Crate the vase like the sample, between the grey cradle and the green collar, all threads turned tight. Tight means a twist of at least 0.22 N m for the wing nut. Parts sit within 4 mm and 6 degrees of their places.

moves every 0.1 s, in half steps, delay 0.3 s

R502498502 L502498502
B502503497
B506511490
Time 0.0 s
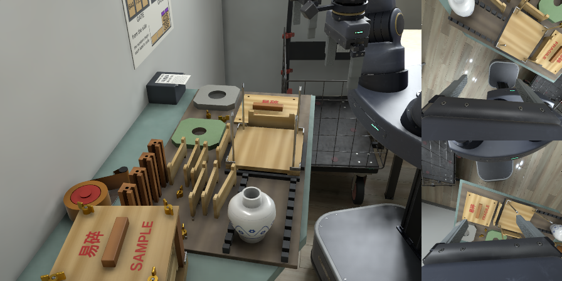C534 R558596523500600500515500401110e610531580 L564598451500600500485500599110e641532439

B512523479
R501500494 L501502494 B518534469
B523544460
B527550454
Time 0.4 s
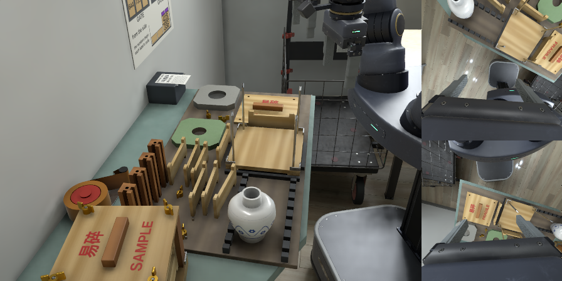C534 R557596522500600500513500401110e610531579 L562597450500600500487500599110e640532438

B531556448
B533558447
B533559446
B532557447
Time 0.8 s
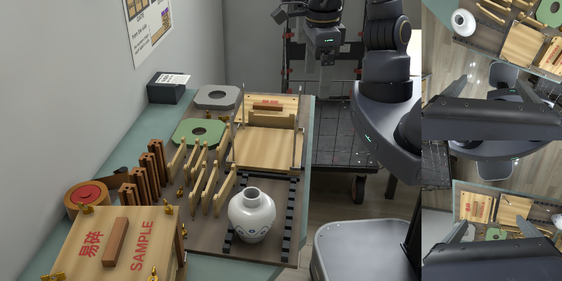C534 R550596513500600500501500400110e610531565 L547598441500600500499500600110e624532422

B529552451
B525545458
B520537466
B514527475
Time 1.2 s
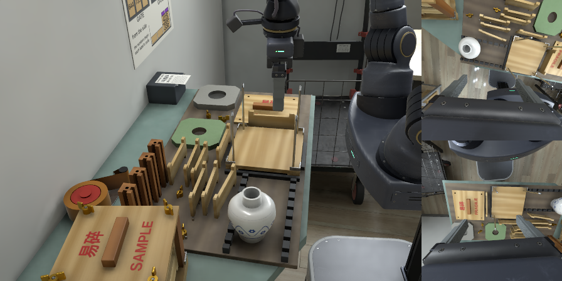C534 R539596503500600500486500401110e607531545 L525598432500600500514500599110e599532402

B508516486
hold
hold
hold
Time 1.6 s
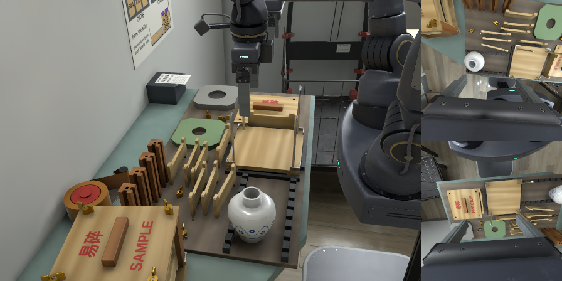C534 R533596498500600500477500403110e604531533 L512598429500600500523500597110e581532391

hold
hold
R492510519500500500460 L482510498500514500460
R484524545500500500460 L460522499500532500460
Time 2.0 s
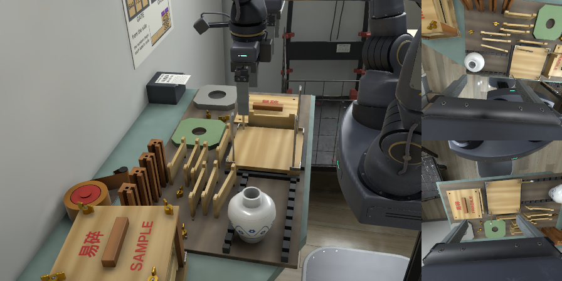C534 R533596499500600500477500403110e603531532 L512598429500600500524500597110e579532390

R472544574500500500460 L428540498500552500460
R462554591 L408550496498566500500
R457562605 L394558495498574502460
R455562607500500500460 L392558495500576502460
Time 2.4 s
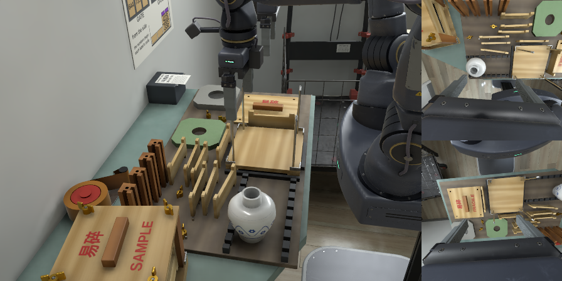C534 R530599504500600500477500403110e603531532 L506601429501600500538500593108e576532391

R457562605500500502469 L392560493500578502473
R457562607 L392560493500580502500
R457562607 L392560495500580502500
R455560605502500500500 L392558495500578502500
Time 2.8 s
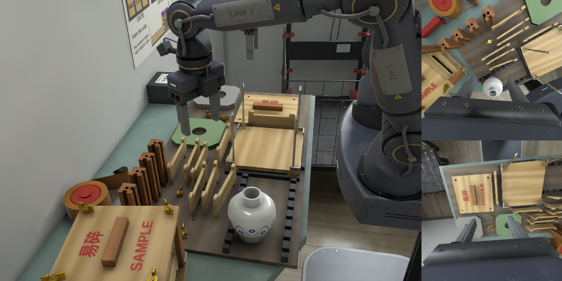C534 R521613526501600499477500403063e597533535 L484613428501600499579500561070e557537398

R455562605 L396556495500574500500
R455564607 L404552494500568502500
R457562607 L432536496500550502500
R457562607 L458520496500532502500
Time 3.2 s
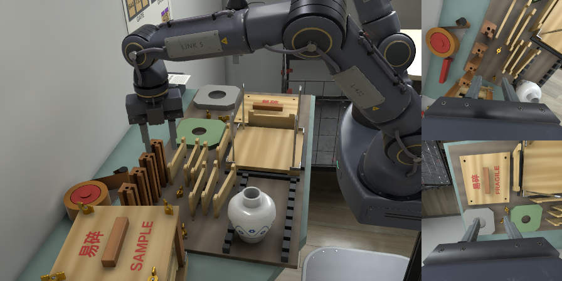C534 R512624545500600500477500403053e586537539 L464624427500600499599500516045e537550402

R459564599 L482506500500516502500
R465566585 L496502500
R477578556
R487586529
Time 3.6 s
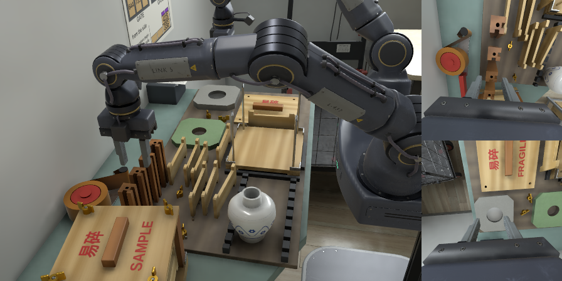C534 R503638567501600500477500403053e572548546 L449633426500600499598500478045e524564405

R497572506
R500546498
R502522498
hold
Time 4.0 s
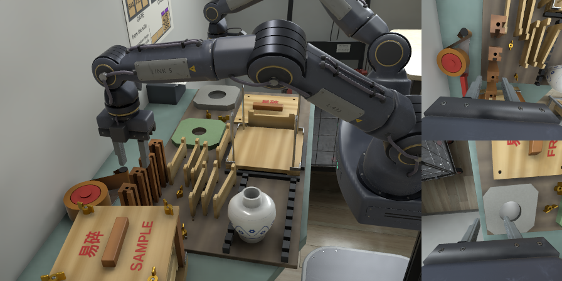C534 R497656581501600500477500403053e562560553 L448633426500600499597500476045e523564405

hold
hold
hold
hold
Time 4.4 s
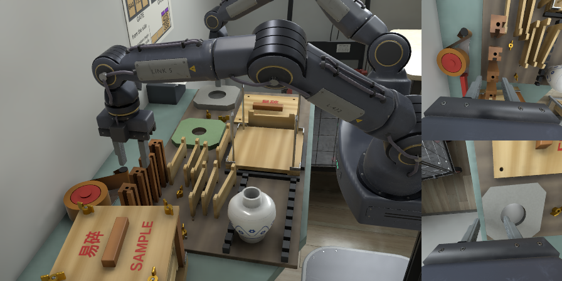C534 R497660580500600500477500403053e560563554 L448633426500600499597500476045e523564405

R502496498 L504496498
hold
R504496498
hold
R502498498
R500502498
R500520498
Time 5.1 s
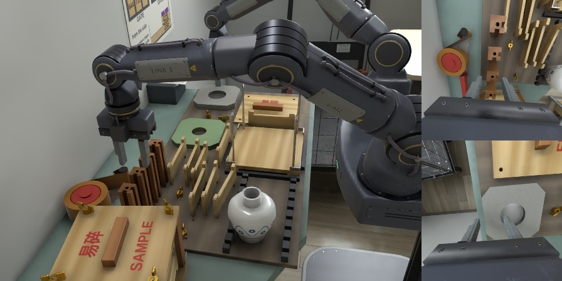C534 R497660580500600500477500403053e560563553 L448633426500600499597500476045e523564405

R498538500
R500540500
R500528500500500502485
R502514498
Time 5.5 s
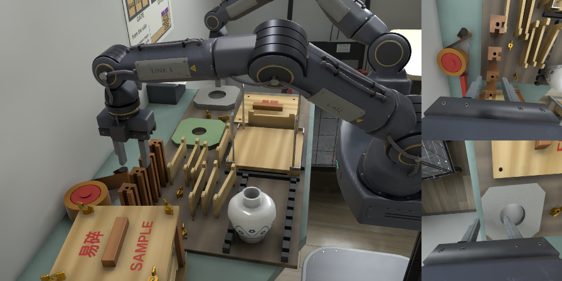C534 R497661580500600500477500403053e560563553 L448633426500600499597500476045e523564405

hold
hold
hold
R502496500
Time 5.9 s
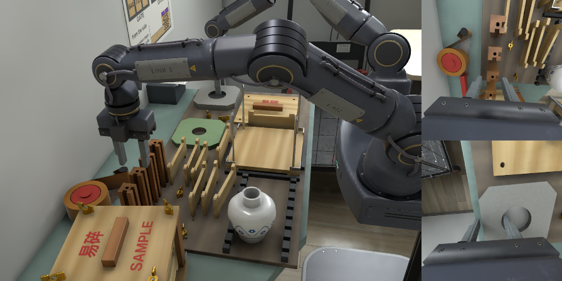C534 R497668580500600500477500403048e558567554 L448633426500600499597500476045e523564405

R502492500500500500496
R502478500
R502458498
R502424498
R500392498
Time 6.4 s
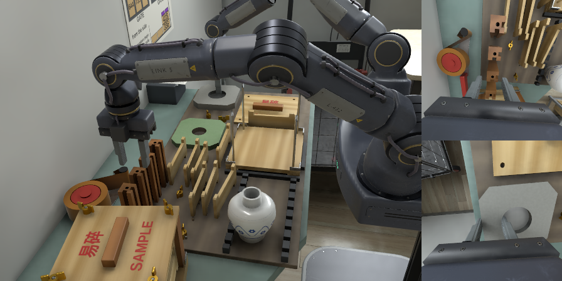C534 R497667580500600500477500403041e558566554 L448633426500600499597500476045e523564405

R500372500
R502364500
R502364498
R502368496
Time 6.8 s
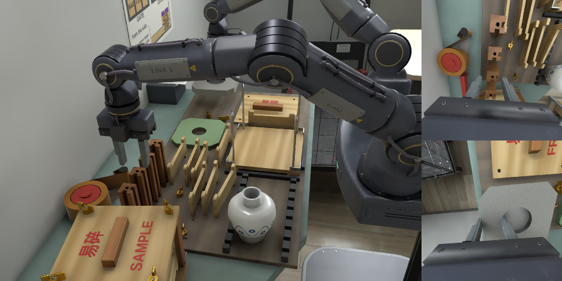C534 R497650580499600500477500403041e562560553 L448633426500600499597500476045e523564405

R507392485
R517424465
R530458430
R543480399
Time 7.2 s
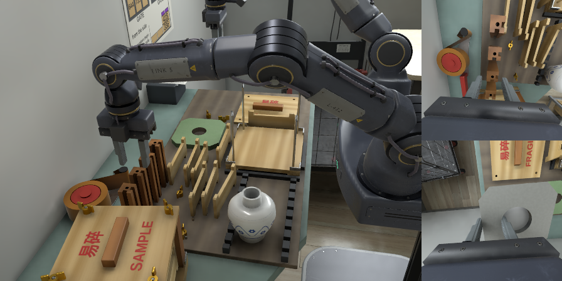C534 R497623580499600500477500403041e568552549 L448633426500600499597500476045e523564405

R548494382
R551496376
R553496374
R553496372
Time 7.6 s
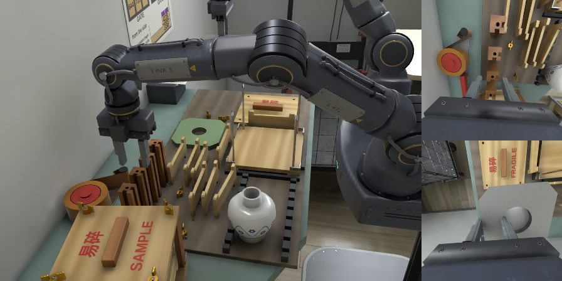C534 R503615564499600501477500403041e577544544 L448633426500600499597500476045e523564405

R553496374
R553496374
R553494372
R553494374
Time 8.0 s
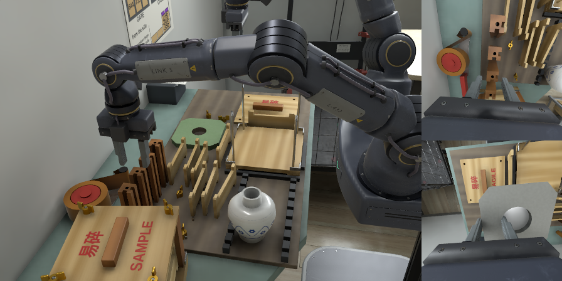C534 R512615541499600501477500403041e589536537 L448633426500600499597500476045e523564405

R551496378
R548500384
R540516407
R527540440
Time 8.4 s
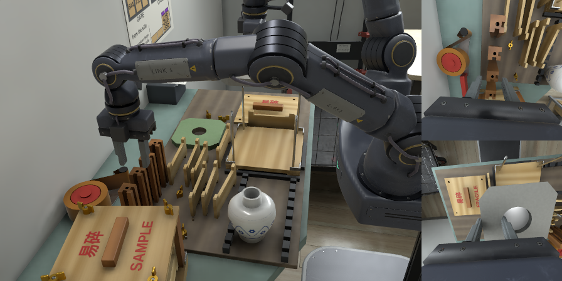C534 R523614515499600501477501403041e596532533 L448633426500600499597500476045e523564405

R515570471
R505594490498500500500
R502606500
R502604502
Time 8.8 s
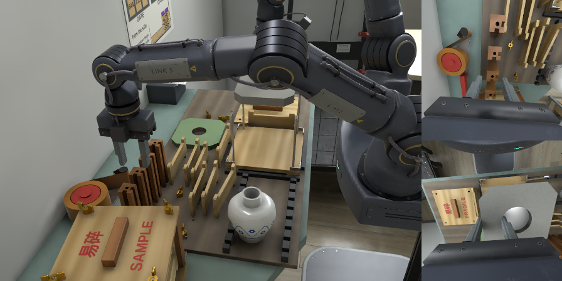C534 R531618495500600501477501403041e596531529 L448633426500600499597500476045e523564405

R504602500
R502598500
R502576502
R502550502
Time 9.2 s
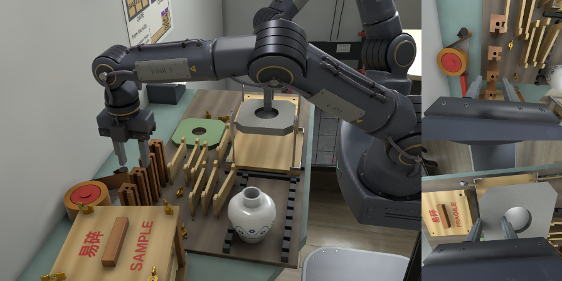C534 R531642494500600500477500403041e586534525 L448633426500600499597500476045e523564405

R502522500 L504498502
R504506500
hold
hold
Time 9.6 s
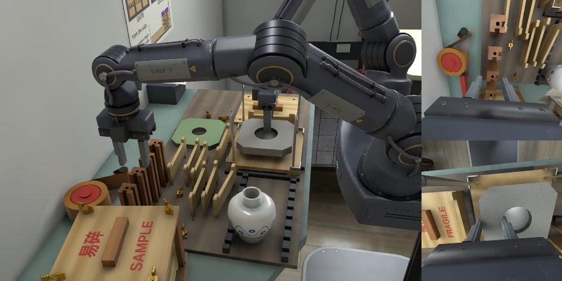C534 R531656494500600500477500403041e576538521 L448633426500600499597500476045e523564405

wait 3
R502500502
hold
hold
R502498500
hold
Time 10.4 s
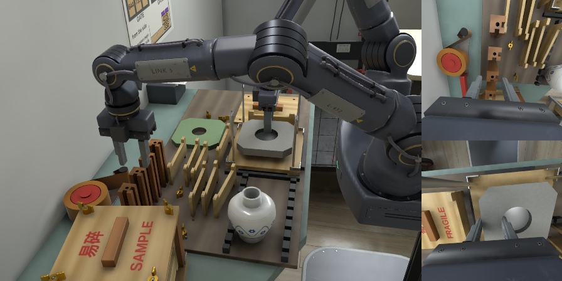C534 R531656494500600500477500403041e575538521 L448633426500600499597500476045e523564405

R502504500 L504508500
R504514500 L508526501
R504520502 L508544501
R504518502 L506552501
R502514500 L502546502
R502508500 L502534502
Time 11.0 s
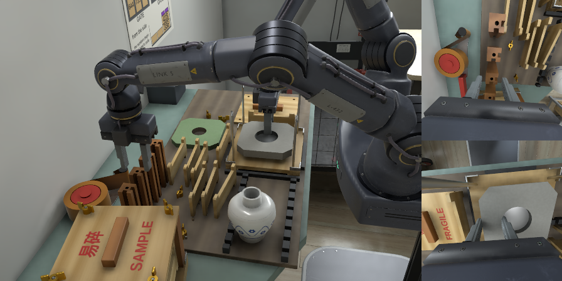C534 R531658494500600500477500403041e574539520 L448636426500600499597500476045e523564405

R502504500500500500510 L502518502500500500460
R502502500500500500507 L504506500498500500460
R502500500 L502498500500500500460
L502498500500500500500
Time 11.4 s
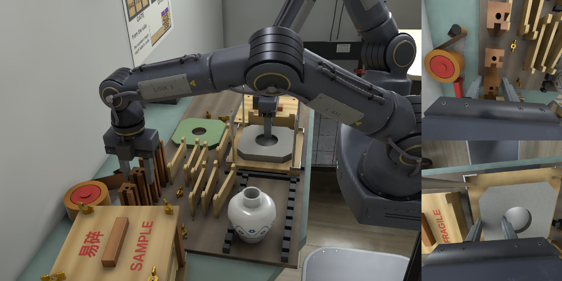C534 R531661494500600500477500403041e572540519 L449646426500600499597500476045e522567404

L502498500500500500460
hold
hold
hold
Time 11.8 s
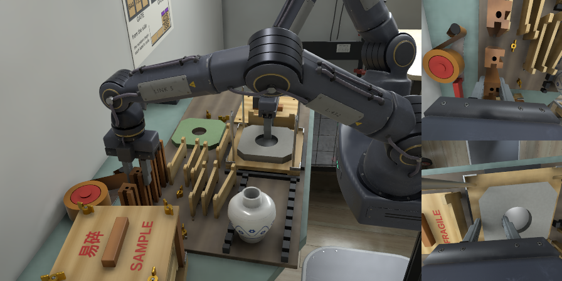C534 R531662494500600500477500403048e572540519 L449646426500600499597500476030e521567404

R502486500
R502464500 L504496500
R505450506 L504486500
R510450519 L502472500
R518448542 L502450502
R530436571 L502428502
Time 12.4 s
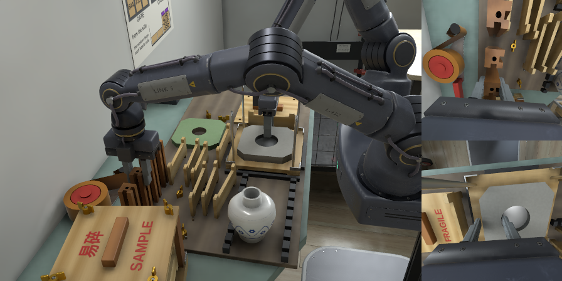C534 R531659494500600500477500403048e574539520 L449646426500600499597500476030e522567404

R538426594 L504402502
R545422606 L504382502
R545420608 L504376502
R545422606 L506384505
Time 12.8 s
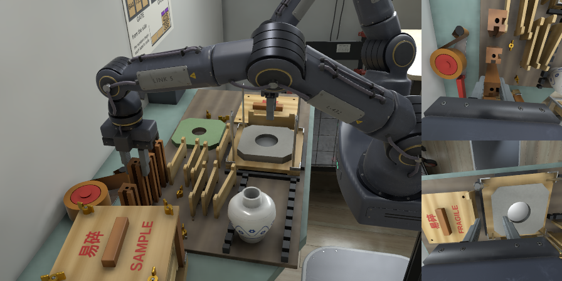C534 R534647502500600500477500403048e586534528 L449637426500600499597500476030e523564405

R541424604 L515408515
R542428600 L533436537
R535440583 L553462563
R525458558 L571476584
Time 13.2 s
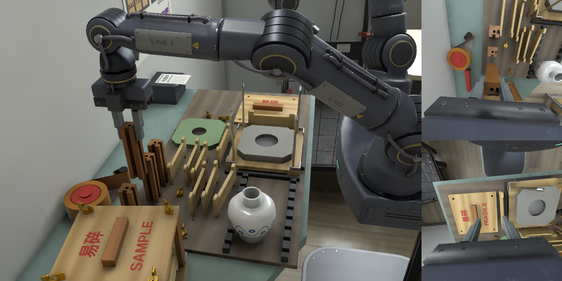C534 R543631524499600499477499403048e610532539 L449613427500600499597500476030e525561408

R513476533 L580482597
R505490512 L582484599
R502496502 L584482602
L584482600
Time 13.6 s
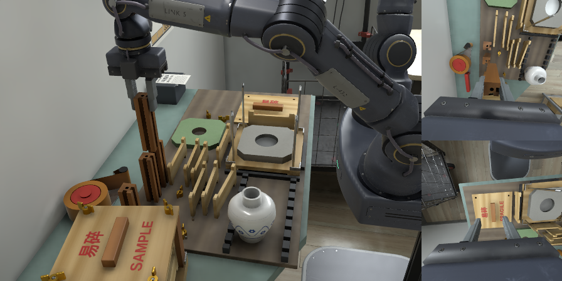C534 R550618541500600499477499403048e624533541 L459603439500600498597500476030e532553411

L584482600
L582482597
L580482595
L582482597
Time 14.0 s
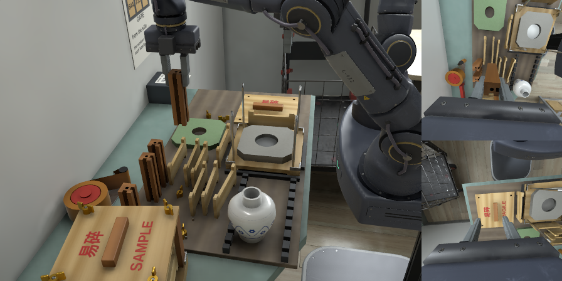C534 R551617543500600500477500403048e625533541 L476600459500600498597500476030e540546415

L584482600
L582482597
L578484595
L575486589
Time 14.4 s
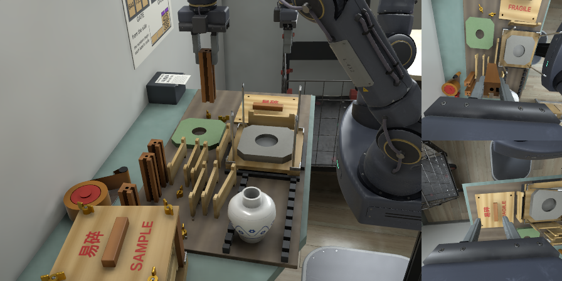C534 R551617543500600500477500403048e625533541 L493596480500600498597500476030e545542423

L560492571
L540506544
L520510520
L508506505
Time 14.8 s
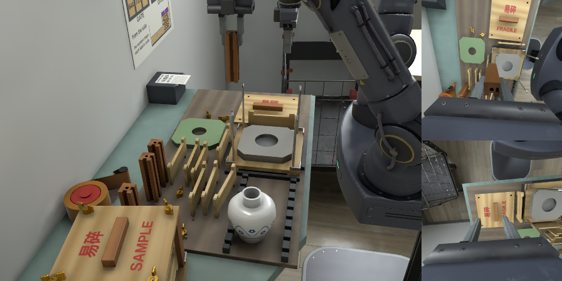C534 R551617543500600500477500403048e625533541 L507594498500600498597500476030e549542434

hold
hold
hold
hold
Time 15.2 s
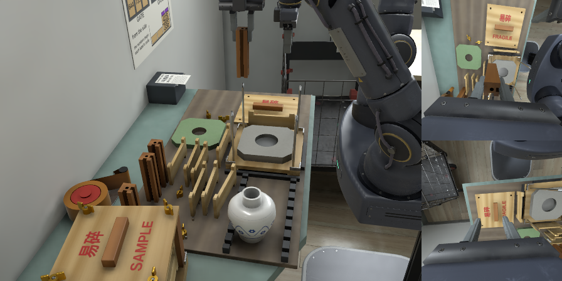C534 R551617543500600500477500403048e625533541 L514595506500600498597500476030e550543438

hold
R502498496 L501498494
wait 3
L500516496500498500500
L498534496502498500500
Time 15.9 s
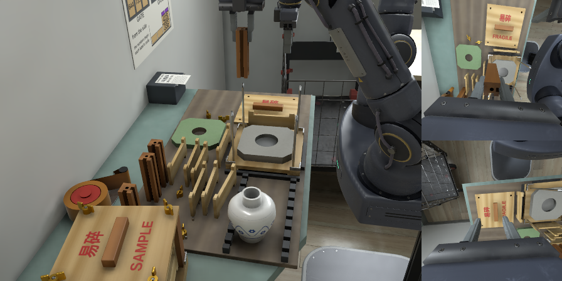C534 R551617543500600500477500403048e625533541 L514595506500600498597500476030e550543437

L498536496
L500522498
L502508498
hold
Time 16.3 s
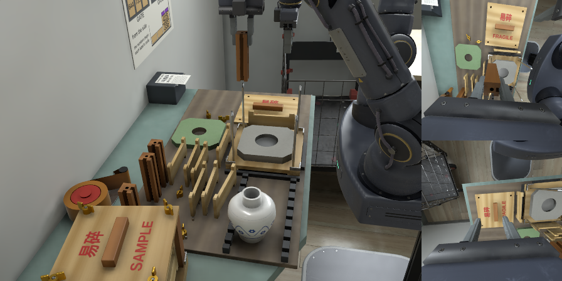C534 R551617543500600500477500403048e625533541 L514597506500600498597500477030e549543437

hold
L502518498
L502542498
L502570496
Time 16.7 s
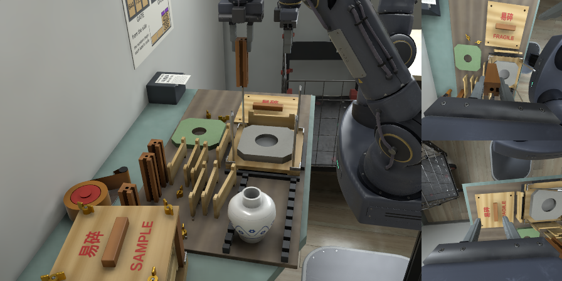C534 R551617543500600500477500403048e625533541 L513602506500600499597500477030e549543436

L502582498e478514500
L502592498
L502592498
L500590496
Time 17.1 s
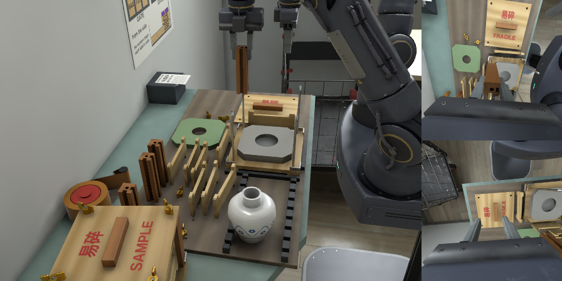C534 R551617543500600500477500403048e625533541 L514607506500600499597500477030e548543436

L502580496
L502560498
L502540498
L500522498
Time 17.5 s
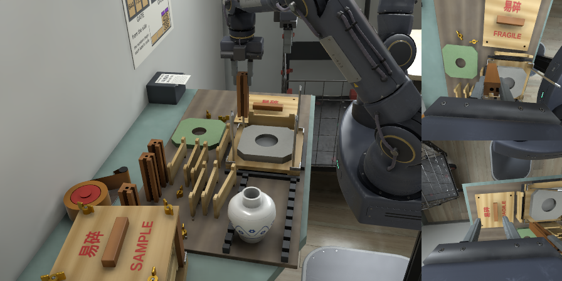C534 R551617543500600500477500403048e625533541 L514627506500600499597500477030e543547438

L502510496500500500512
L502502498
hold
hold
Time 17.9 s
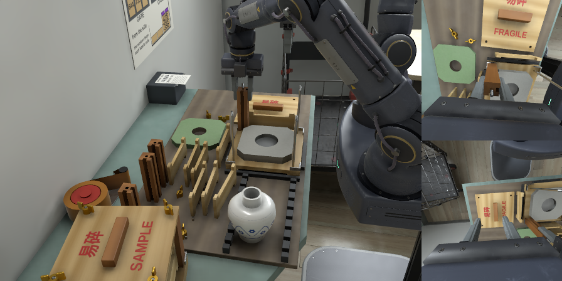C534 R551617543500600500477500403048e625533541 L514639506500600499597500477030e541550439

L500494498
L500474498
R501502494500500500478 L502448498
R494514481 L500424496
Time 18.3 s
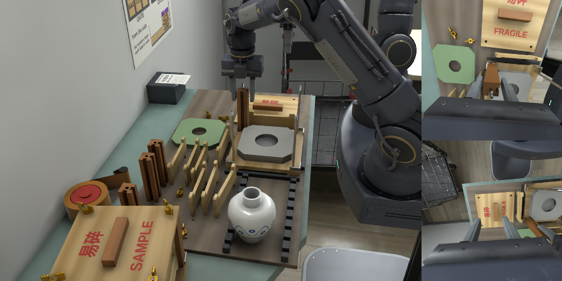C534 R551617543500600500477500403048e625533541 L514639506500600499597500477042e541550440

R485532465 L493416491
R475554444 L474436474
R466570429 L454472454500500500503
R461582418 L430500432
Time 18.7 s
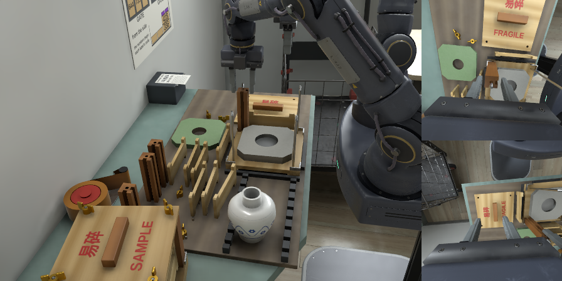C534 R551618543500600500477500403048e624533541 L514633506500600499597500477042e543547438

R459584416500498500500 L413512418
R461580420 L405518412
R466572429 L407520412
R477554446 L405520412
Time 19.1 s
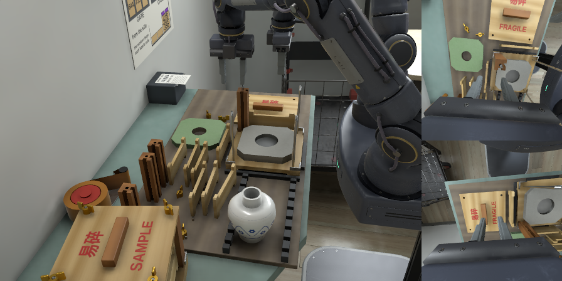C534 R545630531500600500477500403026e609532539 L507622500500600499597500477042e542546432

R485530467 L405520414
R495512486 L409518414
L407518412
L411518418
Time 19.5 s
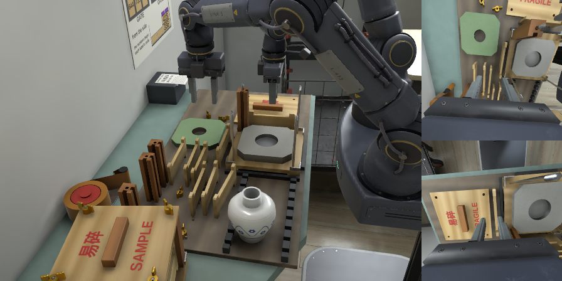C534 R537646515501600500478500403026e589534533 L487626482500600499597500477045e535550424

L418518425
L439512443
L463506465
R502498500 L485502485
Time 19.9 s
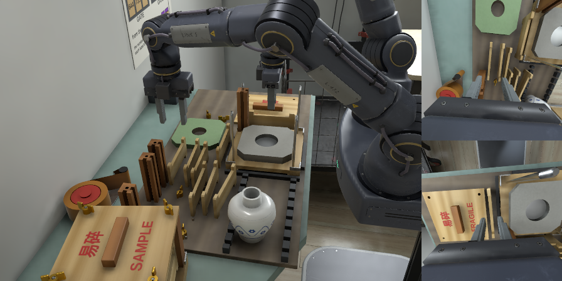C534 R535649513500600500478500403026e587535532 L465631463500600499597500477045e528557419

hold
L502498500
hold
hold
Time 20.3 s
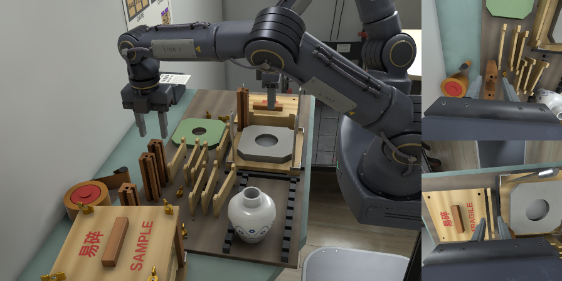C534 R535649513500600500478500403026e587535532 L455633454500600499597500477045e524563417

hold
L504498502
R502500502 L504498504
hold
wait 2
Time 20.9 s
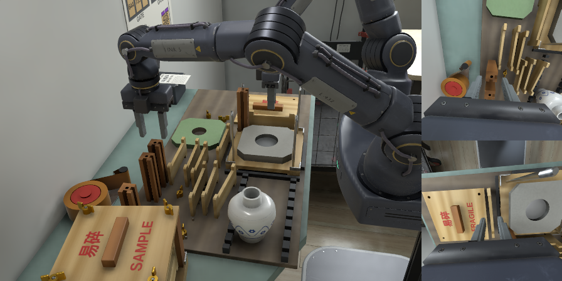C534 R535649513500600500478500403026e587535532 L455633454500600499597500477045e524563417

L504518498500500502500
L504538498498500502500
L504552498
L502552500
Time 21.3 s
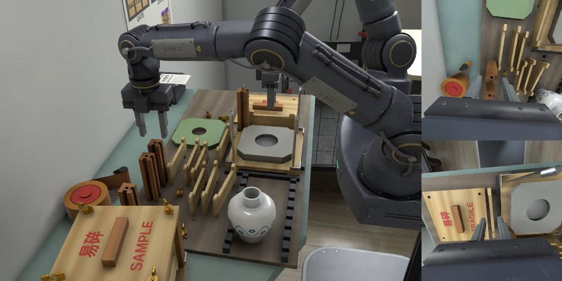C534 R535649513500600500478500403026e587535532 L455633455500600499597500477045e524563418

L502540500
L502526498500500500460
L502512498500500500460
L502504498500500500460
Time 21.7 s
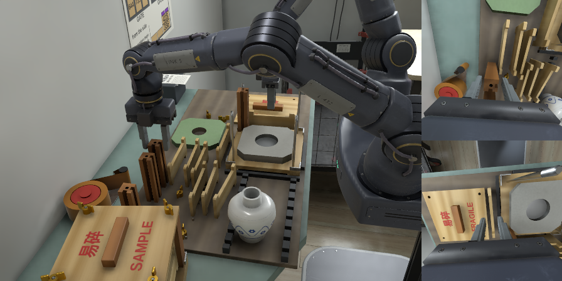C534 R535649513500600500478500403026e587535532 L456642455499600498597500477045e522565418

L502498500
L502498500500500500465
hold
hold
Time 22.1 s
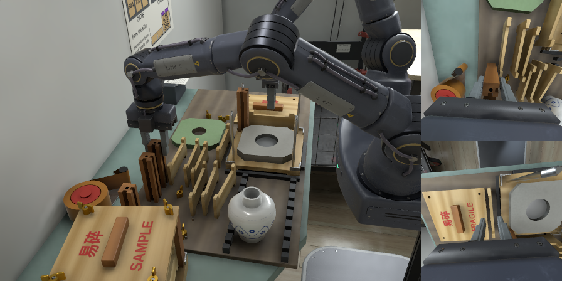C534 R535649513500600500478500403026e587535532 L456646454500600498597500477030e522566418

L502496500
L502490500
L502476500
L502458500
L502432500
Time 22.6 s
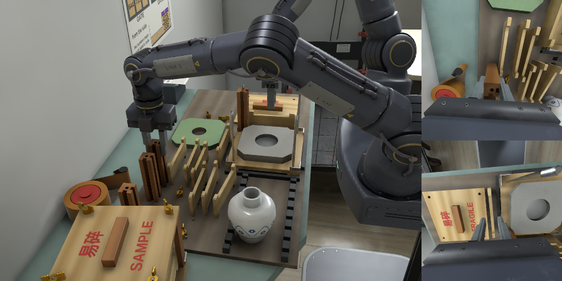C534 R535649513500600500478500403026e587535532 L456646455500600498597500477030e521566418

L506406501500498502500
L524388506500482502500
L545384510500460500500
L575394518500434500500
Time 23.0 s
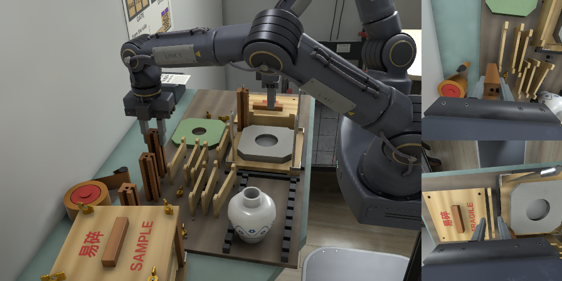C534 R535649513500600500478500403026e587535532 L456638455500600498597500477030e523564418

L596410524500414500500
L612416530500400500500
L614422530500398498500
L618424530502394498500
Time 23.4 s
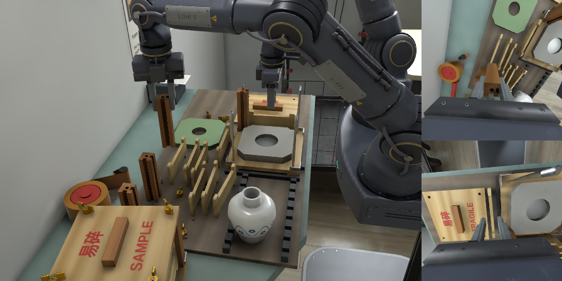C534 R535649513500600500478500403026e587535532 L467613457499600498599501512030e532553418

L616428530502396498500
R502498498 L604444527500406498500
L584468521498422498500
L553498515500450498500
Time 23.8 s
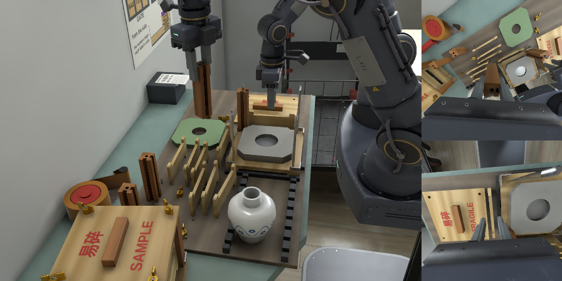C534 R535649513500600500478500403026e587535532 L490597463500600499566501575030e549539416

L526518506500476500500
L508518501500492500500
hold
hold
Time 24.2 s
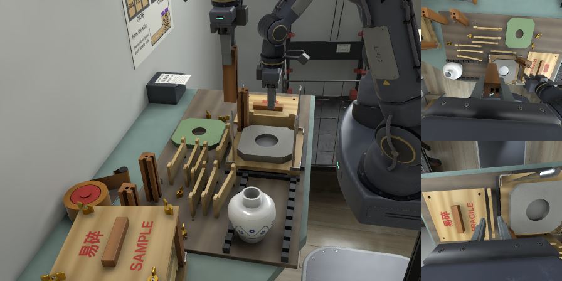C534 R535649513500600500478500403026e587535532 L504593467502600499525500597030e560534414

hold
hold
hold
L502500498
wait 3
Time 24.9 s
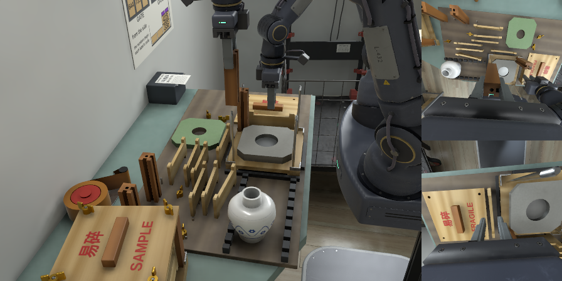C534 R535649513500600500478500403026e587535532 L505595467502600499523501597030e560534414

L500518498502500500500
L496534498
L496534498
L500522500
L504512500
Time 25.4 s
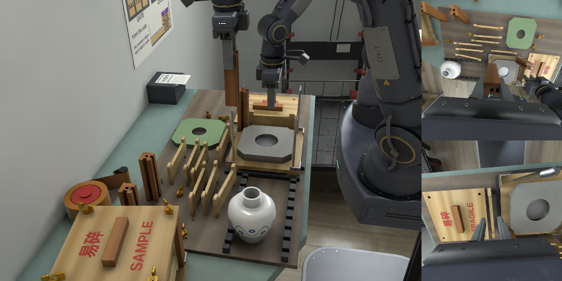C534 R535649513500600500478500403026e587535532 L504596467502600499523500597030e560534413

hold
L502498498
hold
hold
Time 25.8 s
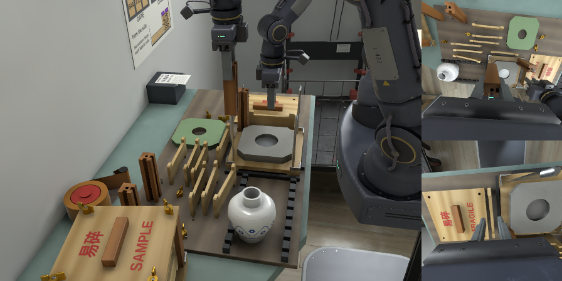C534 R535649513500600500478500403026e587535532 L504602467502600500523500597030e559534413

hold
L502518500
L502542500
L502570498
L502584498
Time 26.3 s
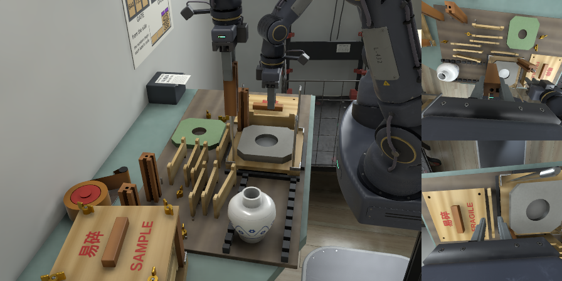C534 R535649513500600500478500403026e587535532 L504602467502600500523500597030e559534413

L502592498
R502502500 L502592500
R502520500 L502588500
R502540500 L502582498
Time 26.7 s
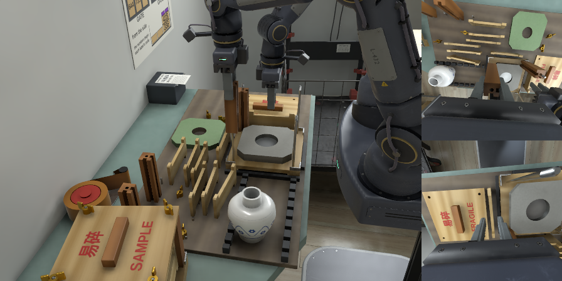C534 R535649513500600500478500403026e587535532 L504617467502600500523500597030e557535414

R502554500 L502562498
R502556500 L502540500
R504544500 L502520500
R502528500500498502474 L502510500500500500512
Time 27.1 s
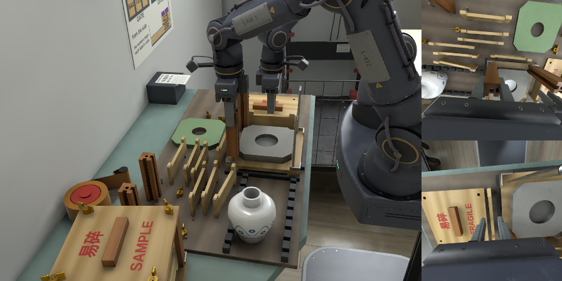C534 R535653513500600500478500403026e584536531 L504633467502600500523500597030e552538418

R502514500 L502504498
R502504498500500500500
hold
hold
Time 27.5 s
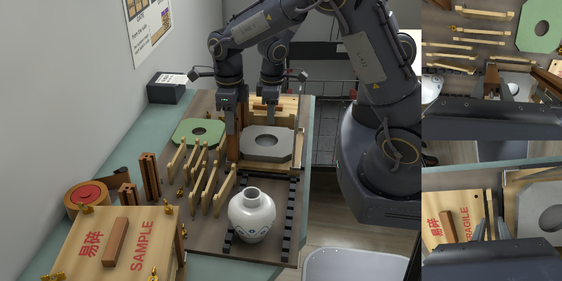C534 R535663513500600500478500402026e576539530 L504639467502600500523500597030e550539420

hold
hold
hold
hold
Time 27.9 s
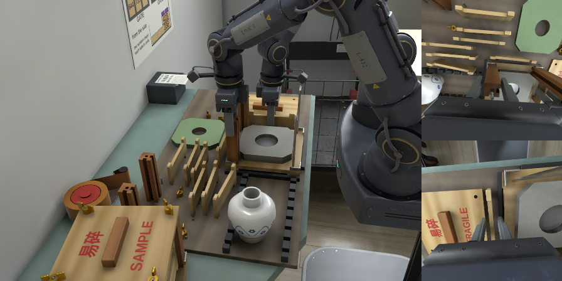C534 R535663513500600500478500402026e576539530 L504640467502600500523500597042e550539420

hold
L502494500
R502498500 L502474500
R502494500 L502450500
R502480500 L500426498
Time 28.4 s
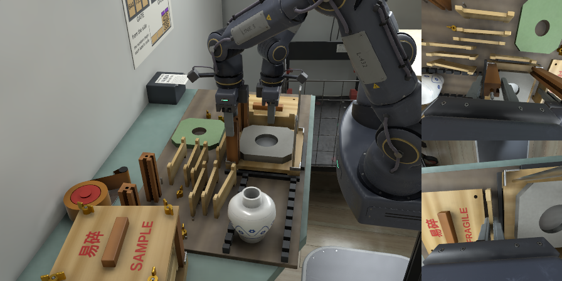C534 R535663513500600500478500402007e576539530 L504640467502600500523500597042e550539420

R502460498 L495416494
R500426498 L473436484
R500396500 L450468472500500500503
R500374500 L421494457
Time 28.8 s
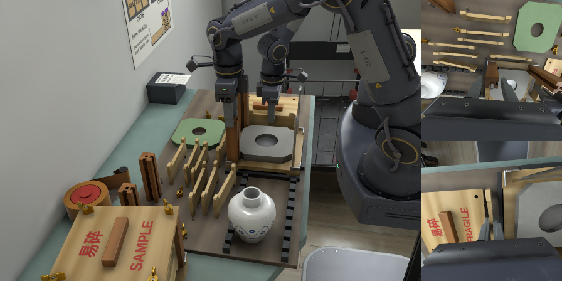C534 R535662513500600500478500402007e577539530 L504631467502600500523500597042e553537417

R502366500 L400508447
R502364498 L389514440
R500368498500498500500 L385516440500500502500
R491392489500484500500 L389516440
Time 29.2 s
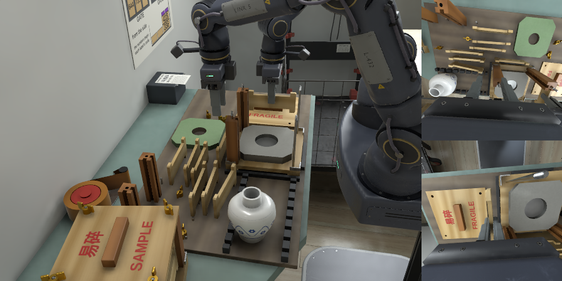C534 R535643513500600500478500402007e592533533 L494622462502600500523499597042e551538416

R480418478500464500500 L389516440
R463454459502434498500 L398520445
R448480445502410498500 L414524454
R441494439500398500500 L444528471
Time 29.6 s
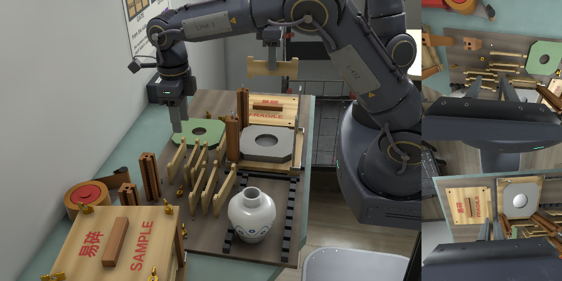C534 R535617512499600500482499402007e605531536 L470625450502600500523500597045e538547417

R439496437498396500500 L475530486
R443496439498396502500 L496518498
R441498439500396502500
R448508447500408502500
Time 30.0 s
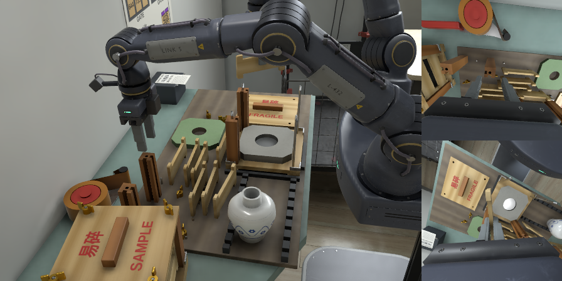C534 R525610502501600500539500408007e594533532 L452631441502600500523499597045e526560418

R456522454500420502500
R474532472500452502500
R491534487500480500500
R500522498500494500500
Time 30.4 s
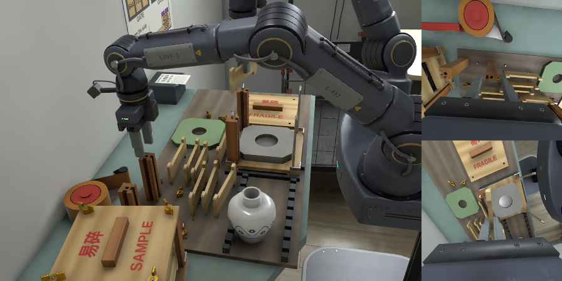C534 R512611490501600500590500456007e580537528 L451633440501600500523500597045e525561418

hold
hold
hold
hold
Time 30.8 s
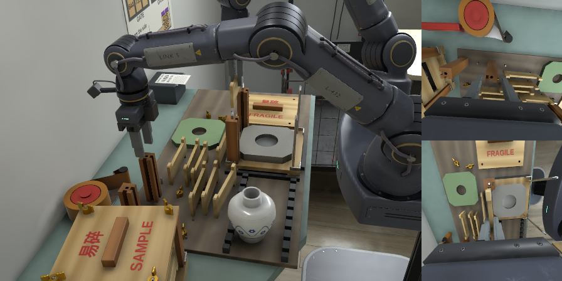C534 R509617486500600500597500477007e573540526 L451633440501600500523500597045e525561418

R502510500498502500500e500500496
R504522498496502502500
R504528496496500502500
R502524498496500502500
R502522500
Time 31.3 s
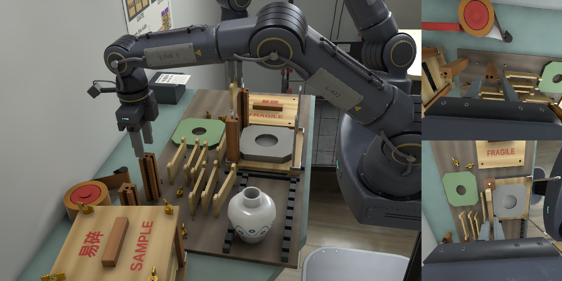C534 R508619486500600499597500477007e574540526 L452633440501600500523500597045e525561418

R502518500
R502510500
hold
hold
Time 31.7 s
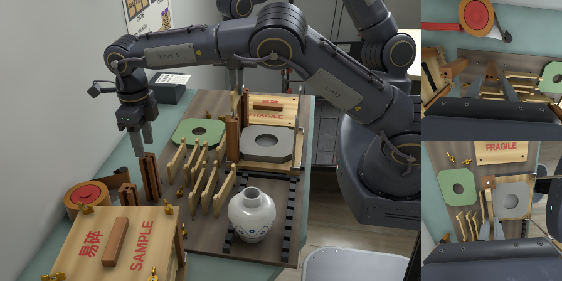C534 R509624486500600497597500477007e573540526 L451633440501600500523500597045e525561418

hold
R502494498
R502486498
R502484500
hold
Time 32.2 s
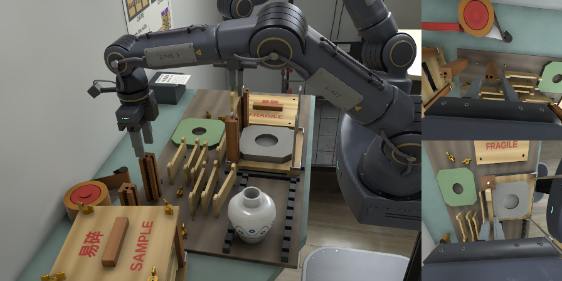C534 R509624486499600496597500477007e573541527 L452633440501600500523500597045e525561418

hold
hold
R504502500
R504504498500500498500
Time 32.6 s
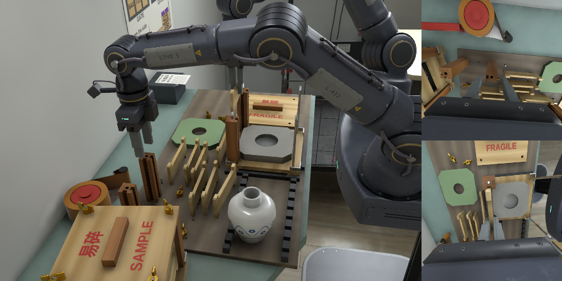C534 R508622486499600497597500477007e573540526 L451633440501600500523500597045e525561418

R502510500
R502514500
hold
hold
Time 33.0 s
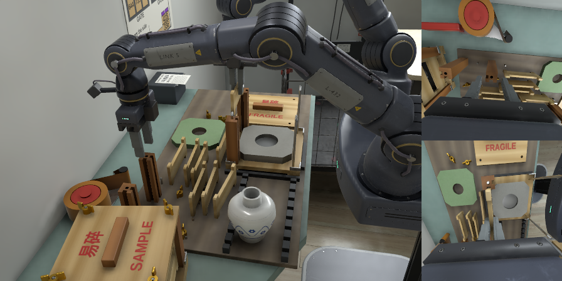C534 R509623486500600497597499477007e573540526 L452633440501600500523500597045e525561418

R502504498502500500500
hold
R502502498
R502494498
R502486498
R502486498
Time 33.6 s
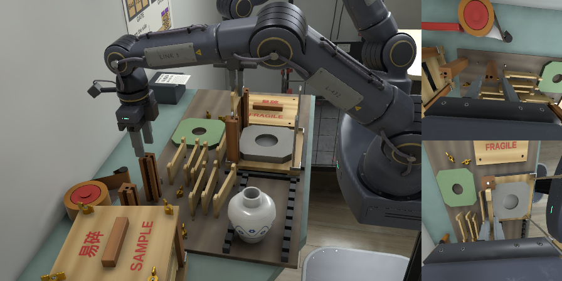C534 R509624486500600497597499477007e573541526 L452633440501600500523500597045e525561418

hold
hold
hold
R502500500
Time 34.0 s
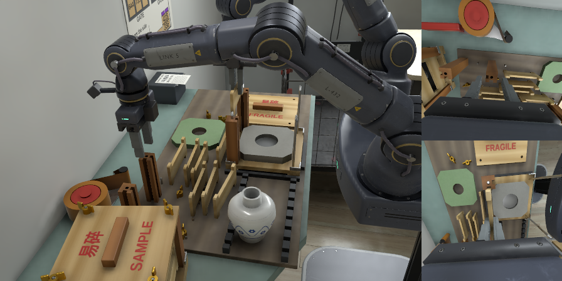C534 R509623485500600498597499477007e573540526 L451633440501600500523500597045e525561418

R502502500
R502508500
R502514500
hold
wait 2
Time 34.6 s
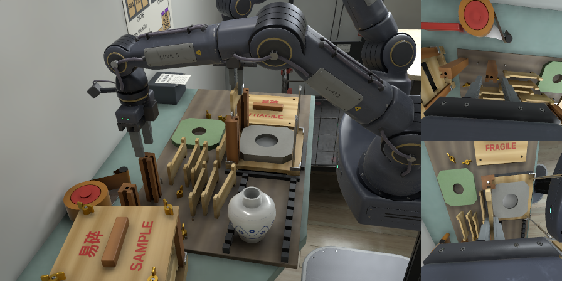C534 R509623485500600497597499477007e573541526 L452633440501600500523500597045e525561418

hold
R502496500
R502488500
R502486500
hold
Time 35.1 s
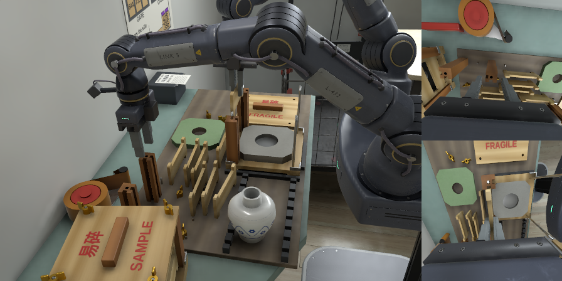C534 R509624485500600496597500477007e573541526 L452633440501600500523500597045e525561418

hold
hold
R502502502
R504506502500498500500
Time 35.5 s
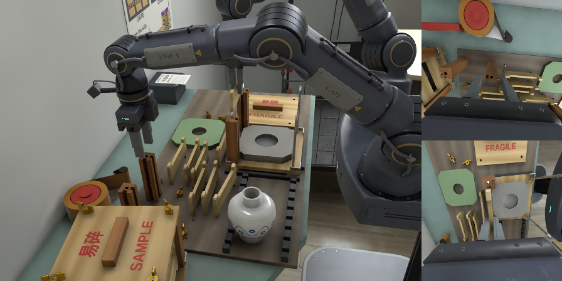C534 R509622485500600498597499477007e573540526 L452633440501600500523500597045e525561418

R504510502
R502514500
hold
hold
hold
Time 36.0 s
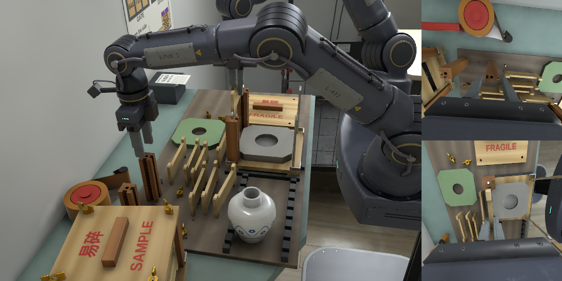C534 R509623486500600498597499477007e573541526 L452633440501600500523500597045e525561418

hold
R502494498
R502486498
R502486500
hold
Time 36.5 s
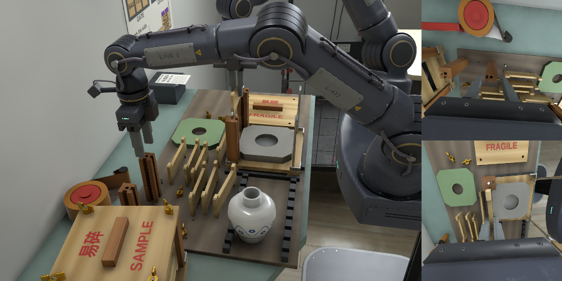C534 R509624486500600497597499477007e572541526 L452633440501600500523500597045e525561418

R504496500
hold
R502498500
hold
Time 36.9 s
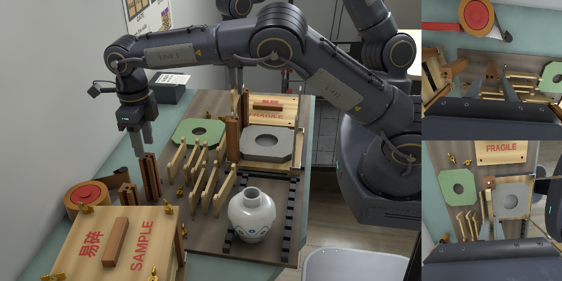C534 R509623486500600498597499478007e573540526 L452633440501600500523500597045e525561418

R502500500
R502502500502502500500
R502508498
R502514498
R504512500
R504510502500500500500
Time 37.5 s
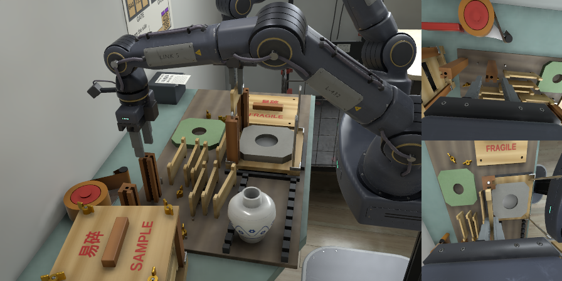C534 R509623486500600498597499477007e573540526 L452633440501600500523500597045e525561418

hold
hold
hold
R504494500
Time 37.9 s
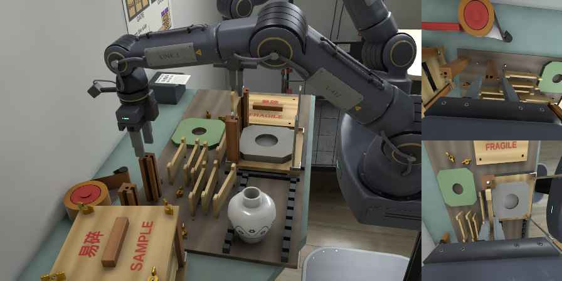C534 R509624485499600497597500477007e573541526 L452633440501600500523500597045e525561418

R504486500
hold
R502492500
hold
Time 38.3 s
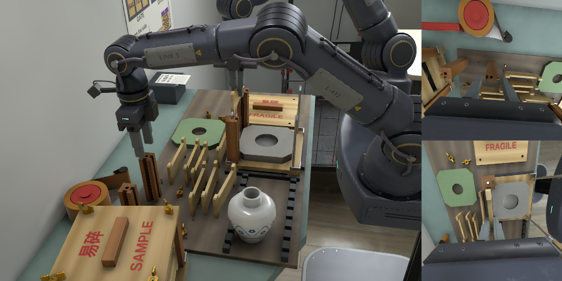C534 R509624486500600498597499477007e573541526 L451633440501600500523500597045e525561418

hold
R502500500
R500504500
R500510500
R502514500
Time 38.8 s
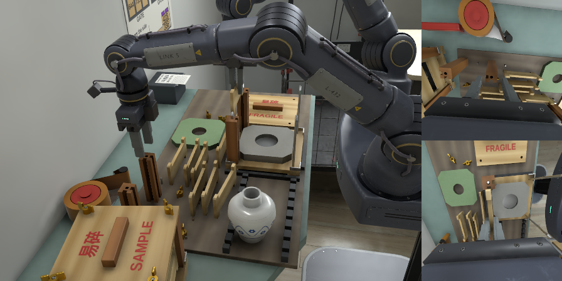C534 R509622485500600498597500477007e573540526 L452633440501600500523500597045e525561418

R502510500
hold
R502504500
hold
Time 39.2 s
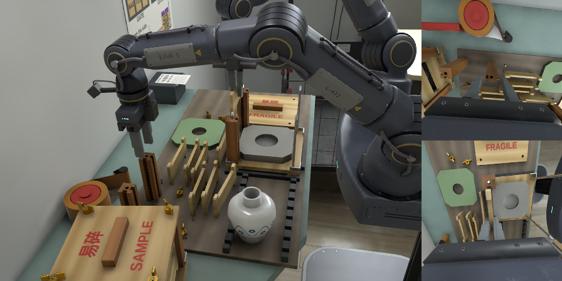C534 R508624485500600498597500477007e572541526 L452633440501600500523500597045e525561418

R502502500
R502494500
R502486500
R502486500
R504492500
hold
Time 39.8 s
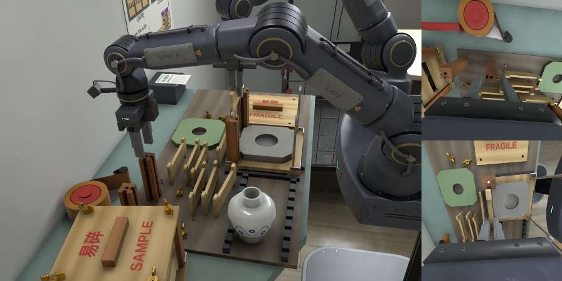C534 R508624485500600498597499477007e572541526 L451633440501600500523500597045e525561418

hold
R504498502506498499500
R506496505510498497500
R506496503508498499500
hold
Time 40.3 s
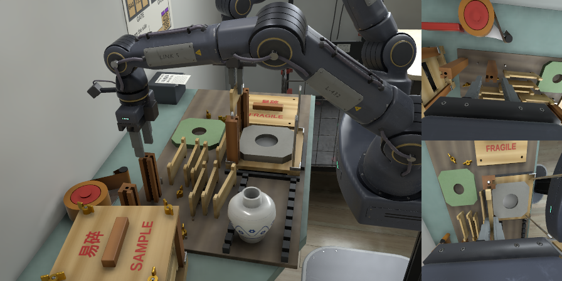C534 R508622485500600498597500477007e573541526 L452633440501600500523500597045e525561418

hold
hold
R500500502
R500502502498500500500
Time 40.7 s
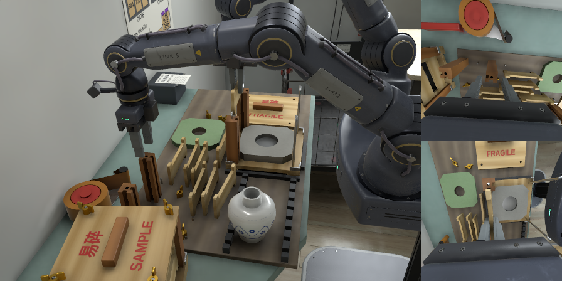C534 R509622486501600503598500478007e572541524 L452633440501600500523500597045e525561418

R502508502
R502514500
hold
hold
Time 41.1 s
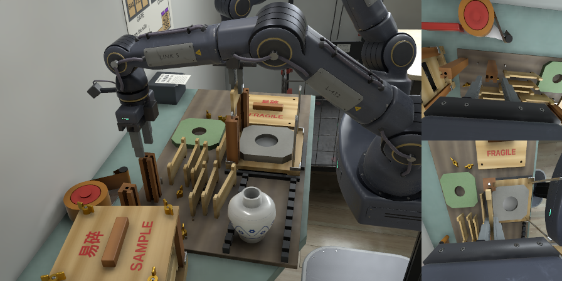C534 R509623486501600502598499478007e572541524 L452633440501600500523500597045e525561418

hold
R504524500
R504552500
R502578500
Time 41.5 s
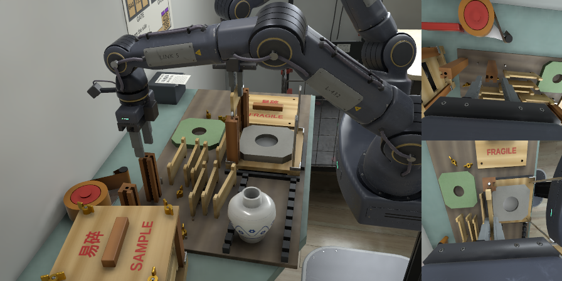C534 R509624486501600502598499478007e571541524 L452633440501600500523500597045e525561418

R502592498 L502502500
R502598498 L504516498500500502500
R502594498 L506534499
R504572498 L504544498500502502500
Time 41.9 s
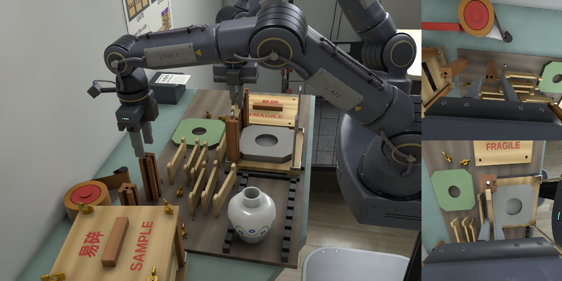C534 R509636486502600502598499478007e568543524 L452633440501600500523500597045e525561418

R504550498 L502548498
R502526500 L502538498500500502500
R502510500500500500510 L502522500500498502460
R502502500500500500509 L504508500500500500460
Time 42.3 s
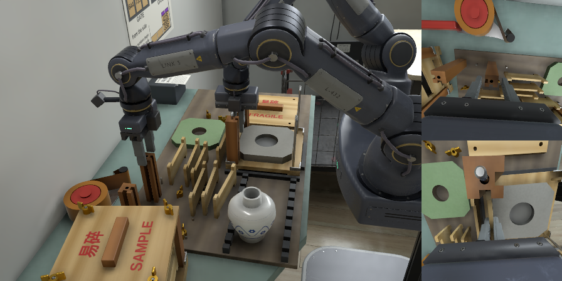C534 R509653486502600502597499478007e560549522 L452639440500600500524500597045e525561418

L502502500500500500460
L502500500500500500460
R502498500500500500500
hold
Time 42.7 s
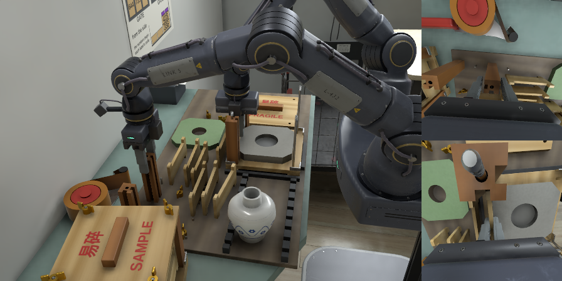C534 R509656486501600503597499478014e559550521 L452645440500600500524500597034e524563418

R502494500 L502498500
R502476500 L502496500
R502450500 L502492500
R502414500 L504480500
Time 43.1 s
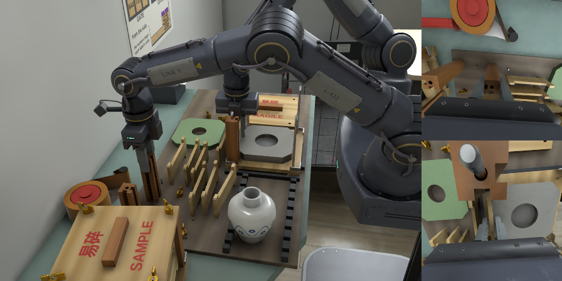C534 R509657486502600503597499478016e559550521 L452645440500600500524500597030e524563418

R502388502 L504464502
R503376506 L502440502
R505380516 L504422500500504500500
R508398543 L522414504500520500500
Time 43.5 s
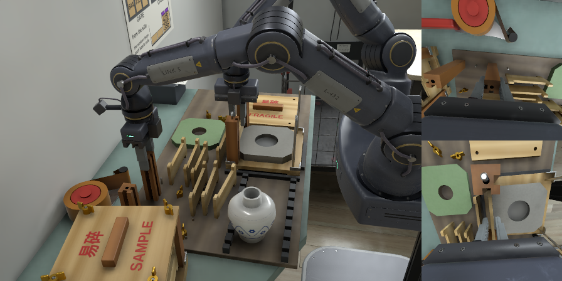C534 R509647486501600503597499478016e563547522 L452644440500600500524500597030e524562417

R514424571 L543418510500540500500
R517460600498500500500 L571432516500566500500
R520482618 L591446518500586500500
R523496628 L603454521500598500500
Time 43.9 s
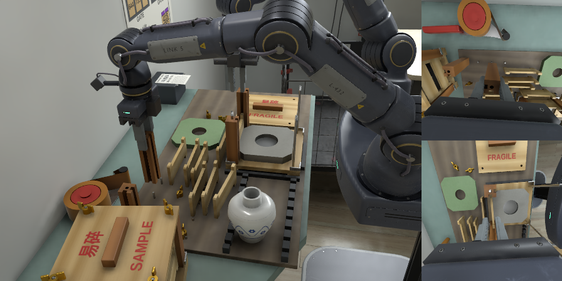C534 R510621492501600503597499478016e573540526 L454627440500600500533500594030e528558417

R523498628500500502500 L605460521500602500500
R521498624 L603462521500600500500
R521498626 L605462519500602498500
R522498618498500500500 L603462519500598498500
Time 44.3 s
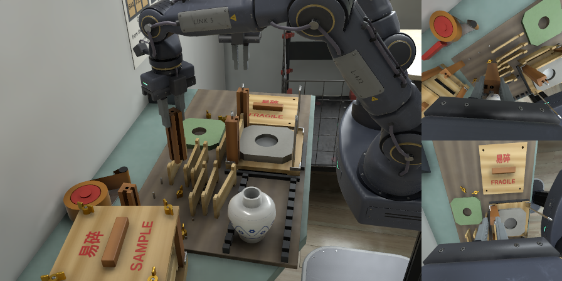C534 R514618516501600502598499478016e584537537 L473617444499600500581501558030e541545410

R519498608 L601464521500600498500
R515498582 L603462521500602500500
R510500551 L605462519500602500500
R504498520 L603462519500600500500
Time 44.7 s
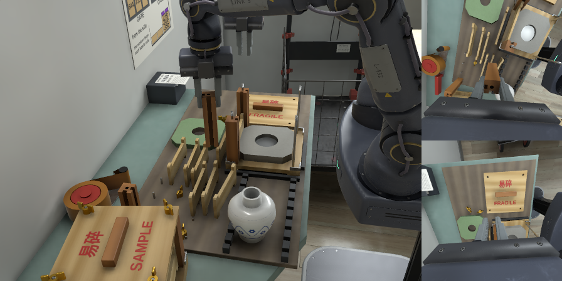C534 R517617538500600501598500478016e592537544 L491610447500600500600500499030e554538402

L603462519500600498500
R502498498 L601462519500598498500
L603462519500600500500
L601466519500598500500
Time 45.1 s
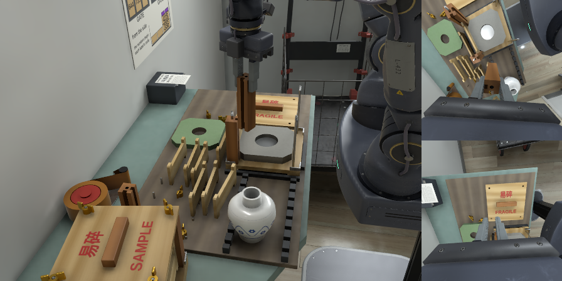C534 R519617551501600500597499478016e594537546 L512602452499600500573501432030e567534395

L593472518500590498500
L567486512500568498500
L543498508500542500500
L520502504500520500500
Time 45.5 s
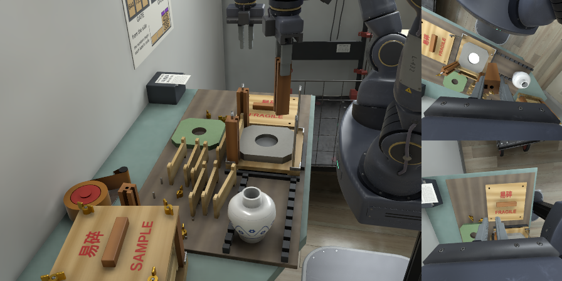C534 R519617551501600500598500478016e595537546 L533595456499600500511500401030e577532391

L508500501
hold
hold
L500516498
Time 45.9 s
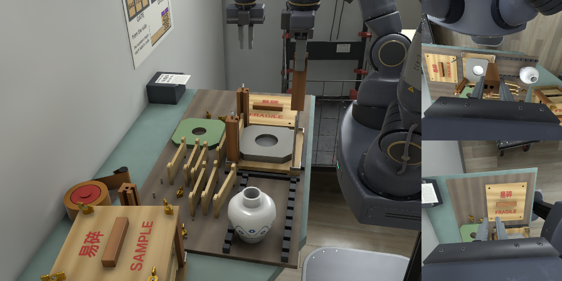C534 R519617551501600500598500478016e594537546 L543594458500600500476500403030e581532389

L500534496502498500500
L500534498
L502522498
L502510498
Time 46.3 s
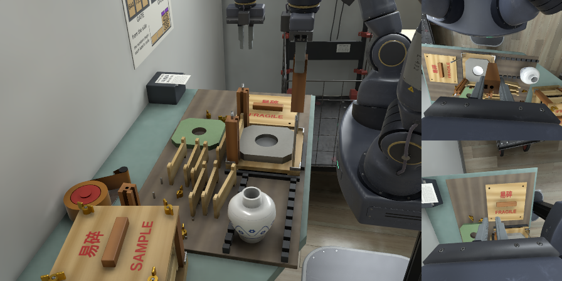C534 R519617551501600500598500478016e594537546 L543596458500600500476500403030e581532389

hold
hold
L502520500
L502544500
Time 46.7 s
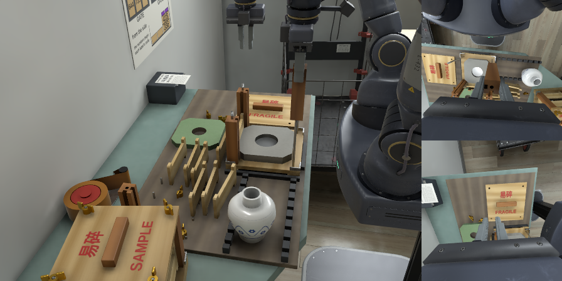C534 R519617551501600500598500478016e594537546 L543601457500600501477501403030e581532389

L502568498
L502582498
L502590498
L502594500500500500500
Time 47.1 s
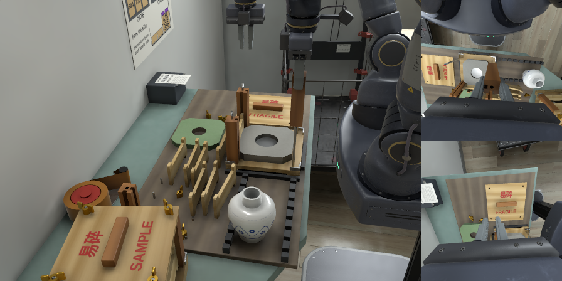C534 R519617551501600500598500478016e594537546 L543607458500600501477501403030e580532389

L502588500
L502580498
L502560498
L502542498
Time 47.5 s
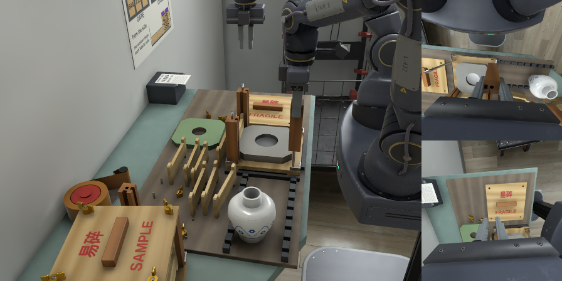C534 R519617551501600500598500478016e594537546 L543626458501600500477501403030e573533393

L502520500
L502512498500500500513
hold
hold
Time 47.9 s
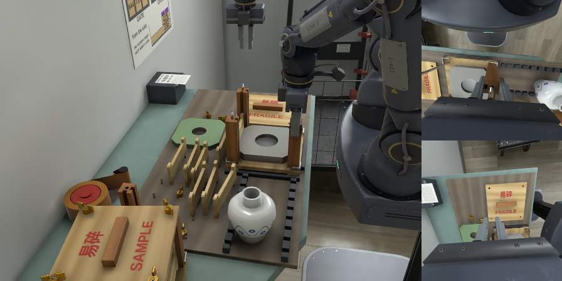C534 R519617551501600500598500478016e594537546 L543638458501600501477501403030e566534397

hold
hold
hold
R500498496500500502510 L502494500
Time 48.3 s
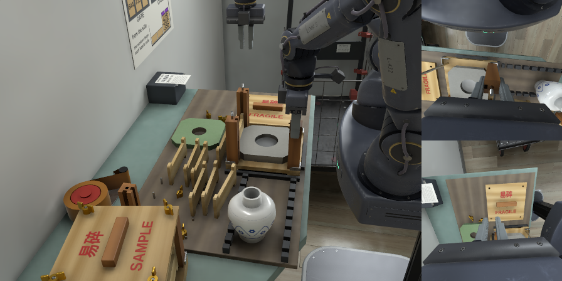C534 R519617551501600500598500478016e594537546 L543638458501600501477501403036e565534397

R494500477 L502474500
R488500453 L500448498
R477500418 L498424496500498500500
R469500395500502500500 L491414493500494500500
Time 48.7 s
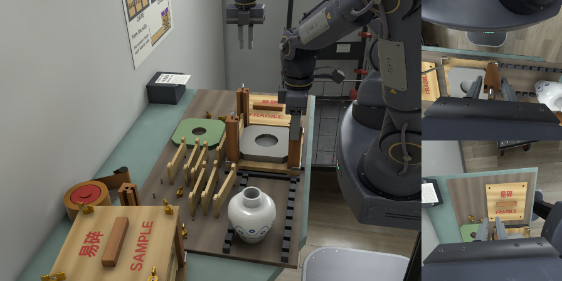C534 R519617550500600500597500478016e595537546 L543638458501600501477501403043e565534397

R464502380 L467438483500484500500
R462502376500502500500 L438470471500472500500
R462502376 L409498456500458500500
R462502376500502500500 L392510447500450500500
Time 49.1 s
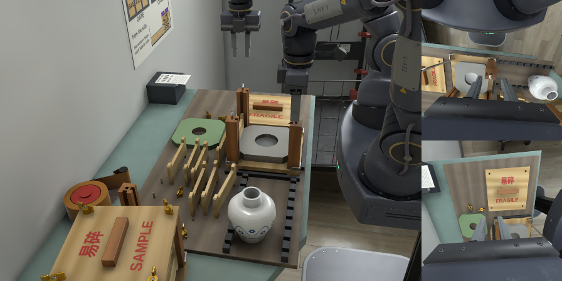C534 R514618533500600500597500477026e590538543 L541623457500600501480501402043e573533393

R463504374 L383514442500446500500
R464508378500502500500 L381516442498444500500
R469526393 L381516442498444502500
R476548410 L381514442498444502500
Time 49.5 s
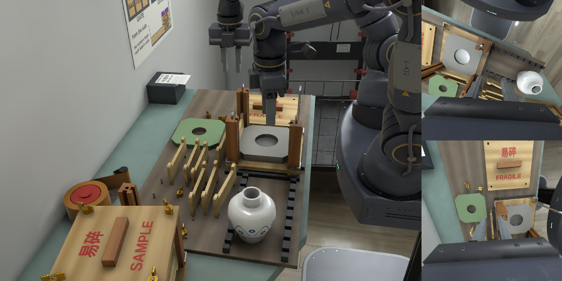C534 R505618507500600501597500476026e578540535 L522622448501600501510501401043e570534392

R485572442 L384514444500444502500
R491588469 L382514444500444502500
R499594492 L382514446500444502500
R502590500 L382514446498444502500
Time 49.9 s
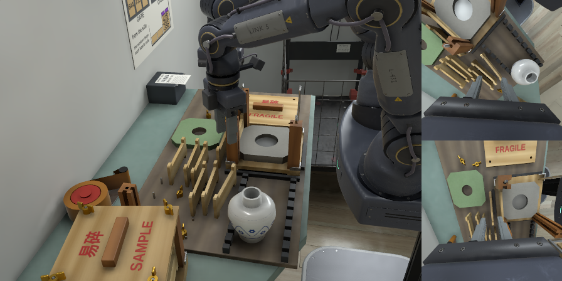C534 R499626486500600501597500475026e566545524 L497625436501600500548500412043e559537394

R504570502 L382514444498444502500
R502546502 L384514446500446502500
R502522500 L388512448500448502500
L400512453500454502500
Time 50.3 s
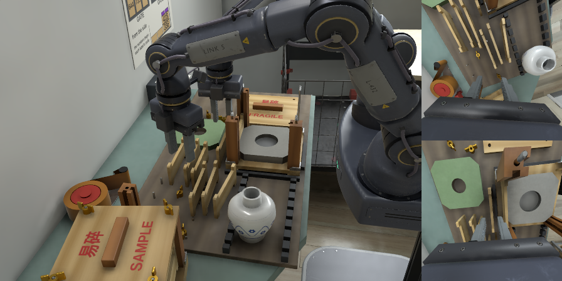C534 R498645484501600501597500475026e558550520 L472629424501600500579500438043e544545397

L425508465500464502500
L452506480500476502500
L479500492
hold
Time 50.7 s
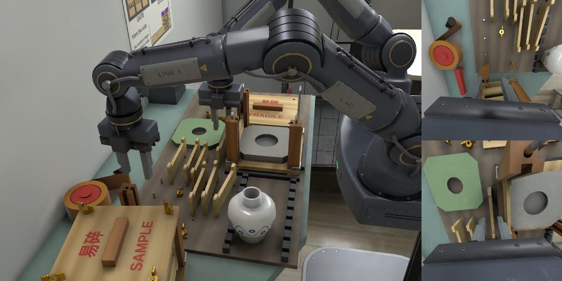C534 R498649484500600501597500475026e556552520 L449632413500600500595500470043e528559401

hold
L504498502500500500500
hold
hold
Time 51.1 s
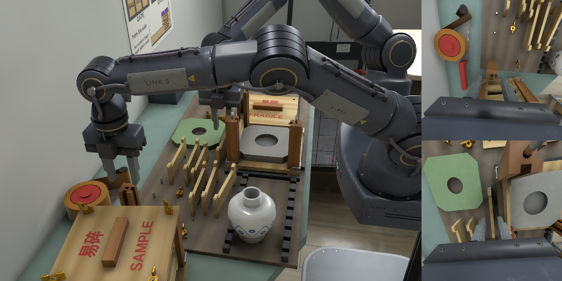C534 R498649484500600501597500475026e556552520 L445632411500600500597500477043e523565402

hold
hold
R504498502
L504496502
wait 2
L502498502
hold
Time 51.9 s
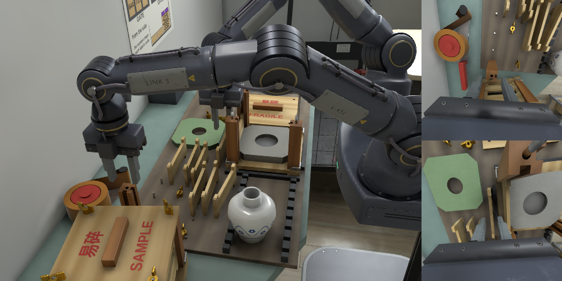C534 R498649484500600501597500475026e556552520 L445632412500600500597500477043e523565402

R502510502
R502530502498502502500
R502548502
R502558502
R502550502
R502538500
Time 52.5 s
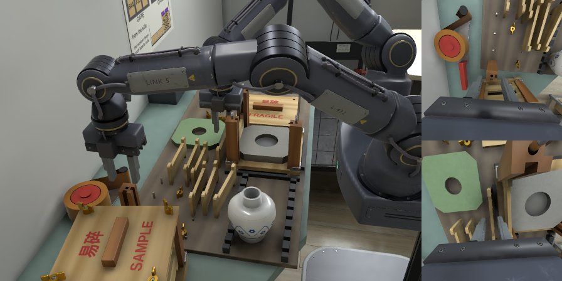C534 R498653484500600500597500474026e556553520 L445632412500600500597500477043e523565403

R502520500500500500474
hold
R502500502
hold
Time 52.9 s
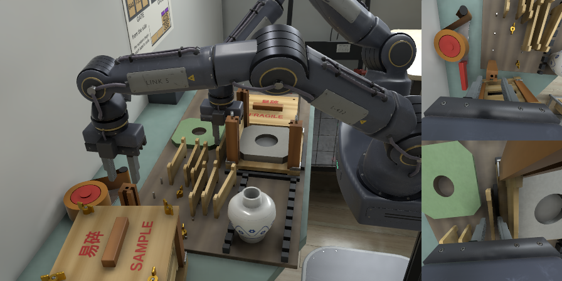C534 R498663484500600500597500475026e552557519 L445632412500600500597500477043e523565403

hold
hold
R502498500
R502496500
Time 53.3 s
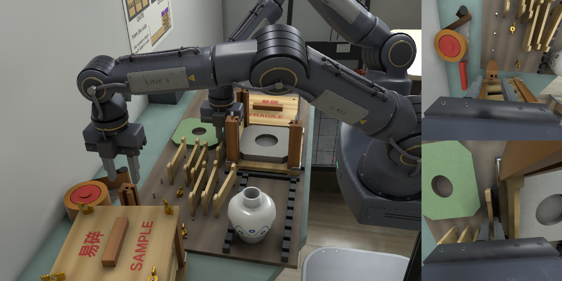C534 R498663484500600500597500474007e551558519 L445632412500600500597500477043e523565403

R502486500
R502470500
R502442500
R502410500
R502382502
R504372502
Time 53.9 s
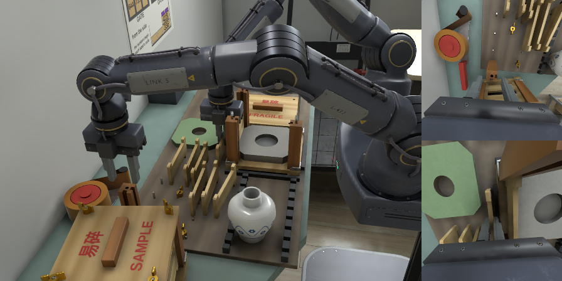C534 R498661484500600500597500474007e552557519 L445632412500600500597500477043e523565403

R502366502
R502364500
R508380495500490500500
R517408487500472500500
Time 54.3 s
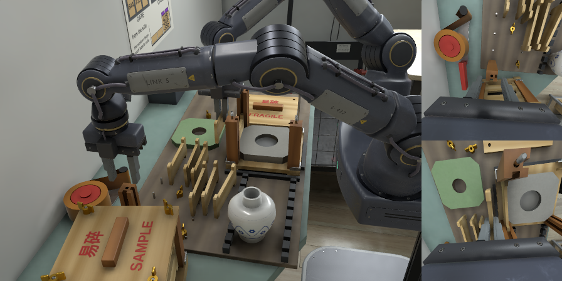C534 R498639484500600500597500474007e560549521 L445632412500600500597500477043e523565403

R532440477500446500500
R547468462500420500500
R558488455500404500500
R560496453500398500500
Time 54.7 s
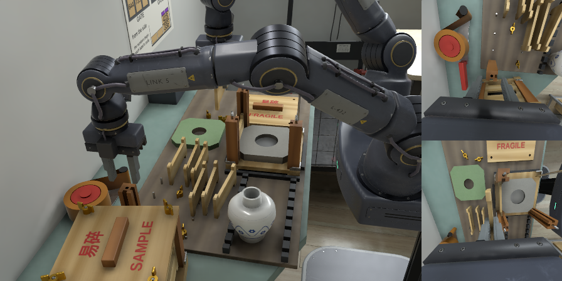C534 R499616483499600500598500479007e567544522 L445632412500600500597500477043e523565403

R562496451500394500500
R562496451500396500500
R558502455500402500500
R552514458500410500500
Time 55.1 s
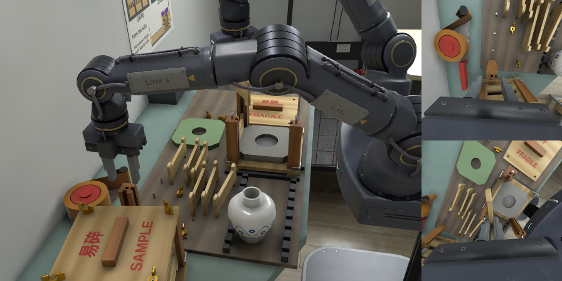C534 R510610474500600500589500545007e570542523 L445632412500600500597500477043e523565403

R539528469498432498500
R521536484498466498500
R510530495500488500500
R504516500
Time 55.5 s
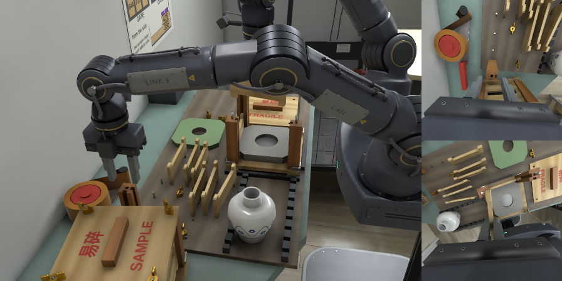C534 R521611464500600500538500593007e571541524 L445632412500600500597500477043e523565403

hold
R502498502
hold
R502508502
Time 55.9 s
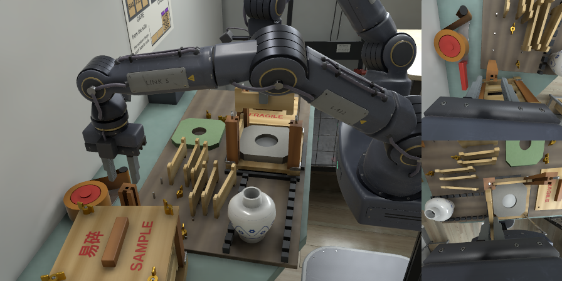C534 R524617462500600500523500597007e569542524 L445632412500600500597500477043e523565403

R502528502
R502536502
R502530502
R502516502
R502506502498498502500
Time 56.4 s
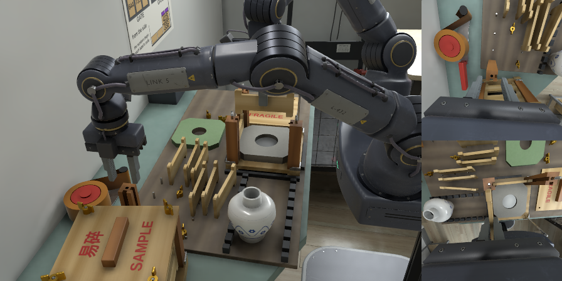C534 R524620462500600500523500597007e568543524 L445632412500600500597500477043e523565403

hold
R504498502500500500500
hold
hold
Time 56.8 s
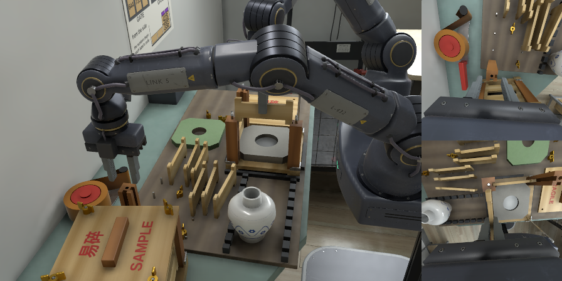C534 R523624462500600500523500597007e567544524 L445632412500600500597500477043e523565403

R502524500
R502552500
R502580502
R502592502 L504502502
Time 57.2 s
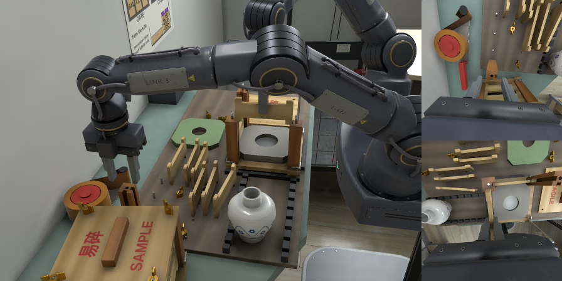C534 R523624462500600500523500597007e567544524 L445632412500600500597500477043e523565403

R502598502 L504518502
R504596500 L504534502498500500500
R504574500 L502548500
R504550502 L502550502
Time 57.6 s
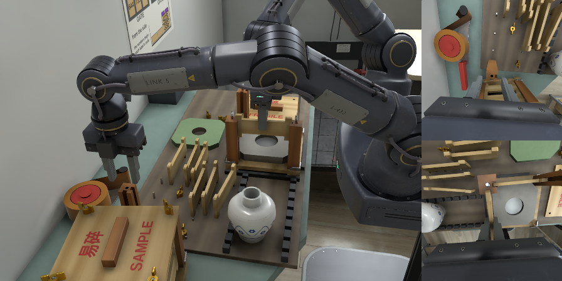C534 R523639462500600500523500597007e562547522 L445632412500600500597500477043e523565403

R502526502 L504540502
R502512500500500500510 L504526502500500502460
R502502500500500500509 L502510500500500502460
L504502500500500500460
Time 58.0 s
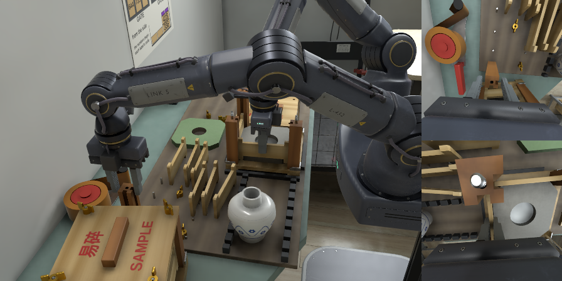C534 R523655462500600500523500597007e556553519 L445641412500600499597500477043e522567402

hold
L502498502500500500467
hold
R502494502
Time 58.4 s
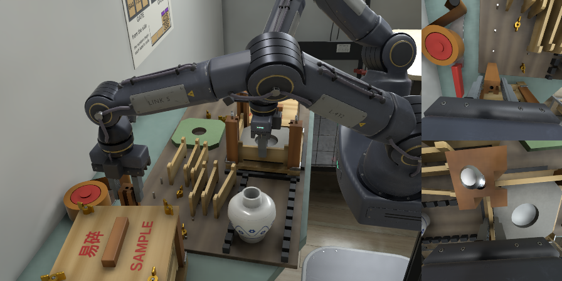C534 R523657462500600500523500597017e555554519 L445645412500600499597500477033e521568402

R502474502 L504496502
R502446502 L504492502
R502412500 L504478502
R502386504 L502460500
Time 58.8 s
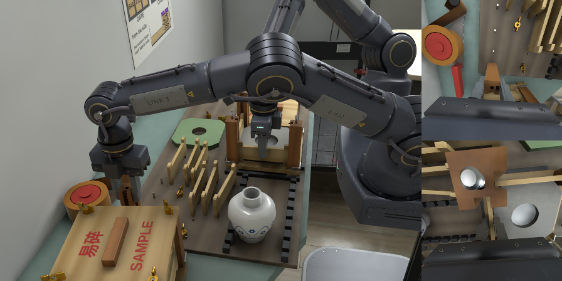C534 R523656462500600500523500597016e555553519 L445645412500600499597500477030e521568402

R502378518500502500500 L502432500
R503390540500506500500 L504410502
R500418574500512500500 L511390509500504500500
R497450606500516500500 L523384518500510500500
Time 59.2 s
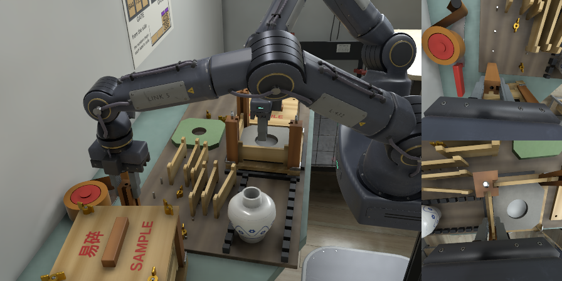C534 R523640462500600500523500597016e562548522 L445641412500600499597500477030e522567402

R495474626500518500500 L549398538500520500500
R495486630500520500500 L573422559500530500500
R497492632500520500500 L592442572500536500500
R496492634500520500500 L600454579500540500500
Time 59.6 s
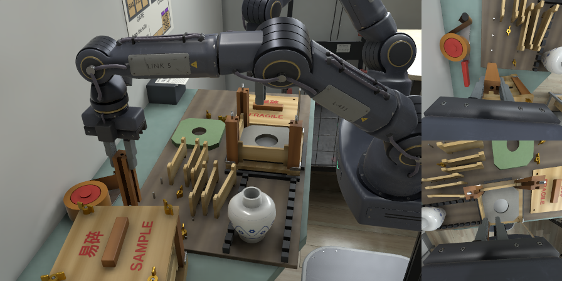C534 R523622476499600500530501595016e574541532 L447620413500600500596500474030e525562404

R494492634502520500500 L603462581500542500500
R494490634502520500500 L603464581500544500500
R494490634500520500500 L605462581500544498500
R497490632500520500500 L603462581500542498500
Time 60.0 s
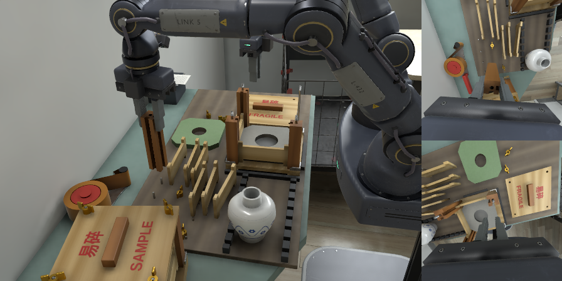C534 R522620500499600499541501591016e586539543 L461608425499600500589500454030e539547403

R495490628502520500500 L603462583500542498500
R496492612502516500500 L602464579500542500500
R497494584502512500500 L602464579500542500500
R500496552500508500500 L602462579500542498500
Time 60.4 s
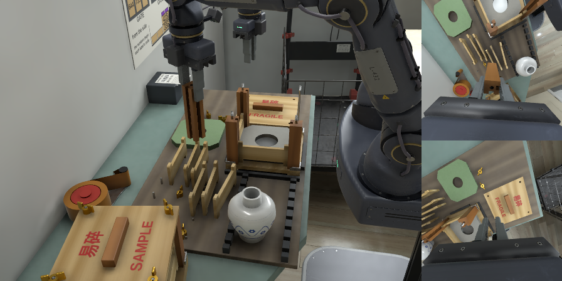C534 R520618531499600499556501583016e594539549 L485600444499600500568500427030e552539402

R500498524 L603462581500542498500
L604462579502542498500
R500498498502500500500 L604462577502542500500
L604462579500544500500
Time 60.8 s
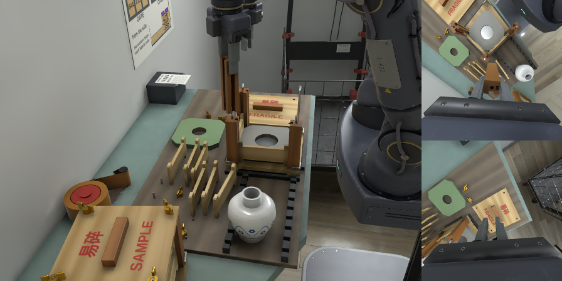C534 R519617550500600499563501577016e596540552 L506593460499600499543500410030e560535403

L602464579500542500500
L600468579500542498500
L596478573500540498500
L589498566500536498500
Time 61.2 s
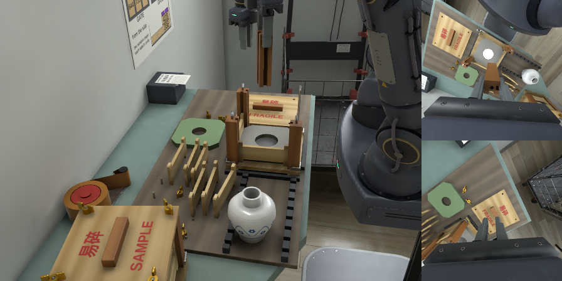C534 R519617551500600500564500577016e596540552 L525586475499600500517500401030e562533407

L566534550502526500500
L540562530502516500500
L521564512
L508548503
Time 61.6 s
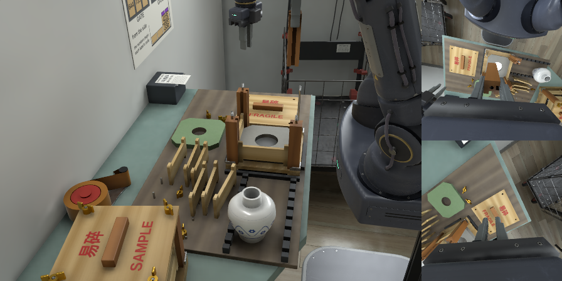C534 R519617551500600500564500577016e596540552 L547581493500600499484499401030e562533417

L502524498500500500500
hold
hold
hold
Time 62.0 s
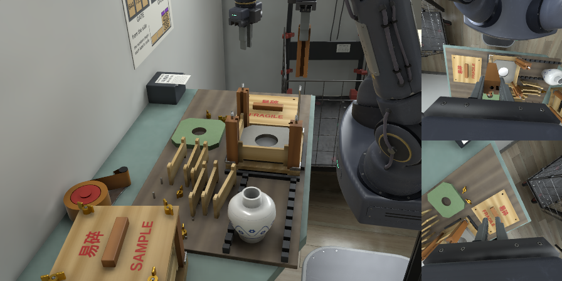C534 R519617551500600500564500577016e596540552 L553593497500600500477500403030e561534419

hold
L500498496
R502498496 L499500494
R503498494
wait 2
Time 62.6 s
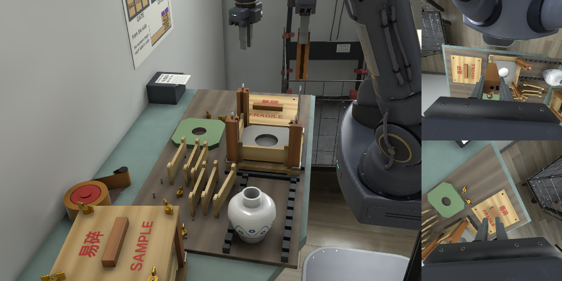C534 R519617551500600500564500577016e596540552 L553594497500600500477500403030e560534419

hold
L502516496
L504532496500502500500
L504534496
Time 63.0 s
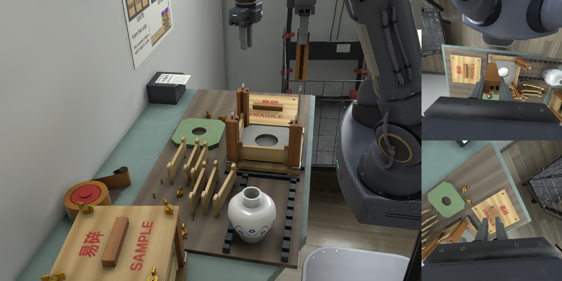C534 R519617550500600500564500577016e596540552 L552594497500600500477500403030e560534419

L502522498
L502512498
L502504498
hold
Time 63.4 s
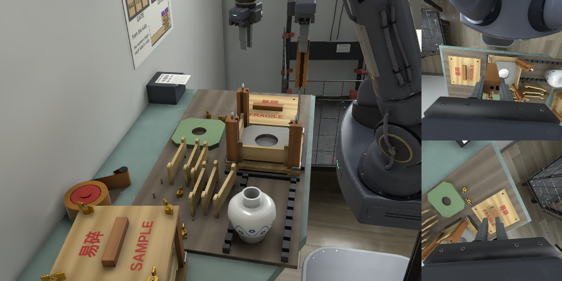C534 R519617550500600500564500577016e596540552 L553599496500600500476500403030e560534419

hold
L502518496
L502542498
L500570498
L502596498
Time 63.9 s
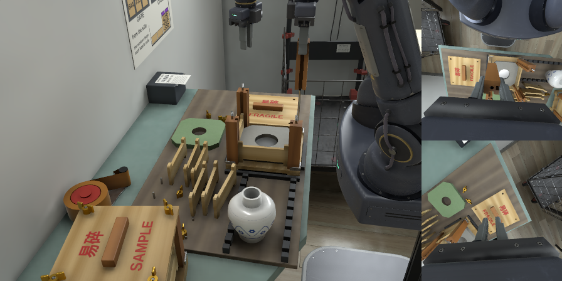C534 R519617550500600500564500577016e596540552 L552601496500600500476500403030e560534419

L500622498500500498500
L498498500500500500500
L500498500
hold
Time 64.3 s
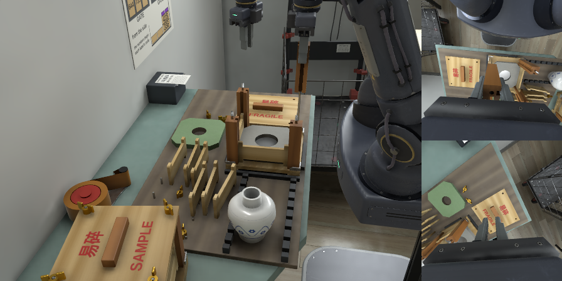C534 R519617550499600500564500577016e595540552 L553607496499600500476500403030e558534420

hold
hold
hold
hold
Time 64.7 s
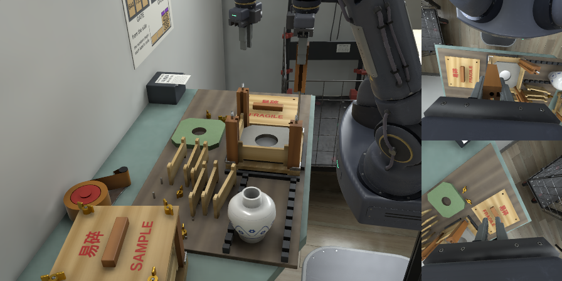C534 R519617551500600500564500577016e596540552 L552607497499600500476499403030e558535420

L502498496502500498500
L502502496
L502508496
L502510498
L502510498
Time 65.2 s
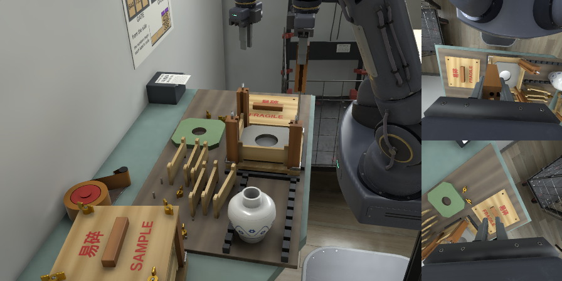C534 R519617550500600500564500577016e596540552 L552607497499600500476500403030e559535419

L502510498
L500510498
L500510498
L502510498
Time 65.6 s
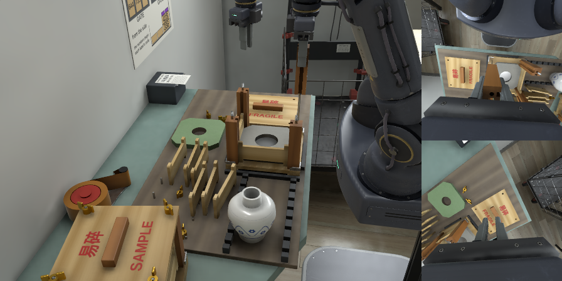C534 R519617550500600500564500577016e596540552 L552609496500600501476501403030e558535419

L502510498
L502510498
L502508498
hold
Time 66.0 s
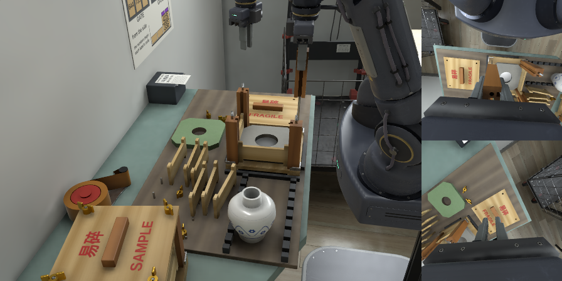C534 R519617550500600500564500577016e596540552 L552612496500600501476500403030e558535420

hold
hold
L502510498
L502524498
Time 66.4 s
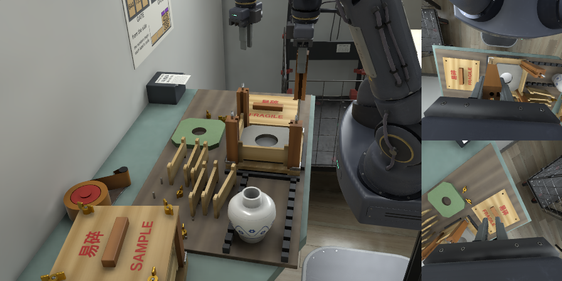C534 R519617550500600500564500577016e596540552 L552614497500600501476501403030e557535420

L500534498
L500534498
L502534498
L502534498
L502532496
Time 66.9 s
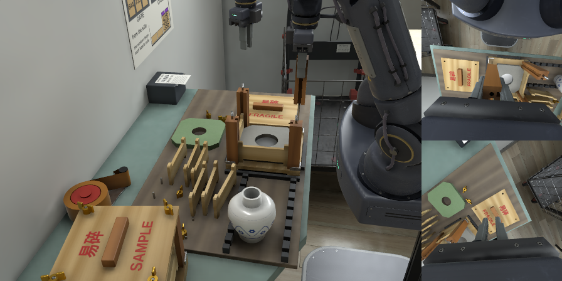C534 R519617550500600500564500577016e596540552 L552617497500600501476500403030e556536422

L502530496
L502518498
L502506498
hold
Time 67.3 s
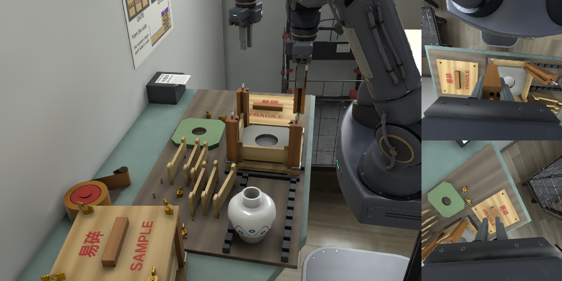C534 R519617550500600500564500577016e596540552 L552625497500600501476500403030e554537424

hold
L502512498
L502528498
L502538498
L502540498
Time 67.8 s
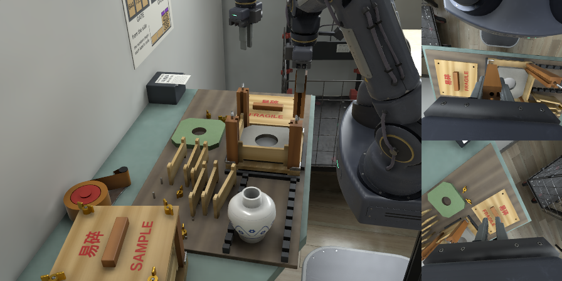C534 R519617550500600500564500577016e596540552 L552628497500600501476501403030e554537424

L502540498
L502538496
L502532496
L502526498
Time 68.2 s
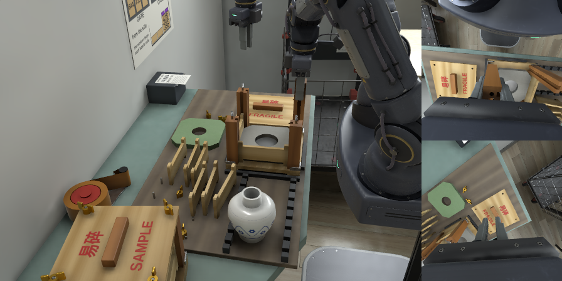C534 R519617550500600500564500577016e596540552 L552635497499600501476500403030e552539427

L502518498
L502510498500500500512
hold
hold
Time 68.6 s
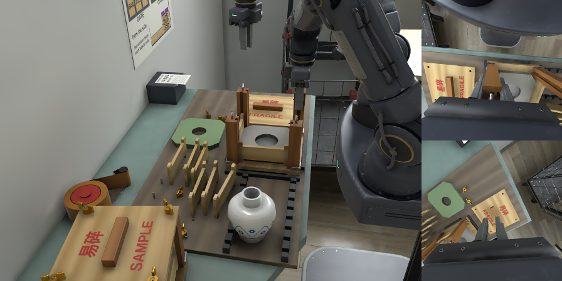C534 R519617550500600500564500577016e596540552 L552642496500600501476501403030e550540430

L500500498
L500496498
L500474498
L502444498
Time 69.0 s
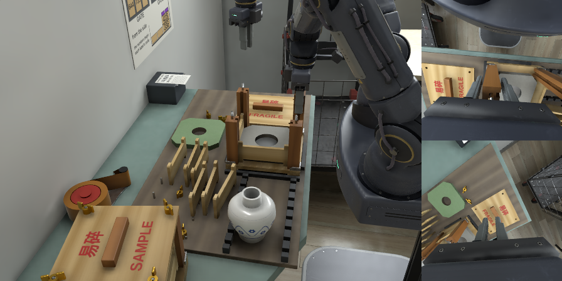C534 R519617550500600500564500577016e596540552 L553643496500600500476500403042e549541431

L502412498
L498396496500496500500
L479412488500486500500
L454442478500472500476
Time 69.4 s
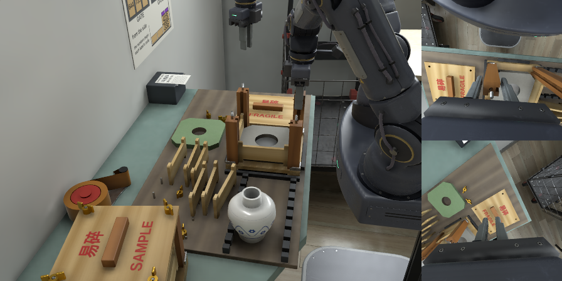C534 R519617551500600500564500577016e596540552 L552638497500600501476500403042e551540429

L419472465500452500500
L393490455500436500500
L378498449500426500500
L376498447500424500500
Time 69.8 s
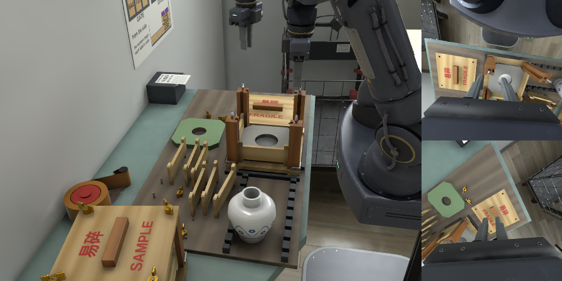C534 R519617550500600500564500577016e596540552 L550622495499600501483501402042e555536420

L376498445498424500500
L376498447498426502500
L376500447500426502500
L374500447500424502500
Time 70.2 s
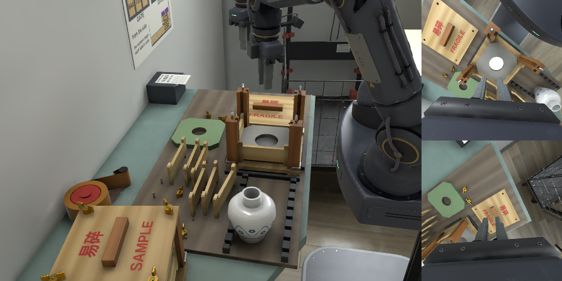C534 R519617550500600500564500577016e596540552 L524619485500600501535501406018e553537416

L378498447500426500500
L382500450500428500500
L403514458500442502500
L434534472500460502500
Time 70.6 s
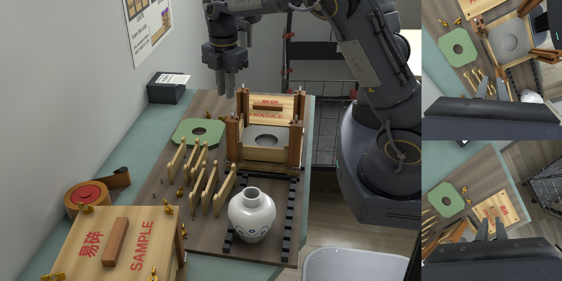C534 R519617550500600500564500577016e596540552 L498619475500600500578500438018e547541416

L467564485500478502500
L488588495
L500602498
L504600500
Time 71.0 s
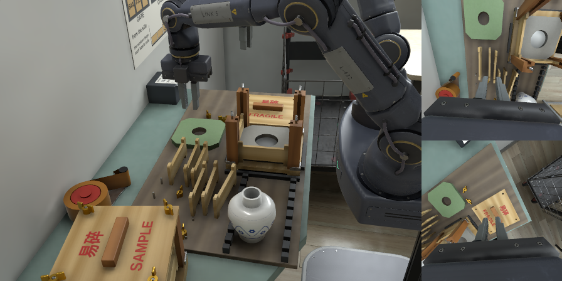C534 R519617550500600500564500577016e596540552 L477623466500600500597500475018e538547419

L504578498
L502550498
L502522498
hold
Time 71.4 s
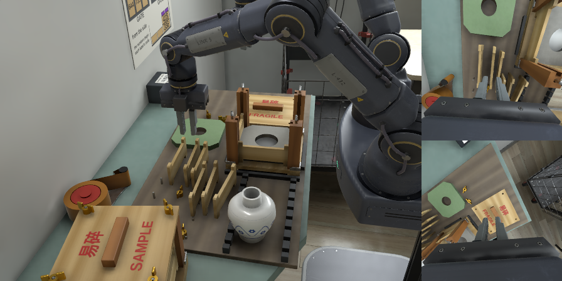C534 R519617550500600500564500577016e596540552 L476642466500600500598500479018e533552421

hold
hold
L500520500
L500542502500500498500
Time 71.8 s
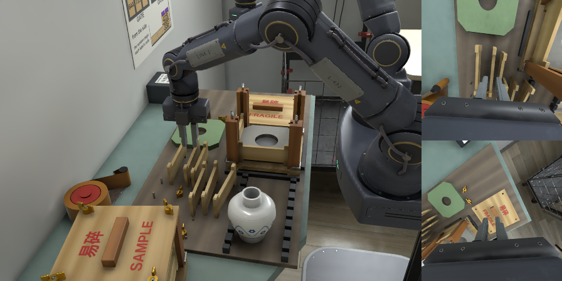C534 R519617550500600500564500577016e596540552 L476649466500600500598500479018e531554422

L502558502
L502554500
L502544498
L502530498500500502482
hold
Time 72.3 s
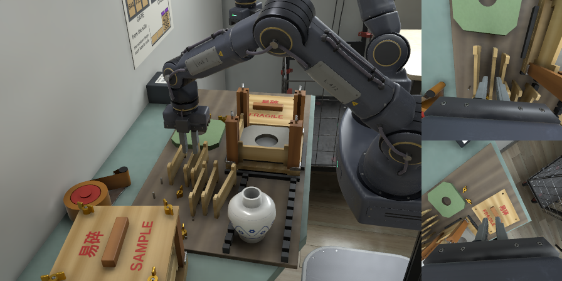C534 R519617550500600500564500577016e596540552 L476656466501600500598499479018e528558423

L502502500
hold
hold
hold
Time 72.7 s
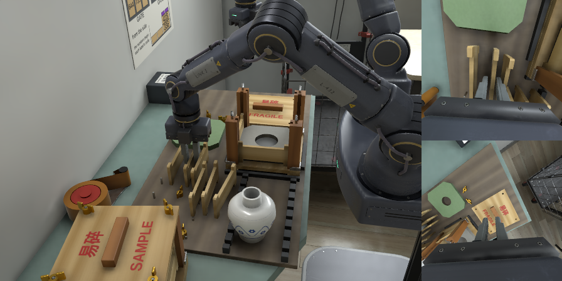C534 R519617550500600500564500577016e596540552 L476663466500600499598500479018e526561425

hold
L500496498
L500492498
L502478498
L502460500
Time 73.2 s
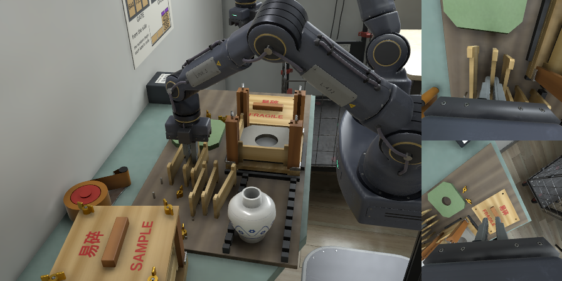C534 R519617550500600500564500577016e596540552 L476663466500600499598500479007e526561425

L502424500
L502392498
L502370498
L506372501
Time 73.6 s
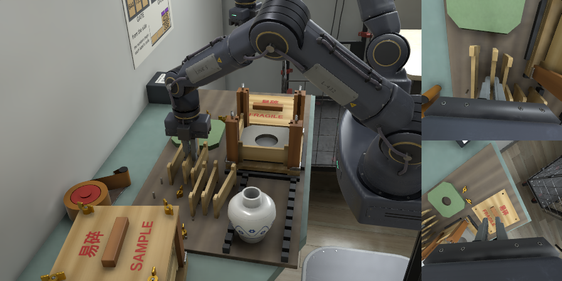C534 R519617550500600500564500577016e596540552 L476659466500600499598500479007e527559424

L521386512
L544410524
L572428544
L596440556500502498500e551460512
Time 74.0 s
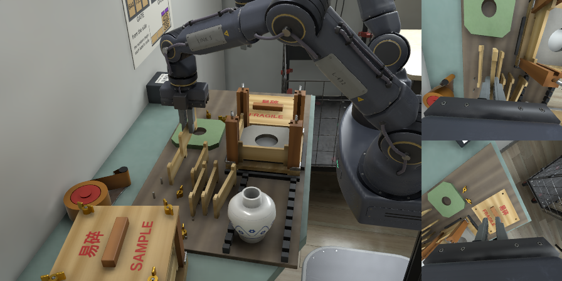C534 R519617550500600500564500577016e596540552 L476635466499600500598500479007e535550421

L607446563e553462515
L605450563e547470512
L588470552
L561494535500502500500
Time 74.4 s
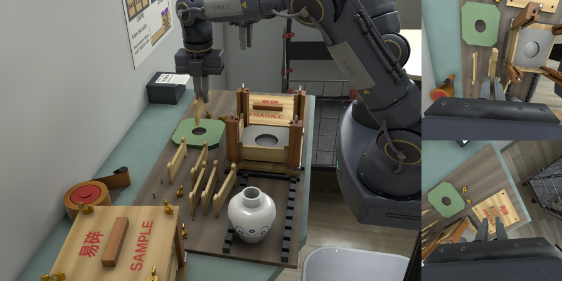C534 R519617550500600500564500577016e596539552 L489619474500600500598500478007e544543421

L534516519
L516528505
L504522498
L502510498
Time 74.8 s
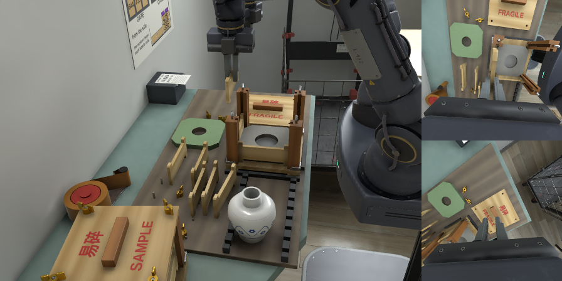C534 R519617550500600500564500577016e596539552 L506613485500600499597500478007e552538423

hold
hold
L502518498
L502536498
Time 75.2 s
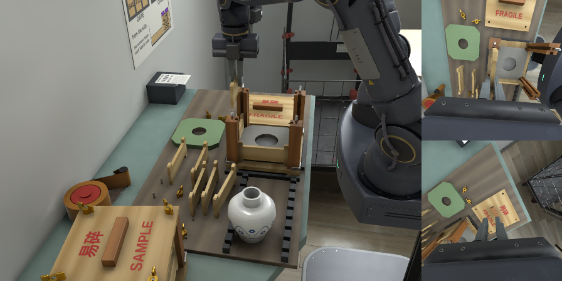C534 R519617550500600500564500577016e596539552 L509617486500600500597500477007e551538424

L502538498
L500524498
L502510498
L502502498
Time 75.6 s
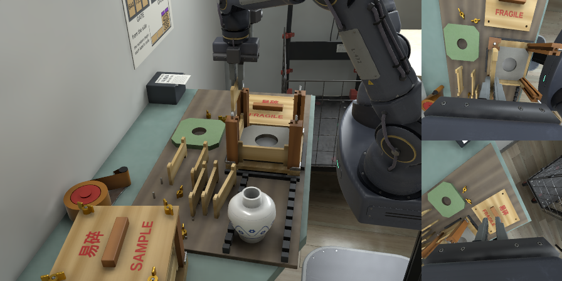C534 R519617550500600500564500577016e596539552 L509621486500600499597500477007e551539424

hold
hold
L500516498
L500538498
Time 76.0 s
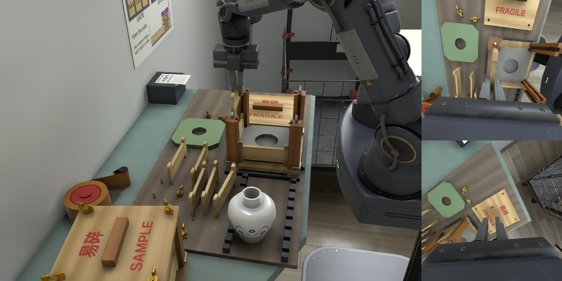C534 R519617550500600500564500577016e596539552 L509624486500600500597500477007e550539425

L502556498
L502558498
L502550498
L502536498
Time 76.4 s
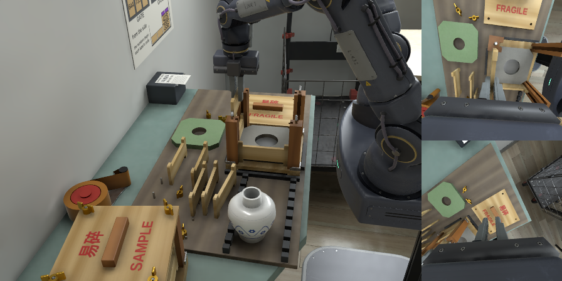C534 R519617550500600500564500577016e596539552 L509628486500600500597500477007e549540426

L502520498
L502510498502500500510
L502504498500500500509
hold
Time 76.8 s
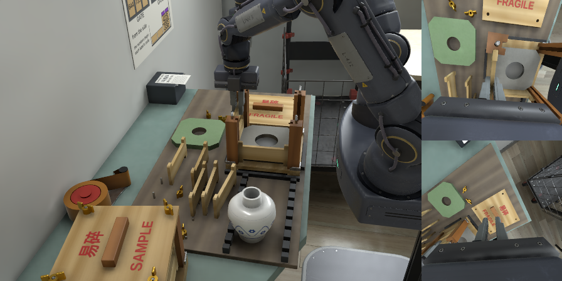C534 R519617550500600500564500577016e596539552 L509639487500600500597500477007e546542428

hold
L500494498
L502472498
L500448498
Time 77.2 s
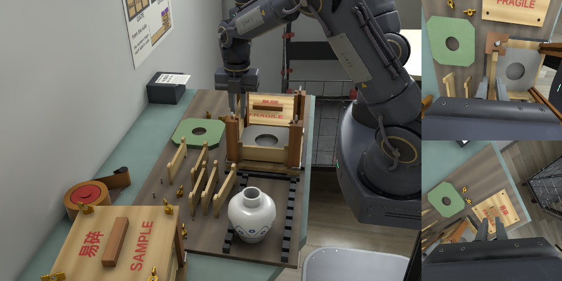C534 R519617550500600500564500577016e596539552 L509640487500600499597500477017e545543429

L494438495
L481446488502500500510
L448476475
L417506463
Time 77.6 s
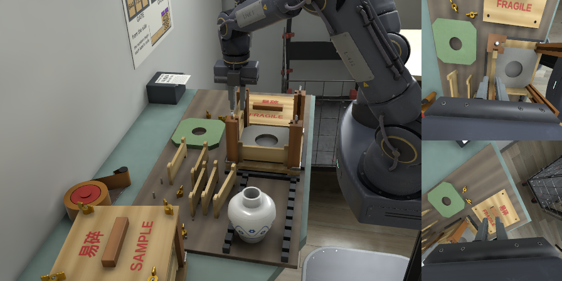C534 R519617550500600500564500577016e596539552 L509634486500600500597500477016e547542427

L394528453
L384532448
L382534446
L388536448
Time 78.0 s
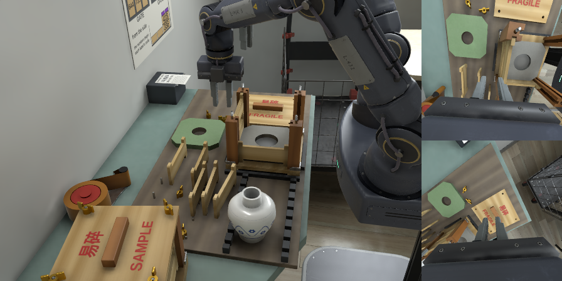C534 R519617550500600500564500577016e596539552 L496630481500600500597500477026e544543425

L409548458
L438558473500502502500
L471556485
L492544495500500502500
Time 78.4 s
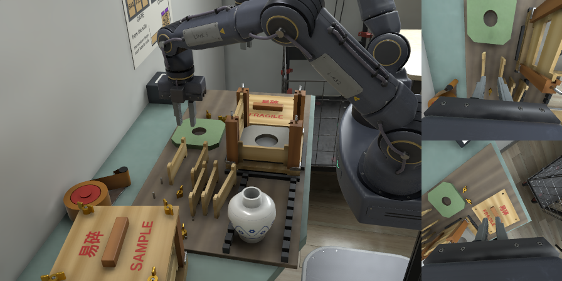C534 R519617550500600500564500577016e596539552 L472638471501600500597499477026e532553425

L502524500
hold
hold
hold
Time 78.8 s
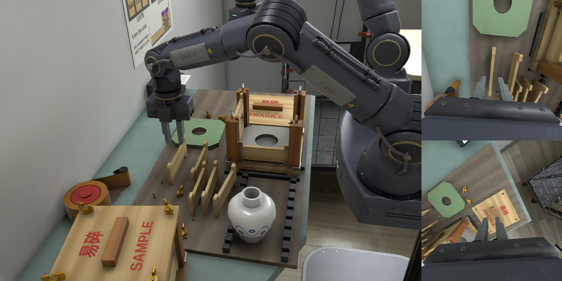C534 R519617550500600500564500577016e596539552 L466649468500600500597500477026e526561426

L502518498
L504540498
L504556498
L502556500
L500546498
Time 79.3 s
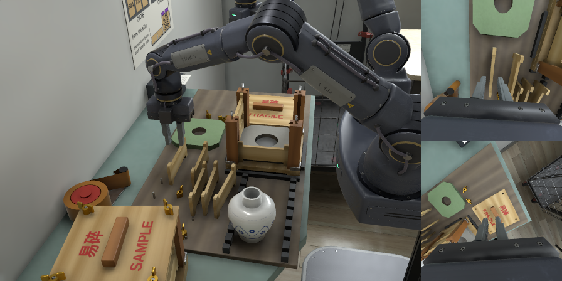C534 R519617550500600500564500577016e596539552 L466649469500600500597500477026e525562426

L500528498500502500474
L502512498
L502504498
hold
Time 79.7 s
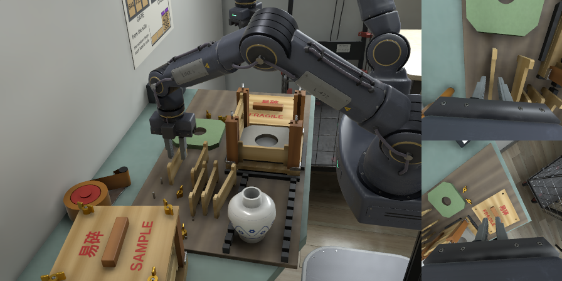C534 R519617550500600500564500577016e596539552 L466661469500600500597500477026e522566427

L502498498
hold
hold
L502496498
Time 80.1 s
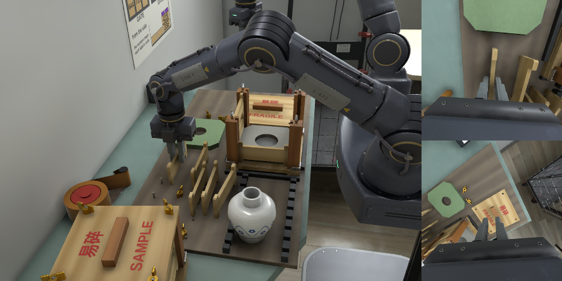C534 R519617550500600500564500577016e596539552 L466663468500600500597500476008e522567428

L502492498
L502480498
L502462500
L500430500
L502400498
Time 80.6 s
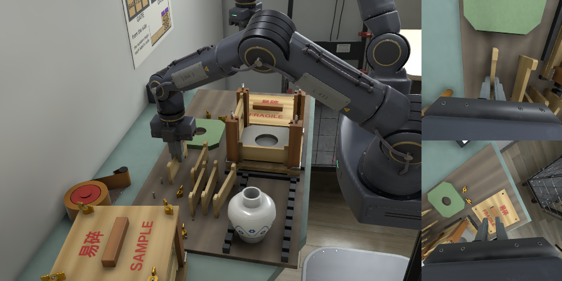C534 R519617550500600500564500577016e596539552 L466663468500600500597500476007e522567427

L502380498
L504376500
L514392505498508500500
L531414515498518500500
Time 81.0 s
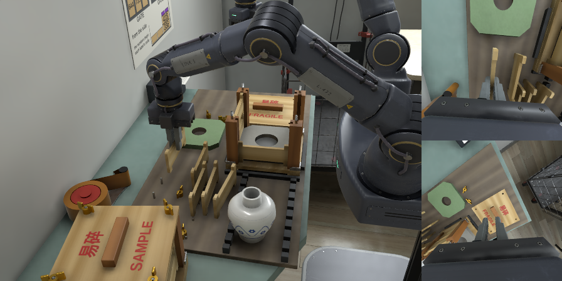C534 R519617550500600500564500577016e596539552 L466650468500600500597500476007e525561426

L562442529500538500500
L591460542500558500500
L608470549500572500500
L614470554500576500500
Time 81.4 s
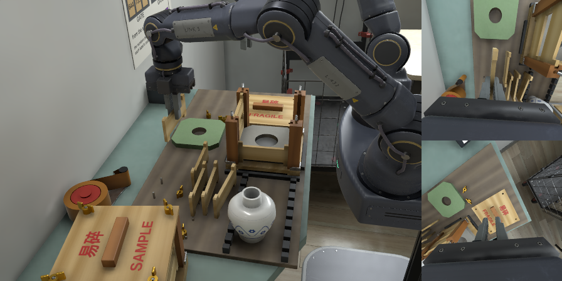C534 R519617550500600500564500577016e596539552 L468629469500600499596500472007e531554425

L616470554500576498500
L618470556500576498500
L616470554500576498500
L614472554500574500500
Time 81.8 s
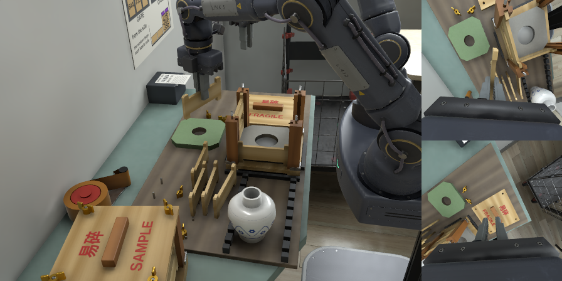C534 R519617550500600500564500577016e596539552 L489620480499600500572500430007e540545422

L614472554500574500500
L608476549500570500500
L591490542500560498500
L566508530500542498500
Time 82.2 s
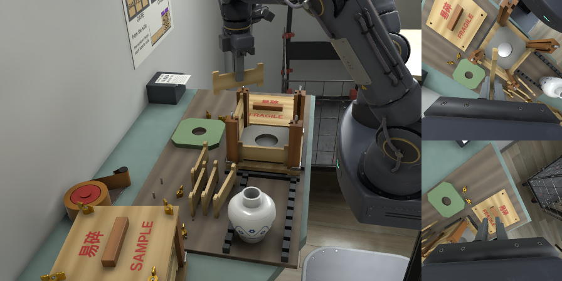C534 R519617550500600500564500577016e596539552 L513614491499600500524500403007e547541422

L535524515502522498500
L516532505502510500500
L504522498
L502508498500500500500
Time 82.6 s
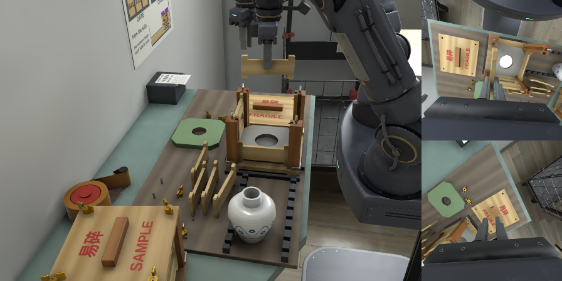C534 R519617550500600500564500577016e596539552 L531612500500600499482499402007e549540425

hold
hold
L500520496500498500500
L498538496
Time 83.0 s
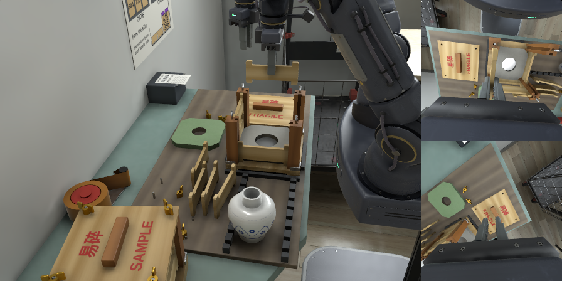C534 R519617550500600500564500577016e596539552 L533617501500600500478500403007e549540426

L498540496
L500524498
hold
L502502498
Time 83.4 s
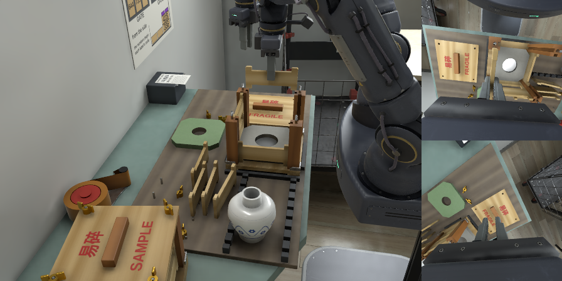C534 R519617550500600500564500577016e596539552 L533622501500600500478500402007e547541427

hold
hold
L502518498
L502542498
L502560496
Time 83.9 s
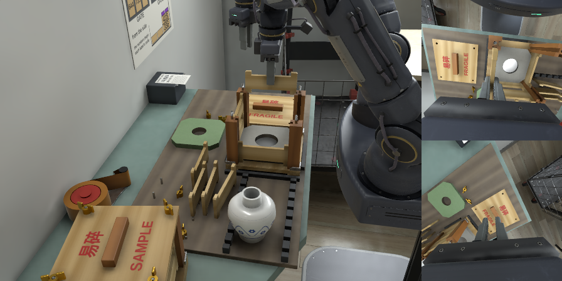C534 R519617550500600500564500577016e596539552 L533624501500600500478500402007e547542428

L502568496
L502570498
L500574498
L500570498
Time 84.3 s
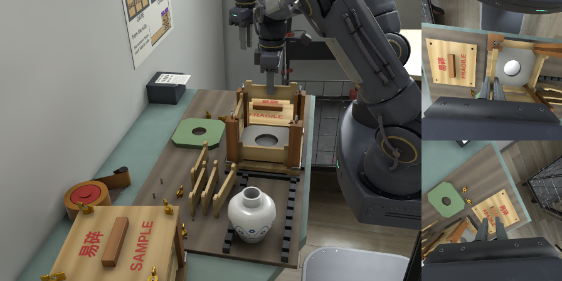C534 R519617550500600500564500577016e596539552 L533634501500600500478500402007e545543430

L500566498
L502556498
L502538498
L502522496
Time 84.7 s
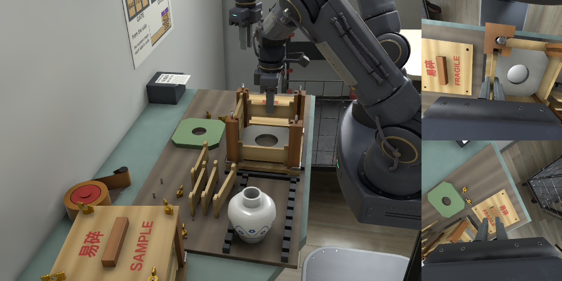C534 R519617550500600500564500577016e596539552 L533647501500600500478500402007e541548434

L502510498500500500510
L502502498500500500509
hold
hold
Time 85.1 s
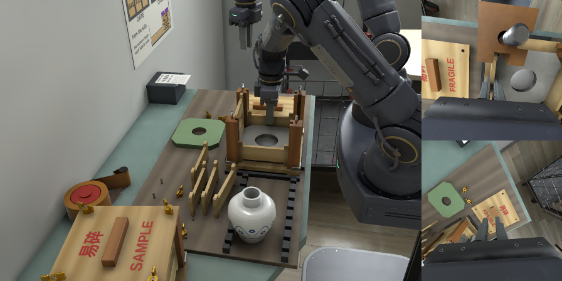C534 R519617550500600500564500577016e596539552 L533657501500600500478500402007e538551438

hold
hold
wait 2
L500496498
L500476498
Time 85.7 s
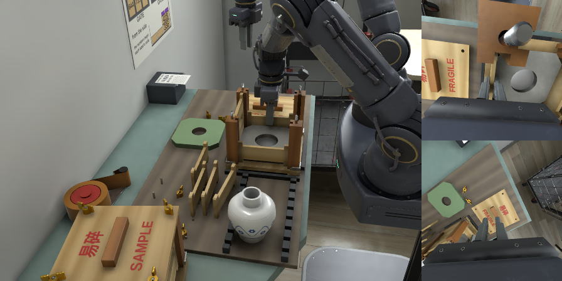C534 R519617550500600500564500577016e596539552 L533657501500600500478500402009e538551438

L502450498
L502416498e527468470
L500394496500498500500
L491384491500490500500
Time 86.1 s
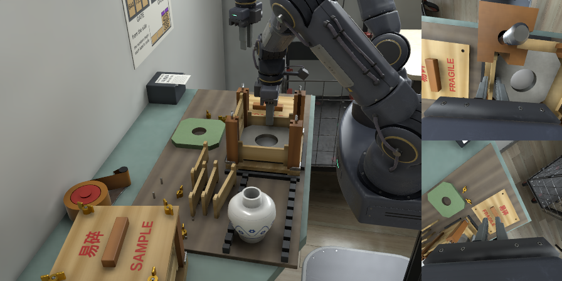C534 R519617550500600500564500577016e596539552 L533656501500600500478500402016e538551438

L478390480500480500500
L451414460500458500500
L429442442500438500510
L412470428500424500500
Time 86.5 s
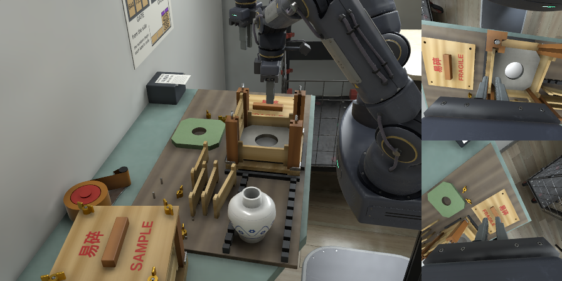C534 R519617550500600500564500577016e596539552 L533638501500600500480500402016e544544430

L404484422500416500500
L403492419500412500500
L402492421500412500500
L400492421500412500500
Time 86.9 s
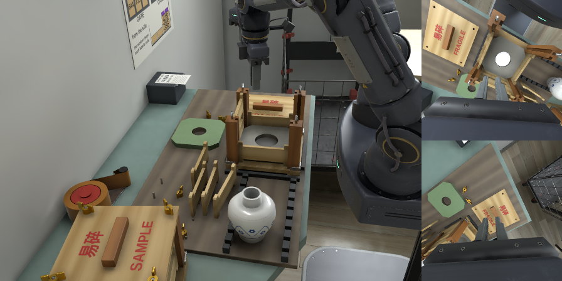C534 R519617550500600500564500577016e596539552 L519622490500600500521500402016e548540421

L404498423498416500500
L412518428498422500500
L431540444500438502500
L455568462500460502500
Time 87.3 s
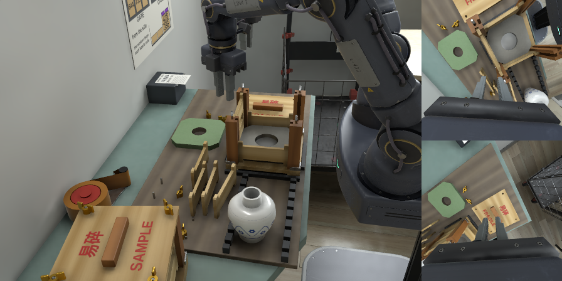C534 R519617550500600500564500577016e596539552 L498620474500600500574500433026e546541416

L478586480500478502500
L493594491
L500588498
L502570498
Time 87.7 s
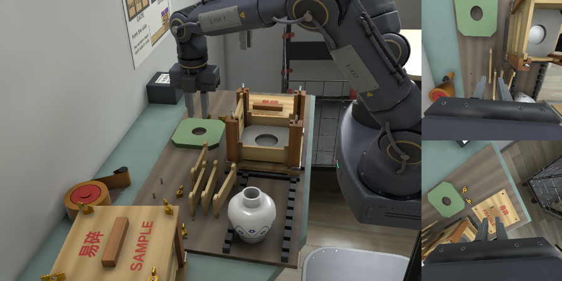C534 R519617550500600500564500577016e596539552 L483626463500600500596500471026e541545416

L502544500
L502520498500500500500
hold
hold
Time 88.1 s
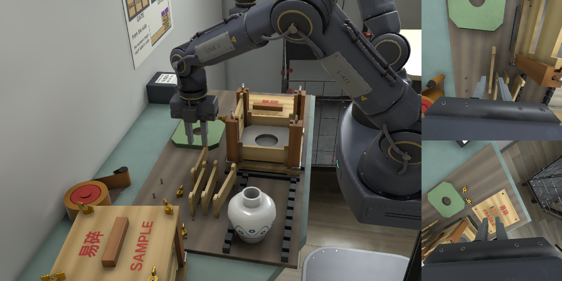C534 R519617550500600500564500577016e596539552 L481646462500600500597500477026e535550418

hold
L502518500
L502540502500502500500
L504556500
L502556500
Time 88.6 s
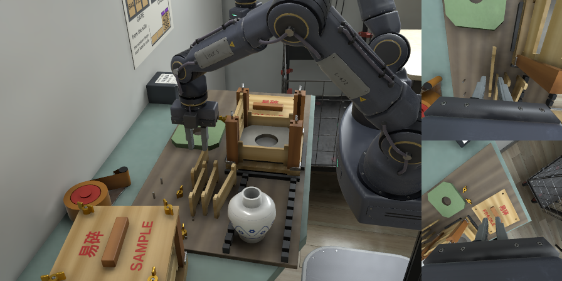C534 R519617550500600500564500577016e596539552 L481649461500600500597500477026e534551419

L502544500
L502528500502500502474
L502512498
L502504498500500500500
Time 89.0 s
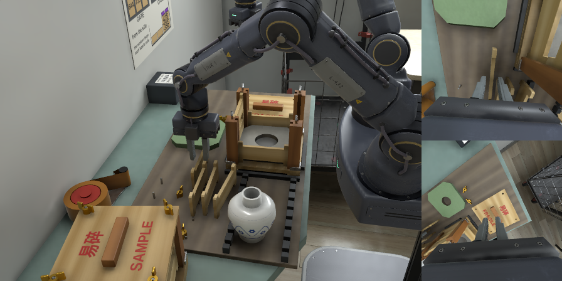C534 R519617550500600500564500577016e596539552 L482659462500600499597499476026e530555421

hold
hold
hold
hold
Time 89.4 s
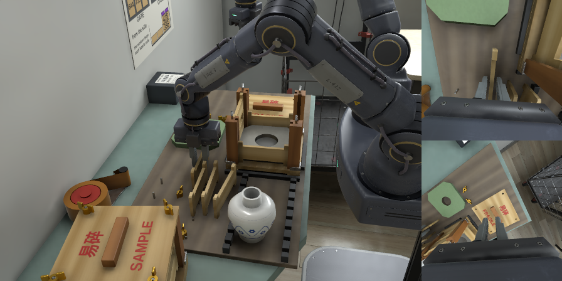C534 R519617550500600500564500577016e596539552 L482663462500600500597500476012e529556421

L502496498
L502492498
L502478498
L502460500
L500428500
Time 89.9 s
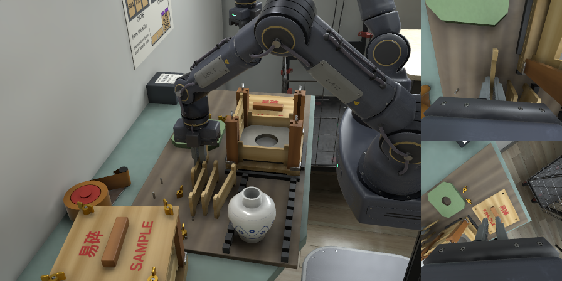C534 R519617550500600500564500577016e596539552 L482663462500600500597500476007e529556421

L500396500
L502374500
L504368498
L514370501
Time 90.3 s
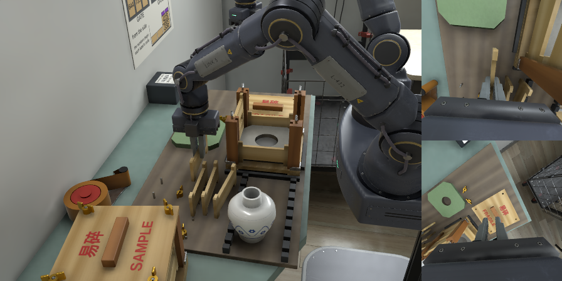C534 R519617550500600500564500577016e596539552 L481653462500600500597500476007e532553420

L532378507
L563404513
L595434520
L618462526
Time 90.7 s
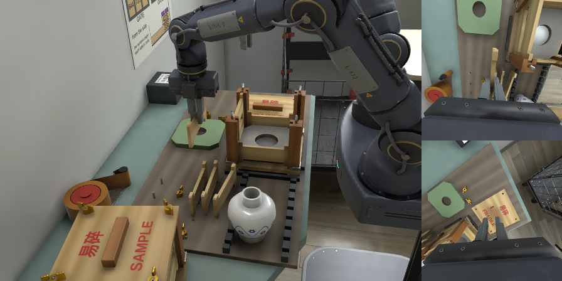C534 R519617550500600500564500577016e596539552 L482629462500600500597500476007e541545416

L626480529
L632486529
L630488529
L634488532
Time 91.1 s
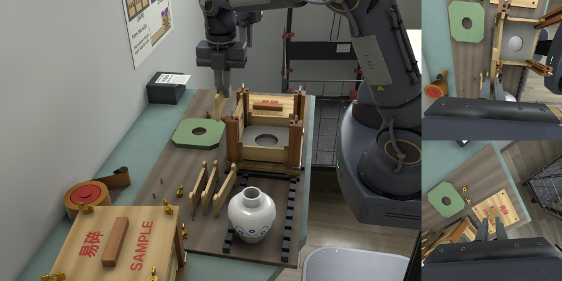C534 R519617550500600500564500577016e596539552 L503614467499600500597500476007e553537411

L630490529
L620500526
L604514523
L567528516
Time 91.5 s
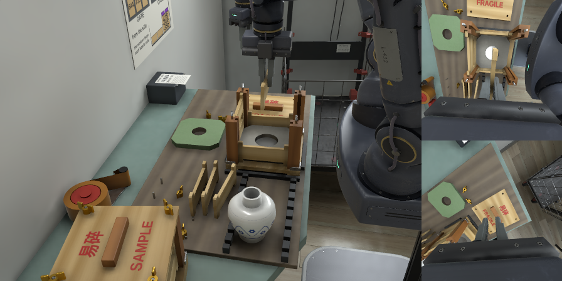C534 R519617550500600500564500577016e596539552 L526612472499600500597500476007e565532407

L532532507
L508522501
hold
hold
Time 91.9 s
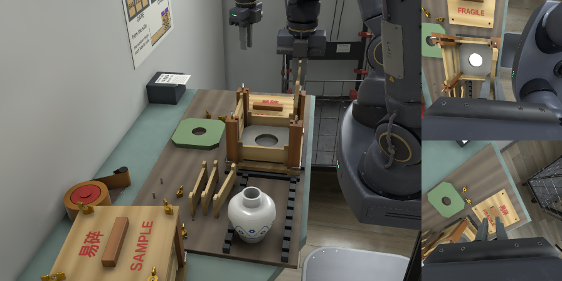C534 R519617550500600500564500577016e596539552 L547615477500600500597500476007e570531406

L502498498
L502502498
L502520498500498500500
L502536498
L502534498
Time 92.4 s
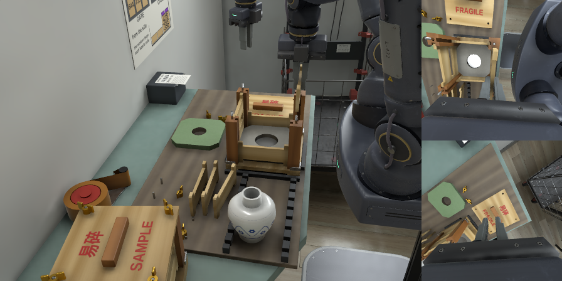C534 R519617550500600500564500577016e596539552 L548617477500600500597500476007e569531407

L502524498
hold
hold
hold
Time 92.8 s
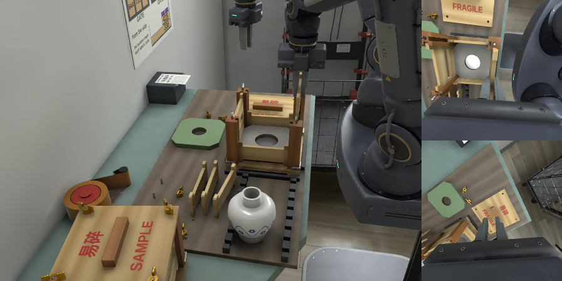C534 R519617550500600500564500577016e596539552 L548623477500600500597500477007e568531409

L502520498
L502542498e492502521
L502560498
L502568498
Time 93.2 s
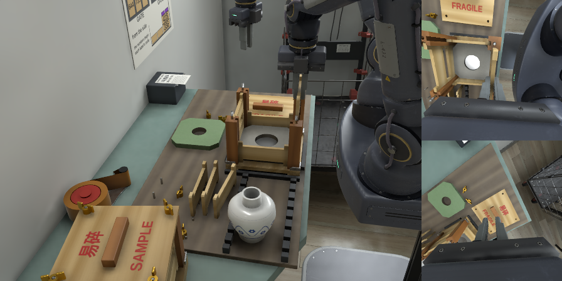C534 R519617550500600500564500577016e596539552 L548624477500600500597500477007e567531410

L500572498
L500572498
L502570498
L502566498
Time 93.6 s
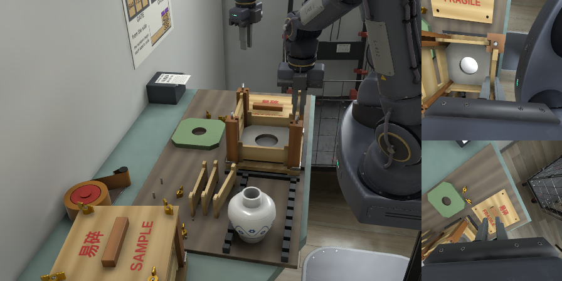C534 R519617550500600500564500577016e596539552 L548635477500600500597500477007e564532415

L502556498
L502538498
L502522498
L500510498502500502510
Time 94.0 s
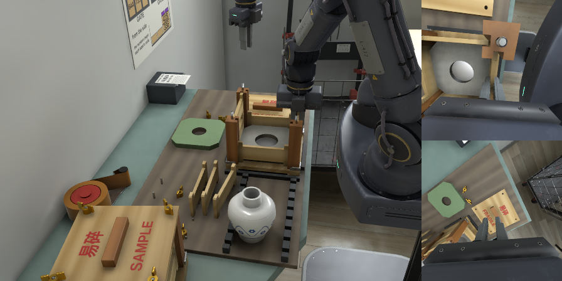C534 R519617550500600500564500577016e596539552 L548652477500600499597500477007e558535425

L502504498500500500509
L502500498
hold
hold
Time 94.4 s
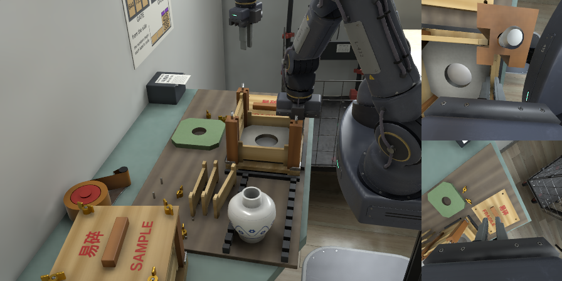C534 R519617550500600500564500577016e596539552 L548657477500600500597500477007e556537429

hold
L502494498
L502472498
L500444500
L500408498
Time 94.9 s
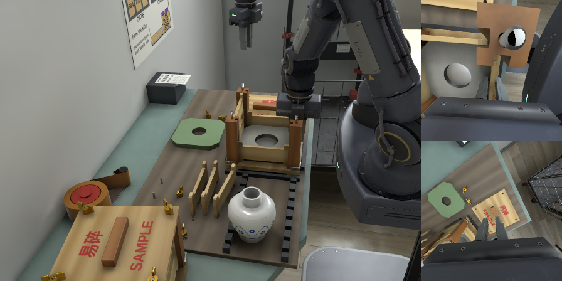C534 R519617550500600500564500577016e596539552 L548657477500600500597500477016e556537429

L502380498
L500368496
L497370490500500500500
L487394469
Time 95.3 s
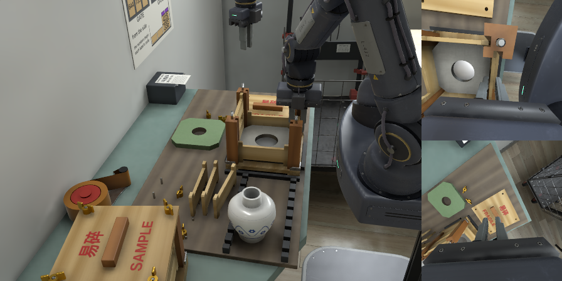C534 R519617550500600500564500577016e596539552 L548646477500600500597500477016e560534421

L475428444500502500540
L459474414500504500540
L447510391500506500540
L442530381500506500540
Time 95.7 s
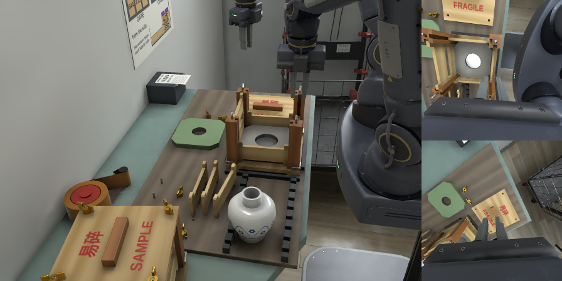C534 R519617550500600500564500577016e596539552 L547621475500600500597500477016e570531406

L442534381498506500536
L440536378498508502500
L442536381498508502500
L440536378500506502500
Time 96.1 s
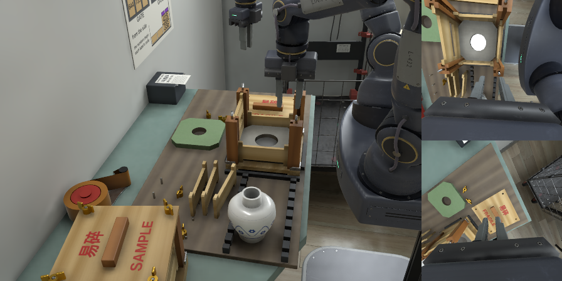C534 R519617550500600500564500577016e596540552 L536620455500600501596500473039e577531394

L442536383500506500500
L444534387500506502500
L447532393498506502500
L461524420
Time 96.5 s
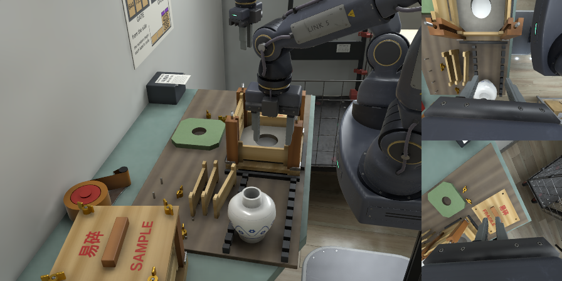C534 R519617550500600500564500577016e596540552 L524628430500600501595500468060e580532389

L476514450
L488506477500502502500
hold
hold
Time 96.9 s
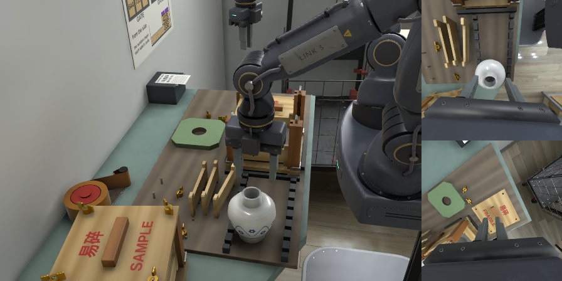C534 R519617550500600500564500577016e596539552 L514634411500600501594500465060e576533389

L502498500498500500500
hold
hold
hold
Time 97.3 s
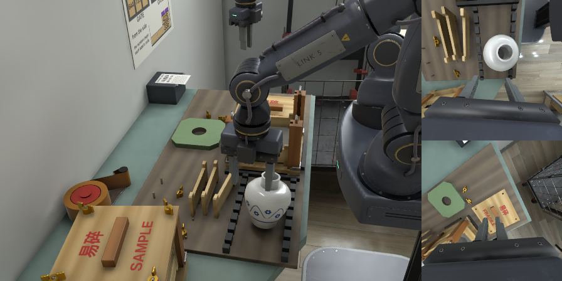C534 R519617550500600500564500577016e596539552 L512635406499600501593501464060e575533389

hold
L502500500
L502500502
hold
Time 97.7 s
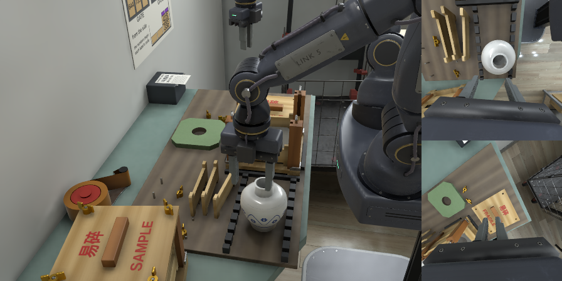C534 R519617550500600500564500577016e596539552 L512635406500600500593500464060e575533389

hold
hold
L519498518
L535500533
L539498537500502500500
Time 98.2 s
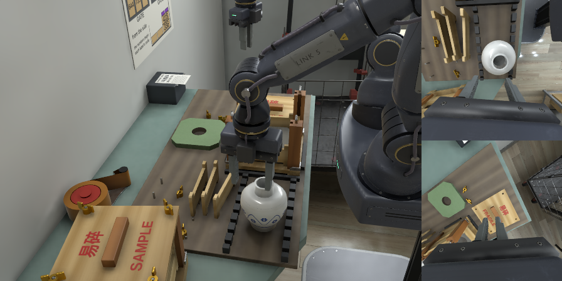C534 R519617550500600500564500577016e596539552 L512635407500600500593500464060e575533390

L531498531
L519500518
L509500507
hold
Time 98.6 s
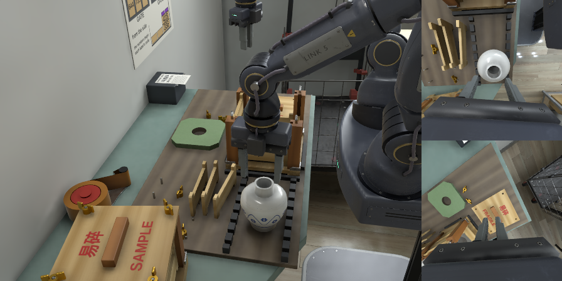C534 R519617550500600500564500577016e596539552 L517635413500600500593500464060e578533389

hold
L500514500
L500530500502502500500
L502540498
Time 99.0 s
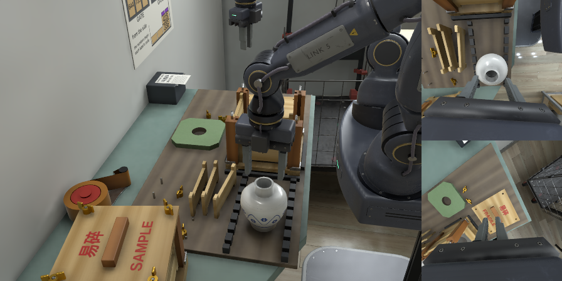C534 R519617550500600500564500577016e596540552 L519635414500600500593500464060e579532389

L502540498
L502530500500500500500
L502520500500500500477
L502510498
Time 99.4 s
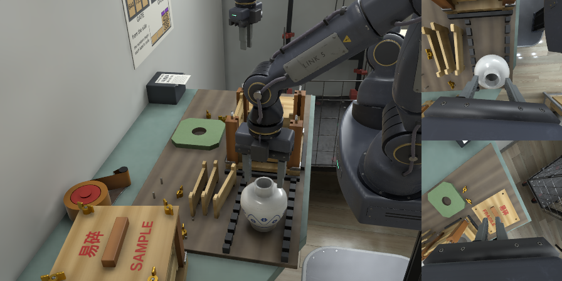C534 R519617550500600500564500577016e596540552 L519640414500600501593500463060e575533390

hold
hold
L502498500
hold
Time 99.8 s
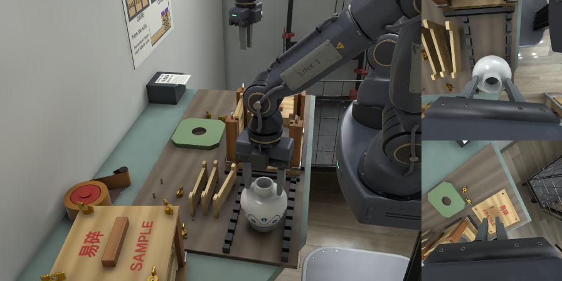C534 R519617550500600500564500577016e596539552 L519645414500600501593500463060e572533391

hold
hold
hold
hold
L502498500500500500495
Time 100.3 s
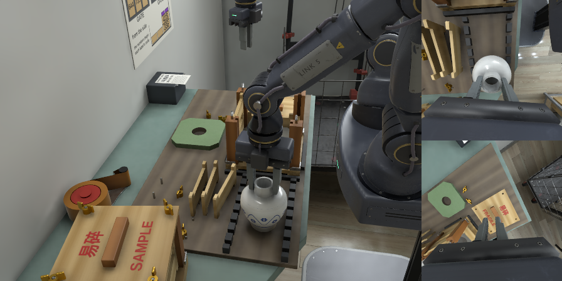C534 R519617550500600500564500577016e596539552 L519645414500600501593500463042e572533391

L502496500
L502492500
L502478500
L502458500
L502426500
L502394502
L503378514
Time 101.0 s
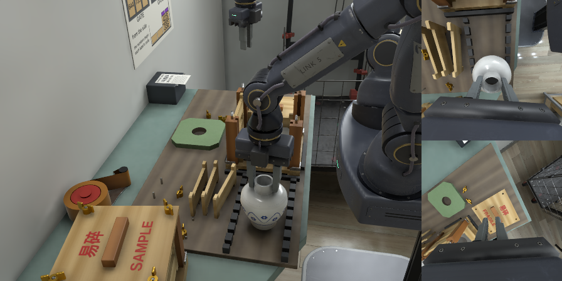C534 R519617550500600500564500577016e596539552 L519643414500600501593500463042e573533391

L505382535
L510408571
L515438604
L517466624
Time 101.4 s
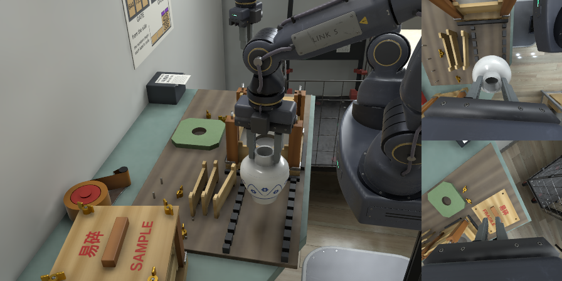C534 R519617550500600500564500577016e596539552 L519625415500600501593500463042e584532387

L519478630
L519484632
L521484632
L521486632e444498571
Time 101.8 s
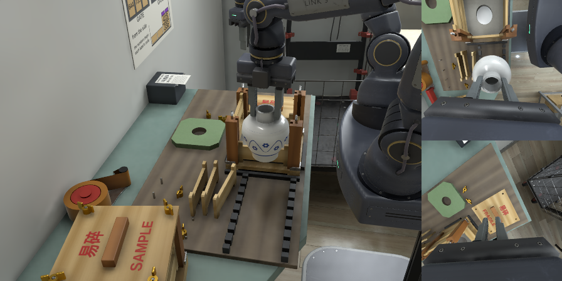C534 R519617550500600500564500577016e596540552 L522611434500600500593500463042e582532389

L519494630
L516518614
L512546589
L507572553
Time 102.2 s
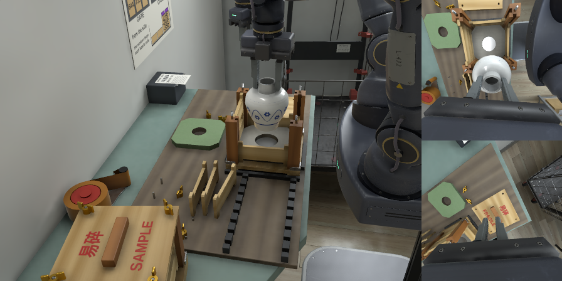C534 R519617550500600500564500577016e596539552 L525608461500600500593500463042e570532400

L504586522
L504576502
L500550496
L500522496
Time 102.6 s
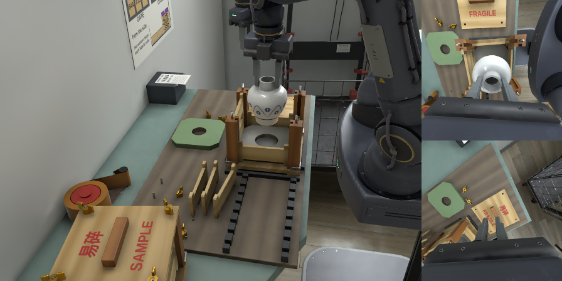C534 R519617550500600500564500577016e596539552 L528619482500600500593500463042e561533414

hold
hold
hold
hold
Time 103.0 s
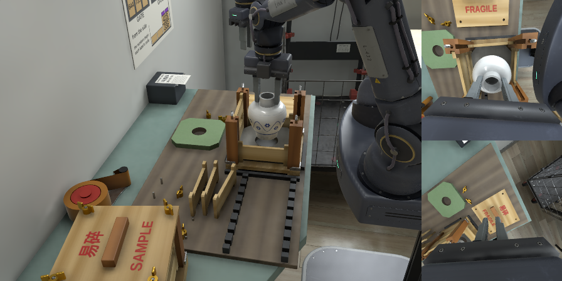C534 R519617550500600500564500577016e596539552 L528629482500600501593500463042e557535418

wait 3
L502510496500498500500
L503522494
L502526496
L500520498
L502516498
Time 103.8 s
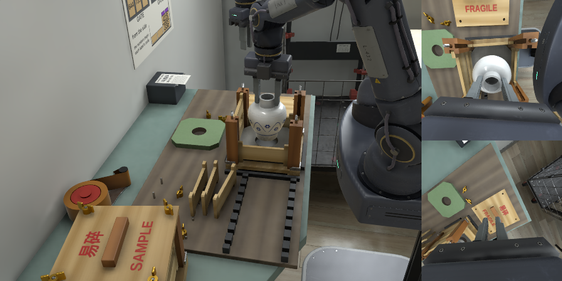C534 R519617550500600500564500577016e596539552 L528630481500600500593500463042e557535418

L502512498
L502508498
L500506498500500500513
hold
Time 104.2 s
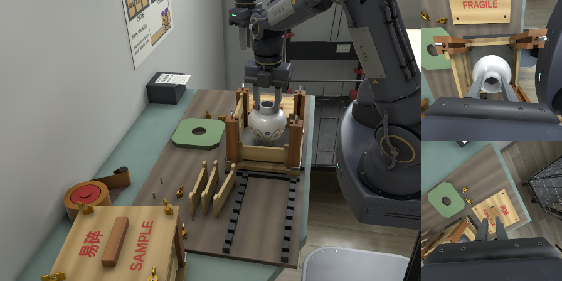C534 R519617550500600500564500577016e596539552 L528635481500600500593500463042e556536420

hold
hold
L502496498
L502474498
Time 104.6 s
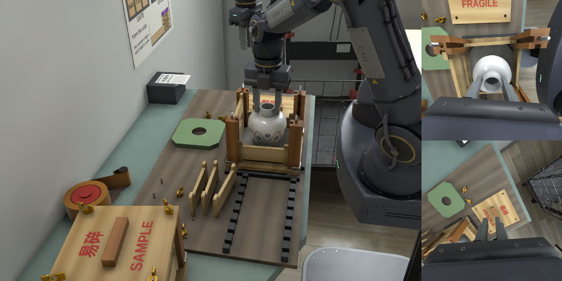C534 R519617550500600500564500577016e596539552 L528636481500600500593500463044e555536420

L500450498
L495440492
L486442479500498500500
L462456453500496500500
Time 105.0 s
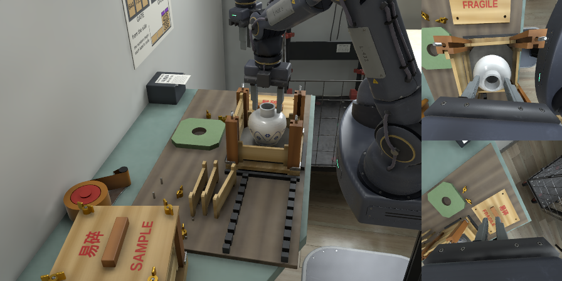C534 R519617550500600500564500577016e596539552 L528633481500600500593500464055e556536420

L434470424500492500468
L418484405500492500500
L412488398500492500500
L412490398498490500500
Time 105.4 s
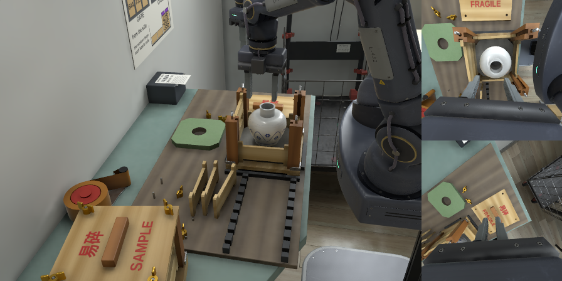C534 R519617550500600500564500577016e596539552 L522623475500600500594500465055e559534413

L412494400498490502500
L418510407498492502500
L427530415500492500500
L449560441
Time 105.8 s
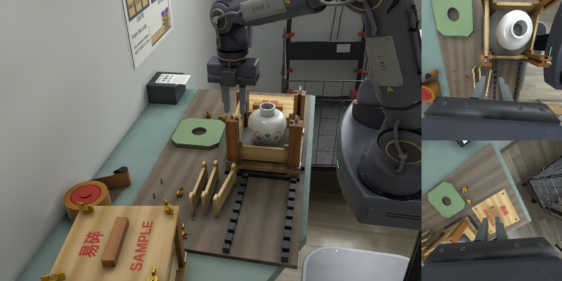C534 R519617550500600500564500577016e596539552 L504620454501600500596499472023e558535405

L471584465500496502500
L489600485
L498598496
L502576500
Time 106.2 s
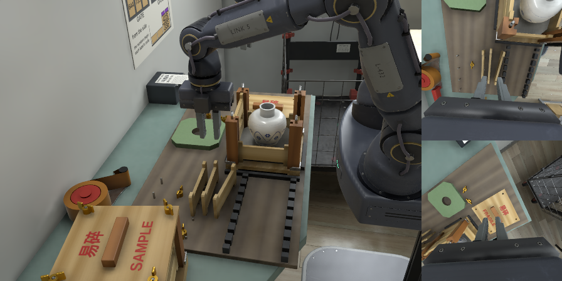C534 R519617550500600500564500577016e596539552 L490629440501600500597499476023e552538402

L502550500
L504522500
L502506500
hold
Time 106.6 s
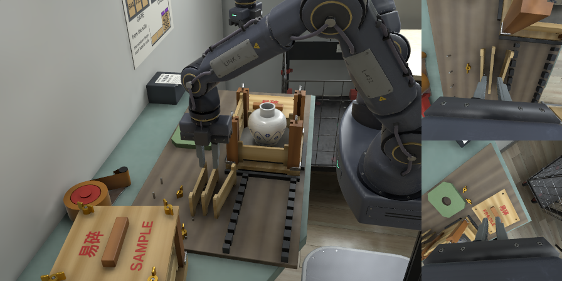C534 R519617550500600500564500577016e596539552 L489647438500600500597500477023e544543405

hold
L502498498
L502502498
L502520500
L502540502500502500500
L502554500e472520520
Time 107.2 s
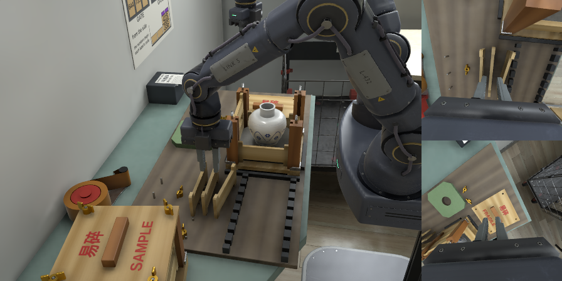C534 R519617550500600500564500577016e596539552 L489649438500600500597500477023e543544405

L502556500
L502544500
L502528498500500500478
L502514498
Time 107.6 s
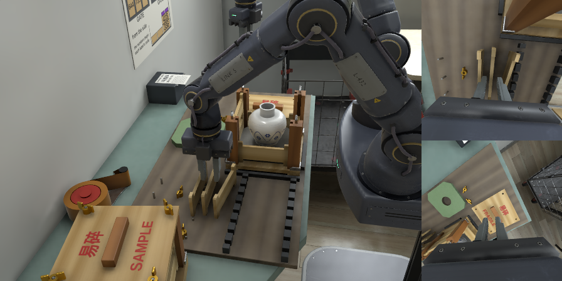C534 R519617550500600500564500577016e596539552 L489656439500600500597500476023e539546407

hold
hold
hold
hold
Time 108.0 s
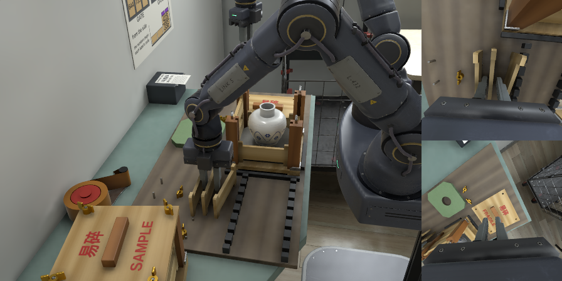C534 R519617550500600500564500577016e596539552 L489663439500600500597500476020e536549409

hold
L502496500
L500492500
L502480500
L502464500
L502432500
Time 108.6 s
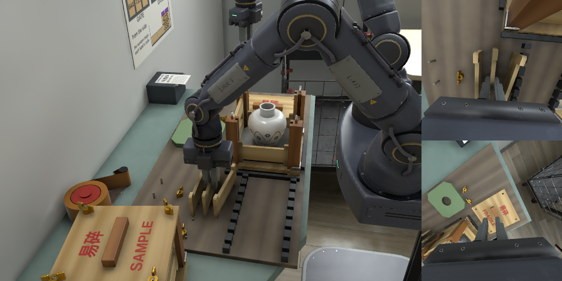C534 R519617550500600500564500577016e596539552 L489663439500600500597500476007e536549409

L500404498
L502384498
L502376500
L504372500
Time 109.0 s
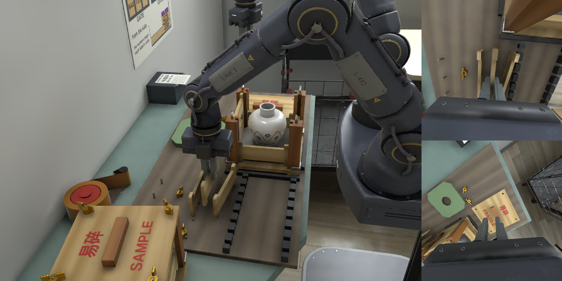C534 R519617550500600500564500577016e596539552 L489656439500600500597500476007e540546407

L508374503
L527386516
L550410530
L574444547
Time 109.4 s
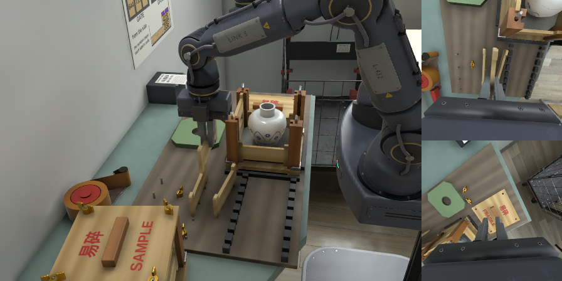C534 R519617550500600500564500577016e596539552 L489628439500600500597500476007e551539403

L595470560
L606488569
L610494572
L607498567
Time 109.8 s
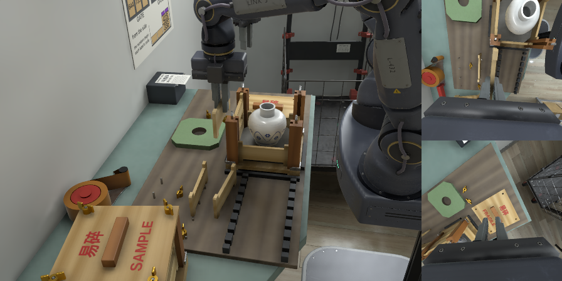C534 R519617550500600500564500577016e596539552 L500611446500600500597500476007e561534401

L608498570
L606498569
L607500567
L597512561
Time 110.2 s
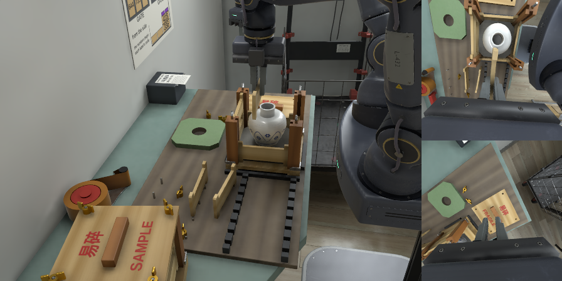C534 R519617550500600500564500577016e596539552 L520610459500600500597500476007e568532400

L582526551
L551534533
L521530512
L506518501
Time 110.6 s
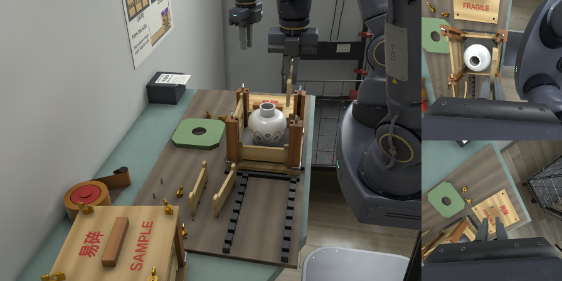C534 R519617550500600500564500577016e596539552 L543612474500600500597500476007e571531403

hold
hold
hold
L502520498500498500500
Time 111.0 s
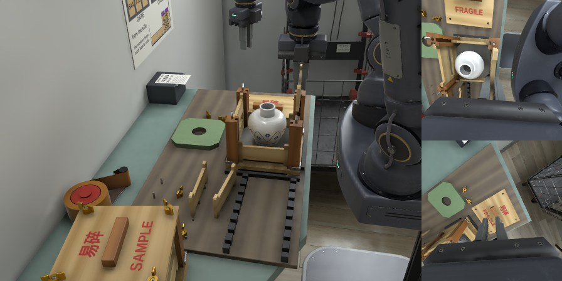C534 R519617550500600500564500577016e596539552 L548617477500600500597500476007e569531407

L500538496500498502500
L500538496
L502524498
L502512498
hold
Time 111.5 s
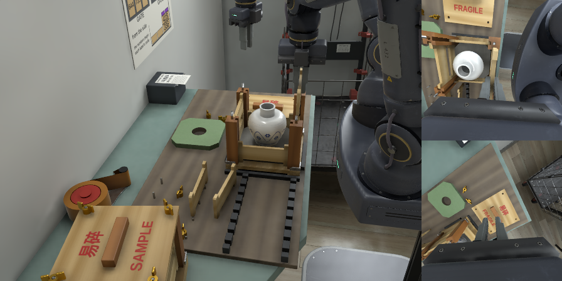C534 R519617550500600500564500577016e596539552 L548621477500600500597500477007e568531408

hold
hold
L502516500
L502538500
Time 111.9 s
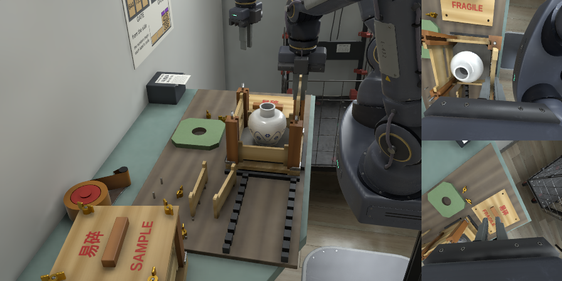C534 R519617550500600500564500577016e596539552 L548625477500600500597500477007e567531410

L502556498
L500560498
L502550498
L502534498
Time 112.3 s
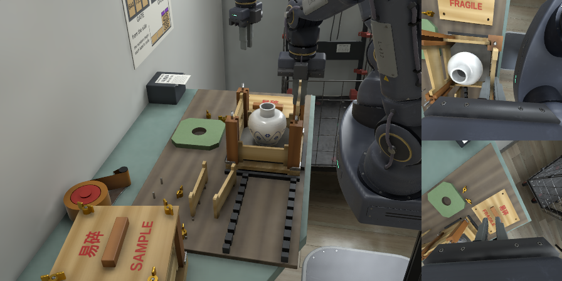C534 R519617550500600500564500577016e596539552 L548630477500600500597500477007e566531411

L502520498
L502512498500500500510
L500504498500500500509
hold
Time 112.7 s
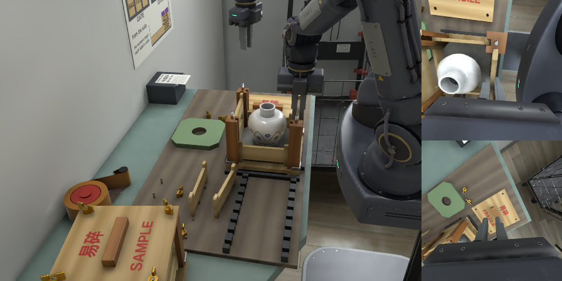C534 R519617550500600500564500577016e596539552 L548639477500600500597500477007e562533416

hold
L502496498
L502476498
L502452498
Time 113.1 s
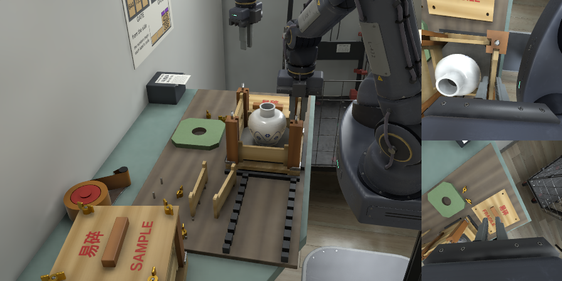C534 R519617550500600500564500577016e596539552 L548640477500600500597500477017e562533417

L502424498
L498410496
L485426483
L467456469500502500510
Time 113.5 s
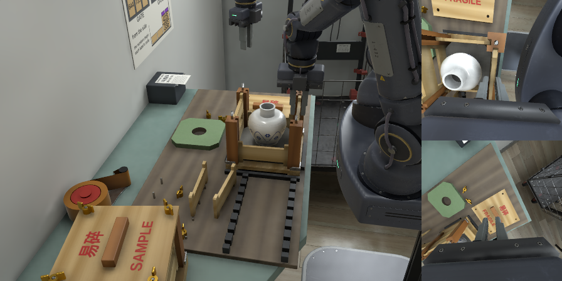C534 R519617550500600500564500577016e596539552 L548634477500600500597500477016e563532415

L444498451500506500500
L427528438500506500500
L418548427500506500500
L414554424500508500500
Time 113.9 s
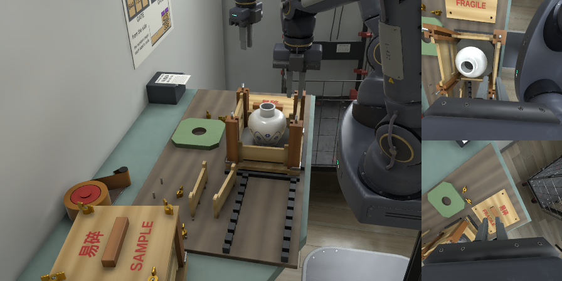C534 R519617550500600500564500577016e596539552 L543621473500600500597500476016e568531406

L416556425500508500500
L416554427500508502500
L416554425500508502500
L414554424498508502500
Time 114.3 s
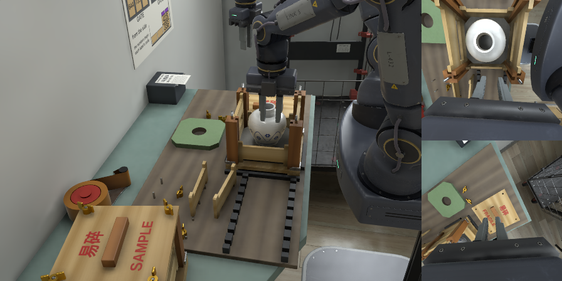C534 R519617550500600500564500577016e596539552 L526631459500600500596500471026e565533403

L420552431500506502500
L429546440500506502500e456524502
L448534453
L468520471
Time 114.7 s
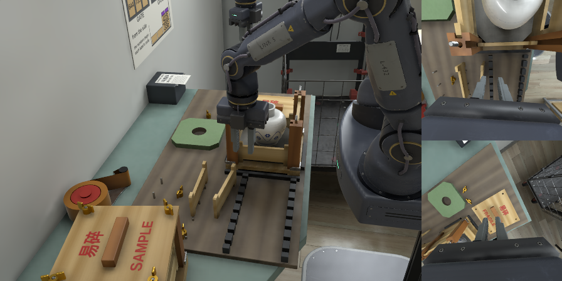C534 R519617550500600500564500577016e596539552 L508643444500600500594500465026e556536402

L487508487
hold
hold
hold
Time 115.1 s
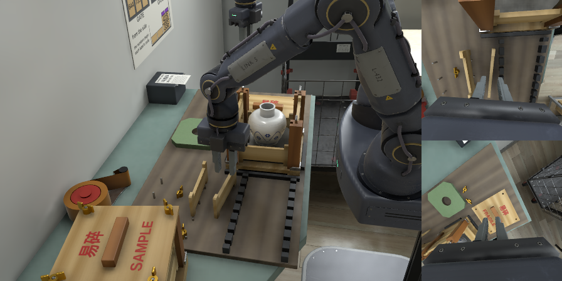C534 R519617550500600500564500577016e596540552 L498649435500600500593500463026e549540402

L502498500500502500500
L502502500
L502520500
L502540500
L502552500
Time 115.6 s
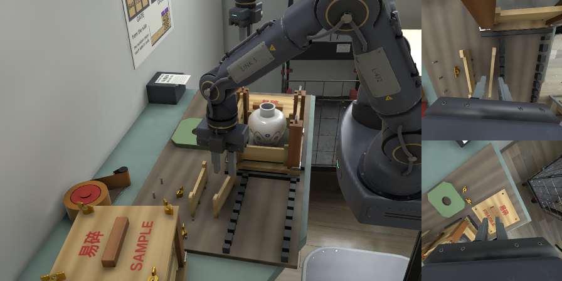C534 R519617550500600500564500577016e596540552 L498649435500600500593500463026e549541402

L502554500
L502544500
L502530498500500500474
L502514498
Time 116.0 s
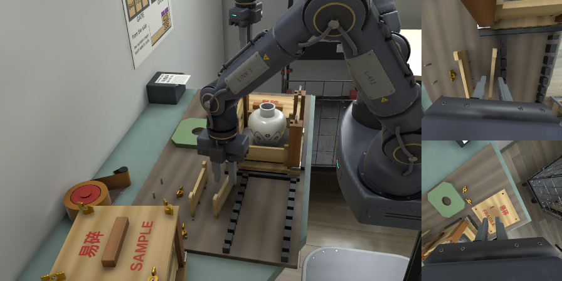C534 R519617550500600500564500577016e596540552 L498658435500600500593500463026e544543403

hold
L502498500
hold
hold
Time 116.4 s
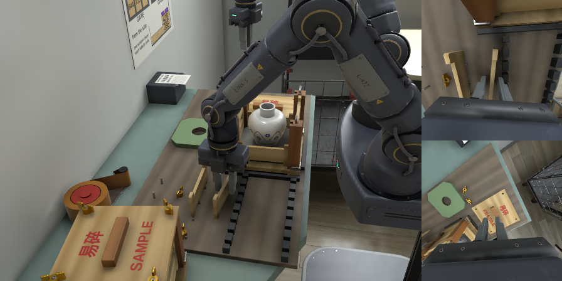C534 R519617550500600500564500577016e596539552 L498663435500600500593500463025e540546405

hold
L502496500
L502492500
L502482500
L500466500
L502438500500502500500
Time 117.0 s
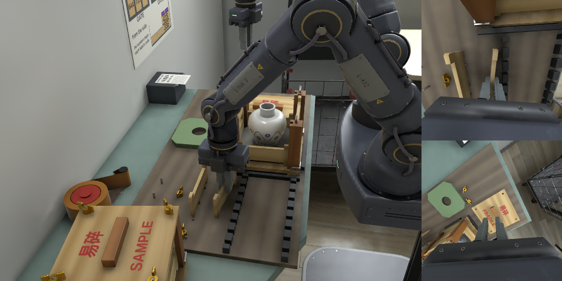C534 R519617550500600500564500577016e596540552 L498663435500600500593500463007e540546405

L508412505500508500500
L522402520500532500500
L539402539500560500500
L554408553500582498500
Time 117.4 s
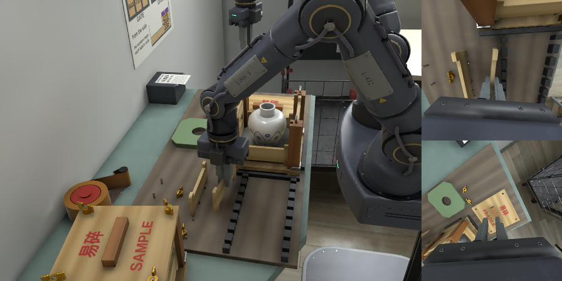C534 R519617550500600500564500577016e596540552 L498656436500600500593500462007e544543403

L559412559500590498500
L563414562500594500500
L563414564500596500500
L559418559500592500500
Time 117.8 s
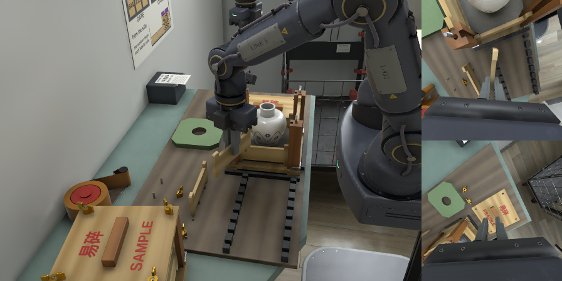C534 R519617550500600500564500577016e596540552 L503639441499600500578500437007e556537399

L552430555500582498500
L543458542500564498500
L531484531500548500500
L517512514500524500500
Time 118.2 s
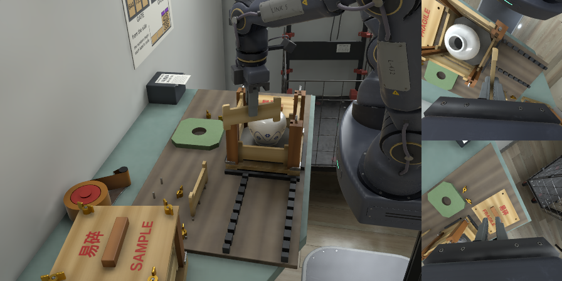C534 R519617550500600500564500577016e596540552 L517619455499600500513500401007e563534397

L508526505500510500500
L502520500
hold
L502500498
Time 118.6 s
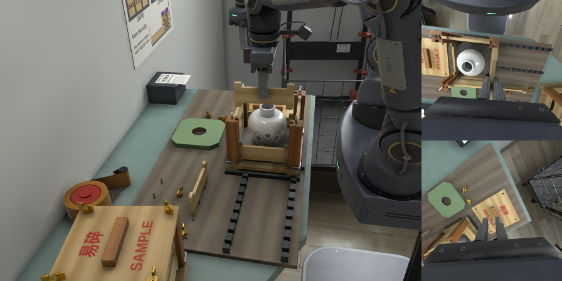C534 R519617550500600500564500577016e596540552 L524614462500600499478499402007e563534398

hold
L502502498
L502520498502500500500
L502538498
L502538498502498500500
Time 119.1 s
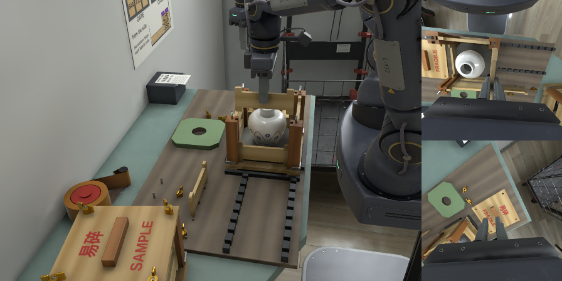C534 R519617550500600500564500577016e596540552 L524617462500600499477499403007e563534399

L502524498
L502510498
hold
hold
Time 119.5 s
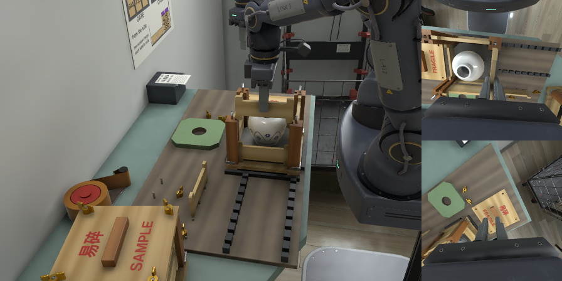C534 R519617550500600500564500577016e596540552 L524624462500600501478501403007e561535399

hold
L502518498
L502538498
L500556498
L500558500
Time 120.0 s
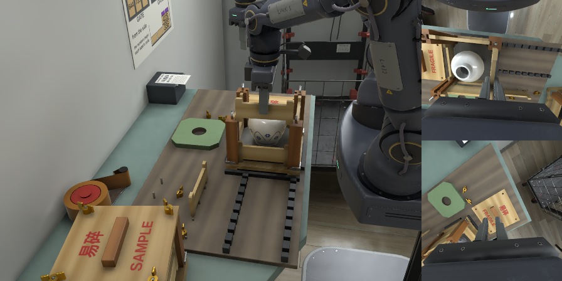C534 R519617550500600500564500577016e596540552 L524625462500600501478501403007e560535399

L502550500
L502536498
L502520498
L502510498500500502510
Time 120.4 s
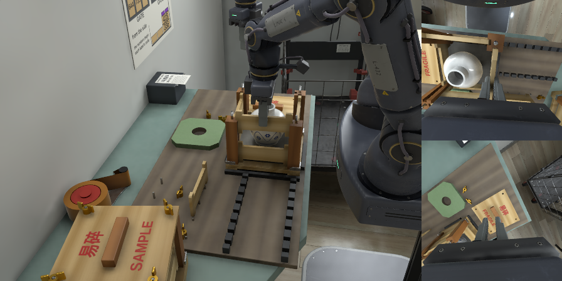C534 R519617550500600500564500577016e596540552 L524633462500600501478501403007e556537402

L502504498500500502509
hold
hold
hold
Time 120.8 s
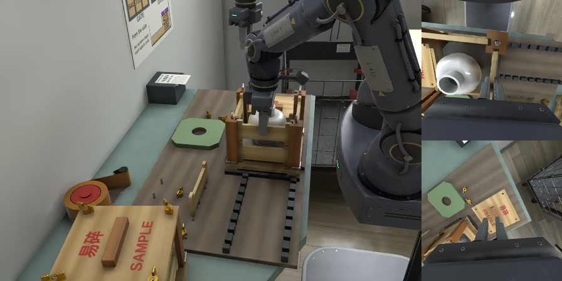C534 R519617550500600500564500577016e596540552 L524640462500600501478500403007e553538403

hold
L502494500
L502474500
L500450500
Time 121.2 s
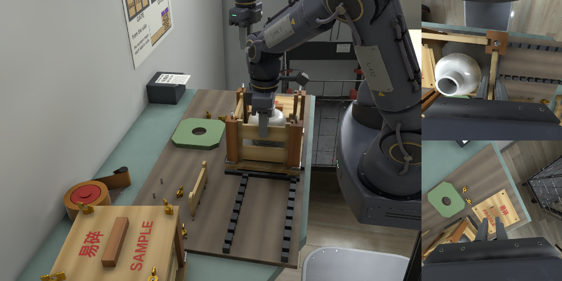C534 R519617550500600500564500577016e596540552 L524641462499600500478500403016e553538404

L498430496500498500500
L491424493500488500500
L466446479500462500500
L439474465500434498510
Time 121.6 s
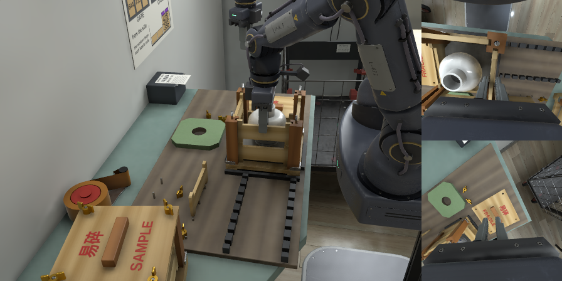C534 R519617550500600500564500577016e596540552 L524636462499600501478500403016e555537402

L418502451500412498500
L408520446500402500500
L406528444500400500500
L404530444500398500500
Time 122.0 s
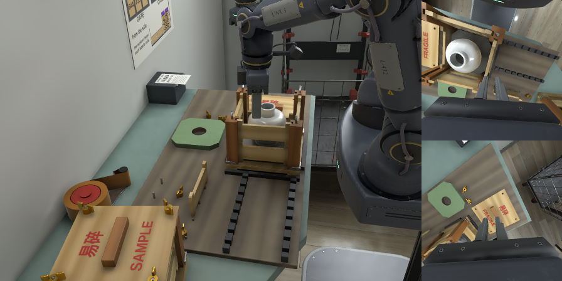C534 R519617550500600500564500577016e596540552 L517625458499600501503501400016e559536399

L408536446500400502500e456520524
L414548448498404502500
L433566460498426502500
L454578474500450500500
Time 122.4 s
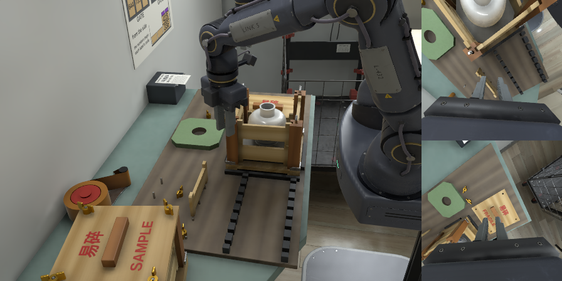C534 R519617550500600500564500577016e596540552 L497630447500600501568500426026e552539401

L477570486500474500500
L494546495500492502500
L502524498
hold
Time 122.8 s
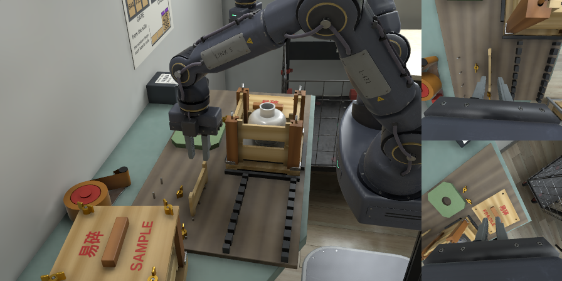C534 R519617550500600500564500577016e596539552 L482643439500600500596500473026e542545406

hold
hold
hold
hold
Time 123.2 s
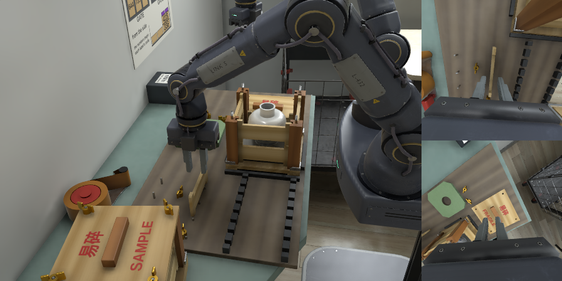C534 R519617550500600500564500577016e596539552 L481649438500600499597500476026e539547407

L504498500
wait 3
L500520500500498500500
L500540500
L502556500
L502556500502500500500
L502546500
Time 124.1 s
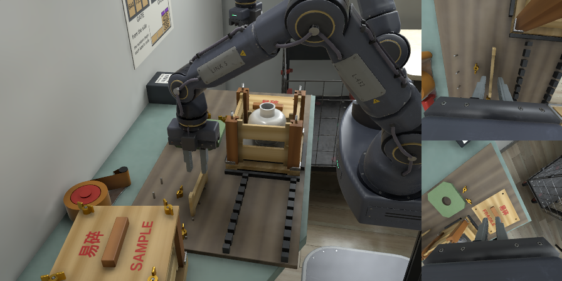C534 R519617550500600500564500577016e596539552 L481650439499600500597500476026e538547408

L500528498500500500474
L502512498
hold
hold
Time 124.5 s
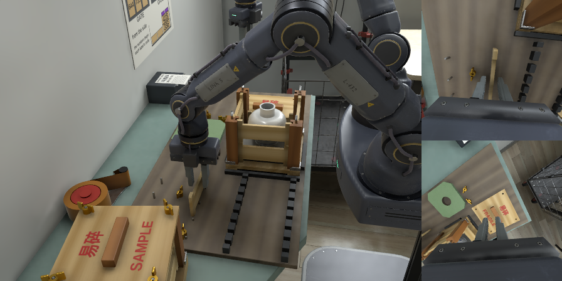C534 R519617550500600500564500577016e596539552 L481662439500600500597500477026e533552409

hold
hold
hold
L500496500
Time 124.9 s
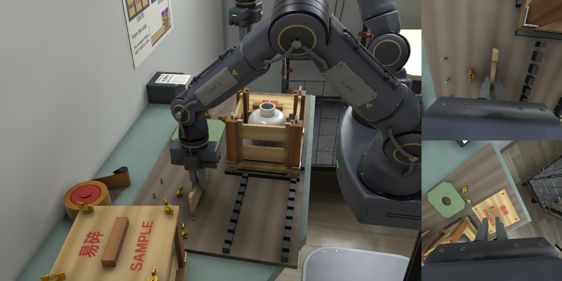C534 R519617550500600500564500577016e596539552 L481663439500600500597500477007e532552410

L500492500
L502478500
L502458498
L502424498
L502392500
L502372500
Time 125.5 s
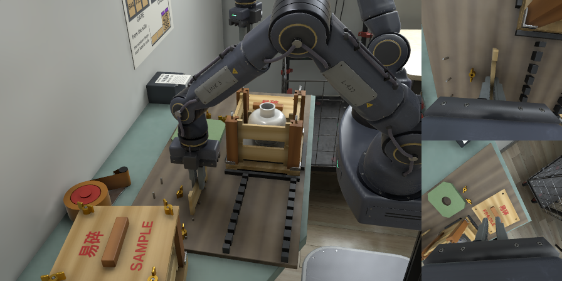C534 R519617550500600500564500577016e596539552 L481662439500600500597500477007e533552409

L502366500
L506364505500504500500
L515372515500510500500
L533396537500526498500
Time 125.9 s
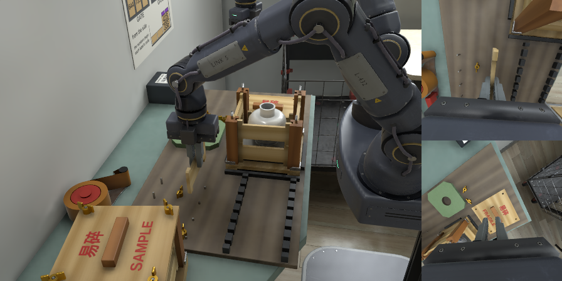C534 R519617550500600500564500577016e596539552 L481642439500600500597500477007e542545406

L553424563500546498500
L573460587500562500500
L584482600500570500500
L589496604500574500500
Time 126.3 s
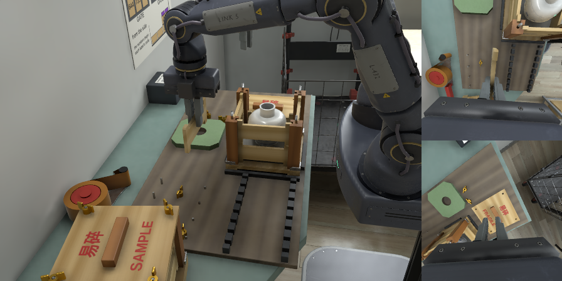C534 R519617550500600500564500577016e596539552 L484616442500600500595500468007e551539404

L589498604500576500500
L589498604500576500500
L589496606500576498500
L587496604502574498500
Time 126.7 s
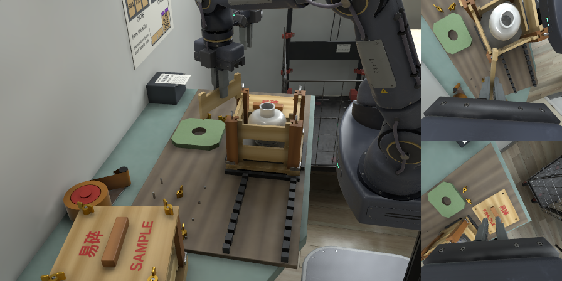C534 R519617550500600500564500577016e596539552 L500610462500600500569500428007e554537407

L587498604502574500500
L580510595502568500500
L569524580500558500500e489512559
L544534552500538500500
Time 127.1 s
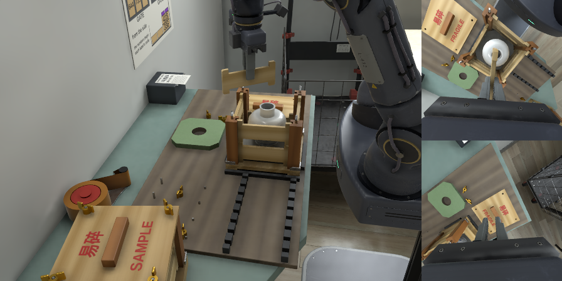C534 R519617550500600500564500577016e596539552 L516610481500600499528499404007e553537415

L522532524502518500500
L506520503
hold
hold
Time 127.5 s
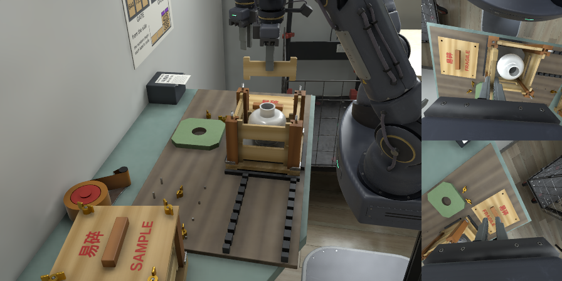C534 R519617550500600500564500577016e596540552 L532613500500600499482499402007e551539426

hold
L502498498
hold
L502510498
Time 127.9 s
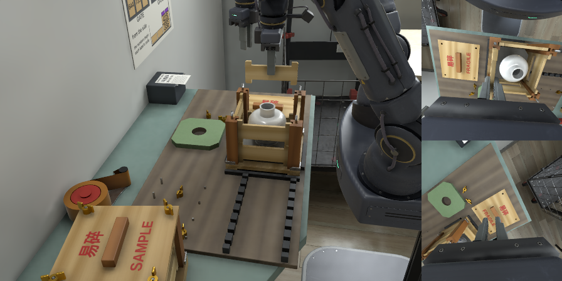C534 R519617550500600500564500577016e596540552 L533617501500600500479500402007e550540427

L502530496
L503538494
L500530496
L500516498
hold
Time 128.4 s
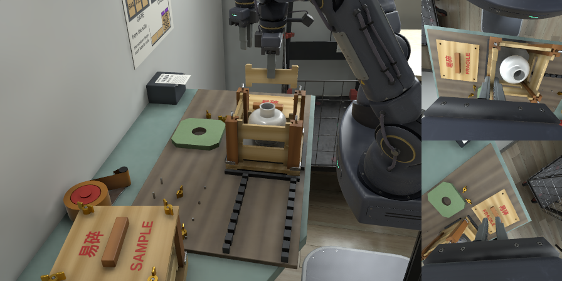C534 R519617550500600500564500577016e596540552 L533621501500600500479500402007e550540427

hold
hold
L502518498
L502538498
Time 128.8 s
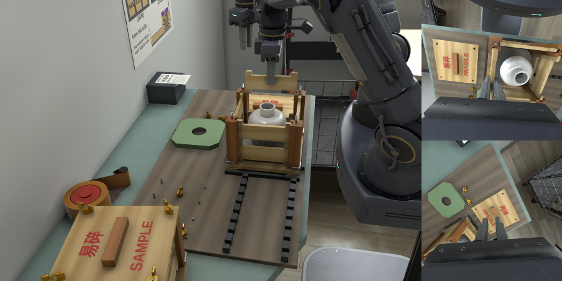C534 R519617550500600500564500577016e596540552 L533624501500600500479500402007e548541428

L502556498
L502558498
L502552498
L502534498
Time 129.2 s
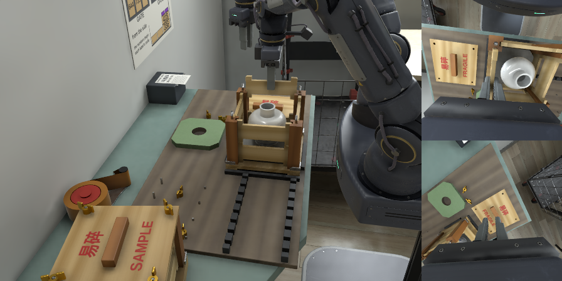C534 R519617550500600500564500577016e596540552 L533630501500600500479500402007e547542429

L500520496
L500510496500500500510
L500504498500500500509
hold
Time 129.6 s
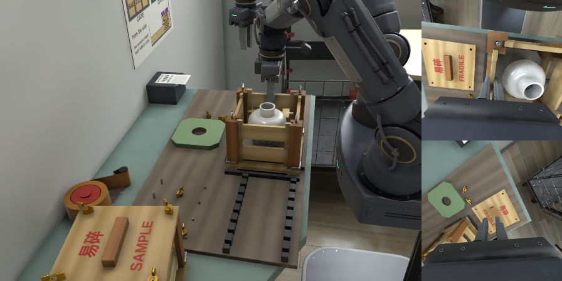C534 R519617550500600500564500577016e596540552 L533639501500600500479500402007e545544432

hold
R498500496500502500540 L502494498
R485512485500510500540 L502474498
R468528473500522500540 L502452496
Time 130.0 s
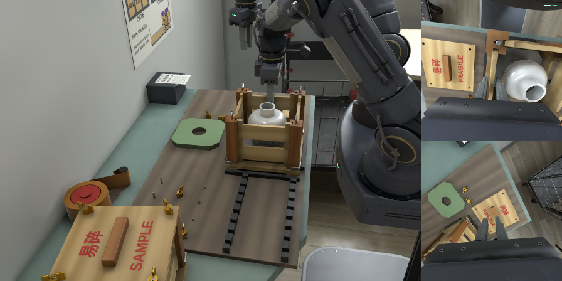C534 R519617550500600500564500577016e596540552 L533640501500600500479500402016e544545433

R445548457500536500540 L501440490
R425564443500546500537 L498442476500498500500
R415572434502552500500 L493452439500492500500
R413574432502554500500 L488466403500486500500
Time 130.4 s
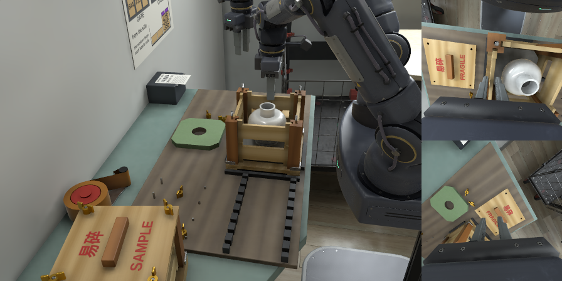C534 R515621547500600500572500570033e592541552 L533634501500600500479500402016e545543431

R414574430500556502500 L485474376500482500500
R413574434500556502500 L483482370500482500500
R411574436500556502500 L483484366498482500500
R411574436502556502500 L483486368498482500500
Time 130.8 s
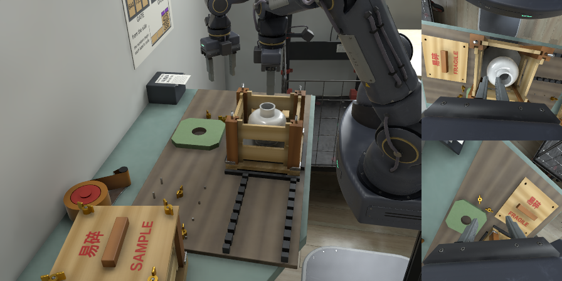C534 R497636534501600500592499539063e572549548 L531625487500600500485500401016e551538419

R415572438502554502500 L483484368498480500500
R425564443500548502500 L483484368500480500500
R443548457500536502500 L483484368500482500500
R466528475500524502500 L483486368498482500500
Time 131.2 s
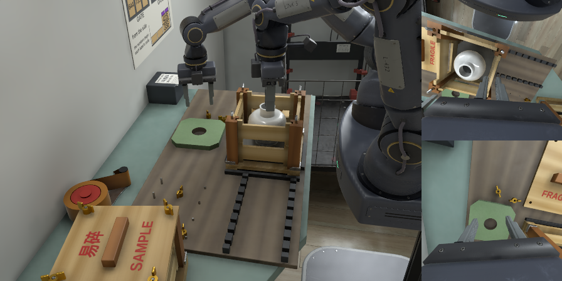C534 R478652521500600501600500500063e552562538 L527622460500600500498500400016e563534399

R485510491 L485486374498482500500
R496502498 L486486388498484500500
L489488419498488500500
L493492447498492500500
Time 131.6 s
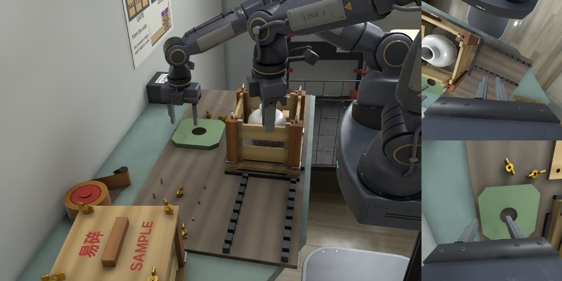C534 R468661513500600501597500477063e541576527 L523619432500600500512500401016e580533388

R502498502 L498496478
L501498492
hold
hold
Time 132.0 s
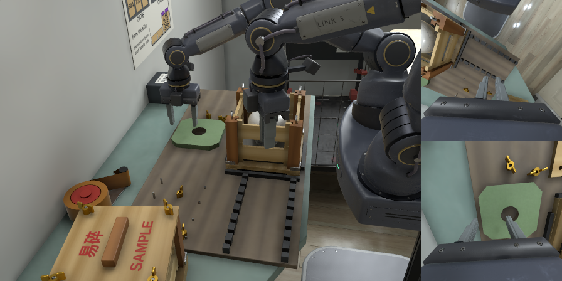C534 R468661513500600501597500477063e540577527 L520617417500600500520500402016e588532386

hold
hold
R502498502 L502500502
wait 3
R502518502
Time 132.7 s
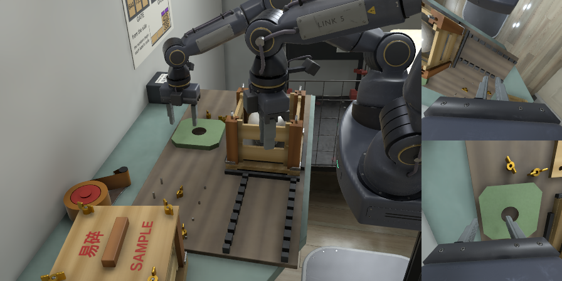C534 R467661513500600501597500477063e540576527 L520617416500600500520500402016e588532386

R502536502498502500500
R502540502
R500526500500500500485
R502512500
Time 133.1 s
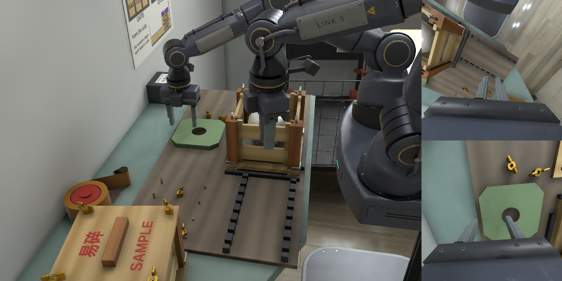C534 R467664513500600501597500477063e540577527 L520618417500600500520500402016e588532386

R502502500
hold
hold
hold
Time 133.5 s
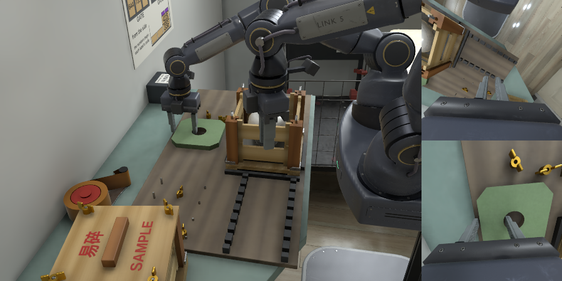C534 R467669513500600500597500477053e539581527 L520618417500600500520500402016e588532386

hold
R502496500
R502492500
R502478500
R502460500
R502424500
R502394500
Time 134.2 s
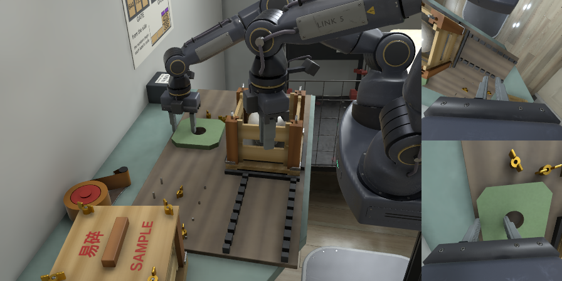C534 R467669513500600500597500477051e539580527 L520618417500600500520500402016e588532386

R502370500
R502364500
R502366500
R506372501500502500500
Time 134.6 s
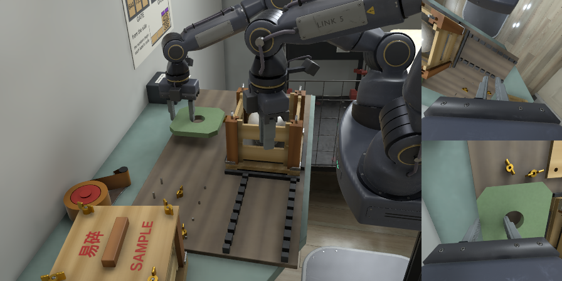C534 R467658513500600500597500477051e542574527 L520618417500600500520500402016e588532386

R518394496500510500500
R535422491500524500500
R564458481500544500500
R588484476500560498500
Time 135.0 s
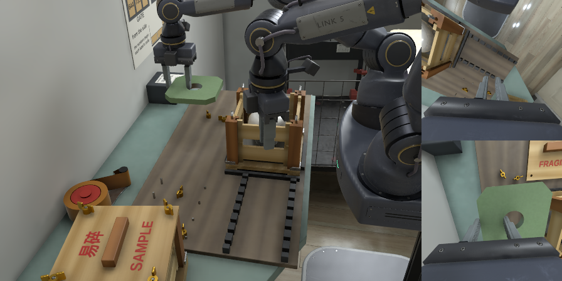C534 R467627513500600500597500476051e545567525 L520618417500600500520500402016e588532386

R611496467500574498500
R624500464500584500500
R632500459498592500500
R632500459498592498500
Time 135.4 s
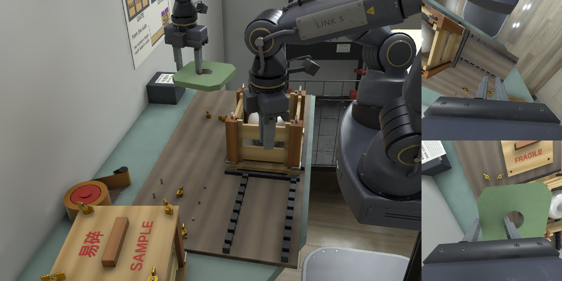C534 R476617510499600500589501455051e556554526 L520618417500600500520500402016e588532386

R632502461498592498500
R630502461500590498500
R613510466500580498500
R591520474500564498500
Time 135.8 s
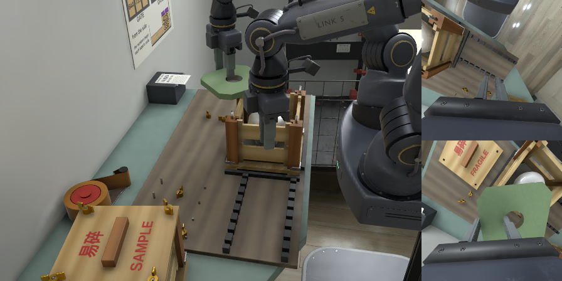C534 R505617502499600500540500408051e577538526 L520617417500600500520500402016e588532386

R560532483500542498500
R527536492500518500500
R508528497
R502512500
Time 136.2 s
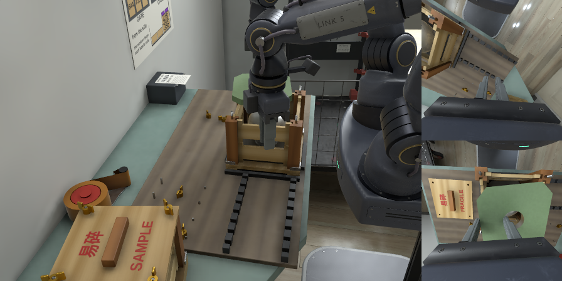C534 R528619494500600500485500401051e593532526 L520617417500600500520500402016e587532386

R502502500498500500500
hold
hold
R502506500
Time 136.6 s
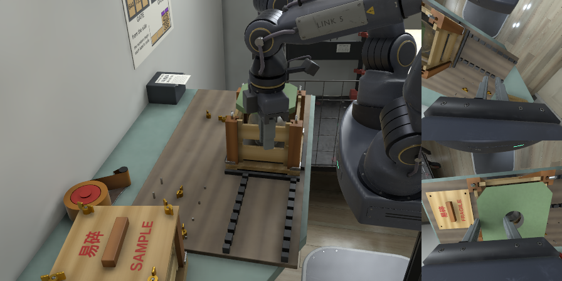C534 R531625493500600501477501403051e593531526 L520618417500600500520500402016e587532386

R504518500498502502500
R504526500
R504522500
R502514500
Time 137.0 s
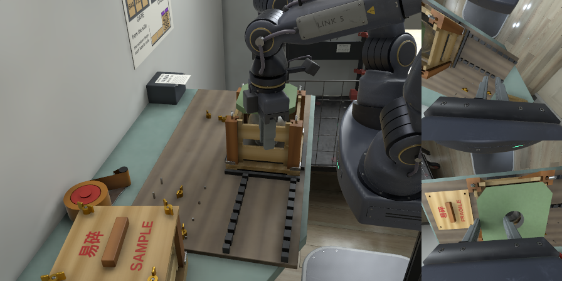C534 R531625493500600500477500403051e593531526 L520618417500600500520500402016e587532386

R502510500500500500510
R502504500500500500507
hold
hold
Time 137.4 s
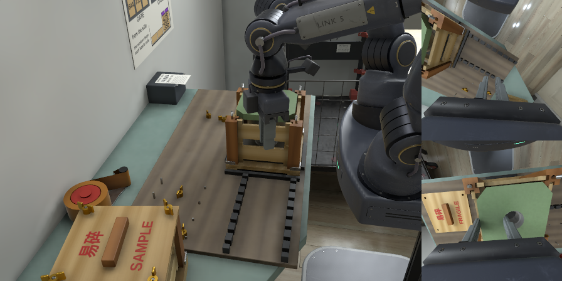C534 R531630493500600499476499403051e591532525 L520618417500600500520500402016e587532386

hold
hold
R502478500
R504458502
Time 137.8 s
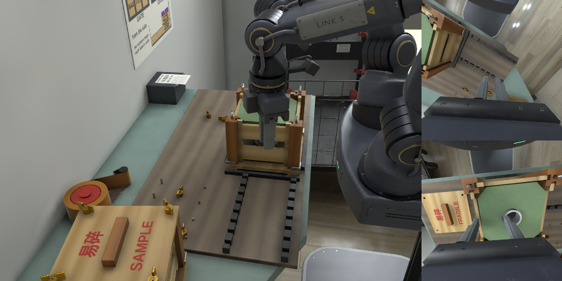C534 R531631493500600499476499403058e591532525 L520618417500600500520500402016e587532386

R505458510
R504476524
R507500557
R510520589500500500482
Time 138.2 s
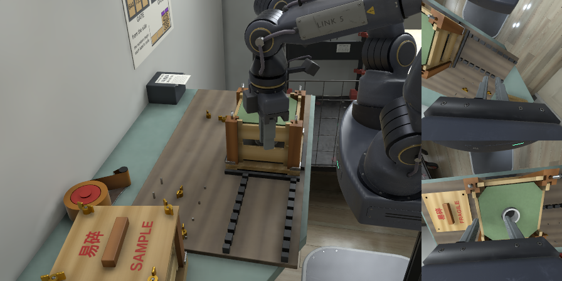C534 R531627493500600499476499403058e593532526 L520618417500600500520500402016e587532386

R514532614
R515538624
R515540624502502500500
R514546622
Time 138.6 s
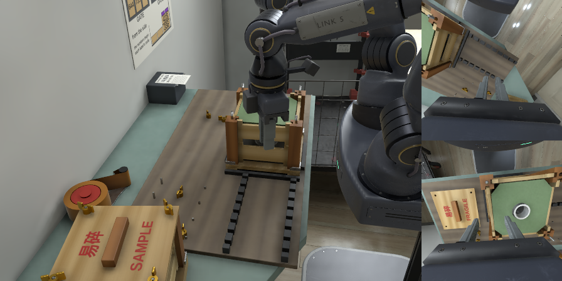C534 R532625501500600499476499403058e597531530 L520618417500600500520500402016e587532386

R513560607
R511574585
R509586555
R506588529
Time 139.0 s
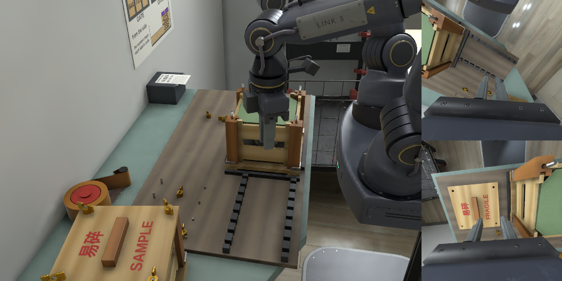C534 R535635529500600499475499403040e600532537 L520618417500600500520500402016e587532386

R503574510
R502548502
R502522500
hold
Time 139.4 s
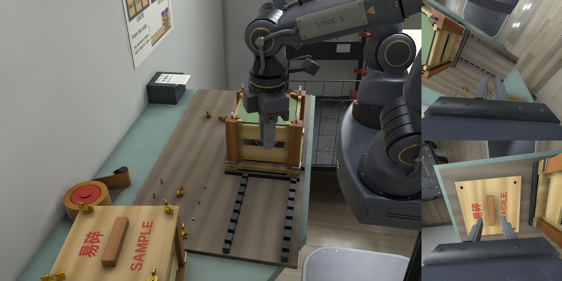C534 R536650542500600499475499403040e590536540 L520617417500600500520500402016e587532386

hold
hold
hold
hold
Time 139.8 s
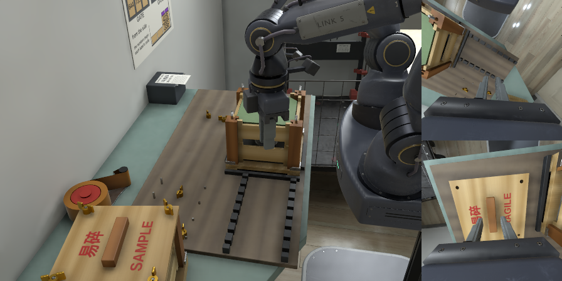C534 R536659542500600499475499403040e585538540 L520617417500600500520500402016e588532386

R500500498
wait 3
R502522500
R502544500502500498500
R502548500
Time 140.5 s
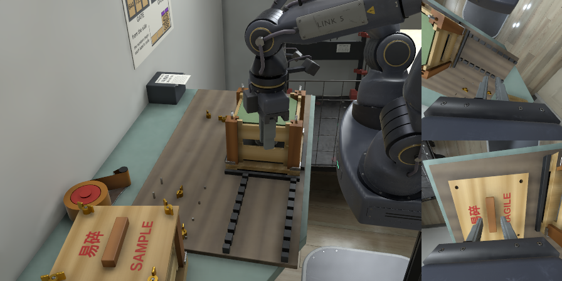C534 R536659542500600499475499403040e584538540 L520617417500600500520500402016e587532386

R500536500500500500460
R502516500
hold
R502498500
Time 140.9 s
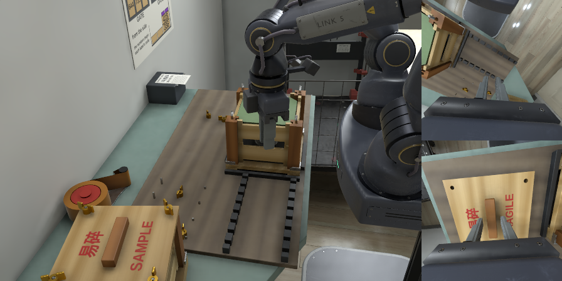C534 R536665542501600500475500403040e578541540 L520617417500600500520500402016e587532386

hold
hold
hold
hold
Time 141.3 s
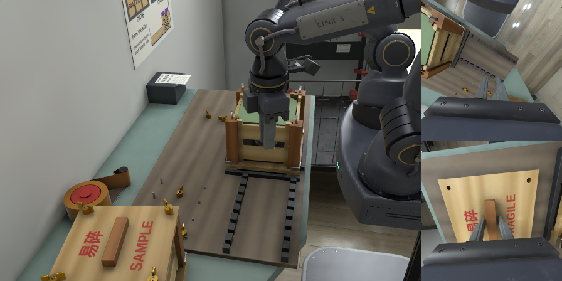C534 R536668542500600500475500403024e577542540 L520617417500600500520500402016e588532386

R500494500
R502480500
R502462500
R502432498
R500404500
R500382500
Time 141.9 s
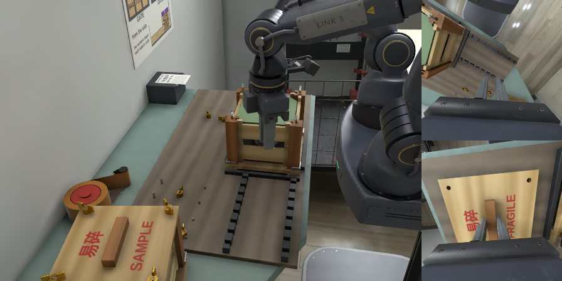C534 R536667542500600500475500403021e578542540 L520618417500600500520499402016e588532386

R502374500
R500368496500498500500
R501372492500494500500
R498390472500478500500
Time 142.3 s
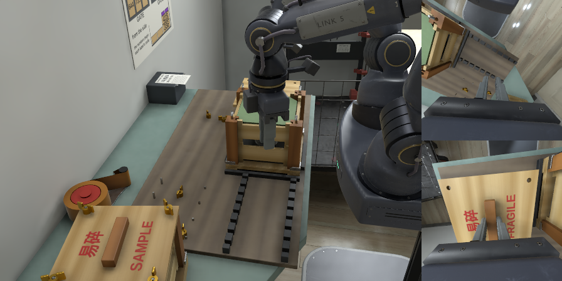C534 R536649542500600500475500403021e592535540 L520617417500600500520499402016e588532386

R495412447500460500500
R489442413500436500500
R486468388500418500500
R487490374500408500500
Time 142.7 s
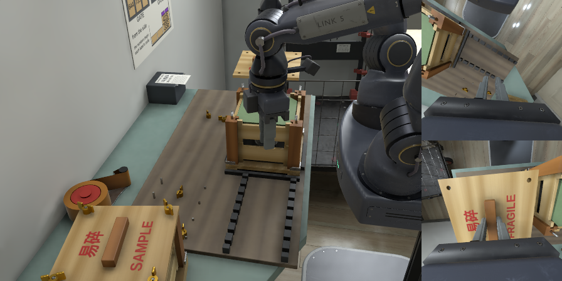C534 R536624540500600500481500402021e607532539 L520617417500600499520499402016e587532386

R485496372500406500500
R487498372500406500500
R487498374498408500500
R486502378498408500500
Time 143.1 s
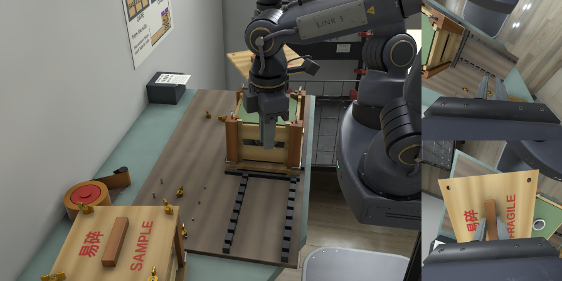C534 R533616519500600500534500406021e605532537 L520618417500600499520499402016e587532386

R488504389498416500500
R491510419500438502500
R496512451500464502500
R500508480498484502500
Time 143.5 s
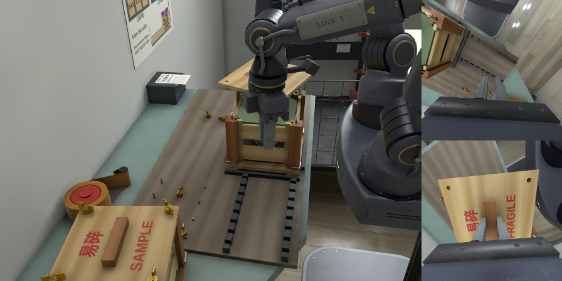C534 R530616494501600501585500447021e593532531 L520617417500600499520499402016e587532386

R502502496498496500500
hold
hold
hold
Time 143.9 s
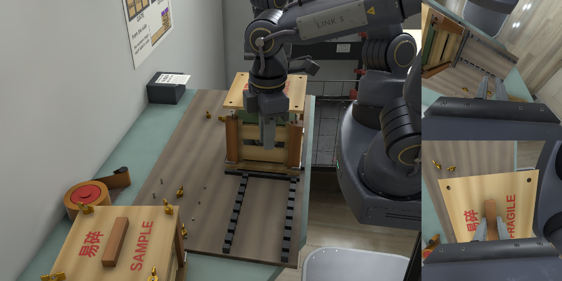C534 R528618481500600500597500477021e587534526 L520618417500600500520500402016e588532386

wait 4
R504510502
R506522503502500502500
R504528502
R504526502
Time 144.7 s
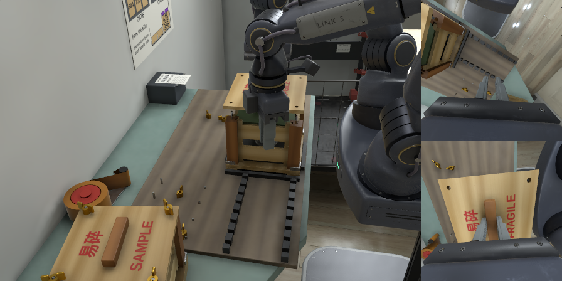C534 R528619481500600500597500477021e587534527 L520618417500600500520500402016e587532386

R502524502
R502522500
R502516500
R502510500500500500513
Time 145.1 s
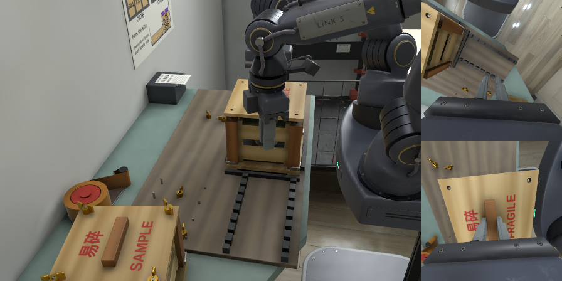C534 R528624482499600501597501477021e585534526 L520618417500600500520500402016e587532386

hold
hold
hold
hold
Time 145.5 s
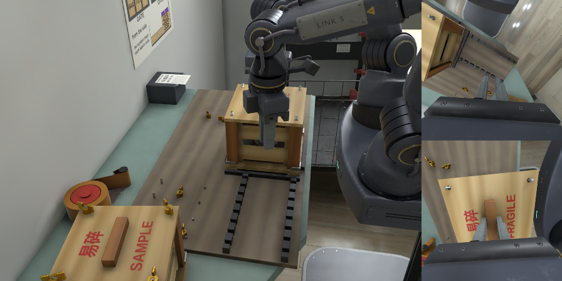C534 R528628482500600501597500476021e584535526 L520617417500600500520500402016e587532386

hold
hold
hold
R504494502 L500500500500496500532
R504476502 L488506499500474500500
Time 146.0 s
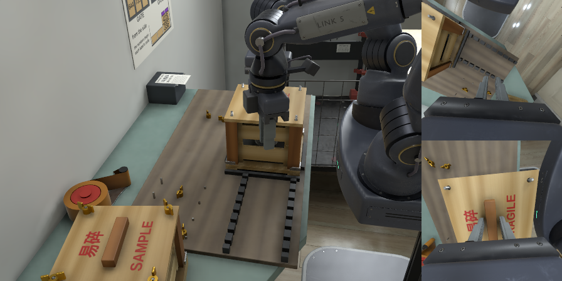C534 R528628482500600501597500477034e583535525 L520618417500600500520500402016e587532386

R502460502 L474514496500448500500
R493458507500504500500 L458524492500420500500
R486468521500510500500 L447532489500402502500
R466482549500526500500 L443534489500394502500
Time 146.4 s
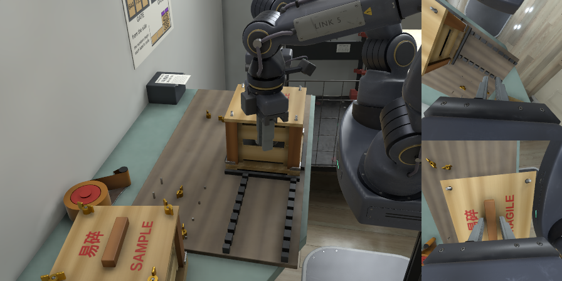C534 R529625482499600501597501477034e584534526 L519618416500600500531500405016e586532387

R445492578500540500514 L443532489500392500500
R429498598500550500500 L443532489500390500500
R425500604500552500500 L443534489500392502500
R422502608500554500500 L445534489500392502500
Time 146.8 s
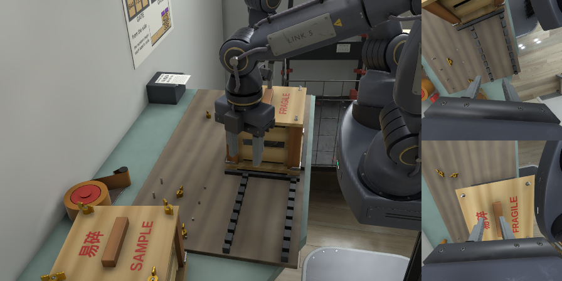C534 R523619489500600501593501464034e586534527 L507625414500600500585500447048e575533388

R422502608500556502500e457522504 L443532489500392500500
R423502606500556502500 L443532489500392500500
R423504606500554500500 L443534489500390500500e441518531
R427518600500550500500 L443532487500392502500
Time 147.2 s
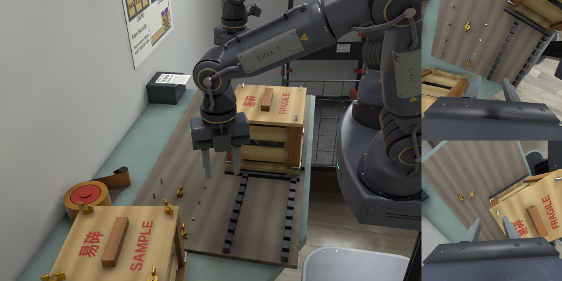C534 R507620510501600500574500433048e580537531 L495632412500600500598500521048e563536391

R436538587500544502500 L443532489498394502500
R459564559502530502500 L447536489500396500500
R477586534502518500500 L451544490500402500500
R491596513500508500500 L465564491500430500500
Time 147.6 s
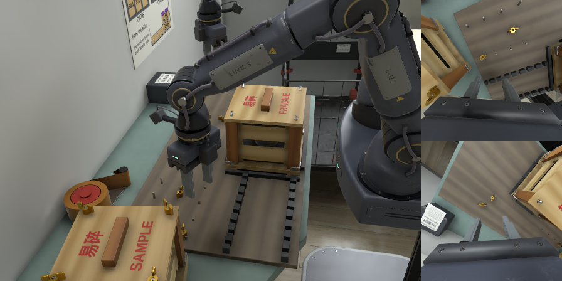C534 R491622531501600500544499410048e569544532 L483640409500600500555500583048e551540397

R500600504 L480580496500458502500
R504600500 L494572499500482502500
R504596500 L500550500
R502574500 L502524500
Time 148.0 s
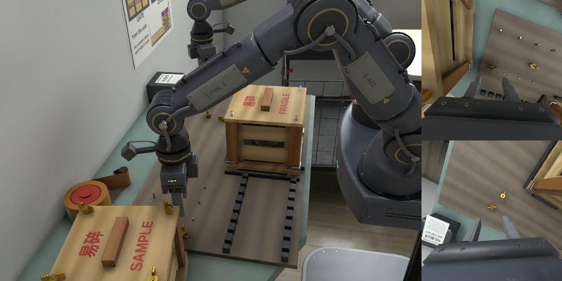C534 R486638538501600500532500405048e560552534 L474649408501600500502500600048e539547403

R502546498 L502506500
R504522500
R502506500
hold
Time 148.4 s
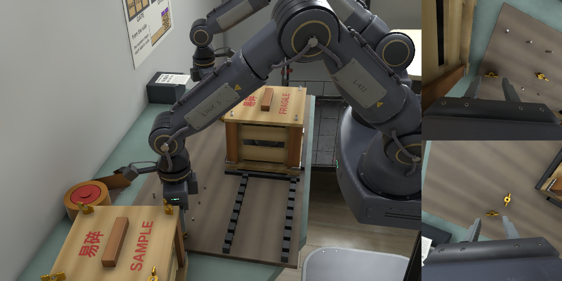C534 R486658538501600500532500405048e554559535 L472661408500600500493500600048e534552404

hold
R502498500
hold
hold
L502498498
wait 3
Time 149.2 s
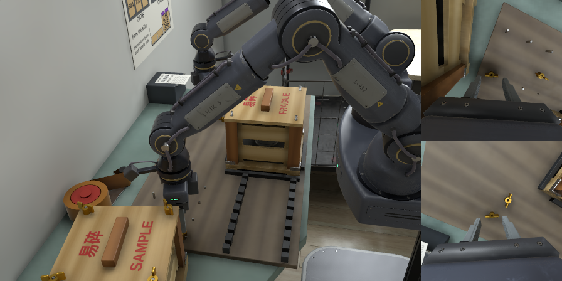C534 R486660538501600500532500405048e553560535 L473660407500600500494500600048e534552404

R502524498500502502500 L502522502500502500500
R500546498 L504544502500504500500
R502550498 L504548502
R502534500500502500460 L502534500500502500460
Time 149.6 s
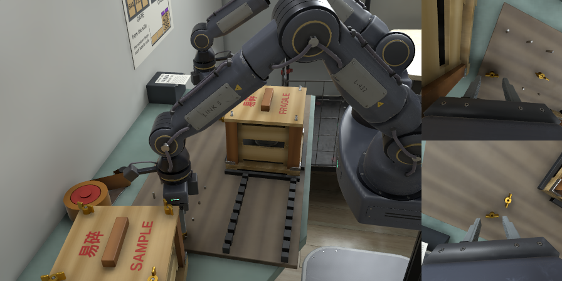C534 R486660538500600500532500405048e553560535 L472661407500600500494500600048e534552404

R504518500500502502460 L502518500500500500460
R502504500500500502460 L502504500500500500460
L502498500
R502498500500500500464 L502498500500500502460
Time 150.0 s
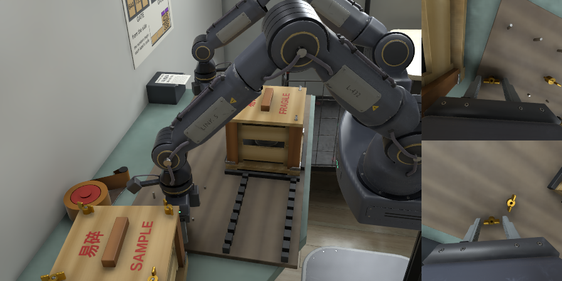C534 R486670537500600500531500405048e550564535 L473670407500600500496500600048e530556404

L502498500500500502490
R502498500 L502498500500500500490
R502496500 L502496500500500500490
R502492500 L502492500
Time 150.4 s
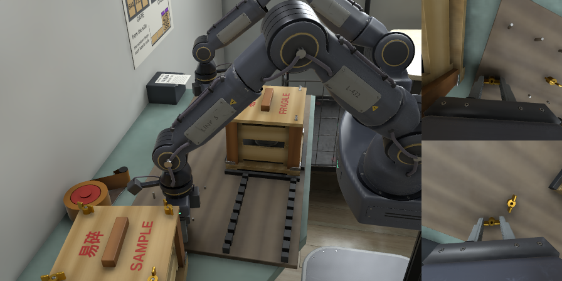C534 R486670537499600500531500405035e550564536 L473670407500600500496500600035e529556404

R502478500 L502480500
R502460500 L502466500
R502426500 L502442502
R502396498 L507422509
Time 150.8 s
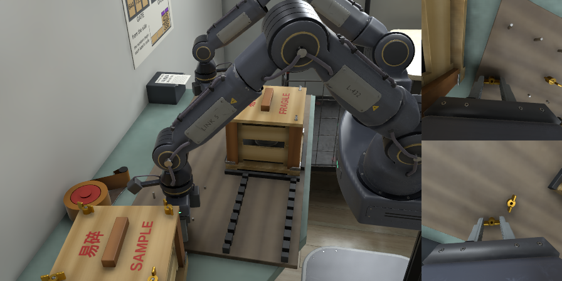C534 R486669537499600500531500405035e550564536 L473669407500600500496500600035e530556404

R502374498 L519412534500498500500
R508370497 L533414561500496498500
R525376486 L545422584500494498500
R549394472 L550432593500494500500
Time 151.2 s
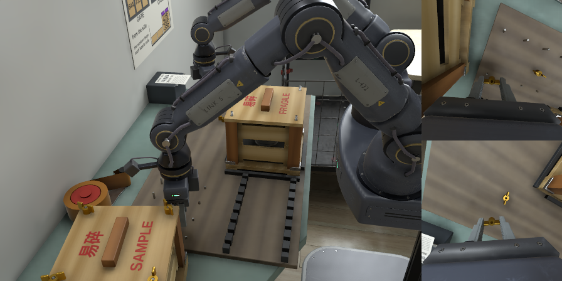C534 R486655537499600500531500405035e555557535 L473659408500600500496500600035e535551404

R578422453500498498500 L554436597500494500500
R599452440 L554438595500494500500
R612468431500498500500 L554436599500492500500
R614476432 L554438599500492500500
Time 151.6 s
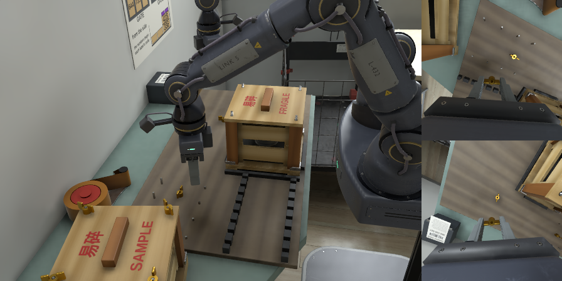C534 R493628533499600500531500405035e566546534 L482641426499600500492500600035e546541408

R614478432 L552438597500494498500
R617478428500498498500 L552438599500494498500
R614478430 L549446588500494500500
R615480428 L545454582502494500500
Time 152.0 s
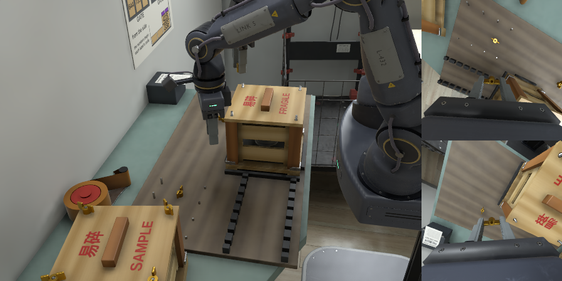C534 R515622519499600500532501405035e585535532 L493628446500600500486500599035e555536412

R610482433 L531474557
R602486437498498498500 L519492536
R574496452 L509500515500500500500
R547506470 L504500504
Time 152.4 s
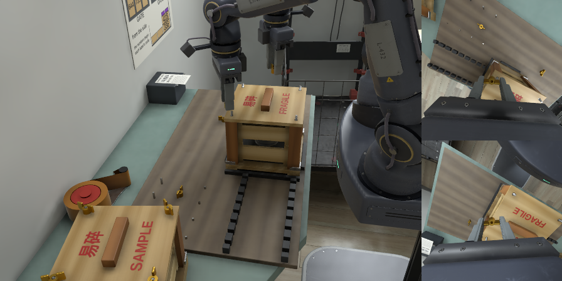C534 R538618505499600501533501406035e604531534 L503618464500600500482500598035e560533417

R521506486
hold
hold
hold
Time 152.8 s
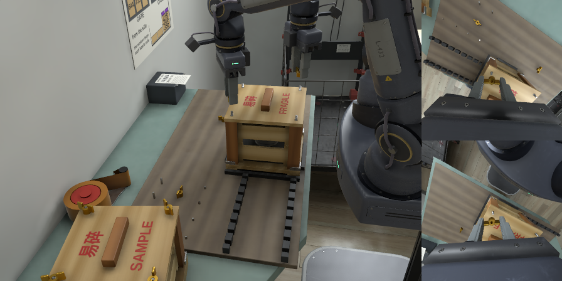C534 R551617497500600500534500406035e613530536 L504617467500600500482500598035e561533419

hold
hold
R500500496
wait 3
R504510500 L502510498
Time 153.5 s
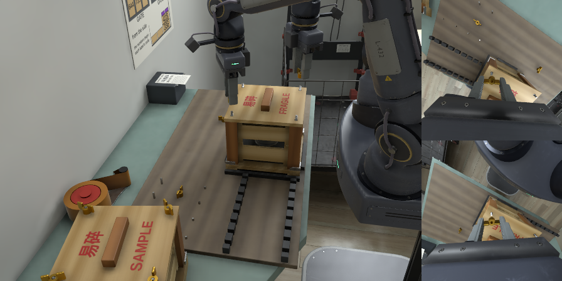C534 R552618496500600500534500406035e613530536 L504618467500600500482500598035e561533419

R504522502502500500500 L504522498
R504528502 L504528498
R504526500 L502524500
R504522500 L502522498
R502518500 L502518498
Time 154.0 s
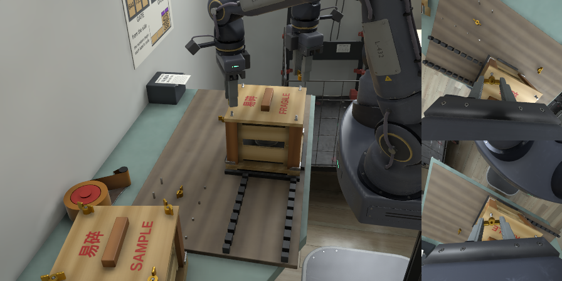C534 R552619496500600500534500406035e612530536 L504619467500600500482500598035e560534419

R502510500 L502510498
L502502500
hold
hold
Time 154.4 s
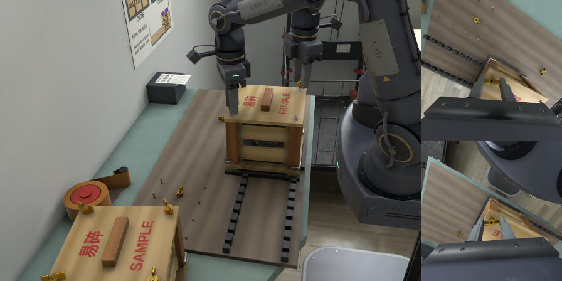C534 R553624496500600501534501406035e610530535 L504624467500600500482500598035e559534420

R502504498 L502502500
R502508498500506500500 L502508500500508500500
R502506500500546500500 L502506500500546500500
R502502500500582500511 L502502500500580500511
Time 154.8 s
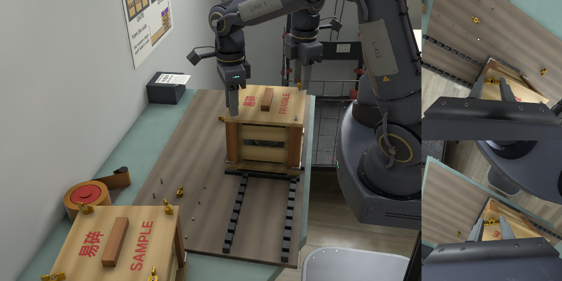C534 R553625497500600501534501406035e610530535 L504625467500600500482500598035e559534421

R502500500500566500500 L502500498500564500500
L502500498500528500500
hold
R500498500502500500500 L504496498
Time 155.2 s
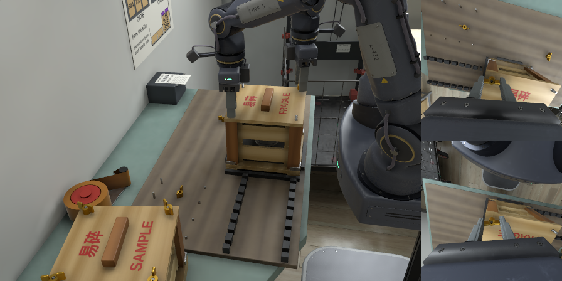C534 R553626496500600500498500400035e610530534 L504626467500600500518500598036e557535419

R490490503 L513490493
R477482508 L521484486
R472484520 L526484474
R475490532 L521490462
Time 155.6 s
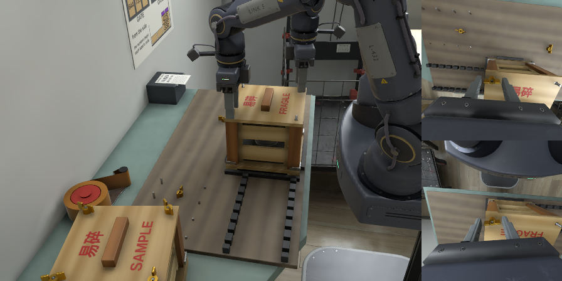C534 R552627497500600501493501400046e609530534 L504626467500600500524500597046e557535419

R490496543 L506496454
R508498545 L488498455
R531500537 L469498467
R546500524 L455500484
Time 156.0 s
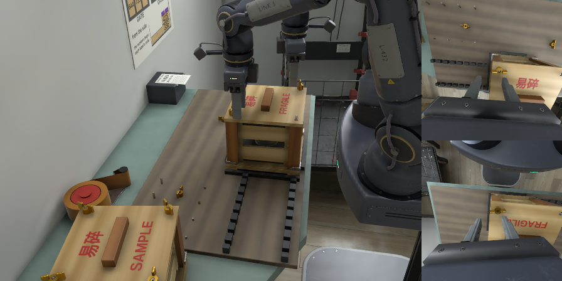C534 R547624502500600501493501400046e608530534 L509624461500600500523500597046e561533413

R552500502 L451500506
R552500484 L456500522
R537498467 L473500538
R516498459 L494500544
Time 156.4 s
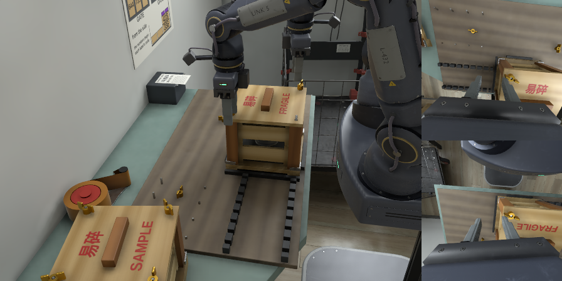C534 R553624508500600501493501400046e615531538 L502624455500600500524500597046e560534412

R490500457 L521498538
R469500463 L540498528
R454500480 L554498507
R450500502 L555500487
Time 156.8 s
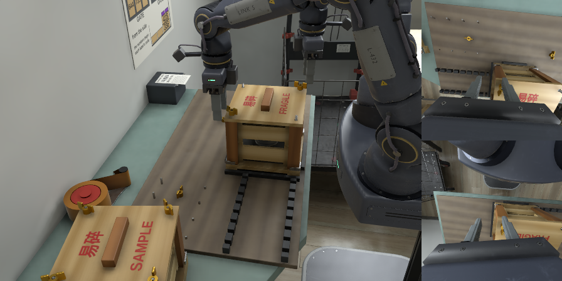C534 R559624502500600501493501400045e619531539 L497624463500600500523500597046e554536417

R456500522 L545500470
R473498536 L524498458
R498498542 L498498456
R520498542 L477500462
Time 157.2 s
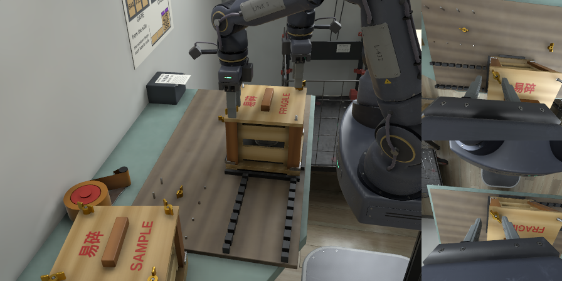C534 R549624500501600501493501400046e610530535 L507624463500600500523500597046e559534416

R542500528 L458500478
R553500511 L450500498
R553500489 L454500518
R545500472 L465498533
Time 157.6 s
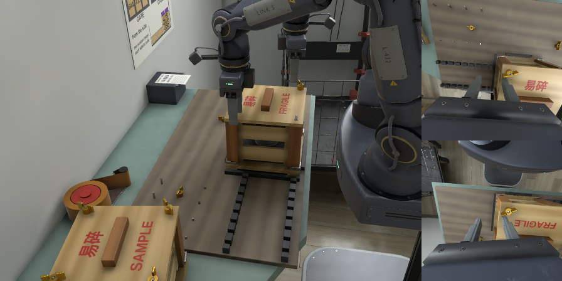C534 R550624507500600501493501400046e612531537 L505624456500600500524500597046e561533411

R522500458 L490498543
R498500456 L513498541
R475500462 L535500531
R456500476 L551500516
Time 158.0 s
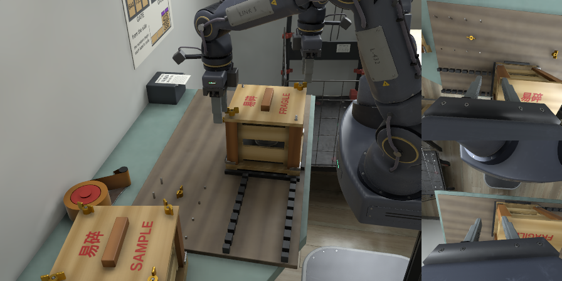C534 R559624505500600501493501400046e620532540 L497624460500600500523500597046e555536416

R448500498 L555500493
R450498518 L548500474
R469498533 L530498458
R490500541 L508498455
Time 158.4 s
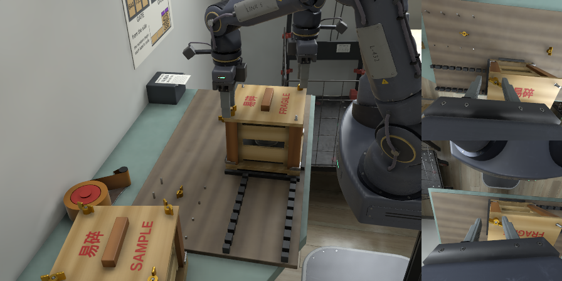C534 R553624498501600501493501400046e612530536 L504625465500600500523500597046e557535418

R517500540 L481500460
R537500533 L462500473
R551500514 L450500494
R555500495 L451498514
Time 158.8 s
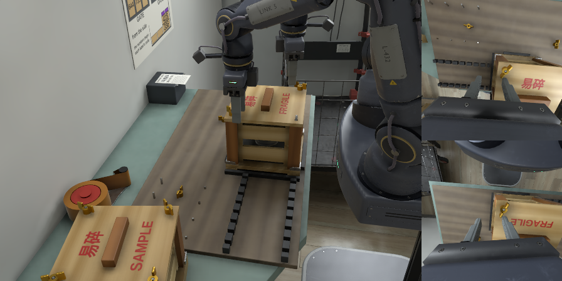C534 R547624504501600501493501400046e609531536 L508624458500600500524500597046e562533411

R546500474 L463498531
R527498462 L482500543
R504498456 L508500543
R481500460 L529500535
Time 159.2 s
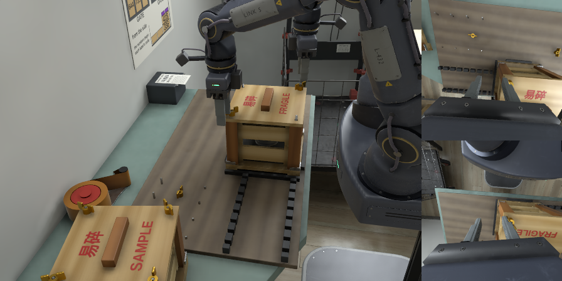C534 R556625507500600501493501400046e618531539 L499625456500600500523500597046e557535414

R462500473 L547498518
R449500490 L556498501
R449498514 L552500478
R461500531 L537500461
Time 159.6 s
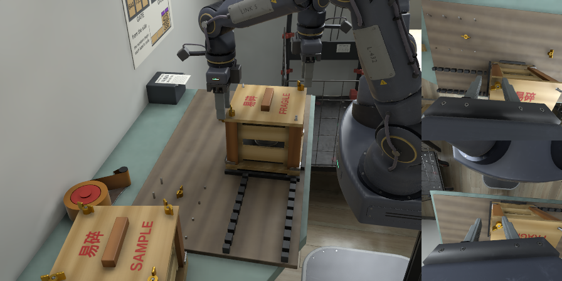C534 R556625499500600501493501400046e615531538 L500625465500600500523500597046e555536418

R486500541 L512498455
R508500543 L490498457
R531498535 L467500469
R548500520 L451500486
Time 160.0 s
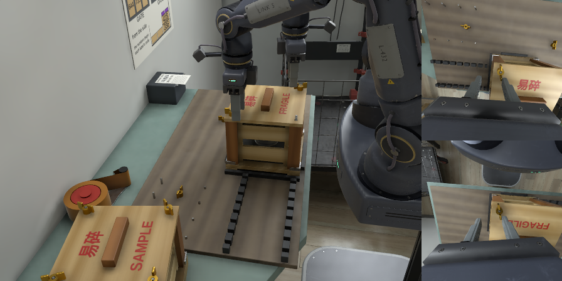C534 R547625502501600501493501400046e608530535 L508625460500600500523500597046e561533413

R556500499 L449500510
R552500480 L458500526
R533498463 L478500540
R510500457 L500498544
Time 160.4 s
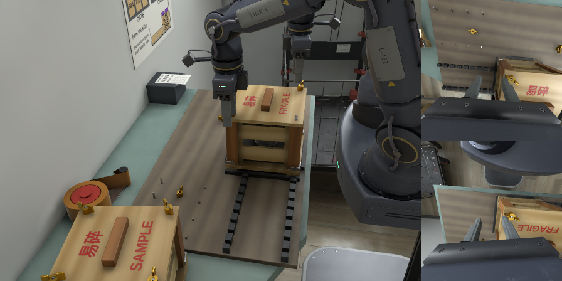C534 R553625508500600501493501400046e615531538 L501625456501600500524500597046e559534412

R485500459 L525498538
R465500467 L544498524
R453498486 L554498503
R452498500 L551500488
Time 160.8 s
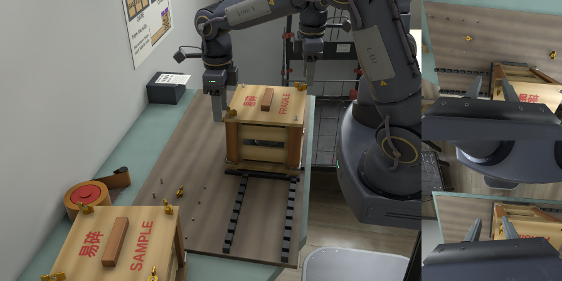C534 R558625501500600501493501400046e618531539 L497625463500600499523500597046e554536418

R482500494 L522500500
R518500481 L490498519
R523498484 L484498521
hold
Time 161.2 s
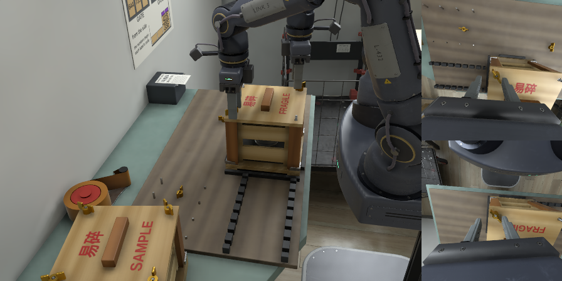C534 R549625499501600501493501400046e609530535 L507625464500600500523500597046e559534416

R504500498 L500500500
R502500498500500500460 L502498500500500500460
R502500498500500500460 L502498500500500500460
R502498500500500500460 L502498500500500500460
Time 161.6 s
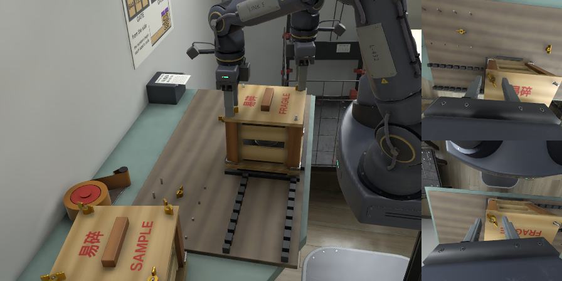C534 R552625496500600501493501400046e610530535 L504625467500600500523500597046e557535418

L502500498500500500460
R502498500500500500460
hold
R502500500
hold
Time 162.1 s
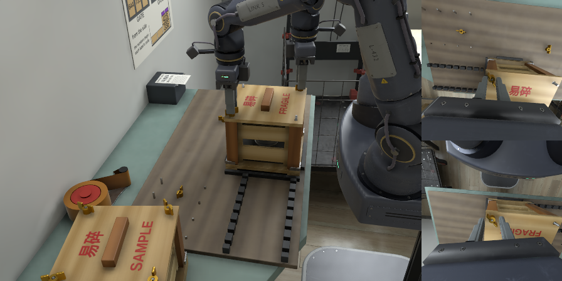C534 R553625496500600501493501400026e610530535 L504625467500600500523500597012e557535419

R502500500500506500500 L502498498500506500500
R502500500500536500500 L502498498500536500500
R502500500500568500500 L502498498500570500500
R502500500500586500500 L502498498500588500500
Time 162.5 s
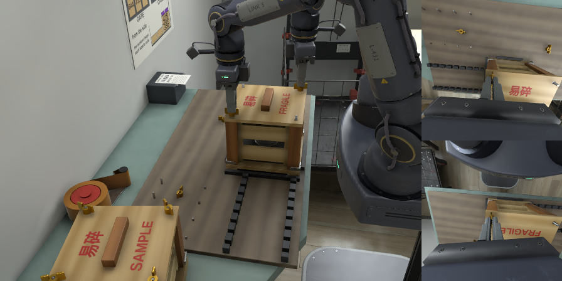C534 R552625496500600501493501400004e610530535 L504625467500600500523500597004e557535418

R502500500500590500500 L502498498500590500500
R502500500500592500500e503498488 L502498498500590500500e493504491
R502500500500592500500 L502498500500590500500
R502500500500590500500 L502498500500590500500
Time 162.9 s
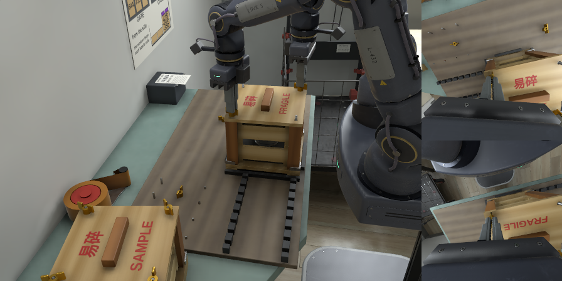C534 R552625496500600500455500411004e610530535 L504625467500600500560500580004e555536416

R502500500500588500500 L502498500500588500500
R502500500500574500500 L502498500500574500500
R502500498500556500500 L502498500500556500500
R502500498500536500500 L502498500500536500500
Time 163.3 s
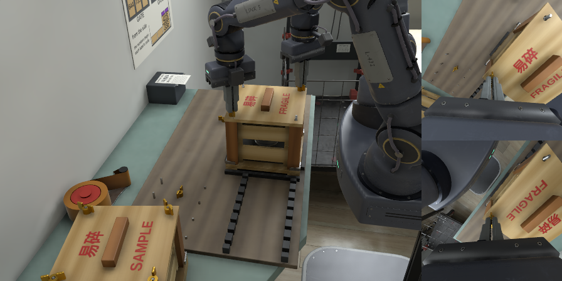C534 R553625496501600500413500450004e611530534 L504625467500600500594500535004e554537414

R502500498500520500500 L502498500500520500500
R502500498500510500500 L502498500500510500500
hold
hold
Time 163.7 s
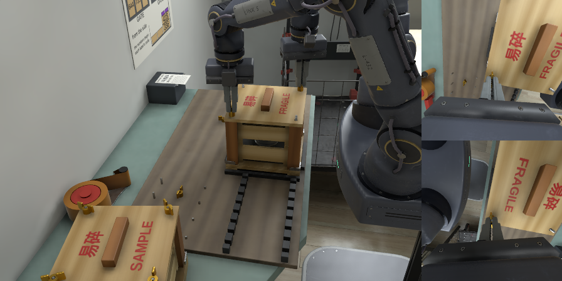C534 R553625496501600500400501496004e611530533 L504625467500600500599500487004e552537412

R502500500500502500512 L502498500502502500512
hold
hold
hold
L502498500500502500500
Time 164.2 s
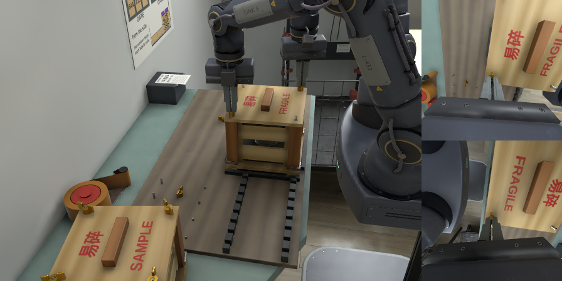C534 R553625496501600500400501500004e611530533 L504625467500600500599500483004e552537412

hold
R502496498 L502496498
R502476498 L502478498
R500456500 L502456498
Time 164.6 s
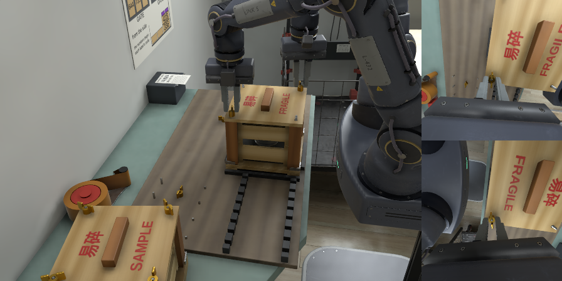C534 R553625496501600500400501501016e611530533 L504625467500600500598500483016e552537412

R494452505 L495452494500490500500
R479462514 L481464484500476500500
R449484532 L457490468500448500500
R421506549500502500532 L434514452500422500532
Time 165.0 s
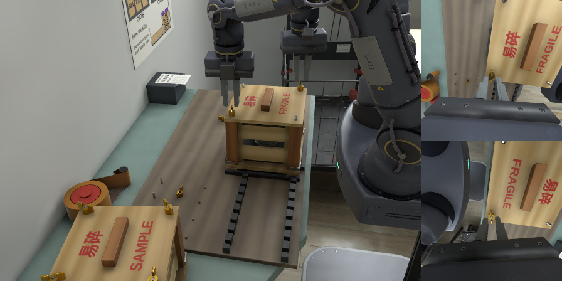C534 R552619496500600500400500501016e613530534 L504619467500600500599500483016e553537411

R403522560 L419530441500406500500
R398530563502502500500 L419538439500402500500
R396534567 L417542437500398500500
R398534565 L421546439500402502500
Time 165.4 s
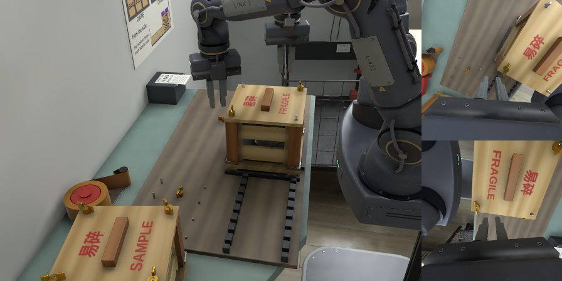C534 R540617504501600499400501502016e609530533 L493619460500600500597500525016e552537411

R400534566 L428558446498414502500
R400538564500502502500 L440576455500426502500
R413552555 L462588471500452500500
R430570544 L481594484500474500500
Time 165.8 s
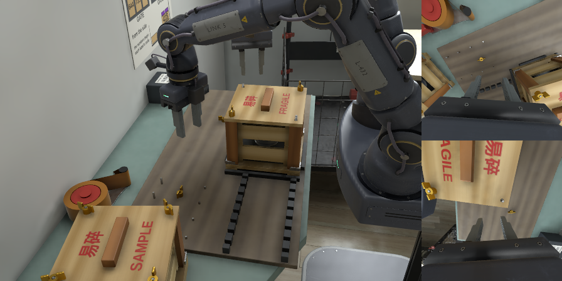C534 R518624518501600500400501502047e591532528 L476628447500600500557500582048e544542414

R455584528 L494594495500490502500
R477594516 L500594498
R492594505 L504570500
R500592500 L504544500
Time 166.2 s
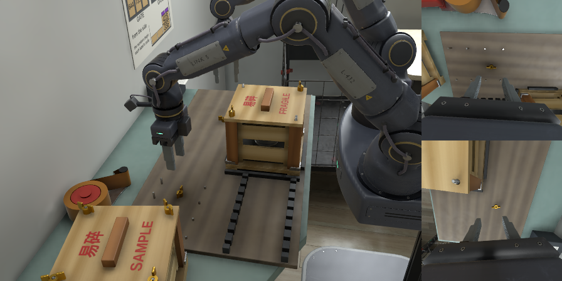C534 R501637529501600500400501503048e572541528 L468647442501600500529500596048e534550417

R504570498 L502520500
R504546498
R502520500
hold
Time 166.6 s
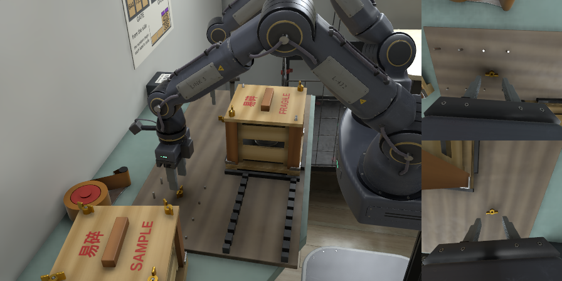C534 R499656530501600500400501503048e562549528 L468660442500600500529500596048e529556419

hold
R502498498
R502502498 L502502500
R502522500 L502520500500502498500
R500542500500502502500 L502540500
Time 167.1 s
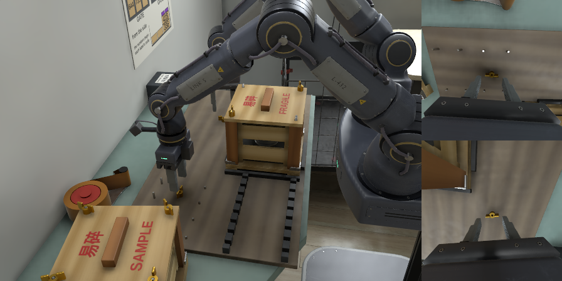C534 R499661530501600500400501503048e559551528 L468661441500600500529500596048e529556419

R500546500 L502544500
R500532500502500502460 L502532500500500500460
R502516500502500500460 L504516498500500500460
R502504500500500500460 L502504500500500502460
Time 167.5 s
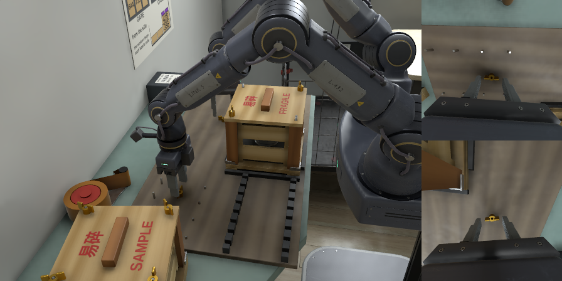C534 R499666530500600500400500504048e557553528 L468666442501600500530500595048e527559420

hold
R502498500500500500464 L502498500500500500460
L502498498500500500490
L502498500500500500490
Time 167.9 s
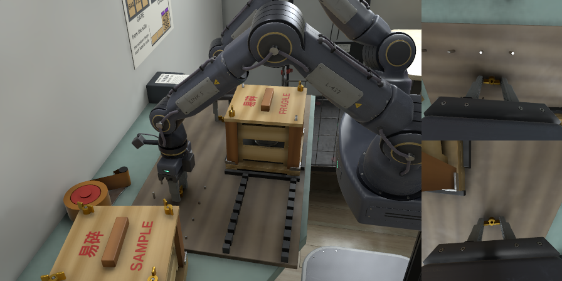C534 R499670530500600500400500504035e555555528 L469670442500600500530500595036e525561421

R502496500 L502496500500500500490
R502492500 L502492500
R502480500 L502480500
R502464500 L502462500
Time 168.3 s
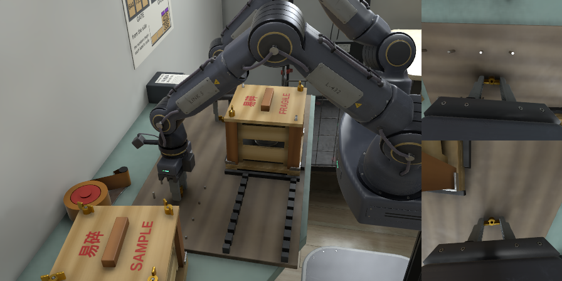C534 R499670530500600500400500504035e555556528 L469670441500600500530500595035e525561421

R502432500 L502430500
R502402498 L506402501
R502378498 L524384504
R504376496500496500500 L547388510500502500500
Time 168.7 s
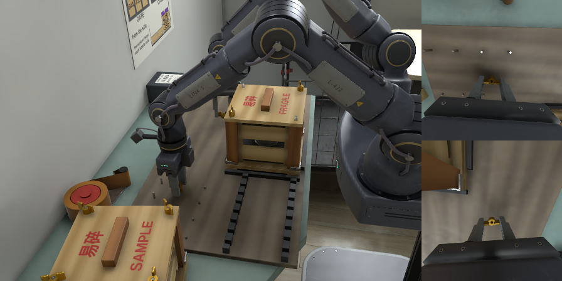C534 R499665530500600500400500504035e556554528 L469665442501600500530500595035e527559420

R511376485500474500500 L575406516
R521386470500450500500 L599426521500504500500
R528406456500426500500 L612440524
R535430443500410500500 L618444526500504498500
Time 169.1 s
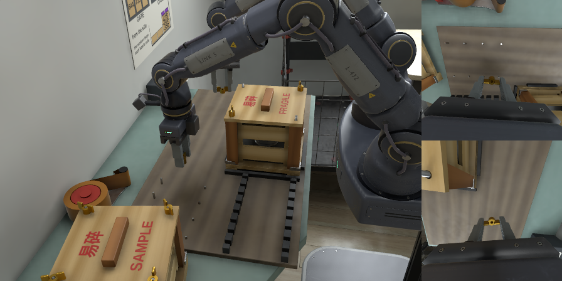C534 R499643530500600500400500503035e567544528 L473644443500600500530500595035e537548417

R540452437500400498500 L620448526
R537464439500400498500 L618450526498504498500
R537472441500404500500 L618450526
R535478445498410500500 L618448526500502500500
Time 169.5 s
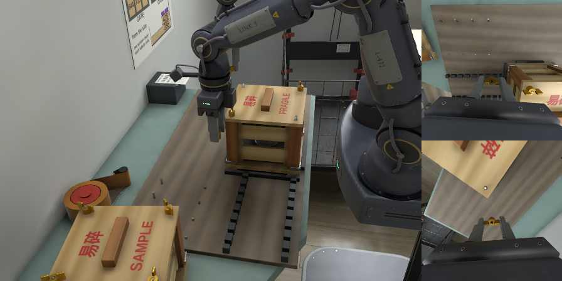C534 R505622520499600500415499448035e578538529 L498629448500600500533500594035e555536411

R528490458500432500500 L620448526500504500500
R518500473500456500500 L618452524500504498500
R509502489500478500500 L604470523
L585490519500502498500
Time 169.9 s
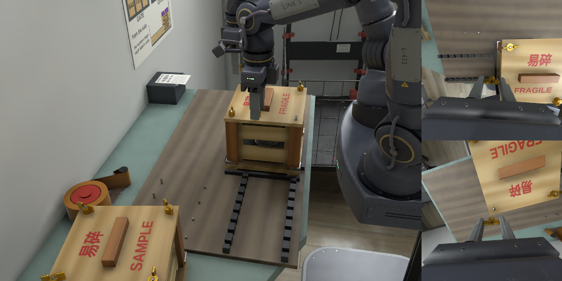C534 R512617508500600500465500406035e584535530 L522619453500600500535500594035e571531402

L553512513
R502500500 L528522506
L510518503
hold
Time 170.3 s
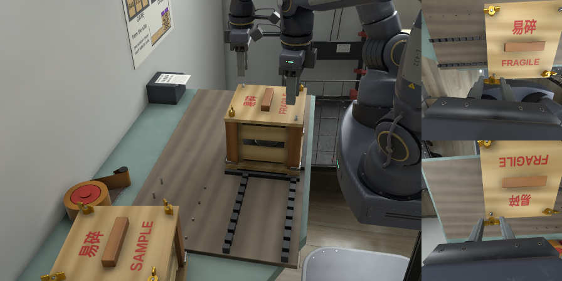C534 R514617506500600500479500402035e584535530 L541614457500600500537500593035e580531394

hold
hold
R502510500 L500512500
R502522500 L500524500
R504528500500502500500 L500528498
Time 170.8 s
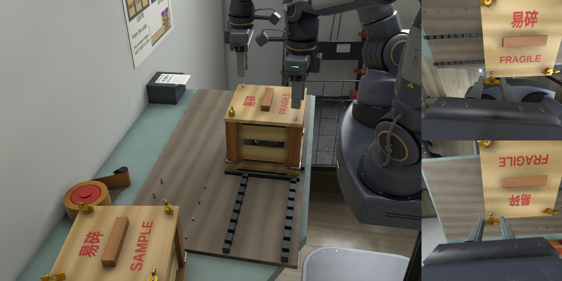C534 R514617506500600500479500402035e584535530 L543617458501600500537500593035e580530395

R504524500 L502524498502502502500
R504522500 L502522498
R502518500 L502518500
R502510500 L502510500
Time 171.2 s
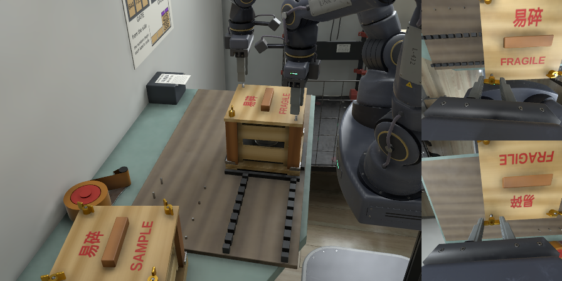C534 R514622506500600500478500402035e583536530 L543622458501600500537500593035e579530396

hold
hold
hold
R502504498 L502504500
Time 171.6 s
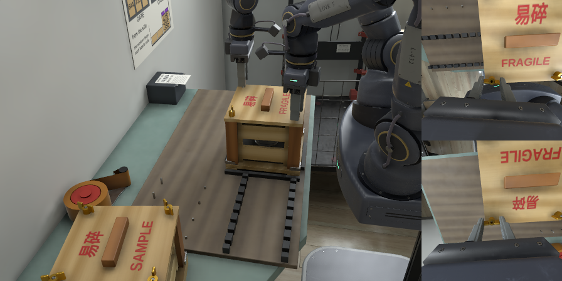C534 R514625506500600500478500402035e582536530 L543625457500600500538500593035e578530397

R502508498500508500500 L502508500500508500500
R502506500500546500500 L502506500500546500500
R502500500500582500511 L502502500500580500511
R502500500500568500500 L502500500500566500500
L502500500500528500500
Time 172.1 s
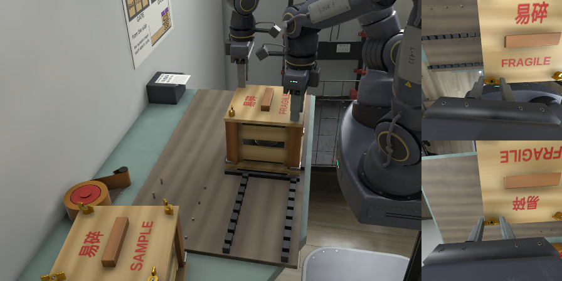C534 R514626506500600500478500403035e582536530 L543626457500600500538500593035e578530398

L502500500500506500500
hold
hold
R500496500 L500498500
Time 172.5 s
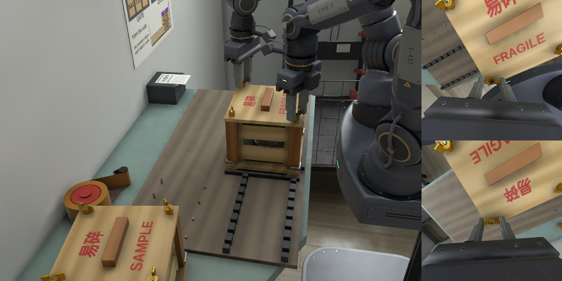C534 R514626506500600500440500420035e582536528 L543626457500600500571500570035e577530398

R493490509 L495492510
R486484521 L490484523
R489486535 L495486538
R498492544 L504492543
R514496543 L523496540
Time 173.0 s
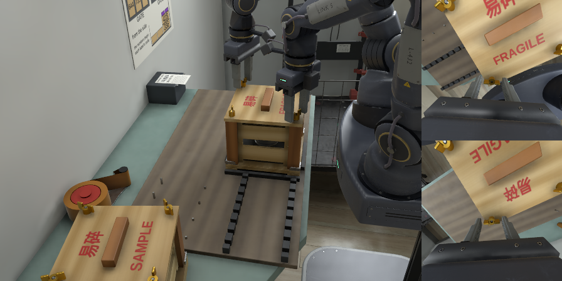C534 R513626506500600500441500420046e582536528 L542626458500600500572500570046e577530398

R531496535 L538498529
R547498516 L549500508
R552498496 L551500486
R547498472 L543498466
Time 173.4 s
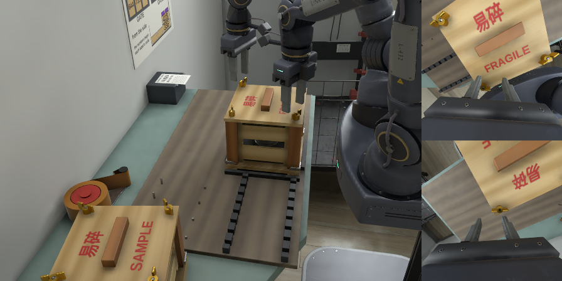C534 R512624514500600500441500420046e583536531 L543624466500600500572500570046e574530403

R536500457 L528498454
R516500449 L508500451
R492500455 L484500456
R469500469 L464500475
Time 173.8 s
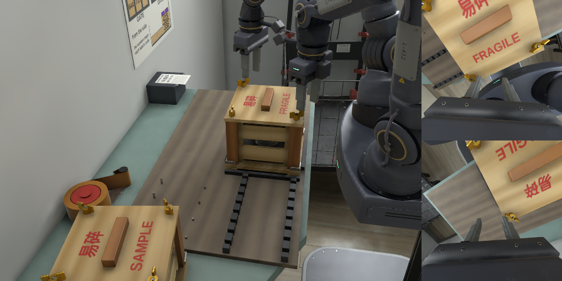C534 R521624515499600500440500420046e591533532 L552624465500600500572500569046e577530399

R455500486 L454500494
R451498510 L454500520
R457500532 L463500539
R474500546 L482500549
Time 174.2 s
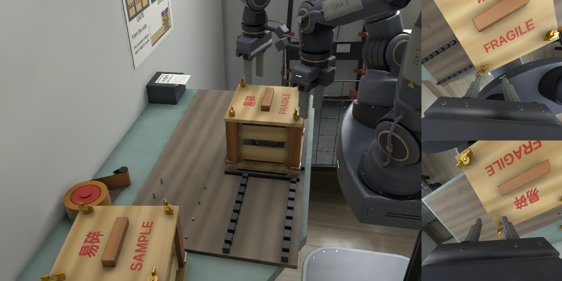C534 R521624507500600501440500420045e588534530 L550624457500600501572499569046e580531394

R498500548 L506500549
R525498538 L529498535
R542498526 L545498518
R552498502 L553498495
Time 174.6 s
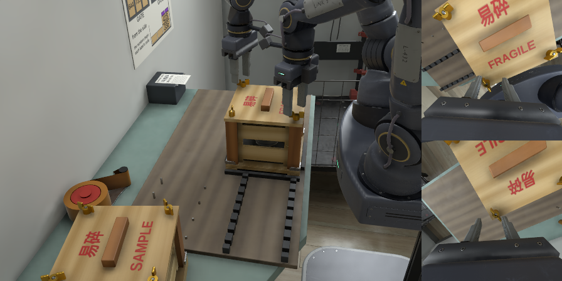C534 R512624510500600500441500419046e582536529 L542624462501600500572499570046e575530401

R552498480 L548500474
R539500461 L532500455
R524500452 L514500449
R496500453 L488500455
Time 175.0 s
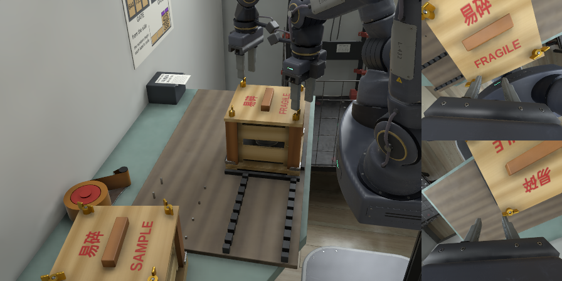C534 R518624516500600500440500420046e589534533 L549624467500600500572500569046e575530402

R473500464 L469500467
R457500482 L457500490498500500500
R450500502 L453500512
R457500528 L461500535
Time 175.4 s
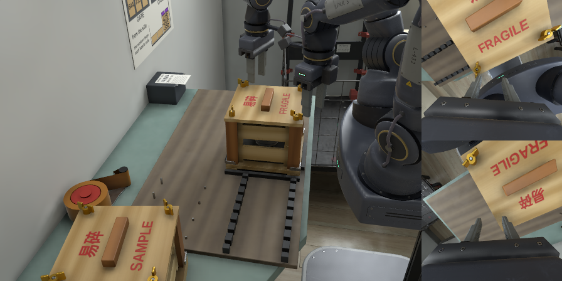C534 R523624509500600500440500420045e591533531 L552624459500600501572499569045e580531394

R466500545 L474500548
R492500549 L500500548e484496541
R516498544 L525498540
R540498528 L544498522
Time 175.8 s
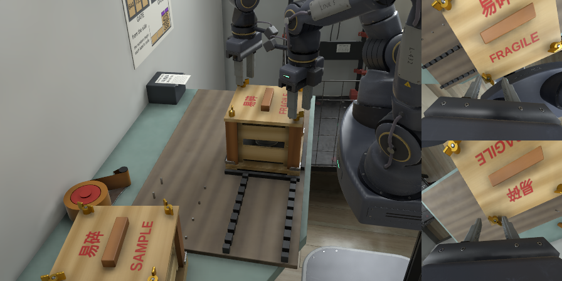C534 R514624508500600500441500419046e583535529 L544625460501600500572500570046e576530399

R549498508 L552498502
R552498484 L548500478
R545498466 L538500459
R528500454 L518500449
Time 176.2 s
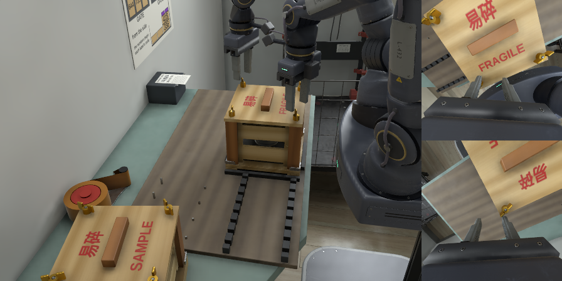C534 R515625516500600500441500420046e586535532 L546625468500600500572500569046e575530404

R504498452 L496500451
R477500460 L473500466
R460500474 L459500484
R452500498 L453500508
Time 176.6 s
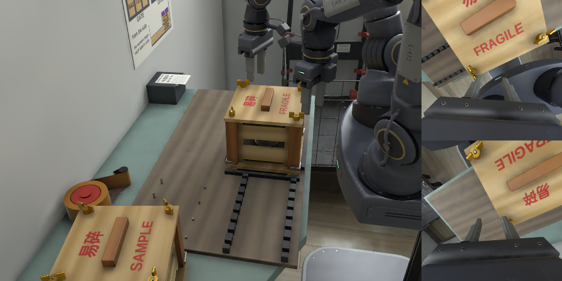C534 R524625511499600500440500420046e592533532 L554625461500600500572500569046e580530397

R452500522 L455500528
R466500541 L472500546
R484500551 L492500551
R512498545 L518498542
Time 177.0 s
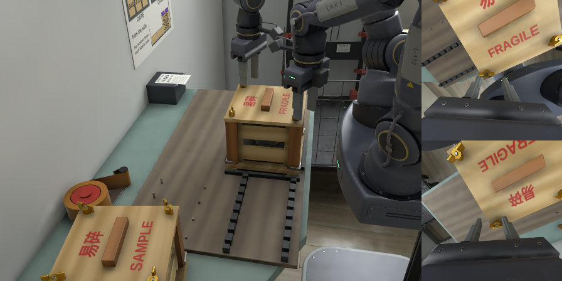C534 R517625506500600500441500420046e585535529 L547625458501600500572500569046e579530397

R533498533 L538498527
R547498512 L550498504
R553498493 L552500484
R547498470 L541500463
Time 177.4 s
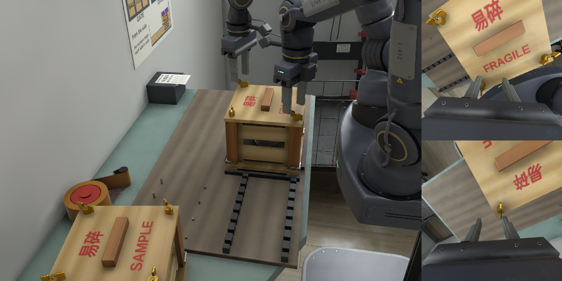C534 R513625514500600500441500420046e584536531 L543625466500600499572500570046e574530404

R534500455 L526500452
R508500451 L500500452
R486500457 L479500460
R464500475 L462500481
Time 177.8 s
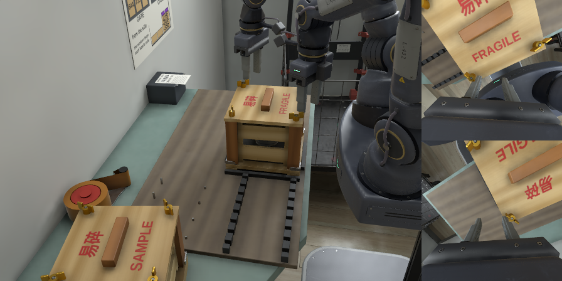C534 R521625515500600500440500420046e591533533 L551625466500600500572500569046e578530400

R455500492 L452500500
R452500516 L454500524
R459500529 L465500535
R483500509 L485500511
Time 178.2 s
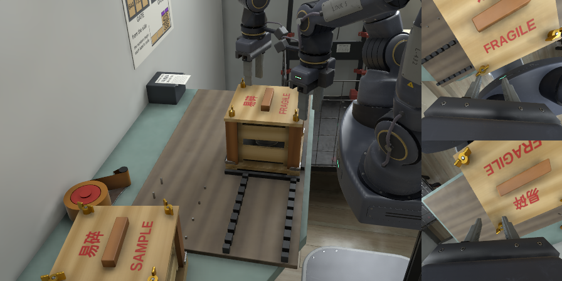C534 R521625507500600501440500420045e587534530 L551625457500600500572500569046e580530395

R506498478 L502498476
R515496469 L511498469
L505498484
hold
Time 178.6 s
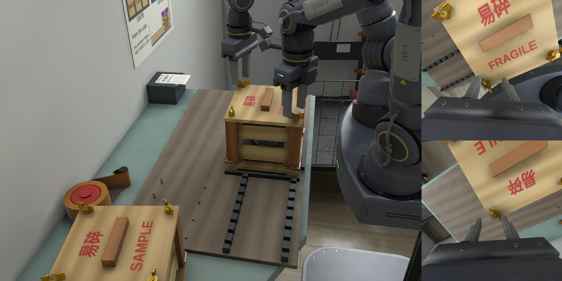C534 R512625510500600500440500420046e582536529 L542625461501600500572500569046e576530401

R500500502500500500460 L500498502500500500460
R502498500500500500460 L502498500500500500460
R504498500500500500460 L504498500500500500460
hold
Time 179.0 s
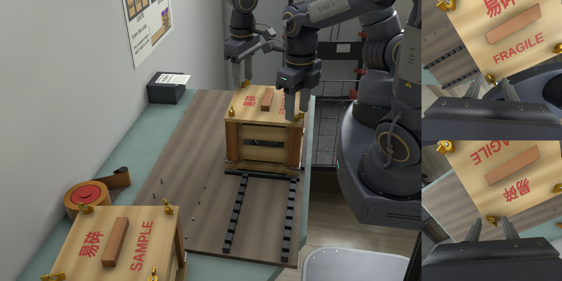C534 R514625506500600500441500420046e582536528 L543625457500600500572500569046e578530397

R502500500500500500465 L502500500
L502500500500500500464
hold
hold
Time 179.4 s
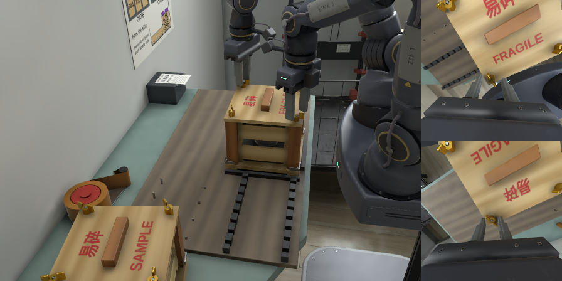C534 R514625506500600500441500420021e582536528 L543625458500600500572500569036e578530397

hold
hold
R502498500500506500500 L502498500500506500500
R502498500500536500500 L502498500500536500500
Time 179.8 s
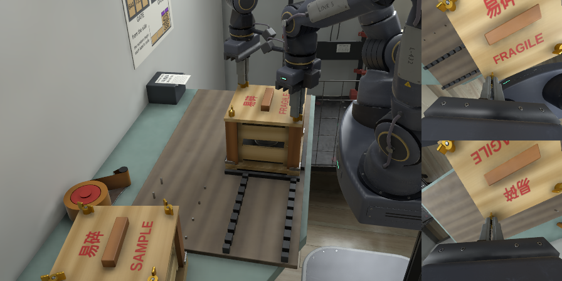C534 R514625506500600500440500420004e582536528 L543625457500600500572500569004e577530398

R502498500500570500500e501498494 L502498500500570500500
R502498500500588500500 L502498500500588500500
R502498500500592502500 L502498500500592500500
R502498500500590502500 L502500500500590500500
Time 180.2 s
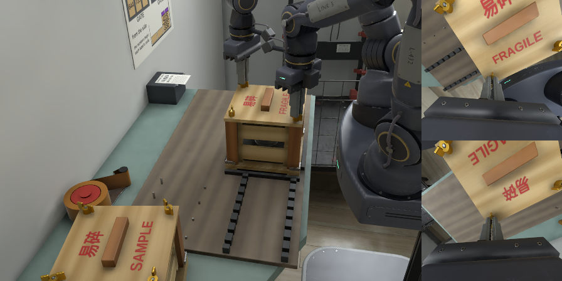C534 R514625506500600500437500422004e582535527 L543625457500600500575500566004e577530397

R502498500500590500500 L502500500500590500500
R502498500500592500500 L502500500500592500500
R502498500500586500500 L502500500500588500500
R500498500500574500500 L502500500500574500500
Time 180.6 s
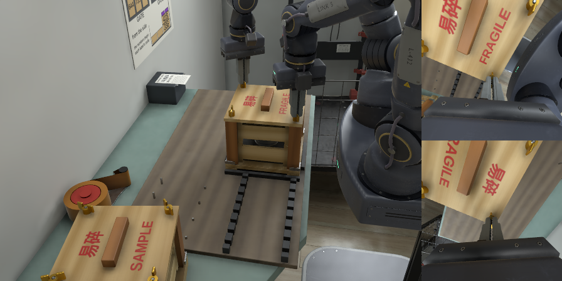C534 R514625506500600500402500480004e583535525 L543625458500600500600500504004e577530397

R500498500500554500500 L502500500500554500500
R500498500500536500500 L502500500502534500500
R500498500500522500500 L502500500502522500500
hold
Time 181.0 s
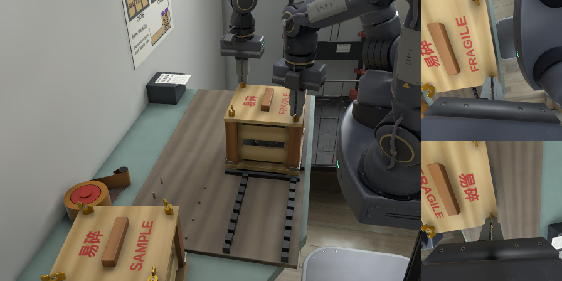C534 R514625506500600500406500534004e583534520 L543625458500600500587500450004e576531397

hold
R500498500502502502500 L502500500500502500500
hold
hold
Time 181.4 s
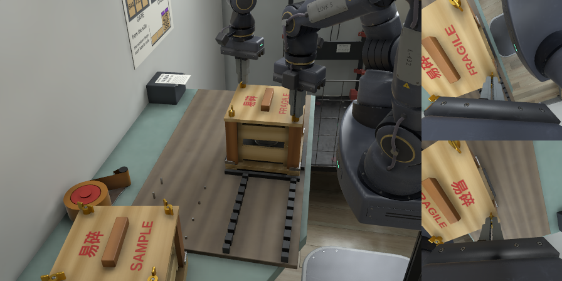C534 R514625506501600500416501554004e583534519 L543625457500600500574500433004e576531396

R500498500500502500512 L502500500500502500512
hold
hold
R502500500
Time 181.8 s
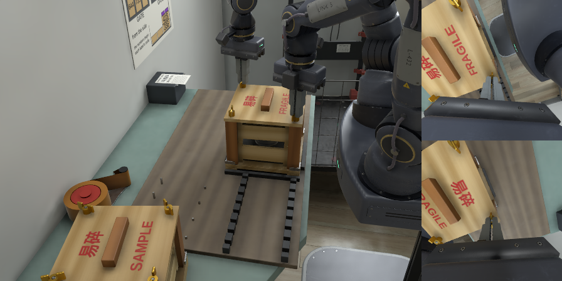C534 R514625506500600500416500554004e584534519 L543625457500600500574500433004e576531396

hold
hold
R504494500 L502494500
R504480500 L502480500
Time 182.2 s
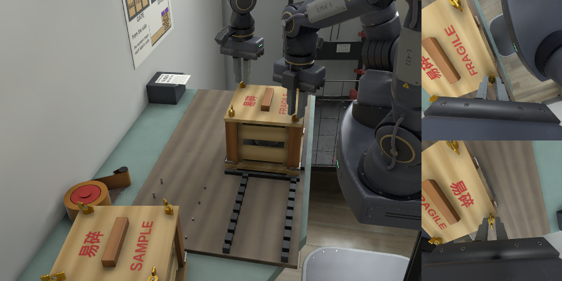C534 R513625506500600500417500555016e583534519 L543625458500600500574500432016e576531397

R502466502 L502466496
R505466516 L493466483
R507476537500498500540 L483476464500500500540
R512486573500500500540 L464486433500500500540
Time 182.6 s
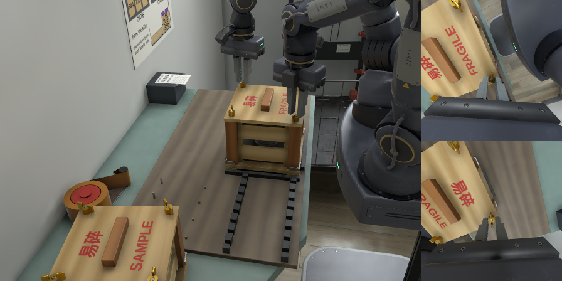C534 R514625506500600500417500555016e584533519 L543625458500600500573500432016e576531396

R515490602500500500540 L452492408500500500540
R518494618500500500540 L443494393500500500540
R520496622500500500540 L441496391500500500540
R520498620500500500540 L441498391498500500540
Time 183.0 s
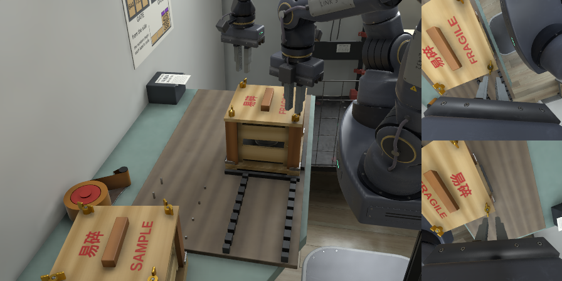C534 R514619511500600500416500555016e588533523 L540619452500600500573500432016e581531391

R517498608500500500540 L446498401498500502540
R511498579502500500540 L462498426498500502537
R508496549502500500530 L478498454
R506498523 L490498479
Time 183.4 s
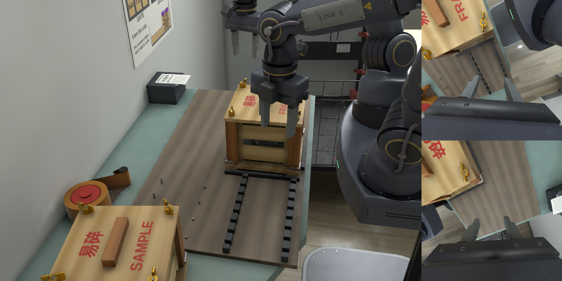C534 R518618539500600500416500555056e592533531 L526618428501600501573500432063e587532386

hold
hold
L502498500
hold
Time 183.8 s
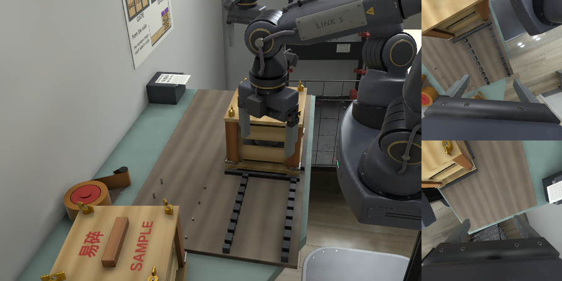C534 R520618551500600500416500555100e592533534 L520618417500600500573500432100e587532386

hold
hold
hold
hold
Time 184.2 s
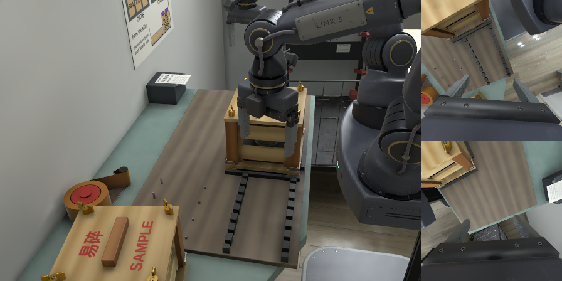C534 R520618551500600500416500555100e592533534 L520618417500600500573500432100e587532386

hold
hold
hold
hold
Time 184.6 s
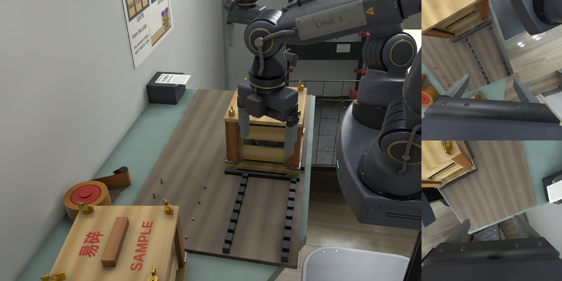C534 R520618551500600500416500555100e592533534 L520618417500600500573500432100e587532386

done
